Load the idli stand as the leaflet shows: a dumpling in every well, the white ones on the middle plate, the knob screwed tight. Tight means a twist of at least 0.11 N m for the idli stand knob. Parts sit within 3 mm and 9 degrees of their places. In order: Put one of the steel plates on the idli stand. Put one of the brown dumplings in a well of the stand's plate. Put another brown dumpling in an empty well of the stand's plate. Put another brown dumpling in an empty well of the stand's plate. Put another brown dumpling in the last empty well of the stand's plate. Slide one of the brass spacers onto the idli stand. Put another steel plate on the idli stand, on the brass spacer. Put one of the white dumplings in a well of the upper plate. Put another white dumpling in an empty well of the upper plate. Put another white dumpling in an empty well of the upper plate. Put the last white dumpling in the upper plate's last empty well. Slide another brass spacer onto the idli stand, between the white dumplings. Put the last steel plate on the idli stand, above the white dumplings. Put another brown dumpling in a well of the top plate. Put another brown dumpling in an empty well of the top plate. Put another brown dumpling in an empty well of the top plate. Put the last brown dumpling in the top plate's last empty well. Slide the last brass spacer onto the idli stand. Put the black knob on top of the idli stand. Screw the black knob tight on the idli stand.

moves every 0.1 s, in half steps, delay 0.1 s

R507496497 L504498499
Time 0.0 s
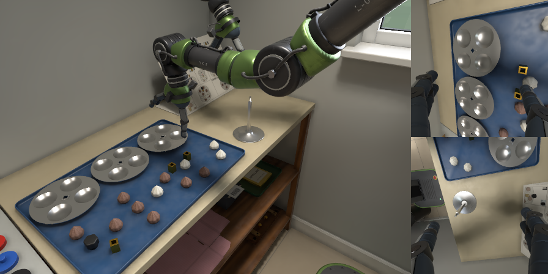C533 R515581490500600500425500566126t500425646i512574647m488574647e576495467 L465613451464588532566548442126t500575645i512426647m488426647e539550386

R508498499
R508502503501502502500
R506510510502502506500
R506520521503504507500
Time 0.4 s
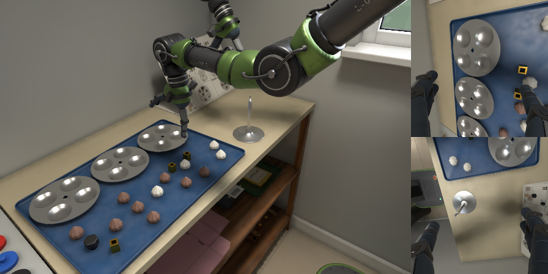C533 R515582491500600500425500566126t500425646i512574647m488574647e576496467 L465613451464588532566548442126t500575645i512426647m488426647e539550386

R507532534506506510500
R508542546508508514500e529580514
R512550556509510518500e535592516
R517556562510512520500e549602515
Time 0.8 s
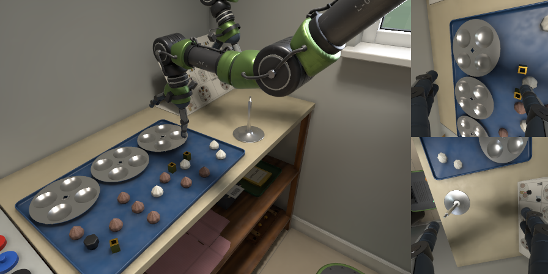C533 R514587497494600504428493569126t500425646i512574647m488574647e578503469 L465613451464588532566548442126t500575645i512426647m488426647e539550386

R525558568513514521500
R534560573514516524500
R543558573517516526500
R550554570517516526500
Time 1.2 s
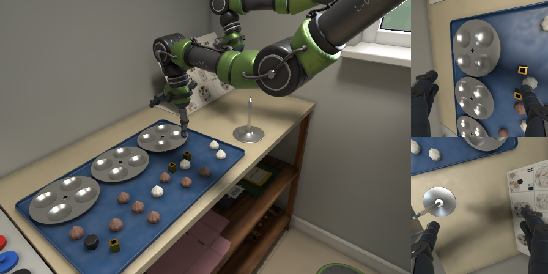C533 R517598509483598511435480573126t500425646i512574647m488574647e587521471 L465613451464588532566548442126t500575645i512426647m488426647e539550386

R559548567519518525500
R568542561519518527500
R576536554519518525500
R579526546519516525500
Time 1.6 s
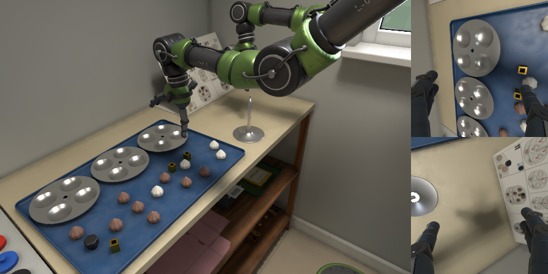C533 R526606520471593523446464577126t500425646i512574647m488574647e601540470 L465613451464588532566548442126t500575645i512426647m488426647e539550386

R582518538518516523500
R581510530519514520500
R578504522518514517500
R572498514515512516500
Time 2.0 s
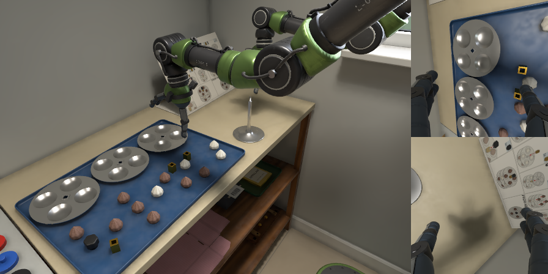C533 R539609527462586535458451576126t500425646i512574647m488574647e617555465 L466613451464588532566548442126t500575645i512426647m488426647e539550386

R563494507512510514500
R553492504511510511500
R539492501507508508500
R529494501507504506500
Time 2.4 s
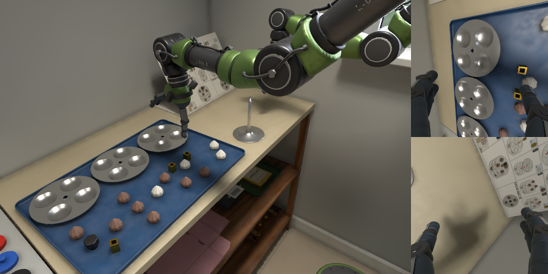C533 R549608529458580543467442575126t500425646i512574647m488574647e628563459 L466613451464588532566548442126t500575645i512426647m488426647e539550386

R515496500503502503500
hold
hold
hold
hold
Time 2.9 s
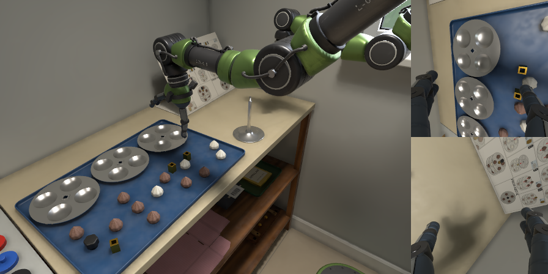C533 R551608530457578545469441574126t500425646i512574647m488574647e631565456 L465613451464588532566548442126t500575645i512426647m488426647e539550386

hold
R503498497
R505496496
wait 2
R501498497
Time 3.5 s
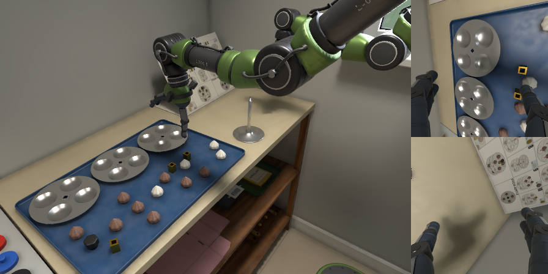C533 R552607529457578545469441574126t500425646i512574647m488574647e631565456 L466613451464588532566548442126t500575645i512426647m488426647e539550386

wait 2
R527502476501502502500 L528490495515492505500t500493500i500507500m500507500
R553506450503502503500 L560480489528482506500t500488500i500512500m500512500
R586512420504504505500 L604470480542472502500t500488500i500511500m500511500
R608514398504506505500 L634456474552466496500t500489500i500511500m500511500
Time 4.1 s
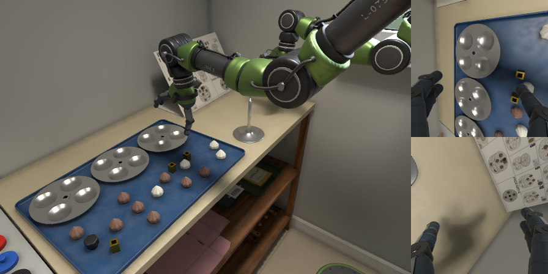C533 R558609523457577546471439574126t500425646i512574647m488574647e638569449 L473610450459583539569556454110t500564646i512437647m488437647e548559379

R622516386504506505500 L654450470552462485500t500489500i500511500m500511500
R625518383504506505500 L661450472550464475500t500489500i500511500m500511500
R625520383507506506500 L663452475544466465500t500489500i500511500m500511500
R624520385507506506500 L661454476539470458500t500489500i500511500m500511500
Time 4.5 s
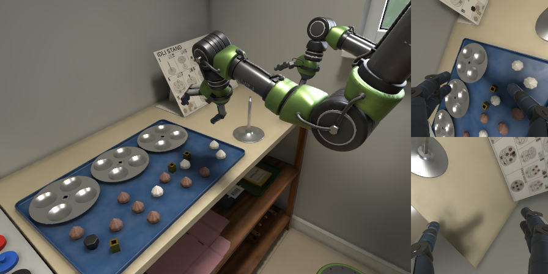C533 R576611507456575549475437573126t500425646i512574647m488574647e653574434 L495603447457575551580558482087t500553646i512448647m488448647e564569366

R625520383504506505500 L661454476534474452500t500489500i500511500m500511500
R625518383504506505500 L661454476528478446500t500489500i500511500m500511500
R627518382504506505500 L663458475522482442500t500489500i500512500m500512500
R624518385505506507500 L658464475517486439500t500499500i500501500m500501500
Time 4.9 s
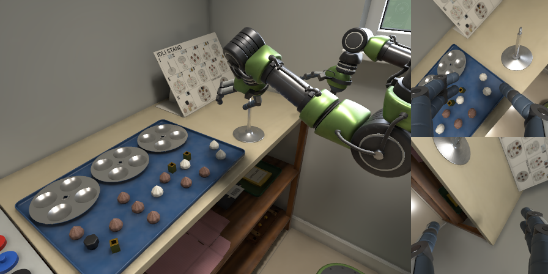C533 R596615488456572553479434572126t500425646i512574647m488574647e675572412 L521596443469574559593536505061t500540646i512461647m488461647e579574352

R610516398504506505500 L637480477509490442500t500492498i500506499m500506499
R590512414504504505500 L610494484503494449500t500496500i500504500m500504500
R557506444 L570502491499498466500t500495500i500505500m500505500
R529504471 L535502497499500481500t500495499i500504499m500504499
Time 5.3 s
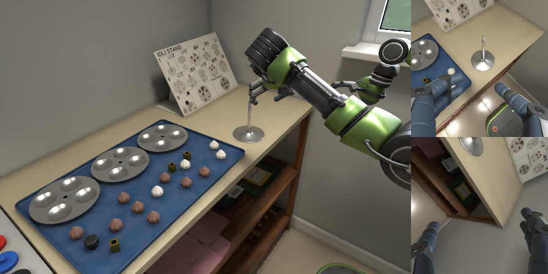C533 R614617471455570556483432571126t500425646i512574647m488574647e693561392 L543593440488578561599506512048t500533645i512467647m488467647e587575344

Lt500486497i500511498m500511498
L504500500500500496500t500496500i500503500m500503500
Lt500504501i500499501m500499501
L501500497
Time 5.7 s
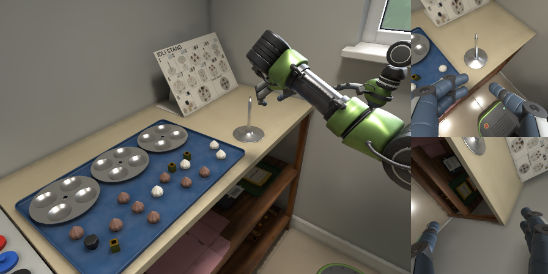C533 R616617469455569556483432571126t500425646i512574647m488574647e697558388 L546593440493579561599500512033t500525644i512474646m488474646e588575343

hold
hold
Li500499500m500499500
R501500502
L501500497
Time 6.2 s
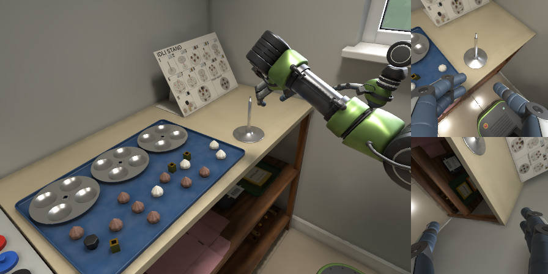C533 R616617469455569556483432571126t500425646i512574647m488574647e697558388 L546593440493579561599500512043t500531645i512471647m488471647e588575343

hold
hold
hold
B501500499
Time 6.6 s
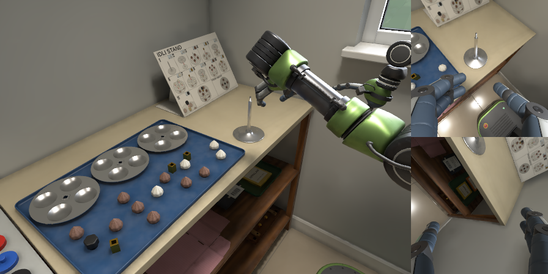C533 R616618470455569556483432571126t500425646i512574647m488574647e696558388 L546593439493579561599500512043t500531645i512470647m488470647e588575343

B508502493
B522506481
R496502502 B535509469
B544511461
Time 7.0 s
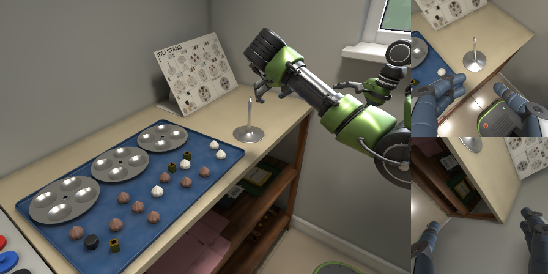C533 R615617474458569559488431572126t500425646i512574647m488574647e689558389 L543592447495578562600501507043t500531645i512470647m488470647e579575350

B548511458
B546511460
B536509468
B522505480
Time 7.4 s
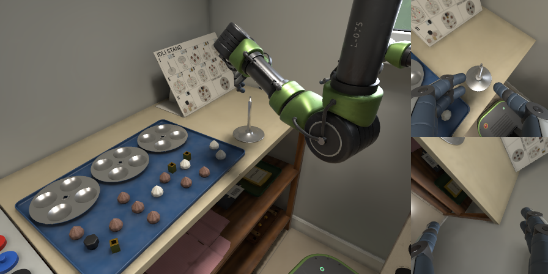C533 R607618486465570563495432573126t500425646i512574647m488574647e676558392 L533594468503579561600499496043t500531645i512470647m488470647e563575363

hold
L515492490
hold
hold
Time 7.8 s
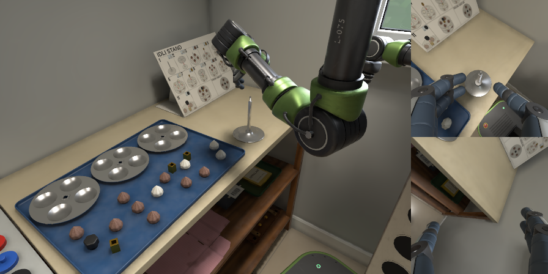C533 R609617487466569564497432573126t500425646i512574647m488574647e672557392 L534593470504579562600500493043t500531645i512470647m488470647e558575368

hold
hold
hold
hold
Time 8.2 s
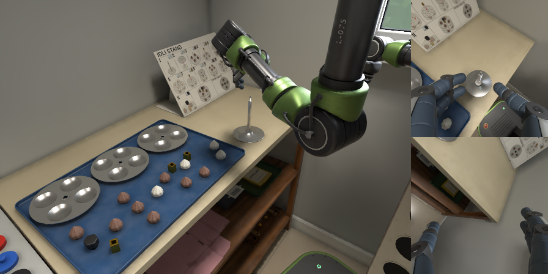C533 R607618488466570563497432573126t500425646i512574647m488574647e672558393 L533593472504579561600500494043t500531645i512470647m488470647e558575368

hold
L483510492496504509500
L454526491493506519500
L420546489486510530500
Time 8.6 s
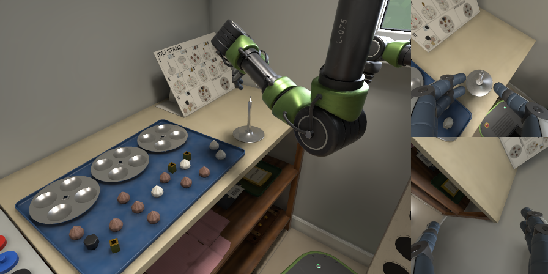C533 R608618488466569564497432573126t500425646i512574647m488574647e672558393 L531595470502580560600504492043t500531645i512470647m488470647e557575369

L397558487481514538500
L382568483480516543500
L378572480478518547500
L379576477479518549500
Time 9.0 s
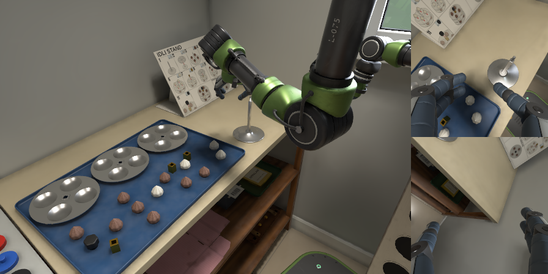C533 R608618488466569563497432573126t500425646i512574647m488574647e672558393 L512605468488584552595525482043t500531645i512470647m488470647e553574375

L379576477477518550500
L379578477477518550500
L380580479477518550500
L383584480477518550500
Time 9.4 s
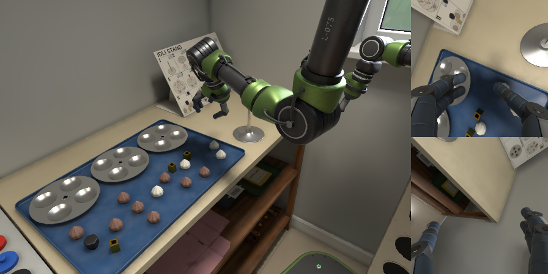C533 R608618488466569564497432573126t500425646i512574647m488574647e672558393 L494617465472585545585544470044t500531645i512470647m488470647e550574379

L388584481479516549500
L408580483480514543500
L432568486485512536500
L461546491492508524500
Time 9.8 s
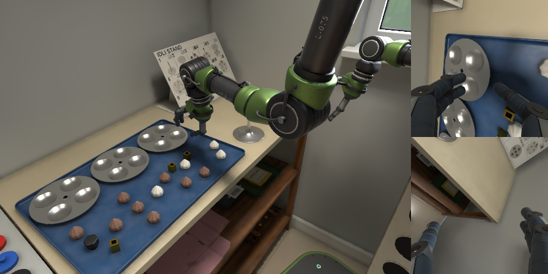C533 R608618488466569563497432573126t500425646i512574647m488574647e672558393 L475632462453580539567560456044t500531645i512470647m488470647e546573383

hold
L494508499499502506500
hold
hold
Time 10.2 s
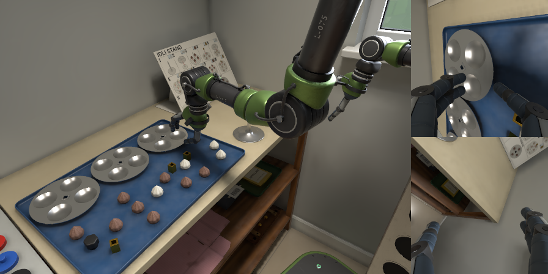C533 R608618488466569564497432573126t500425646i512574647m488574647e672558393 L473635461450578538562563454044t500531645i512470647m488470647e546573383

L502498499
hold
Lt500501500i500509500m500509500
Li500513499m500513499
Li500516495m500516495
Li500516494m500516494
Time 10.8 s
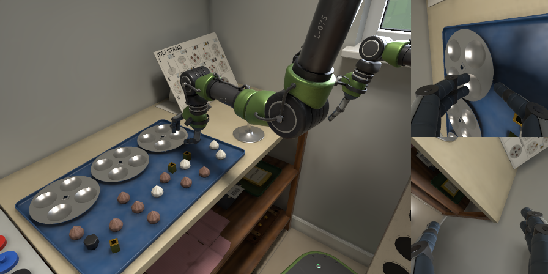C533 R608618488466569564497432573126t500425646i512574647m488574647e672558393 L473635461450578538562563453035t500532645i512479646m488479646e545573383

Li500516494m500516494
Li500515493m500515493
Li500514492m500514492
Li500514491m500514491
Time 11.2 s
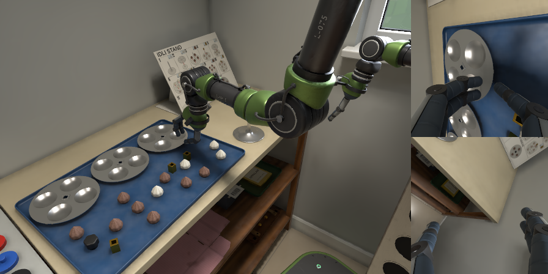C533 R608618488466569564497432573126t500425646i512574647m488574647e672558393 L473635461450578538562563453016t500532645i512498638m488498638e545573383

Li500513490m500513490
Li500512490m500512490
Li500509491m500509491
Li500506492m500506492
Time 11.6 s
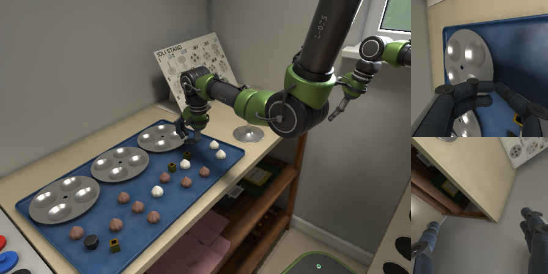C533 R608618488466569564497432573126t500425646i512574647m488574647e672558393 L473635461450578538562563453001t500532645i512513626m488513626e545573383

Li500504493m500504493
Li500502494m500502494
Li500501494m500501494
L500506500i500501495m500501495
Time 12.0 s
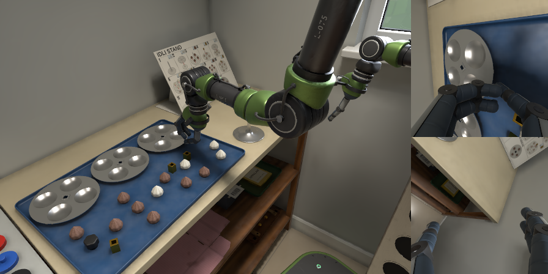C533 R608618488466569564497432573126t500425646i512574647m488574647e672558393 L473635461450578538562563453000t500532645i512518618m488518618e545573383

L498520501
L497534502
L496542505
L498536504
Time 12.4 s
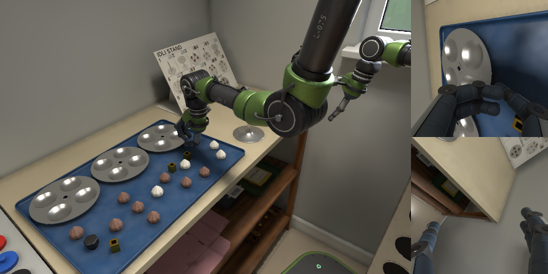C533 R608618488466569564497432573126t500425646i512574647m488574647e672558393 L472640462450578538562563453000t500532645i512519614m488519614e545573384

L498522501498498501500
hold
hold
L502502499500500500500t500504501
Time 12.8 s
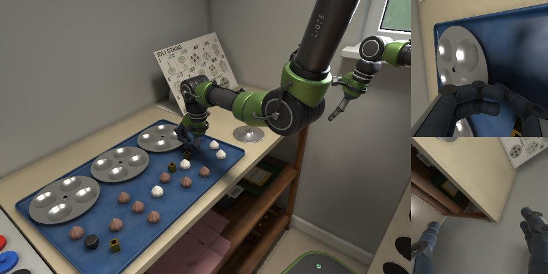C533 R608618488466569564497432573126t500425646i512574647m488574647e672558393 L472642462449578537562563454000t500530645i512519614m488519614e544573385

Lt500506502
Lt500507502
L501500497t500509502
L499500498t500510502
L495500503t500511501
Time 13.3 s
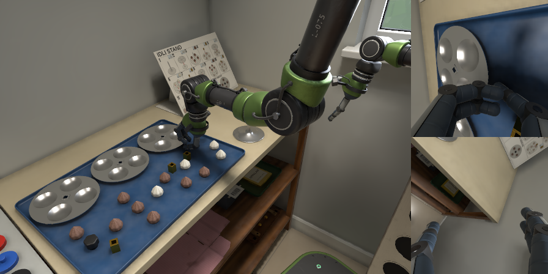C533 R608618488466569564497432573126t500425646i512574647m488574647e672558393 L471642462449578537562563454000t500532646i512519614m488519614e544573385

L488500508
L481502512t500509500
L480504513502500503500t500506499
L485504510510500512500t500501499
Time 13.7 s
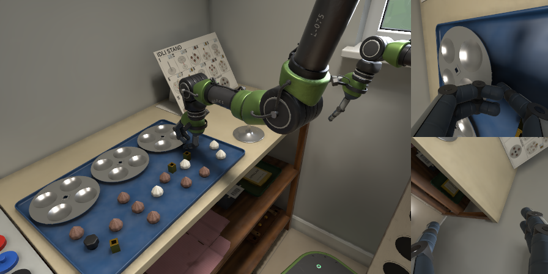C533 R608618488466569564497432573126t500425646i512574647m488574647e672558393 L470641464449578537562563454001t500537646i512519614m488519614e542572387

L495502503519500526500t500496499
L502496499526500533500t500493500
L506492494529502538500t500491500
L504488495529502538500t500492501
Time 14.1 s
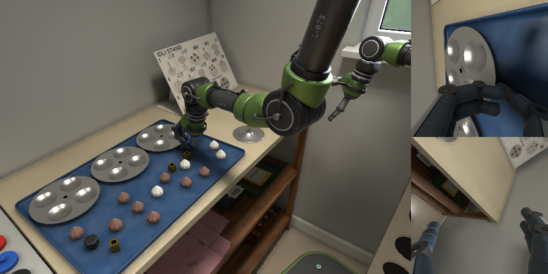C533 R608618488466569563497432573126t500425646i512574647m488574647e672558393 L468641465442569543556572459000t500533645i512519614m488519614e545573383

L502488496525500536500t500495501
L491490508516500521500t500498501
L479494518504500507500t500501501
L463498528497500495500t500505500
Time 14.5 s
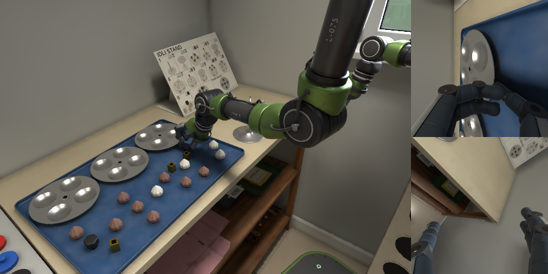C533 R608618488466569564497432573126t500425646i512574647m488574647e672558393 L468639464431551551541586469000t500529646i512519614m488519614e552574376

L455502533494500490500t500506499
L453502535494500490500t500505497
L457500530t500501497
L471500518t500497497
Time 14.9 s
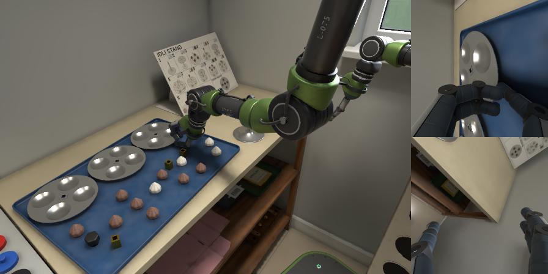C533 R608618488466569564497432573126t500425646i512574647m488574647e672558393 L463639469433555550544584467000t500536645i512519614m488519614e546573383

L485498510t500492499
L493498504t500492500
hold
hold
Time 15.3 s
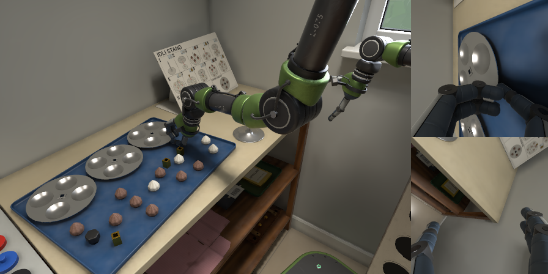C533 R608618488466569564497432573126t500425646i512574647m488574647e672558393 L459640471434556549545583466000t500534643i512519614m488519614e543572386

hold
Lt500496501
Lt500490502
hold
Lt500491501
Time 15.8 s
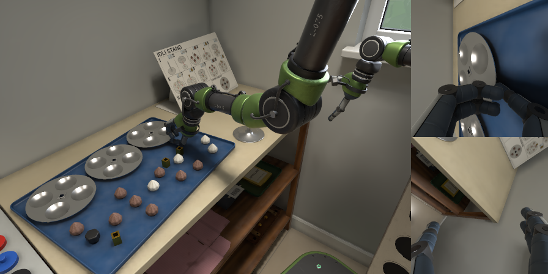C533 R608618488466569564497432573126t500425646i512574647m488574647e672558393 L459640471434556549545583466000t500531645i512519614m488519614e543572386

Lt500493501
hold
Lt500495500
Lt500495500
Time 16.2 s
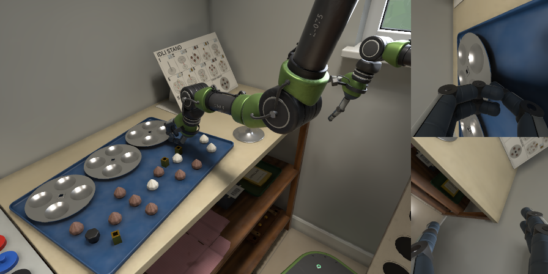C533 R608618488466569564497432573126t500425646i512574647m488574647e672558393 L459640471434556549545583466000t500524647i512519614m488519614e543572386

hold
hold
Lt500496499
Lt500495500
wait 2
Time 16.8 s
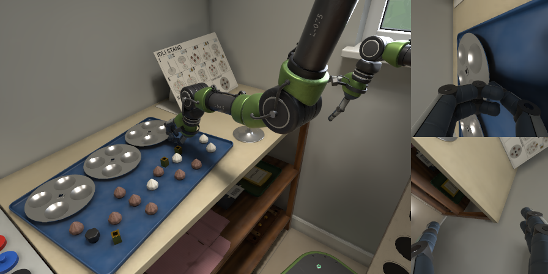C533 R608618488466569564497432573126t500425646i512574647m488574647e672558393 L459640471434556549545583466000t500521647i512519614m488519614e543572386

L500476500506500510500t500496499
L503452498515500519500t500496499
L505434497519500526500
L506430494519500526500t500494500
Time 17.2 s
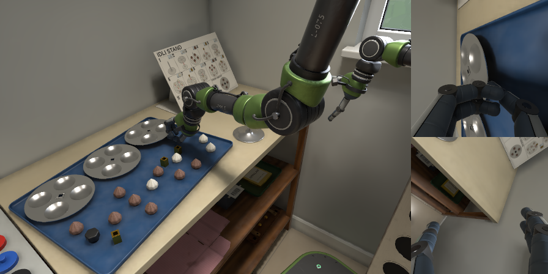C533 R608618488466569563497432573126t500425646i512574647m488574647e672558393 L459637471431552551542585469000t500519647i512519614m488519614e545573384

L506448494515500519500t500494500
hold
hold
Lt500496499
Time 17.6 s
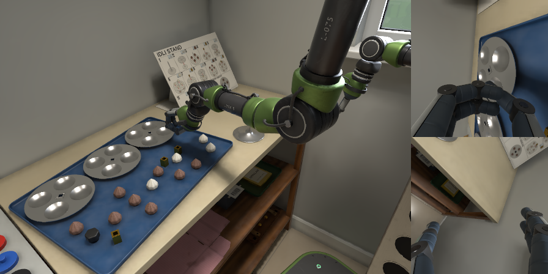C533 R608618488466569564497432573126t500425646i512574647m488574647e672558393 L460627471426539555531592477000t500516648i512518614m488518614e550574379

hold
hold
hold
Lt500504497
Lt500508497
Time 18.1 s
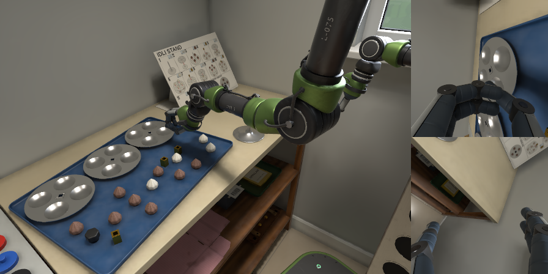C533 R608618488466569564497432573126t500425646i512574647m488574647e672558393 L460627471426538555531592477000t500516648i512518614m488518614e550574378

Lt500510498
Lt500513500
Lt500510500
hold
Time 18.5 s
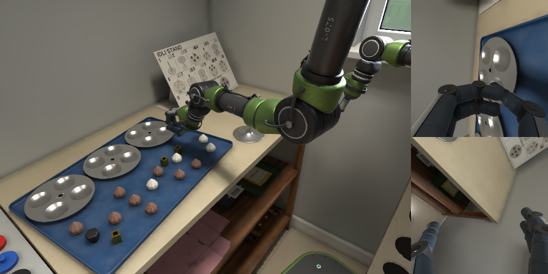C533 R608618488466569564497432573126t500425646i512574647m488574647e672558393 L460627471426538555531592477000t500526646i512519614m488519614e550574378

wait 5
L501498502
hold
hold
hold
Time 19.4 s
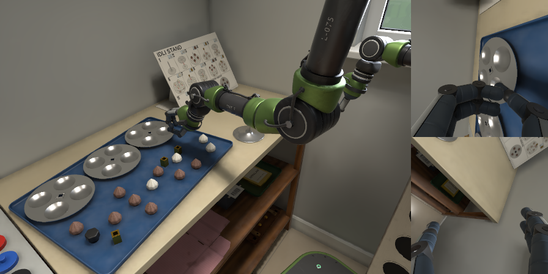C533 R608618488466569564497432573126t500425646i512574647m488574647e672558393 L460627471426538555531592477000t500532645i512519614m488519614e550574379

L499506498492498488500
L497516499481498474500
L494526499470496457500
L493532500462494448500
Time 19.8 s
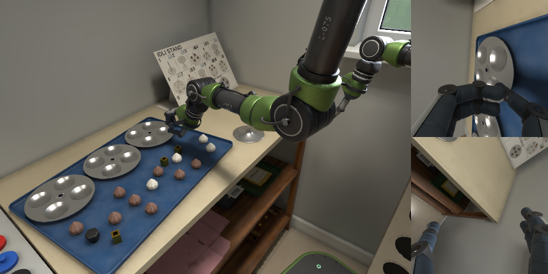C533 R608618488466569564497432573126t500425646i512574647m488574647e672558393 L460629471429547552538588472000t500532645i512519614m488519614e548574381

L494530502462494448500
L496526500468494454500
L497516499478496469500
hold
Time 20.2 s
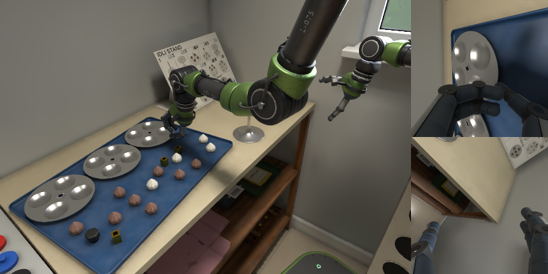C533 R608618488466569563497432573126t500425646i512574647m488574647e672558393 L459635471445575537562566458000t500532645i512519614m488519614e535569394

hold
hold
hold
hold
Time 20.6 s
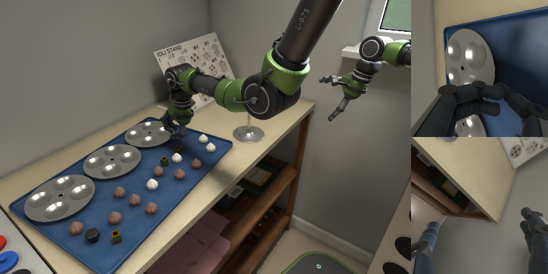C533 R608618488466569564497432573126t500425646i512574647m488574647e672558393 L459635471447577535564563457000t500532645i512519614m488519614e534568395

L500514500
L500530500
L500542500
L499542498
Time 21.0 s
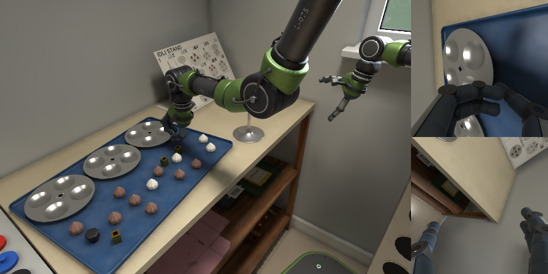C533 R608618488466569563497432573126t500425646i512574647m488574647e672558393 L458638471447578535564563457000t500532645i512519614m488519614e533568396

L501530497
hold
Lt500503501
Lt500507502
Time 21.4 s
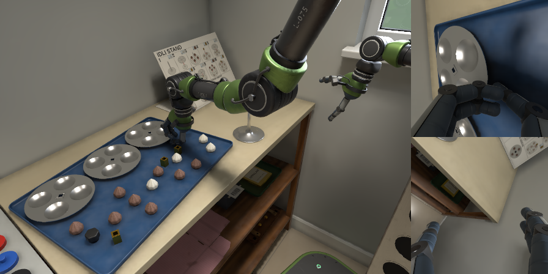C533 R608618488466569564497432573126t500425646i512574647m488574647e672558393 L458643471447577535564563457000t500528644i512519614m488519614e532567397

Lt500511502
Lt500514503
L500502500t500517502
L502498499t500519502
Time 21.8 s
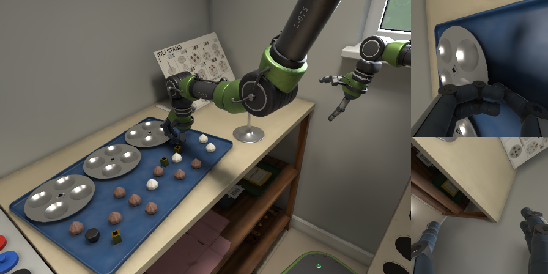C533 R608618488466569564497432573126t500425646i512574647m488574647e672558393 L458642471447577535564563457000t500530645i512519614m488519614e532567397

L500498500t500520501
L497500502
L493504504499500498500t500515500
L492506505t500510499
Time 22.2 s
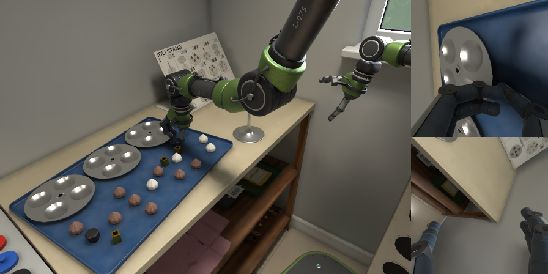C533 R608618488466569564497432573126t500425646i512574647m488574647e672558393 L457641472447577535564563457001t500538646i512519614m488519614e531567398

L493506504504500507500t500504499
L497506499515500519500t500497499
L502502496522500531500t500492499
L506496494526500538500
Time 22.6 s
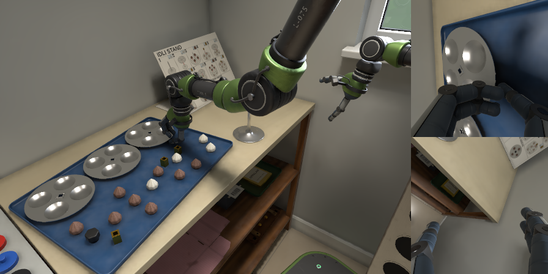C533 R608618488466569564497432573126t500425646i512574647m488574647e672558393 L456641473444574538561568459000t500536645i512519614m488519614e532567397

L506490494526500540500t500496500
L505486497526500540500t500496499
L503486498523500533500t500495499
hold
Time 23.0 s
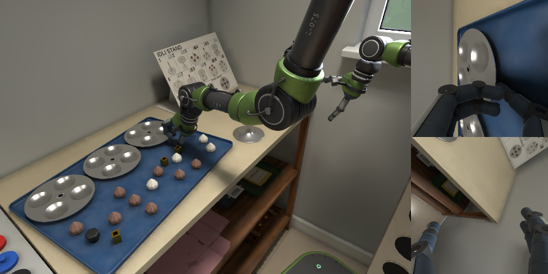C533 R608618488466569564497432573126t500425646i512574647m488574647e672558393 L457640472430554547545584470000t500533644i512519614m488519614e541571389

Lt500495499
Lt500496499
L500500500501500502500t500496499
Lt500496499
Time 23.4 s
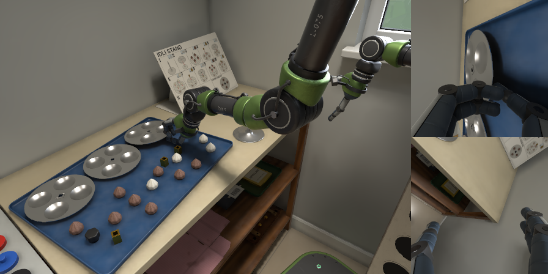C533 R608618488466569563497432573126t500425646i512574647m488574647e672558393 L456639472427547549539588474000t500528643i512519614m488519614e543572386

Lt500496499
Lt500496499
hold
L500500500
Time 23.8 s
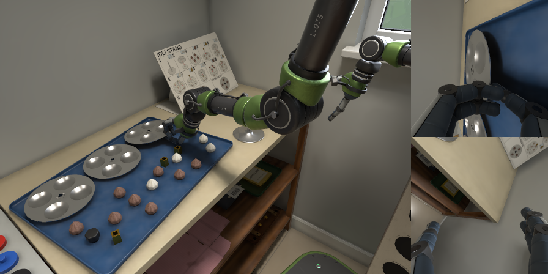C533 R608618488466569564497432573126t500425646i512574647m488574647e672558393 L456639472427547549539588474000t500524642i512519614m488519614e543572386

L492502505496500493500
L480504513491500487500
L466504521489500483500
L460502526489500486500
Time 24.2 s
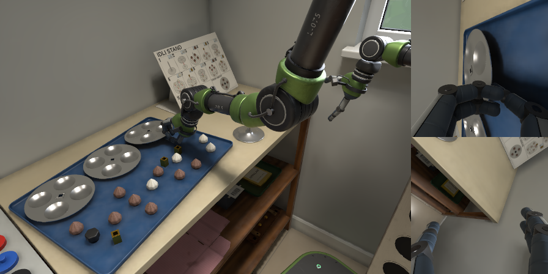C533 R608618488466569564497432573126t500425646i512574647m488574647e672558393 L455639474429551548543586472000t500524642i512519614m488519614e541572388

L458498527
L461496525498500497500
L470494519m500499503
L481496512501500502500i500499503m500498505
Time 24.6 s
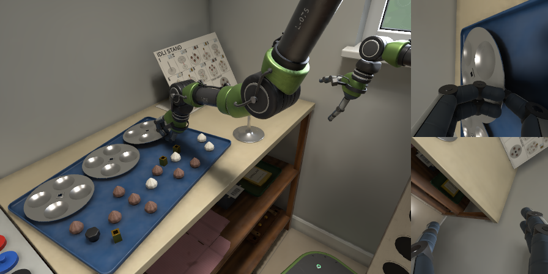C533 R608618488466569564497432573126t500425646i512574647m488574647e672558393 L448640478431557546547582469000t500526643i512520612m488520612e532567397

Li500498504m500497507
Li500498505m500496508
Li500497505m500495508
hold
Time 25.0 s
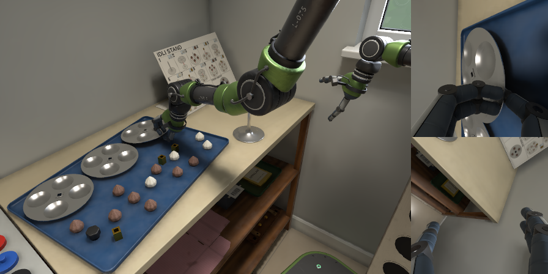C533 R608618488466569564497432573126t500425646i512574647m488574647e672558393 L447640479431556546547583468000t500526643i512518616m488517618e532567398

L498498501498500497500i500502496m500503493
L494502502490500485500i500504493m500505492
L489506502484500475500i500505490m500503494
L484504508485500476500i500505492m500502498
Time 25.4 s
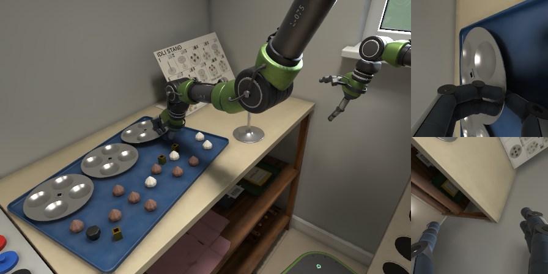C533 R608618488466569564497432573126t500425646i512574647m488574647e672558393 L446640479434561544550580466000t500526643i512519612m488519613e530566399

L479502511489500483500i500502499
L476498515497500495500i500499504m500501502
L480496513504500507500
L490494506513500520500i500495509m500498505
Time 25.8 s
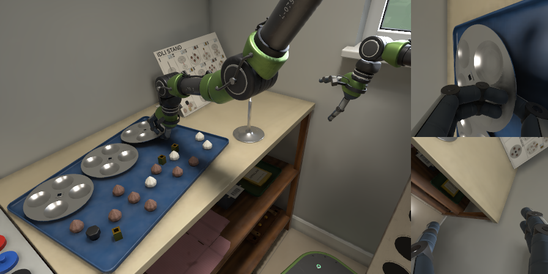C533 R608618488466569563497432573126t500425646i512574647m488574647e672558393 L443641481439568541556573462000t500525642i512522609m488520611e523561406

L499492498516500525500i500492510m500496507
L502492496513500520500i500491511m500495509
L503494498i500493508m500495507
Li500501499m500498504
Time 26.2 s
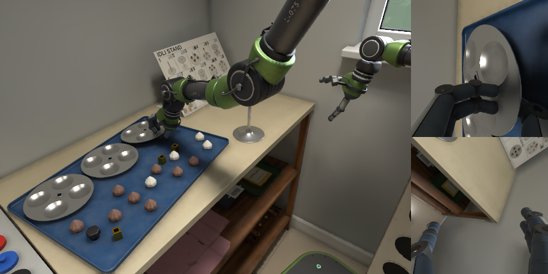C533 R608618488466569564497432573126t500425646i512574647m488574647e672558393 L442640481432558545548582468000t500526643i512514620m488517618e526563403

Li500505494m500501498
hold
hold
Li500503496m500504494
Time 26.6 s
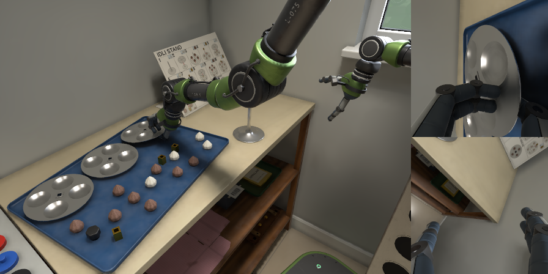C533 R608618488466569563497432573126t500425646i512574647m488574647e672558393 L442640482431557546547582468000t500526643i512516617m488516618e527564402

Li500505494m500506492
Li500507492m500507489
Li500507493m500507491
Lm500504495
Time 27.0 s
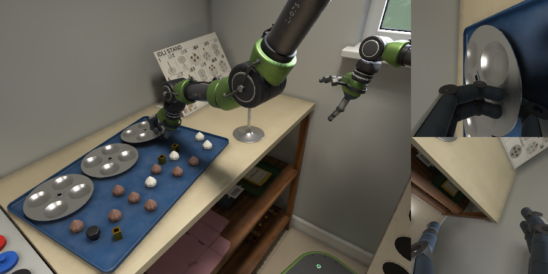C533 R608618488466569564497432573126t500425646i512574647m488574647e672558393 L442640481431557546547582468000t500526643i512521611m488522609e527564402

Lt500495499i500502500m500500503
hold
hold
Lt500490502i500493507m500492509
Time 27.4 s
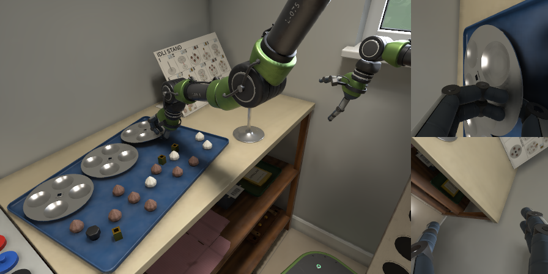C533 R608618488466569564497432573126t500425646i512574647m488574647e672558393 L442640482431557546547582468000t500527643i512523609m488523609e527564402

Lt500493504i500492509m500491511
L502496499t500493503i500491510m500491511
Li500492509m500493509
Lt500494501i500497505m500498503
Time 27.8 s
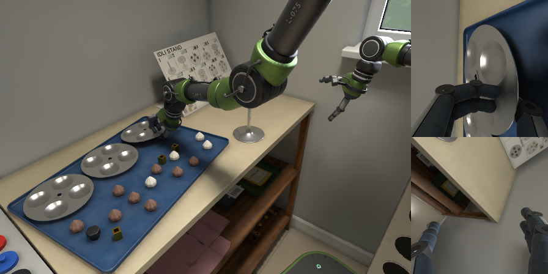C533 R608618488466569564497432573126t500425646i512574647m488574647e672558393 L442639481431557546547582468000t500524647i512515618m488514620e527564402

Li500503498m500505495
Lt500494501i500506494m500507492
hold
Lm500505495
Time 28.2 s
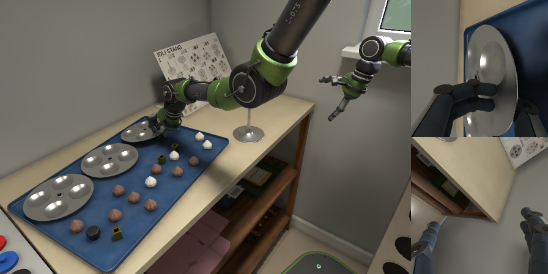C533 R608618488466569564497432573126t500425646i512574647m488574647e672558393 L442639481431556546547583468000t500523649i512514620m488514619e528564402

Lt500493499i500504496
Li500504497m500504497
hold
L499500498t500493499i500503498m500503498
hold
L501488497505500504500
L502466496510500512500
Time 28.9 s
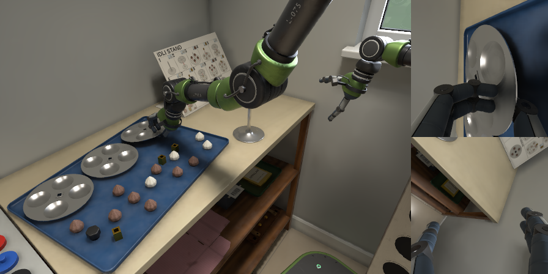C533 R608618488466569564497432573126t500425646i512574647m488574647e672558393 L442639481431556546546583468000t500522649i512514619m488514618e528564401

L506444494516500521500
L510430494518500529500
L510436494516500525500
L508458495511500517500
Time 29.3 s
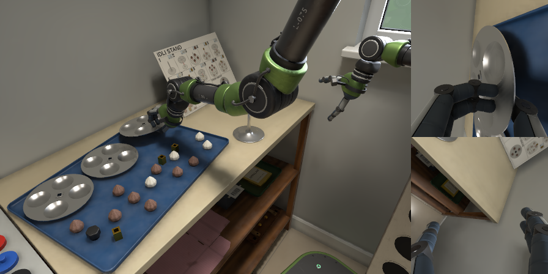C533 R608618488466569564497432573126t500425646i512574647m488574647e672558393 L443630481425542550535591476000t500524650i512514619m488514618e535569394

L503478498
hold
hold
L502498499501500502500
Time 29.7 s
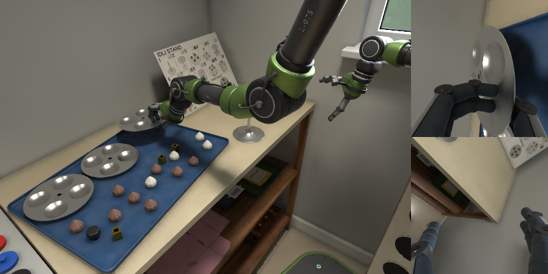C533 R608618488466569563497432573126t500425646i512574647m488574647e672558393 L443627481423539551532592478000t500524650i512514619m488514618e536569393

hold
hold
L527486494501506502500
L555472493501514502500
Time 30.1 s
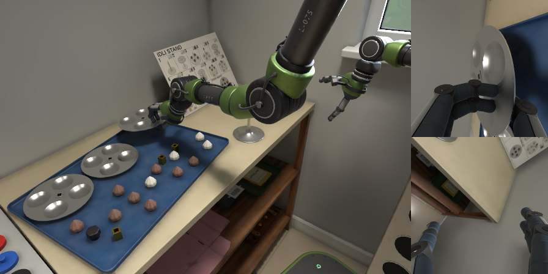C533 R608618488466569564497432573126t500425646i512574647m488574647e672558393 L444627481424538552532592478000t500524650i512514619m488514618e537570392

L589456491501522502500
L613444487504528502500
L631438486504534502500
L638436486504536502500
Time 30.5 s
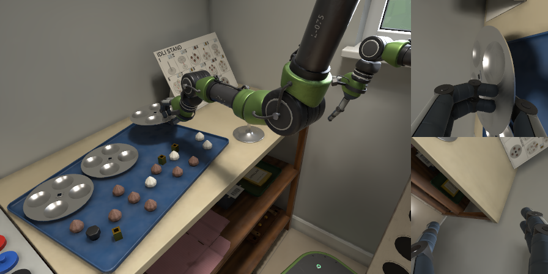C533 R608618488466569564497432573126t500425646i512574647m488574647e672558393 L458620479430538561529593475000t500524650i512514619m488514618e544573385

L641436486504536502500
L641438486504536502500
L642438485504538502500
L643440487504538502500
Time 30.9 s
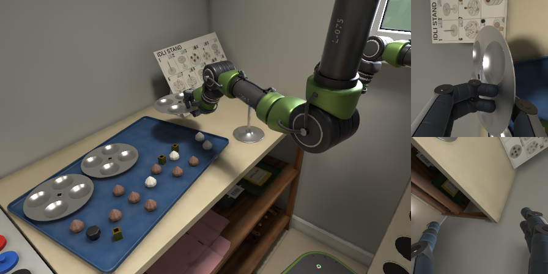C533 R608618488466569564497432573126t500425646i512574647m488574647e672558393 L481610477443536574523593471000t500524650i512514619m488515618e556575371

L645442486505538504500
L645446486505538504500
L648452486504538502500
L648456486504538502500
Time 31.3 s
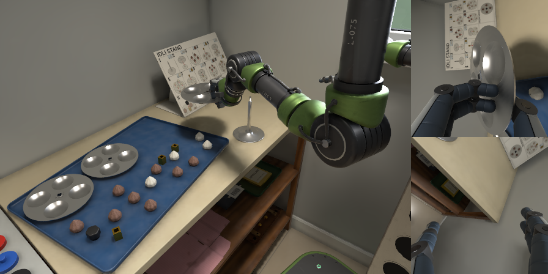C533 R608618488466569564497432573126t500425646i512574647m488574647e672558393 L508600475462534586514594469000t500524650i512514619m488515618e564573355

L649466488504536502500
L643480487504536502500
L618508489503532501500
L587528492503528501500
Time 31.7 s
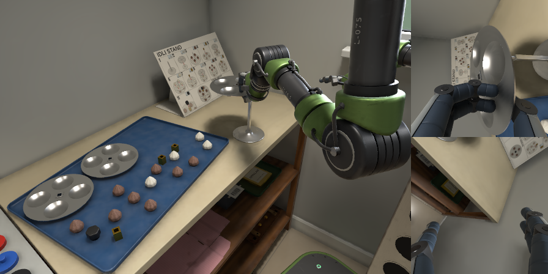C533 R608618488466569564497432573126t500425646i512574647m488574647e672558393 L529596474477533592507594468000t500524650i512514619m488515618e564572347

L552530496
hold
hold
hold
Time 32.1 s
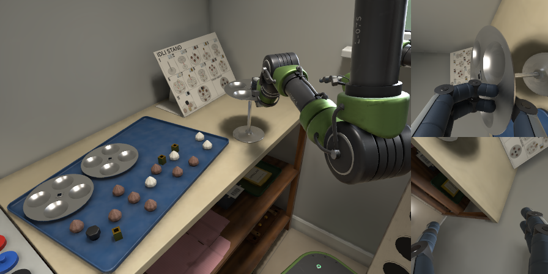C533 R608618488466569564497432573126t500425646i512574647m488574647e672558393 L538600473486532594504595468000t500524650i512514619m488515618e562570342

hold
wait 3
L498500501
hold
hold
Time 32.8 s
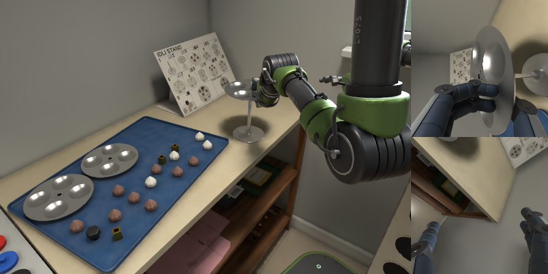C533 R608618488466569564497432573126t500425646i512574647m488574647e672558393 L538600473486532594504595468000t500524650i512514619m488515618e562570342

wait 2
L501504497
L501510494500498500500
L500522493
L501530494
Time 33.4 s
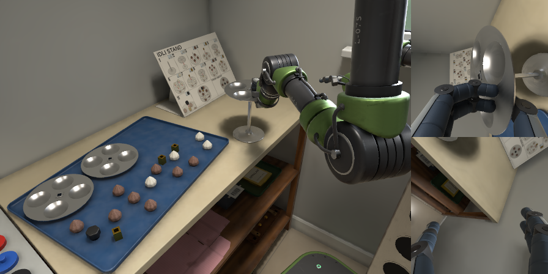C533 R608618488466569564497432573126t500425646i512574647m488574647e672558393 L538601473486532594504595468000t500524650i512514619m488515618e562570342

L501534497
L500532500
L500530500
L500524500
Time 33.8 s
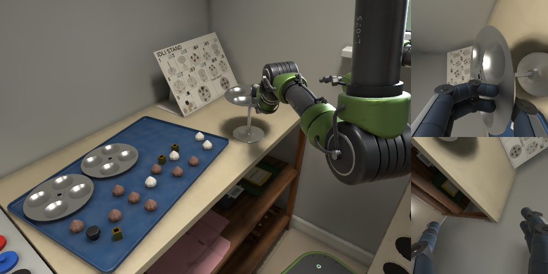C533 R608618488466569564497432573126t500425646i512574647m488574647e672558393 L538606472485532594504595468000t500524650i512514619m488515618e562570341

L501516497
hold
hold
L500500500
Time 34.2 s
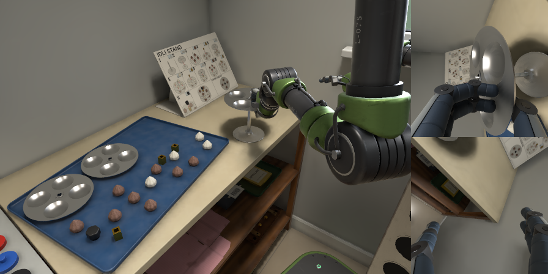C533 R608618488466569564497432573126t500425646i512574647m488574647e672558393 L538609472485532594504595468000t500524650i512514619m488515618e562570341

hold
hold
L502522499
L502546499
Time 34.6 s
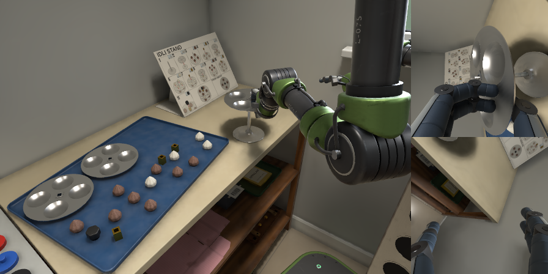C533 R608618488466569564497432573126t500425646i512574647m488574647e672558393 L538610472485532594504595468000t500524650i512514619m488515618e562570341

L500564500
L500570500500502500500
L500572500
L502572499
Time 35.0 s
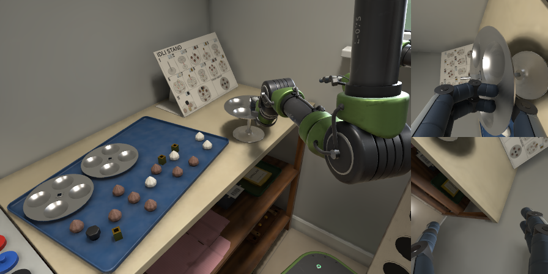C533 R608618488466569564497432573126t500425646i512574647m488574647e672558393 L538618472485532594504595468000t500524650i512514619m488515618e562570342

L502572499
L502570499
L502572499
L502568499
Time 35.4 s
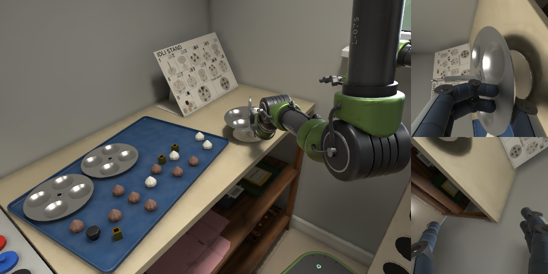C533 R608618488466569564497432573126t500425646i512574647m488574647e672558393 L538630472486532594504595468000t500524650i512514619m488515618e562571345

L500548500
hold
hold
L502502499
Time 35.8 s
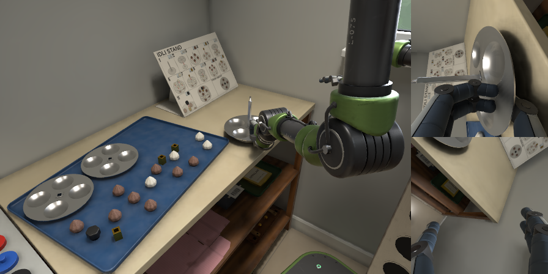C533 R608618488466569564497432573126t500425646i512574647m488574647e672558393 L538639472486532594504595468000t500524650i512514619m488515618e561572348

hold
hold
hold
Lt500494499m500502499
L501498497t500498500i500501500m500501500
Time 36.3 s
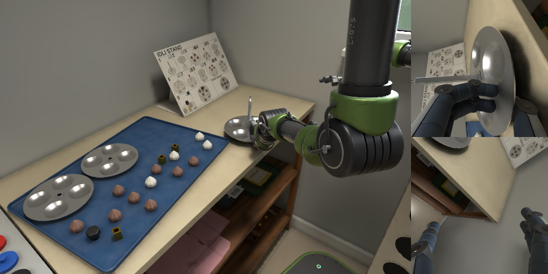C533 R608618488466569564497432573126t500425646i512574647m488574647e672558393 L538640472486532594504595468000t500524650i512514619m488515618e561572348

L501498494t500501500i500499500m500499500
L504496491497500499500t500502500i500498501m500498501
L504498476487500499500t500503499i500497501m500497501
L505498463476500496500t500504499i500496502m500496502
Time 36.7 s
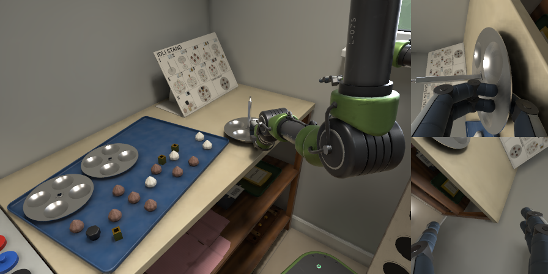C533 R608618488466569564497432573126t500425646i512574647m488574647e672558393 L538639471486533593504594467000t500526650i512513619m488513619e561572347

L505500466465500494500t500510496i500479516m500480516
L504502476458500494500t500505496i500470522m500470522
L501502487454500494500t500501497i500475517m500471521
L501502494451500493500t500496498i500481511m500482510
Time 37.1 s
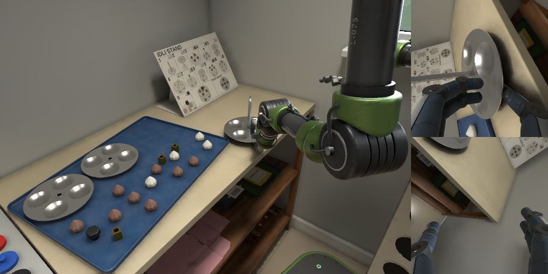C533 R608618488466569564497432573126t500425646i512574647m488574647e672558393 L539640466487551585507586450024t500533647i512491637m488492637e562571346

L501500494451500493500i500487506m500487506
L501496494452500492500i500490505
L503492486457500492500t500498500m500494503
L503490482463500495500i500497501m500497501
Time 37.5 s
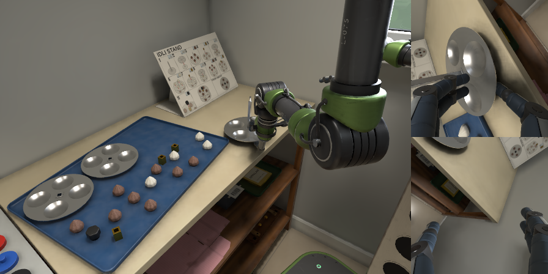C533 R608618488466569564497432573126t500425646i512574647m488574647e672558393 L539640464490574566511567427038t500530645i512474646m488475646e559574357

L503492482476500496500
L501494490m500499500
Li500499500m500499500
hold
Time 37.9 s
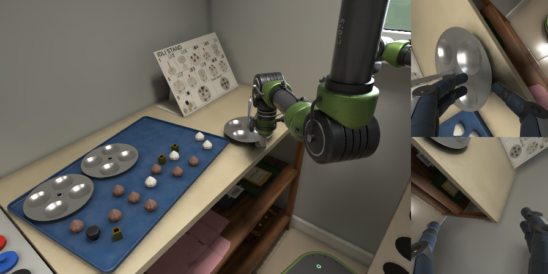C533 R608618488466569564497432573126t500425646i512574647m488574647e672558393 L540640462491581558512559420038t500529646i512473646m488473646e559574359

hold
L502486492t500496500i500504500m500504500
L500472486498502501500t500488500i500511500m500512500
L488454481500512507500t500488500i500511500
L468446480501522516500t500497499i500502500m500502500
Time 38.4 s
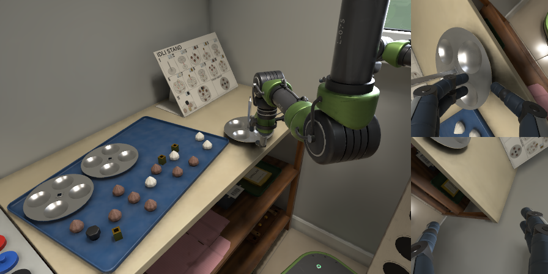C533 R608618488466569564497432573126t500425646i512574647m488574647e672558393 L540638461491581558511559420030t500524646i512476646m488477647e559574359

L427456471490536525500t500490496i500508498m500508498
L387474460475544532500t500498500i500501500m500501500
L357496454457550532500t500490497i500507498m500508498
L344514452444550528500t500486494i500511496m500512496
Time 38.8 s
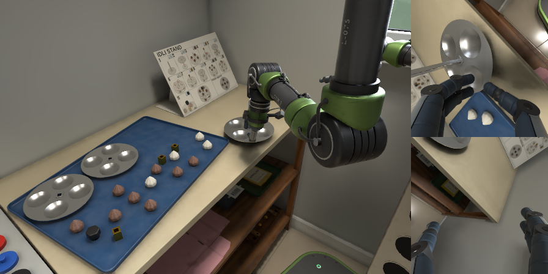C533 R608618488466569564497432573126t500425646i512574647m488574647e672558393 L527631456492584554486553416012t500514644i512484646m488485646e560574360

L345526454431548518500t500501500i500501500m500501500
L356534456426544507500t500498500i500503500m500503500
L384536467429536496500t500510505i500495503m500493503
L417534477440528491500
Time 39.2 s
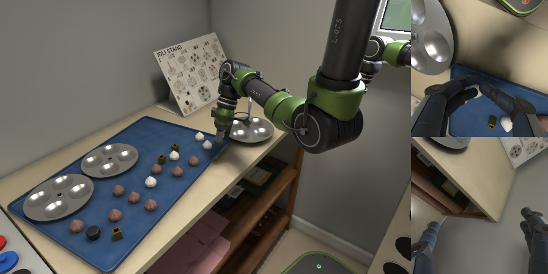C533 R608618488466569564497432573126t500425646i512574647m488574647e672558393 L505635449494596527461523411002t500509642i512489645m488490645e555575373

L453522485460518492500
hold
L494502494
hold
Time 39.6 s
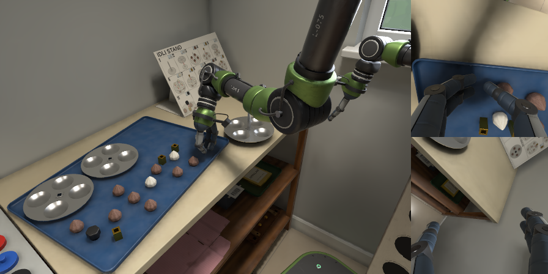C533 R608618488466569563497432573126t500425646i512574647m488574647e672558393 L494639445500600502450501413012t500515645i512486646m488486647e547573386

hold
hold
L499518498
L500534496
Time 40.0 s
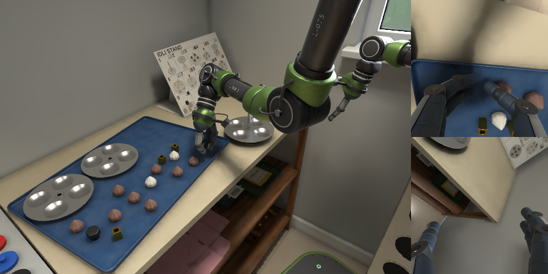C533 R608618488466569564497432573126t500425646i512574647m488574647e672558393 L494639445500600500450500414012t500515645i512486646m488485647e547573386

L505538490
L511528488500500500500
L521516482
L529508479
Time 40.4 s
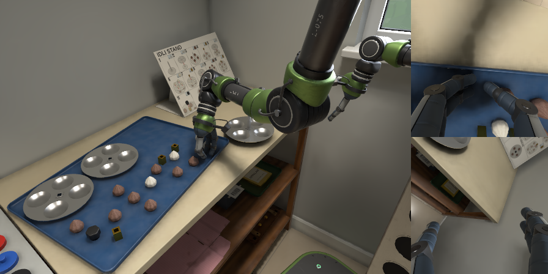C533 R608618488466569563497432573126t500425646i512574647m488574647e672558393 L495645444500600500450500414012t500515645i512486646m488485647e547573386

L536502475
L543502468
L547500465i500498501
L548500464
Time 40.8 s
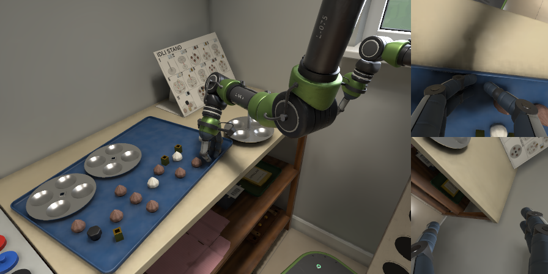C533 R608618488466569563497432573126t500425646i512574647m488574647e672558393 L500645440500600501450500413012t500515645i512487646m488485647e551574380

L548502464
L545502467i500497501
L534500476
hold
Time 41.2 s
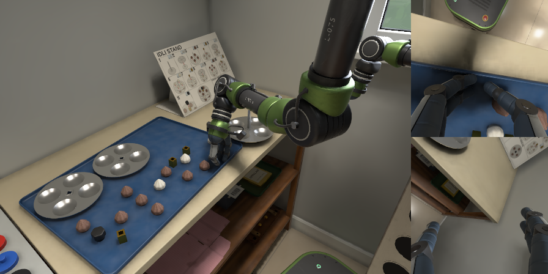C533 R608618488466569564497432573126t500425646i512574647m488574647e672558393 L506645436500600501450500414012t500515645i512487646m488485647e554574375

hold
Li500496501
Li500496502
hold
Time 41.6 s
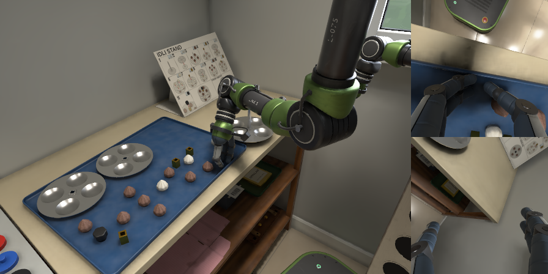C533 R608618488466569564497432573126t500425646i512574647m488574647e672558393 L508645434500600500450500413012t500515645i512487646m488485647e555575373

L503500498t500509500i500486501m500492500
L500496500t500517500i500477500m500483500
L498480501500504500500t500517500i500473500m500483500
L498452501500510500500i500476499
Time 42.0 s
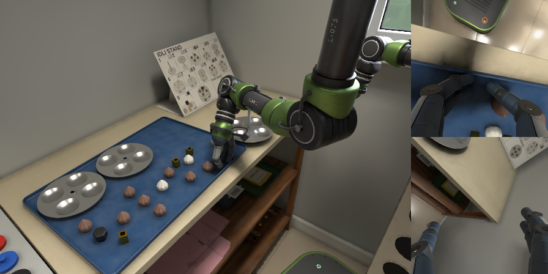C533 R608618488466569564497432573126t500425646i512574647m488574647e672558393 L508645434500600500450500414035t500527646i512473647m488475647e555575373

L473436496500524500500i500490499
L435434484500544500500i500503500
L394448471500562500500i500508501
L365466463498572501500i500508501
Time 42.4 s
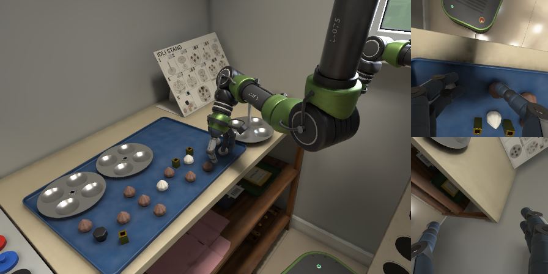C533 R608618488466569564497432573126t500425646i512574647m488574647e672558393 L505637434501600501440501420053t500534646i512459646m488467647e556575372

L352484457499578503500
L349498456499578503500i500502500
L361510460500572504500
L384520467500562504500
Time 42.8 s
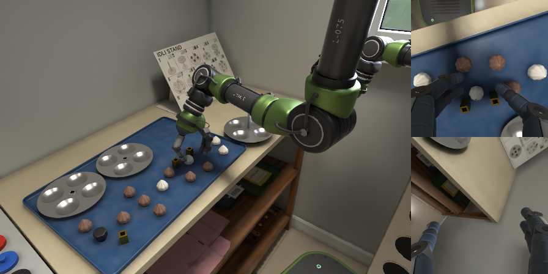C533 R608618488466569564497432573126t500425646i512574647m488574647e672558393 L482633428502600500412502452050t500534646i512467647m488467647e554575372

L417522474500546504500
L453514485
hold
hold
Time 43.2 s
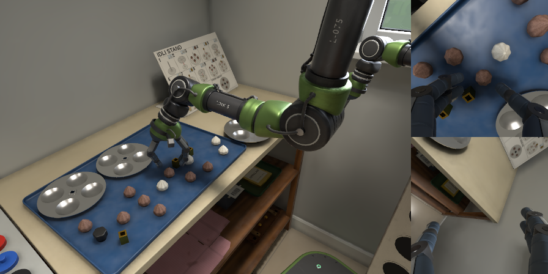C533 R608618488466569564497432573126t500425646i512574647m488574647e672558393 L466636423501600500402501479050t500534646i512467647m488467647e551574374

hold
hold
L496520500t500496500i500505500m500504500
L491540501t500488500i500512500m500512500
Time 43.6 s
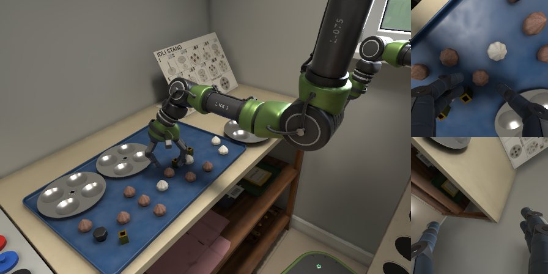C533 R608618488466569564497432573126t500425646i512574647m488574647e672558393 L465636423500600500402500480050t500534646i512467647m488467647e551574374

L491550501t500491500i500509500m500508500
L496544500t500496499i500503499m500503499
Lt500497500i500503500m500503500
Lt500497499i500503499
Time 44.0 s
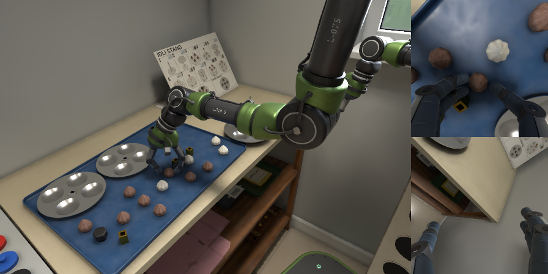C533 R608618488466569564497432573126t500425646i512574647m488574647e672558393 L464643423500600500402500480032t500525645i512476647m488475647e549574375

Lt500496499m500503499
L502500499500502500500i500503499m500503499
L502498499
L502494499m500502500
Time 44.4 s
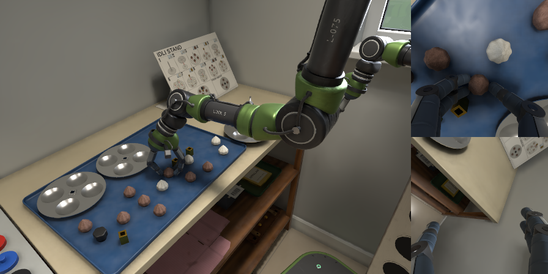C533 R608618488466569564497432573126t500425646i512574647m488574647e672558393 L464645423500600500402500481028t500523645i512477646m488477646e549574376

L502484499
L502470499
L498448501
L498426511500502500500
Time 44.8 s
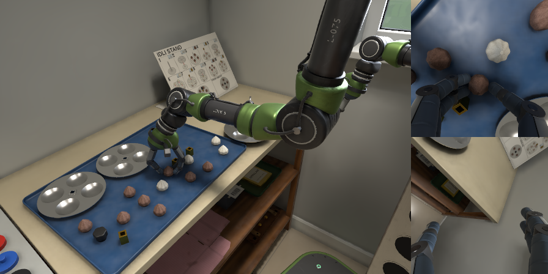C533 R608618488466569564497432573126t500425646i512574647m488574647e672558393 L464643423500600500402500481028t500523645i512478646m488478646e550574375

L496410543500504500500
L500402578500506500500
L519408609500508500500i500502500
L543416624500510500500t500498500
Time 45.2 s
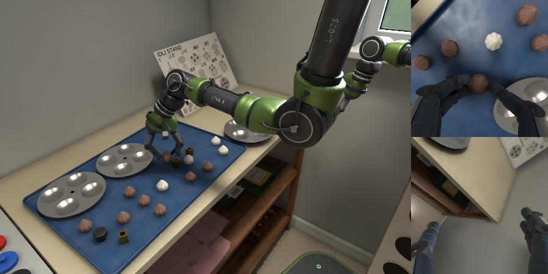C533 R608618488466569564497432573126t500425646i512574647m488574647e672558393 L464628431500600500401500483027t500523645i512478646m488478646e546574379

L570430629500510500500
L589442628500510500500
L603454624500508500500
L611462619501508497500t500497500
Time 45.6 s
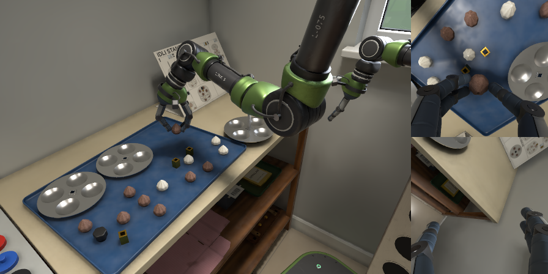C533 R608618488466569564497432573126t500425646i512574647m488574647e672558393 L475617452499600500401499489027t500522645i512478646m488478646e544572387

L616472616501508497500
L621478612501510497500i500503499m500502499
L627488606502510499500
L631496601502510499500
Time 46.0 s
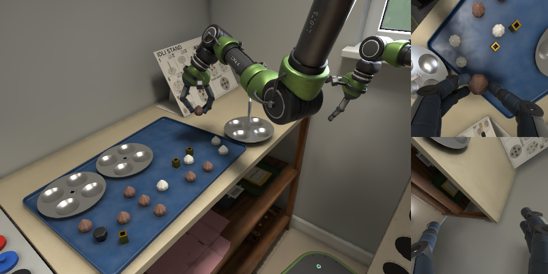C533 R608618488466569564497432573126t500425646i512574647m488574647e672558393 L491613469500600500400500493026t500522645i512478646m488478646e545571394

L635506597502510499500
L638516590500510500500
L641530581500510500500
L642548566501508497500
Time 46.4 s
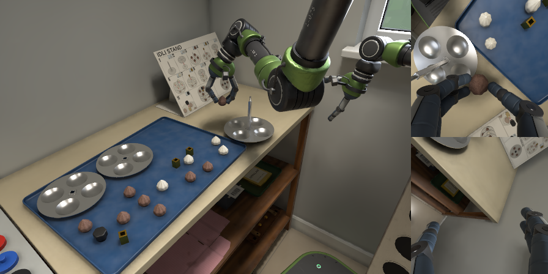C533 R608618488466569564497432573126t500425646i512574647m488574647e672558393 L516614488499600500400499499026t500522646i512479646m488478646e551568405

L636568546501508497500
L623584526502508499500
L598590501502508499500
L571582485502508499500
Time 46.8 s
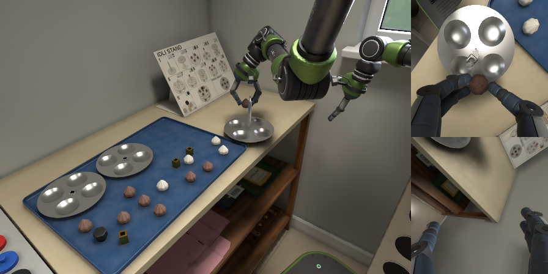C533 R608618488466569563497432573126t500425646i512574647m488574647e672558393 L535623496500600499400500503026t500522646i512479646m488478646e556566409

L541556483
L520530487
hold
hold
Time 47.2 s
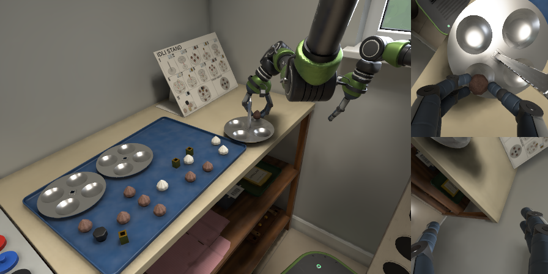C533 R608618488466569563497432573126t500425646i512574647m488574647e672558393 L544634494500600500400500507026t500522646i512479646m488478646e558567407

hold
hold
hold
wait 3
L497508499t500497499i500502500m500502501
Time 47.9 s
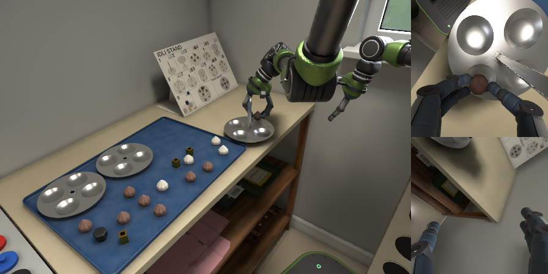C533 R608618488466569563497432573126t500425646i512574647m488574647e672558393 L545635494500600500400500507026t500522646i512479646m488478646e558567407

L495520503
L495530503
L497532502
L500524500
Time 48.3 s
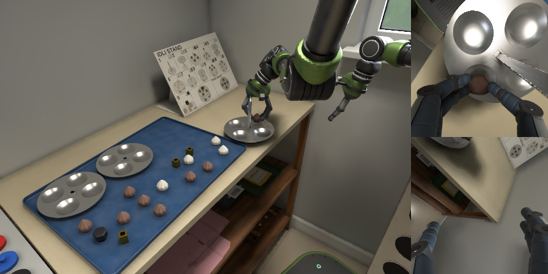C533 R608618488466569563497432573126t500425646i512574647m488574647e672558393 L544638495500600500400500507026t500521645i512478647m488478647e558566408

hold
Li500503500m500502499
hold
hold
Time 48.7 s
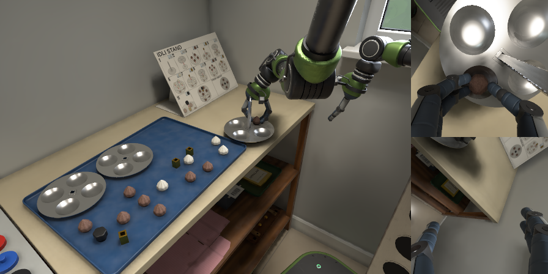C533 R608618488466569563497432573126t500425646i512574647m488574647e672558393 L544640495500600500400500507025t500521645i512479647m488479647e558566409

Lt500499500i500501500m500501500
Lt500499500i500500499m500500501
L499498498t500502500i500498500m500498500
Lt500503500i500497500m500497500
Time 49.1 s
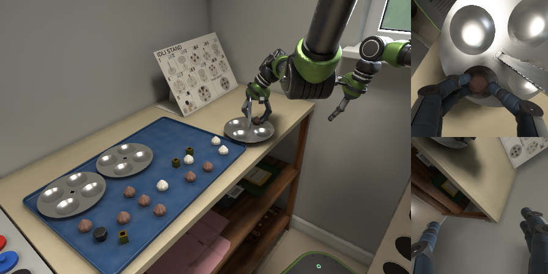C533 R608618488466569563497432573126t500425646i512574647m488574647e672558393 L544640495500600500400500507026t500522645i512478647m488478647e558566409

Lt500503500i500497500m500497500
Lm500497500
Lt500502500m500499500
hold
L501496497m500500499
L501490497
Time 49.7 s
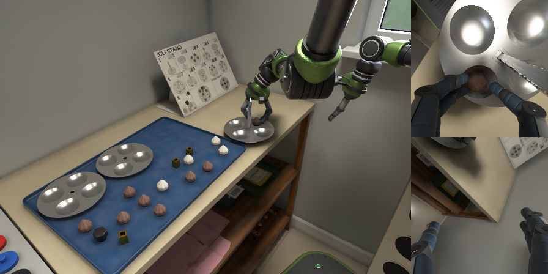C533 R608618488466569563497432573126t500425646i512574647m488574647e672558393 L544640495500600500400500507033t500526646i512475647m488475647e558566409

L501488497
L501490497
hold
hold
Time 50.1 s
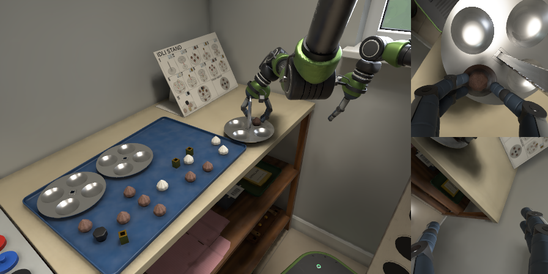C533 R608618488466569563497432573126t500425646i512574647m488574647e672558393 L544639495500600500400500507034t500526646i512475647m488475646e558566409

hold
L500466496513500501500t500504500i500496500m500496500
L497430492527500502500t500508500i500492500m500492500
L489388476542496499500
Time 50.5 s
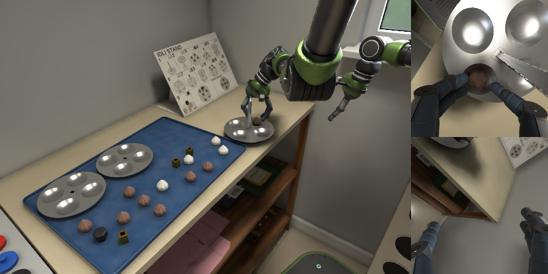C533 R608618488466569563497432573126t500425646i512574647m488574647e672558393 L544636495500600503400500507038t500528646i512473647m488473646e558567408

L477364456549492499500
L458362427548486498500
L440376403542482499500
L425400382532476498500
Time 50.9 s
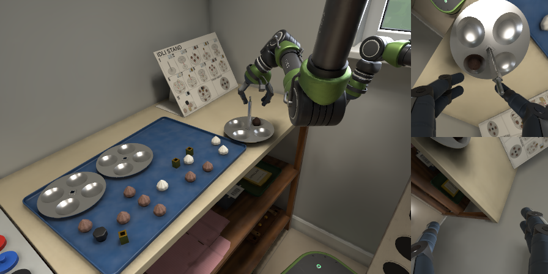C533 R608618488466569563497432573126t500425646i512574647m488574647e672558393 L539616488500596529400499502049t500534646i512467647m488467646e557573389

L415424369523470499500
L407446362514466500500
L403464358507462500500
L401480356502458499500
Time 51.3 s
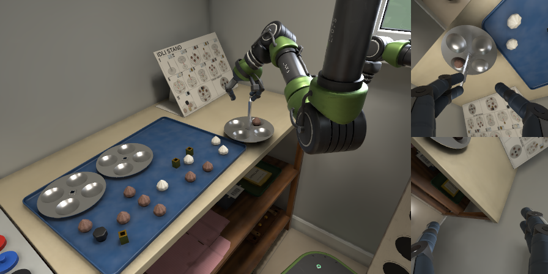C533 R608618488466569563497432573126t500425646i512574647m488574647e672558393 L523603465493591541402501483049t500534646i512467647m488467646e558574363

L399492356499452498500
L399502356496448498500
L398510359493446497500
L398518359491442496500
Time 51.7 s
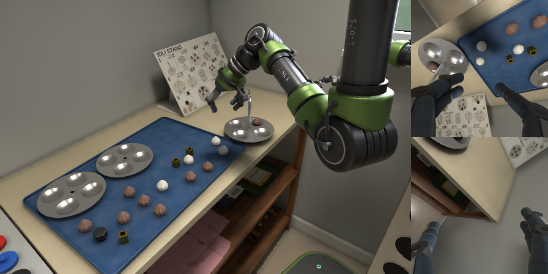C533 R608618488466569564497432573126t500425646i512574647m488574647e672558393 L508602444486591538408502460049t500534646i512467647m488467646e562573354

L397524361491440496500
L396530362490438495500
L395536365491436494500
L392540367491436494500
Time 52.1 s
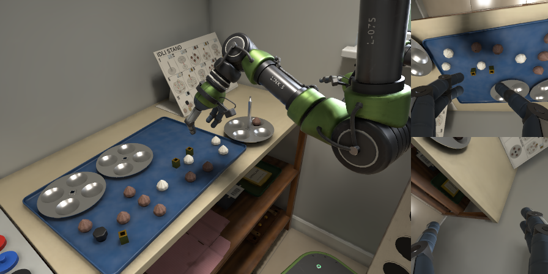C533 R608618488466569564497432573126t500425646i512574647m488574647e672558393 L489607419477594526429503429049t500534646i512467647m488467646e571572354

L391546370490436492500
L390550371489438490500
L387556375491440489500
L385562379491444487500
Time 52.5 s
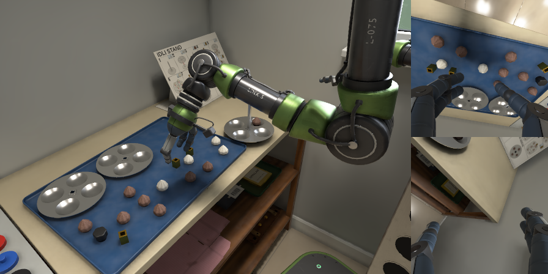C533 R608618488466569564497432573126t500425646i512574647m488574647e672558393 L473613401475596515454502411049t500534646i512467647m488467646e569574362

L382566385491446482500
L378574398489452476500
L378580412491458470500
L388580443491470468500
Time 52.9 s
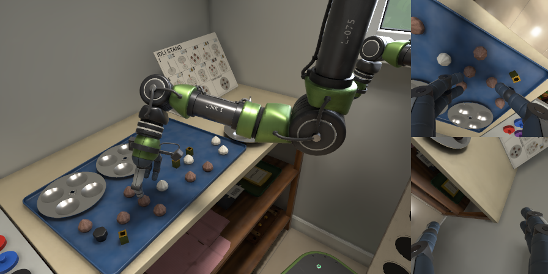C533 R608618488466569563497432573126t500425646i512574647m488574647e672558393 L454625383483598505482502402049t500534646i512467647m488467646e553575371

L406572472494480468500
L440548491495490477500
hold
hold
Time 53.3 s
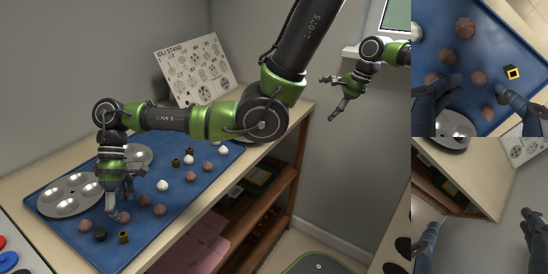C533 R607618488466569563497432573126t500425646i512574647m488574647e672558393 L440636378500600500493500400049t500534646i512467647m488467646e527570376

hold
hold
hold
hold
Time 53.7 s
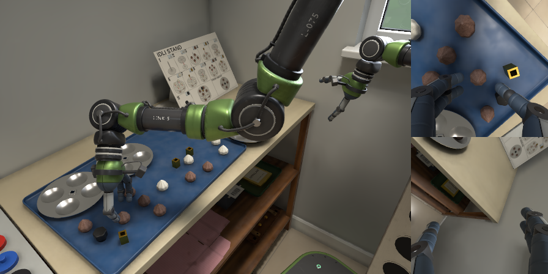C533 R608618488466569564497432573126t500425646i512574647m488574647e672558393 L440636377500600500493500400049t500534646i512467647m488467646e524569377

hold
L503500501
hold
hold
L503498501
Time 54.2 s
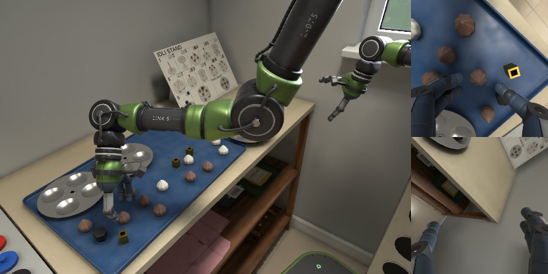C533 R608618488466569564497432573126t500425646i512574647m488574647e672558393 L440637378500600500493500400049t500534646i512467647m488467646e524569377

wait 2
L500518500t500492500i500509500m500508500
L499538498t500488500i500512500m500512500
L501548497t500492500i500508500m500508500
L502542499t500496499i500503499m500503500
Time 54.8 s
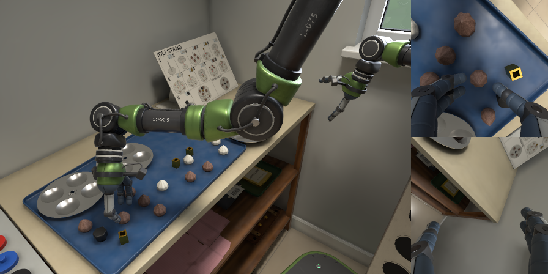C533 R608618488466569564497432573126t500425646i512574647m488574647e672558393 L440640378500600500493500400033t500525646i512475647m488475647e523568377

L502526499t500497500i500503500m500503500
Lt500497499i500503499m500502499
hold
Lt500497499i500503499
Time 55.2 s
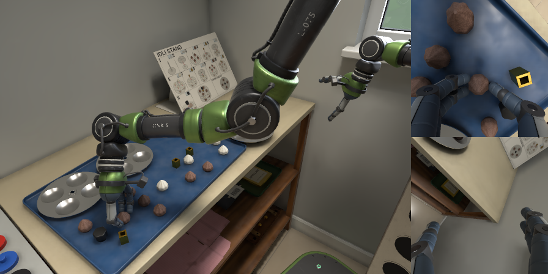C533 R608618488466569564497432573126t500425646i512574647m488574647e672558393 L439645377500600500493500400029t500523645i512477647m488477646e522568377

L503498501m500502500
L503494501
L503484501
L503470501
L503446501500504500500
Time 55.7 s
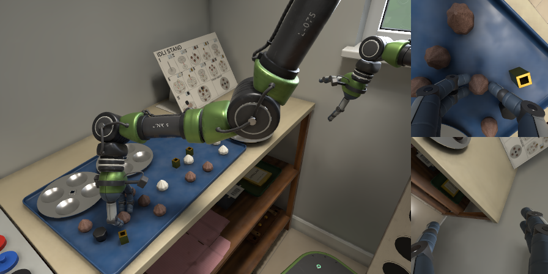C533 R608618488466569564497432573126t500425646i512574647m488574647e672558393 L440644378500600500493500400027t500523645i512478646m488478646e523568377

L510428508500508500500
L541428535500520500500
L578440567500530500500
L606458592500536500500
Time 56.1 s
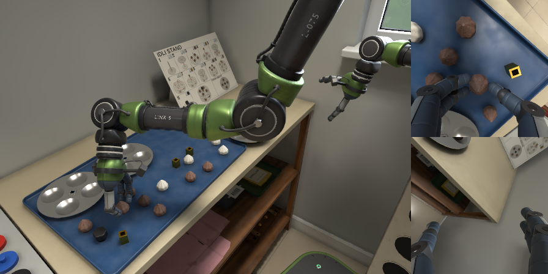C533 R608618488466569564497432573126t500425646i512574647m488574647e672558393 L441635379500600500489500401027t500522645i512478646m488478646e527569377

L620470603500540500500
L626480609500542500500
L628488611502542499500
L628492611502542499500
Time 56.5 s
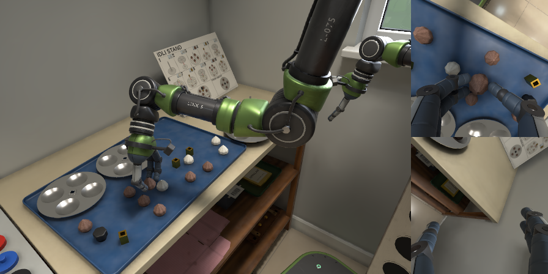C533 R608618488466569564497432573126t500425646i512574647m488574647e672558393 L459629395499600499468499405027t500522645i512478646m488478646e543573376

L626496612502544499500
L626498612501544497500
L626498612501544497500
L627500611502542499500
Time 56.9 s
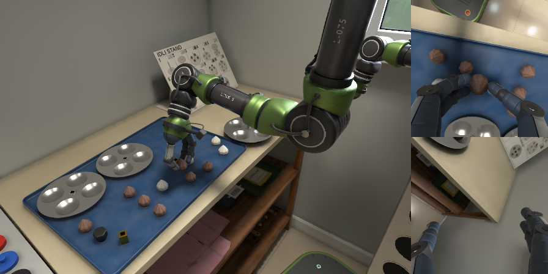C533 R608618488466569564497432573126t500425646i512574647m488574647e672558393 L479628414499600499446499416027t500522645i512478646m488478646e554575372

L627502611502542499500
L627504611502542499500
L627504614501542497500
L627506614501542497500
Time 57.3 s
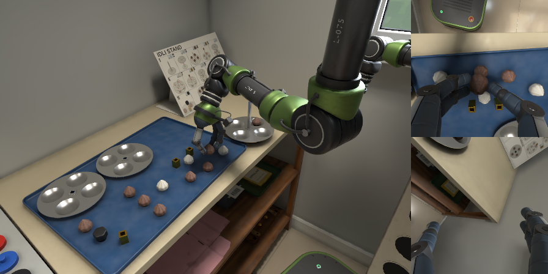C533 R608618488466569564497432573126t500425646i512574647m488574647e672558393 L500628432499600499427499431027t500522645i512478646m488478646e556575370

L627506614502544496500
L627510614503544498500
L626510612502542499500
L626514612502542499500
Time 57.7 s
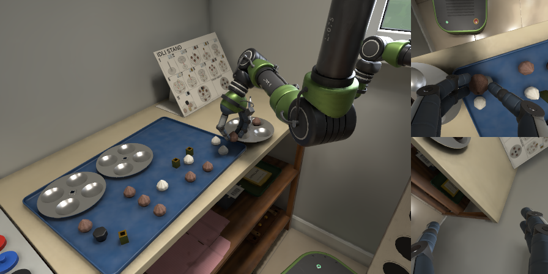C533 R608618488466569564497432573126t500425646i512574647m488574647e672558393 L520629451499600499413499451027t500522645i512478646m488478646e555574376

L623518607501542497500
L607524593501536497500
L586526576501530497500
L554520548502520499500
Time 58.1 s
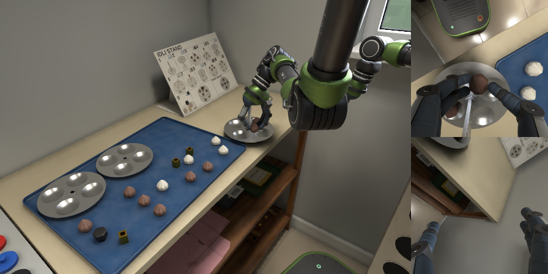C533 R608618488466569564497432573126t500425646i512574647m488574647e672558393 L539632468499600499404499472027t500522645i512478646m488478646e557573387

L529510524
hold
hold
hold
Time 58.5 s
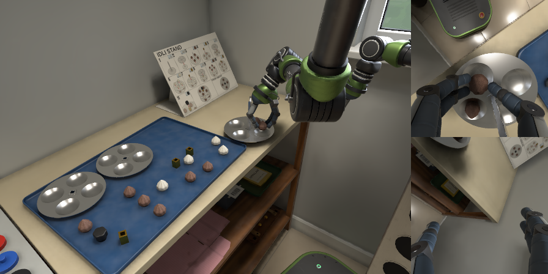C533 R608618488466569563497432573126t500425646i512574647m488574647e672558393 L546634474499600499402499481027t500522645i512478646m488478646e558572392

hold
L500512500
L501524502
L501532502
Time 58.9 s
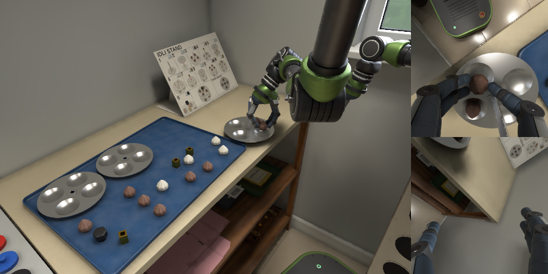C533 R608618488466569563497432573126t500425646i512574647m488574647e672558393 L546635474500600500402500481027t500522645i512478646m488478646e558572392

L501532502
L500524500
hold
hold
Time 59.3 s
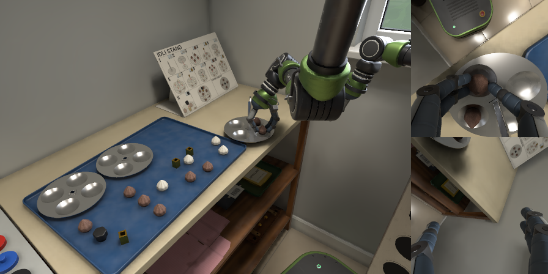C533 R608618488466569563497432573126t500425646i512574647m488574647e672558393 L547640475500600500402500481027t500522645i512478646m488478646e558572393

hold
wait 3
L500500496
hold
hold
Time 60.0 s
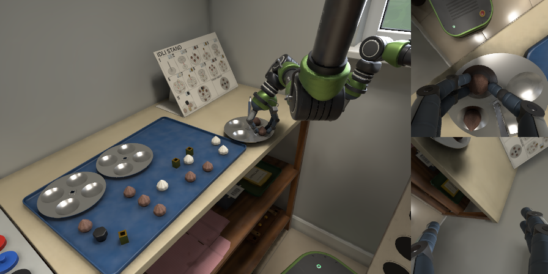C533 R608618488466569563497432573126t500425646i512574647m488574647e672558393 L546641475500600500402500481027t500522645i512478646m488478646e558572393

hold
Lm500501500
L499498498t500499500i500501500
Lt500501500i500499500m500499500
Lt500502500i500498500m500498500
hold
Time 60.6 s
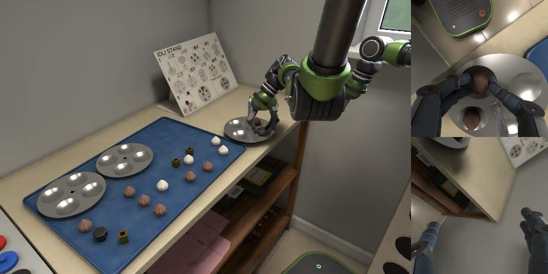C533 R608618488466569563497432573126t500425646i512574647m488574647e672558393 L546641475500600500402500481028t500523645i512478646m488478646e558572393

hold
L501498497t500501500i500499500
L501492497t500502500m500499500
L502486499
Li500499500
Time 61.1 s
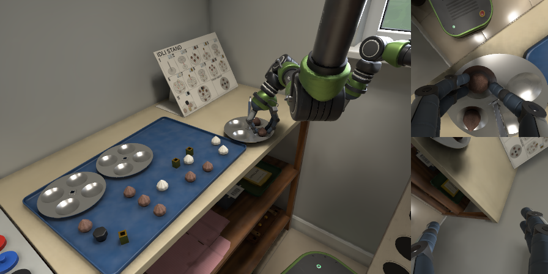C533 R608618488466569563497432573126t500425646i512574647m488574647e672558393 L546640475500600500402500481031t500525645i512476646m488476646e558572393

hold
L499496498
L499498498
hold
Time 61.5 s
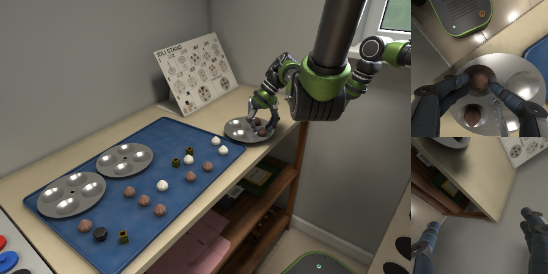C533 R608618488466569563497432573126t500425646i512574647m488574647e672558393 L546639475500600500402500481033t500526645i512475646m488475646e558572393

hold
L498472497t500508500i500492500m500492500
L491446489
L464438466m500493500
L433446436
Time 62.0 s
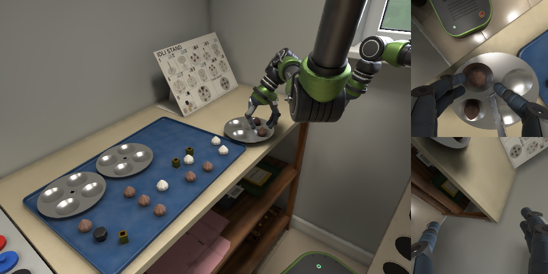C533 R608618488466569563497432573126t500425646i512574647m488574647e672558393 L545634474500600500402500481046t500532645i512469646m488469647e558572392

L405466411
L392480401
L386494395
L386502395
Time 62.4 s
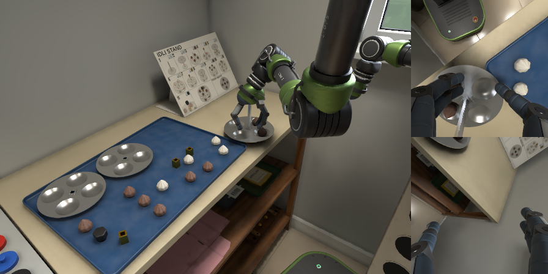C533 R608618488466569563497432573126t500425646i512574647m488574647e672558393 L530628461500600500402500481049t500534645i512467646m488467647e556574380

L386508395
L387514397
L390520397
L394526401
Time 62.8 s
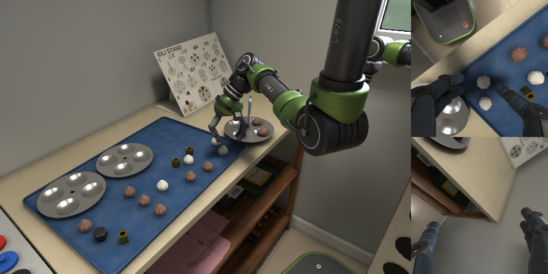C533 R608618488466569563497432573126t500425646i512574647m488574647e672558393 L511630444501600500402501481049t500534645i512467646m488467647e558575367

L410534415
L430538435
L458530460
L478518481
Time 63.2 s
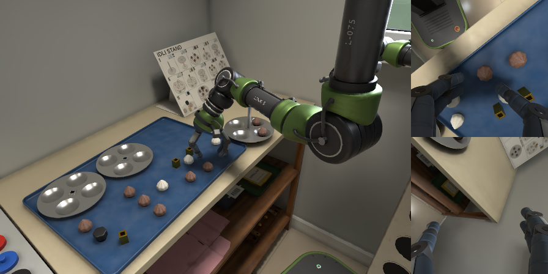C533 R608618488466569564497432573126t500425646i512574647m488574647e672558393 L497635430501600500402501481049t500534645i512467646m488467647e562574362

hold
hold
hold
hold
hold
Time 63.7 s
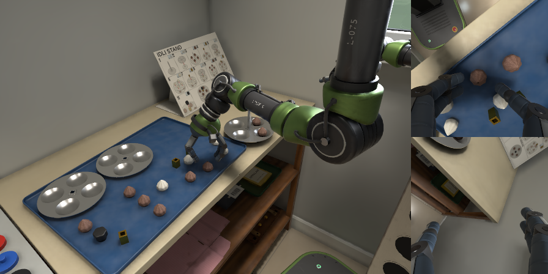C533 R608618488466569564497432573126t500425646i512574647m488574647e672558393 L495637429500600500402500481049t500534645i512467646m488467647e562574362

hold
L501498502
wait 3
L503520501t500497500i500504500m500504500
L503540501t500489500i500512500m500512500
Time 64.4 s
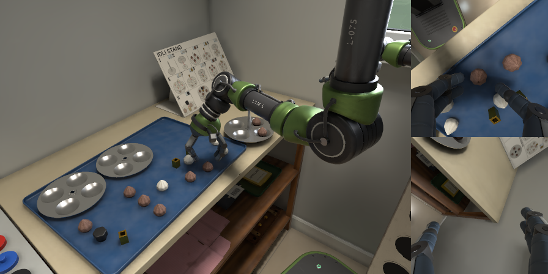C533 R608618488466569564497432573126t500425646i512574647m488574647e672558393 L495637429500600500402500481049t500534645i512467646m488467647e562574362

L502548499t500489500m500512500
L500544500t500498500i500501500m500502500
L500528500t500497499i500502499m500502499
Lt500500501i500501500m500501500
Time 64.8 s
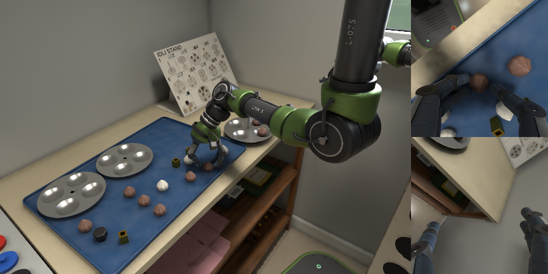C533 R608618488466569564497432573126t500425646i512574647m488574647e672558393 L495644429500600500402500481032t500525645i512476647m488476647e561574363

Lt500496500i500504500m500504500
Lm500503500
L502498499
L501496497t500497499i500503499m500503499
L501484497
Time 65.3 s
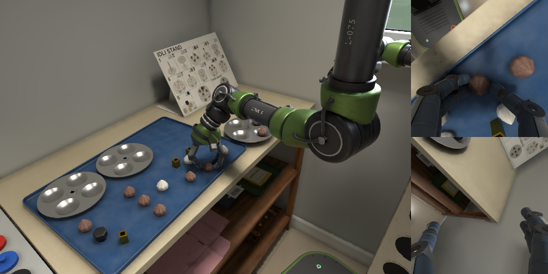C533 R608618488466569564497432573126t500425646i512574647m488574647e672558393 L495645429500600500402500481029t500524645i512478647m488478647e561574363

L500472500
L500450500500502500500
L506436506500508500500
L525430532500516500500
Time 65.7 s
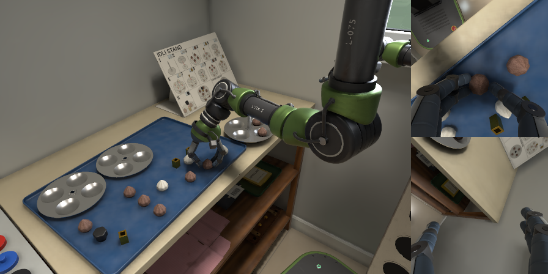C533 R608618488466569564497432573126t500425646i512574647m488574647e672558393 L495641429500600500402500481027t500523645i512478646m488478646e562574363

L547436563500526500500
L566452593499534498500
L580472610499538498500
L587488618501538497500
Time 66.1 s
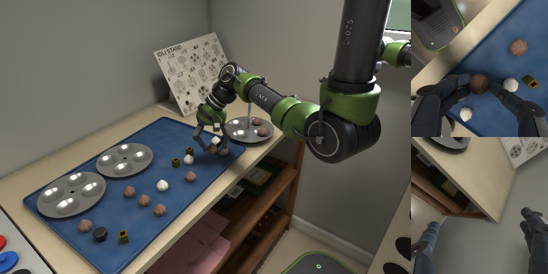C533 R608618488466569564497432573126t500425646i512574647m488574647e672558393 L503630440500600500400500496027t500523645i512478646m488479646e559574365

L589498621502538499500
L588508619502538499500
L585516614502538499500
L573524596502534499500
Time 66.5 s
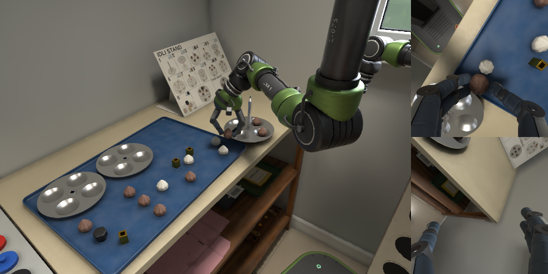C533 R608618488466569564497432573126t500425646i512574647m488574647e672558393 L515629457500600500401500515027t500523645i512478646m488479646e556575372

L557530575502526499500
L536524546502516499500
hold
hold
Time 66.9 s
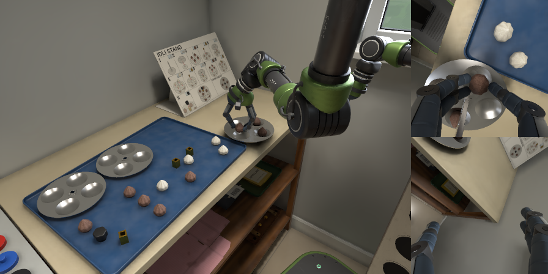C533 R608618488466569563497432573126t500425646i512574647m488574647e672558393 L526634472500600500405500531027t500523645i512479646m488479646e555574381

hold
hold
L501512502
L501524502
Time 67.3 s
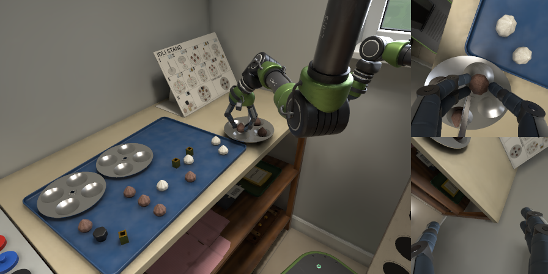C533 R608618488466569564497432573126t500425646i512574647m488574647e672558393 L526634472500600500405500532027t500523645i512479646m488479646e555574381

L501532502
L503534501
L502524499
L502512499500502500500
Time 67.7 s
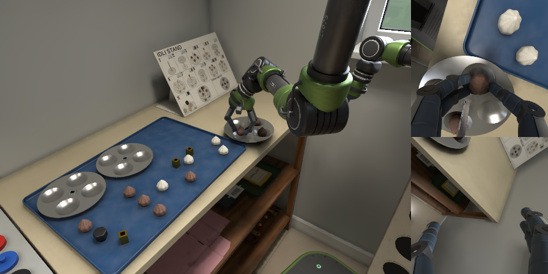C533 R608618488466569563497432573126t500425646i512574647m488574647e672558393 L527639473500600500405500532027t500523645i512479646m488479646e555574382

L501504497
hold
hold
hold
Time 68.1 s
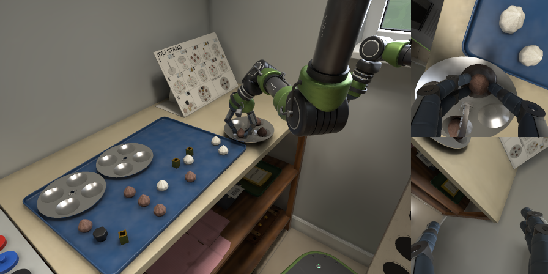C533 R608618488466569563497432573126t500425646i512574647m488574647e672558393 L527641473500600500405500533027t500523645i512479646m488479646e555574382

hold
Lt500499500i500501500m500501500
Lt500501500i500501500m500500501
L500494500t500502500i500498500m500498500
L502488499
L502486499
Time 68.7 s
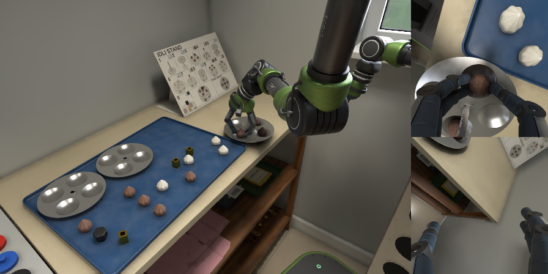C533 R608618488466569563497432573126t500425646i512574647m488574647e672558393 L527640473500600500405500533029t500524645i512478646m488478646e555574382

L501490497m500498500
Li500499500
Lt500501500
Li500499500
Lm500499500
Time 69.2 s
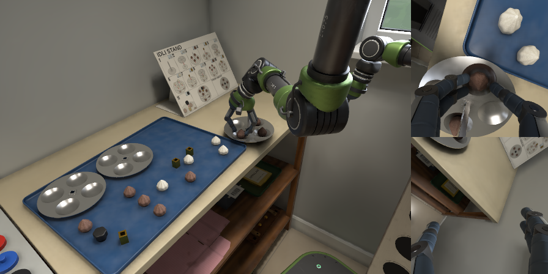C533 R608618488466569564497432573126t500425646i512574647m488574647e672558393 L527639472500600500405500533032t500526645i512476646m488476646e555574382

L499494498500498500500t500505500i500495500m500495500
L498472497500494500500t500508500i500491500m500491500
L492446488500488500500
L469440458500478500500
L440448424500468500500
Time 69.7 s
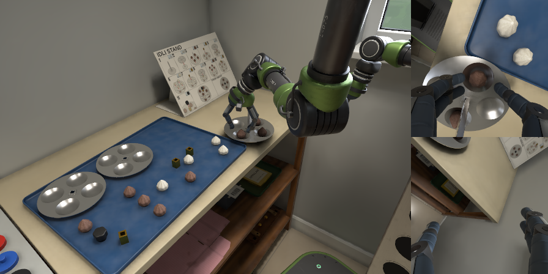C533 R608618488466569563497432573126t500425646i512574647m488574647e672558393 L526634472500600500404500529047t500533645i512468646m488468646e555574382

L417466396500458500500
L408480381500454500500
L402494375500454500500
L401502374498454501500
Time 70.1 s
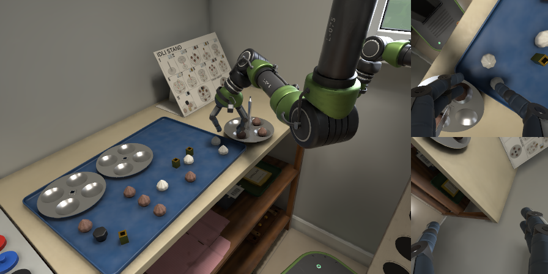C533 R608618488466569564497432573126t500425646i512574647m488574647e672558393 L511628453501600501400501503049t500534645i512467646m488467646e556575371

L401510374498452501500
L402514375498452501500
L403520377498454501500
L407526384498456501500
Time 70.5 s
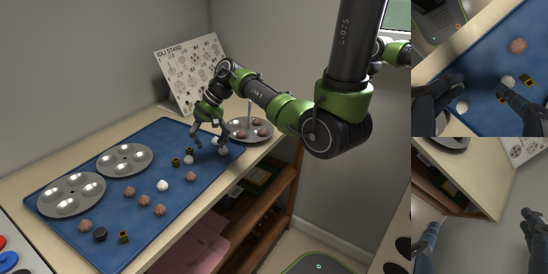C533 R608618488466569564497432573126t500425646i512574647m488574647e672558393 L496630435501600501402501479049t500534645i512467646m488467646e559575366

L421536398498460501500
L440540420499466503500
L462530451499478503500
hold
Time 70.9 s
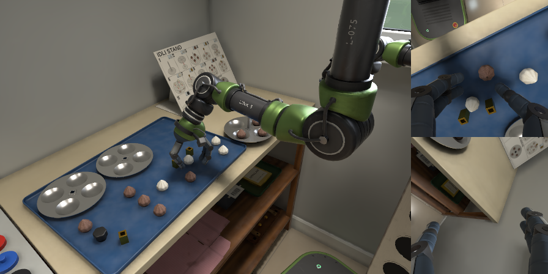C533 R608618488466569564497432573126t500425646i512574647m488574647e672558393 L484635419501600501409501459049t500534645i512467646m488467646e561574366

L495506492
hold
L501500497498500501500
hold
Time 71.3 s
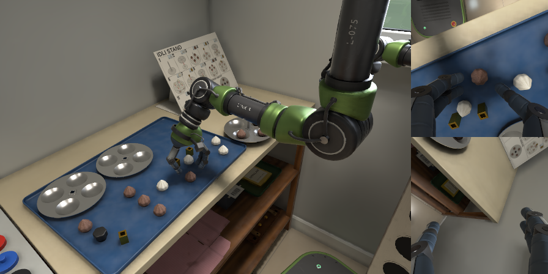C533 R608618488466569564497432573126t500425646i512574647m488574647e672558393 L482637417500600501410500456049t500534645i512467646m488467646e561574366

hold
L500520500t500492500i500508500m500508500
L500538500t500489500i500512500m500512500
L499548498t500489500i500511500m500511500
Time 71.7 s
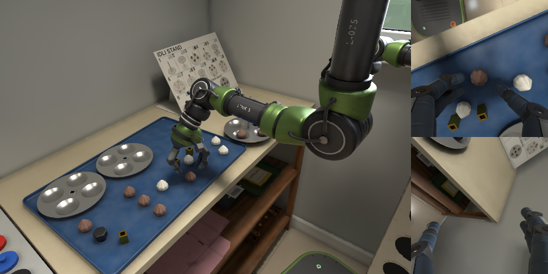C533 R608618488466569564497432573126t500425646i512574647m488574647e672558393 L482639417500600500410500456037t500528645i512473646m488473646e560575366

L499544498t500497500i500502500m500502500
L501528497t500498500i500502500m500502500
Lt500499500
Lt500497500i500503500m500504500
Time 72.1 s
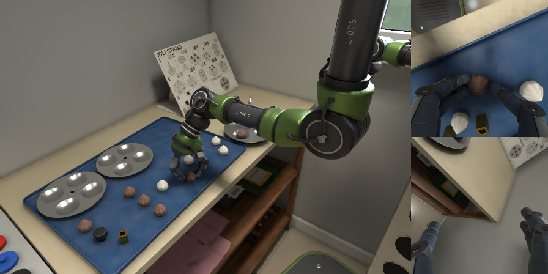C533 R608618488466569564497432573126t500425646i512574647m488574647e672558393 L482645417500600500410500456029t500523645i512477646m488477647e560575367

hold
L502500499t500497499m500503499
L502496499
L502486499
L500472500
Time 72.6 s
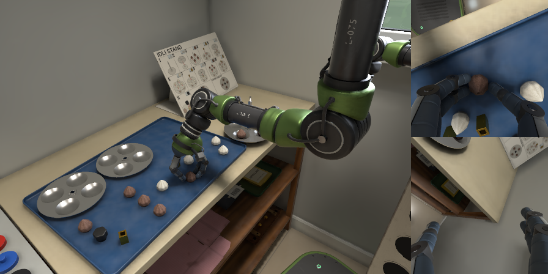C533 R608618488466569564497432573126t500425646i512574647m488574647e672558393 L482644417500600500410500456028t500523645i512478647m488478646e560575367

L501446502
L505426511
L516424551500504500500
L529436598
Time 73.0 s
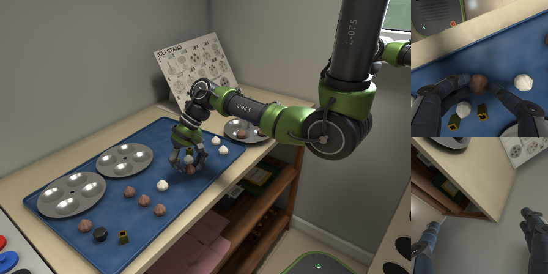C533 R608618488466569564497432573126t500425646i512574647m488574647e672558393 L482636418500600500410500456027t500522645i512478647m488478646e560575366

L541454635499506498500
L548470654500506500500
L554484660499508498500
L558492662502508499500
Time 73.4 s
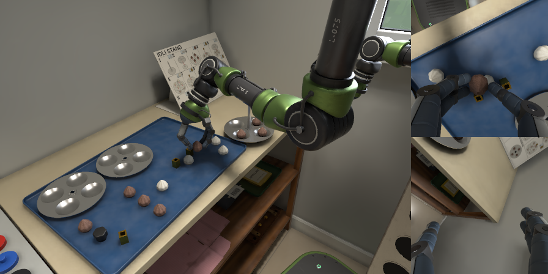C533 R608618488466569564497432573126t500425646i512574647m488574647e672558393 L488629439499600500409499459027t500522645i512478647m488478646e554575374

L562496660502506499500
L568500658502506499500
L574504654502506499500
L581508650502508499500
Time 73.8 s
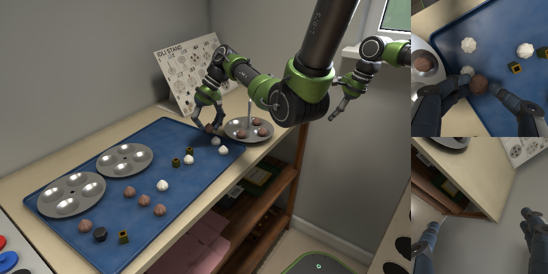C533 R608618488466569564497432573126t500425646i512574647m488574647e672558393 L499628466500600500407499463027t500522645i512478647m488478646e548572390

L593514638
L602520623502506499500
L604526581502506499500
L595526541
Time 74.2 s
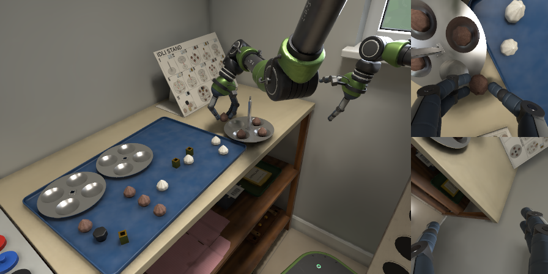C533 R608618488466569563497432573126t500425646i512574647m488574647e672558393 L516632490500600500406500466027t500522645i512478647m488478646e549564412

L567518512502504499500
L536510501
hold
hold
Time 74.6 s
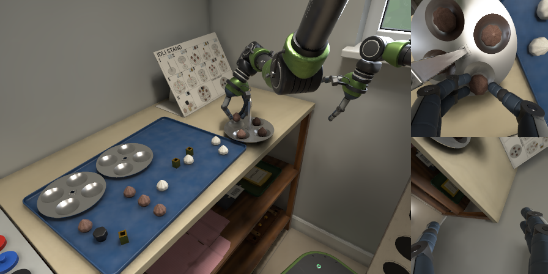C533 R608618488466569564497432573126t500425646i512574647m488574647e672558393 L524634492500600500405500468027t500522645i512478647m488478646e551564413

hold
L499498498
hold
hold
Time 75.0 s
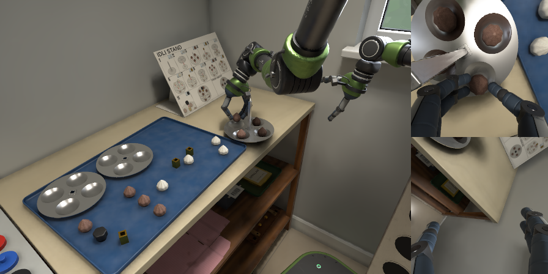C533 R608618488466569563497432573126t500425646i512574647m488574647e672558393 L524635492500600500405500468027t500522645i512478647m488478646e551564413

L500496496
hold
L500498496
hold
hold
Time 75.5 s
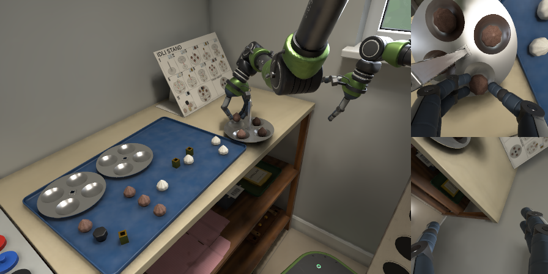C533 R608618488466569563497432573126t500425646i512574647m488574647e672558393 L524634492500600500405500468027t500522645i512478647m488478646e551564413

hold
L500510496
L498522497t500498500i500503499m500502500
L498532497
L499534498
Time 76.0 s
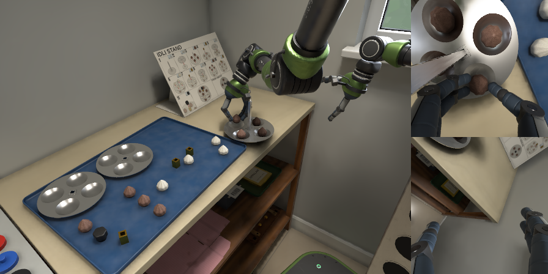C533 R608618488466569563497432573126t500425646i512574647m488574647e672558393 L524637492500600500405500468027t500522645i512479646m488478646e551564413

L501524497
L501512497
hold
hold
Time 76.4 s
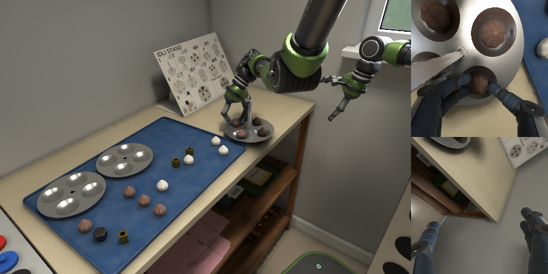C533 R608618488466569563497432573126t500425646i512574647m488574647e672558393 L524641492500600500405500468027t500522645i512479646m488478647e551563414

hold
Lt500499500i500501500m500501500
Lt500501500i500500501m500500501
Lt500502500i500498500m500498500
Lt500502500i500498500m500497500
Lt500502500
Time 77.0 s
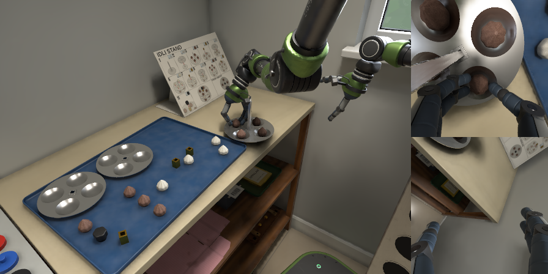C533 R608618488466569563497432573126t500425646i512574647m488574647e672558393 L524641492500600500405500468028t500524645i512478647m488478647e551563414

Li500498500m500499500
L501496497
L501488497
L501486497
hold
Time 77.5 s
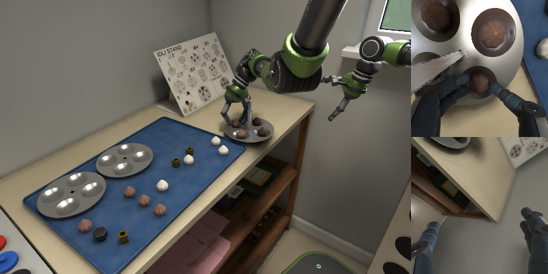C533 R608618488466569563497432573126t500425646i512574647m488574647e672558393 L524640491500600500405500468032t500525645i512476647m488475647e551564414

hold
hold
hold
L499506498
L499510498
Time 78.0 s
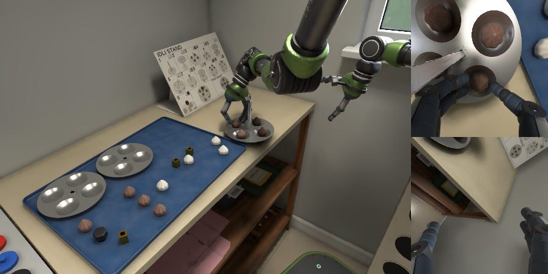C533 R608618488466569563497432573126t500425646i512574647m488574647e672558393 L524639491500600500405500468033t500525645i512476647m488475647e551564413

L501510497
L501506497
hold
hold
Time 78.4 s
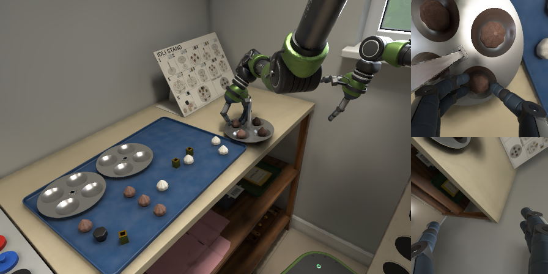C533 R608618488466569563497432573126t500425646i512574647m488574647e672558393 L524640491500600500405500468032t500525645i512476647m488475647e551564414

Lt500501500
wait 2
Lt500497500i500503500m500504500
Lt500498499i500502499m500503499
hold
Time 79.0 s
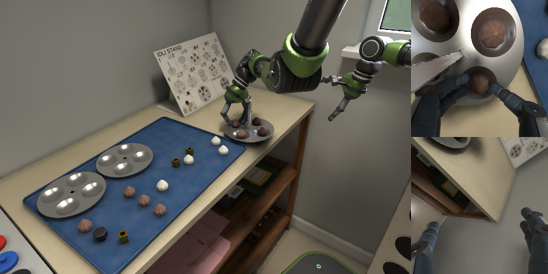C533 R608618488466569563497432573126t500425646i512574647m488574647e672558393 L524641491500600500405500468032t500525645i512476647m488476647e551564414

Lt500498500i500502500
Lm500502500
hold
hold
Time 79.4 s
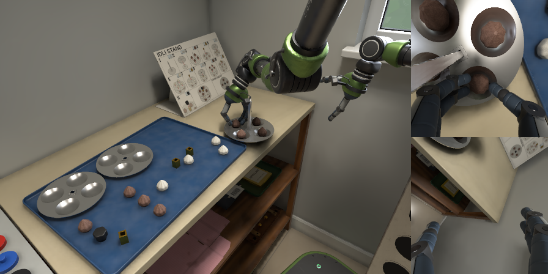C533 R608618488466569563497432573126t500425646i512574647m488574647e672558393 L524641491500600500405500468028t500523645i512478646m488478646e551564414

Lt500498500
L502498499i500502500m500502500
hold
Lt500498499m500503499
L502498499
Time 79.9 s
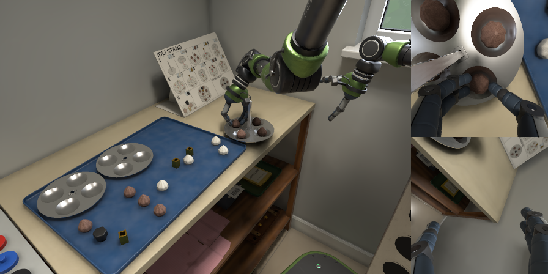C533 R608618488466569563497432573126t500425646i512574647m488574647e672558393 L524641492500600500405500468027t500523646i512479647m488478647e551564414

hold
Lm500501500
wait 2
L501498497t500499500
Lt500501500i500501500m500501500
Lt500502500i500498500m500499500
Lt500503500i500497500m500497500
hold
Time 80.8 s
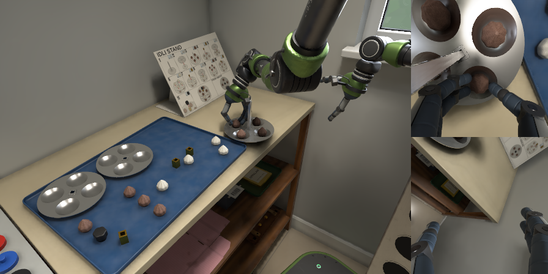C533 R608618488466569563497432573126t500425646i512574647m488574647e672558393 L524640492500600500405500468028t500524645i512479647m488479647e551563414

Lt500501500i500497500
L501494497
L501488497m500499500
L501486497
hold
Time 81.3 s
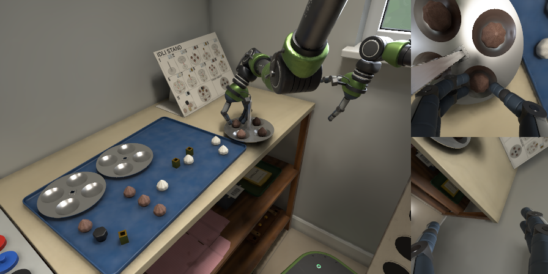C533 R608618488466569563497432573126t500425646i512574647m488574647e672558393 L524639492500600500405500468032t500525645i512475647m488476647e551564413

hold
hold
hold
L501480497514494500500t500503501i500498500m500497500
L498464497532486501500
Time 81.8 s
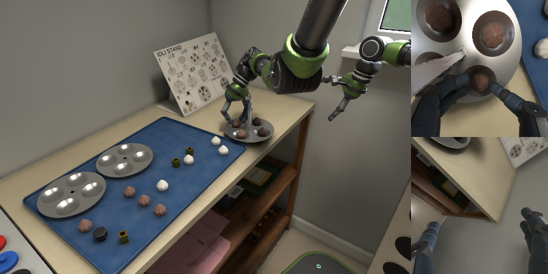C533 R608618488466569563497432573126t500425646i512574647m488574647e672558393 L524639491500600500405500468033t500525645i512475647m488476647e551564413

L492458498548472498500t500502500m500498500
L482464502557456492500
L471472502559444488500
L461478501558436487500
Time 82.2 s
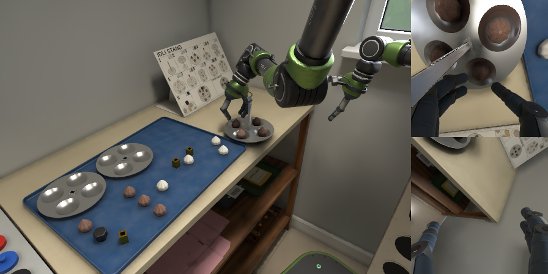C533 R608618488466569563497432573126t500425646i512574647m488574647e672558393 L523633492500598522410510457037t500528645i512473647m488473647e552569403

L454482494556432483500
L454486487555428482500
L454490477551428479500
L456490471548426479500
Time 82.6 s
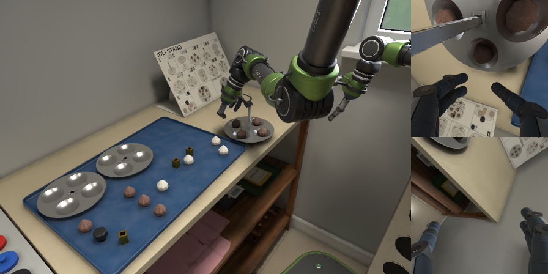C533 R608618488466569563497432573126t500425646i512574647m488574647e672558393 L516630493493586551433535434037t500528645i512473647m488473647e551572392

L457492466546424475500
L459494462543424475500
L461496461542422473500
L463498460540422474500
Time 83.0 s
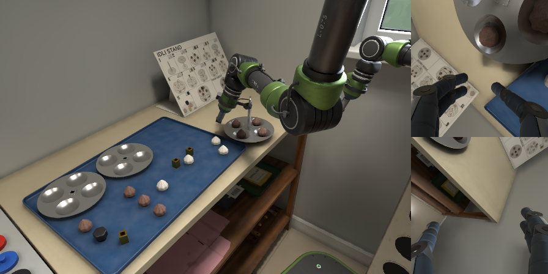C533 R608618488466569563497432573126t500425646i512574647m488574647e672558393 L508628488478571566471560426037t500528645i512473647m488473647e552574383

L464498459538422474500
L464498459536422470500
L466498458535422469500
L466500458533422467500
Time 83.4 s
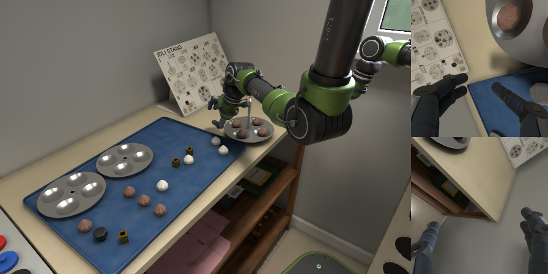C533 R608618488466569563497432573126t500425646i512574647m488574647e672558393 L501628482458561567513577437037t500528645i512473647m488473647e554574376

L469500458532422468500
L469500458531420466500
L469500458530420465500
L470500460529420463500
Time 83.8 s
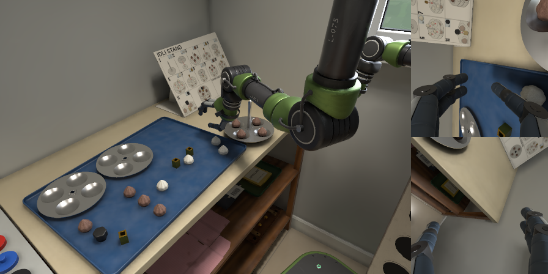C533 R608618488466569564497432573126t500425646i512574647m488574647e672558393 L495628475442559555550580467037t500528645i512473647m488473647e556575372

L470500460529422463500
L471500459529422463500
L471500459526422462500
L471500459525422461500
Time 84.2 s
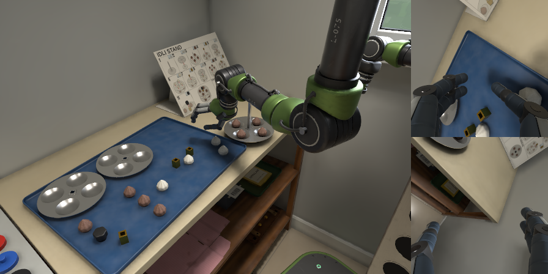C533 R608618488466569564497432573126t500425646i512574647m488574647e672558393 L489628467433566534573567513037t500528645i512473647m488473647e556575371

L471502462525424458500
L471502462525424458500
L472502463525424458500
L472500463523424457500
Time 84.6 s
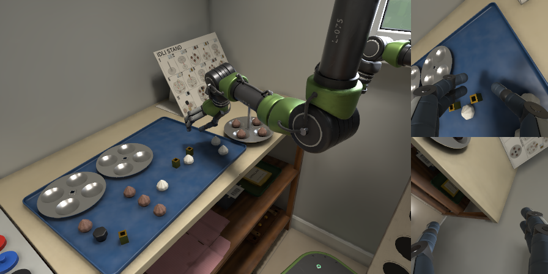C533 R608618488466569564497432573126t500425646i512574647m488574647e672558393 L485629460440578516572544554037t500528645i512473647m488473647e555575372

L473500461524424456500
L473500461523424454500
L473502461523424454500
L473504461523426454500
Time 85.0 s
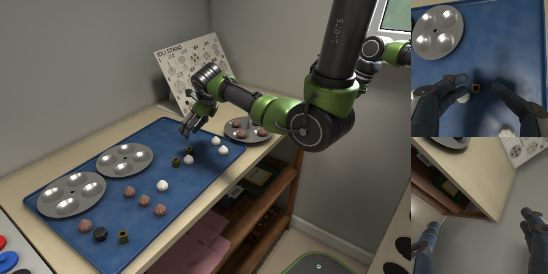C533 R608618488466569564497432573126t500425646i512574647m488574647e672558393 L481629455454589506553522582037t500528645i512473647m488473647e554575373

L473504461522426453500
L473504461522426453500
L474504462524426452500
L474506462524428452500
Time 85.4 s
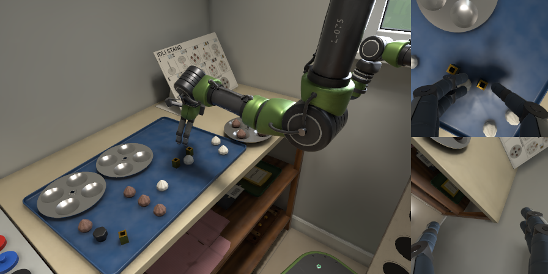C533 R608618488466569564497432573126t500425646i512574647m488574647e672558393 L477630448479598503516500599037t500528645i512473647m488473647e552574374

L474506460523428450500
L476508458524430449500
L477508460523430447500
L477510460523430447500
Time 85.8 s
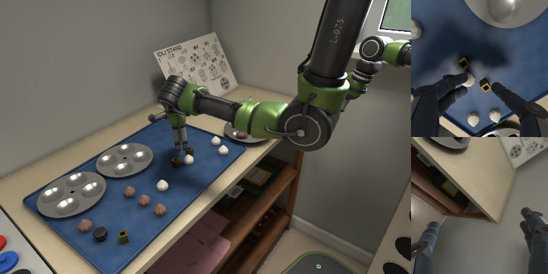C533 R608618488466569564497432573126t500425646i512574647m488574647e672558393 L473632442504599513473488596037t500528645i512473647m488473647e550574374

L475512461523432447500
L479516463523434447500
L484518467521442451500
L487518475517450456500
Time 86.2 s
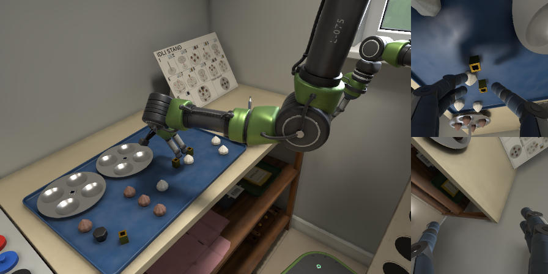C533 R608618488466569564497432573126t500425646i512574647m488574647e672558393 L469634436527590535432492573037t500528645i512473647m488473647e546574374

L493512485512468471500
L497506492
hold
hold
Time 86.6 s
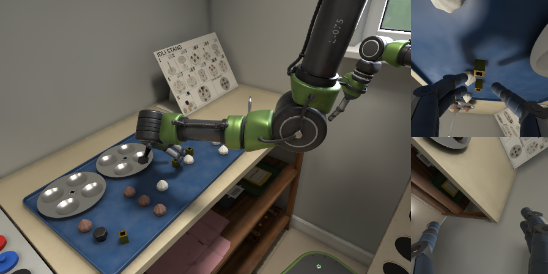C533 R608618488466569564497432573126t500425646i512574647m488574647e672558393 L468636434534582546420500560037t500528645i512473647m488473647e545574373

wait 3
L503500501
hold
L504500502
L503500501
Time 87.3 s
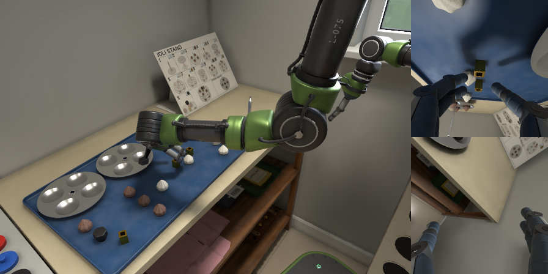C533 R608618488466569564497432573126t500425646i512574647m488574647e672558393 L468636434534582546419500559037t500528645i512473647m488473647e545574373

hold
hold
L502518499t500492500i500509500m500509500
L504536500t500488500i500513500m500512500
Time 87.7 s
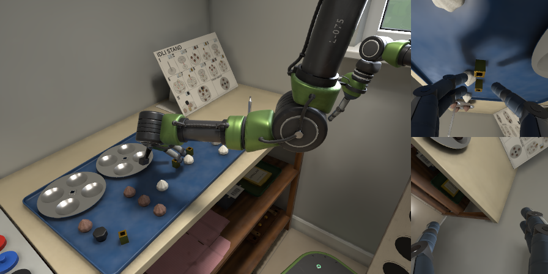C533 R608618488466569564497432573126t500425646i512574647m488574647e672558393 L468636434534582546419500559037t500528645i512473647m488473647e545574373

L504546500t500494500i500505500m500505500
L504542500t500496499i500504499m500504499
L502526499t500497500i500503500m500504500
Lt500497499i500504499m500503499
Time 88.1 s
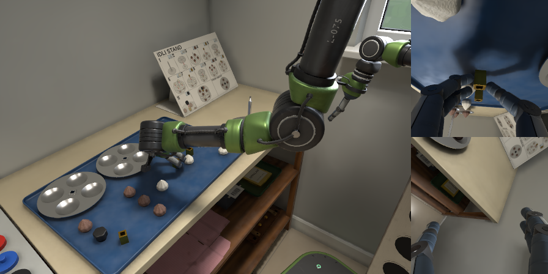C533 R608618488466569564497432573126t500425646i512574647m488574647e672558393 L469643434534582547419500559019t500518645i512482647m488482646e544574374

Lt500494498i500506498m500505498
Lt500491496i500509497m500508497
L502498499i500508497
L500494500t500491497
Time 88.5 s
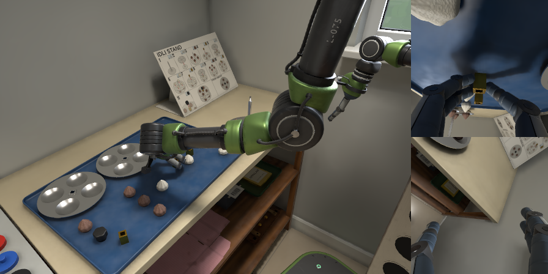C533 R608618488466569564497432573126t500425646i512574647m488574647e672558393 L469644434534582546419500559014t500516644i512484646m488484646e543574374

L502484499
L503470501500502500500
L504448502500510500500
L510426508500520500500
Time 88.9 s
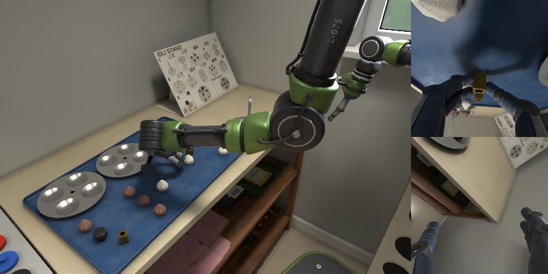C533 R608618488466569564497432573126t500425646i512574647m488574647e672558393 L469641434534582546420500560014t500516644i512484646m488484646e544574374

L535410530500540500500
L567406552500558500500
L594410573499572498500
L609416585499580498500
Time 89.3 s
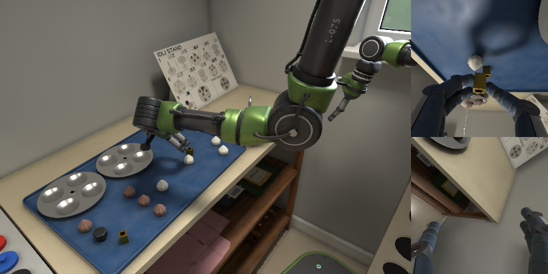C533 R608618488466569564497432573126t500425646i512574647m488574647e672558393 L475627439543582537436500576014t500516644i512484646m488484646e543574375

L617424591499582498500
L622428595501582497500
L625432596502582499500
L628436596502582499500
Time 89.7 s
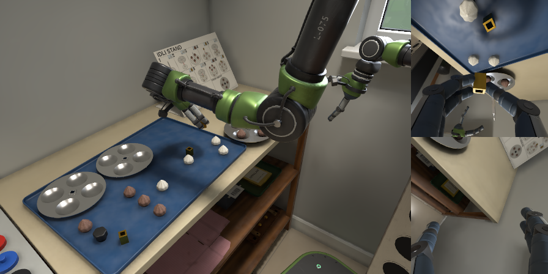C533 R608618488466569564497432573126t500425646i512574647m488574647e672558393 L494615454555582513476501597014t500516644i512484646m488484646e540573380

L629440598502584499500
L632444599501584497500
L632448599501582497500
L631454597501578497500
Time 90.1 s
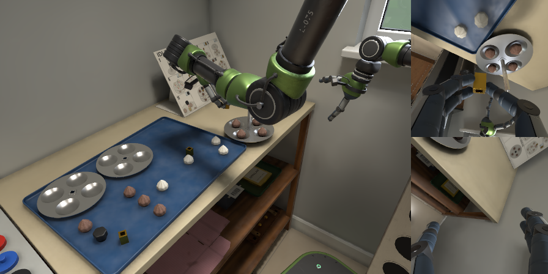C533 R608618488466569564497432573126t500425646i512574647m488574647e672558393 L515606469555582487523501597014t500516644i512484646m488484646e536570392

L616470585501570497500
L596486569502558499500
L563496543502538499500
hold
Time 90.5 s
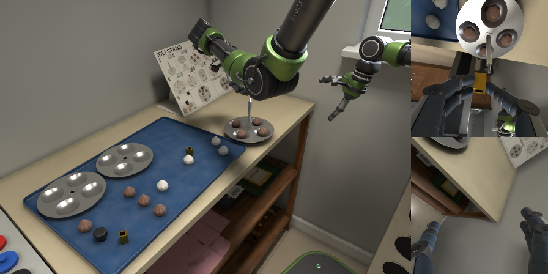C533 R608618488466569563497432573126t500425646i512574647m488574647e672558393 L532601482547582467558501582014t500516644i512484646m488484646e536564409

L513498506
hold
hold
hold
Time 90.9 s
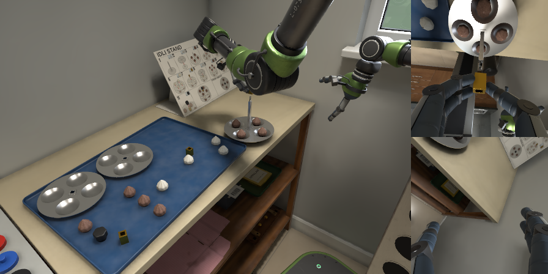C533 R608618488466569564497432573126t500425646i512574647m488574647e672558393 L535601484545582465562500578014t500516644i512484646m488484646e536562412

L500504500498502501500
L500508500497502502500
L502516499498502504500
L502520499498502504500
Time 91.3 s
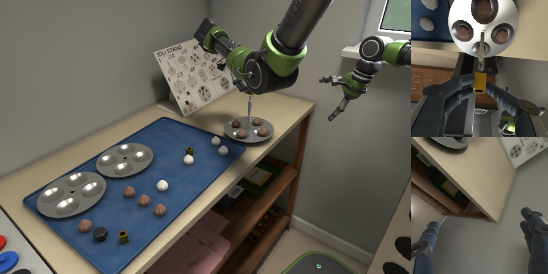C533 R608618488466569563497432573126t500425646i512574647m488574647e672558393 L535603484544582463563501578014t500516644i512484646m488484646e536562413

L502526499
L502528499
L501528497
L501526497
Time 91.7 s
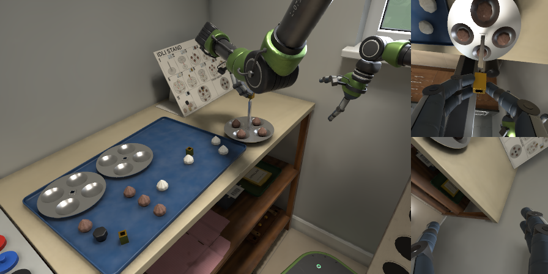C533 R608618488466569563497432573126t500425646i512574647m488574647e672558393 L535607484543582462563503577014t500516644i512484646m488484646e536562413

L501522497
L501520497
hold
hold
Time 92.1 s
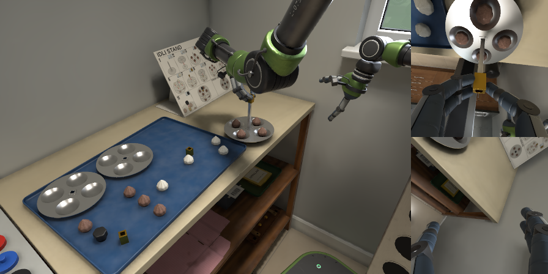C533 R608618488466569563497432573126t500425646i512574647m488574647e672558393 L535611484543582462563503577014t500516644i512484646m488484646e537562413

hold
L502500499
hold
hold
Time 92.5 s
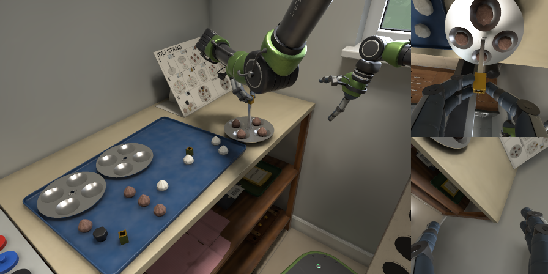C533 R608618488466569563497432573126t500425646i512574647m488574647e672558393 L535611484543582462563503578014t500516644i512484646m488484646e537562413

L502518499
L502540499
L501556497
L501560497
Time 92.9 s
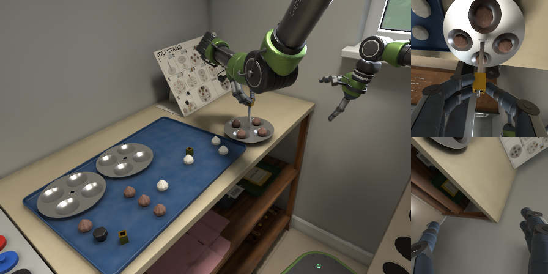C533 R608618488466569564497432573126t500425646i512574647m488574647e672558393 L535615484543582462563503577014t500516644i512484646m488484646e536561413

L502562496
L502562496
L502562499
L502562499
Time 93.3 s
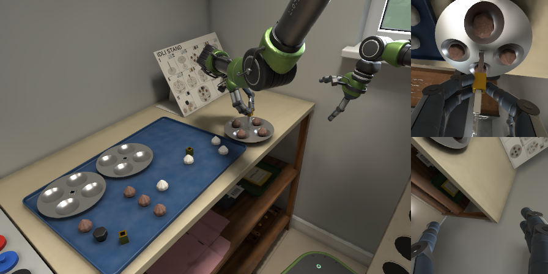C533 R608618488466569563497432573126t500425646i512574647m488574647e672558393 L535625484543582462563503577014t500516644i512484646m488484646e536561415

L503562498
L502558496
L502542496
hold
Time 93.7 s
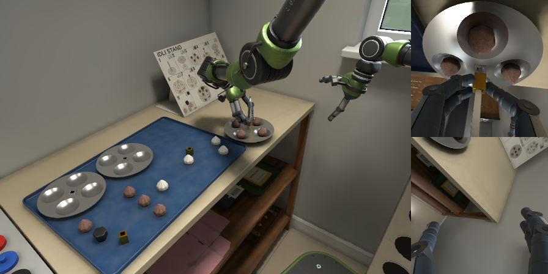C533 R608618488466569563497432573126t500425646i512574647m488574647e672558393 L535636484543582462563503577014t500516644i512484646m488484646e534558419

hold
hold
hold
Lt500495498i500507498m500506498
L502498499t500498499i500502499m500502499
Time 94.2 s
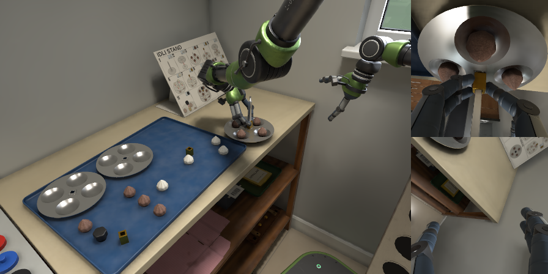C533 R608618488466569563497432573126t500425646i512574647m488574647e672558393 L535637484543582462563503577015t500516644i512484646m488484646e534557419

L502496499t500501500i500499500m500499500
L502492499t500502500i500498500m500498500
L495484503t500503500i500497500m500497500
L491474508501502502500t500504500i500496500m500496500
L488460510509508506500t500507501i500492500m500493500
L486448511520518513500t500507501m500494500
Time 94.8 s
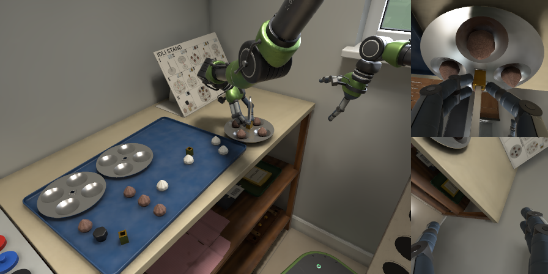C533 R608618488466569563497432573126t500425646i512574647m488574647e672558393 L534635485543582462563503577021t500519644i512481647m488481646e534557419

L476444518534530523500m500495500
L464452525544542531500
L461486527551548536500t500502500
L466524524552550538500t500501500
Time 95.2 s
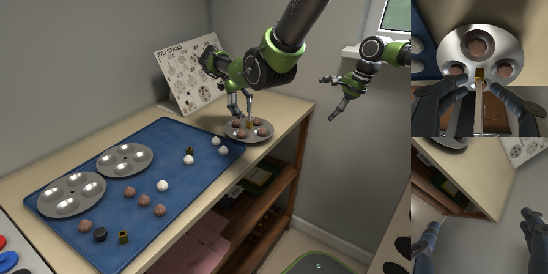C533 R608618488466569563497432573126t500425646i512574647m488574647e672558393 L530628488528592471574499568034t500526645i512474647m488474646e536561415

L478548514548546534500
L490550506540538529500
L497536502526526519500
hold
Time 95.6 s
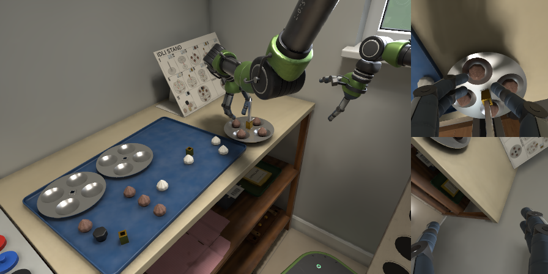C533 R608618488466569563497432573126t500425646i512574647m488574647e672558393 L525634492503600496590499544036t500527645i512474647m488474646e541565407

hold
hold
hold
hold
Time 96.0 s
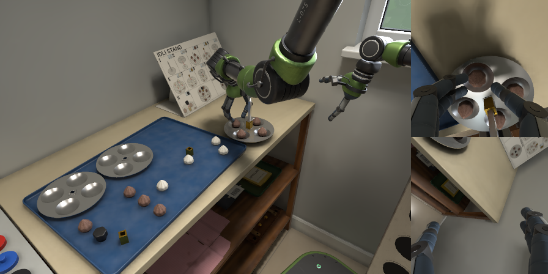C533 R608618488466569563497432573126t500425646i512574647m488574647e672558393 L525636492500600499592500540036t500527645i512474647m488474646e541566407

L500510496
L498520494
L498530494
L498530497
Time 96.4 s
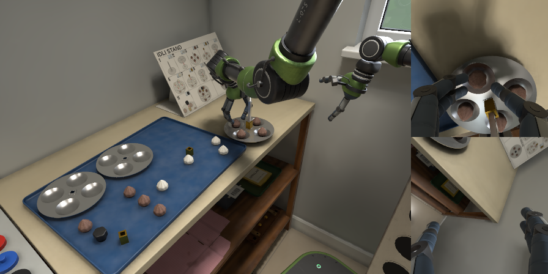C533 R608618488466569563497432573126t500425646i512574647m488574647e672558393 L525638492500600499592500540036t500527645i512474647m488474646e541566407

L499522498
hold
L501504497503500501500
hold
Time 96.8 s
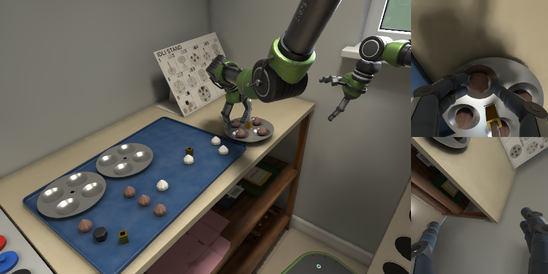C533 R608618488466569563497432573126t500425646i512574647m488574647e672558393 L524641492500600499592500540035t500526645i512474647m488474646e541565408

hold
hold
Lt500496500i500505500m500504500
hold
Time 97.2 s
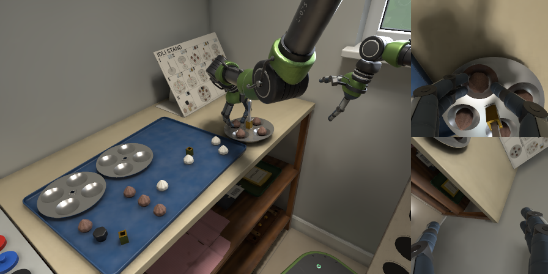C533 R608618488466569563497432573126t500425646i512574647m488574647e672558393 L524641492500600500592500540035t500526645i512474647m488474646e541566407

Lt500496500i500505500m500504500
Lt500499500i500501500m500500501
L500498500t500498499i500502499m500501500
Lt500497499i500503499m500502499
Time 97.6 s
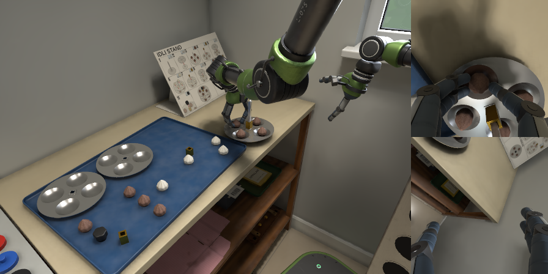C533 R608618488466569563497432573126t500425646i512574647m488574647e672558393 L524641492500600500592500540028t500523645i512477647m488478647e541566407

hold
hold
Lm500501500
hold
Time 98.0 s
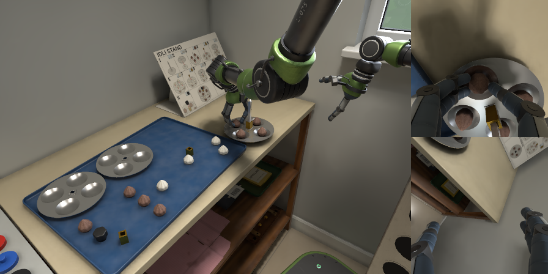C533 R608618488466569563497432573126t500425646i512574647m488574647e672558393 L524641492500600500592500540027t500523645i512478646m488479646e541565407

hold
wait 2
L502496499
hold
L503496501
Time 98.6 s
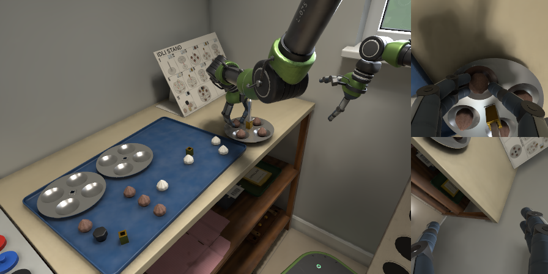C533 R608618488466569563497432573126t500425646i512574647m488574647e672558393 L524641492500600500592500540027t500522645i512478646m488479646e541565407

hold
hold
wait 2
Lt500499500i500501500
Lt500501500i500499500m500499500
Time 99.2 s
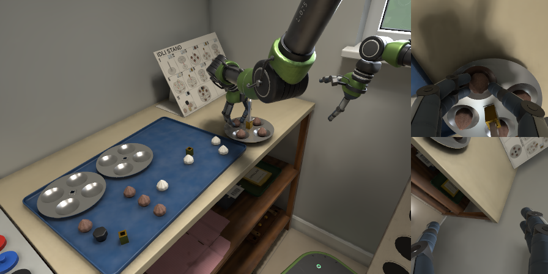C533 R608618488466569563497432573126t500425646i512574647m488574647e672558393 L525641492500600500592500540027t500522645i512478646m488479646e541565408

Lt500502500i500498500m500498500
hold
L501498497
L501496497t500501500i500499500m500499500
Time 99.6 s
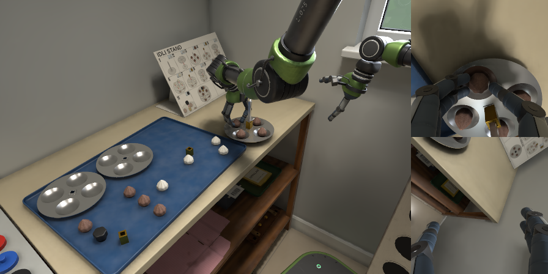C533 R608618488466569563497432573126t500425646i512574647m488574647e672558393 L525641492500600500592500540030t500524645i512476647m488477646e541565408

L501492497t500501500m500499500
L502486499m500499500
L502488499t500501500
hold
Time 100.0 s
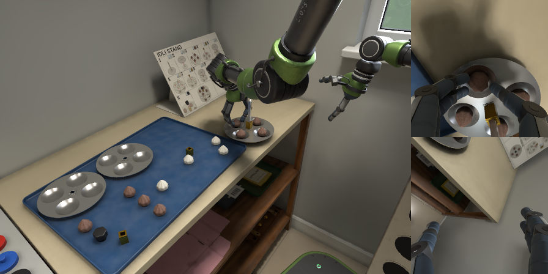C533 R608618488466569563497432573126t500425646i512574647m488574647e672558393 L525639492500600500592500540032t500525645i512475647m488476646e541566407

L501496497
hold
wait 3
L493472504499504503500t500506500i500495500m500494500
L479450508500512507500
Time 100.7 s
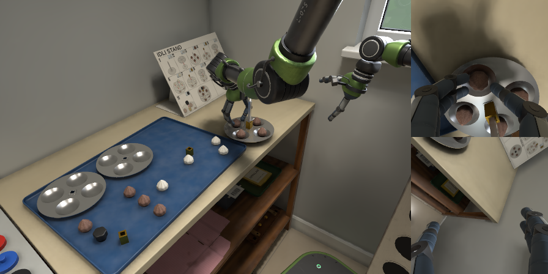C533 R608618488466569563497432573126t500425646i512574647m488574647e672558393 L525639492500600500592500540032t500525645i512475647m488476646e541566407

L438440504501522516500
L399448486503532524500i500498500
L371462457504540528500
L362474432503542531500
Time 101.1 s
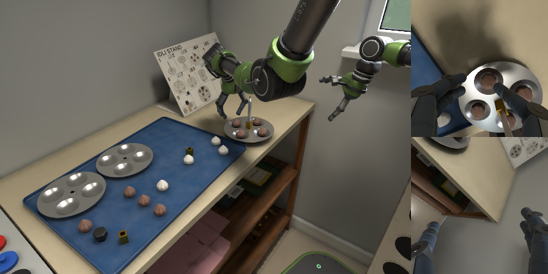C533 R608618488466569563497432573126t500425646i512574647m488574647e672558393 L516631493493600501595507530043t500531645i512471647m488470646e539565408

L364486406502544532500
L369492394502544532500
L374498384502544532500
L376500380502544532500
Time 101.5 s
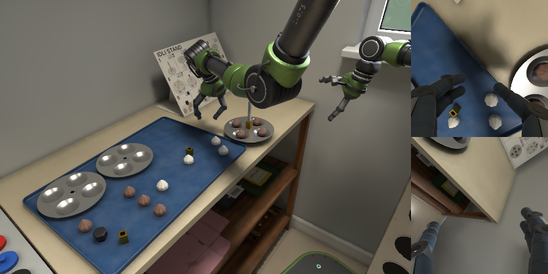C533 R608618488466569563497432573126t500425646i512574647m488574647e672558393 L490628478475596509597525504044t500531645i512470647m488470646e536567399

L381504377502544532500
L383508375502544532500
L385512372502544532500
L387514371502544532500
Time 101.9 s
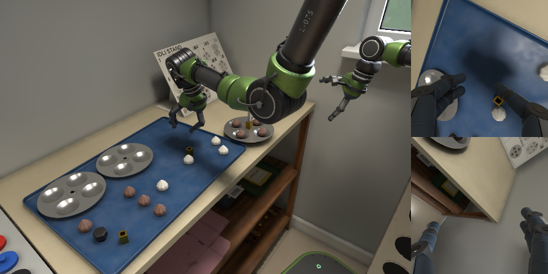C533 R608618488466569563497432573126t500425646i512574647m488574647e672558393 L473628461463591518590540484044t500531645i512470647m488470646e536570391

L388518370502544532500
L395522372502542532500
L411530386502538529500
L429534408502532525500
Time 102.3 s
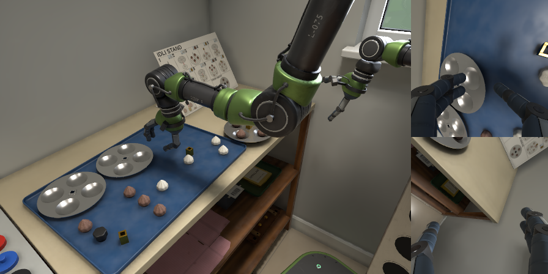C533 R608618488466569563497432573126t500425646i512574647m488574647e672558393 L453631441454583530575555464044t500531645i512470647m488470646e538572383

L455526441499520517500
hold
hold
L501502497
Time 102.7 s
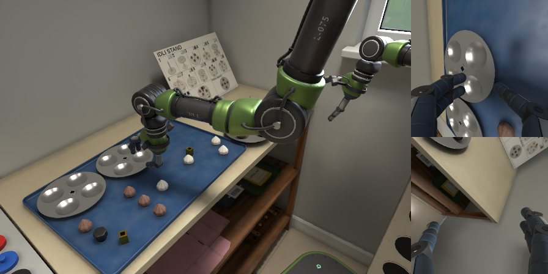C533 R608618488466569564497432573126t500425646i512574647m488574647e672558393 L444635429450578537563563454044t500531645i512470647m488470646e538572379

hold
hold
Lt500501501i500509502m500508502
L502498499i500516496m500516496
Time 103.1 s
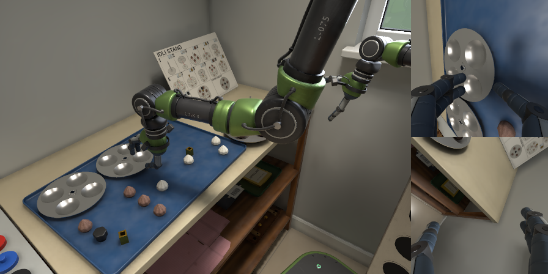C533 R608618488466569564497432573126t500425646i512574647m488574647e672558393 L444636429449578537563563454044t500531645i512471647m488470646e538572379

Li500517495m500516495
Li500516495m500516495
Li500515493m500515493
Li500515493m500515493
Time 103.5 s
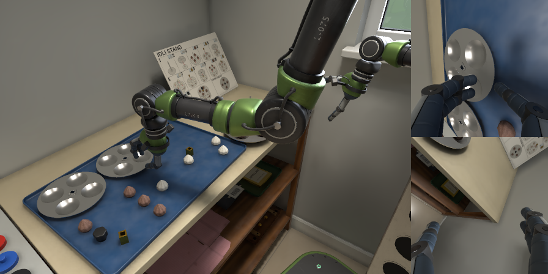C533 R608618488466569564497432573126t500425646i512574647m488574647e672558393 L444636429449578537563563454026t500533646i512490643m488489642e538572379

Li500514492m500514492
Li500514491m500514491
Li500513490m500513490
Li500511491m500512490
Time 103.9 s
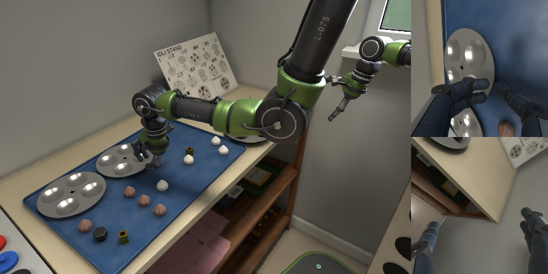C533 R608618488466569564497432573126t500425646i512574647m488574647e672558393 L444636429449578537563563454008t500533646i512507632m488506632e538572379

Li500508492m500509491
Li500505493m500506492
Li500503494m500504493
Li500502494m500502494
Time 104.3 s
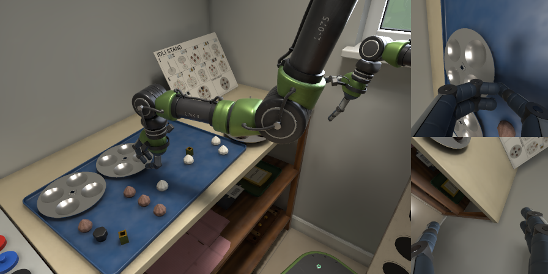C533 R608618488466569564497432573126t500425646i512574647m488574647e672558393 L444636429449578537563563454000t500533646i512517622m488517621e538572379

L500508500i500501494m500501494
L499526503i500501495m500501496
L498536504i500501496
L498534504
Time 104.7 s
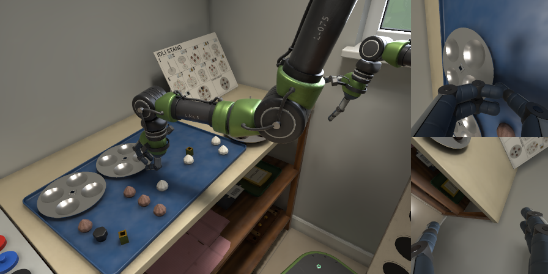C533 R608618488466569564497432573126t500425646i512574647m488574647e672558393 L443638429449578537563563454000t500533646i512519615m488519614e538572379

L493524504
L487512509
L483502514
L479500516t500501500
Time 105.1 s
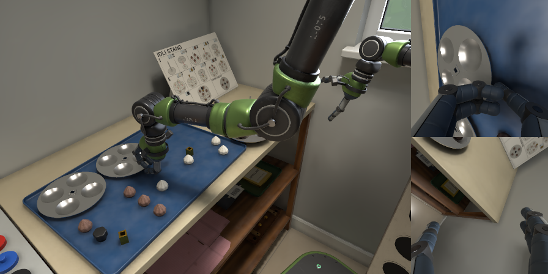C533 R608618488466569564497432573126t500425646i512574647m488574647e672558393 L442642430449578537563563454000t500531646i512519614m488519614e536572380

L484498512506500506500t500502499
L492496505515500519500
L502494499522500531500t500502499
L505490497526500538500t500501500
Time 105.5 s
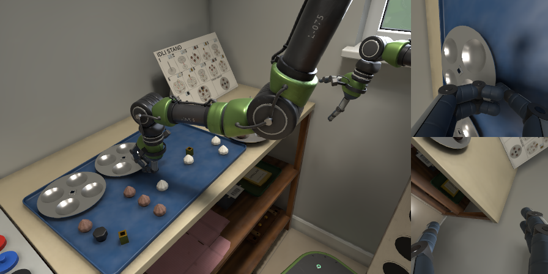C533 R608618488466569564497432573126t500425646i512574647m488574647e672558393 L440641432445574540560568457000t500533645i512519614m488519614e534571381

L503490498529500541500t500499502
L500488500529500538500t500497502
L498490501525500532500t500493503
Lt500492501
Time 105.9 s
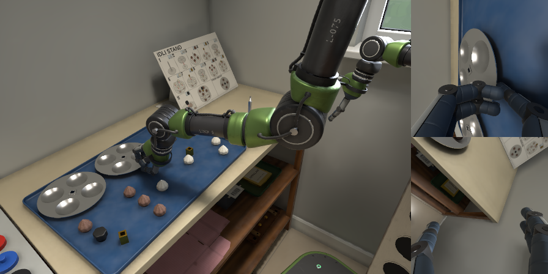C533 R608618488466569564497432573126t500425646i512574647m488574647e672558393 L439639432431552551542586470000t500533647i512519614m488519614e547574375

L502496499506500510500t500492500
Lt500496497
Lt500502496
Lt500507496
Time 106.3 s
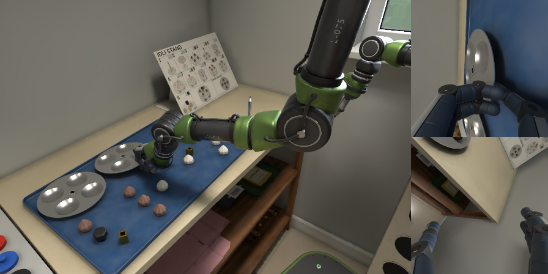C533 R608618488466569564497432573126t500425646i512574647m488574647e672558393 L439639432429547552538588472000t500527645i512519614m488519614e548574374

L500498500t500508496
L492502505495500492500t500511498
L481504515486500483500t500509501
L472506520480500472500t500505504
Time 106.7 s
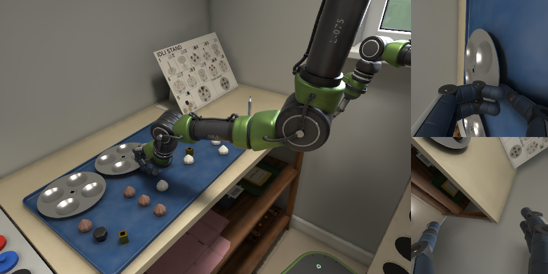C533 R608618488466569564497432573126t500425646i512574647m488574647e672558393 L439639433430549551540587471001t500538642i512519614m488519614e547574374

L467506523478498469500t500502503
L464508525479498471500
L462506526483500477500
L465504527492500488500
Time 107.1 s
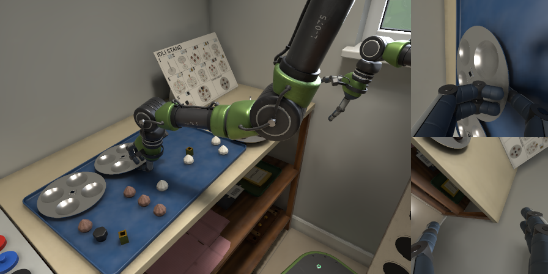C533 R608618488466569564497432573126t500425646i512574647m488574647e672558393 L434640436439565544553576462001t500537645i512519614m488519614e535572380

L472502523500500500500
L486500511511500514500
L497498502518500524500
L504498495517500523500
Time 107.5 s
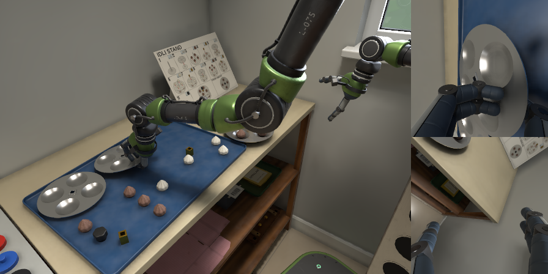C533 R608618488466569564497432573126t500425646i512574647m488574647e672558393 L429640440438565545552576462001t500537645i512519614m488519614e529569384

L505498497
hold
hold
hold
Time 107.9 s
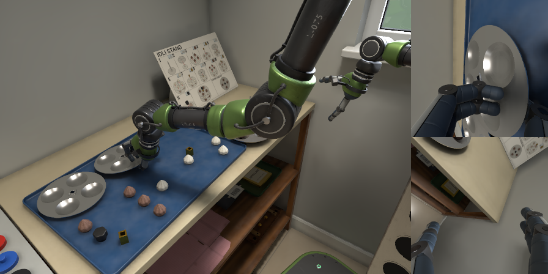C533 R608618488466569564497432573126t500425646i512574647m488574647e672558393 L430640439434557548546582467002t500538645i512519614m488519614e533571381

hold
Lt500486501
hold
Lt500488501
Lt500493501
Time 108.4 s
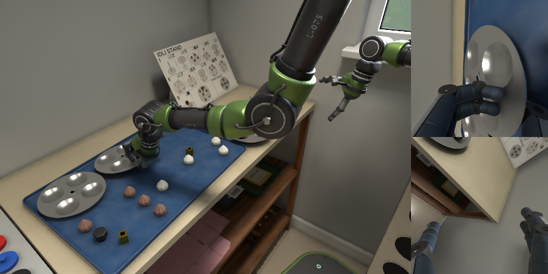C533 R608618488466569564497432573126t500425646i512574647m488574647e672558393 L430640439434557548546582467000t500530646i512519614m488519614e534571381

Lt500495500m500501498
hold
Li500501498m500502496
Lm500503497
Li500502497
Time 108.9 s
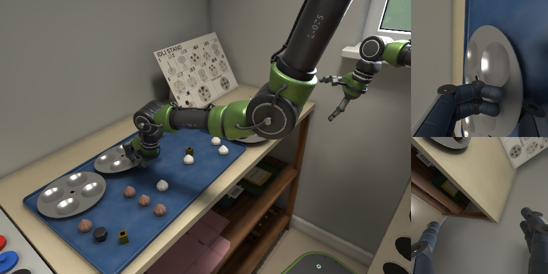C533 R608618488466569564497432573126t500425646i512574647m488574647e672558393 L430640439433557549546582467000t500526647i512518614m488519613e534571381

Li500503497m500503499
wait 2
L500474500508500512500
L502452499516500521500
L504434495521500529500
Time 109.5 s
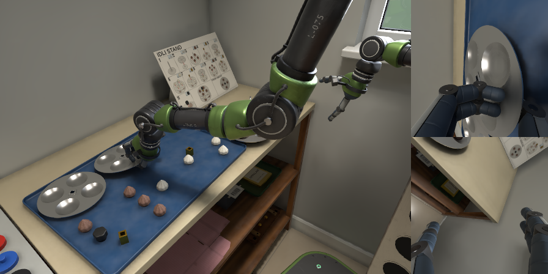C533 R608618488466569564497432573126t500425646i512574647m488574647e672558393 L430638439432554550544584468000t500527647i512520612m488520613e536572380

L507430493522500531500
L508446495518500524500i500499503m500499501
Li500497505m500497502
L503486498i500496506m500496502
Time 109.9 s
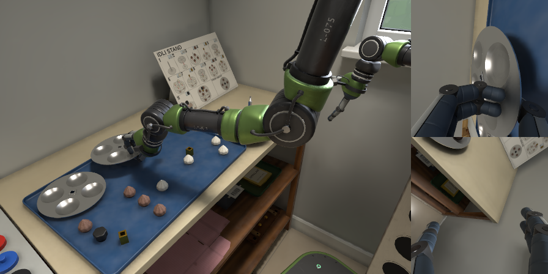C533 R608618488466569564497432573126t500425646i512574647m488574647e672558393 L430629439426539554532592477000t500529647i512520612m488520613e543573376

Li500496505m500497502
Li500498502
Li500501499m500502500
L517492504501502502500
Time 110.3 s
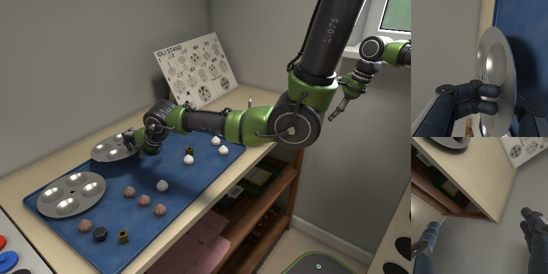C533 R608618488466569564497432573126t500425646i512574647m488574647e672558393 L431627439425536555529593479000t500528647i512516618m488516615e544574376

L541482509501508502500
L574468519501516502500
L604454529502522503500
L625446539504526502500
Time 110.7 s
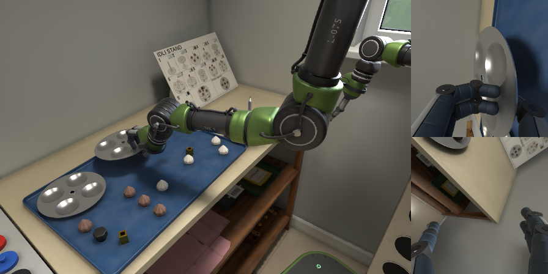C533 R608618488466569564497432573126t500425646i512574647m488574647e672558393 L438624441427536559528593478000t500528647i512516617m488518615e551574373

L636442542504530502500
L641442543504532502500
L644442544504532502500
L644444544504532502500
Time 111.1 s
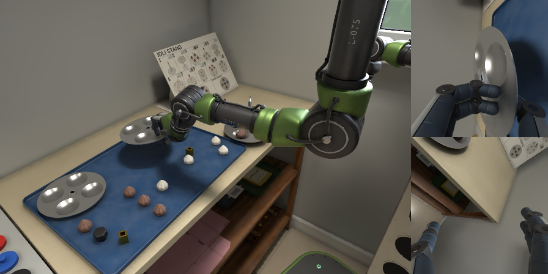C533 R608618488466569564497432573126t500425646i512574647m488574647e672558393 L457617447436535569524594475000t500528647i512516617m488518615e561575367

L644444544506532501500
L644446544506532501500
L645448545507532503500
L645450545505532504500
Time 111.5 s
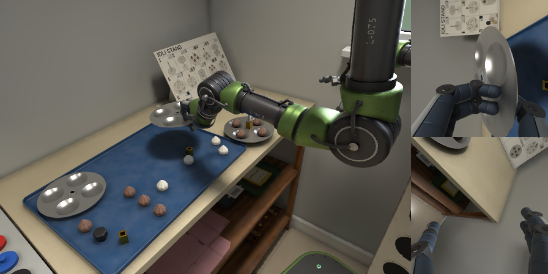C533 R608618488466569564497432573126t500425646i512574647m488574647e672558393 L481607454449533579519594473000t500528647i512517617m488518615e570573358

L645452545504532502500
L646456547504532502500
L648462546506532501500
L649470547506532501500
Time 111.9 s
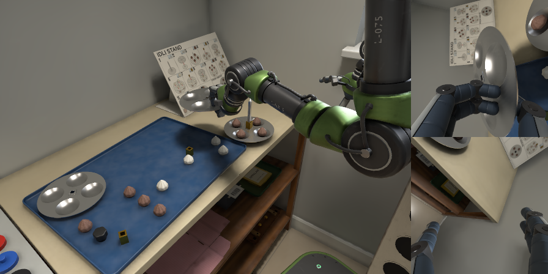C533 R608618488466569564497432573126t500425646i512574647m488574647e672558393 L508599463464530588512595472000t500528647i512517617m488518615e571570345

L648478546506532501500
L631496542504530502500
L605520535503528501500
L572532523503520501500
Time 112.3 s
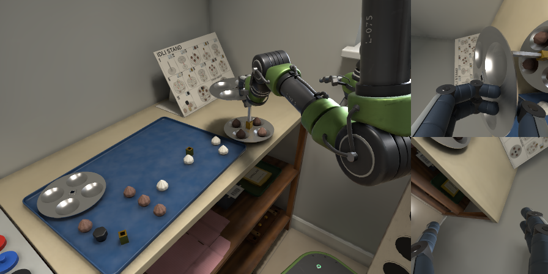C533 R608618488466569564497432573126t500425646i512574647m488574647e672558393 L529596470477528593507596473000t500528647i512517617m488518615e566570341

L539526513i500504494m500502497
Li500506492m500503496
L506504501i500507490m500504495
L503500501500502500500i500506492m500504495
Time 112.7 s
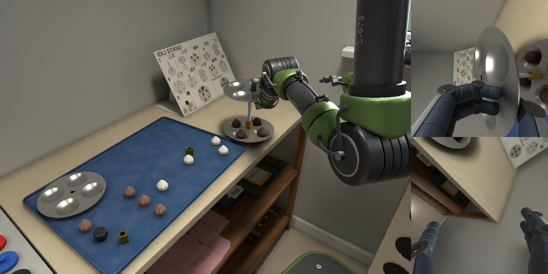C533 R608618488466569564497432573126t500425646i512574647m488574647e672558393 L538600473485527595505596473000t500528647i512520612m488519613e563570340

Li500504496m500503497
Li500501502m500501500
L500500500499500498500
L500504500493500497500
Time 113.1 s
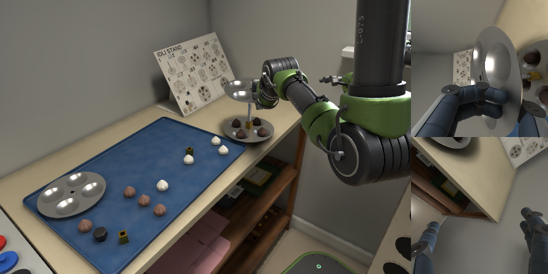C533 R608618488466569564497432573126t500425646i512574647m488574647e672558393 L538600473486527595505596473000t500529647i512522609m488521611e563570340

L499510503487500499500
L499520503489500498500
L501530502
L500534500
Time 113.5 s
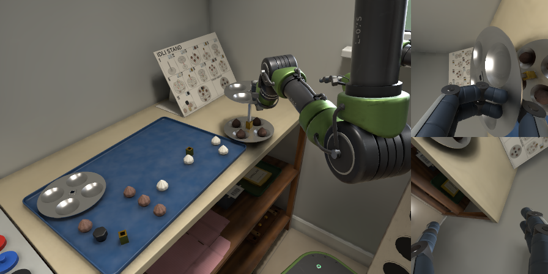C533 R608618488466569564497432573126t500425646i512574647m488574647e672558393 L538602473486533594506594468000t500529647i512522609m488521611e563570342

L499532498
L499528498
L501524497
L502516499
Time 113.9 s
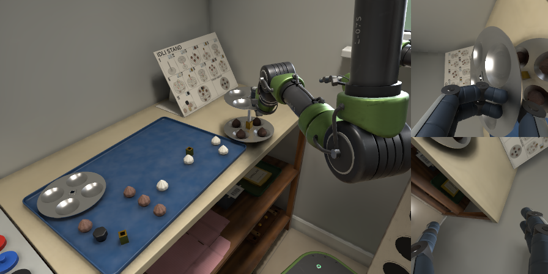C533 R608618488466569564497432573126t500425646i512574647m488574647e672558393 L538608473486533593506594467000t500529647i512522609m488521611e563570343

hold
hold
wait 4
L498500501
hold
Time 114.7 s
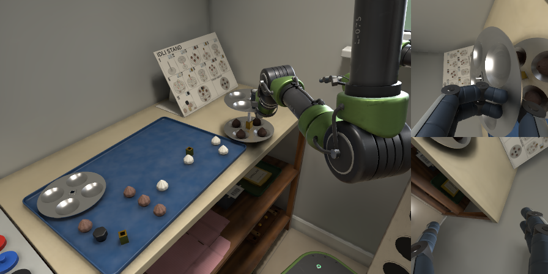C533 R608618488466569564497432573126t500425646i512574647m488574647e672558393 L538609473486533593506594467000t500529647i512522609m488521611e563571343

hold
hold
hold
L502522499
L502548499
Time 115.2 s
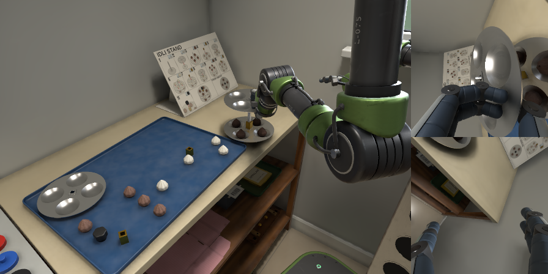C533 R608618488466569564497432573126t500425646i512574647m488574647e672558393 L538610473486533593506594467000t500529647i512522609m488521611e563571343

L502568499
L500574500497500499500
L500574500
L499570498
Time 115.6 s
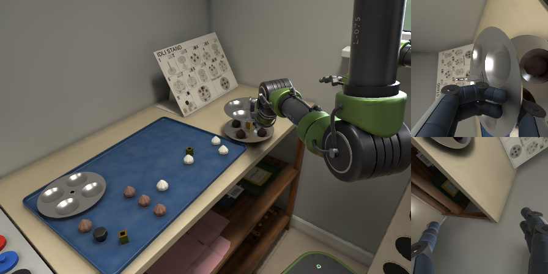C533 R608618488466569564497432573126t500425646i512574647m488574647e672558393 L538620473486534593506594467000t500529647i512522610m488521611e562571344

L501550497
L501528497
hold
hold
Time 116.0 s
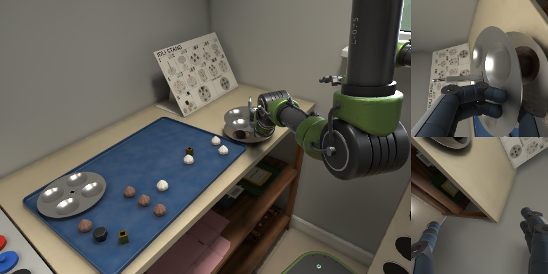C533 R608618488466569564497432573126t500425646i512574647m488574647e672558393 L538628473486535593507594466000t500529647i512522610m488521611e562571346

hold
Lt500496499i500497503m500498502
L502498499t500499500i500499501m500499501
L502496496t500501500
L501496490499500498500t500502500i500500499m500499500
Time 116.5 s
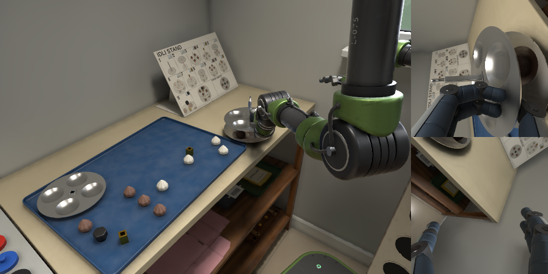C533 R608618488466569564497432573126t500425646i512574647m488574647e672558393 L538628473486535593507594466000t500529647i512521611m488520612e562571346

L503498475489500498500t500503499i500498500m500498500
L505500463476500496500t500504499i500497501m500497501
L506502465466500495500t500504499i500483518m500483517
L504502476458500494500t500501499i500471528m500472526
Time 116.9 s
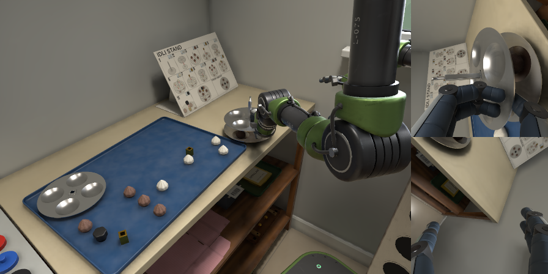C533 R608618488466569564497432573126t500425646i512574647m488574647e672558393 L538628470487540591508592461000t500532647i512519611m488518612e562571344

L501502487454500494500t500499499i500471527m500472526
L500502493451500493500i500470518m500475515
L501500494451500493500i500479510m500479510
L501498494451500493500t500499500i500485505m500485506
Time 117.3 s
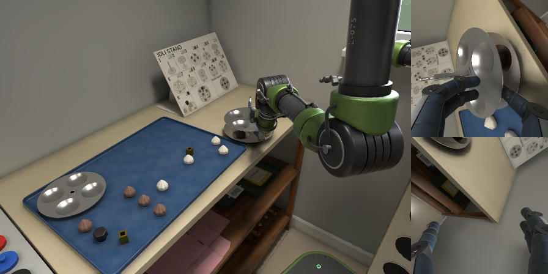C533 R608618488466569564497432573126t500425646i512574647m488574647e672558393 L539629466489561578511579440027t500533646i512488641m488489641e561572350

L503494486456500495500m500490504
L503490482463500495500i500496501
L504490483476500496500
hold
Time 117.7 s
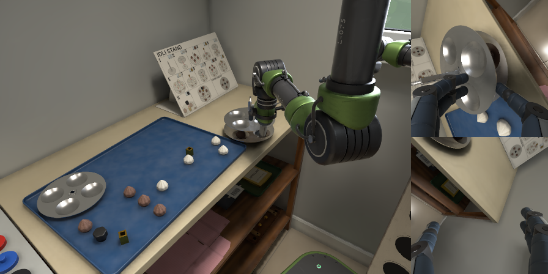C533 R608618488466569564497432573126t500425646i512574647m488574647e672558393 L539629464491579561513562422041t500532646i512474646m488474647e559574359

Li500499500m500499500
Lt500498500
Lt500496500
hold
L501492494t500503500i500494500m500494500
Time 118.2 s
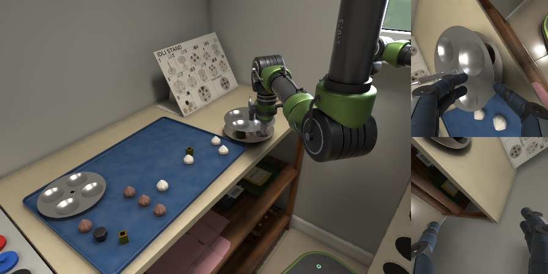C533 R608618488466569564497432573126t500425646i512574647m488574647e672558393 L539628463492582557513557419040t500531646i512473646m488473647e558574361

L501480487t500505500
L498464482504504502500
L492452484510514508500
L464454480511526517500
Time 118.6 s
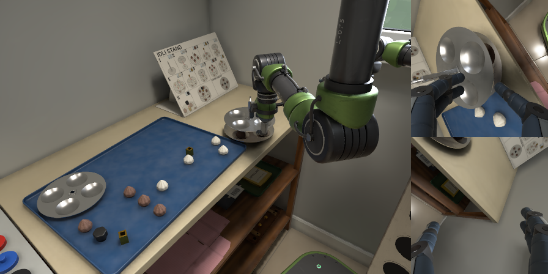C533 R608618488466569564497432573126t500425646i512574647m488574647e672558393 L539626462492582557513558419048t500534646i512468646m488468647e559574360

L424468470510540527500
L389486459502552537500
L370504452492560543500
L365518451480564543500
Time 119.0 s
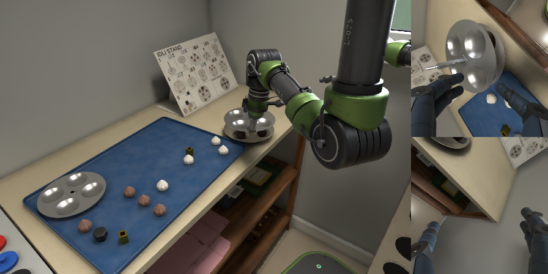C533 R608618488466569564497432573126t500425646i512574647m488574647e672558393 L527620457494578563485561423050t500534646i512467646m488467647e563573355

L368526453470564543500
L373530457464564540500
L380532460459564536500
L388534462453562530500
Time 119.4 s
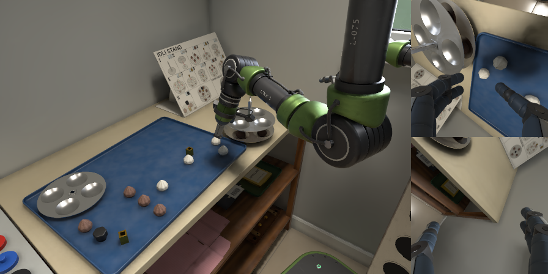C533 R608618488466569564497432573126t500425646i512574647m488574647e672558393 L505624449498585552444542428050t500534646i512467646m488467647e562574362

L396534467450562525500
L402536470447560522500
L410538474446560516500
L425540479447554510500
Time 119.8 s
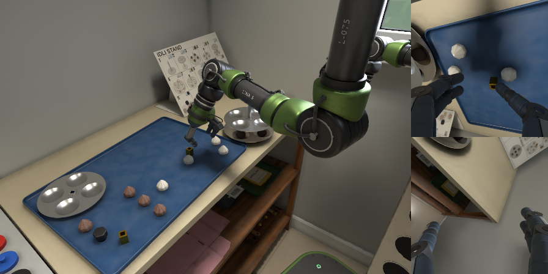C533 R608618488466569564497432573126t500425646i512574647m488574647e672558393 L490629444500595530420518443050t500534646i512467646m488467647e557575369

L444538483454546506500
L465530489466534503500
L482516495479520501500
L493506497
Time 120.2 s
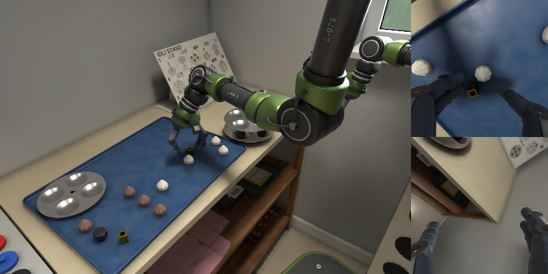C533 R608618488466569563497432573126t500425646i512574647m488574647e672558393 L480636440501600504407502464050t500534646i512467646m488467647e550574378

hold
hold
hold
L502520496t500491500i500508500m500509500
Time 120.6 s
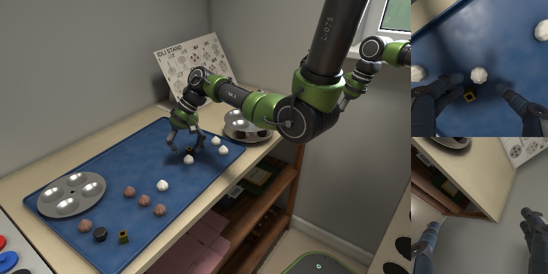C533 R608618488466569564497432573126t500425646i512574647m488574647e672558393 L479637440500600500405500468050t500534646i512467646m488467647e549574379

L503540493t500488500i500512500m500512500
L503548493t500492500i500508500m500507500
L502542496t500496499m500503500
L502526499t500497500i500503500m500503500
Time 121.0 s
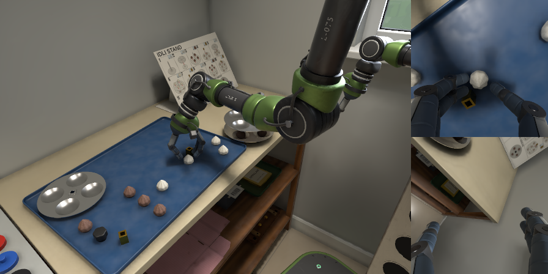C533 R608618488466569564497432573126t500425646i512574647m488574647e672558393 L479642439501600500405500468031t500524646i512476646m488476647e549574379

Lt500497499i500502499m500502499
Lt500497499m500503499
Lt500496499i500502499
Li500502500
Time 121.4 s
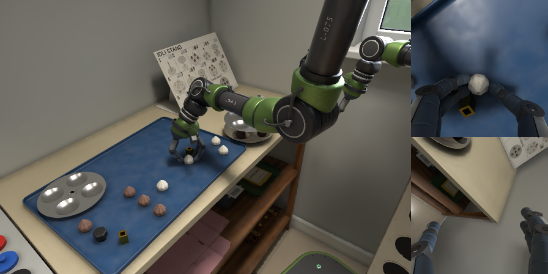C533 R608618488466569564497432573126t500425646i512574647m488574647e672558393 L479645440500600500405500468027t500522645i512477646m488478646e549574379

L501496497
L501484497
L502470499
L499448503500502500500
L499430513500506500500
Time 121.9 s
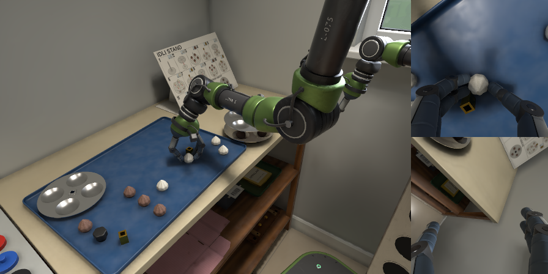C533 R608618488466569564497432573126t500425646i512574647m488574647e672558393 L479642439500600500405500468027t500522645i512477646m488478646e549574379

L496422550500514500500
L500424590500520500500
L521432619500526500500
L548438631500528500500
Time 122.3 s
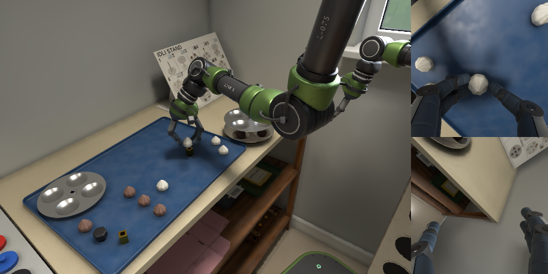C533 R608618488466569564497432573126t500425646i512574647m488574647e672558393 L479630448500600500403500476027t500522645i512477646m488478646e548573382

L576444630500530500500
L594448625500530500500
L607456617502530499500
L618462610502528499500
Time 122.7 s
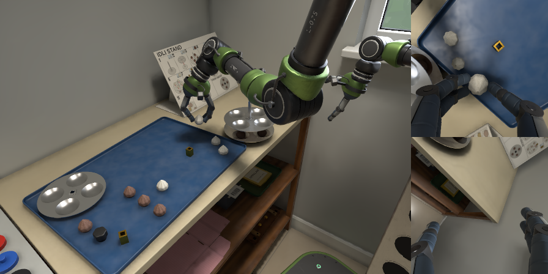C533 R608618488466569563497432573126t500425646i512574647m488574647e672558393 L490621470500600499400500492026t500521645i512477646m488478646e545571393

L625468603502528499500
L629472598502528499500
L637482588502530499500
L642492578502530499500
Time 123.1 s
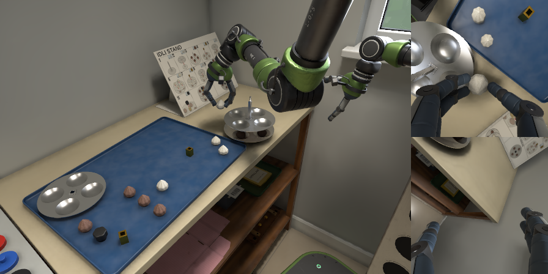C533 R608618488466569564497432573126t500425646i512574647m488574647e672558393 L511616487500600500400500509026t500521645i512478646m488478646e548569401

L648508557500530500500
L646524535500528500500
L625538506501524497500
L595544485501520497500
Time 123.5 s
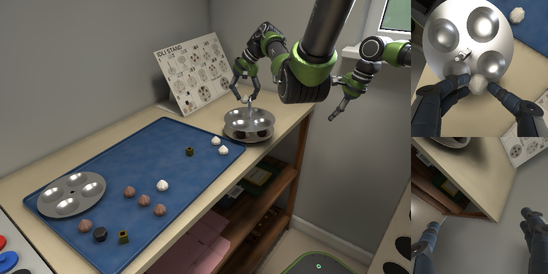C533 R608618488466569563497432573126t500425646i512574647m488574647e672558393 L535618497499600500403499525026t500521645i512478646m488478646e555567406

L555536479
L526520486
hold
L502502496502502499500
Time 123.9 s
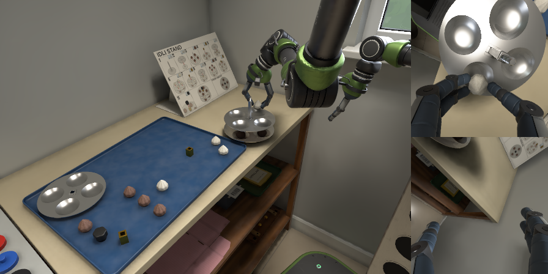C533 R608618488466569564497432573126t500425646i512574647m488574647e672558393 L544623495500600500405500532026t500521645i512478646m488478646e558569403

L501500497
hold
L501498497500500500500
hold
L499500498
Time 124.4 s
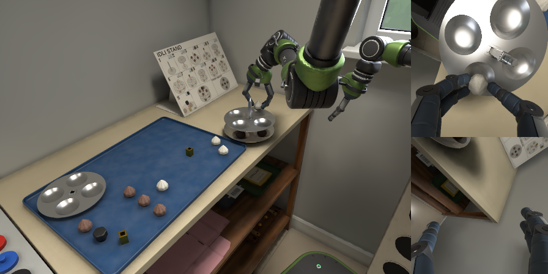C533 R608618488466569563497432573126t500425646i512574647m488574647e672558393 L544624495500600500405500532026t500521645i512478646m488478646e558569402

L497510499
L496522500
L497532499
L497534499
L499524498
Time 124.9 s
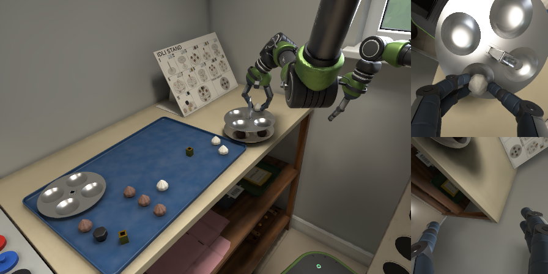C533 R608618488466569563497432573126t500425646i512574647m488574647e672558393 L544627495500600500405500532026t500521645i512478646m488478646e558569403

hold
hold
hold
hold
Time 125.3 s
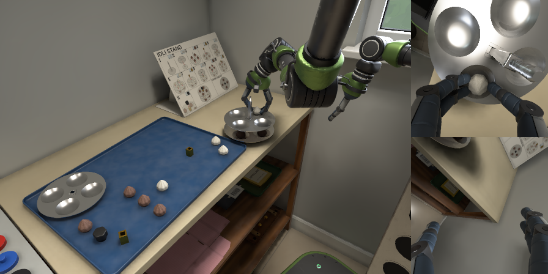C533 R608618488466569563497432573126t500425646i512574647m488574647e672558393 L544630495500600500405500532026t500521645i512478646m488478646e558569403

Li500503500
hold
L501498497
hold
hold
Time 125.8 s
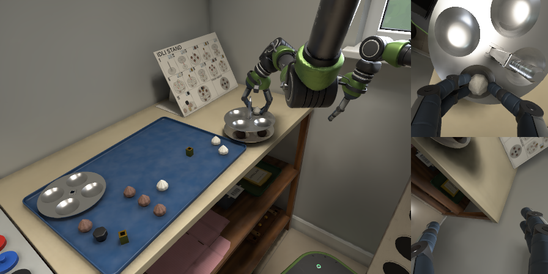C533 R608618488466569563497432573126t500425646i512574647m488574647e672558393 L544630495500600500405500532026t500521645i512478647m488478646e558569403

Lt500499500i500501500
L502498496t500501500i500499500m500499500
L502492496t500502500i500498500m500498500
L502486496t500503500i500497500m500497500
Lt500502500
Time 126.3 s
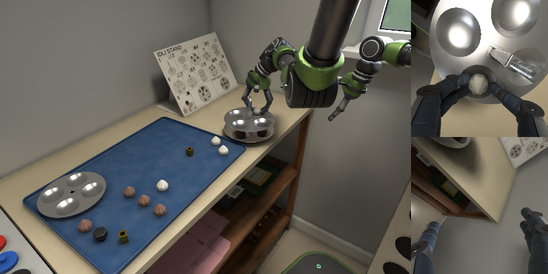C533 R608618488466569563497432573126t500425646i512574647m488574647e672558393 L544629495500600500405500532029t500523645i512477647m488477646e558569403

L501492497t500502500m500499500
hold
Lt500501500
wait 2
L499466498500498500500t500509500i500492499m500492500
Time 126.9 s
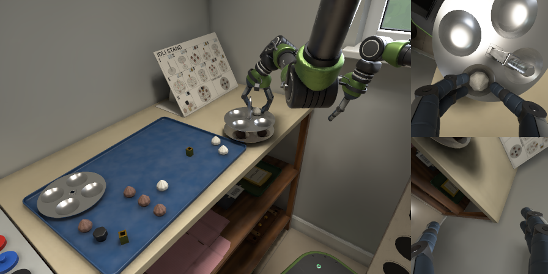C533 R608618488466569563497432573126t500425646i512574647m488574647e672558393 L544628495500600500405500532033t500525645i512475647m488475646e558569403

L497430495500494500500
L485392481500488500500i500493500
L471376462500482500500
L445394428500480500500
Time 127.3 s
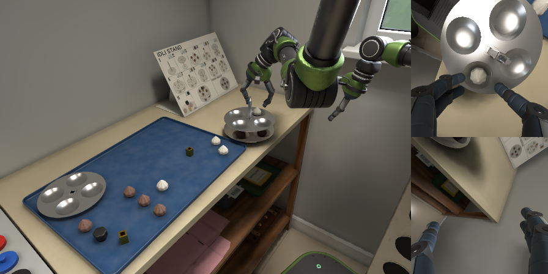C533 R608618488466569563497432573126t500425646i512574647m488574647e672558393 L543619494500600500404500529048t500533645i512468646m488468646e558569403

L423430397498478501500
L407482379498476501500
L401524371498476501500
L403560374500476500500
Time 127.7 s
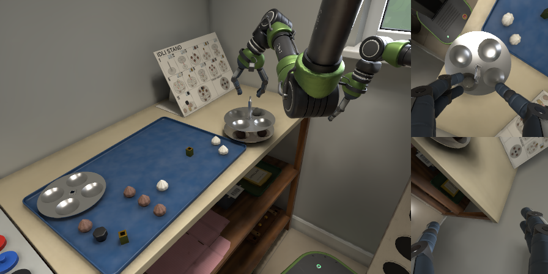C533 R608618488466569563497432573126t500425646i512574647m488574647e672558393 L532606481500600500402500518050t500534645i512467647m488467646e555572394

L410582382500478500500
L418602393498478501500
L429616408498478501500
L448616429498480501500
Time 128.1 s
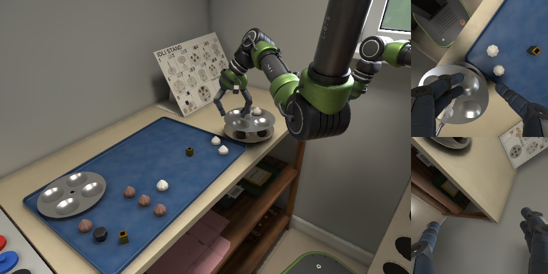C533 R608618488466569563497432573126t500425646i512574647m488574647e672558393 L517618461501600500400501505050t500534645i512467647m488467646e555574378

L467604452501484502500
L483570473501488502500
hold
hold
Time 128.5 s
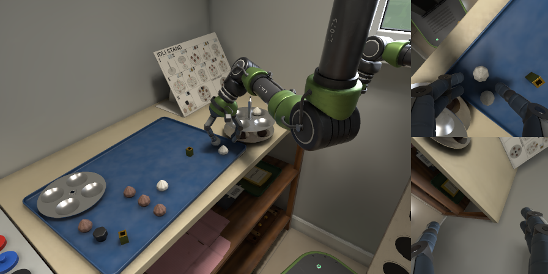C533 R608618488466569564497432573126t500425646i512574647m488574647e672558393 L510635452501600500400501495050t500534645i512467647m488467646e556575372

hold
hold
L499520498t500496500i500504500m500504500
L499540498t500488500i500512500m500512500
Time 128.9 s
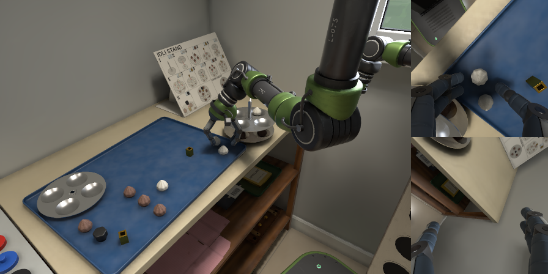C533 R608618488466569564497432573126t500425646i512574647m488574647e672558393 L509637451500600500400500493050t500534645i512467647m488467646e556575372

L499548498i500512500
L500544500t500497500i500503500m500502500
L500528500t500498500i500503500m500502500
Lt500498500m500502500
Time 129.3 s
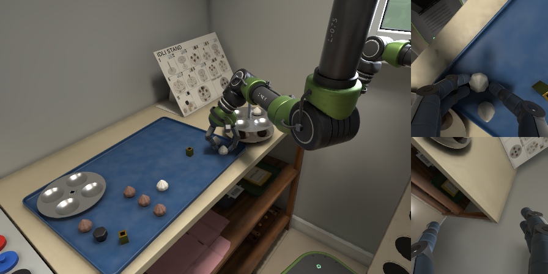C533 R608618488466569564497432573126t500425646i512574647m488574647e672558393 L509643451500600500400500493030t500524645i512477647m488477646e556575372

Lt500496499i500504499
Lt500499500i500501500m500501500
L501498497t500497499i500503499m500502499
L500494500
L500484500
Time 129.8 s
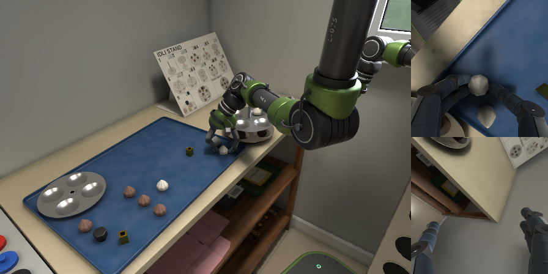C533 R608618488466569564497432573126t500425646i512574647m488574647e672558393 L509645451500600500400500493028t500523645i512478647m488477646e556575373

L500470500
L502452499500502500500
L504434500
L514410508500504500500
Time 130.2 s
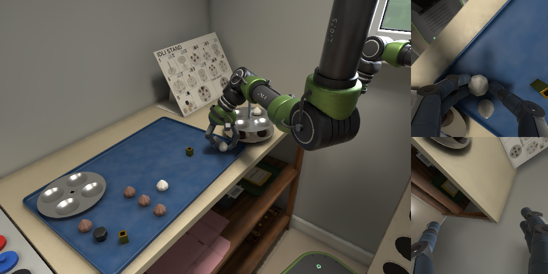C533 R608618488466569564497432573126t500425646i512574647m488574647e672558393 L509640451500600500400500494028t500523645i512478646m488477646e556575372

L531396518500506500500
L560402535500508500500
L587420551498510501500
L607446564497510499500
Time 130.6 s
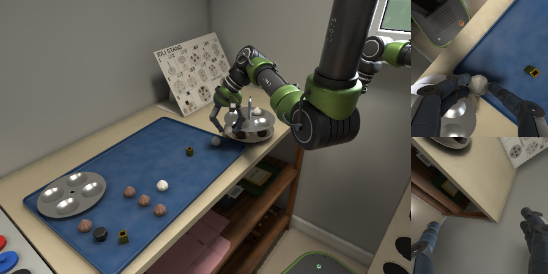C533 R608618488466569564497432573126t500425646i512574647m488574647e672558393 L515624455500600501400500497028t500523645i512478646m488477646e556575372

L619468571499510498500
L622490572499510498500
L618506570499510498500
L600522560501508497500
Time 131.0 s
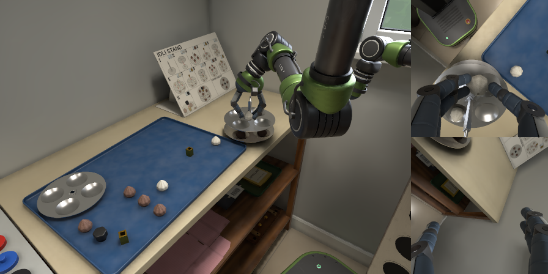C533 R608618488466569564497432573126t500425646i512574647m488574647e672558393 L536619468499600499400499504027t500523645i512479646m488477646e556574382

L577530546501506497500
L548524527502504499500
hold
hold
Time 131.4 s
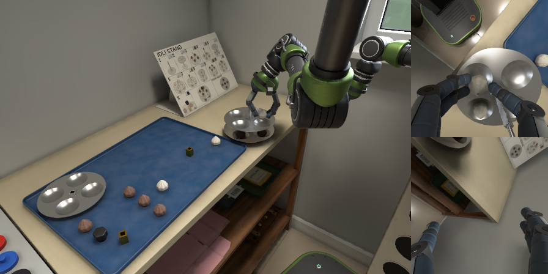C533 R608618488466569563497432573126t500425646i512574647m488574647e672558393 L546623474500600500400500506027t500523645i512479646m488477646e558573387

hold
hold
L501512497
L499524498
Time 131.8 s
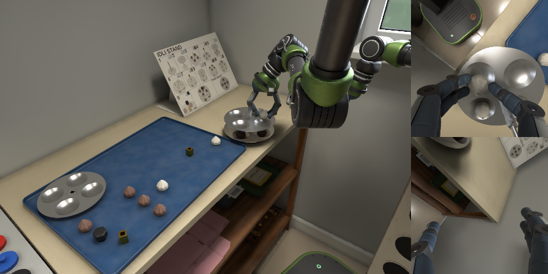C533 R608618488466569564497432573126t500425646i512574647m488574647e672558393 L546623474500600500400500507027t500523645i512479646m488477646e558573387

L499534498
L499534498
L501524497
hold
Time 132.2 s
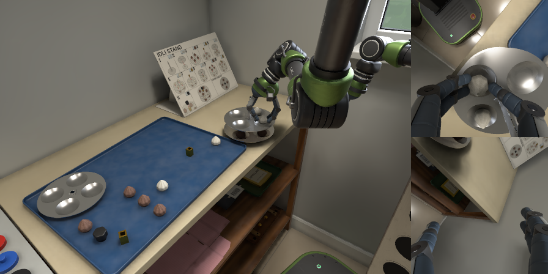C533 R608618488466569563497432573126t500425646i512574647m488574647e672558393 L546629474500600500400500507027t500523645i512479646m488477646e558573387

hold
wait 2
Lt500499500i500501500m500501500
Lt500501500i500500501m500500501
L502496499t500502500i500498500m500498500
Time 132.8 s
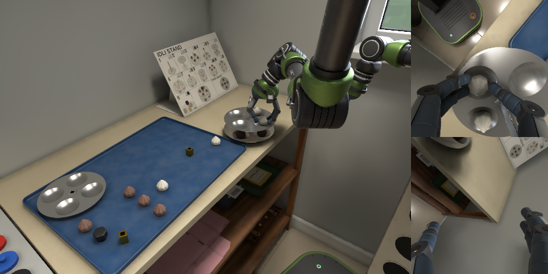C533 R608618488466569563497432573126t500425646i512574647m488574647e672558393 L546630474500600500400500507027t500523645i512479646m488477646e558573387

L502490499
L502486499
Lt500501500i500498500
hold
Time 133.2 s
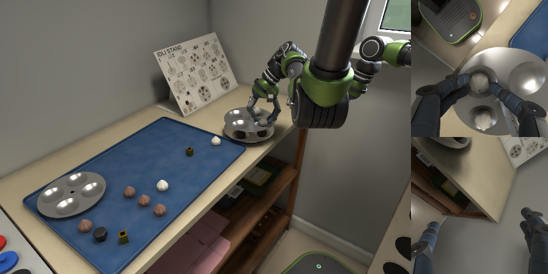C533 R608618488466569563497432573126t500425646i512574647m488574647e672558393 L547628474500600500400500507031t500525645i512477646m488476646e558573387

L499498498
hold
hold
L498472497500504500500t500509500i500491500m500491500
L489448490500508500500
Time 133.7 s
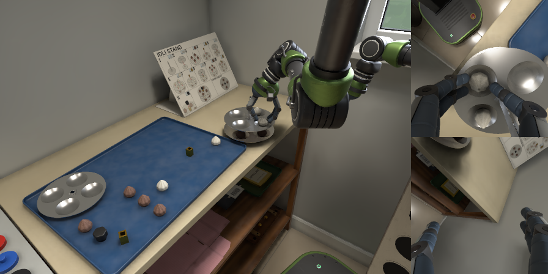C533 R608618488466569563497432573126t500425646i512574647m488574647e672558393 L547628474500600500400500507033t500525645i512475647m488475646e558573387

L457440470500518500500
L420454449500528500500
L389476433500534500500
L372496430500536500500
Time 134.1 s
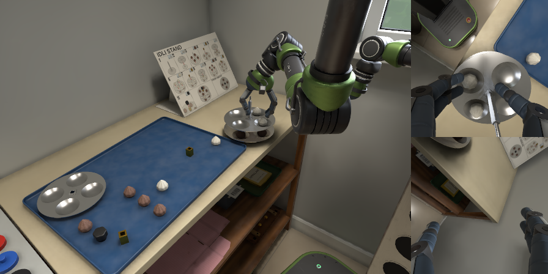C533 R608618488466569563497432573126t500425646i512574647m488574647e672558393 L539620470500600500402500518049t500534645i512467647m488467646e557574382

L365518437500538500500
L364538454501538502500
L373560483501538502500
L390574513501536502500
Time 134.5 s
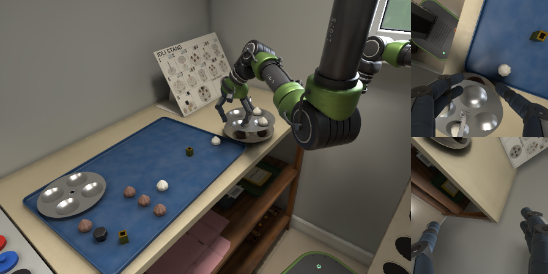C533 R608618488466569564497432573126t500425646i512574647m488574647e672558393 L514624460501600500409501541050t500534645i512467647m488467646e556575372

L418576535501532502500
L449568547502526503500
L474546538
L490524521501508502500
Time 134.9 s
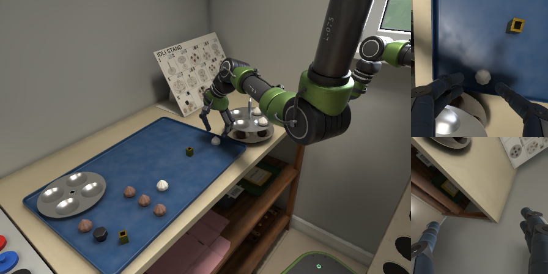C533 R608618488466569563497432573126t500425646i512574647m488574647e672558393 L504635465501600499416501554050t500534645i512467647m488467646e554574377

hold
hold
hold
hold
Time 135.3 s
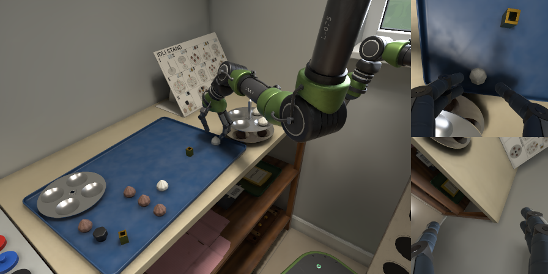C533 R608618488466569564497432573126t500425646i512574647m488574647e672558393 L503637467500600500417500556050t500534645i512467647m488467646e553574379

L502500499
hold
L503500501
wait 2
L502500499
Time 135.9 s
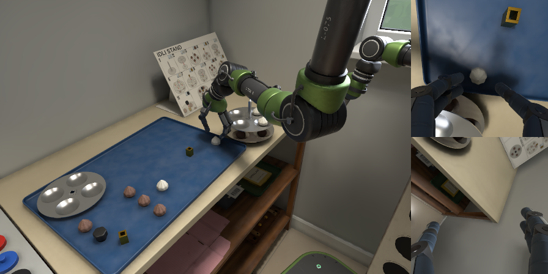C533 R608618488466569564497432573126t500425646i512574647m488574647e672558393 L503637468500600500417500556050t500534645i512467647m488467646e553574379

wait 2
L502520496t500492500i500508500m500508500
L501538494t500489500i500512500m500511500
L501548494t500489500i500511500m500511500
L500542496t500498500i500502500m500502500
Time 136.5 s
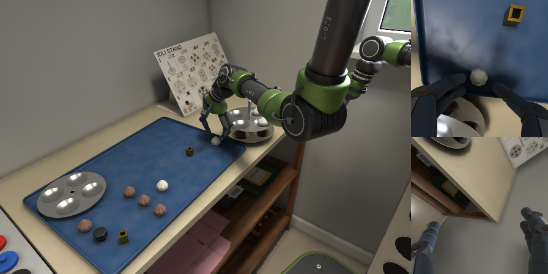C533 R608618488466569564497432573126t500425646i512574647m488574647e672558393 L503640467500600500417500556038t500528645i512473647m488472646e553574379

L501528497t500498500i500503500m500502500
hold
L502504499t500496499i500504499m500503499
Li500503499
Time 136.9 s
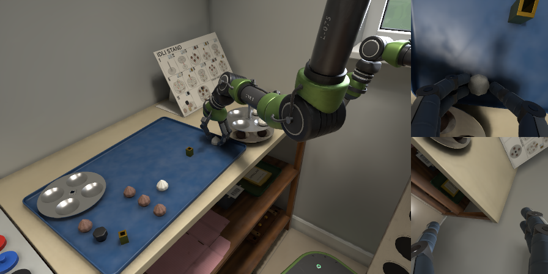C533 R608618488466569564497432573126t500425646i512574647m488574647e672558393 L503645467500600500417500556029t500524645i512478647m488477646e552574380

L502498499m500502500
L502494499
L502484499
L502470499
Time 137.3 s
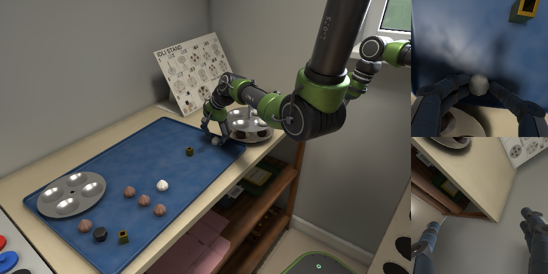C533 R608618488466569564497432573126t500425646i512574647m488574647e672558393 L503645467500600500417500556028t500523645i512478646m488477646e552574379

L501448497500502500500
L503424498500504500500
L518396503500508500500
L541382509500512500500
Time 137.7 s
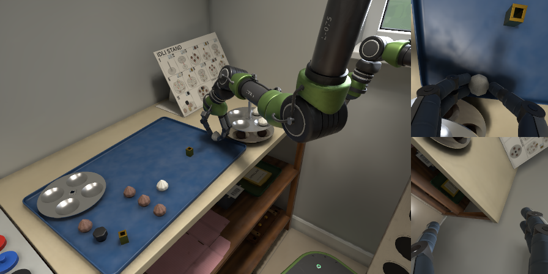C533 R608618488466569564497432573126t500425646i512574647m488574647e672558393 L503638467500600500417500556028t500523645i512478646m488478646e553574378

L580400518500514500500
L610436525500514500500
L613482525500514500500
L597512521499512498500
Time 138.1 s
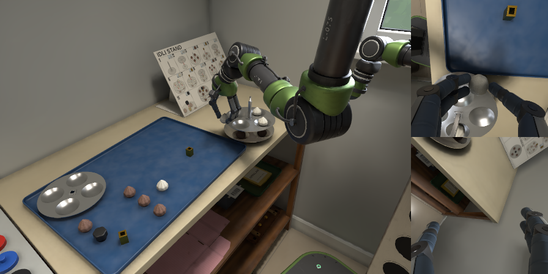C533 R608618488466569564497432573126t500425646i512574647m488574647e672558393 L516621470499600500422499563027t500523645i512478646m488478646e555574376

L562520512
hold
hold
hold
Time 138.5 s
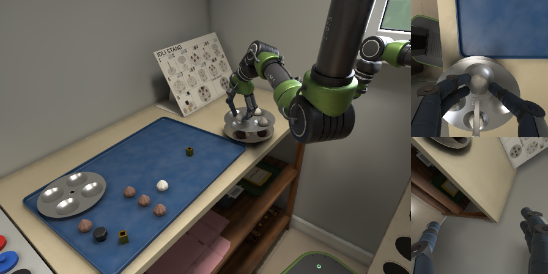C533 R608618488466569563497432573126t500425646i512574647m488574647e672558393 L526623472500600500425500566027t500523645i512478646m488478646e555574376

hold
L502512499
L502524499
L502532499
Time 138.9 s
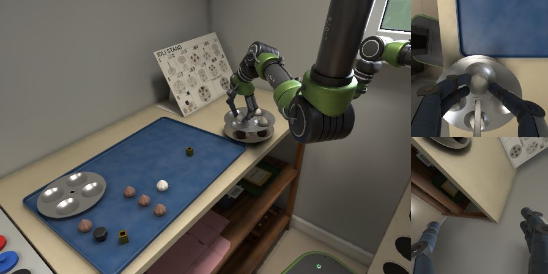C533 R608618488466569564497432573126t500425646i512574647m488574647e672558393 L527625472500600500425500566027t500522645i512478646m488478646e555574376

L502534499
L501524497
hold
hold
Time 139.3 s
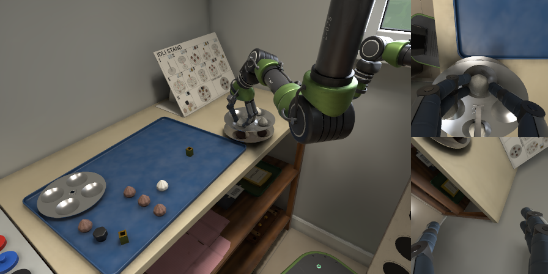C533 R608618488466569563497432573126t500425646i512574647m488574647e672558393 L527630472500600500425501566027t500522645i512478646m488478646e555574376

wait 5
L499498498
hold
hold
Lt500499500i500501500
Lt500501500i500501500m500500501
L502496499t500502500i500498500m500498500
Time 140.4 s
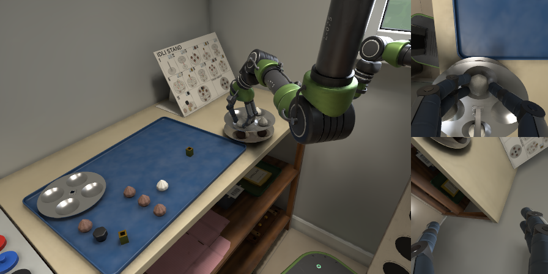C533 R608618488466569564497432573126t500425646i512574647m488574647e672558393 L526630472500600500425500566027t500523645i512478646m488478646e556574376

L502490499
L502486499
Li500498500
Lt500501500m500499500
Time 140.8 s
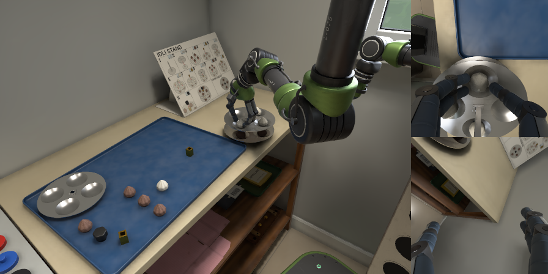C533 R608618488466569564497432573126t500425646i512574647m488574647e672558393 L527628472500600500425501566031t500524645i512476646m488476646e556574376

Lt500501501
hold
hold
L496470493501490502500t500509500i500492500m500492500
L484446482501480502500
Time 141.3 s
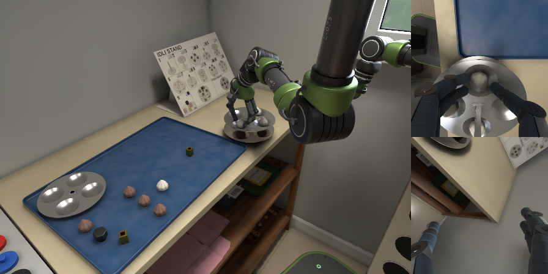C533 R608618488466569563497432573126t500425646i512574647m488574647e672558393 L526627472500600500424500565036t500527646i512474647m488474647e556574376

L453444452500460500500m500493500
L420462418500442500500
L395486394500428500500
L383502383500422500500
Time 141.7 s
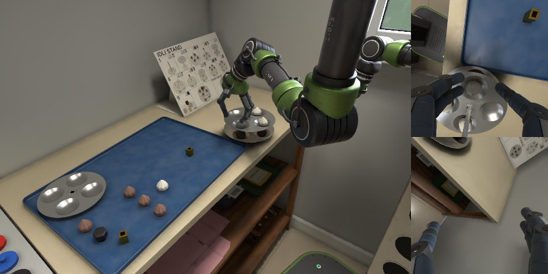C533 R608618488466569563497432573126t500425646i512574647m488574647e672558393 L518620464500600500411500546049t500534646i512468647m488467647e556575374

L378512379498420501500
L379518378498420501500
L380524379498420501500
L380528379498420501500
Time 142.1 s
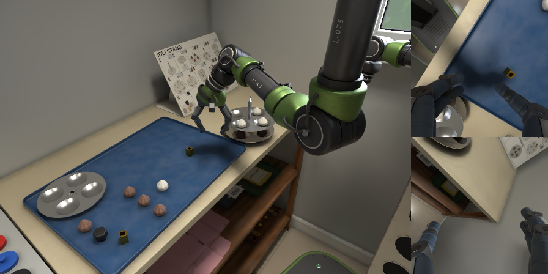C533 R608618488466569564497432573126t500425646i512574647m488574647e672558393 L496623442501600501400501498050t500534646i512467647m488467647e557575369

L380532379498420501500
L380536379497420502500
L382540381497422502500
L386544385497424502500
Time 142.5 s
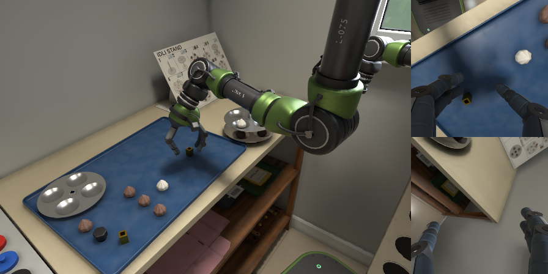C533 R608618488466569564497432573126t500425646i512574647m488574647e672558393 L476628423501600501411501454050t500534646i512467647m488467647e554575372

L401548400498432501500
L423548421498442501500
L452536450498462501500
hold
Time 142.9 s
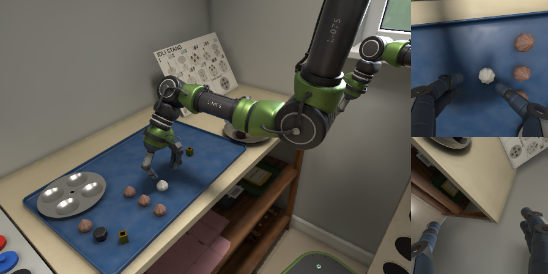C533 R608618488466569564497432573126t500425646i512574647m488574647e672558393 L463635410501600501430501429050t500534646i512467647m488467647e548574375

L491506489
hold
hold
hold
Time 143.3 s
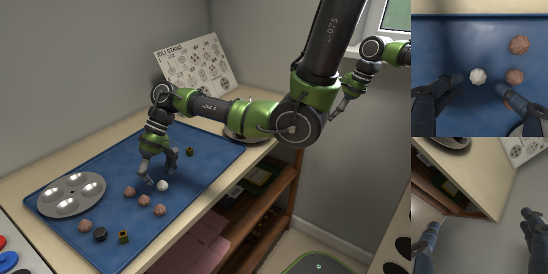C533 R608618488466569564497432573126t500425646i512574647m488574647e672558393 L461637408500600500434500425050t500534646i512467647m488467647e546574376

L503520501t500492500i500508500m500508500
L503538501t500488500i500512500m500512500
L503548501t500494500i500504500m500504500
L503542501t500496499i500503499m500503499
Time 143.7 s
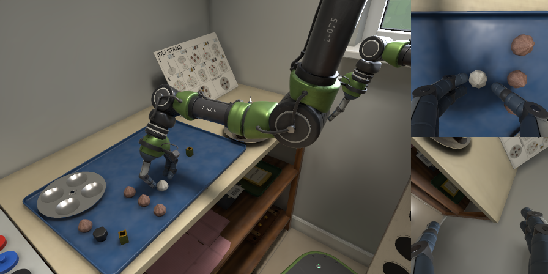C533 R608618488466569564497432573126t500425646i512574647m488574647e672558393 L461640408501600500434500425034t500526646i512475647m488475647e546574377

L502526499t500497500i500503500m500503500
L502512499t500497500i500503500m500503500
Lt500497500i500502500
Lt500497499i500503499m500503499
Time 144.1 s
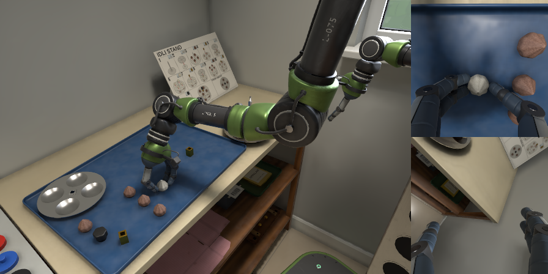C533 R608618488466569564497432573126t500425646i512574647m488574647e672558393 L461645408500600500434500425029t500523645i512477647m488476647e545574377

L502498499
L502494499
L502484499i500502500
L502470499
L503448501500502500500
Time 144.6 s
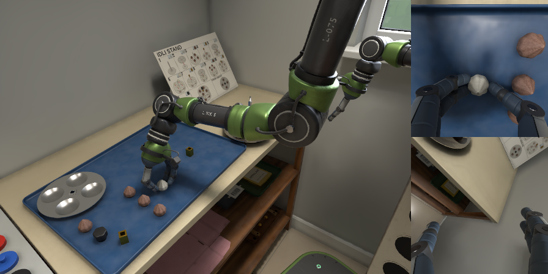C533 R608618488466569564497432573126t500425646i512574647m488574647e672558393 L461644408500600500434500425028t500523645i512478646m488477646e545574377

L504430507500504500500
L521424541500512500500
L541430579500518500500
L556442611500524500500
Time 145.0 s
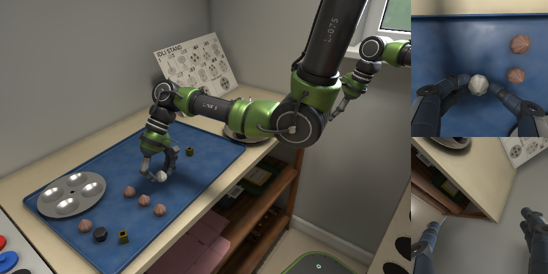C533 R608618488466569564497432573126t500425646i512574647m488574647e672558393 L462635410500600500432500427028t500523645i512478646m488477646e546574376

L566454629500526500500
L571464637500526500500
L575472640500526500500
L576476639502526499500
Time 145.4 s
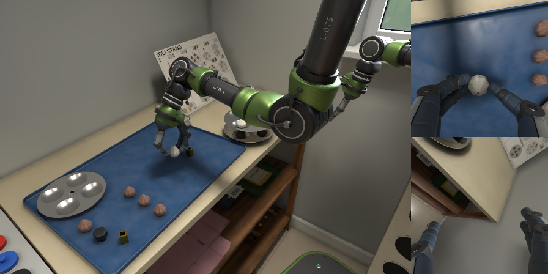C533 R608618488466569564497432573126t500425646i512574647m488574647e672558393 L471626429499600500423499437027t500523645i512478646m488477646e547574380

L578480638502526499500
L583482637502526499500
L584484636502526499500
L588486634502526499500
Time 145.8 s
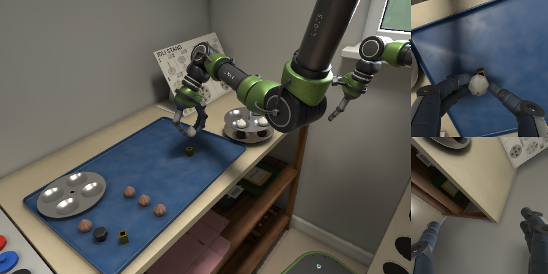C533 R608618488466569564497432573126t500425646i512574647m488574647e672558393 L486623455499600500413499450027t500523645i512478646m488477646e545571391

L589488633502526499500
L594490630502526499500
L600494624502526499500m500502500
L607498612502526499500
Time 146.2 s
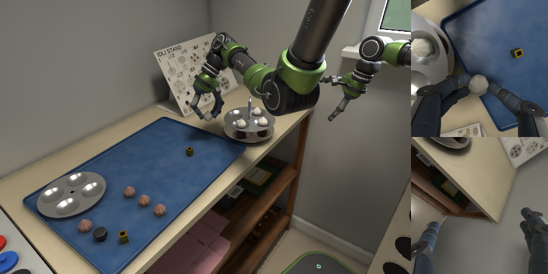C533 R608618488466569564497432573126t500425646i512574647m488574647e672558393 L498621474499600500407499462027t500522645i512478646m488478646e545569400

L613504596502524499500
L608510562502522499500
L595516530502518499500
L563514505
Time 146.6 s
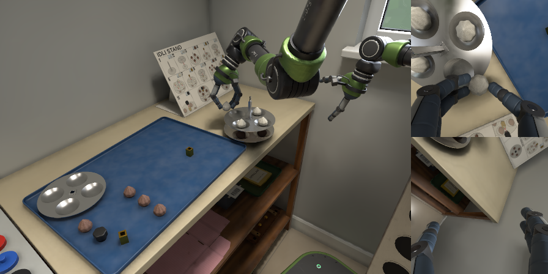C533 R608618488466569563497432573126t500425646i512574647m488574647e672558393 L516622491499600500403499475027t500522645i512478646m488478646e549565411

L533508496
hold
hold
hold
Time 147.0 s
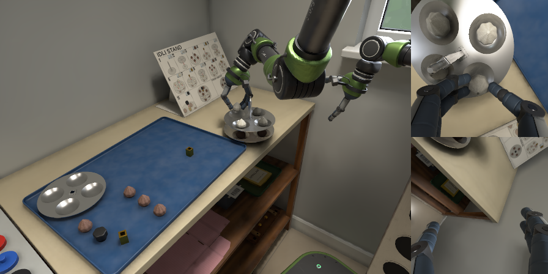C533 R608618488466569563497432573126t500425646i512574647m488574647e672558393 L524624492500600500402500480027t500522645i512478646m488478646e552566410

hold
L499510498
L500522496
L500532496
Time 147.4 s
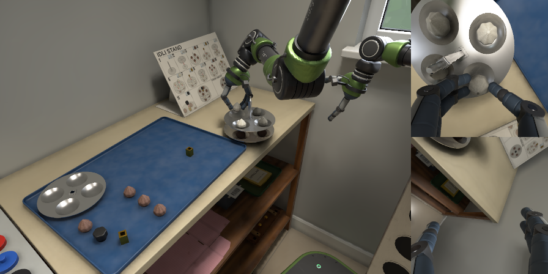C533 R608618488466569563497432573126t500425646i512574647m488574647e672558393 L524624492500600500402500480027t500522645i512478646m488478646e552566410

L498532497
L499524498
L499512498500502500500
hold
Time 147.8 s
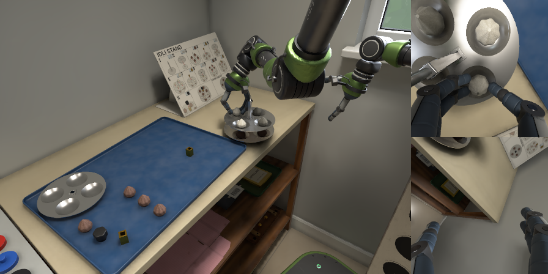C533 R608618488466569563497432573126t500425646i512574647m488574647e672558393 L524630492500600500402500480027t500522645i512478646m488478646e552565410

hold
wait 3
L502498499t500499500i500501500m500501500
Lt500501500i500499500m500499500
Lt500502500i500498500m500498500
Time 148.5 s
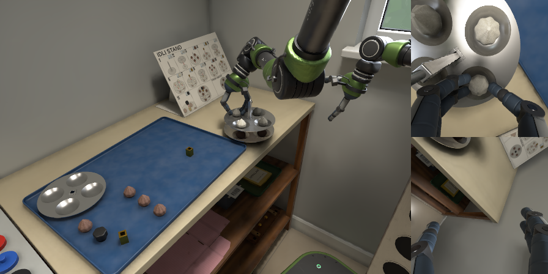C533 R608618488466569563497432573126t500425646i512574647m488574647e672558393 L524630492500600500402500481027t500523645i512478646m488478646e552566410

hold
Li500498500
Lt500501500
L501492497
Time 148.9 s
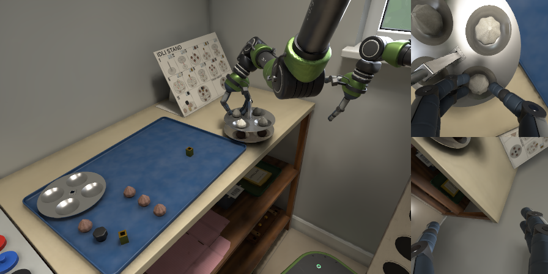C533 R608618488466569563497432573126t500425646i512574647m488574647e672558393 L524630492500600500402500481031t500524645i512476647m488476646e552565410

L501486497
hold
hold
L501496497t500501500
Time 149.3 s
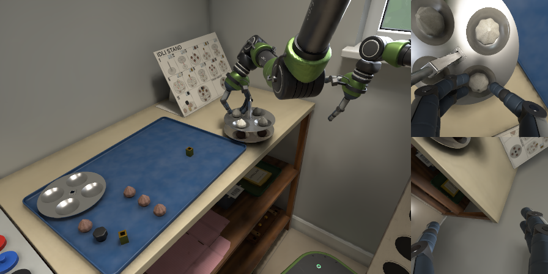C533 R608618488466569563497432573126t500425646i512574647m488574647e672558393 L524628492500600500402500481032t500525645i512475647m488476646e552566410

hold
hold
hold
L498472497504494502500t500502500i500498500m500497500
L490448492508490505500
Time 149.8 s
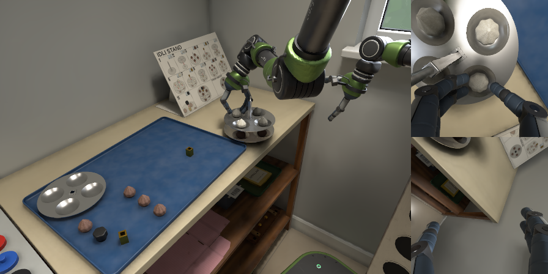C533 R608618488466569563497432573126t500425646i512574647m488574647e672558393 L524627492500600500402500480034t500526645i512475647m488475646e552566410

L457444473515480509500i500498500
L418460453523470514500
L390486435528462518500
L376506425529458519500
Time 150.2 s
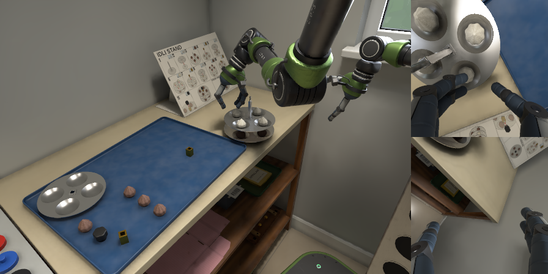C533 R608618488466569563497432573126t500425646i512574647m488574647e672558393 L516620488494599509405497469037t500528645i512473647m488473647e551568405

L375520419532458520500
L377530415532458520500
L383536409533456522500
L393542402531456523500
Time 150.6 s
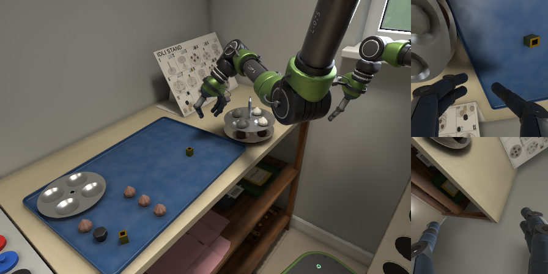C533 R608618488466569563497432573126t500425646i512574647m488574647e672558393 L495624475480595523416495446037t500528645i512473647m488473647e549572392

L411550393530458521500
L434554388530460521500
L469552396526464519500
L501542412521470515500
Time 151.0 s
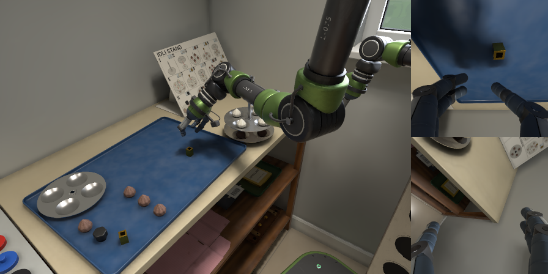C533 R608618488466569563497432573126t500425646i512574647m488574647e672558393 L479633457461586533433498425037t500528645i512473647m488473647e553574376

L513526442514480510500
hold
L505504490
hold
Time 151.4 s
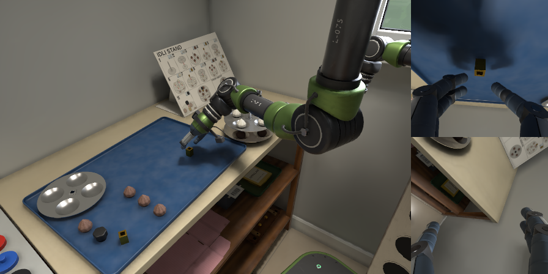C533 R608618488466569564497432573126t500425646i512574647m488574647e672558393 L480636449454582534440500420037t500528645i512473647m488473647e557575370

hold
hold
L502518499t500493500i500508500m500508500
L503536501500498500500t500489500i500512500m500512500
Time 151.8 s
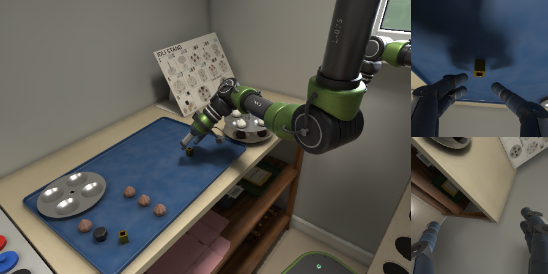C533 R608618488466569564497432573126t500425646i512574647m488574647e672558393 L480636449454582534440500420037t500527645i512473647m488473647e557575370

L503546501t500489500i500511500m500512500
L501542502t500498499i500503499m500502499
L500528500t500498500i500503500m500503500
Lt500498499i500503499m500502499
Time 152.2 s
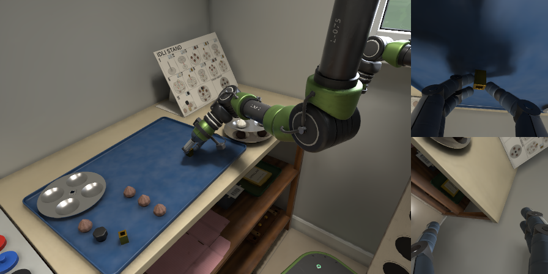C533 R608618488466569564497432573126t500425646i512574647m488574647e672558393 L481643450454582534441500419018t500518645i512483646m488483646e556575371

Lt500493499i500506499m500506499
Lt500490496i500508497m500509497
L502498499i500508497
L502494499
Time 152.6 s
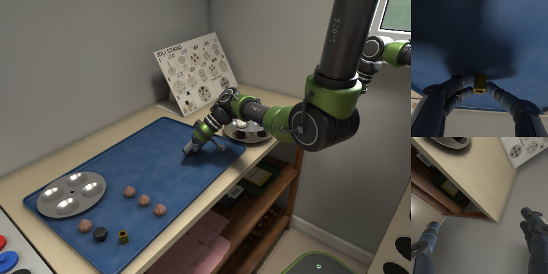C533 R608618488466569564497432573126t500425646i512574647m488574647e672558393 L481644450454582534441500419014t500516645i512485646m488484646e556575372

L502484499t500491497i500508497
L502470499500502500500
L502446499500510500500
L508424502500524500500
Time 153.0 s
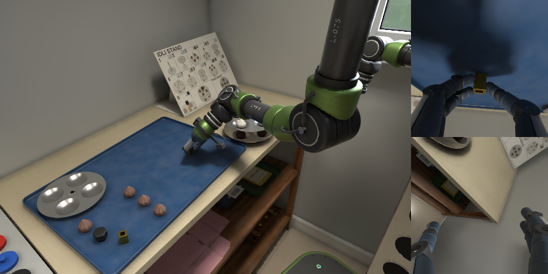C533 R608618488466569564497432573126t500425646i512574647m488574647e672558393 L481640450454582534440500420014t500516644i512485646m488484646e556575370

L532408517500548500500
L562400534500570500500
L589402550500584500500
L601408559501592502500
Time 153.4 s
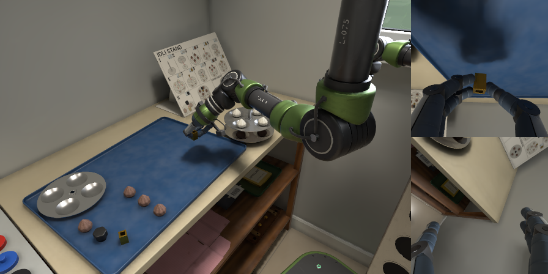C533 R608618488466569564497432573126t500425646i512574647m488574647e672558393 L489625455469583547417500444014t500516644i512485646m488484646e561574362

L608414566503594501500
L612420568503596501500
L614424572503596501500
L617430572503596501500
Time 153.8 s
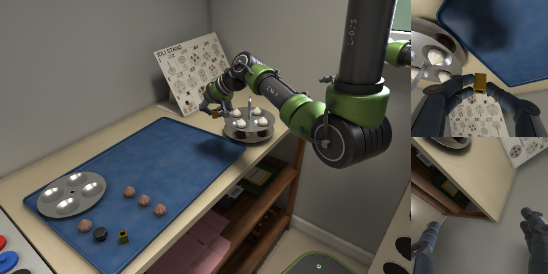C533 R608618488466569564497432573126t500425646i512574647m488574647e672558393 L505613465493582556401500488014t500516644i512485646m488484646e562574357

L619436576502596499500
L617444575502594499500
L605462568502584499500
L586480557502570499500
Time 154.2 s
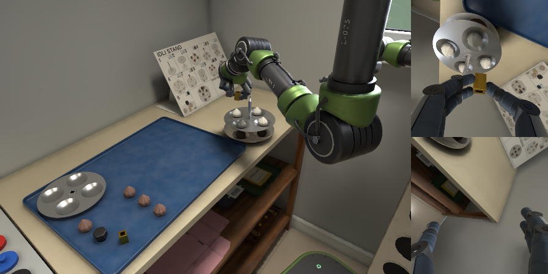C533 R608618488466569564497432573126t500425646i512574647m488574647e672558393 L525603477522582552408500540014t500516644i512485646m488484646e560574361

L557492537502546499500
hold
hold
L504500500
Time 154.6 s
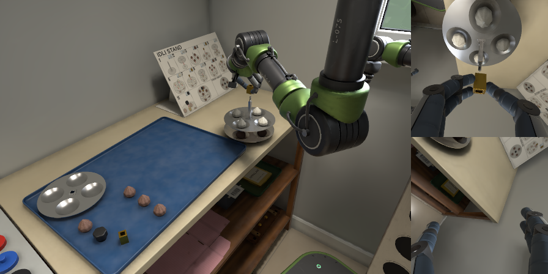C533 R608618488466569563497432573126t500425646i512574647m488574647e672558393 L535601483535582545421499562014t500516644i512485646m488484646e558575367

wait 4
L500500500
hold
hold
L502500499
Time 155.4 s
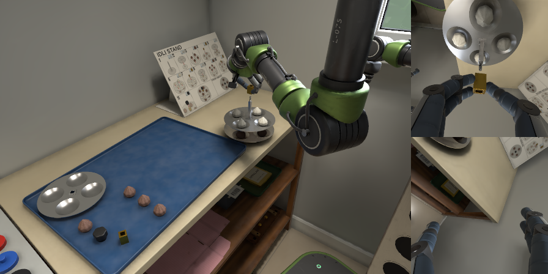C533 R608618488466569564497432573126t500425646i512574647m488574647e672558393 L535602483535582545421500562014t500516644i512485646m488484646e558575367

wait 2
L501504497499500498500
L499508498500498496500
L499516498
L500520500500498496500
L502526499
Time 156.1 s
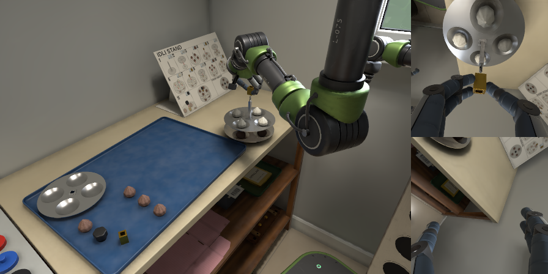C533 R608618488466569564497432573126t500425646i512574647m488574647e672558393 L535603483536581545421501561014t500516644i512485646m488484646e558575367

L501530497
L501530497
L499526498
L500524500
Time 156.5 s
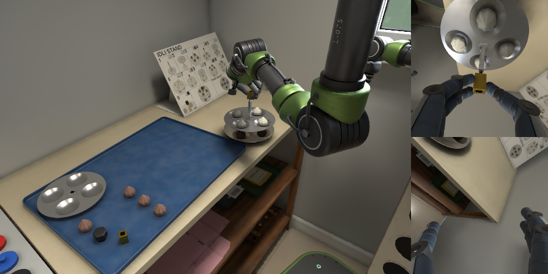C533 R608618488466569564497432573126t500425646i512574647m488574647e672558393 L535608483537581545421502561014t500516644i512485646m488484646e558575367

L500520500
L502514499
hold
hold
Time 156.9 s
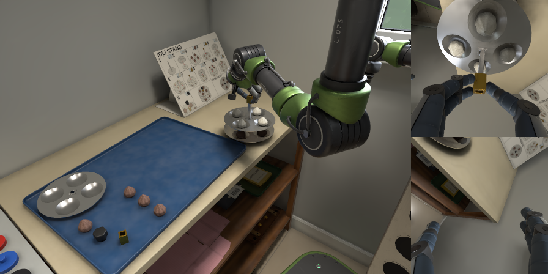C533 R608618488466569564497432573126t500425646i512574647m488574647e672558393 L535611483537581545421503561014t500516644i512485646m488484646e558575366

hold
L502518499
L502538499
L502554499
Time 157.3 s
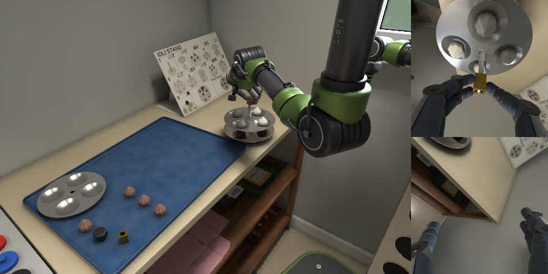C533 R608618488466569564497432573126t500425646i512574647m488574647e672558393 L535613483537581545421502561014t500516644i512485646m488484646e558575366

L500560500
L500560500
L500558500
L502540499
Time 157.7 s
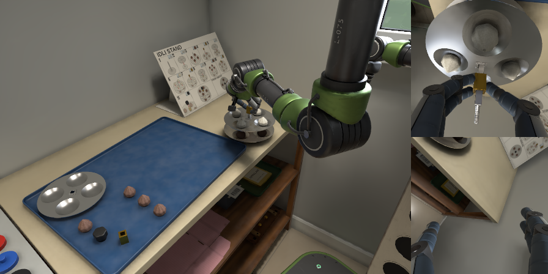C533 R608618488466569564497432573126t500425646i512574647m488574647e672558393 L535623483537581545421503561014t500516644i512485646m488484646e558575366

L501522497
hold
hold
hold
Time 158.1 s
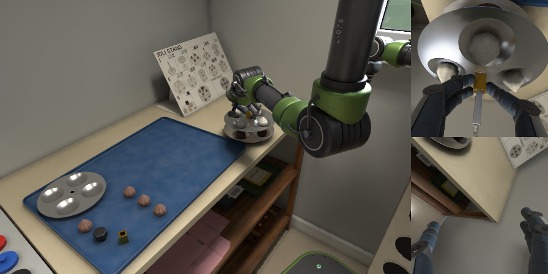C533 R608618488466569564497432573126t500425646i512574647m488574647e672558393 L535627483537581545421502561014t500516644i512485646m488484646e558575366

Lt500494498i500506498m500507498
L500498500t500498499i500502499m500502499
L500496500t500501500i500499500m500499500
L500494500t500502500i500498500m500498500
L496484493t500503500i500497500m500497500
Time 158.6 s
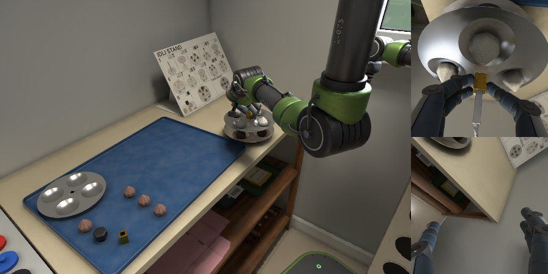C533 R608618488466569564497432573126t500425646i512574647m488574647e672558393 L535627483537581545421502561017t500518645i512484646m488483647e558575366

L493472485t500504500i500496500m500496500
L497450476501488494500t500512500i500488500m500488500
L497430466502474489500t500510501i500489500
L482416442503456479500t500508501
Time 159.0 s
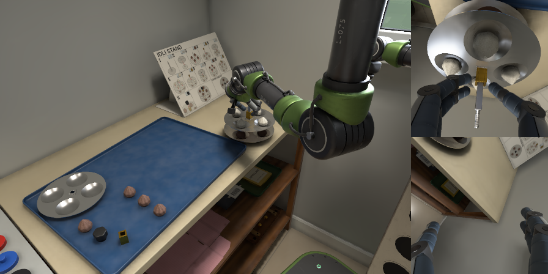C533 R608618488466569563497432573126t500425646i512574647m488574647e672558393 L534620480537580548418504557036t500528645i512474647m488474647e559574363

L457410418504440473500i500496500
L425426401506430468500
L397446395506424465500
L377472396506422465500
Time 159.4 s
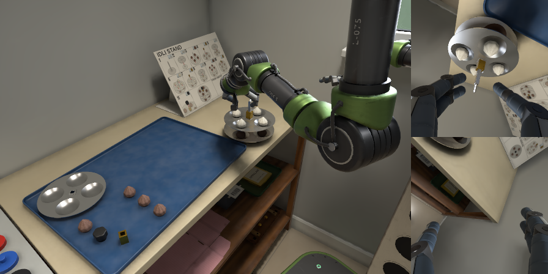C533 R608618488466569564497432573126t500425646i512574647m488574647e672558393 L524607466529573562405518524043t500531646i512470646m488470647e567573353

L366488401506422465500
L360502407506422465500
L359512409505422463500
L359520412505420463500
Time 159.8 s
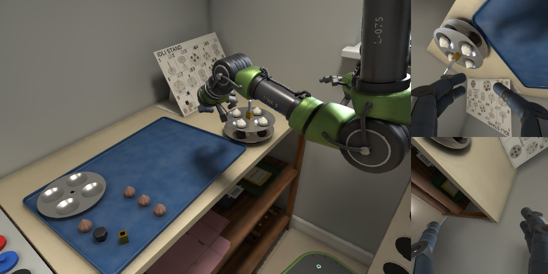C533 R608618488466569564497432573126t500425646i512574647m488574647e672558393 L501606450513565574409538484043t500531646i512470646m488470647e574572355

L357524413505420463500
L355528414506420465500
L355532414505420466500
L356536416504420465500
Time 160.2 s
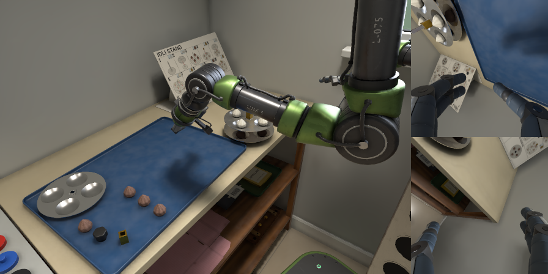C533 R608618488466569564497432573126t500425646i512574647m488574647e672558393 L477610437492562578434556449043t500531646i512470646m488470647e570573363

L357538418504422465500
L357540418505422463500
L357542418505422463500
L359544417505420463500
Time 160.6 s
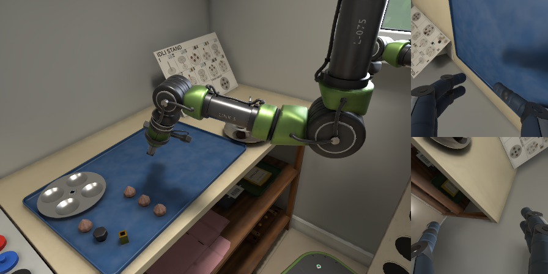C533 R608618488466569564497432573126t500425646i512574647m488574647e672558393 L456615425474563573469566432043t500531646i512470646m488470647e560575369

L363544414504420465500
L366546412504422465500
L370550412504422465500
L379554406504422465500
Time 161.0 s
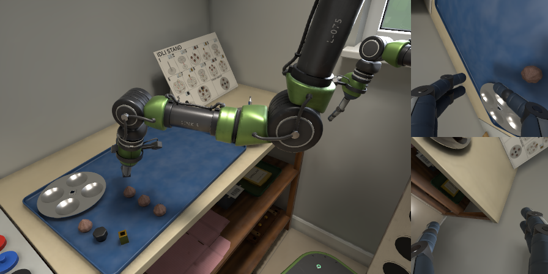C533 R608618488466569564497432573126t500425646i512574647m488574647e672558393 L430625409456569558520570432043t500531646i512470646m488470647e536572373

L392556401505424466500
L424550404504432469500
L459542413503444475500
L486528440501464483500
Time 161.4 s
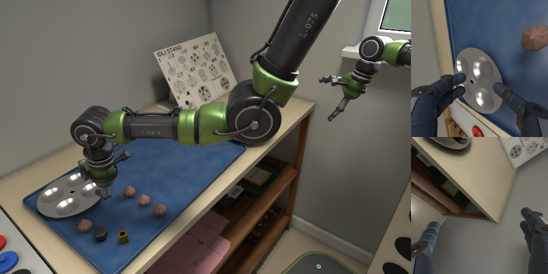C533 R608618488466569563497432573126t500425646i512574647m488574647e672558393 L416633395450575543553566447043t500531646i512470646m488470647e521568373

hold
L501502487
hold
hold
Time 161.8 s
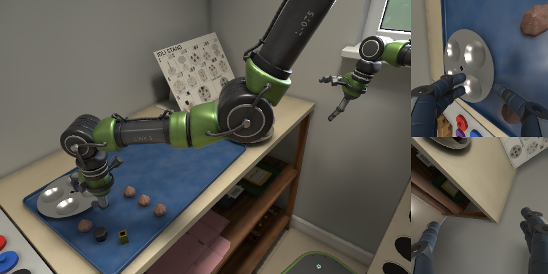C533 R608618488466569564497432573126t500425646i512574647m488574647e672558393 L415636389449578537563563454043t500531646i512470646m488470647e517566372

hold
hold
L503498501
L504496502
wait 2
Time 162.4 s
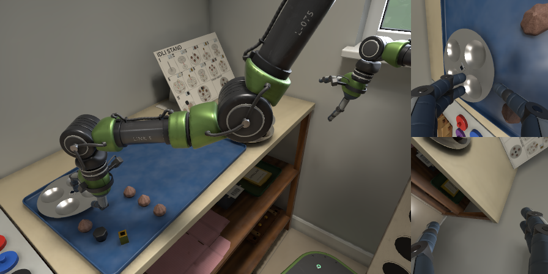C533 R608618488466569564497432573126t500425646i512574647m488574647e672558393 L415636389449578537563563454043t500531646i512470646m488470647e517566372

hold
hold
Lt500501500i500508502m500508502
Li500516496m500516496
Li500517496m500517496
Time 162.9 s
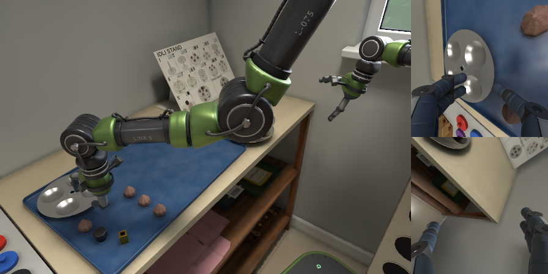C533 R608618488466569564497432573126t500425646i512574647m488574647e672558393 L415636389449578537563563454040t500531646i512474647m488474648e517566372

Lt500501500i500516495m500516495
Li500515493m500515493
Li500515493m500515493
Li500514492m500514492
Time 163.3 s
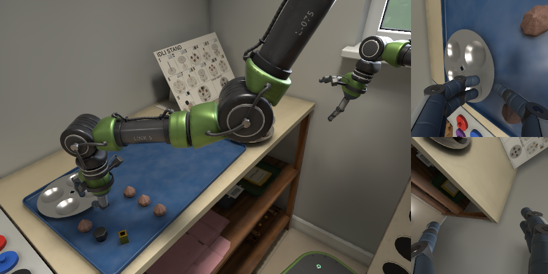C533 R608618488466569564497432573126t500425646i512574647m488574647e672558393 L415636389449578537563563454020t500532646i512494640m488494640e517566372

Li500514491m500514491
Li500513490m500513490
Li500512490m500512490
Li500508491m500508491
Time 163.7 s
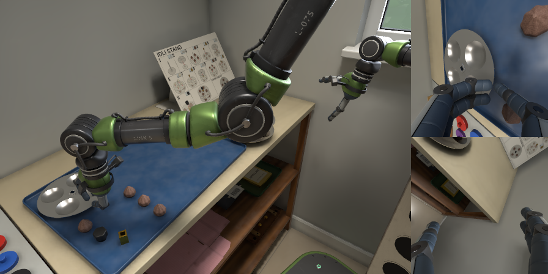C533 R608618488466569564497432573126t500425646i512574647m488574647e672558393 L415636389449578537563563454002t500532646i512513628m488513628e517566372

Li500505493m500505493
Li500503494m500503494
Li500502494m500502494
L500506500i500502494m500502494
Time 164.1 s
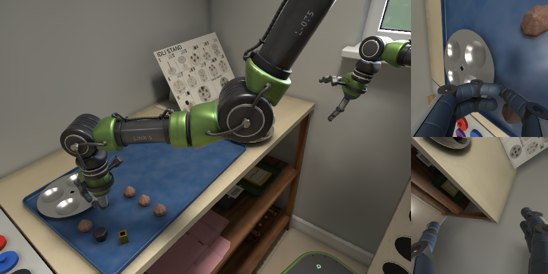C533 R608618488466569564497432573126t500425646i512574647m488574647e672558393 L415636389449578537563563454000t500532646i512518620m488518620e517566372

L497524502500498500500i500501495m500501495
L495536503
L495534503i500500498m500500498
L493524504
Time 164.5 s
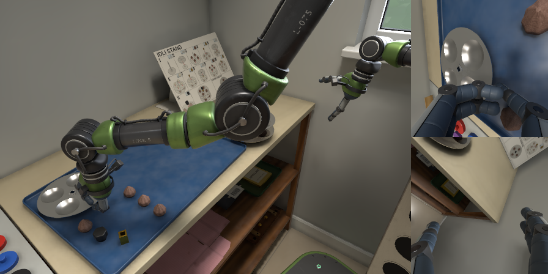C533 R608618488466569564497432573126t500425646i512574647m488574647e672558393 L414640389449578537563563454000t500532646i512519615m488519615e515565372

L489510509
L484502512
L484500515
L484498512505500508500t500502500
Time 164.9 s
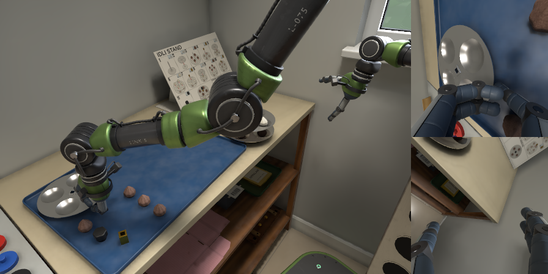C533 R608618488466569564497432573126t500425646i512574647m488574647e672558393 L412642391449578537563563455000t500531645i512519614m488519614e512563373

L493496507513500520500
L501492502522500531500t500502500
L506490498526500538500t500501501
L505490497529500538500t500500501
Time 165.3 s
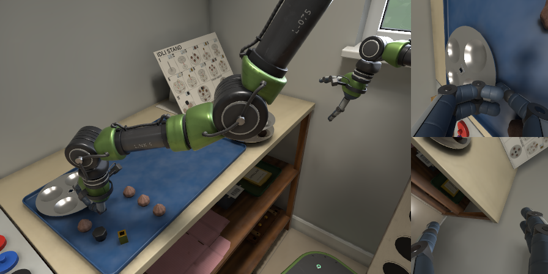C533 R608618488466569564497432573126t500425646i512574647m488574647e672558393 L410641392442569542556572460000t500534645i512519614m488519614e514565372

L502488499527500539500t500498501
L498490501523500533500t500495501
Lt500492500
Lt500490499
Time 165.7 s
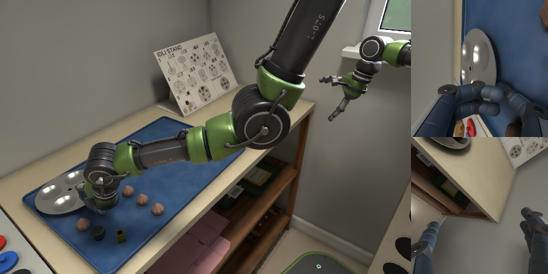C533 R608618488466569564497432573126t500425646i512574647m488574647e672558393 L410639392430550551541587471000t500533647i512519614m488519614e524569370

Lt500492498
Lt500497497
L504496500501500502500t500503497
Lt500510498
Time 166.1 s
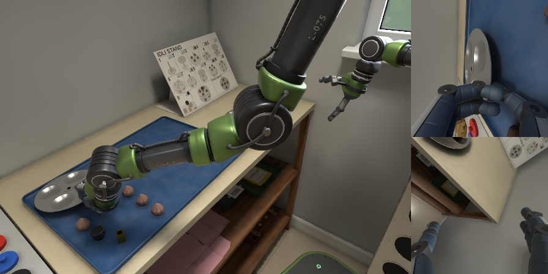C533 R608618488466569564497432573126t500425646i512574647m488574647e672558393 L410639392429547552538588472000t500526644i512519614m488519614e525569369

Lt500514500
L502498499t500515502
Lt500509503
Lt500502503
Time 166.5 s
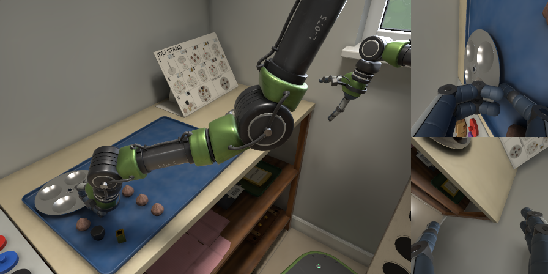C533 R608618488466569564497432573126t500425646i512574647m488574647e672558393 L410639392428547552538588473005t500541645i512519614m488519614e525569369

hold
L498502504498500497500
L486506511491500489500
L476508518484500479500
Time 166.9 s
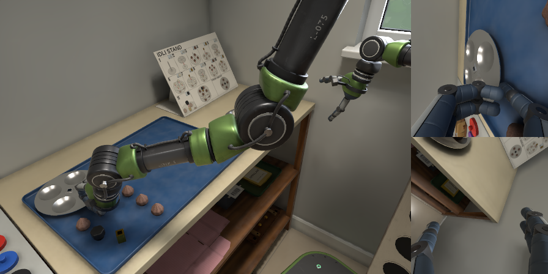C533 R608618488466569564497432573126t500425646i512574647m488574647e672558393 L410639392429549551540587471004t500540647i512519614m488519614e524569370

L468510525480500472500
L463510528478500469500
L462510529481500474500
L463508528486500483500
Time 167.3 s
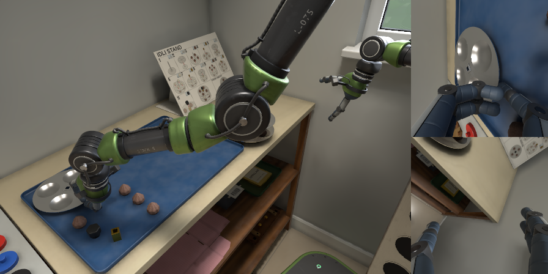C533 R608618488466569564497432573126t500425646i512574647m488574647e672558393 L405640395437563545551577463001t500537646i512519614m488519614e515565372

L467506526495500492500
L475504521503500505500
L489500512514500517500
L500498504518500524500
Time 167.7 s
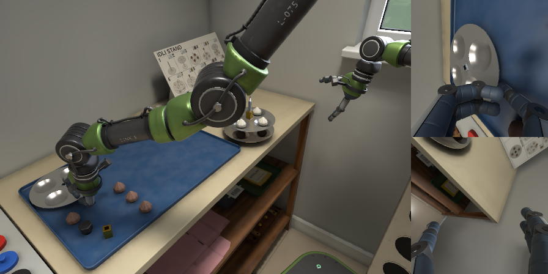C533 R608618488466569564497432573126t500425646i512574647m488574647e672558393 L400640399438565544553576462001t500537646i512519614m488519614e505559374

L504498500515500519500
L503500501
hold
hold
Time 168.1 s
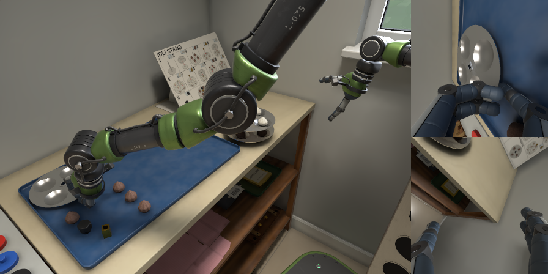C533 R608618488466569564497432573126t500425646i512574647m488574647e672558393 L400639399434558548547582466002t500539647i512519614m488519614e509562373

hold
L504500495492512491500
L506498487482522479500
L502500489474522467500
L498504497470512464500
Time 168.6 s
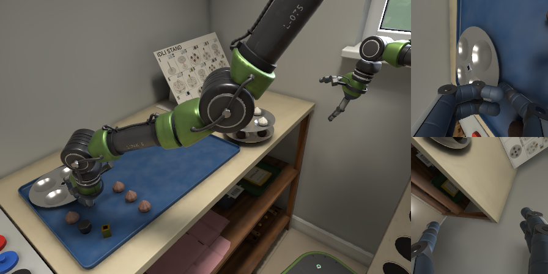C533 R608618488466569564497432573126t500425646i512574647m488574647e672558393 L401639398439562549548578461003t500539647i512519614m488519614e507560373

L498504501477506472500
L501502502
hold
hold
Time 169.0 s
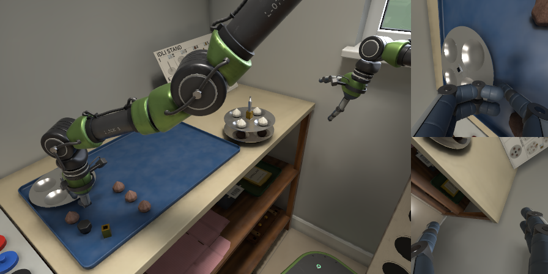C533 R608618488466569564497432573126t500425646i512574647m488574647e672558393 L400640398453577543557563448002t500538647i512519614m488519614e495552376

hold
hold
L498500504501498502500
L493502507502498503500
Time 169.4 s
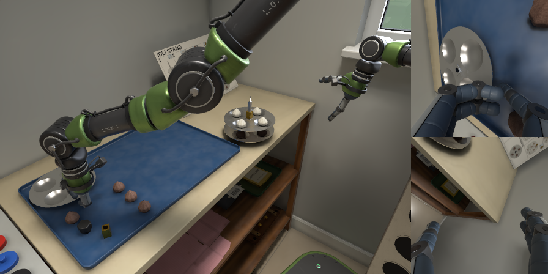C533 R608618488466569564497432573126t500425646i512574647m488574647e672558393 L400640398454578543558563448002t500538647i512519614m488519614e495551376

L490502511
L490502511503500505500
L496500505511500514500
L503496501521500525500
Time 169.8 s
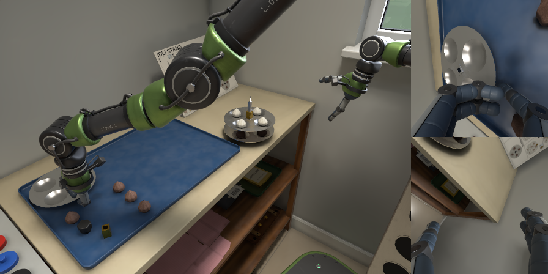C533 R608618488466569564497432573126t500425646i512574647m488574647e672558393 L399640399452577543557564449002t500539647i512519614m488519614e494550376

L508494495530500533500
L510490494534500538500
L510490494535500540500
L510488494535500540500
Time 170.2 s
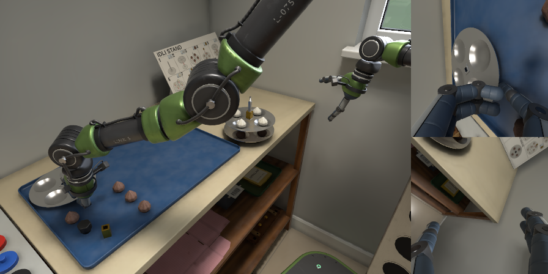C533 R608618488466569564497432573126t500425646i512574647m488574647e672558393 L399639398443564552547577458003t500539647i512519614m488519614e503558373

L508490495535500540500
L505490497533500536500
L497492502523498528500
L492494505512498516500
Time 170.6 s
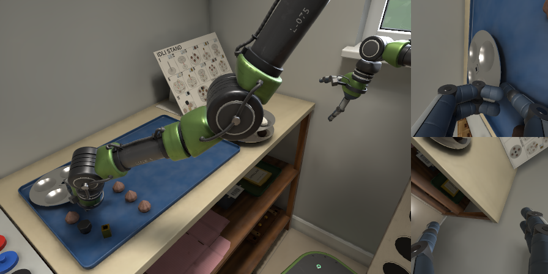C533 R608618488466569564497432573126t500425646i512574647m488574647e672558393 L401638398432540562530592473006t500542647i512519614m488519614e512563369

L493496507
hold
hold
hold
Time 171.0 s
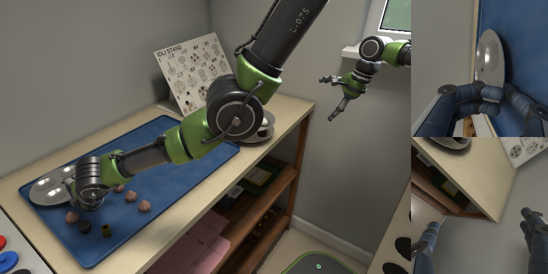C533 R608618488466569564497432573126t500425646i512574647m488574647e672558393 L399637399430532563524595479006t500543647i512519614m488519614e511563369

L492498510494500494500
L481498519490500488500
L472496527486500485500
L467498530486500485500
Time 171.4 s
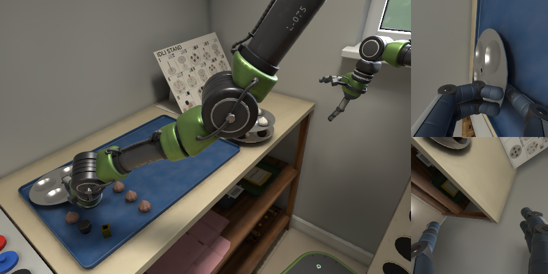C533 R608618488466569564497432573126t500425646i512574647m488574647e672558393 L397637401431537562527593476006t500543647i512519614m488519614e509562370

L467498530487500487500
L471500528490500488500
L480502520492500491500
L491506513494500494500
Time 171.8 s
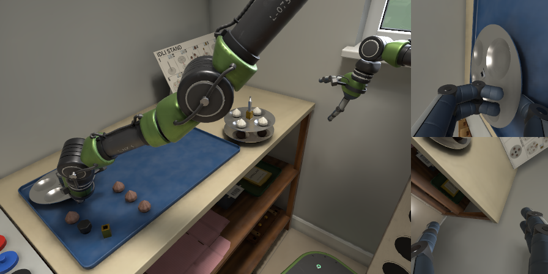C533 R608618488466569564497432573126t500425646i512574647m488574647e672558393 L392638405434546559534589469006t500542647i512519614m488519614e499555373

hold
hold
L503500501499500498500
hold
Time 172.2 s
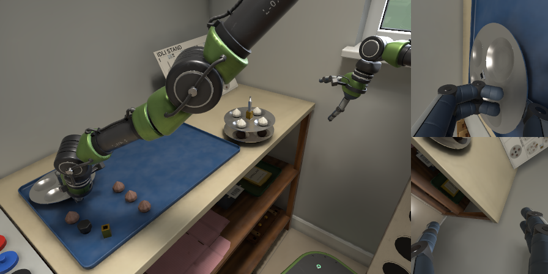C533 R608618488466569564497432573126t500425646i512574647m488574647e672558393 L391639406435548558536588468003t500540647i512519614m488519614e494551374

hold
hold
Lt500484501
Lt500485501
Lt500487500
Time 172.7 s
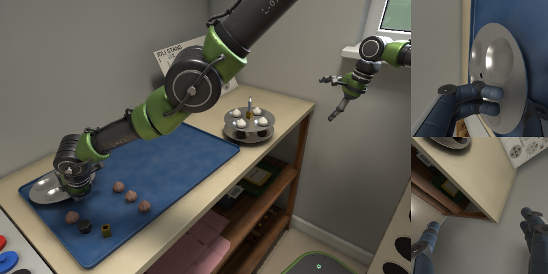C533 R608618488466569564497432573126t500425646i512574647m488574647e672558393 L391639406435549558536587467001t500537647i512519614m488519614e494550374

Lt500492500
Lt500493500i500501500m500501500
hold
Lt500494499i500502499m500502499
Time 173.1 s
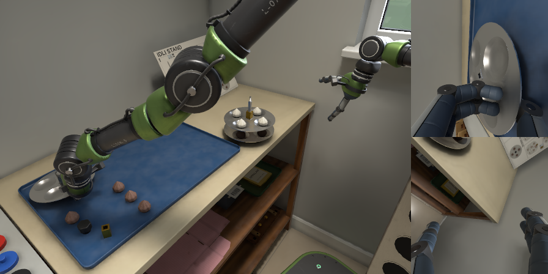C533 R608618488466569564497432573126t500425646i512574647m488574647e672558393 L391639406435549558536587467000t500526649i512518614m488518614e494551374

Li500503499m500503499
Li500504498m500504498
Lm500504497
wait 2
L503476498506500506500
L505452497510500512500
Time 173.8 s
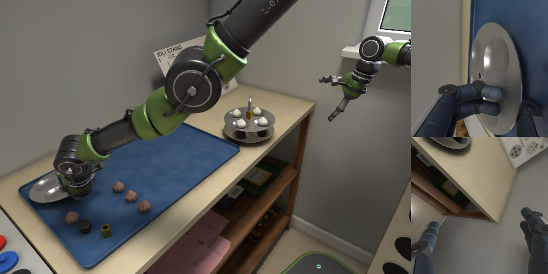C533 R608618488466569564497432573126t500425646i512574647m488574647e672558393 L391639406435548559536587468000t500527649i512519614m488519614e494551374

L508432495515500516500
L510426494516500518500
L511444495511500514500
L506466498
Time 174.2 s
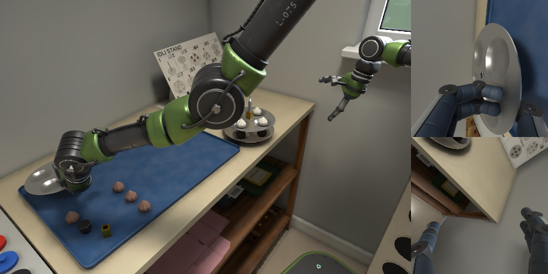C533 R608618488466569564497432573126t500425646i512574647m488574647e672558393 L391629406431539562529592474000t500528649i512520615m488520614e504558372

hold
hold
hold
hold
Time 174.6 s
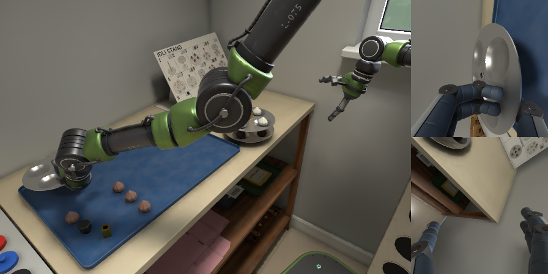C533 R608618488466569564497432573126t500425646i512574647m488574647e672558393 L391627406431536562527593476000t500528649i512520615m488520614e507560372

L531488511501504502500
L561478525501508502500
L598468542501514502500
L620460554503518501500
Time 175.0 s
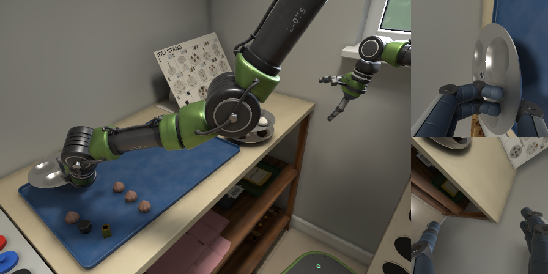C533 R607618488466569564497432573126t500425646i512574647m488574647e672558393 L397625408432536564526593475000t500528649i512520615m488520614e511563372

L636456561503520501500
L642456563504522502500
L646456566502522503500
L647456567502524503500
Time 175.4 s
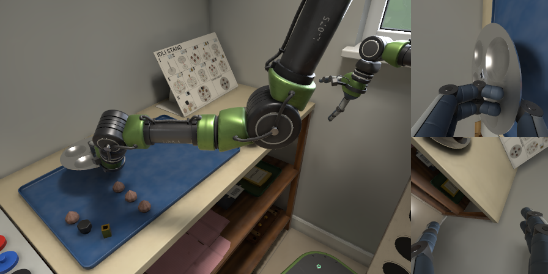C533 R608618488466569564497432573126t500425646i512574647m488574647e672558393 L418618418439536571523593473000t500528649i512520615m488520614e531571373

L647456567504524502500
L647456567503524501500
L647456567503522501500
L647458567503522501500
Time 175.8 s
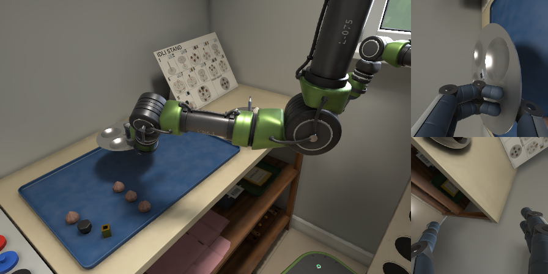C533 R608618488466569564497432573126t500425646i512574647m488574647e672558393 L445611431450535579519594471000t500528649i512520615m488520614e554575371

L647460567504524502500
L646460566504524502500
L646462566503524501500
L646464566503522501500
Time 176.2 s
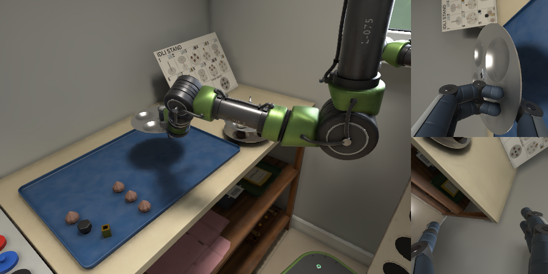C533 R608618488466569564497432573126t500425646i512574647m488574647e672558393 L470604442459534585515594469000t500528649i512520615m488520614e568574365

L647466567503522501500
L647468567503522501500
L647468567503524501500
L647472567503524501500
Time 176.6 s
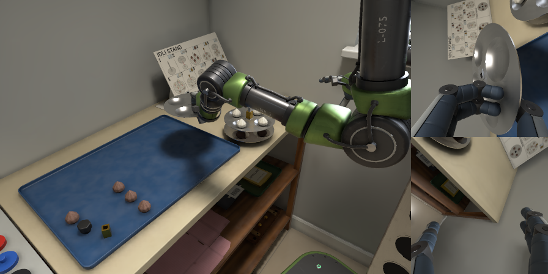C533 R608618488466569564497432573126t500425646i512574647m488574647e672558393 L491599452468534589511594468000t500528649i512520615m488520614e575572357

L646476569503524501500
L648480569503524501500
L647488570503524501500
L642498566503522501500
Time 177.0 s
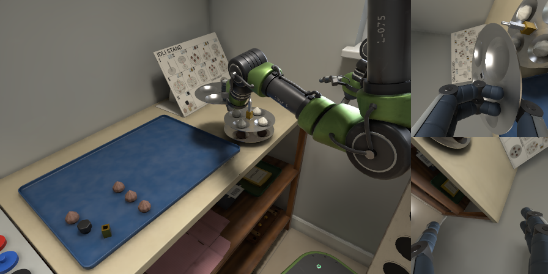C533 R608618488466569564497432573126t500425646i512574647m488574647e672558393 L515595463479533592507594468000t500528649i512520615m488520614e573570347

L621516556503520501500
L593532542503516501500
L558530527502512499500
hold
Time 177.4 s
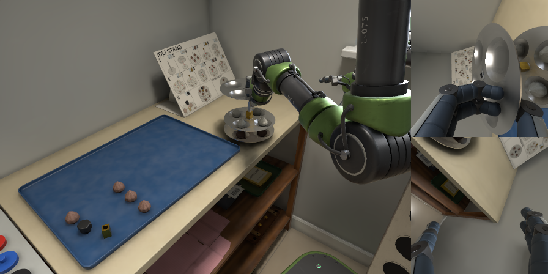C533 R608618488466569564497432573126t500425646i512574647m488574647e672558393 L535599472489532594503595468000t500528649i512520615m488520614e564570343

hold
hold
hold
hold
hold
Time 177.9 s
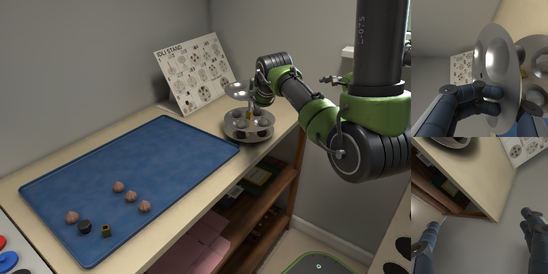C533 R608618488466569564497432573126t500425646i512574647m488574647e672558393 L536600473491532594503595468000t500528649i512520615m488520614e564570343

hold
L497500499
hold
hold
L500500500
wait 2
L502506499501496502500
L502512496503492501500
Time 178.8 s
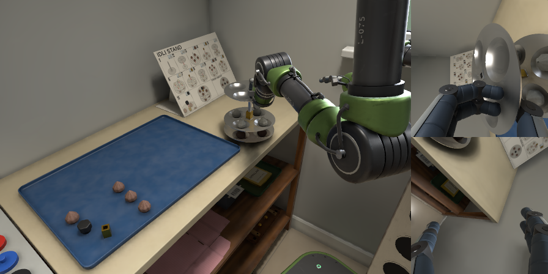C533 R608618488466569564497432573126t500425646i512574647m488574647e672558393 L536600473491532594503595468000t500528649i512520615m488520614e564571343

L502522496
L502530496
L501532497
L502532499
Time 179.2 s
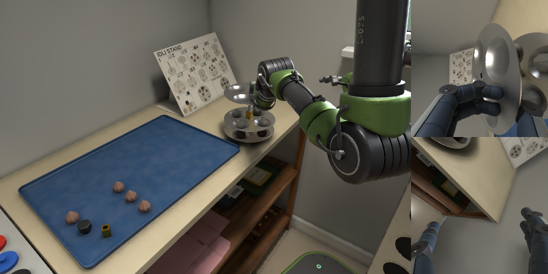C533 R608618488466569564497432573126t500425646i512574647m488574647e672558393 L536604473488531594504595469000t500528649i512520615m488520614e564570342

L502528499
L502524499
hold
hold
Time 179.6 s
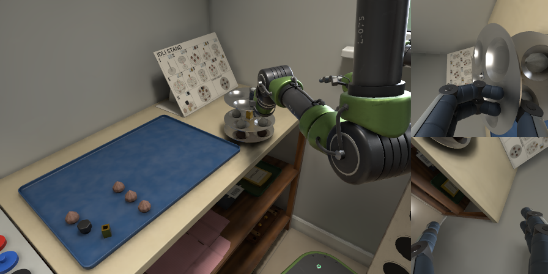C533 R608618488466569564497432573126t500425646i512574647m488574647e672558393 L536608473488531594504595469000t500528649i512520615m488520614e564570342

L500502500
hold
hold
hold
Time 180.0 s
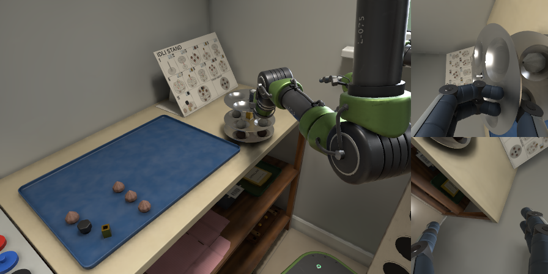C533 R608618488466569564497432573126t500425646i512574647m488574647e672558393 L536609473488531594504595469000t500528649i512520615m488520614e564570342

L500514500
L500530500
L500542500
L502544499
L502532499
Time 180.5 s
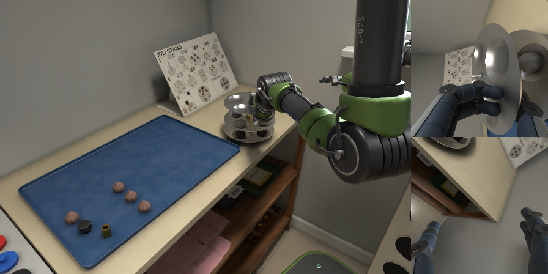C533 R608618488466569564497432573126t500425646i512574647m488574647e672558393 L536613473488531594504595469000t500528649i512520615m488520614e564570343

L502518499
hold
hold
hold
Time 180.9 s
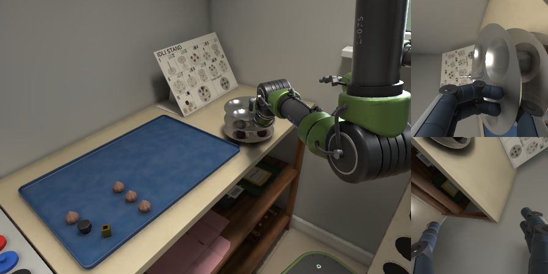C533 R608618488466569564497432573126t500425646i512574647m488574647e672558393 L536617473488531594504595469000t500528649i512520615m488520614e563570343

Lt500494499i500500499m500499500
L501498497t500498500i500500499m500499500
L500498496500500500500t500501500i500499500
L501498490497500499500t500502500i500499501m500499501
L504498476t500503499i500498501m500498501
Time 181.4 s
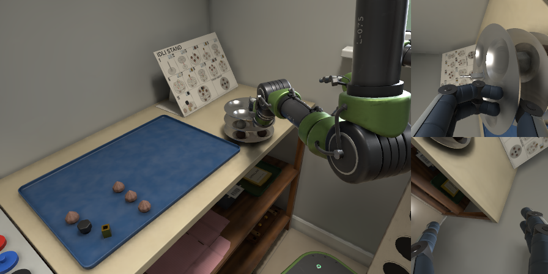C533 R608618488466569564497432573126t500425646i512574647m488574647e672558393 L536617473488531594504595469000t500529649i512519615m488519614e563570343

L504498462494500499500t500504499i500497502m500497502
L507498451490500499500t500505498i500478520m500479520
L506496446483500499500t500500498i500476521m500476522
L508498445479500497500t500497498i500469523m500469523
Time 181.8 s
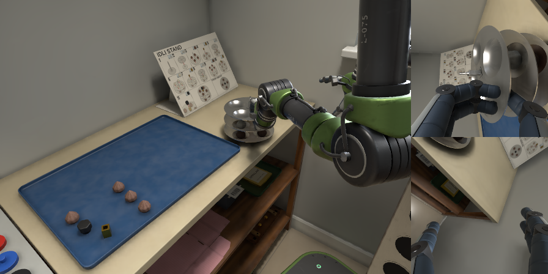C533 R608618488466569564497432573126t500425646i512574647m488574647e672558393 L537617468488534593504594466003t500534648i512513621m488514620e565569339

L508498450477500498500t500496499i500477512m500477513
L505500463483500496500t500497499i500480509m500480509
Lt500498499i500487505m500487505
Lt500498499i500492503m500491503
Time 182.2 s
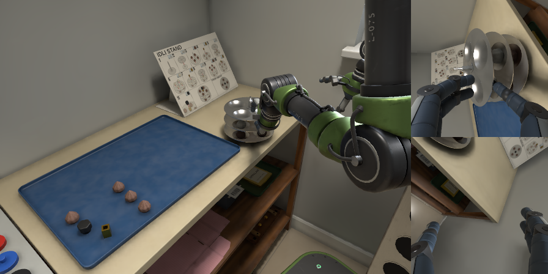C533 R608618488466569564497432573126t500425646i512574647m488574647e672558393 L538617459488545589506589455034t500530646i512479644m488479644e566567335

L502500499498500501500
L500500500t500499500i500498501
hold
hold
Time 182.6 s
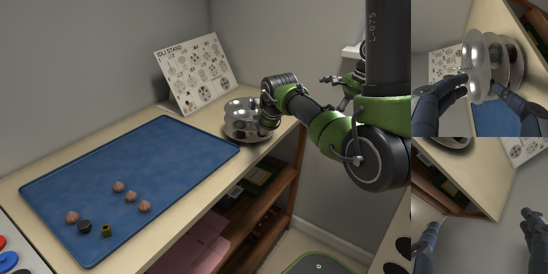C533 R608618488466569564497432573126t500425646i512574647m488574647e672558393 L538617458488546588506589454038t500529645i512474646m488473646e566567334

L500486493
L500472486
L490456478494504502500
L473450469486510504500
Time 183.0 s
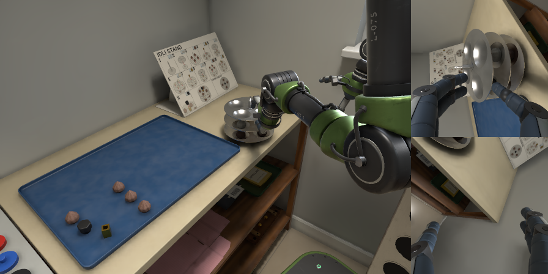C533 R608618488466569564497432573126t500425646i512574647m488574647e672558393 L538613456489547588505588454038t500529645i512473647m488473646e567566333

L440466450474518507500
L408488430463526512500
L387512416455532512500
L379526406452534514500
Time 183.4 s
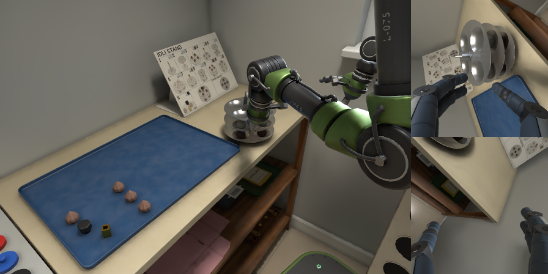C533 R608618488466569564497432573126t500425646i512574647m488574647e672558393 L528610448495558581495581441038t500528645i512473647m488473646e573567337

L375536404449534513500
L377542403449532513500
L377544403448532514500
L377548403449532516500
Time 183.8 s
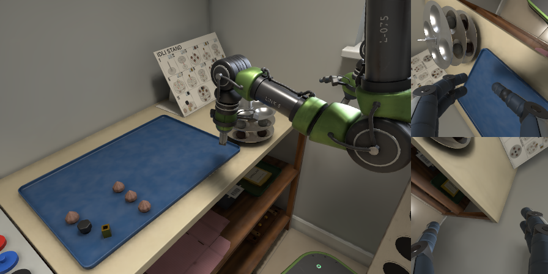C533 R608618488466569564497432573126t500425646i512574647m488574647e672558393 L508616433504578563477562425038t500528645i512473647m488473646e575571353

L378550405449534516500
L379554406449534516500
L380556408449534516500
L383560409449534516500
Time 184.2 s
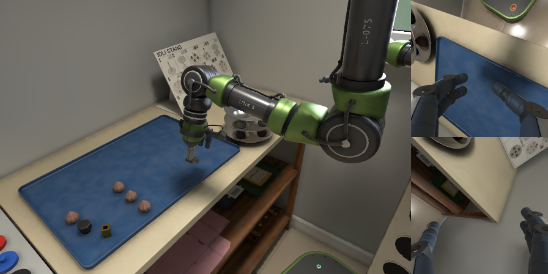C533 R608618488466569564497432573126t500425646i512574647m488574647e672558393 L488625417507592538457537418038t500528645i512473647m488473646e566574364

L386566411449534516500
L395574417450532515500
L424582440459526514500
L457582466471518511500
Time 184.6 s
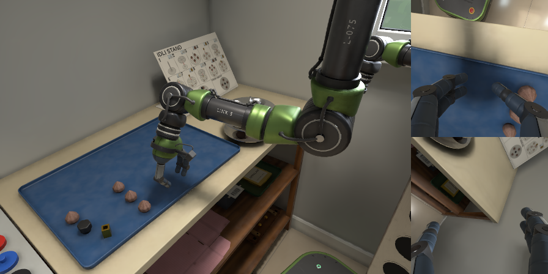C533 R608618488466569564497432573126t500425646i512574647m488574647e672558393 L470636402504599511440511421038t500528645i512473647m488473646e556575370

L486560483484512508500
L505534485492506505500
L515512479
L521504473
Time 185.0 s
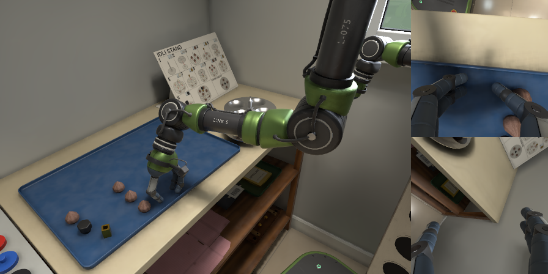C533 R608618488466569564497432573126t500425646i512574647m488574647e672558393 L467645398501600501435501424038t500528645i512473647m488473646e553575372

L522500467
L522500464
L525500461
L524500463i500500499
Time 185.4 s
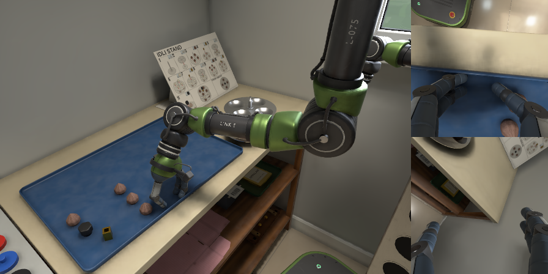C533 R608618488466569564497432573126t500425646i512574647m488574647e672558393 L470646392500600500435500424038t500528645i512472647m488473646e559575369

L518500472
L511500484
hold
hold
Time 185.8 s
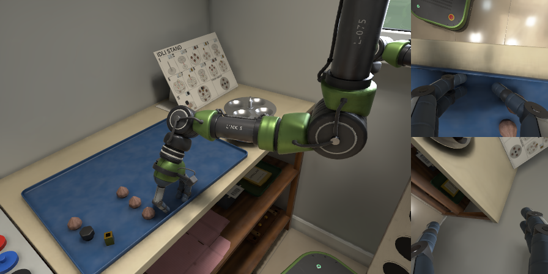C533 R608618488466569564497432573126t500425646i512574647m488574647e672558393 L472646389500600501435500424039t500528645i512471646m488473646e562574368

Li500502500
hold
L502498499t500506500i500496500m500494500
L499494503i500495500
L499478503i500494500
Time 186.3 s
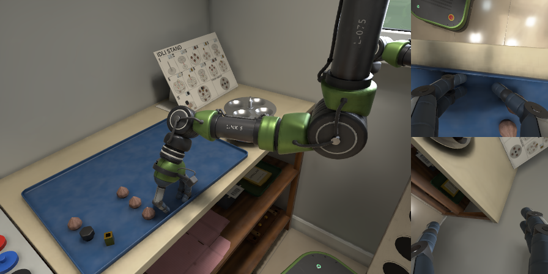C533 R608618488466569564497432573126t500425646i512574647m488574647e672558393 L472646389500600500435500424043t500531645i512471647m488471646e561575368

L499452503500498500500i500495500
L477440491500494500500
L440446472500486500500i500501500
L414466458500484500500i500501500
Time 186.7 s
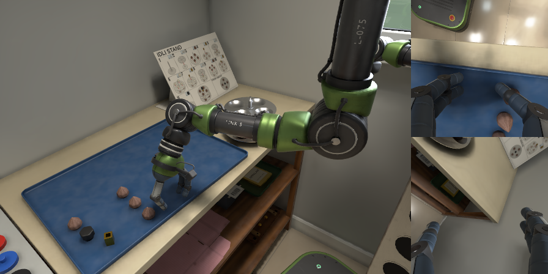C533 R608618488466569564497432573126t500425646i512574647m488574647e672558393 L471640389500600500436500423050t500534645i512466646m488467646e561575368

L407488455500482500500
L427502464i500501500
L457504477500492500500
L482502490
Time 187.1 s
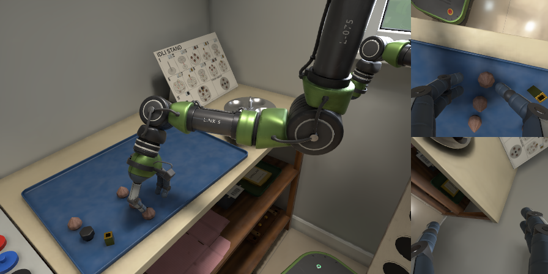C533 R608618488466569564497432573126t500425646i512574647m488574647e672558393 L458636383500600501443501418050t500534645i512466646m488467646e550574372

hold
hold
hold
L503520498t500496500i500504500m500504500
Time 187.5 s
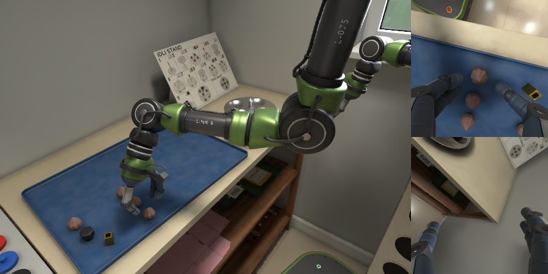C533 R608618488466569564497432573126t500425646i512574647m488574647e672558393 L455637381500600501444501417050t500534645i512467647m488467646e548574372

L503538498t500488500i500512500m500511500
L503548498t500488500i500512500m500511500
L502542499t500498500i500502500m500502500
L502528499t500497499i500503499m500503500
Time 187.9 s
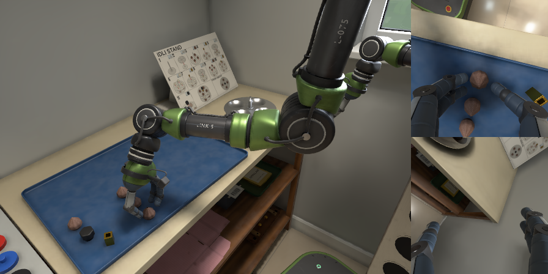C533 R608618488466569564497432573126t500425646i512574647m488574647e672558393 L456642381500600501444501417032t500525645i512476647m488475646e548574372

L502512499t500499500i500501500m500500501
L502502499t500495500i500504500m500503500
Lt500496500i500503500
L502498499
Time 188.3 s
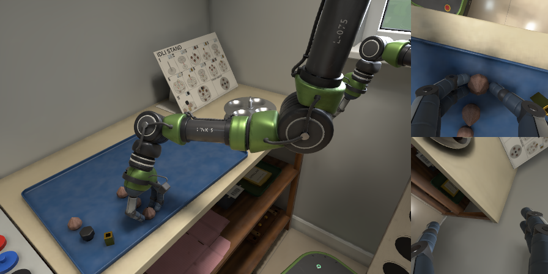C533 R608618488466569564497432573126t500425646i512574647m488574647e672558393 L455645381500600501444501417029t500523645i512477647m488477647e547574373

L502496499i500504499m500503499
L502486499t500497499
L503470501
L503446501498504501500
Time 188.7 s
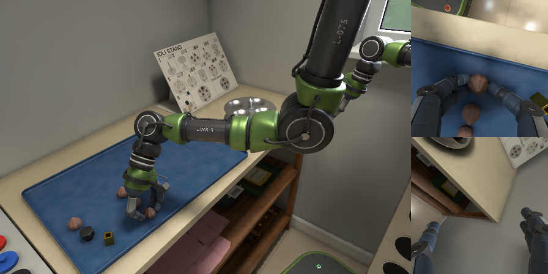C533 R608618488466569564497432573126t500425646i512574647m488574647e672558393 L456644381500600501444501417028t500523646i512478647m488477646e547574372

L507426507498508501500
L529414534500518500500
L555412567500526500500
L577418595499534498500
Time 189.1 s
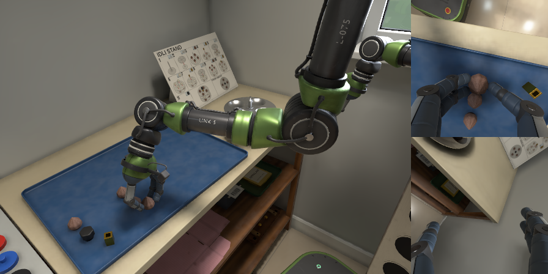C533 R608618488466569564497432573126t500425646i512574647m488574647e672558393 L457634383499600500441500419027t500522645i512478647m488478646e550574372

L587426611500538500500
L594434618502538499500
L598438620502538499500
L599442622501538497500
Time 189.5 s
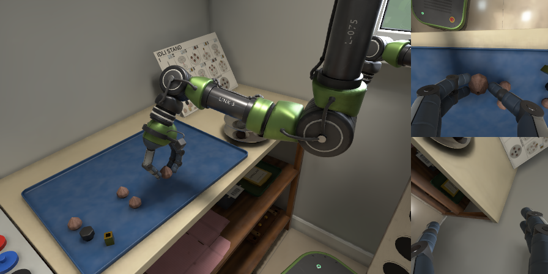C533 R608618488466569564497432573126t500425646i512574647m488574647e672558393 L470621399499600500426499433027t500522645i512478647m488478646e558575369

L599446622501540497500
L597450623501540497500
L598452625502540499500
L599454626502538499500
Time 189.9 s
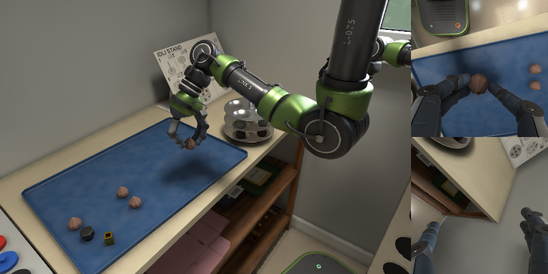C533 R608618488466569564497432573126t500425646i512574647m488574647e672558393 L486612419499600499413499451026t500522645i512478646m488478646e559575367

L601456628502538499500
L601460628501538497500
L601462628502540496500
L602468630502540496500
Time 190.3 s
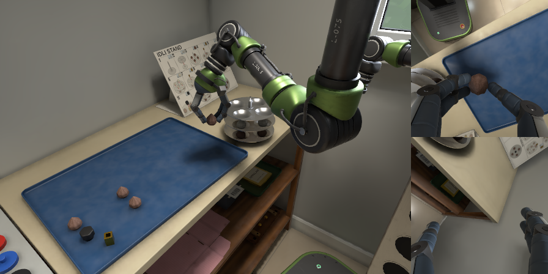C533 R608618488466569564497432573126t500425646i512574647m488574647e672558393 L501605440499600499404499471026t500522645i512478646m488478646e556575372

L603470629501540497500
L604476630501540497500
L604482630502538499500
L604492630502538499500
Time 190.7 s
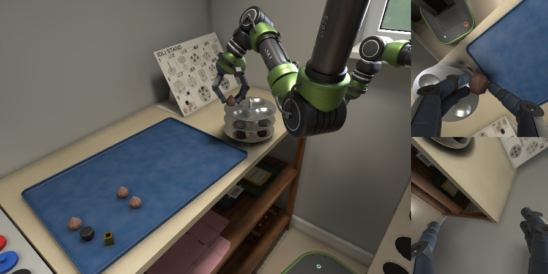C533 R608618488466569564497432573126t500425646i512574647m488574647e672558393 L518600461500600499400500493026t500522645i512478646m488478646e554574384

L602504630502538499500
L598524625502540499500
L592546615502538499500
L571566585502534499500
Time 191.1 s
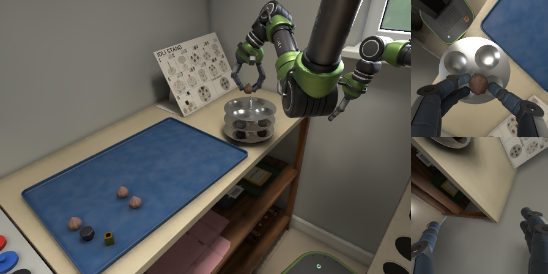C533 R608618488466569564497432573126t500425646i512574647m488574647e672558393 L534600482499600499401500515026t500522645i512478646m488478646e556570398

L547574555502528499500
L524556527
hold
hold
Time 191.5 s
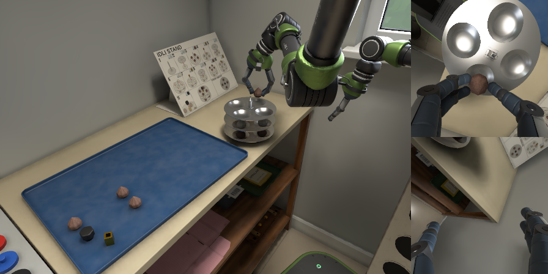C533 R608618488466569563497432573126t500425646i512574647m488574647e672558393 L544612494499600499405500531026t500522645i512478646m488478646e558568404

L500504500
L499502498502500499500
hold
L501498497
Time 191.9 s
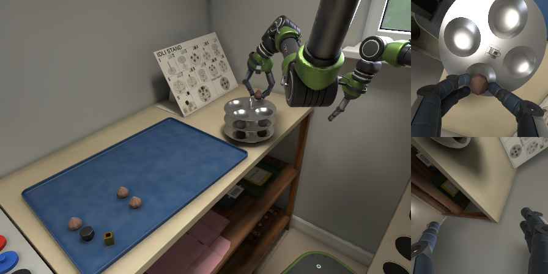C533 R608618488466569563497432573126t500425646i512574647m488574647e672558393 L544613495500600500405500532026t500522645i512478646m488478646e558568404

L500504500
L498516501
L497528502
L497534502
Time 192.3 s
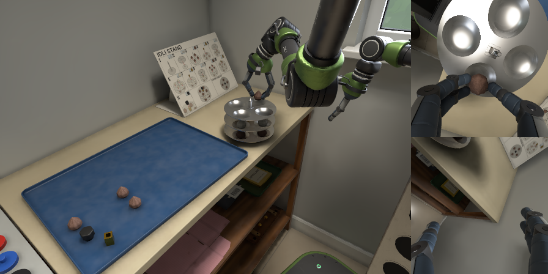C533 R608618488466569563497432573126t500425646i512574647m488574647e672558393 L544615495500600500405500532026t500522645i512478646m488478646e558568404

L498530501
L500520500
hold
hold
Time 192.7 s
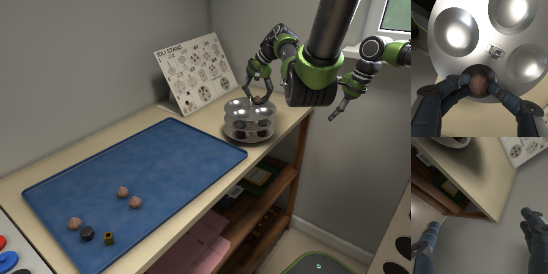C533 R608618488466569563497432573126t500425646i512574647m488574647e672558393 L544619496500600500405500532026t500522645i512478646m488478646e558568404

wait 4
L500498496
hold
hold
hold
Lm500500501
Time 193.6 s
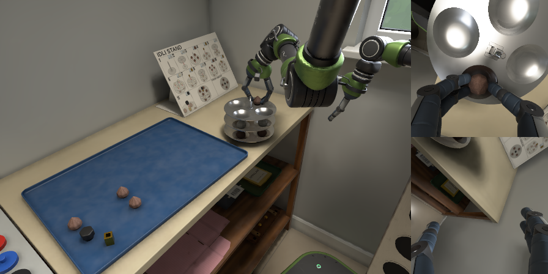C533 R608618488466569563497432573126t500425646i512574647m488574647e672558393 L544619495500600500405500532026t500522645i512478646m488478646e558568403

L501498497t500499500i500501500m500500501
Lt500501500i500499500m500499500
Lt500502500i500498500m500498499
L501498497t500502500i500498500
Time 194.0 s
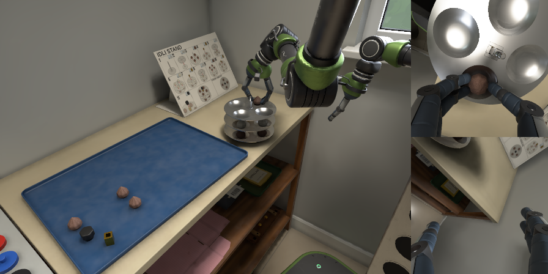C533 R608618488466569563497432573126t500425646i512574647m488574647e672558393 L544619495500600500405500532027t500522645i512478647m488478647e558568403

hold
L501496497t500502500i500499500m500499500
L501492497
L501486497
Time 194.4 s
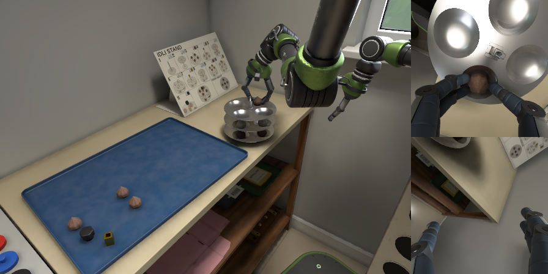C533 R608618488466569563497432573126t500425646i512574647m488574647e672558393 L544619495500600500405500532031t500524645i512476647m488476646e558568403

hold
L501492497
hold
hold
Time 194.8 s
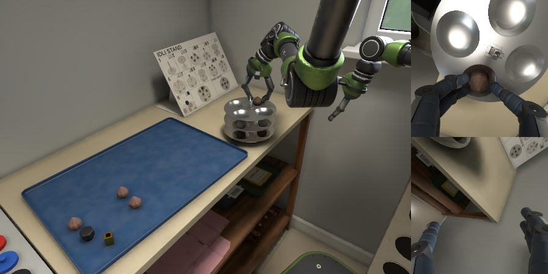C533 R608618488466569563497432573126t500425646i512574647m488574647e672558393 L544617495500600500405500532032t500525645i512476647m488476646e558568403

hold
L497468495500498500500t500509500i500491500m500491501
L489438486500494500500
L462424455500486500500t500507500
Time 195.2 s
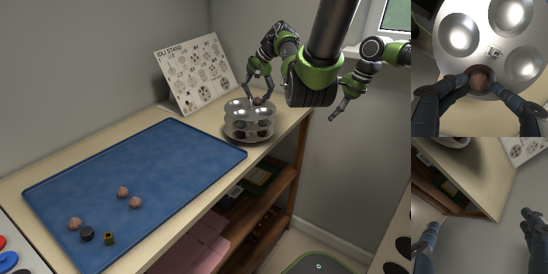C533 R608618488466569563497432573126t500425646i512574647m488574647e672558393 L544615495500600500405500531040t500530645i512472647m488472647e558568403

L433432421500478500500m500497500
L408452393500472500500
L394468378500470500500
L387484371498470501500
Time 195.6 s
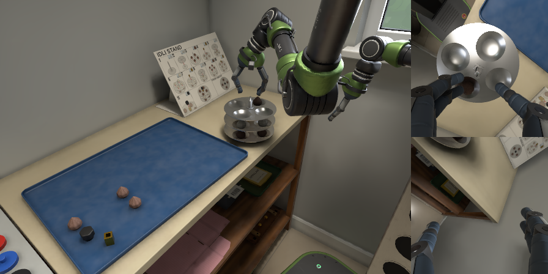C533 R608618488466569563497432573126t500425646i512574647m488574647e672558393 L533605483500600501402500520049t500534645i512467647m488467647e555571397

L386494369498470501500
L384502370498470501500
L385506372498470501500
L385510372498470501500
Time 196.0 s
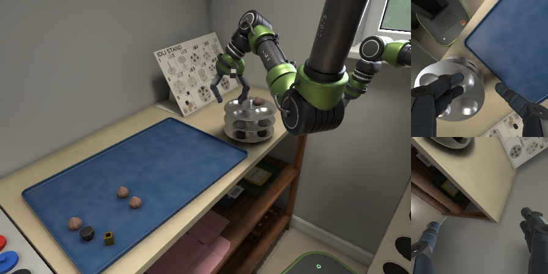C533 R608618488466569563497432573126t500425646i512574647m488574647e672558393 L514604462501600501400501503050t500534645i512467647m488467647e553574384

L384514374498472501500
L384516374498470501500
L382520374498470501500
L383522375499470503500
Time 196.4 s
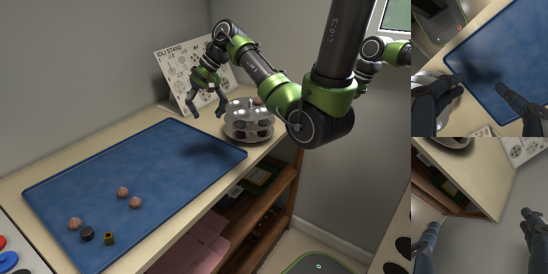C533 R608618488466569563497432573126t500425646i512574647m488574647e672558393 L494606442501600500401501486050t500534645i512467647m488467647e554575374

L383524375499470503500
L381526377499470503500
L380526379498470501500
L379528380498470501500
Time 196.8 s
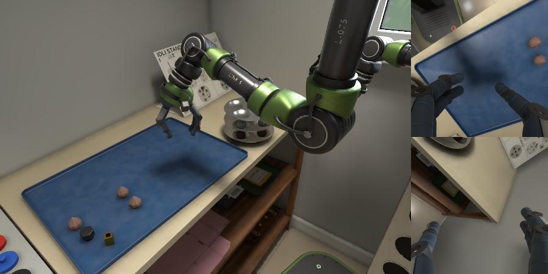C533 R608618488466569564497432573126t500425646i512574647m488574647e672558393 L472610419501600501405501467050t500534645i512467647m488467647e554575372

L377532381498470501500
L377534381499470503500
L375536383498472504500
L375538385498472504500
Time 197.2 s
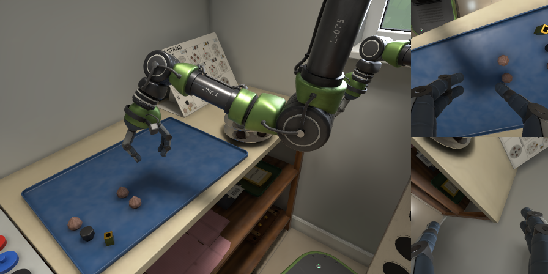C533 R608618488466569563497432573126t500425646i512574647m488574647e672558393 L455615402501600501411501454050t500534645i512467647m488467647e548574374

L374542391499470503500
L371546395499470503500
L370550400498470501500
L367556410498470501500
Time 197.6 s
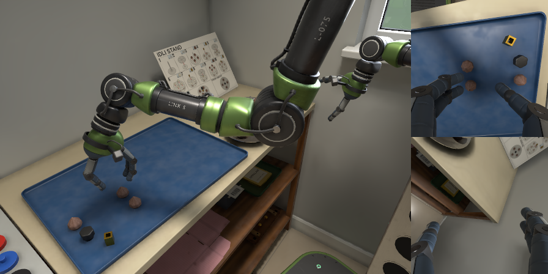C533 R608618488466569564497432573126t500425646i512574647m488574647e672558393 L431623383501600501422501438050t500534645i512467647m488467647e529570376

L369562425499472503500
L384564453499474503500
L407560481499480503500
L442542499499486503500
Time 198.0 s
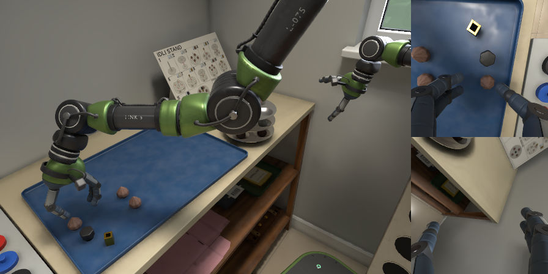C533 R608618488466569564497432573126t500425646i512574647m488574647e672558393 L412634373501600501432501427050t500534645i512467647m488467647e507561376

L473520503
hold
hold
hold
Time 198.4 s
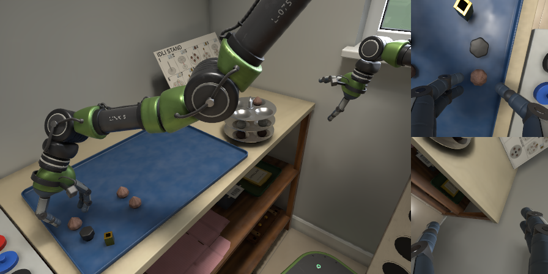C533 R608618488466569563497432573126t500425646i512574647m488574647e672558393 L408637373500600500434501425050t500534645i512467647m488467647e502557376

hold
hold
L501498502
L502498503
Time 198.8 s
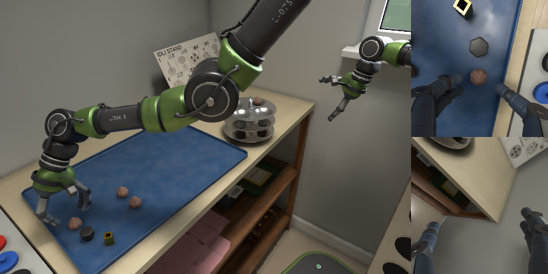C533 R608618488466569564497432573126t500425646i512574647m488574647e672558393 L408637373500600500434500425050t500534645i512467647m488467647e502557376

hold
hold
L504496500
hold
hold
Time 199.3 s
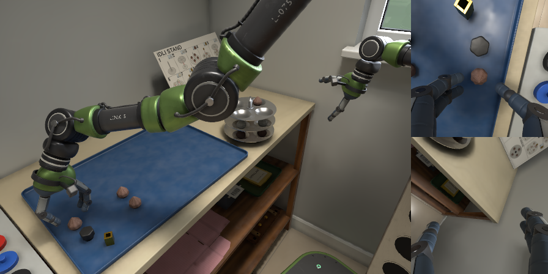C533 R608618488466569564497432573126t500425646i512574647m488574647e672558393 L408637374500600500434500425050t500534645i512467647m488467647e502557377

hold
L503518501t500492500i500509500m500509500
L503536498t500488500i500512500m500512500
L503546498t500494500i500504500m500504500
L503542498t500496499i500503499m500503499
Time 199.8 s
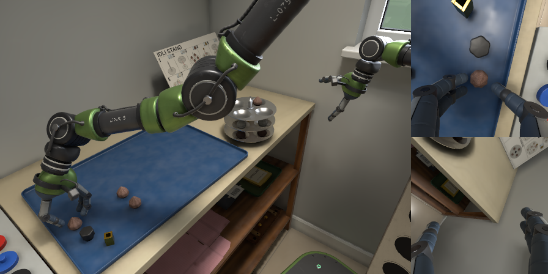C533 R608618488466569564497432573126t500425646i512574647m488574647e672558393 L408640374500600500434500425033t500526645i512475647m488475647e501556377

L503526501t500497500i500504500m500504500
Li500503500m500503500
Lt500498500i500502500m500503500
Lt500497499i500503499m500503499
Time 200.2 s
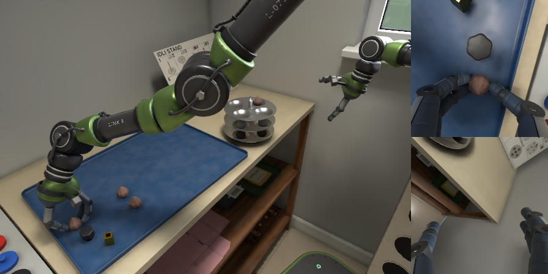C533 R608618488466569564497432573126t500425646i512574647m488574647e672558393 L408645374500600500434500425028t500523645i512478646m488478647e498554377

L503496498
L502494499t500497499
L502482499
L503468501
L506444501500502500500
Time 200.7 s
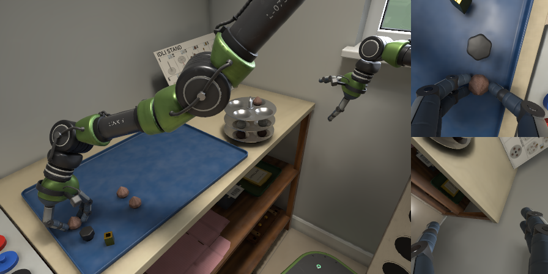C533 R608618488466569564497432573126t500425646i512574647m488574647e672558393 L408644374500600500434500425027t500523645i512478646m488478646e499554377

L514426508500506500500
L545422530500512500500
L581430557500518500500
L613442580500522500500
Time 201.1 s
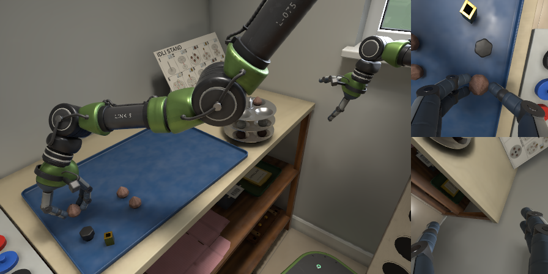C533 R608618488466569564497432573126t500425646i512574647m488574647e672558393 L411633376500600500431500428027t500523645i512478646m488478646e506559377

L629452591500524500500
L637460596499526498500
L638466597499526498500
L638470597501526497500
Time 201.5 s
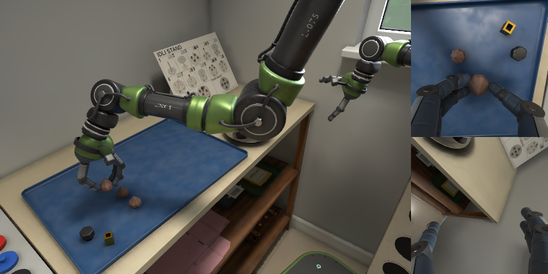C533 R608618488466569564497432573126t500425646i512574647m488574647e672558393 L431625391499600500422499438027t500522645i512478646m488478646e526569378

L638472597502524499500
L638474597502524499500
L638476597502526499500
L638476597502526499500
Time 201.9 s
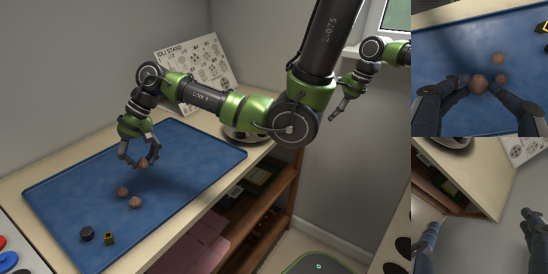C533 R608618488466569564497432573126t500425646i512574647m488574647e672558393 L456620409499600500413499451027t500522645i512478646m488478646e547574375

L638478597501526497500
L638480597501524497500
L636480598501524497500
L637482600502526499500
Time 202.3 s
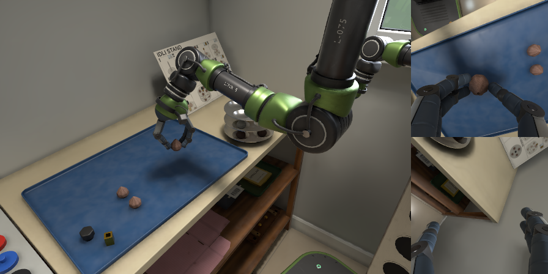C533 R608618488466569564497432573126t500425646i512574647m488574647e672558393 L479616425499600500407499464026t500522645i512478646m488478646e555575371

L637482600502526499500
L639484599501526497500
L639484599501524497500
L638484597501524497500
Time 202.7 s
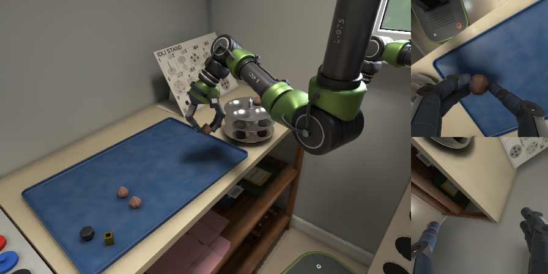C533 R608618488466569564497432573126t500425646i512574647m488574647e672558393 L498614439499600500403499476026t500522645i512478646m488478646e557575370

L637486600501526497500
L637488600501526497500
L637490600502526499500
L639492599502524499500
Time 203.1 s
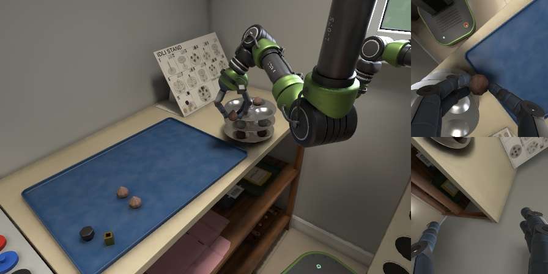C533 R608618488466569564497432573126t500425646i512574647m488574647e672558393 L520612455499600500401499490026t500522645i512478646m488478646e556575374

L635496597502524499500
L619504586501522497500
L596510569501518497500
L563510543
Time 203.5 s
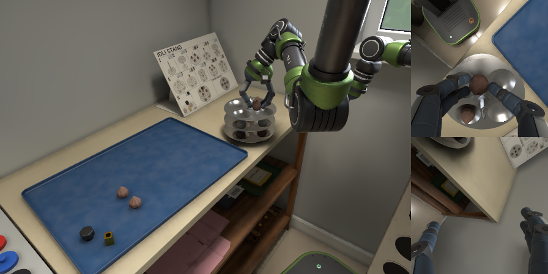C533 R608618488466569564497432573126t500425646i512574647m488574647e672558393 L543612472499600500400500504026t500522645i512478646m488479646e557573387

hold
hold
L503500501
hold
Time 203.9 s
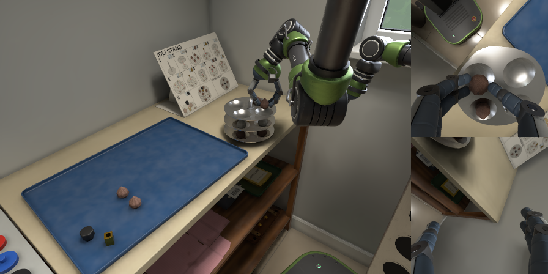C533 R608618488466569563497432573126t500425646i512574647m488574647e672558393 L547612475500600500400500506026t500522645i512478646m488479646e558573389

Li500501500
L502506499
L501516502
L500528500
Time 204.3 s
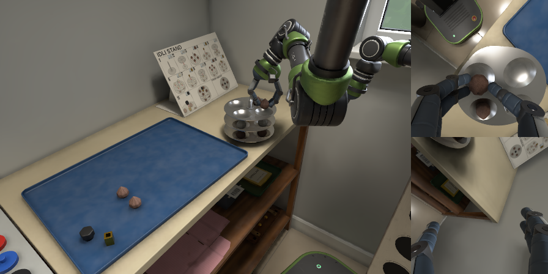C533 R608618488466569563497432573126t500425646i512574647m488574647e672558393 L547613475500600500400500506026t500522645i512478646m488478646e558573389

L500534500i500502500
L500530500
hold
L501508497
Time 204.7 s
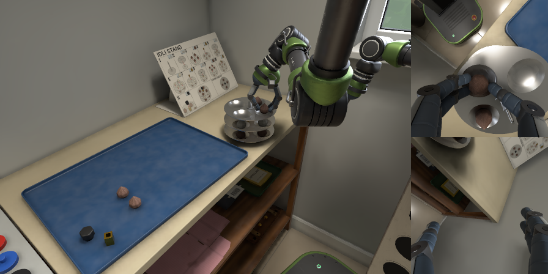C533 R608618488466569563497432573126t500425646i512574647m488574647e672558393 L547618475500600500400500506026t500522645i512478647m488479646e558573389

hold
L501500497
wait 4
L498500497
hold
hold
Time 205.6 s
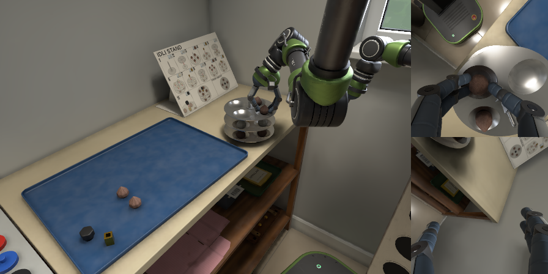C533 R608618488466569563497432573126t500425646i512574647m488574647e672558393 L547619475500600500400500506026t500522645i512478647m488479646e558573388

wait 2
Lt500499500i500501500m500501500
L502498499t500501500i500501500m500501500
Lt500502500i500498500m500498500
Lt500502500
L501498497i500498500m500498500
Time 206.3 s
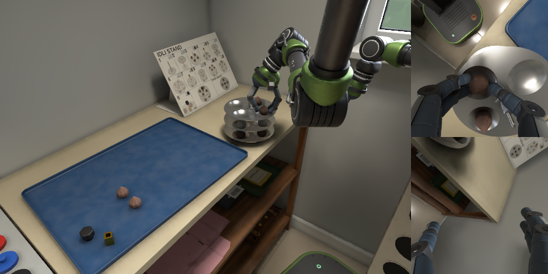C533 R608618488466569563497432573126t500425646i512574647m488574647e672558393 L547619475500600500400500506028t500523645i512478647m488478646e558573388

Li500498500m500498500
L501496497t500501500
L501490497
L501488497
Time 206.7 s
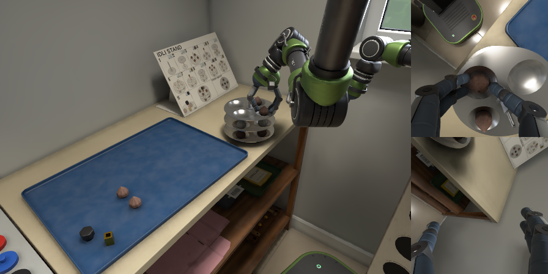C533 R608618488466569563497432573126t500425646i512574647m488574647e672558393 L547618475500600500400500506032t500525645i512476647m488476646e558573388

hold
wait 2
L500498500
hold
L499494498t500505501i500496500m500495500
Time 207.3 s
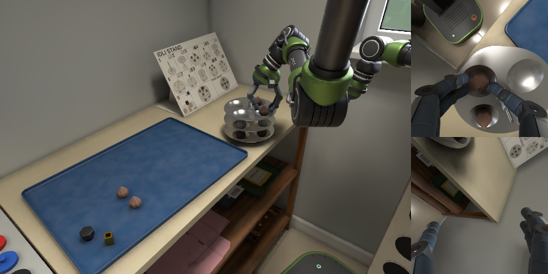C533 R608618488466569563497432573126t500425646i512574647m488574647e672558393 L547617475500600500400500506032t500525645i512475647m488475646e558573388

L493472493500496500500t500509501i500492500m500492500
L482450483500488500500t500508500
L448452455500476500500i500495500m500495500
L412470425500466500500
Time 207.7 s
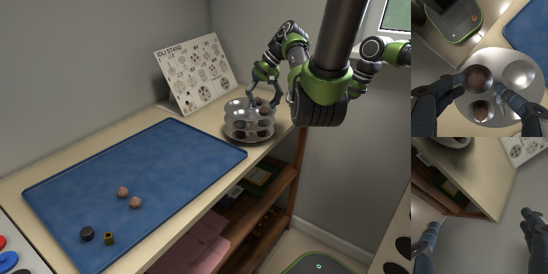C533 R608618488466569563497432573126t500425646i512574647m488574647e672558393 L545612474500600500400500503047t500533646i512469647m488469647e558573389

L387494404500460500500
L374506395500456500500
L372516392498454501500
L371522390498454501500
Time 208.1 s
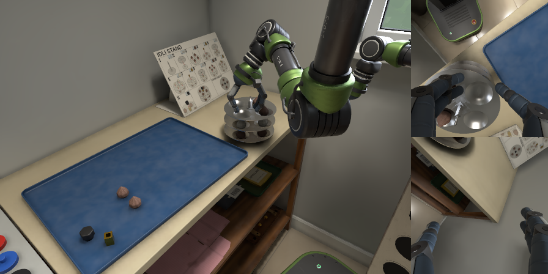C533 R608618488466569563497432573126t500425646i512574647m488574647e672558393 L524611457501600501403501477049t500534645i512467647m488467647e555574378

L372526392499454503500
L372528392499454503500
L372530392499454503500
L370532393498454501500
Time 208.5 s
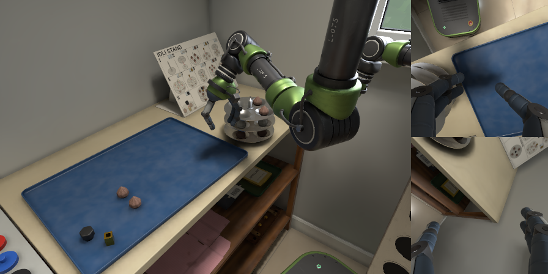C533 R608618488466569563497432573126t500425646i512574647m488574647e672558393 L506615441501600501411501455049t500534645i512467647m488467647e556575372

L370534393498454501500
L370534393499454503500
L372536392499452503500
L370538393498452504500
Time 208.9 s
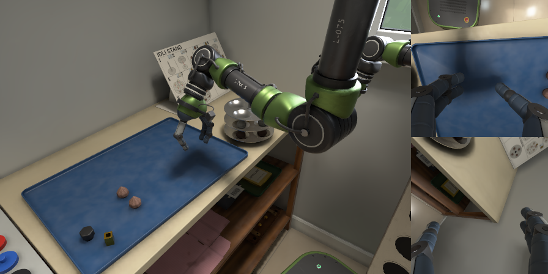C533 R608618488466569563497432573126t500425646i512574647m488574647e672558393 L482621422501600501428501431049t500534645i512467647m488467647e554575372

L371540395498454504500
L371542395498454501500
L374544395498454501500
L378546398498456501500
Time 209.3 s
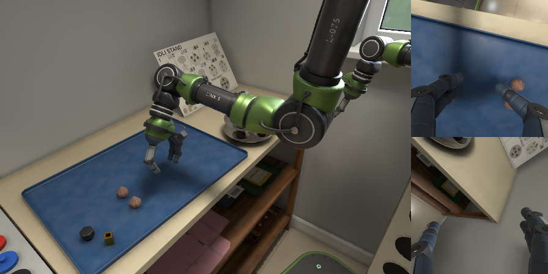C533 R608618488466569563497432573126t500425646i512574647m488574647e672558393 L461628405501600501448501414049t500534645i512467647m488467647e544574377

L394548411499460503500
L415546431499468503500
L448532455499478503500
hold
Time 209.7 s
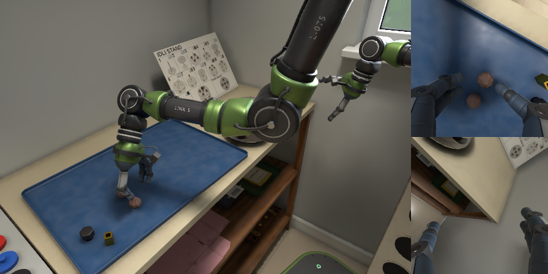C533 R608618488466569564497432573126t500425646i512574647m488574647e672558393 L446635393501600501465501406049t500534645i512467647m488467647e534571379

hold
hold
L502500499498500501500
hold
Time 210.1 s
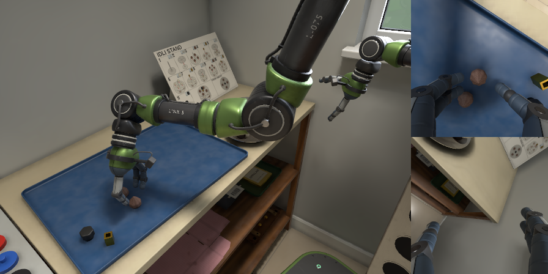C533 R608618488466569564497432573126t500425646i512574647m488574647e672558393 L444637391500600500468500405049t500534645i512467647m488467647e531571379

hold
L500498500
L500508500t500492500i500509500m500508500
L500528500t500488500i500512500m500512500
L502542499t500492500i500507500m500508500
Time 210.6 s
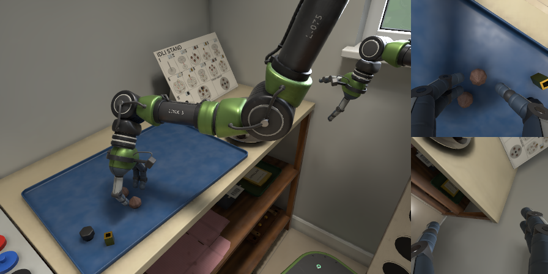C533 R608618488466569564497432573126t500425646i512574647m488574647e672558393 L444637391500600500468500405047t500533645i512469647m488468647e531570379

L502546499t500497499i500503499
L502534499t500498500i500503500m500503500
Lt500498500i500503500m500502500
Lt500497500i500503500
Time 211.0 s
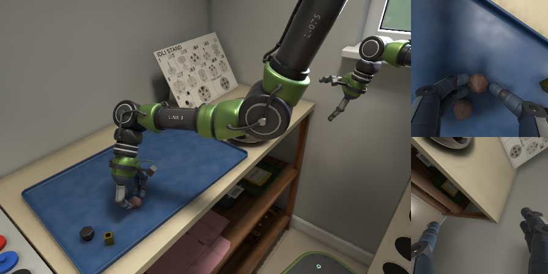C533 R608618488466569564497432573126t500425646i512574647m488574647e672558393 L444644391500600500468500405030t500524645i512477646m488477647e529570380

Li500503499m500502499
Lt500497499
L503498501
L502490499
L502478499
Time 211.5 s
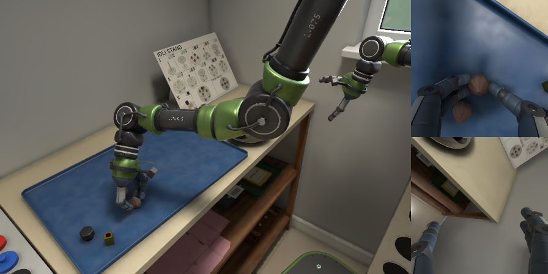C533 R608618488466569564497432573126t500425646i512574647m488574647e672558393 L444645391500600500468500405027t500523645i512479646m488478646e529570380

L502458499500502500500
L503432501500506500500
L516412518500512500500
L539398546500522500500
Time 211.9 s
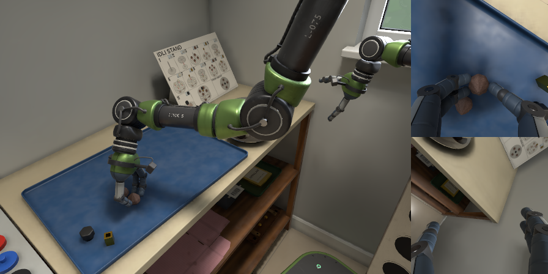C533 R608618488466569564497432573126t500425646i512574647m488574647e672558393 L444639391500600500467500406027t500523645i512479646m488478646e530570379

L564402578500530500500
L583416604500534500500
L596434617500536500500
L603446624502538499500
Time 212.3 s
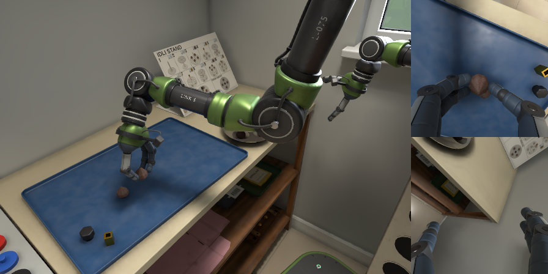C533 R608618488466569564497432573126t500425646i512574647m488574647e672558393 L452624402499600500453500411027t500522645i512479646m488478646e538572379

L606456629502538499500
L607464631501538497500
L608470633501538497500
L608474633501538497500
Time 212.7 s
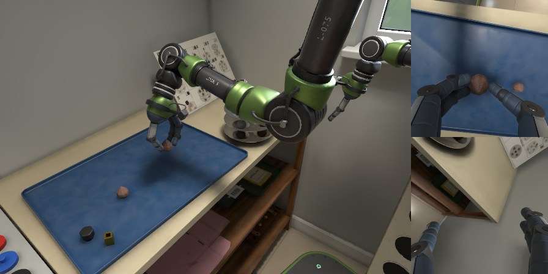C533 R608618488466569564497432573126t500425646i512574647m488574647e672558393 L469616422499600500436499423027t500522645i512479646m488478646e545573380

L608478633502538499500
L608480633502538499500
L609482634502538499500
L609486634502538499500
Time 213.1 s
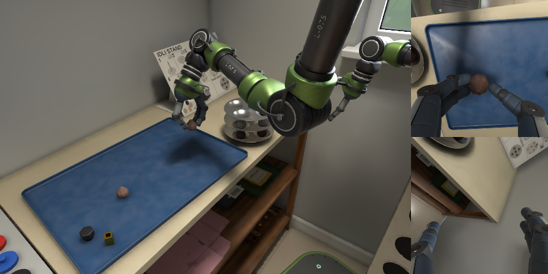C533 R608618488466569564497432573126t500425646i512574647m488574647e672558393 L486612444499600499421499439026t500522645i512479646m488478646e547573385

L609490634502536499500
L609492634502536499500
L609494634501536497500
L608500633501538497500
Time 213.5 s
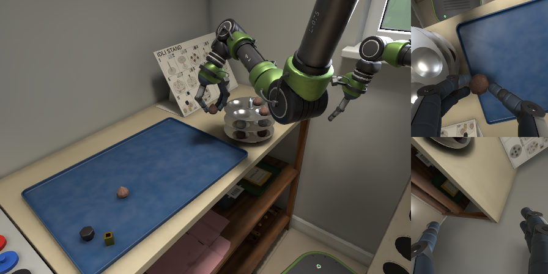C533 R608618488466569564497432573126t500425646i512574647m488574647e672558393 L505610469499600500409499459026t500522645i512479646m488478646e548570398

L601506621502536499500
L586514602502530499500
L563516573502522499500
L536512541
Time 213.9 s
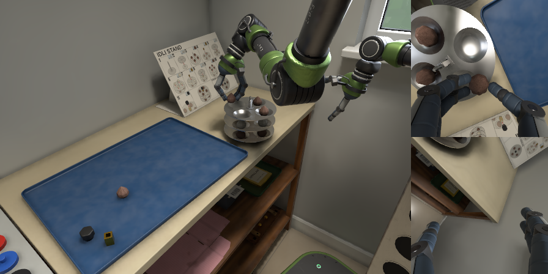C533 R608618488466569563497432573126t500425646i512574647m488574647e672558393 L520611487500600499403499475026t500522645i512479646m488478646e551567407

hold
hold
hold
hold
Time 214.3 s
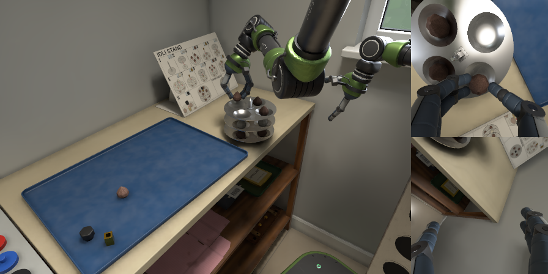C533 R608618488466569563497432573126t500425646i512574647m488574647e672558393 L524612492500600500402500480026t500522645i512479646m488478646e552565410

L499510498
L498522497
L500532496
L500534496
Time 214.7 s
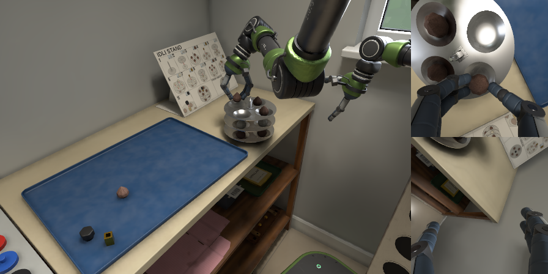C533 R608618488466569563497432573126t500425646i512574647m488574647e672558393 L524614492500600500402500481026t500522645i512479646m488478646e552565410

L500524496m500501501
hold
Li500503499m500501500
hold
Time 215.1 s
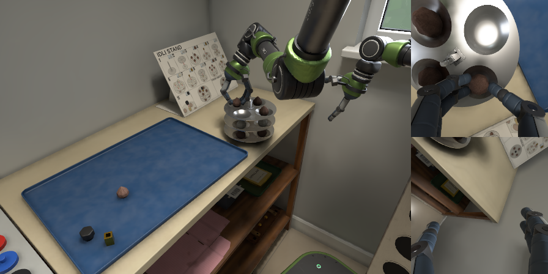C533 R608618488466569563497432573126t500425646i512574647m488574647e672558393 L524619492500600500402500480026t500522645i512479646m488478647e552566410

hold
Lt500499500i500501500
Lt500499500i500499500m500500501
Lt500502500i500498500m500498500
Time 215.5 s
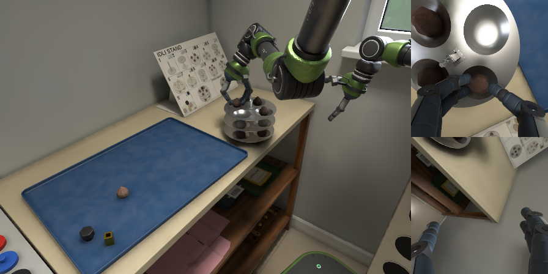C533 R608618488466569563497432573126t500425646i512574647m488574647e672558393 L524619492500600500402500480026t500523645i512479646m488479646e552566410

Lt500502500i500498500m500498500
Lm500498500
Li500498500m500498500
L502496499t500501500
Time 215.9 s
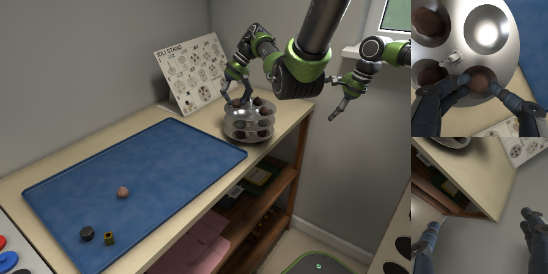C533 R608618488466569563497432573126t500425646i512574647m488574647e672558393 L524619492500600500402500480030t500524645i512477646m488477647e552566410

L502490499
L501486497
Lt500501501
L501494497
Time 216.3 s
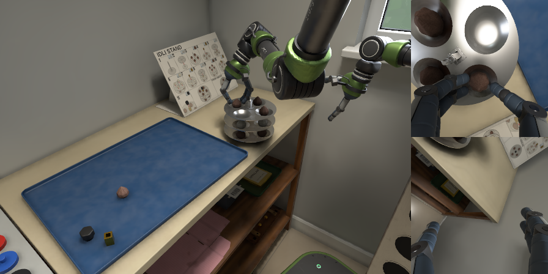C533 R608618488466569563497432573126t500425646i512574647m488574647e672558393 L524617492500600500402500480033t500525645i512475646m488475647e552566410

hold
hold
L496472493500496500500t500508500i500492500m500492500
L485448484500492500500
L455448452500484500500i500493500
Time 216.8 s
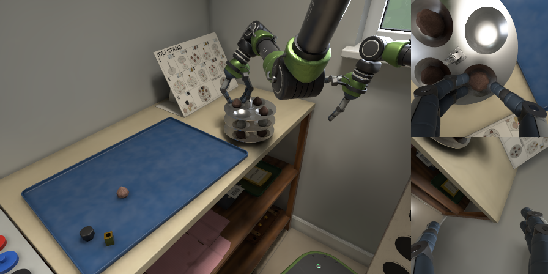C533 R608618488466569563497432573126t500425646i512574647m488574647e672558393 L523615492500600500402500479040t500530646i512472646m488472647e551566410

L423468421500476500500
L400492395500472500500
L386508385500470500500
L384518382500468500500
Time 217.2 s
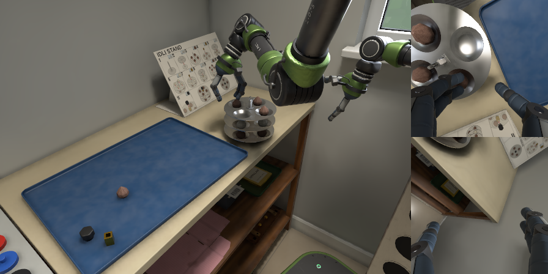C533 R608618488466569563497432573126t500425646i512574647m488574647e672558393 L513610482500600500405500469049t500534646i512467646m488468647e549568404

L384522382500468500500
L385524383498468501500
L385526383499468503500
L387530382499468503500
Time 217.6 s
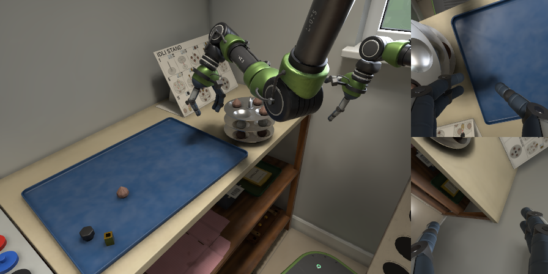C533 R608618488466569563497432573126t500425646i512574647m488574647e672558393 L494613463501600501412501452049t500534646i512467646m488467647e545571394

L388530384499468503500
L388532384498468501500
L386534385498466501500
L386536385498466501500
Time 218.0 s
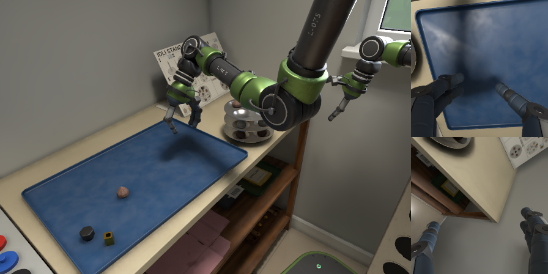C533 R608618488466569563497432573126t500425646i512574647m488574647e672558393 L475619444501600500422501437049t500534646i512467646m488467647e542572388

L386536385499468503500
L386538385499468503500
L386540385499468503500
L389544388498468501500
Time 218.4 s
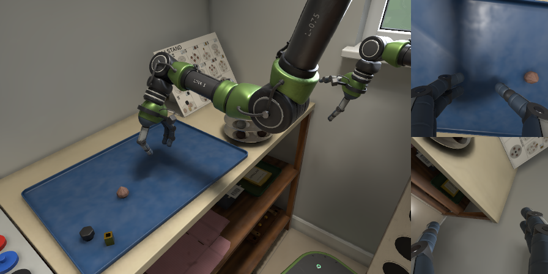C533 R608618488466569563497432573126t500425646i512574647m488574647e672558393 L454626423501600500437501422049t500534646i512467646m488467647e533570386

L394546392498468501500
L409548406499472503500
L428544425499478503500
L457532454499486503500
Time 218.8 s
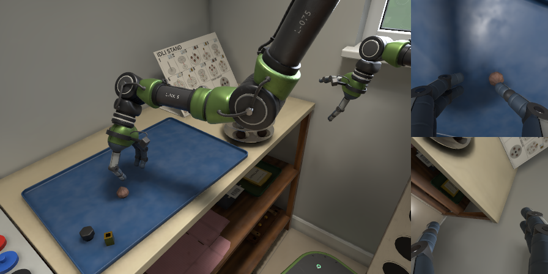C533 R608618488466569563497432573126t500425646i512574647m488574647e672558393 L438633408501600500450501413049t500534646i512467646m488467647e524567385

L479514478
hold
hold
hold
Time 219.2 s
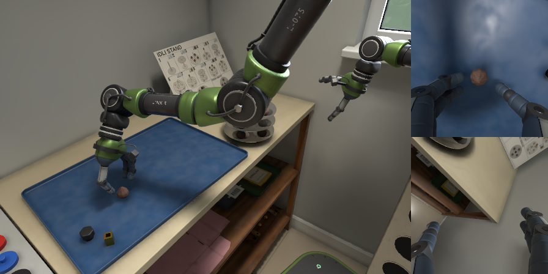C533 R608618488466569564497432573126t500425646i512574647m488574647e672558393 L433637402500600500455500410049t500534646i512467646m488467647e519566385

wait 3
L503498501
hold
hold
L504518500t500491500i500508500m500509500
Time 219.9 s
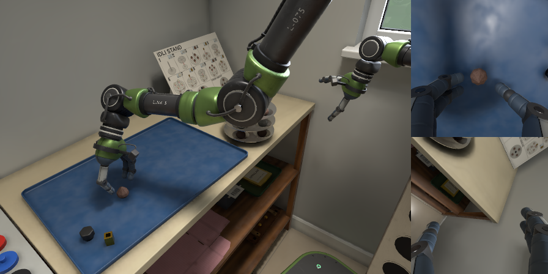C533 R608618488466569564497432573126t500425646i512574647m488574647e672558393 L433637402500600500455500410049t500534646i512467646m488467647e519566385

L502538499t500488500i500512500m500512500
L502548499t500495500i500504501m500504500
L502542499t500496499i500503500m500504499
L502526499t500497500i500503500m500504500
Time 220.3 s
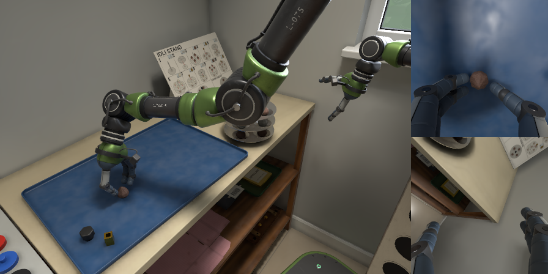C533 R608618488466569564497432573126t500425646i512574647m488574647e672558393 L433642402500600500455500411032t500525646i512475647m488476647e518565386

Lt500496499i500503499m500503499
Lt500497499i500503499m500502499
Lt500496499i500503499m500503499
L502498499
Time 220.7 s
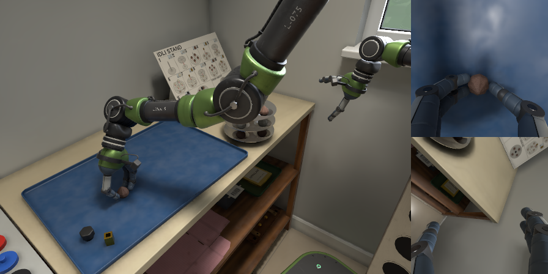C533 R608618488466569564497432573126t500425646i512574647m488574647e672558393 L433645402500600500455500410028t500523645i512477646m488477646e517564386

L502494499
L503484501
L504470500
L506444501500504500500
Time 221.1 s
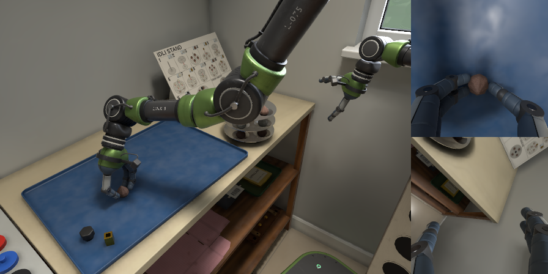C533 R608618488466569564497432573126t500425646i512574647m488574647e672558393 L433644402500600500455500411027t500522645i512477646m488478646e517565386

L512424507500508500500
L543416530500518500500
L579420557500530500500
L610432579500538500500
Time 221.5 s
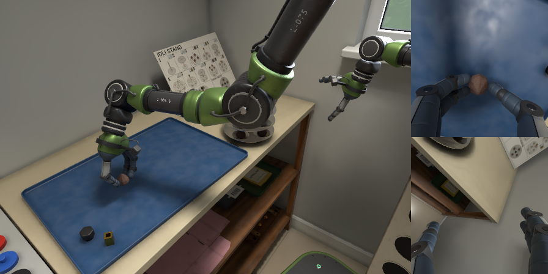C533 R608618488466569564497432573126t500425646i512574647m488574647e672558393 L436632405500600500450500413027t500522645i512477646m488478646e522567385

L627442592500540500500
L635452597499540498500
L638456597501542497500
L636462598501542497500
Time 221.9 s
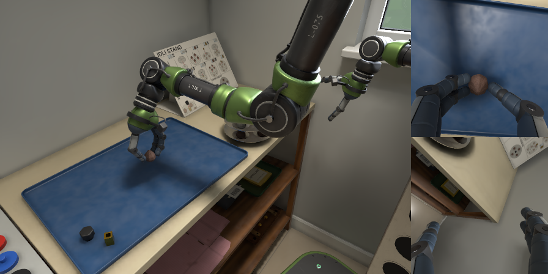C533 R608618488466569564497432573126t500425646i512574647m488574647e672558393 L456623420499600500432499427027t500522645i512478646m488478646e537572383

L636464598501542497500
L637468600502542499500
L637470600502542499500
L639472599502542499500
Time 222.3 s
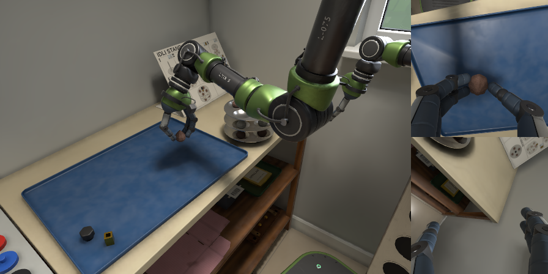C533 R608618488466569564497432573126t500425646i512574647m488574647e672558393 L478617436499600500417499445026t500522645i512478646m488478646e547574381

L639474599501542497500
L640476601501542497500
L638478602501542497500
L638482602501542497500
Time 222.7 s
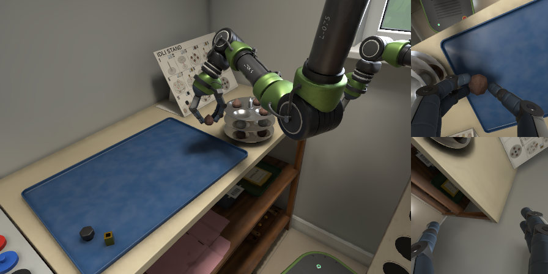C533 R608618488466569564497432573126t500425646i512574647m488574647e672558393 L503612454499600500405499469026t500522645i512478646m488478646e552574382

L634488599502540499500
L620498587502536499500
L597508571502530499500
L564510545
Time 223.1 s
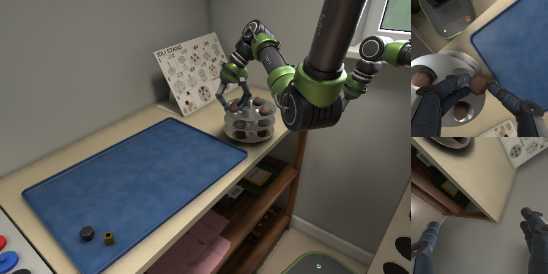C533 R608618488466569564497432573126t500425646i512574647m488574647e672558393 L523612469499600500401499489026t500522645i512478646m488478646e554573388

L533506522501510497500
hold
hold
hold
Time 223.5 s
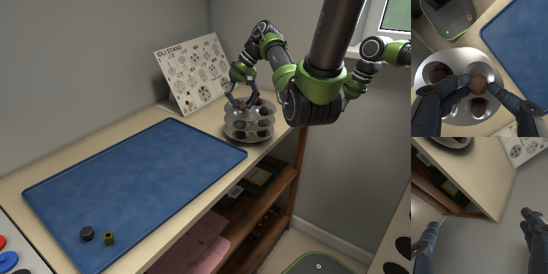C533 R608618488466569563497432573126t500425646i512574647m488574647e672558393 L527612472500600500400500494026t500522645i512478646m488478646e554573389

hold
hold
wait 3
L500512496
L500524496
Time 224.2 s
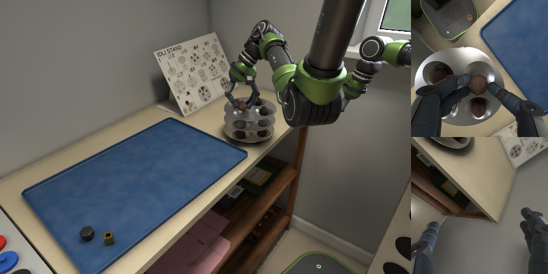C533 R608618488466569563497432573126t500425646i512574647m488574647e672558393 L527612472500600500400500494026t500522645i512478646m488478646e554573389

L501532497
L501534497
L501524497
hold
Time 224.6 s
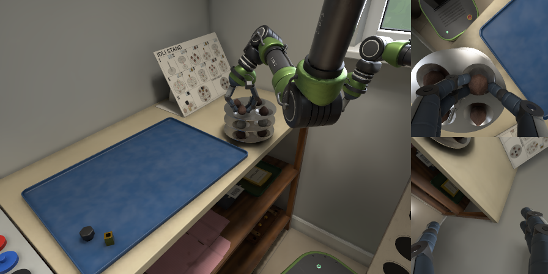C533 R608618488466569563497432573126t500425646i512574647m488574647e672558393 L527617472500600500400500494026t500522645i512478646m488478646e554573388

hold
hold
hold
Lt500499500i500501500m500502500
L502498499t500500501i500501500m500501500
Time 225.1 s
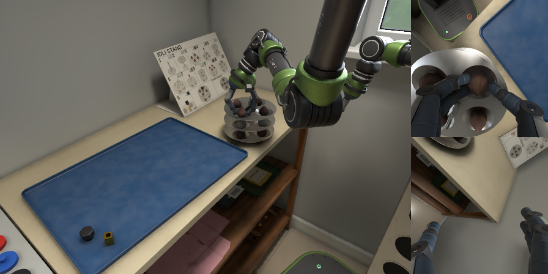C533 R608618488466569563497432573126t500425646i512574647m488574647e672558393 L527619472500600500400500494026t500522645i512478646m488478646e554573388

Lt500502500i500498500m500498500
hold
Li500498500m500498500
Lt500502500
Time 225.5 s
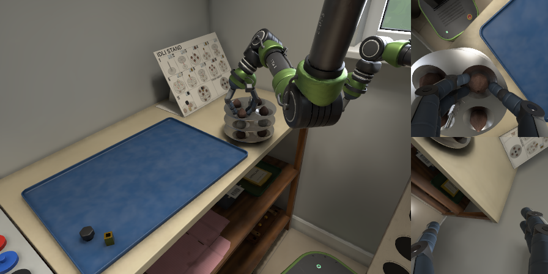C533 R608618488466569563497432573126t500425646i512574647m488574647e672558393 L527619472500600500400500494029t500523645i512476646m488477646e554573388

L501496497
L501490497t500502500m500499500
L501488497
hold
L502494499
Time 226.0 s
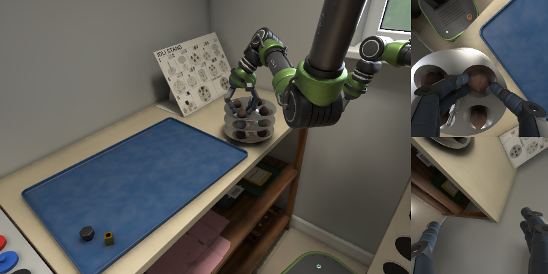C533 R608618488466569563497432573126t500425646i512574647m488574647e672558393 L527617472500600500400500494033t500526645i512476646m488476646e554573388

hold
hold
hold
L495472492502494503500t500502500i500497500m500498500
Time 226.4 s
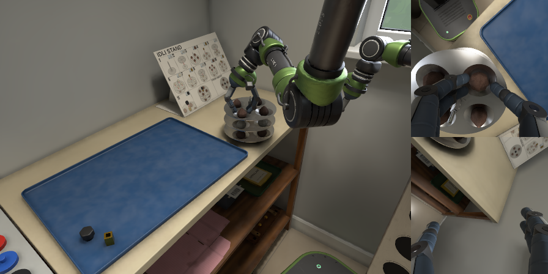C533 R608618488466569563497432573126t500425646i512574647m488574647e672558393 L527617472500600500400500494033t500526645i512476646m488475646e554573388

L485450481504486507500
L459450448508472512500t500502500m500498500
L433468410511460517500
L411490383513450520500
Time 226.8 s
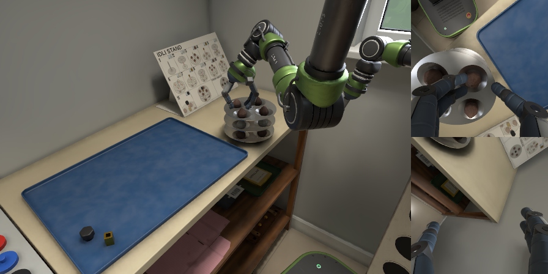C533 R608618488466569563497432573126t500425646i512574647m488574647e672558393 L523611468496600503401496484037t500528645i512473646m488473646e555573386

L403504370514446522500
L400512369515444524500
L400518369515444524500
L398522370515444524500
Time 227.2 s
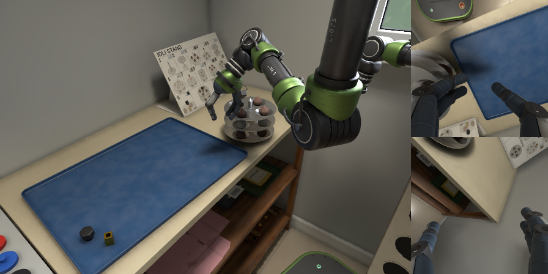C533 R608618488466569564497432573126t500425646i512574647m488574647e672558393 L504612445481598508414487451038t500528645i512473646m488473646e557575368

L398524370513444525500
L400526369513446525500
L400528369513444525500
L401530371513444525500
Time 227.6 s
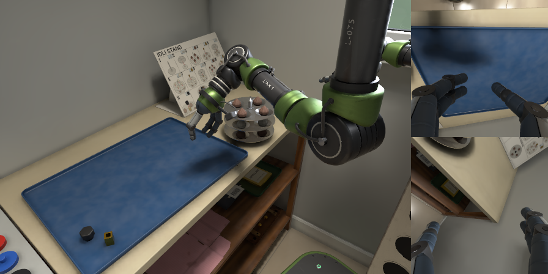C533 R608618488466569564497432573126t500425646i512574647m488574647e672558393 L489615426468594508432483429038t500528645i512473646m488473646e562574361

L399530372514444526500
L399532372514444526500
L399534372513444525500
L399536375513444525500
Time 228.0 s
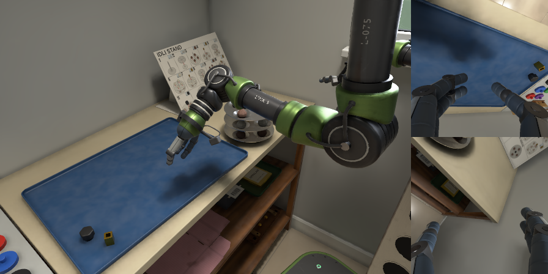C533 R608618488466569564497432573126t500425646i512574647m488574647e672558393 L473620405453588504460483410038t500528645i512473646m488473646e567573359

L399536375515444524500
L399538375515444524500
L399540375515444524500
L400544376513444525500
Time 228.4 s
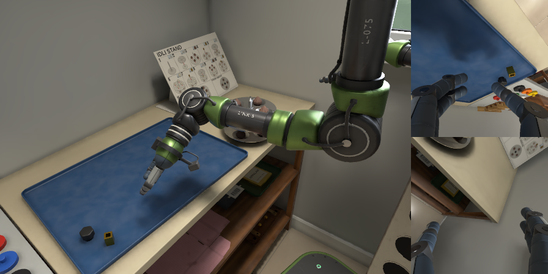C533 R608618488466569564497432573126t500425646i512574647m488574647e672558393 L456626384443582495492488401038t500528645i512473646m488473646e566574365

L402546380513446525500
L416546397511452521500
L433544417511460517500
L458530449506474510500
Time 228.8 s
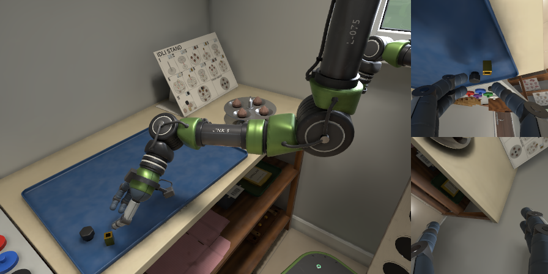C533 R608618488466569564497432573126t500425646i512574647m488574647e672558393 L440633365436575483522497403038t500528645i512473646m488473646e555575370

L478516473
hold
hold
hold
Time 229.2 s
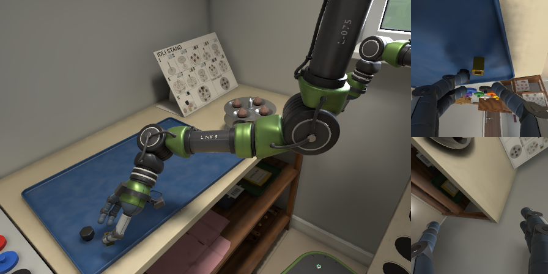C533 R608618488466569564497432573126t500425646i512574647m488574647e672558393 L436636360435573479530500405038t500528645i512473646m488473646e549574371

hold
hold
hold
L501500502
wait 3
L502518503t500496500i500504500m500504500
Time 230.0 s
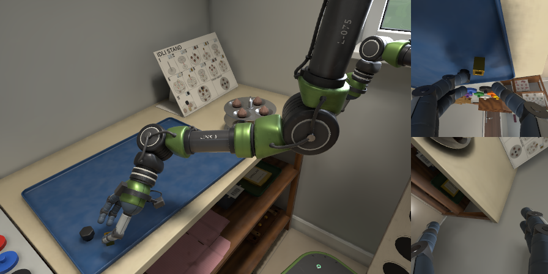C533 R608618488466569564497432573126t500425646i512574647m488574647e672558393 L436637361435573479530500405038t500528645i512473646m488473646e549574372

L502538506t500488500i500511500m500512500
L502548506t500488500i500511500
L502542503t500498500i500501500m500501500
L503528501t500495498i500504499m500504499
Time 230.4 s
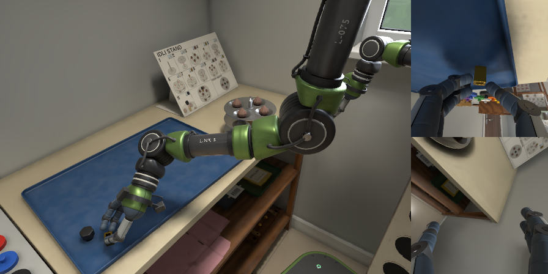C533 R608618488466569564497432573126t500425646i512574647m488574647e672558393 L436642361435573479530500405018t500518645i512482646m488483647e547574372

Lt500499500i500501500m500501500
L502502499t500494499i500504499m500505499
Lt500492497i500506498m500507498
L502498499t500490496i500508498m500509497
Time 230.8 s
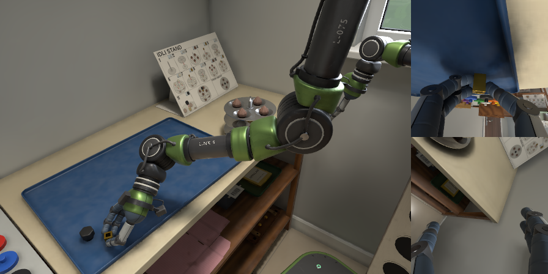C533 R608618488466569564497432573126t500425646i512574647m488574647e672558393 L436645361435573479530500405016t500516645i512483646m488483646e546574372

L502494499t500494498i500505499m500506498
L502484499
L501470502500502500500
L497448507500508500500
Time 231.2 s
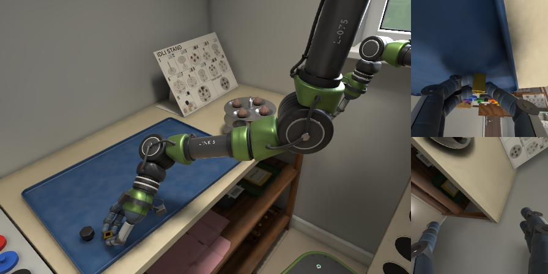C533 R608618488466569564497432573126t500425646i512574647m488574647e672558393 L436643361435573479530500405015t500516645i512483646m488483646e546574372

L495432518500518500500
L504426554500538500500
L517428594501554502500
L544436621499566503500
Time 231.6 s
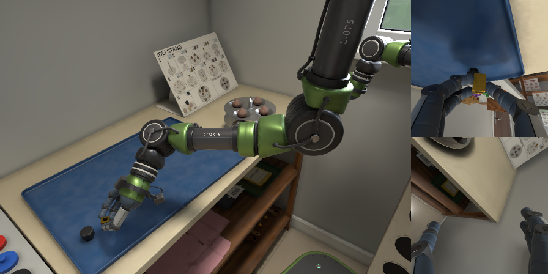C533 R608618488466569564497432573126t500425646i512574647m488574647e672558393 L436633367433574488518500402015t500516645i512483646m488483646e551574371

L567440631499572503500t500493498i500506498m500507498
L585446631501576502500t500492497
L594450630501576502500t500491496i500507497m500508497
L599454626500576500500
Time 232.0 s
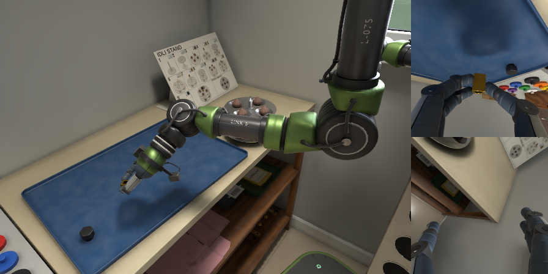C533 R608618488466569564497432573126t500425646i512574647m488574647e672558393 L446624388434573515478500402015t500515645i512483646m488484646e565574367

L604458626500576500500t500491497i500508497m500509497
L607460624503576501500i500508498
L607462619503576501500
L608464618503576501500
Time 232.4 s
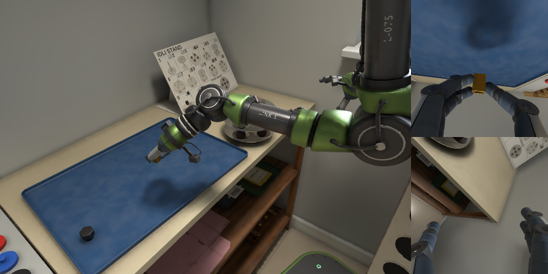C533 R608618488466569564497432573126t500425646i512574647m488574647e672558393 L465616412448573543436500423014t500515645i512484646m488484646e579571356

L611464622502578499500
L613466622502578499500
L613466622502578499500
L614468619502576499500
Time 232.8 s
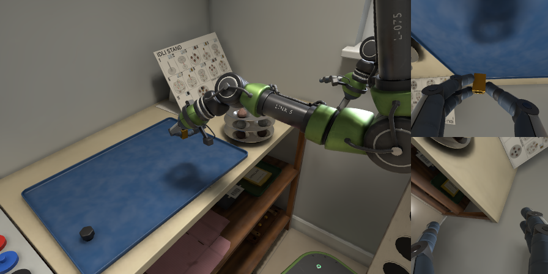C533 R608618488466569564497432573126t500425646i512574647m488574647e672558393 L484610432471574561410500457014t500515645i512484646m488484646e581569349

L615468621502576499500
L617470620502576499500
L617472620502578499500
L617474620502578499500
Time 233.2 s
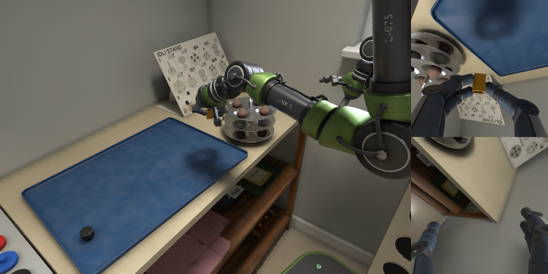C533 R608618488466569564497432573126t500425646i512574647m488574647e672558393 L501606450495574567400500493014t500515645i512484646m488484646e576570347

L618474622502578499500
L620478621502576499500
L617482617502574499500
L604492604501566497500
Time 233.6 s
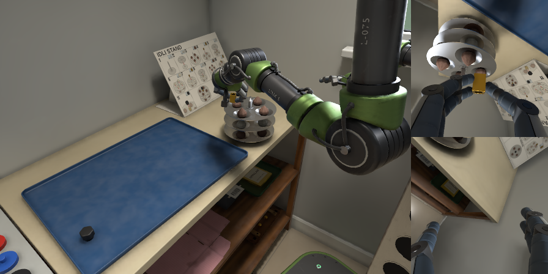C533 R608618488466569564497432573126t500425646i512574647m488574647e672558393 L521602469523574563406499535014t500515645i512484646m488484646e567572352

L585500586501556497500
L556504554501536497500
hold
L513500509502508499500
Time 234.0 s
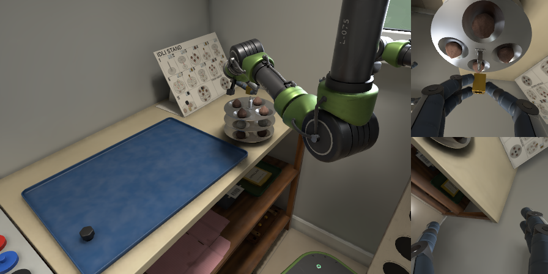C533 R608618488466569563497432573126t500425646i512574647m488574647e672558393 L534602482541574554420500560014t500515645i512484646m488484646e560574363

Lt500494498i500505498m500506498
hold
hold
L498506501499502498500
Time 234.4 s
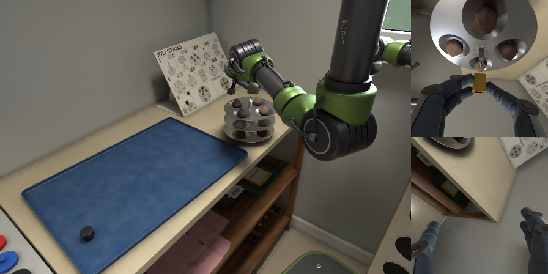C533 R608618488466569564497432573126t500425646i512574647m488574647e672558393 L535602483542573554421500562015t500516645i512483646m488484646e559574364

L499510503496504498500
L499516503496504498500
L501520502496504498500
L502526499
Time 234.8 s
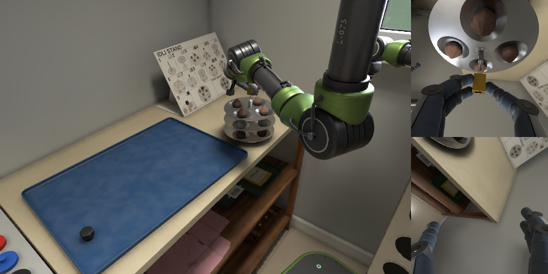C533 R608618488466569564497432573126t500425646i512574647m488574647e672558393 L535604483544573552423502563015t500516645i512483646m488484646e559574365

L501530497
L501530497
L501528497
L502524499
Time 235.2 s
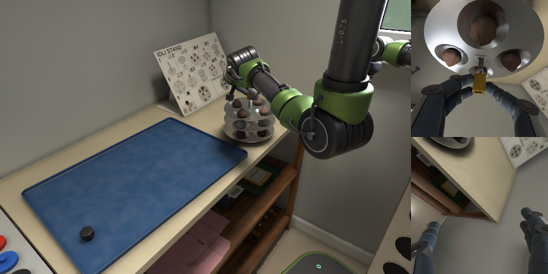C533 R608618488466569564497432573126t500425646i512574647m488574647e672558393 L535609483545574551423503564015t500516645i512483646m488484646e559575365

L500520500
L502514499
hold
hold
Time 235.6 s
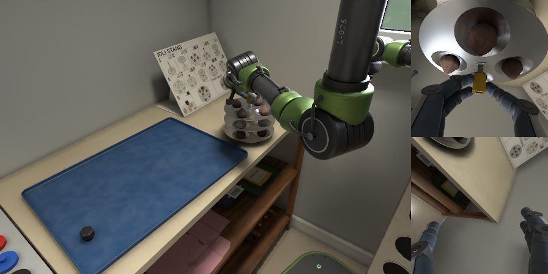C533 R608618488466569564497432573126t500425646i512574647m488574647e672558393 L535612483545574551423503564015t500516645i512483646m488484646e559574365

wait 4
L502500499
hold
hold
L502516499500496500500
L502528499500494500500
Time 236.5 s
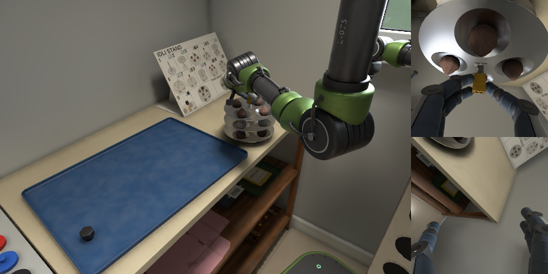C533 R608618488466569564497432573126t500425646i512574647m488574647e672558393 L535612483545574551423502564015t500516645i512484646m488484646e559574365

L502528499500494500500
hold
L502506499t500493497i500506498
Lt500494498i500505499
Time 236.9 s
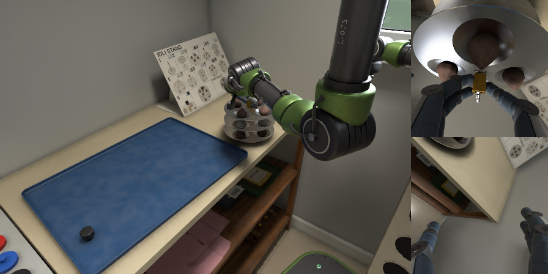C533 R608618488466569564497432573126t500425646i512574647m488574647e672558393 L535616483543574552421503562015t500516645i512484646m488484646e559574364

hold
hold
Lt500497499i500502499m500503499
Lt500499500i500500499m500500501
L500496500t500501500i500498500m500498500
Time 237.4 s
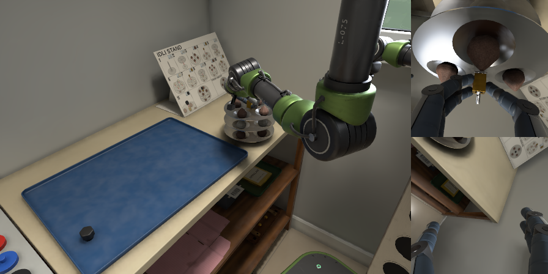C533 R608618488466569564497432573126t500425646i512574647m488574647e672558393 L535616483543574552421502562015t500516645i512484646m488484646e559574364

L500494500t500503500i500497500m500497500
L497484495t500504499i500496500m500496499
L490474488500498500500t500509500i500492500m500492500
L478462473497494499500t500512500i500489500m500489500
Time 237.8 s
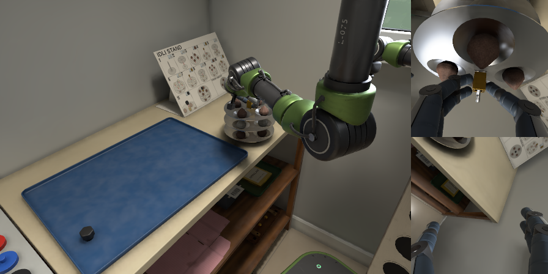C533 R608618488466569564497432573126t500425646i512574647m488574647e672558393 L535615483543574552421502562021t500519645i512481646m488481647e559574364

L464458459493488500500t500510500
L438466433487478501500t500506501m500494500
L413482408481470500500t500503501
L395496391478466500500i500498501
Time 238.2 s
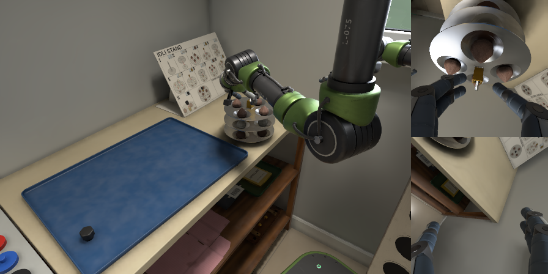C533 R608618488466569564497432573126t500425646i512574647m488574647e672558393 L529609477540575552418504557042t500530645i512471646m488470647e561574361

L389506381477464501500
L385514379477462501500i500499500
L385518379475462502500
L385520379475462502500
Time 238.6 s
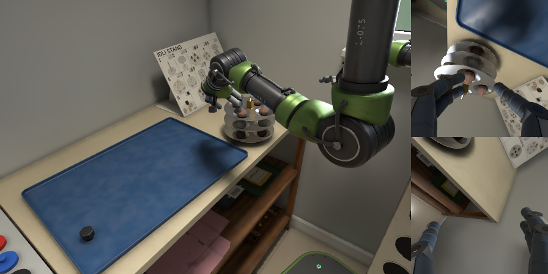C533 R608618488466569564497432573126t500425646i512574647m488574647e672558393 L511609458530581550408510538045t500532646i512469647m488469647e566574359

L383522380475462502500
L383522380475462502500
L382524378474462500500
L382526378474462500500
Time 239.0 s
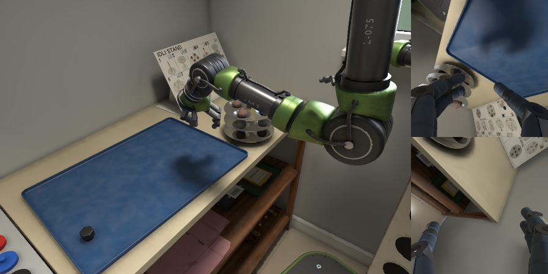C533 R608618488466569564497432573126t500425646i512574647m488574647e672558393 L489613436518588543402514513045t500532646i512469646m488469647e567574363

L382526378474460500500
L383528380475460502500
L383528380475462502500
L383530380475462502500
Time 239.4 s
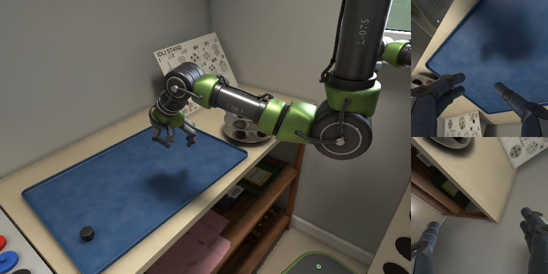C533 R608618488466569564497432573126t500425646i512574647m488574647e672558393 L472617419511593535401515492045t500532646i512469646m488469647e562574368

L383530380474462500500
L383532380474462500500
L383532383474462500500
L383534383475462502500
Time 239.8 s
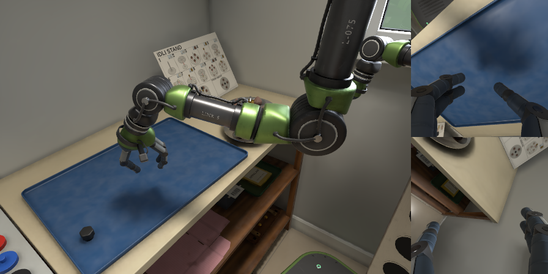C533 R608618488466569564497432573126t500425646i512574647m488574647e672558393 L451623397505597523406512467045t500532646i512469646m488469647e546574372

L383536383475462502500
L385538383475462502500
L388540387475464502500
L404540402478468502500
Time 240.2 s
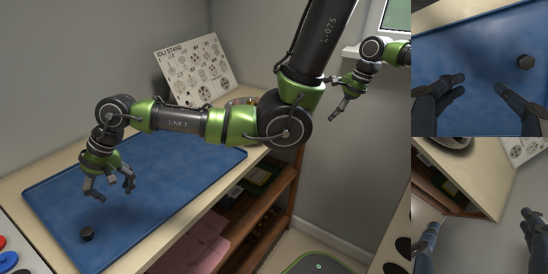C533 R608618488466569564497432573126t500425646i512574647m488574647e672558393 L434629380502599512414508449045t500532646i512469646m488469647e534572372

L423538421481472503500
L452528450
hold
hold
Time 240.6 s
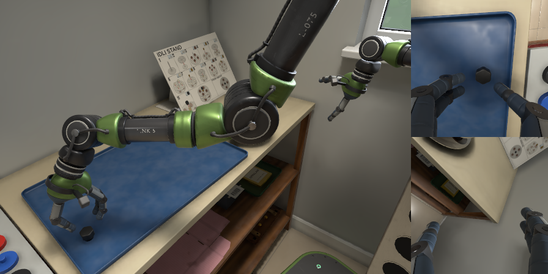C533 R607618488466569564497432573126t500425646i512574647m488574647e672558393 L419636365500600501424501435046t500532646i512469646m488469647e517566372

hold
L502498499498500501500
hold
hold
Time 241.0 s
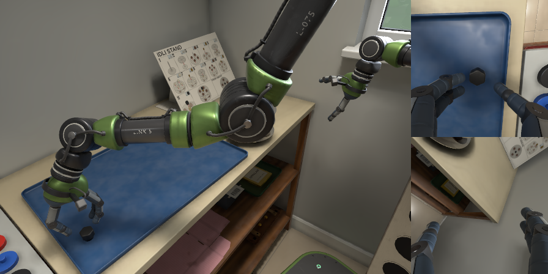C533 R608618488466569564497432573126t500425646i512574647m488574647e672558393 L419636365500600500425500434046t500532646i512469646m488469647e517566372

L506520501t500491500i500508500m500508500
L510540501t500487500i500512500m500512500
L512550500t500487500i500512500m500512500
L507544500t500494500i500506500m500505500
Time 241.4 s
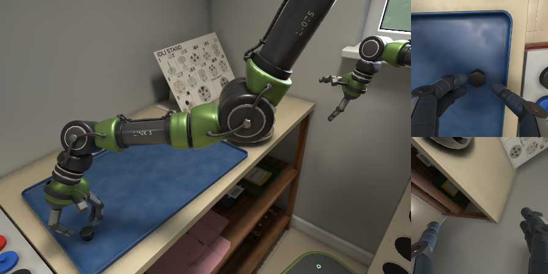C533 R608618488466569564497432573126t500425646i512574647m488574647e672558393 L419639365500600500425500434033t500525646i512475646m488475647e517566372

L504526500i500500501m500501500
Lt500492497i500504499m500505498
Lt500486495i500509497m500510497
Lt500482492i500513495m500514495
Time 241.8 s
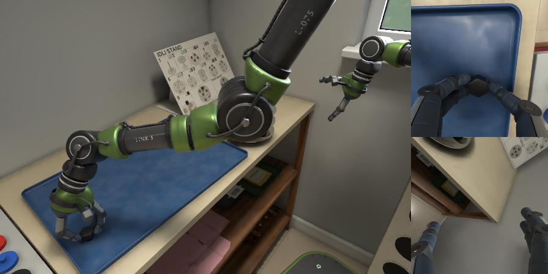C533 R608618488466569564497432573126t500425646i512574647m488574647e672558393 L420644365500600500425500434025t500521646i512478647m488479647e516565372

L504500500
L504496500t500484494i500513496
L504486500
L503472501
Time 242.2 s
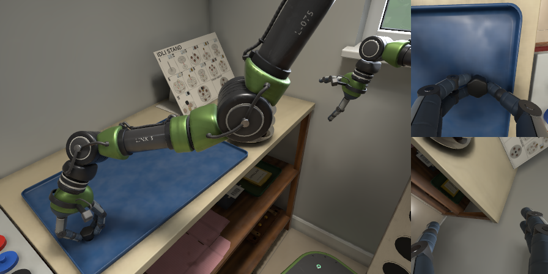C533 R608618488466569564497432573126t500425646i512574647m488574647e672558393 L420645365500600500425500434022t500519645i512479646m488479646e516566372

L504446502500502500500
L512428511500504500500
L538422537500510500500
L570426569500514500500
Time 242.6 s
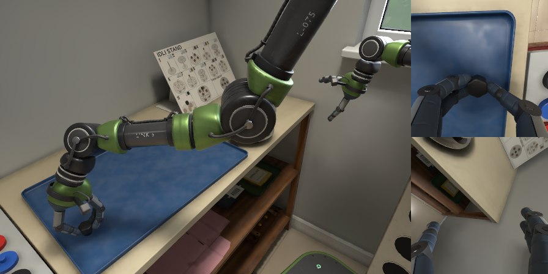C533 R608618488466569564497432573126t500425646i512574647m488574647e672558393 L420638365500600500424500435022t500519645i512479646m488479646e519567372

L595436594500518500500
L608444607500520500500
L613452611499522498500
L614456612501522497500
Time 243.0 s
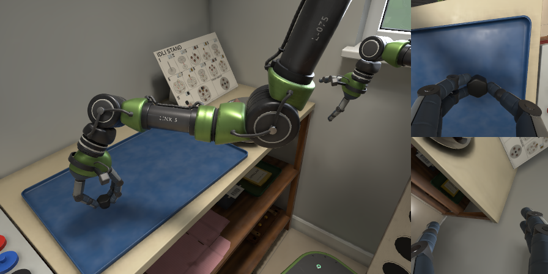C533 R608618488466569564497432573126t500425646i512574647m488574647e672558393 L433627378499600500418499442022t500519645i512479646m488479646e533571374

L612460613501522497500
L612462613502522499500
L614462615502522499500
L615464614502522499500
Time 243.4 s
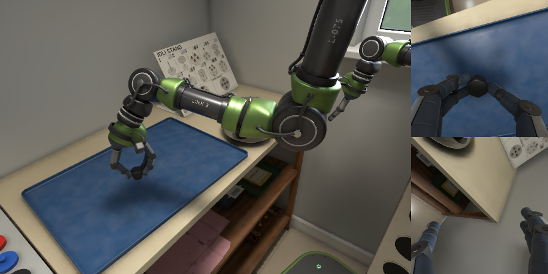C533 R608618488466569564497432573126t500425646i512574647m488574647e672558393 L453619399499600499411499454022t500519645i512479646m488479646e549574373

L615466614502522499500
L616468616501522497500
L615468617501522497500
L615468617501522497500
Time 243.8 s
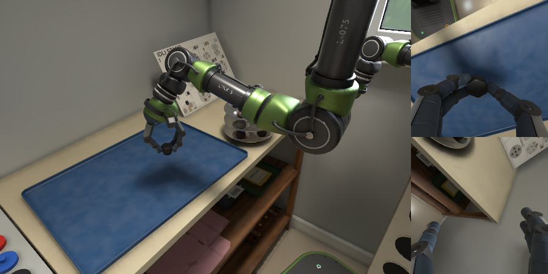C533 R608618488466569564497432573126t500425646i512574647m488574647e672558393 L469614416499600500407499464022t500519645i512479646m488479646e554575372

L615468617502520499500
L614470615502520499500
L615472617502522499500
L615472617501522497500
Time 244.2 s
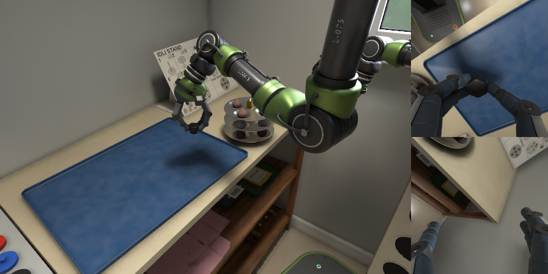C533 R608618488466569564497432573126t500425646i512574647m488574647e672558393 L488609435499600499403499475022t500519645i512479646m488479646e555575372

L616474618501522497500
L615474617501522497500t500486495i500514495
L616476618502522499500
L616478618502522499500
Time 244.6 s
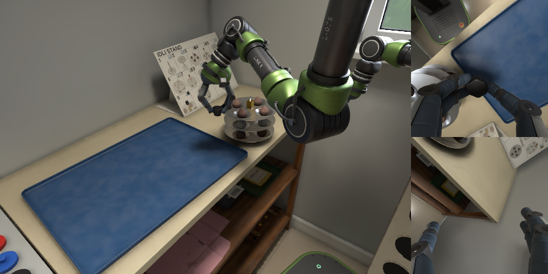C533 R608618488466569564497432573126t500425646i512574647m488574647e672558393 L506605454499600499401499488022t500519645i512479646m488479646e553574379

L615480617502520499500
L612484613501520497500
L599492600501518497500
L582500581502516499500
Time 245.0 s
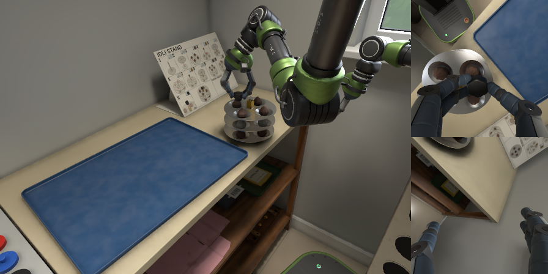C533 R608618488466569564497432573126t500425646i512574647m488574647e672558393 L527601475499600499400499501022t500519645i512479646m488479646e554571395

L551504550502510499500
hold
L509500506
hold
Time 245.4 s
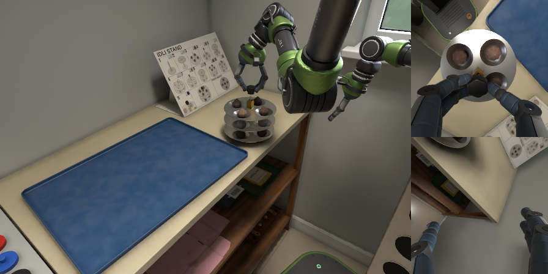C533 R608618488466569563497432573126t500425646i512574647m488574647e672558393 L535602484500600500400500506022t500519645i512479646m488479646e556570400

hold
hold
hold
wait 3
L498504497498500497500
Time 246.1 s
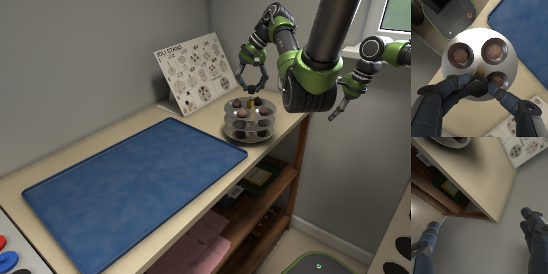C533 R608618488466569563497432573126t500425646i512574647m488574647e672558393 L536602484500600500400500507022t500519645i512479646m488479646e556570400

L495508496497500492500
L495512496496500490500
L495514496496500490500
L498516497
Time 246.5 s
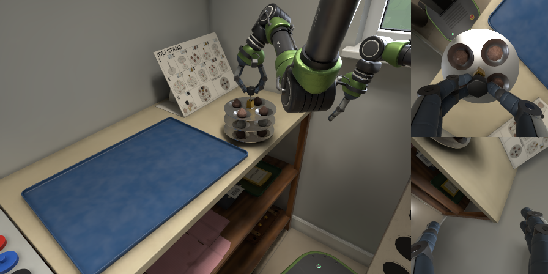C533 R608618488466569563497432573126t500425646i512574647m488574647e672558393 L535604483504600498400505507022t500519645i512479646m488479646e555570400

L499518498
L499520498
L501520497500502500500
L501516497500508500500
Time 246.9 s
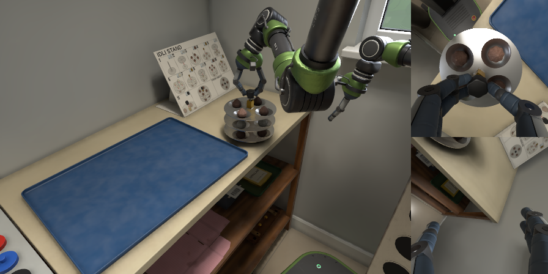C533 R608618488466569563497432573126t500425646i512574647m488574647e672558393 L535607484506600497400506507022t500519645i512479646m488479646e555570400

L502508499500520500500
L502502499500552500500
L503500498502584499500
L504500500502608499500
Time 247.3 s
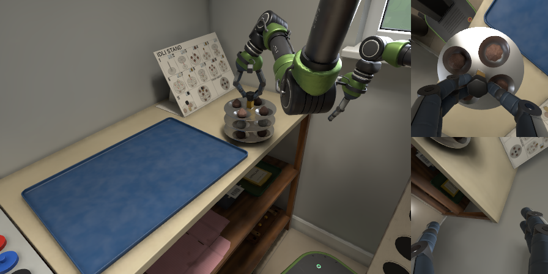C533 R608618488466569563497432573126t500425646i512574647m488574647e672558393 L535608484505600496403506524022t500519645i512479646m488479646e555570398

L504500500502618499500
L504500500500622500500
L504500500501616502500
L503500498503584501500
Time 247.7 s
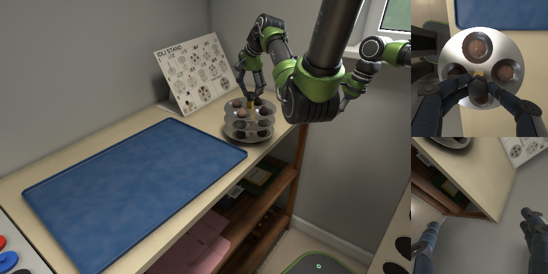C533 R608618488466569563497432573126t500425646i512574647m488574647e672558393 L535608484502600493438507578022t500519645i512479646m488480646e554572392

hold
hold
hold
hold
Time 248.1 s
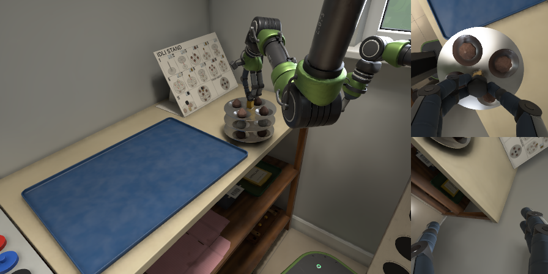C533 R608618488466569563497432573126t500425646i512574647m488574647e672558393 L535608484500600494462505592022t500519645i512479646m488480646e554573388

hold
Lt500493498i500507498m500507498
L501498497t500501500i500501500m500501500
Lt500501500i500498500m500498500
Lt500502500i500497500m500497500
hold
Lt500501500
L501488497i500501500
L502472496i500501500
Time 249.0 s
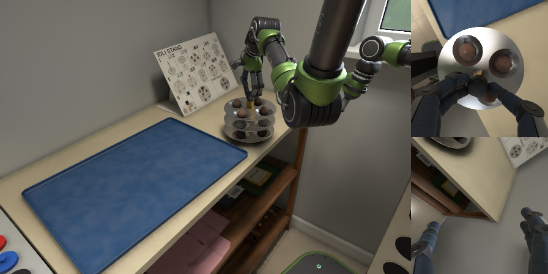C533 R608618488466569563497432573126t500425646i512574647m488574647e672558393 L535608484500600494462506592029t500522645i512476647m488477646e554573388

L502464496503492501500
L501468494510478501500
L501478494513454501500
L501488494508426502500t500501500
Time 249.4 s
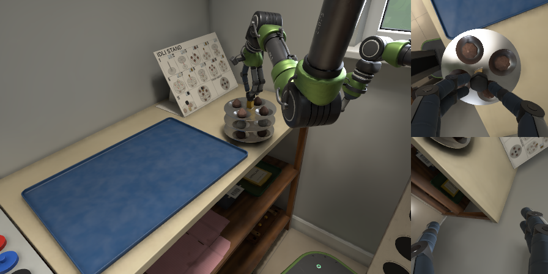C533 R608618488466569563497432573126t500425646i512574647m488574647e672558393 L535604484500600496458504591029t500523645i512477647m488476646e554573388

L501494497506424501500t500502500i500499500
L500496500501448502500
L500498500501474502500
hold
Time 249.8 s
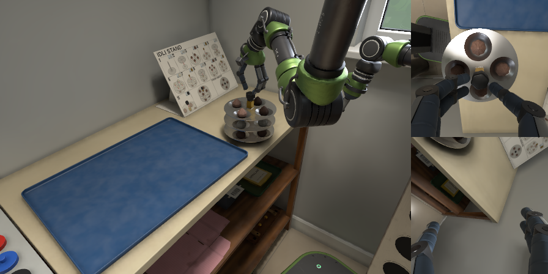C533 R608618488466569564497432573126t500425646i512574647m488574647e672558393 L536602483501600500428500569031t500524645i512476647m488476646e555573389

hold
hold
L501500497500486500500t500496500i500504500m500504500
L501500497500464500500t500495500i500505500m500505500
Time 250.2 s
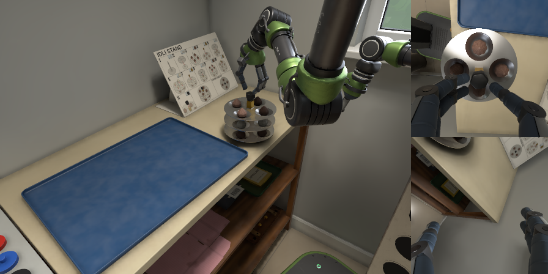C533 R608618488466569563497432573126t500425646i512574647m488574647e672558393 L535602484500600500425500566031t500525645i512476647m488476646e555573390

L499500498500428500500i500505500
L499500498500396500500t500497499i500502499
L499500498500374500500t500492497i500507498m500506498
L500500500498372501500t500497499i500502499m500502499
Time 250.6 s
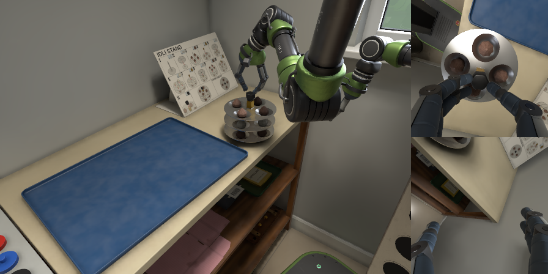C533 R608618488466569564497432573126t500425646i512574647m488574647e672558393 L535603483501600500408501538022t500520645i512481646m488481646e555572394

L500506500499418503500t500494499i500505499m500505499
L499514498499480503500t500504502i500497501m500498501
L501514497498552501500t500504502i500498501
L501510494500600500500
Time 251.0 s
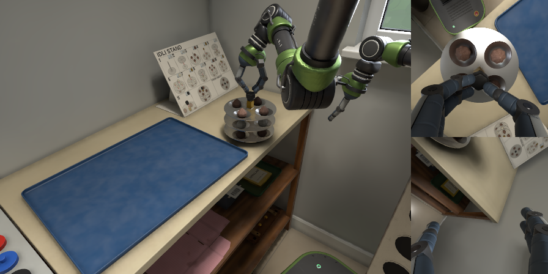C533 R608618488466569563497432573126t500425646i512574647m488574647e672558393 L535604484500600500401500488013t500515644i512485645m488485645e556569402

L501510494500630500500i500497502m500496502
L500510496500642500500i500496502
L500508496501648502500i500495503m500494503
L498506497501638502500i500494503
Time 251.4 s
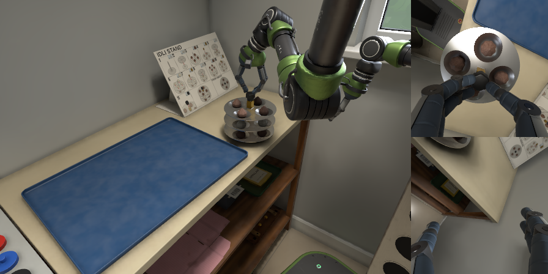C533 R608618488466569564497432573126t500425646i512574647m488574647e672558393 L536604484501600499412501548016t500519645i512486645m488486645e555572393

L499498498504586502500i500493503m500493503
L499490498504522502500i500492503m500492503
L498490497503452501500m500492503
L500492496501402502500i500497501m500498501
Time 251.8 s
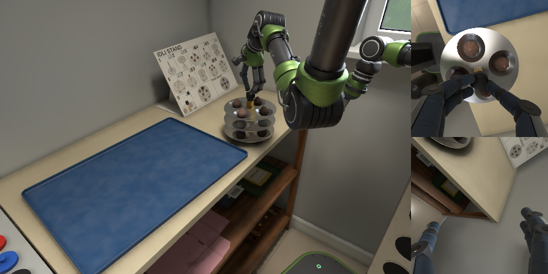C533 R608618488466569564497432573126t500425646i512574647m488574647e672558393 L536604484500600499450501587020t500519646i512482647m488482647e555573387

L499494498501372502500i500502499m500502499
L500496500501360502500i500503499m500504499
L500496500501356502500i500503499m500503499
L500498500501364502500
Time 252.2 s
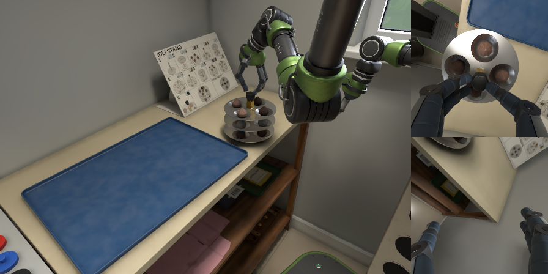C533 R608618488466569564497432573126t500425646i512574647m488574647e672558393 L535603483501600500409501542022t500519646i512480647m488480647e555572393

L500506500499414503500
L499514498499478503500
L499516498498550501500
L501510497500600500500
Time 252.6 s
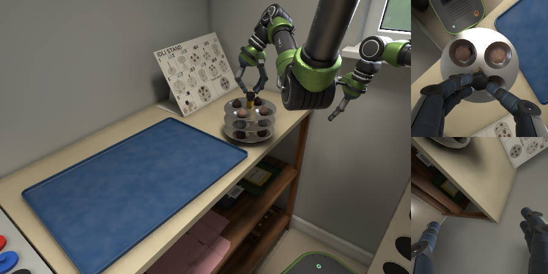C533 R608618488466569563497432573126t500425646i512574647m488574647e672558393 L535604484500600500401500488020t500519646i512481647m488482647e556569401

L501504497500630500500
L501504497500642500500
L501504497500646500500
L500502500503636501500t500499500m500500499
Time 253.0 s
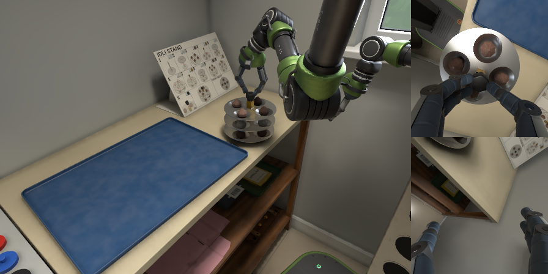C533 R608618488466569564497432573126t500425646i512574647m488574647e672558393 L536605483501600499413501549021t500520646i512482647m488482647e555572393

L500494500503586501500
L500486500504522500500
L501484497502452499500t500499500
L501488497502402499500
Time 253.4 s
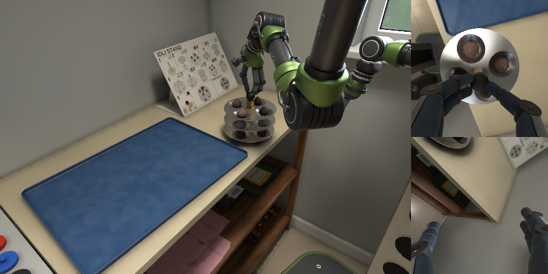C533 R608618488466569564497432573126t500425646i512574647m488574647e672558393 L535604484500600499450501587020t500519646i512482647m488482646e555573387

L502494499501372502500
L500498500501360502500
L500498500499354503500
L497498499499364503500
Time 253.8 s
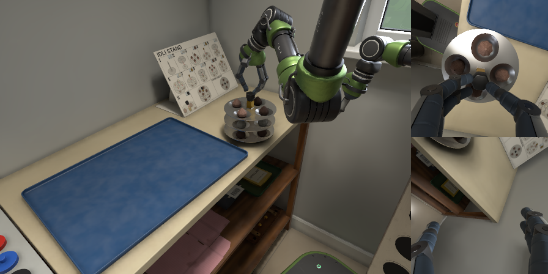C533 R608618488466569564497432573126t500425646i512574647m488574647e672558393 L536603483501600500409501542020t500519645i512482647m488482646e555572393

L499506498499414503500
L499514498499480503500
L501514497498550501500
L501510497500600500500
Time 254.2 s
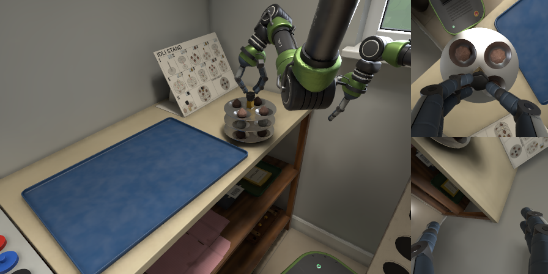C533 R608618488466569563497432573126t500425646i512574647m488574647e672558393 L535604484500600500401500488020t500519645i512482647m488482646e556569401

L501504497500630500500t500501500m500500501
L501504497500642500500
L502504499500646500500
L500502500503636501500
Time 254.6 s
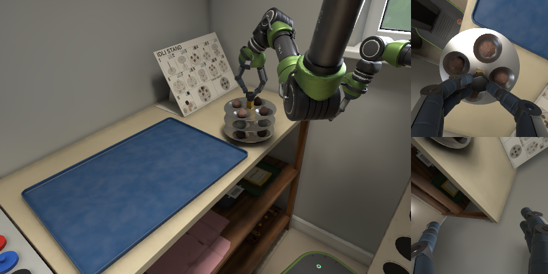C533 R608618488466569564497432573126t500425646i512574647m488574647e672558393 L535605483500600499413501549020t500520645i512482647m488482647e555572392

L500494500504586500500
L500486500504522500500t500499501
L502484499502452499500
L501488497500402500500
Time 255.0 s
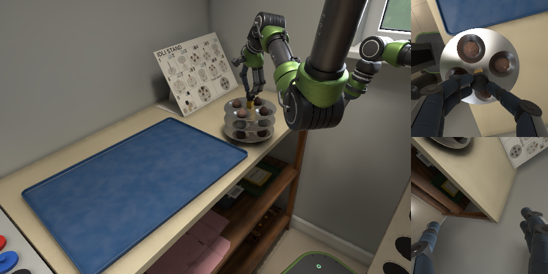C533 R608618488466569564497432573126t500425646i512574647m488574647e672558393 L535604483500600500450500587021t500520645i512482647m488482647e555573386

L499494498500372500500
L499496498501360502500
L500496500501354502500
L500498500499364503500
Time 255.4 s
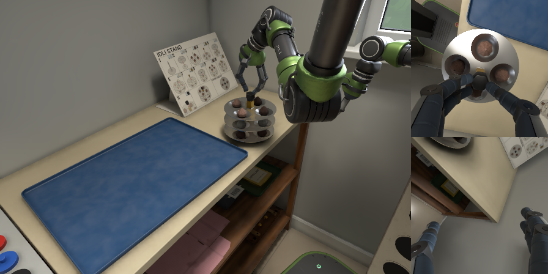C533 R608618488466569564497432573126t500425646i512574647m488574647e672558393 L535603483501600500405501532020t500519646i512482647m488482647e556571396

L500506500499414503500
L499516498499478503500
L499516498498550501500
L501510497498600501500
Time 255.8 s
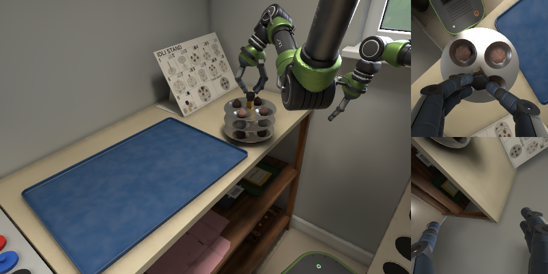C533 R608618488466569563497432573126t500425646i512574647m488574647e672558393 L535604484500600501401500488020t500519646i512482647m488482647e556569401

L501506497500630500500t500501500
L501506497500642500500
L501504497500646500500
L502502499503638501500t500500499
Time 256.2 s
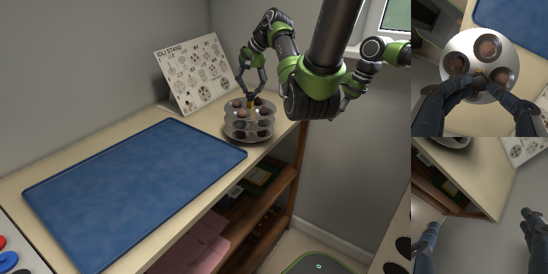C533 R608618488466569564497432573126t500425646i512574647m488574647e672558393 L536605483500600499418501557020t500519646i512482647m488482647e555572390

L500494500503586501500
L500486500504522500500
L501484497502452499500
L501488497502402499500t500500501
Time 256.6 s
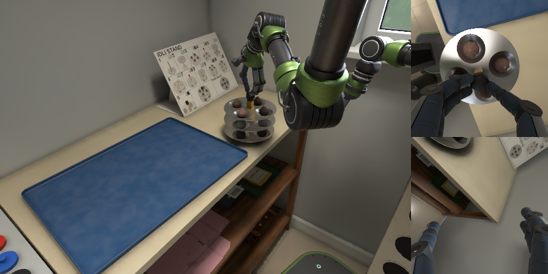C533 R608618488466569564497432573126t500425646i512574647m488574647e672558393 L535604484500600499450500587020t500519645i512482647m488482647e555573387

L499494498500372500500
L500496500501360502500
L500496500499354503500
L500498500499360503500
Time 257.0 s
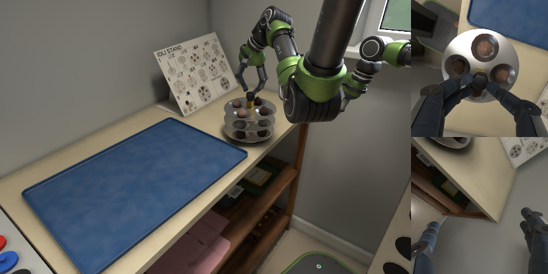C533 R608618488466569564497432573126t500425646i512574647m488574647e672558393 L536603483501600500409501542020t500520646i512482647m488482647e555572393

L499498498499400503500
L499498498499444503500
hold
hold
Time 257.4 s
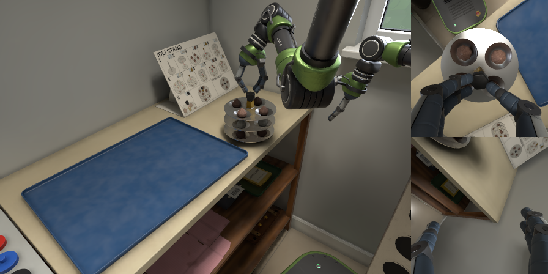C533 R608618488466569563497432573126t500425646i512574647m488574647e672558393 L535603483500600501402500481020t500520646i512482647m488482647e556569403

hold
hold
L501508497500516500500
L501516497500536500500
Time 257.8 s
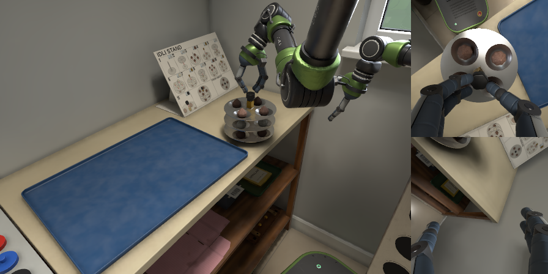C533 R608618488466569563497432573126t500425646i512574647m488574647e672558393 L535603483500600500402500478020t500520646i512482647m488482647e556568404

L501516497500574500500
L500510496500608500500
L500504496500630500500
L501504497500642500500
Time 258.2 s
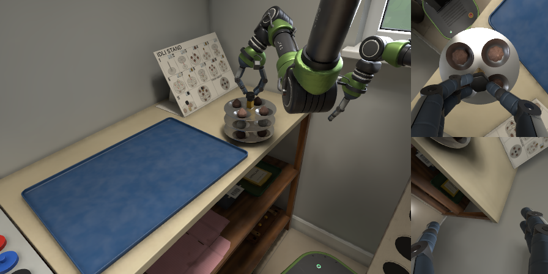C533 R608618488466569563497432573126t500425646i512574647m488574647e672558393 L535605483500600500402500521020t500520646i512482647m488482647e556571395

L501504497502646499500t500499500
L500502500503636501500m500500499
L500494500503584501500
L502486499503520501500
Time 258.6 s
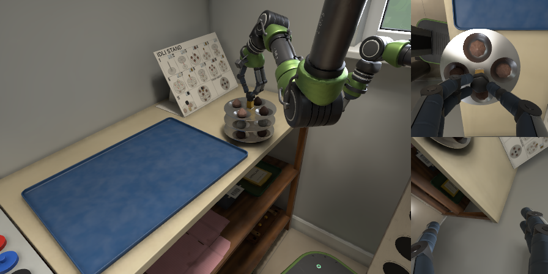C533 R608618488466569563497432573126t500425646i512574647m488574647e672558393 L535605483500600499445501584021t500520646i512482647m488482647e555573387

L501484497502450499500
L501488497502402499500
L500494500500372500500
L500498500501360502500
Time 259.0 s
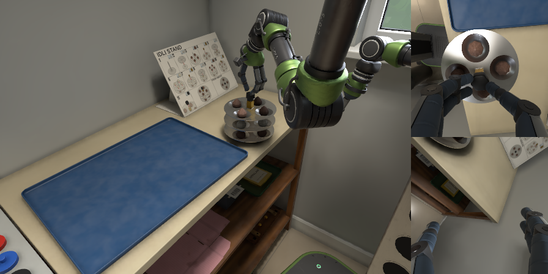C533 R608618488466569564497432573126t500425646i512574647m488574647e672558393 L535603483501600499432501573020t500519646i512482647m488482646e555573389

L500498500499354503500
L499498498499364503500
L499506498499414503500
L499514498499478503500
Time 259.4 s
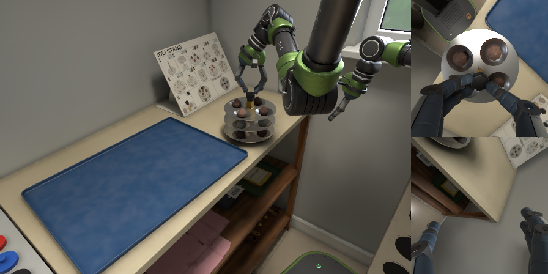C533 R608618488466569563497432573126t500425646i512574647m488574647e672558393 L535603483501600501400501495020t500519646i512482647m488482646e556569401

L501516497498550501500
L501510497500600500500
L501504497500630500500m500500501
L501504497500642500500
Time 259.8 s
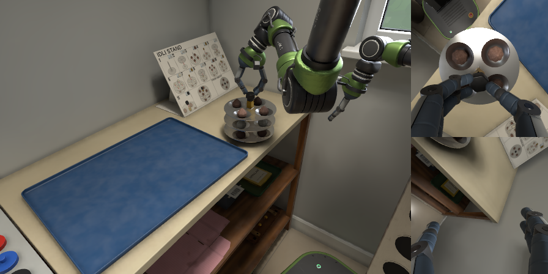C533 R608618488466569563497432573126t500425646i512574647m488574647e672558393 L535605483500600500401500511020t500519645i512482647m488482646e556570398

L502504499500646500500
L502502499503638501500
L502494499503586501500
L501486497504522500500
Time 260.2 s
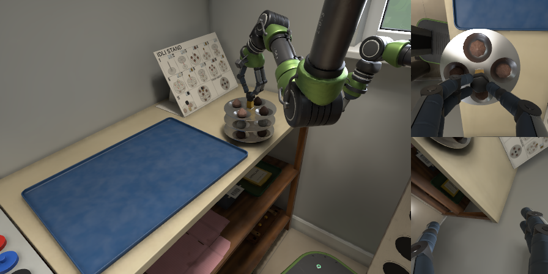C533 R608618488466569563497432573126t500425646i512574647m488574647e672558393 L535605483500600498439501579020t500520646i512482647m488482647e555573388

L501486497503452501500
L501488497502402499500
L500494500500372500500
L500496500501358502500
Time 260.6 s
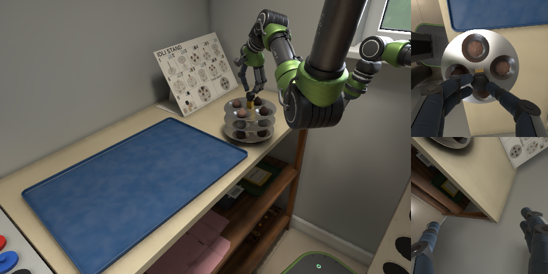C533 R608618488466569564497432573126t500425646i512574647m488574647e672558393 L535603483501600500432501573020t500519646i512482647m488482647e555573388

L500498500499354503500
L499498498499364503500
L499506498499416503500
L499514498499480503500
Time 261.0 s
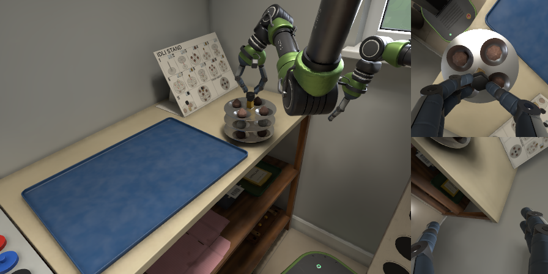C533 R608618488466569564497432573126t500425646i512574647m488574647e672558393 L536603483501600500400501503020t500519646i512482647m488482647e556570399

L499516498498550501500
L501510497500600500500
L501504497500628500500
L501504497500642500500t500501500
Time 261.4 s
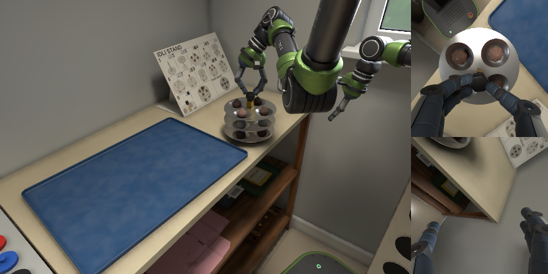C533 R608618488466569563497432573126t500425646i512574647m488574647e672558393 L535605483500600500402500521020t500519645i512482647m488482647e556571395

L502504499500646500500
L502502499503638501500
L500494500503586501500t500499500m500500499
L499486498504522500500
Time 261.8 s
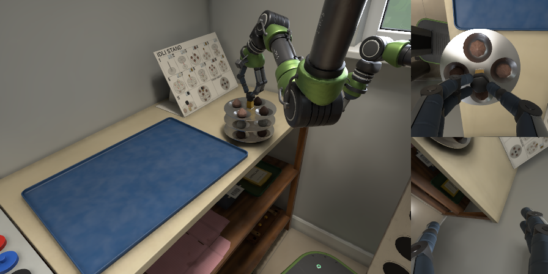C533 R608618488466569563497432573126t500425646i512574647m488574647e672558393 L535605483500600498439501579021t500520645i512482647m488482647e555573388

L501484497502452499500
L501488497502402499500
L502494499500372500500m500500501
L500496500501358502500
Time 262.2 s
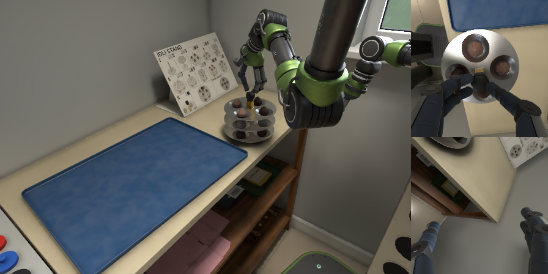C533 R608618488466569564497432573126t500425646i512574647m488574647e672558393 L535603483501600499432501573020t500519645i512482647m488482646e555573388

L500498500499354503500
L497498499499364503500
L499506498499414503500
L499514498499478503500
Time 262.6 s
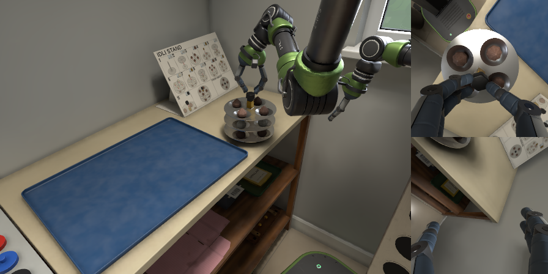C533 R608618488466569564497432573126t500425646i512574647m488574647e672558393 L535603483501600500400501503020t500519645i512482647m488482647e556570399

L501516497498550501500
L501510497500600500500
L501504497500630500500
L501504497500642500500
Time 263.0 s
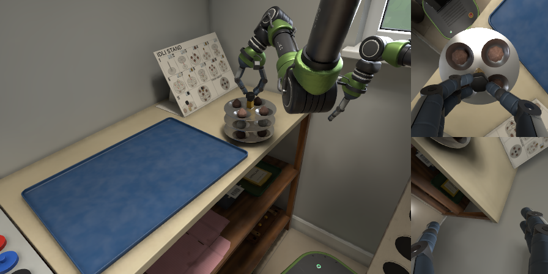C533 R608618488466569563497432573126t500425646i512574647m488574647e672558393 L535605483500600500401500511020t500519645i512482647m488483647e556570398

L501504497501646502500m500499500
L502502499503638501500
L500494500503586501500
L500486500503522501500
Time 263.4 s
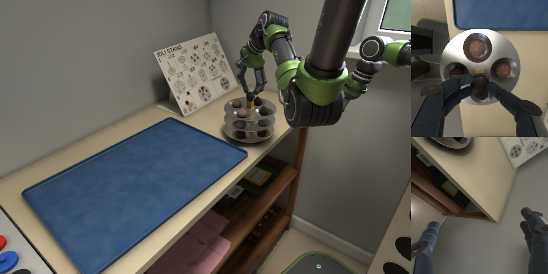C533 R608618488466569563497432573126t500425646i512574647m488574647e672558393 L535605483500600499439501579021t500520645i512482647m488482647e555573388

L501484497502452499500
L501488497502402499500
L502494499501372502500
L500496500501358502500
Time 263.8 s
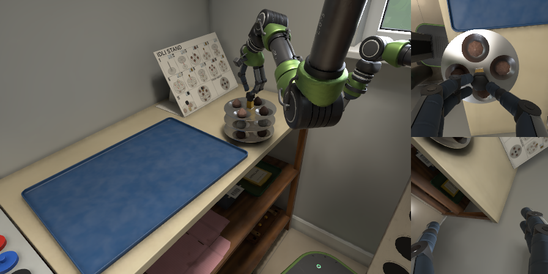C533 R608618488466569564497432573126t500425646i512574647m488574647e672558393 L535603483501600499432501573020t500519645i512482647m488482647e555573388

L500496500499354503500
L497498499499364503500
L499506498499416503500
L499516498499480503500
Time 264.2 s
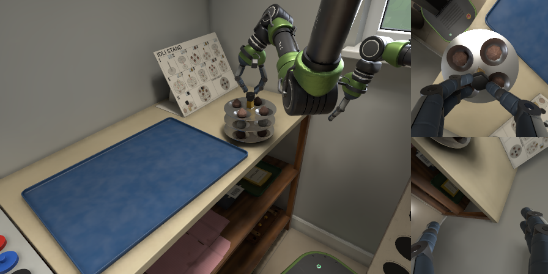C533 R608618488466569563497432573126t500425646i512574647m488574647e672558393 L535603483501600500400501495020t500519645i512482647m488482647e556569401

L501516497498550501500
L501510497500600500500
L501504497500628500500
L501504497500642500500
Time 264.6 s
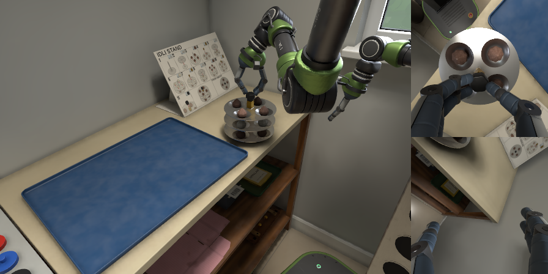C533 R608618488466569563497432573126t500425646i512574647m488574647e672558393 L535605483500600500401500512020t500519645i512482647m488482646e556570398

L501504497500646500500
L502502499503636501500
L500494500504586500500
L502486499504522500500
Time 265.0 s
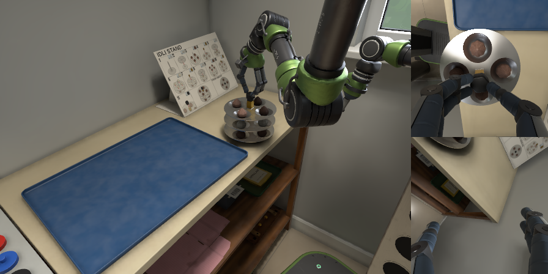C533 R608618488466569563497432573126t500425646i512574647m488574647e672558393 L535605483500600498439501579021t500520645i512482647m488482647e555573388

L501484497502452499500
L501488497500402500500
L499494498500372500500
L500496500501360502500
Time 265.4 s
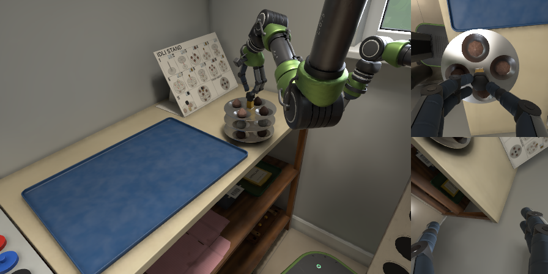C533 R608618488466569564497432573126t500425646i512574647m488574647e672558393 L535603483501600499432501573020t500519645i512482647m488482647e555573388

L500496500499354503500
L500496500499360503500
L499496498499398503500
hold
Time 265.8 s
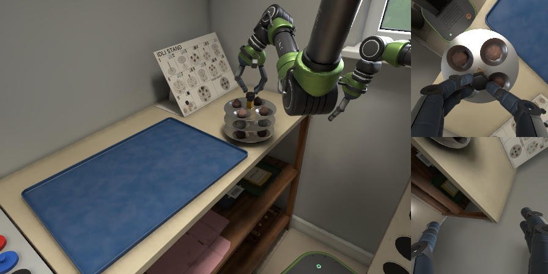C533 R608618488466569564497432573126t500425646i512574647m488574647e672558393 L536603483501600500400501502020t500519645i512482647m488482647e556570399

hold
hold
hold
hold
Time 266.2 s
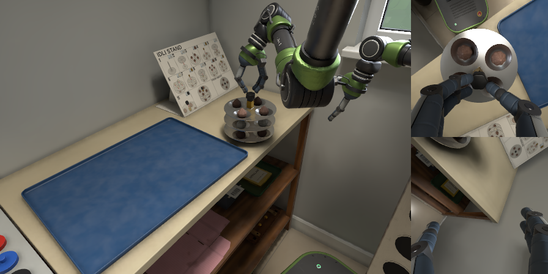C533 R608618488466569563497432573126t500425646i512574647m488574647e672558393 L535603483500600500402500478020t500519645i512482647m488482647e555569403

L502510499500516500500
L500518500500536500500
L502518499500572500500
L501510497500606500500
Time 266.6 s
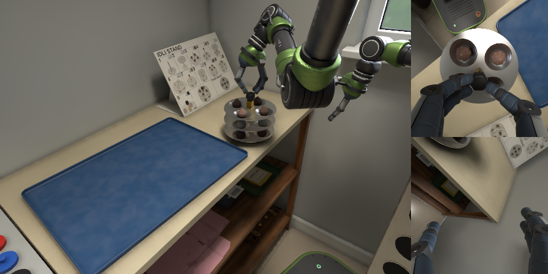C533 R608618488466569563497432573126t500425646i512574647m488574647e672558393 L535604483500600500401500485020t500519645i512482647m488482647e556569402

L501504497500630500500
L501504497500642500500
L501504497503646501500
L500502500503636501500
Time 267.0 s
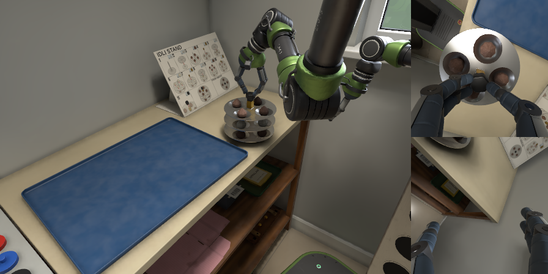C533 R608618488466569564497432573126t500425646i512574647m488574647e672558393 L535605483501600499413501549021t500520645i512482647m488482647e555572393

L500494500504584500500
L500486500503520501500
L501484497502452499500m500501500
L501488497500402500500
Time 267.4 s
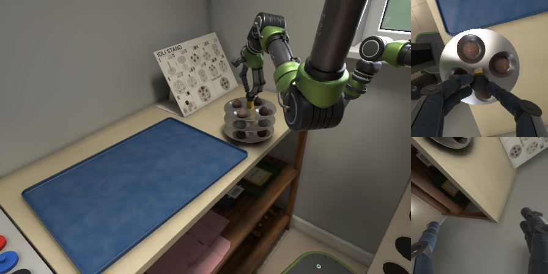C533 R608618488466569564497432573126t500425646i512574647m488574647e672558393 L535604483500600499450500587021t500520645i512482647m488482647e555573386

L501494497500372500500
L500496500501358502500
L500496500501354502500
L499498498499364503500
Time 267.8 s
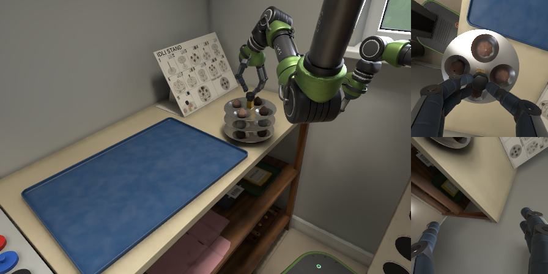C533 R608618488466569564497432573126t500425646i512574647m488574647e672558393 L535603483501600500409501542020t500519645i512482647m488482647e555572393

L499506498499414503500
L499516498499478503500
L499516498498550501500
L501510497498600501500
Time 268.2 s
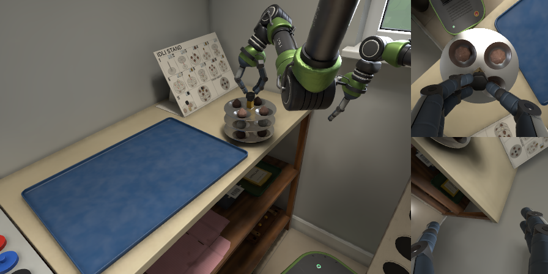C533 R608618488466569563497432573126t500425646i512574647m488574647e672558393 L535604483500600500401500488020t500519645i512482647m488482647e556569401

L501504497500630500500m500499500
L501504497500642500500
L501504497500646500500m500498501
L501502497503638501500
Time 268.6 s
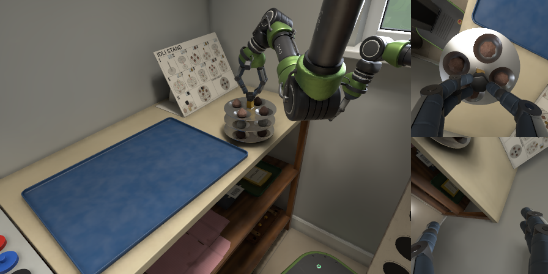C533 R608618488466569564497432573126t500425646i512574647m488574647e672558393 L535605483501600499413501548020t500520645i512482647m488483646e555572392

L499494498504586502500
L499486498504522500500
L501484497503452501500
L502488499500402500500
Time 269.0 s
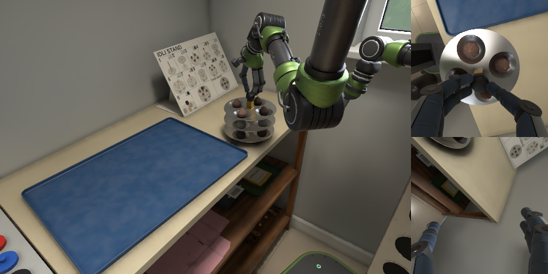C533 R608618488466569564497432573126t500425646i512574647m488574647e672558393 L535604483500600499450500587021t500520645i512482647m488481647e555573386

L502494499500372500500m500501500
L500496500501358502500
L500496500501354502500
L499498498499364503500
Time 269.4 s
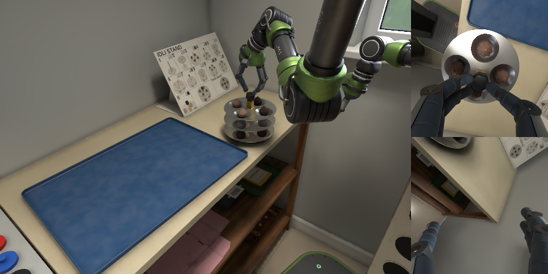C533 R608618488466569564497432573126t500425646i512574647m488574647e672558393 L536603483501600500409501542020t500519645i512482647m488482647e555572393

L499506498499416503500
L499516498499480503500
L499516498498550501500
L501510497500600500500
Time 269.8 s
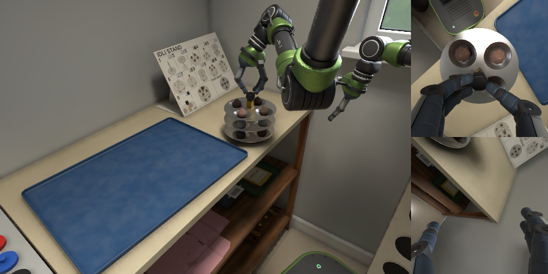C533 R608618488466569563497432573126t500425646i512574647m488574647e672558393 L535604483500600500401500489020t500519645i512482647m488482647e556569401

L501504497500628500500
L501504497500642500500m500499500
L501504497500646500500
L501502497503638501500
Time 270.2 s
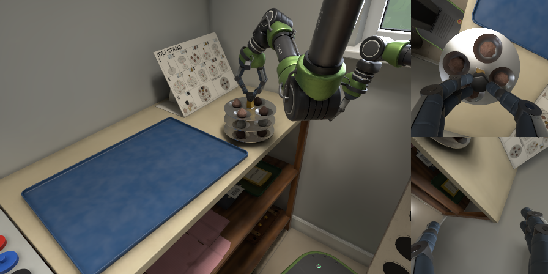C533 R608618488466569564497432573126t500425646i512574647m488574647e672558393 L535605483501600499413501549020t500520645i512482647m488483647e555572392

L499494498504586502500m500499500
L499486498504522502500m500499500
L501484497503452501500
L502488499502402499500
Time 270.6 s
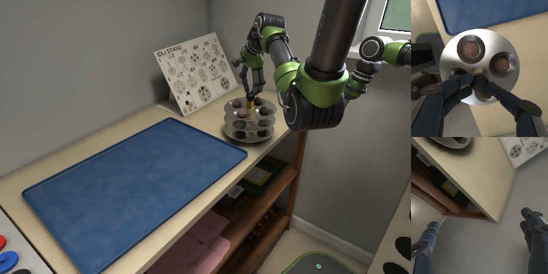C533 R608618488466569563497432573126t500425646i512574647m488574647e672558393 L535604483500600499450500587021t500520645i512482647m488482647e555573386

L502494499500372500500
L500496500500358500500m500501500
L500496500501354502500
L497498499499364503500
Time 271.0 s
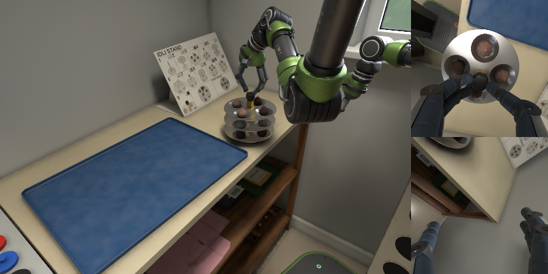C533 R608618488466569564497432573126t500425646i512574647m488574647e672558393 L536603483501600500409501542020t500519645i512482647m488481647e555572393

L499506498499414503500
L499516498499478503500
L501516497498550501500
L501510497500600500500
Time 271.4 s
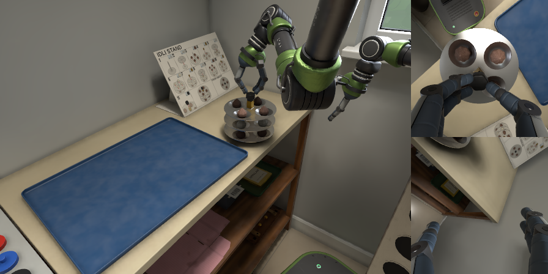C533 R608618488466569563497432573126t500425646i512574647m488574647e672558393 L535604483500600500401500488020t500519645i512482647m488482647e556569401

L501504497500630500500m500499500
L501504497500642500500
L501504497501646502500
L501502497503638501500m500499501
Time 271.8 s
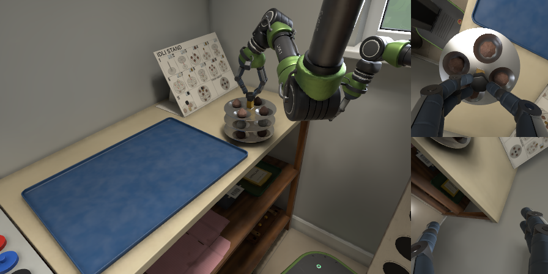C533 R608618488466569564497432573126t500425646i512574647m488574647e672558393 L535605483501600499418501557020t500520645i512482647m488482646e555572390

L502492499503586501500m500499501
L499484498503522501500
L501484497503452501500
L501488497502402499500m500501500
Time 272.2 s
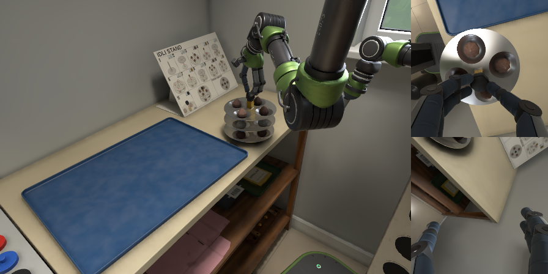C533 R608618488466569564497432573126t500425646i512574647m488574647e672558393 L535604483500600499450501587021t500520645i512482647m488481647e555573386

L502494499500372500500
L500498500501360502500
L498498501499354503500
L497498499499364503500
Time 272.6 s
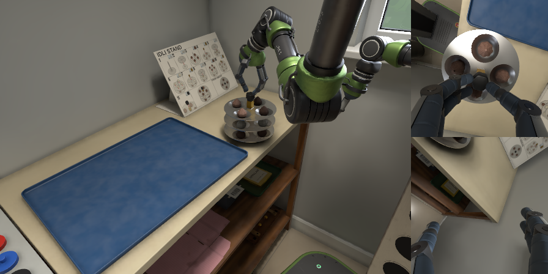C533 R608618488466569564497432573126t500425646i512574647m488574647e672558393 L536603483501600500409501542020t500519645i512482647m488482647e555572393

L500506500499414503500
L499514498499480503500
L501516497498550501500
L501510497500600500500
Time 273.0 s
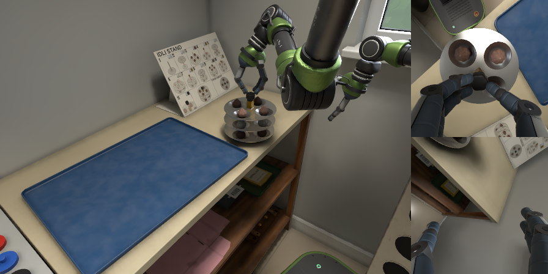C533 R608618488466569563497432573126t500425646i512574647m488574647e672558393 L535604483500600500401500488020t500519645i512482647m488482647e556569401

L501506497500628500500
L501504497500642500500m500499500
L501504497500646500500
L501502497503638501500
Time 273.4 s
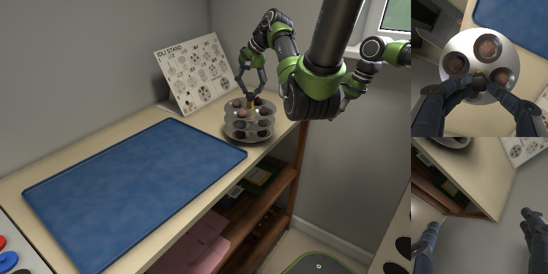C533 R608618488466569564497432573126t500425646i512574647m488574647e672558393 L535605483501600499412501548020t500520645i512482647m488483647e555572392

L499494498504586500500m500499500
L499484498504522500500
L501484497503452501500
L501488497500402500500t500499500
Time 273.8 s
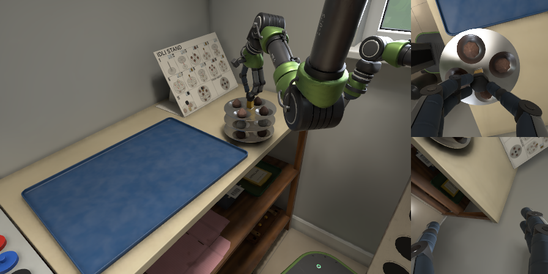C533 R608618488466569563497432573126t500425646i512574647m488574647e672558393 L535604483500600499450501587021t500520645i512482647m488482647e555573386

L502494499500372500500
L500496500501358502500
L500498500499354503500
L497498499499360503500
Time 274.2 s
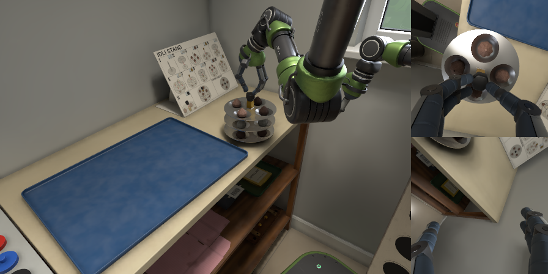C533 R608618488466569564497432573126t500425646i512574647m488574647e672558393 L536603483501600500409501542020t500519645i512482647m488482647e555572393

L499496498499400503500
L499496498499444503500
hold
hold
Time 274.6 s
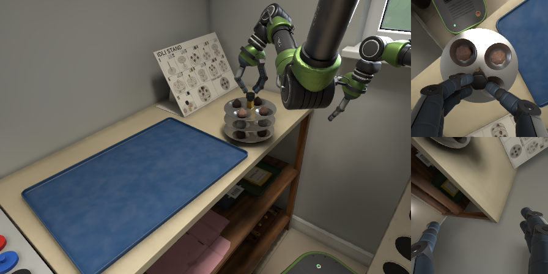C533 R608618488466569563497432573126t500425646i512574647m488574647e672558393 L535603483500600501402500481020t500519645i512482647m488482647e556569403

hold
hold
L501508497500516500500
L502518499500536500500
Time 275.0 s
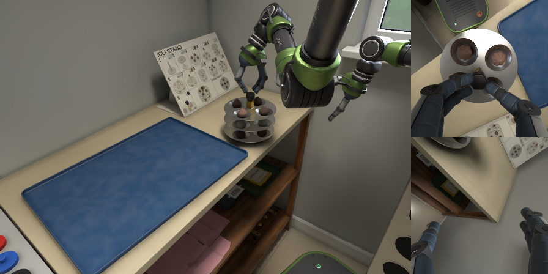C533 R608618488466569563497432573126t500425646i512574647m488574647e672558393 L535603483500600500403500478020t500519645i512482647m488482647e555568403

L502518499500574500500
L502510499500608500500
L501504497500632500500
L501504497500642500500
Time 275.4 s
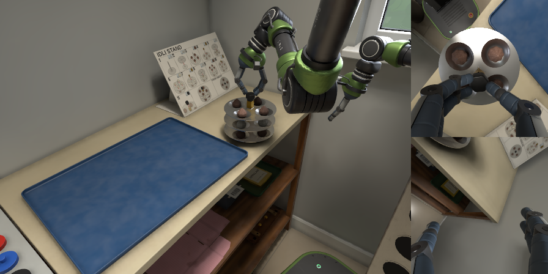C533 R608618488466569563497432573126t500425646i512574647m488574647e672558393 L535605483500600500401500512020t500519645i512482647m488482646e556570398

L502504499502646499500
L502502499503636501500
L502494499504584500500
L501486497503520501500
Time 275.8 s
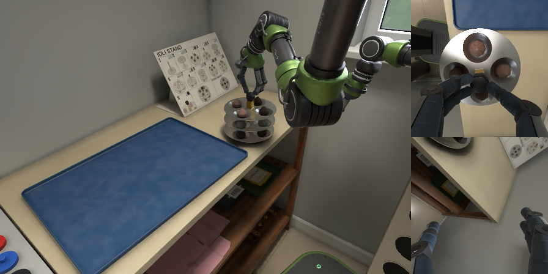C533 R608618488466569563497432573126t500425646i512574647m488574647e672558393 L535605483500600498439501579021t500520645i512482647m488482646e555573388

L501484497502450499500
L501488497500402500500
L500494500500372500500
L500496500501358502500
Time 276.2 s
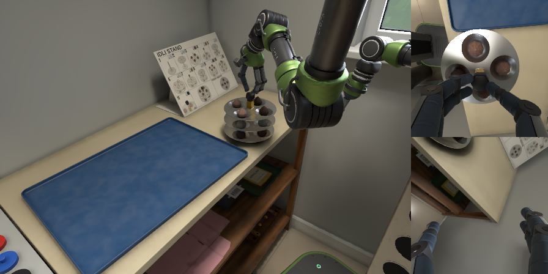C533 R608618488466569564497432573126t500425646i512574647m488574647e672558393 L535603483501600499432501573020t500519645i512482647m488482646e555573388

L498496501501354502500
L497498499499364503500
L499508498499414503500
L499516498499478503500
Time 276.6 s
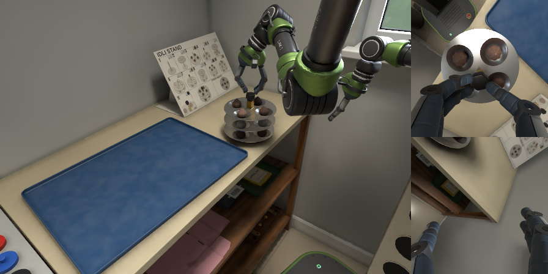C533 R608618488466569564497432573126t500425646i512574647m488574647e672558393 L535603483501600501400501503020t500519645i512482647m488482646e556570399

L501516497498550501500
L501508497498600501500
L502504496500630500500
L501504497500642500500
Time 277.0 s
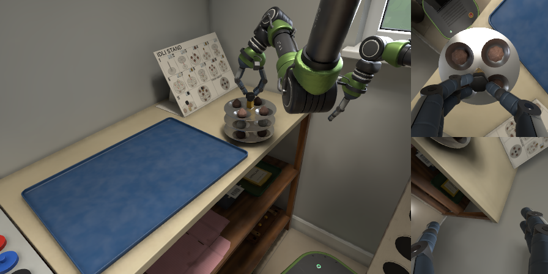C533 R608618488466569563497432573126t500425646i512574647m488574647e672558393 L535605483500600500401500511020t500519645i512482647m488482646e556570398

L502504499502646499500
L502502499503638501500
L502494499503586501500
L501486497503522501500
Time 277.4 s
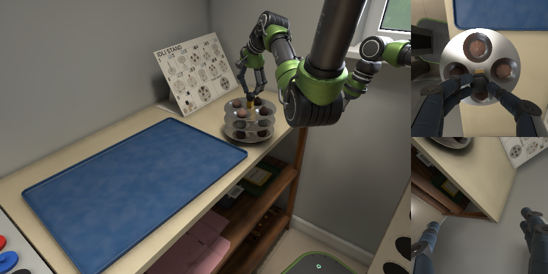C533 R608618488466569563497432573126t500425646i512574647m488574647e672558393 L535605483500600499445501583021t500520645i512482647m488482646e555573387

L501484497503452501500
L501488497502402499500
L500494500500372500500
L500496500501360502500
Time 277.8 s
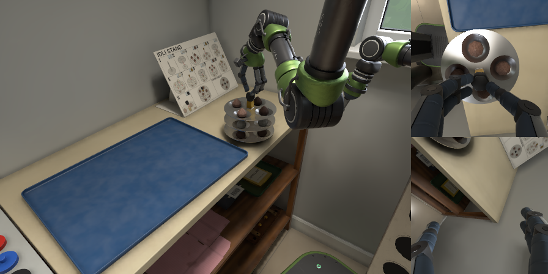C533 R608618488466569564497432573126t500425646i512574647m488574647e672558393 L535603483501600499432501573020t500519645i512482647m488482646e555573388

L498496501499354503500
L498498501499364503500
L500506500499414503500
L499516498499480503500
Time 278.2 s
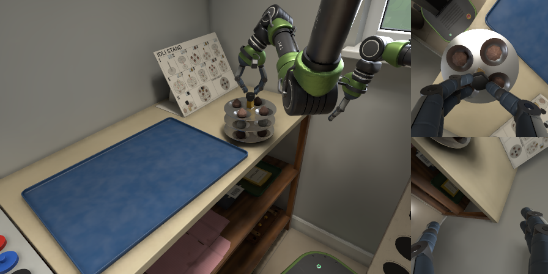C533 R608618488466569564497432573126t500425646i512574647m488574647e672558393 L535603483501600500400501503020t500519645i512482647m488482646e556570399

L501516497498550501500
L500510496500600500500
L501504497500628500500
L501504497500642500500
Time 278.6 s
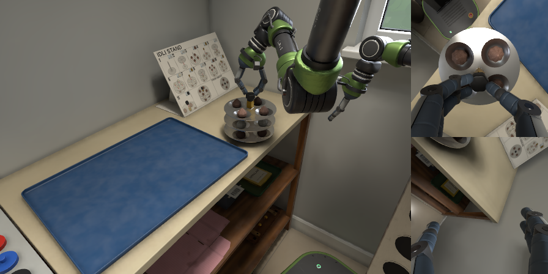C533 R608618488466569563497432573126t500425646i512574647m488574647e672558393 L535605483500600500401500512020t500519645i512482647m488482646e556570398

L502504499500646500500
L502502499503638501500m500501500
L502494499504586500500
L501486497504522500500
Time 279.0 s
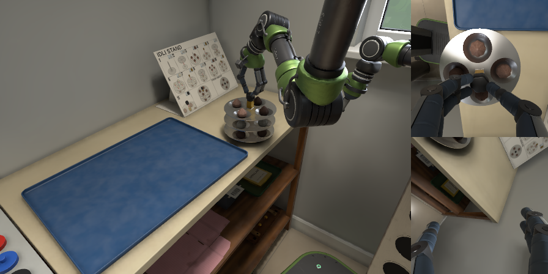C533 R608618488466569563497432573126t500425646i512574647m488574647e672558393 L535605483500600498439501579021t500520645i512482647m488482646e555573388

L501484497502452499500
L501488497500402500500
L500494500500372500500
L500496500501358502500
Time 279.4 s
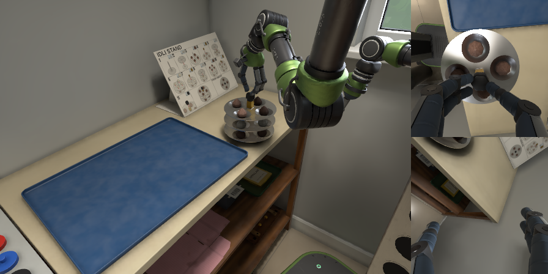C533 R608618488466569564497432573126t500425646i512574647m488574647e672558393 L535604483501600499432501573019t500519645i512482647m488482646e555573388

L498496501501354502500
L497498499499364503500m500499500
L499506498499416503500
L499516498499480503500
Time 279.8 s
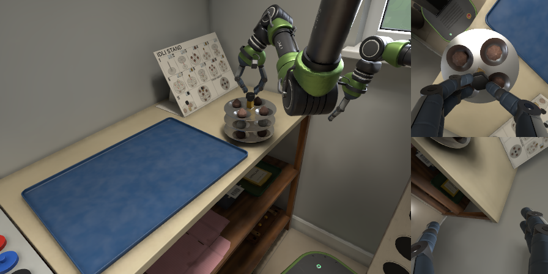C533 R608618488466569564497432573126t500425646i512574647m488574647e672558393 L535603483501600500400501503019t500519645i512482647m488482646e556570399

L501516497498550501500
L501510497498600501500
L502504496500628500500
L501504497500642500500
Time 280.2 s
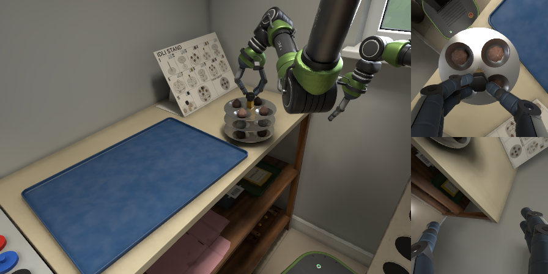C533 R608618488466569563497432573126t500425646i512574647m488574647e672558393 L535605483500600500401500512020t500519645i512482647m488482646e556570398

L502504499502646499500
L502502499503638501500m500500501
L502494499503586501500
L502486499503522501500
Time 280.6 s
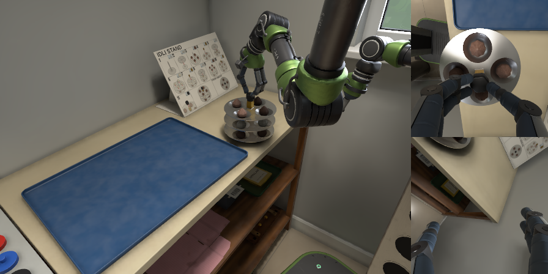C533 R608618488466569563497432573126t500425646i512574647m488574647e672558393 L535605483500600499445501584021t500520645i512482647m488481647e555573387

L501484497502452499500
L501488497502402499500
L499494498501372502500m500500499
L500496500501358502500
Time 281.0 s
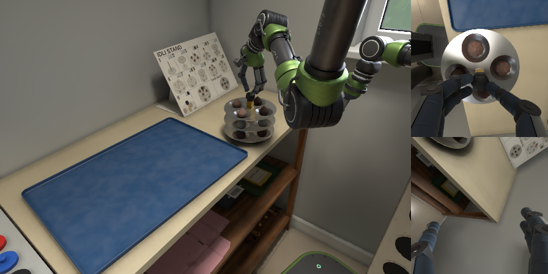C533 R608618488466569564497432573126t500425646i512574647m488574647e672558393 L536603483501600499426501567020t500519645i512482647m488482647e555572390

L498496501501354502500
L498498501499364503500
L499508498499414503500
L499516498499480503500
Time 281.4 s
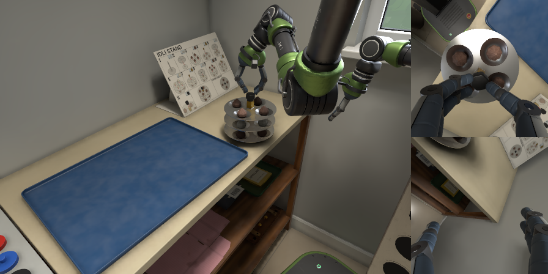C533 R608618488466569564497432573126t500425646i512574647m488574647e672558393 L535603483501600500400501503020t500519645i512482647m488482646e556570399

L501516497498550501500
L501508497500600500500
L502504496500630500500
L501504497500642500500m500500501
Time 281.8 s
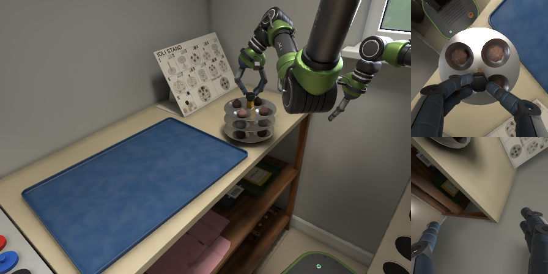C533 R608618488466569563497432573126t500425646i512574647m488574647e672558393 L535605483501600500402501521020t500519645i512482647m488482646e556571395

L502504499500646500500
L500502500503636501500
L500494500503586501500
L502486499504522500500
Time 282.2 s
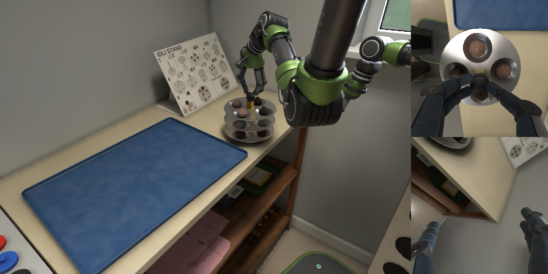C533 R608618488466569563497432573126t500425646i512574647m488574647e672558393 L535605483500600498438502579021t500520645i512482647m488482647e555573388

L502484499503452501500
L501488497502402499500
L499494498500372500500
L499496498501360502500
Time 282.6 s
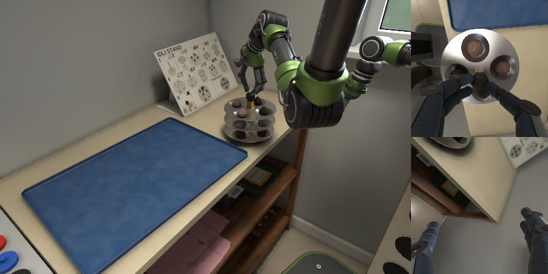C533 R608618488466569564497432573126t500425646i512574647m488574647e672558393 L535604483501600499432501573020t500519645i512482647m488482647e555573388

L500496500499354503500
L500496500499360503500
L500498500499400503500
L499498498499444503500
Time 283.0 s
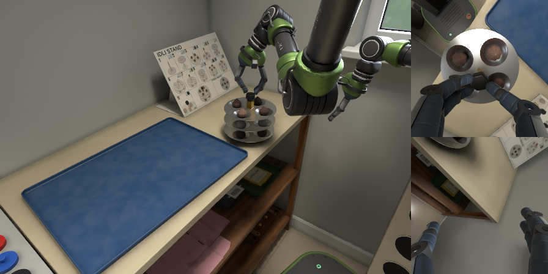C533 R608618488466569564497432573126t500425646i512574647m488574647e672558393 L535603483501600500400501493020t500519645i512482647m488482647e556569402

hold
hold
hold
hold
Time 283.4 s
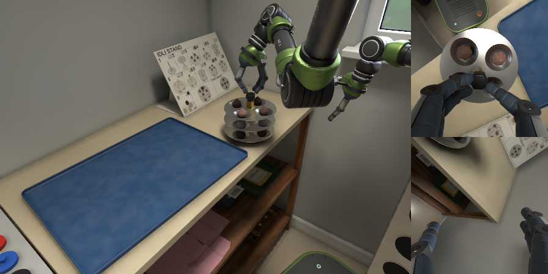C533 R608618488466569563497432573126t500425646i512574647m488574647e672558393 L535603483500600500402500478020t500519645i512482647m488482647e556569403

L501508497500516500500
L501516497500536500500
L501518497500574500500
L502510499500608500500
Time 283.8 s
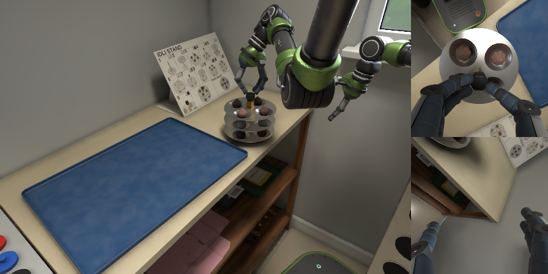C533 R608618488466569563497432573126t500425646i512574647m488574647e672558393 L535604483500600500401500485020t500519645i512482647m488482647e556569402

L501506497500630500500
L501504497500642500500
L501504497502646499500
L500502500503636501500m500499500
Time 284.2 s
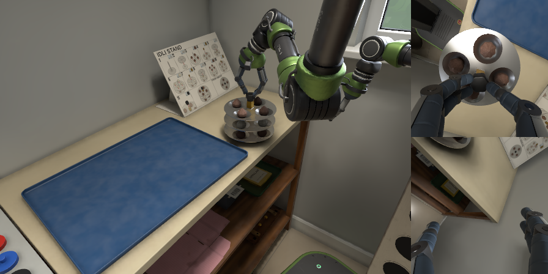C533 R608618488466569564497432573126t500425646i512574647m488574647e672558393 L535605483500600499418501558020t500520645i512482647m488482647e555573390

L500494500503584501500
L500486500503520501500
L502486499502452499500
L501488497502402499500
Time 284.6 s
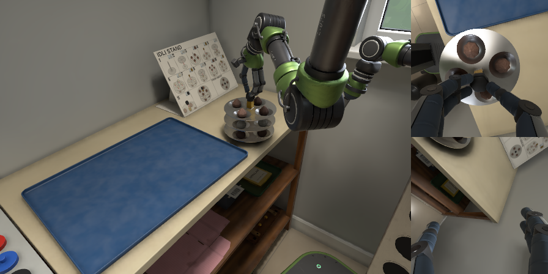C533 R608618488466569564497432573126t500425646i512574647m488574647e672558393 L535605483500600499450501587020t500519645i512482647m488482647e555573386

L501494497500372500500
L499496498501358502500
L500496500499354503500
L500498500499364503500
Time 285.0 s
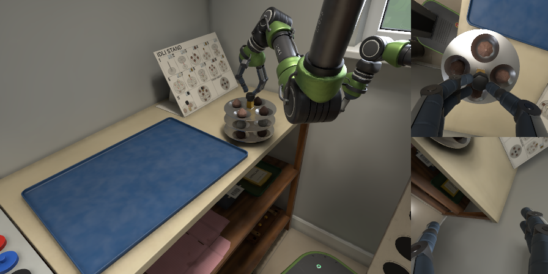C533 R608618488466569564497432573126t500425646i512574647m488574647e672558393 L536604483501600500409501542020t500519645i512482647m488481647e555572393

L500506500499414503500
L499516498499478503500
L499516498498550501500
L501510497500600500500
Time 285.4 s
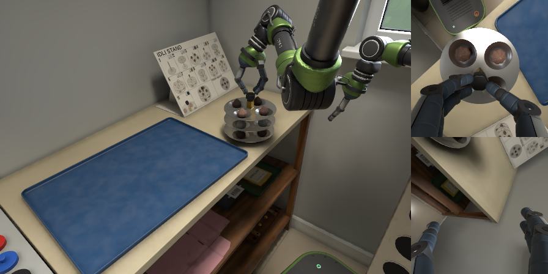C533 R608618488466569563497432573126t500425646i512574647m488574647e672558393 L535605483500600500400500491020t500519645i512482647m488481647e556570400

L500504496500630500500
L501504497500642500500m500501500
L501504497500646500500
L502502499503638501500
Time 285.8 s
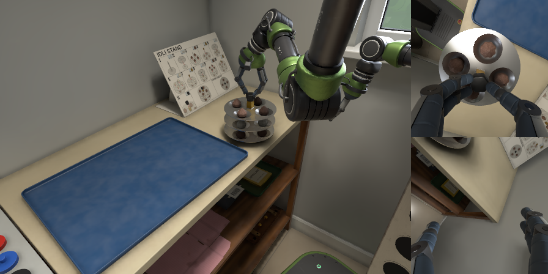C533 R608618488466569564497432573126t500425646i512574647m488574647e672558393 L535605483501600499413501548020t500519645i512482647m488482647e555572392

L500494500503586501500
L500486500503522501500
L501486497503452501500
L501488497502402499500
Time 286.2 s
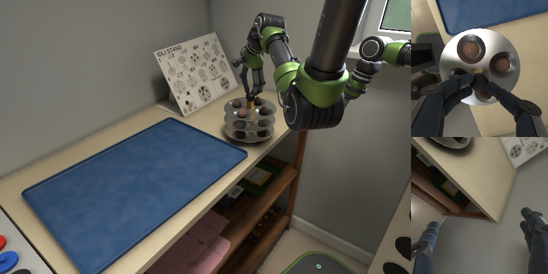C533 R608618488466569564497432573126t500425646i512574647m488574647e672558393 L535605483500600499450501587020t500519645i512482647m488482647e555573386

L502494499500372500500
L500496500501360502500
L500496500499354503500
L497498499499364503500
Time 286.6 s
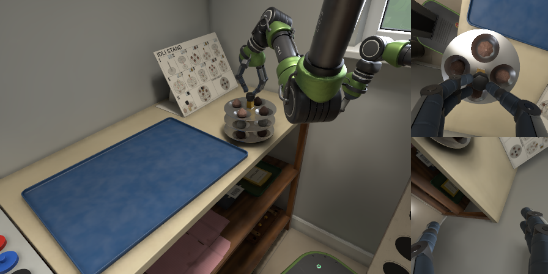C533 R608618488466569564497432573126t500425646i512574647m488574647e672558393 L536604483501600499409501542019t500519645i512482647m488482647e555572393

L499506498499414503500
L499514498499478503500
L501516497498550501500
L501510497500600500500
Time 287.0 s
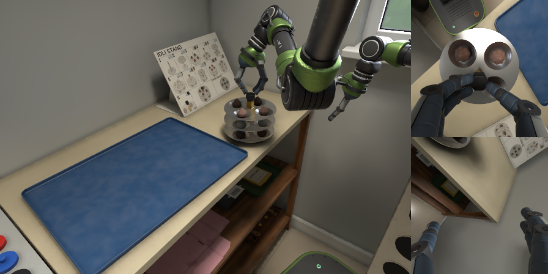C533 R608618488466569563497432573126t500425646i512574647m488574647e672558393 L535605483500600500401500488019t500519645i512482647m488482647e556569401

L501506497500630500500m500499500
L501504497500642500500
L501504497500646500500
L501502497503638501500m500498501
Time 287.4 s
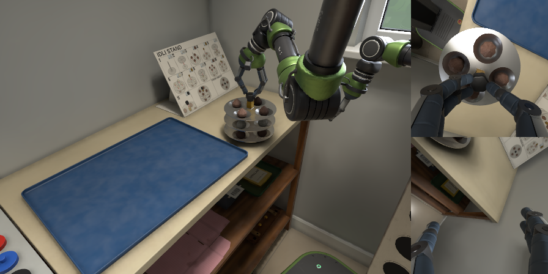C533 R608618488466569564497432573126t500425646i512574647m488574647e672558393 L535605483501600499413501548020t500520645i512482647m488483646e555572392

L500494500504586500500
L502486499504522500500
L502486499503452501500
L501488497500402500500m500501500
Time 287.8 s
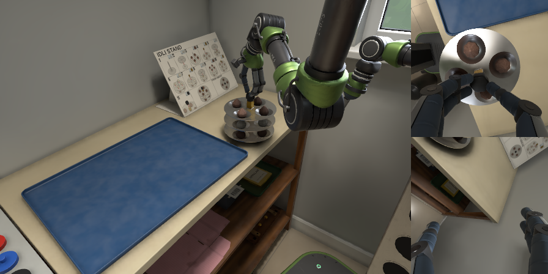C533 R608618488466569564497432573126t500425646i512574647m488574647e672558393 L535605483500600499450501587021t500519645i512482647m488481647e555573386

L499494498500372500500
L499496498501358502500
L500496500499354503500
L500498500499364503500
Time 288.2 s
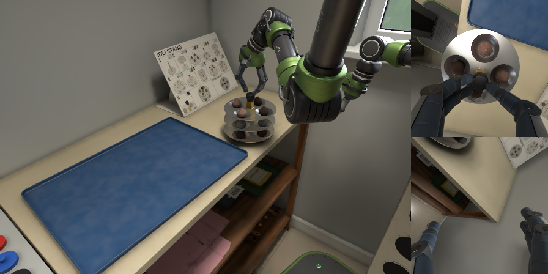C533 R608618488466569564497432573126t500425646i512574647m488574647e672558393 L535604483501600500409501542020t500519645i512482647m488482647e555572393

L500506500499416503500
L499514498499480503500
L499516498498550501500
L501510497500600500500
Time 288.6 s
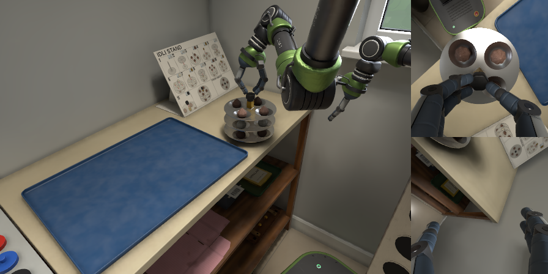C533 R608618488466569563497432573126t500425646i512574647m488574647e672558393 L535605483500600500401500489020t500519645i512482647m488482647e556569401

L500506496500628500500
L501504497500642500500
L501504497500646500500m500499500
L502502499503638501500
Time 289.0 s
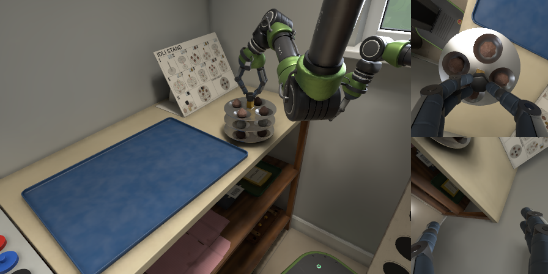C533 R608618488466569564497432573126t500425646i512574647m488574647e672558393 L535605483501600499413501548020t500519645i512482647m488482647e555572392

L500494500504586500500
L502486499504522500500
L502484499503452501500
L501488497500402500500
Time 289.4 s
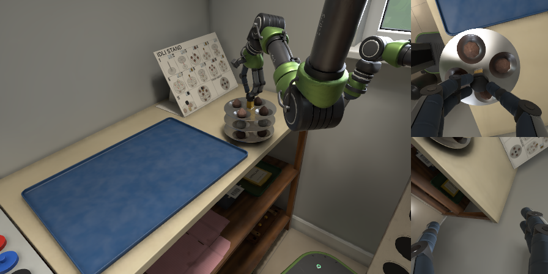C533 R608618488466569564497432573126t500425646i512574647m488574647e672558393 L535605483500600499450501587020t500519645i512482647m488482647e555573386

L499494498500372500500
L499496498501358502500
L500496500499354503500
L500498500499364503500
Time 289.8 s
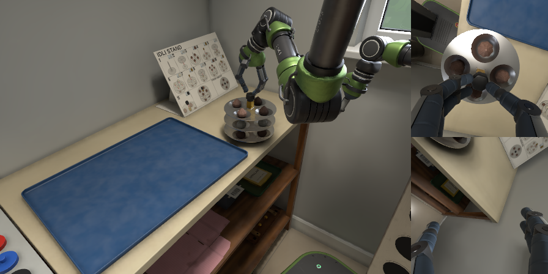C533 R608618488466569564497432573126t500425646i512574647m488574647e672558393 L535604483501600500409501542020t500519645i512482647m488482647e555572393

L500508500499416503500
L499516498499480503500
L499516498498550501500
L501508497500600500500
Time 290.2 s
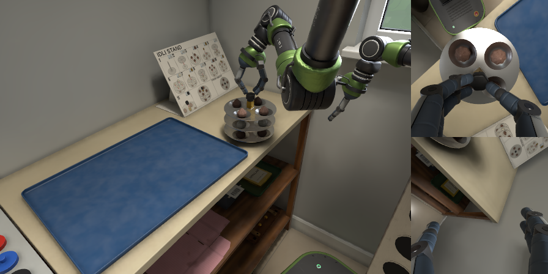C533 R608618488466569563497432573126t500425646i512574647m488574647e672558393 L535605483500600500401500489020t500519645i512482647m488482647e556569401

L500504496500628500500
L501504497500642500500
L502504499500646500500m500501500
L500502500503638501500
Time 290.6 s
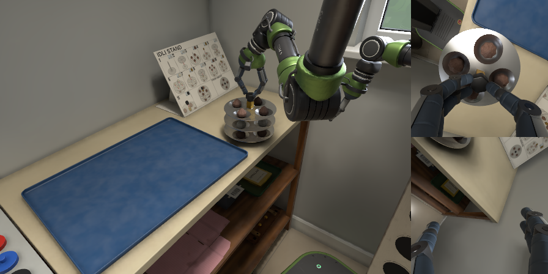C533 R608618488466569564497432573126t500425646i512574647m488574647e672558393 L535605483500600499418501557021t500520645i512482647m488482647e555572390

L500494500504586500500
L502486499504522500500
L502484499503452501500
L502488499500402500500
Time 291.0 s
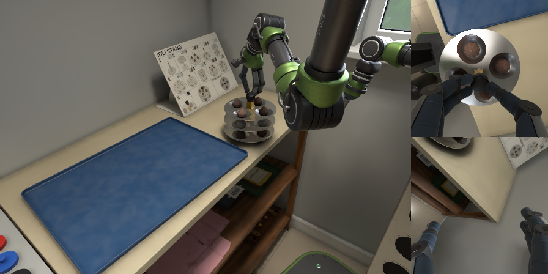C533 R608618488466569564497432573126t500425646i512574647m488574647e672558393 L535605483500600499448501585020t500519645i512482647m488482647e555573387

L502494499500372500500
L500496500501360502500
L500496500501354502500
L497496499499360503500
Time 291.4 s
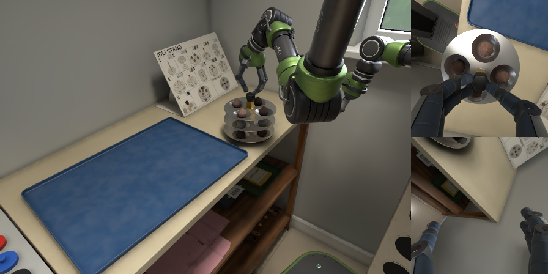C533 R608618488466569564497432573126t500425646i512574647m488574647e672558393 L536604483501600499409501542019t500519645i512482647m488482647e555572393

L499498498499400503500
L499498498499444503500
hold
hold
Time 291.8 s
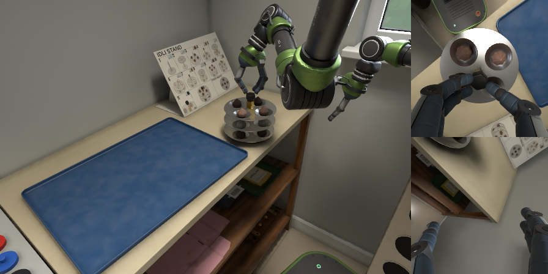C533 R608618488466569563497432573126t500425646i512574647m488574647e672558393 L535604483500600501402500481019t500519645i512482647m488482647e556569403

hold
hold
L501502497t500508500i500493500m500492500
L501506497
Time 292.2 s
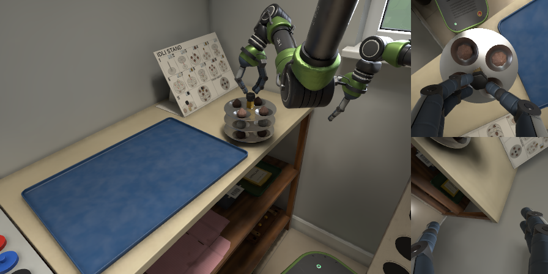C533 R608618488466569563497432573126t500425646i512574647m488574647e672558393 L535604483500600500403500478020t500519645i512482647m488482647e556569403

L501520497
L501530497
L501528497
hold
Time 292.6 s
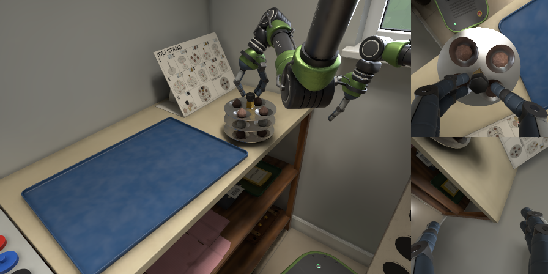C533 R608618488466569563497432573126t500425646i512574647m488574647e672558393 L535607483500600500402500478034t500527645i512475647m488475647e556569403

L501506497500500500500
hold
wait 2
Lt500495500i500506500m500505500
hold
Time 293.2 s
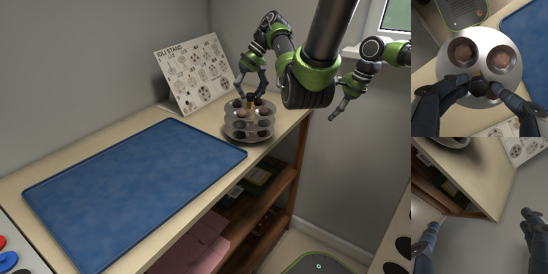C533 R608618488466569563497432573126t500425646i512574647m488574647e672558393 L535608483500600500402500478035t500527645i512475647m488475647e556569402

Lt500495500m500505500
Lt500495500i500505500m500505500
Lt500496499i500504499m500503499
Lt500487495i500511496m500510496
Lt500479490i500517493m500517493
Lt500479491
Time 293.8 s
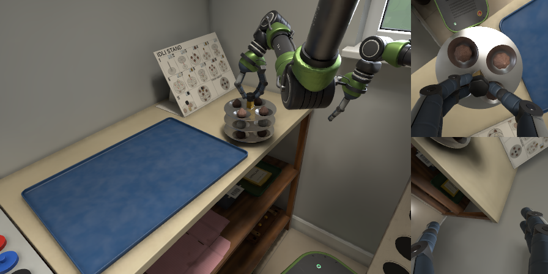C533 R608618488466569563497432573126t500425646i512574647m488574647e672558393 L535608483500600500402500478024t500521645i512481647m488480647e556569402

Lt500479491i500517493m500517494
Lt500478491i500519493m500518494
L502498499500512500500t500477490m500519493
L502500499500534500500
L502500499500554500500
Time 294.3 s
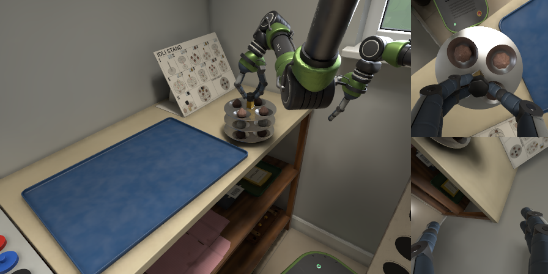C533 R608618488466569563497432573126t500425646i512574647m488574647e672558393 L535609483500600500402500481022t500520645i512482646m488480646e556569402

L502500499500566500500
L502500499500570500500
L502500499501570502500
L502500499501572502500
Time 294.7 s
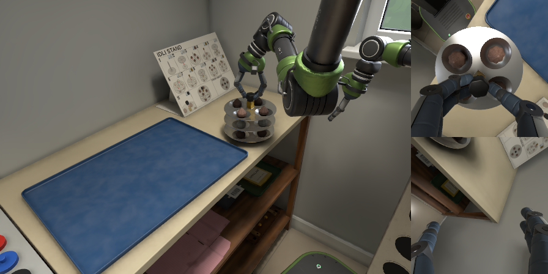C533 R608618488466569563497432573126t500425646i512574647m488574647e672558393 L535609483500600499402501522022t500520645i512482646m488481646e556571396

L501500497501572502500
L501500497502572499500
L502500499502572499500
L502500499502558499500
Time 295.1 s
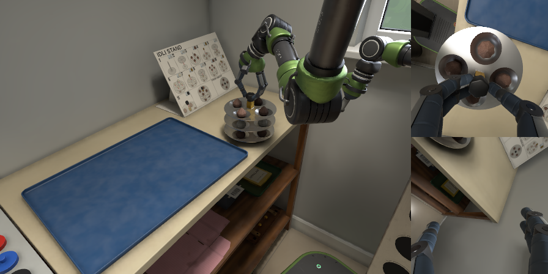C533 R608618488466569563497432573126t500425646i512574647m488574647e672558393 L535609483500600499419501558022t500520645i512482646m488481646e555573390

L502500499501538502500
hold
hold
hold
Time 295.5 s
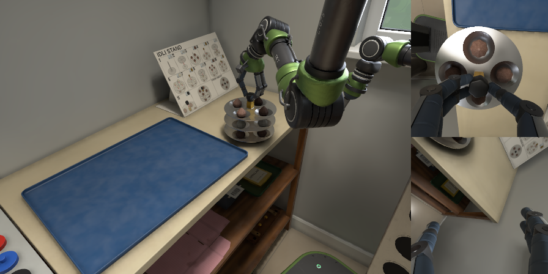C533 R608618488466569564497432573126t500425646i512574647m488574647e672558393 L535609484500600500429500570022t500520645i512481646m488481646e555573388

L501500497
Lt500483494i500514495m500514496
Lt500494498i500505499m500505499
Lt500501500i500499500m500499500
Lt500502500i500498500m500498500
Lt500503500i500497500m500497500
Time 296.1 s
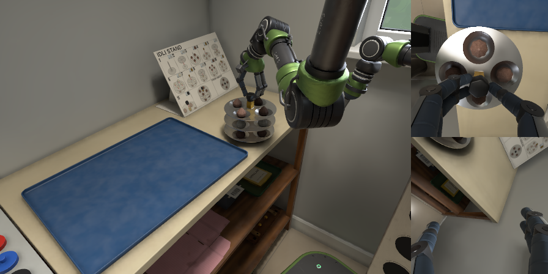C533 R608618488466569563497432573126t500425646i512574647m488574647e672558393 L535609483500600500429500571025t500522645i512480647m488480646e555573388

Li500497500m500497500
Lt500502500m500497500
Lt500501500i500497500
Lt500501500
Li500498500m500499500
Lt500501500
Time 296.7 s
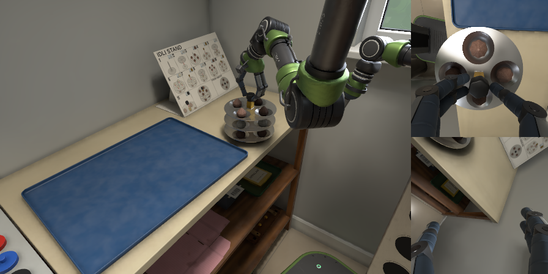C533 R608618488466569563497432573126t500425646i512574647m488574647e672558393 L535609483499600500430500571034t500526645i512475647m488475646e555573387

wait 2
L502498499500496500500
L502496499500494500500
L502496499500494500500
hold
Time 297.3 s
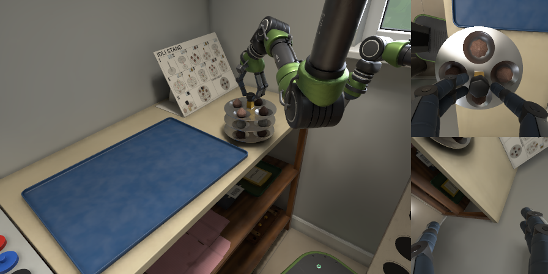C533 R608618488466569563497432573126t500425646i512574647m488574647e672558393 L535609483500600500428500569034t500526645i512475647m488475646e555573388

hold
hold
Lt500497500i500505500m500504500
Lt500496500m500505500
Li500505500
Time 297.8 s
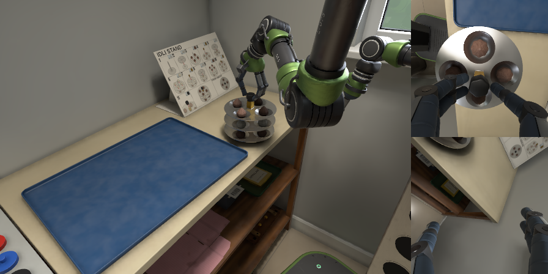C533 R608618488466569563497432573126t500425646i512574647m488574647e672558393 L535608484500600500427500569033t500526645i512476647m488475646e555573388

Lt500496500i500505500m500505500
Lt500501500i500501500m500502500
Lt500492498i500507498m500506498
Lt500483493i500514495m500513495
Lt500476490i500519493m500518493
hold
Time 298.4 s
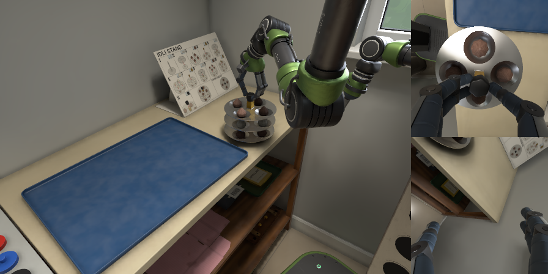C533 R608618488466569563497432573126t500425646i512574647m488574647e672558393 L535609484499600500427500569023t500522645i512481647m488481646e555573388

Li500519493m500518494
L502498499502502499500
L502500499502516499500
L502500499500532500500
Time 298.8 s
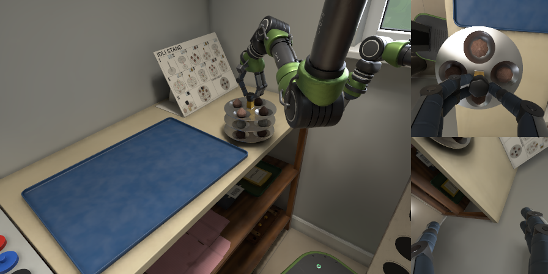C533 R608618488466569563497432573126t500425646i512574647m488574647e672558393 L535609484500600500428500569022t500521644i512481646m488481646e555573388

L502500499500546500500
L502500499500552500500
L502500499500554500500
L502500499502552499500
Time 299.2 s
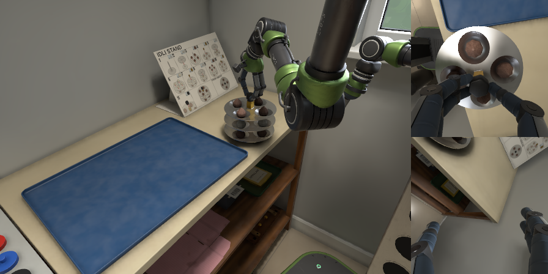C533 R608618488466569563497432573126t500425646i512574647m488574647e672558393 L535609484500600499447501584022t500521644i512481647m488481646e555573386

L501500497503538501500
hold
hold
L501500497500504500500
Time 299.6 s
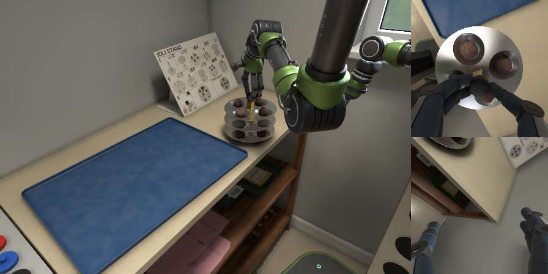C533 R608618488466569563497432573126t500425646i512574647m488574647e672558393 L536609484500600500463500593022t500521644i512481647m488481646e555573384

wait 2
Lt500481493i500516494m500515495
Lt500492497i500507498m500506498
Lt500501500i500499500m500499500
Lt500502500i500498500m500498500
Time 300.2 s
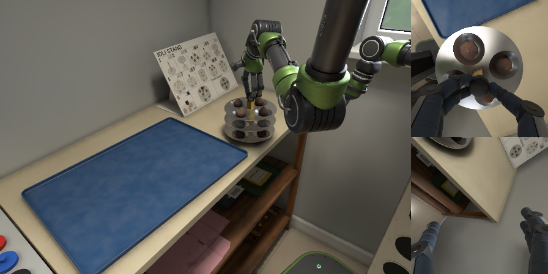C533 R608618488466569563497432573126t500425646i512574647m488574647e672558393 L536609484500600500464500593024t500522644i512481647m488481646e555573384

Lt500502500i500497500m500497500
Lt500502500i500497500m500497500
Lt500502500
hold
Li500497500m500498500
Li500498500m500498500
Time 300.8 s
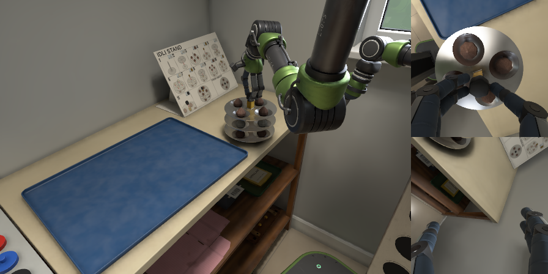C533 R608618488466569563497432573126t500425646i512574647m488574647e672558393 L536609484500600500465500594032t500526645i512476647m488476646e554574384

Lt500500501m500498500
Lt500501501
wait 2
L501476497501498497500t500506500i500493500m500493500
L500450493503494493500t500511500i500489500m500489500
L503424472508486486500
L508410445510480479500
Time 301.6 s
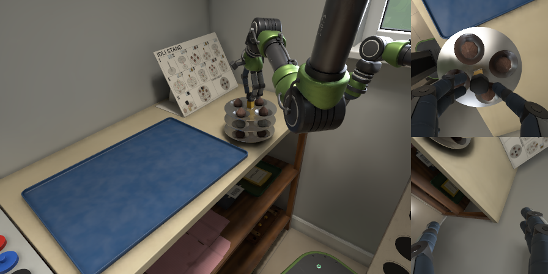C533 R608618488466569563497432573126t500425646i512574647m488574647e672558393 L536606483501600500464500593045t500532646i512470647m488470647e554573385

L513406420513476475500t500502500
L516410409514474474500
L515428412513476475500
L514450425509480480500
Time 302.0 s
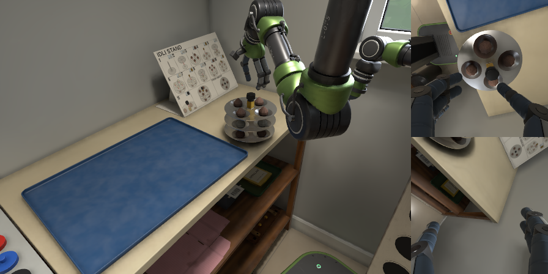C533 R608618488466569563497432573126t500425646i512574647m488574647e672558393 L538591473513599509452499588055t500537646i512464647m488464646e555574377

L510472449505488485500
hold
hold
hold
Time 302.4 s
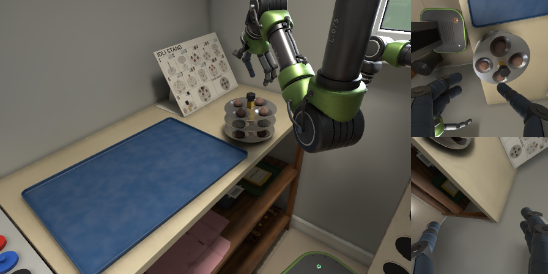C533 R608618488466569564497432573126t500425646i512574647m488574647e672558393 L540585463522597515445500583056t500537646i512464647m488464646e557575369

hold
hold
hold
hold
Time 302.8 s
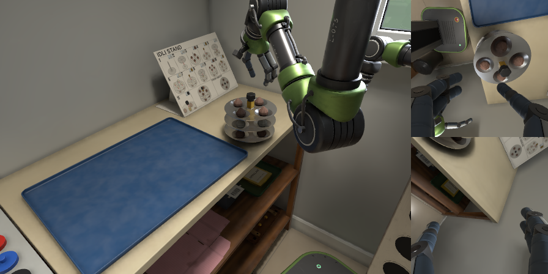C533 R608618488466569564497432573126t500425646i512574647m488574647e672558393 L540585464522597514445500583056t500537646i512464647m488464646e557575369

hold
hold
hold
hold
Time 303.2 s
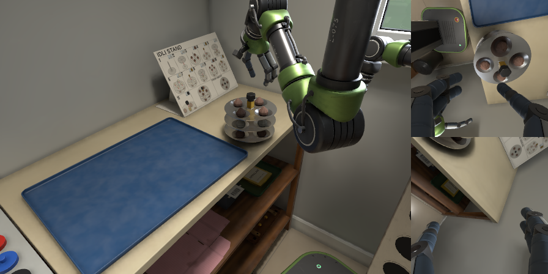C533 R608618488466569564497432573126t500425646i512574647m488574647e672558393 L540585464522597514445500583056t500537646i512464647m488464646e557575369

hold
hold
hold
hold
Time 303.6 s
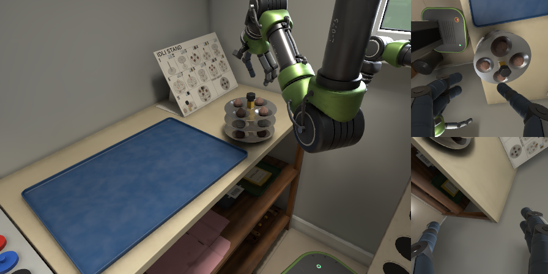C533 R608618488466569564497432573126t500425646i512574647m488574647e672558393 L540585464522597514445500583056t500537646i512464647m488464646e557575369

done
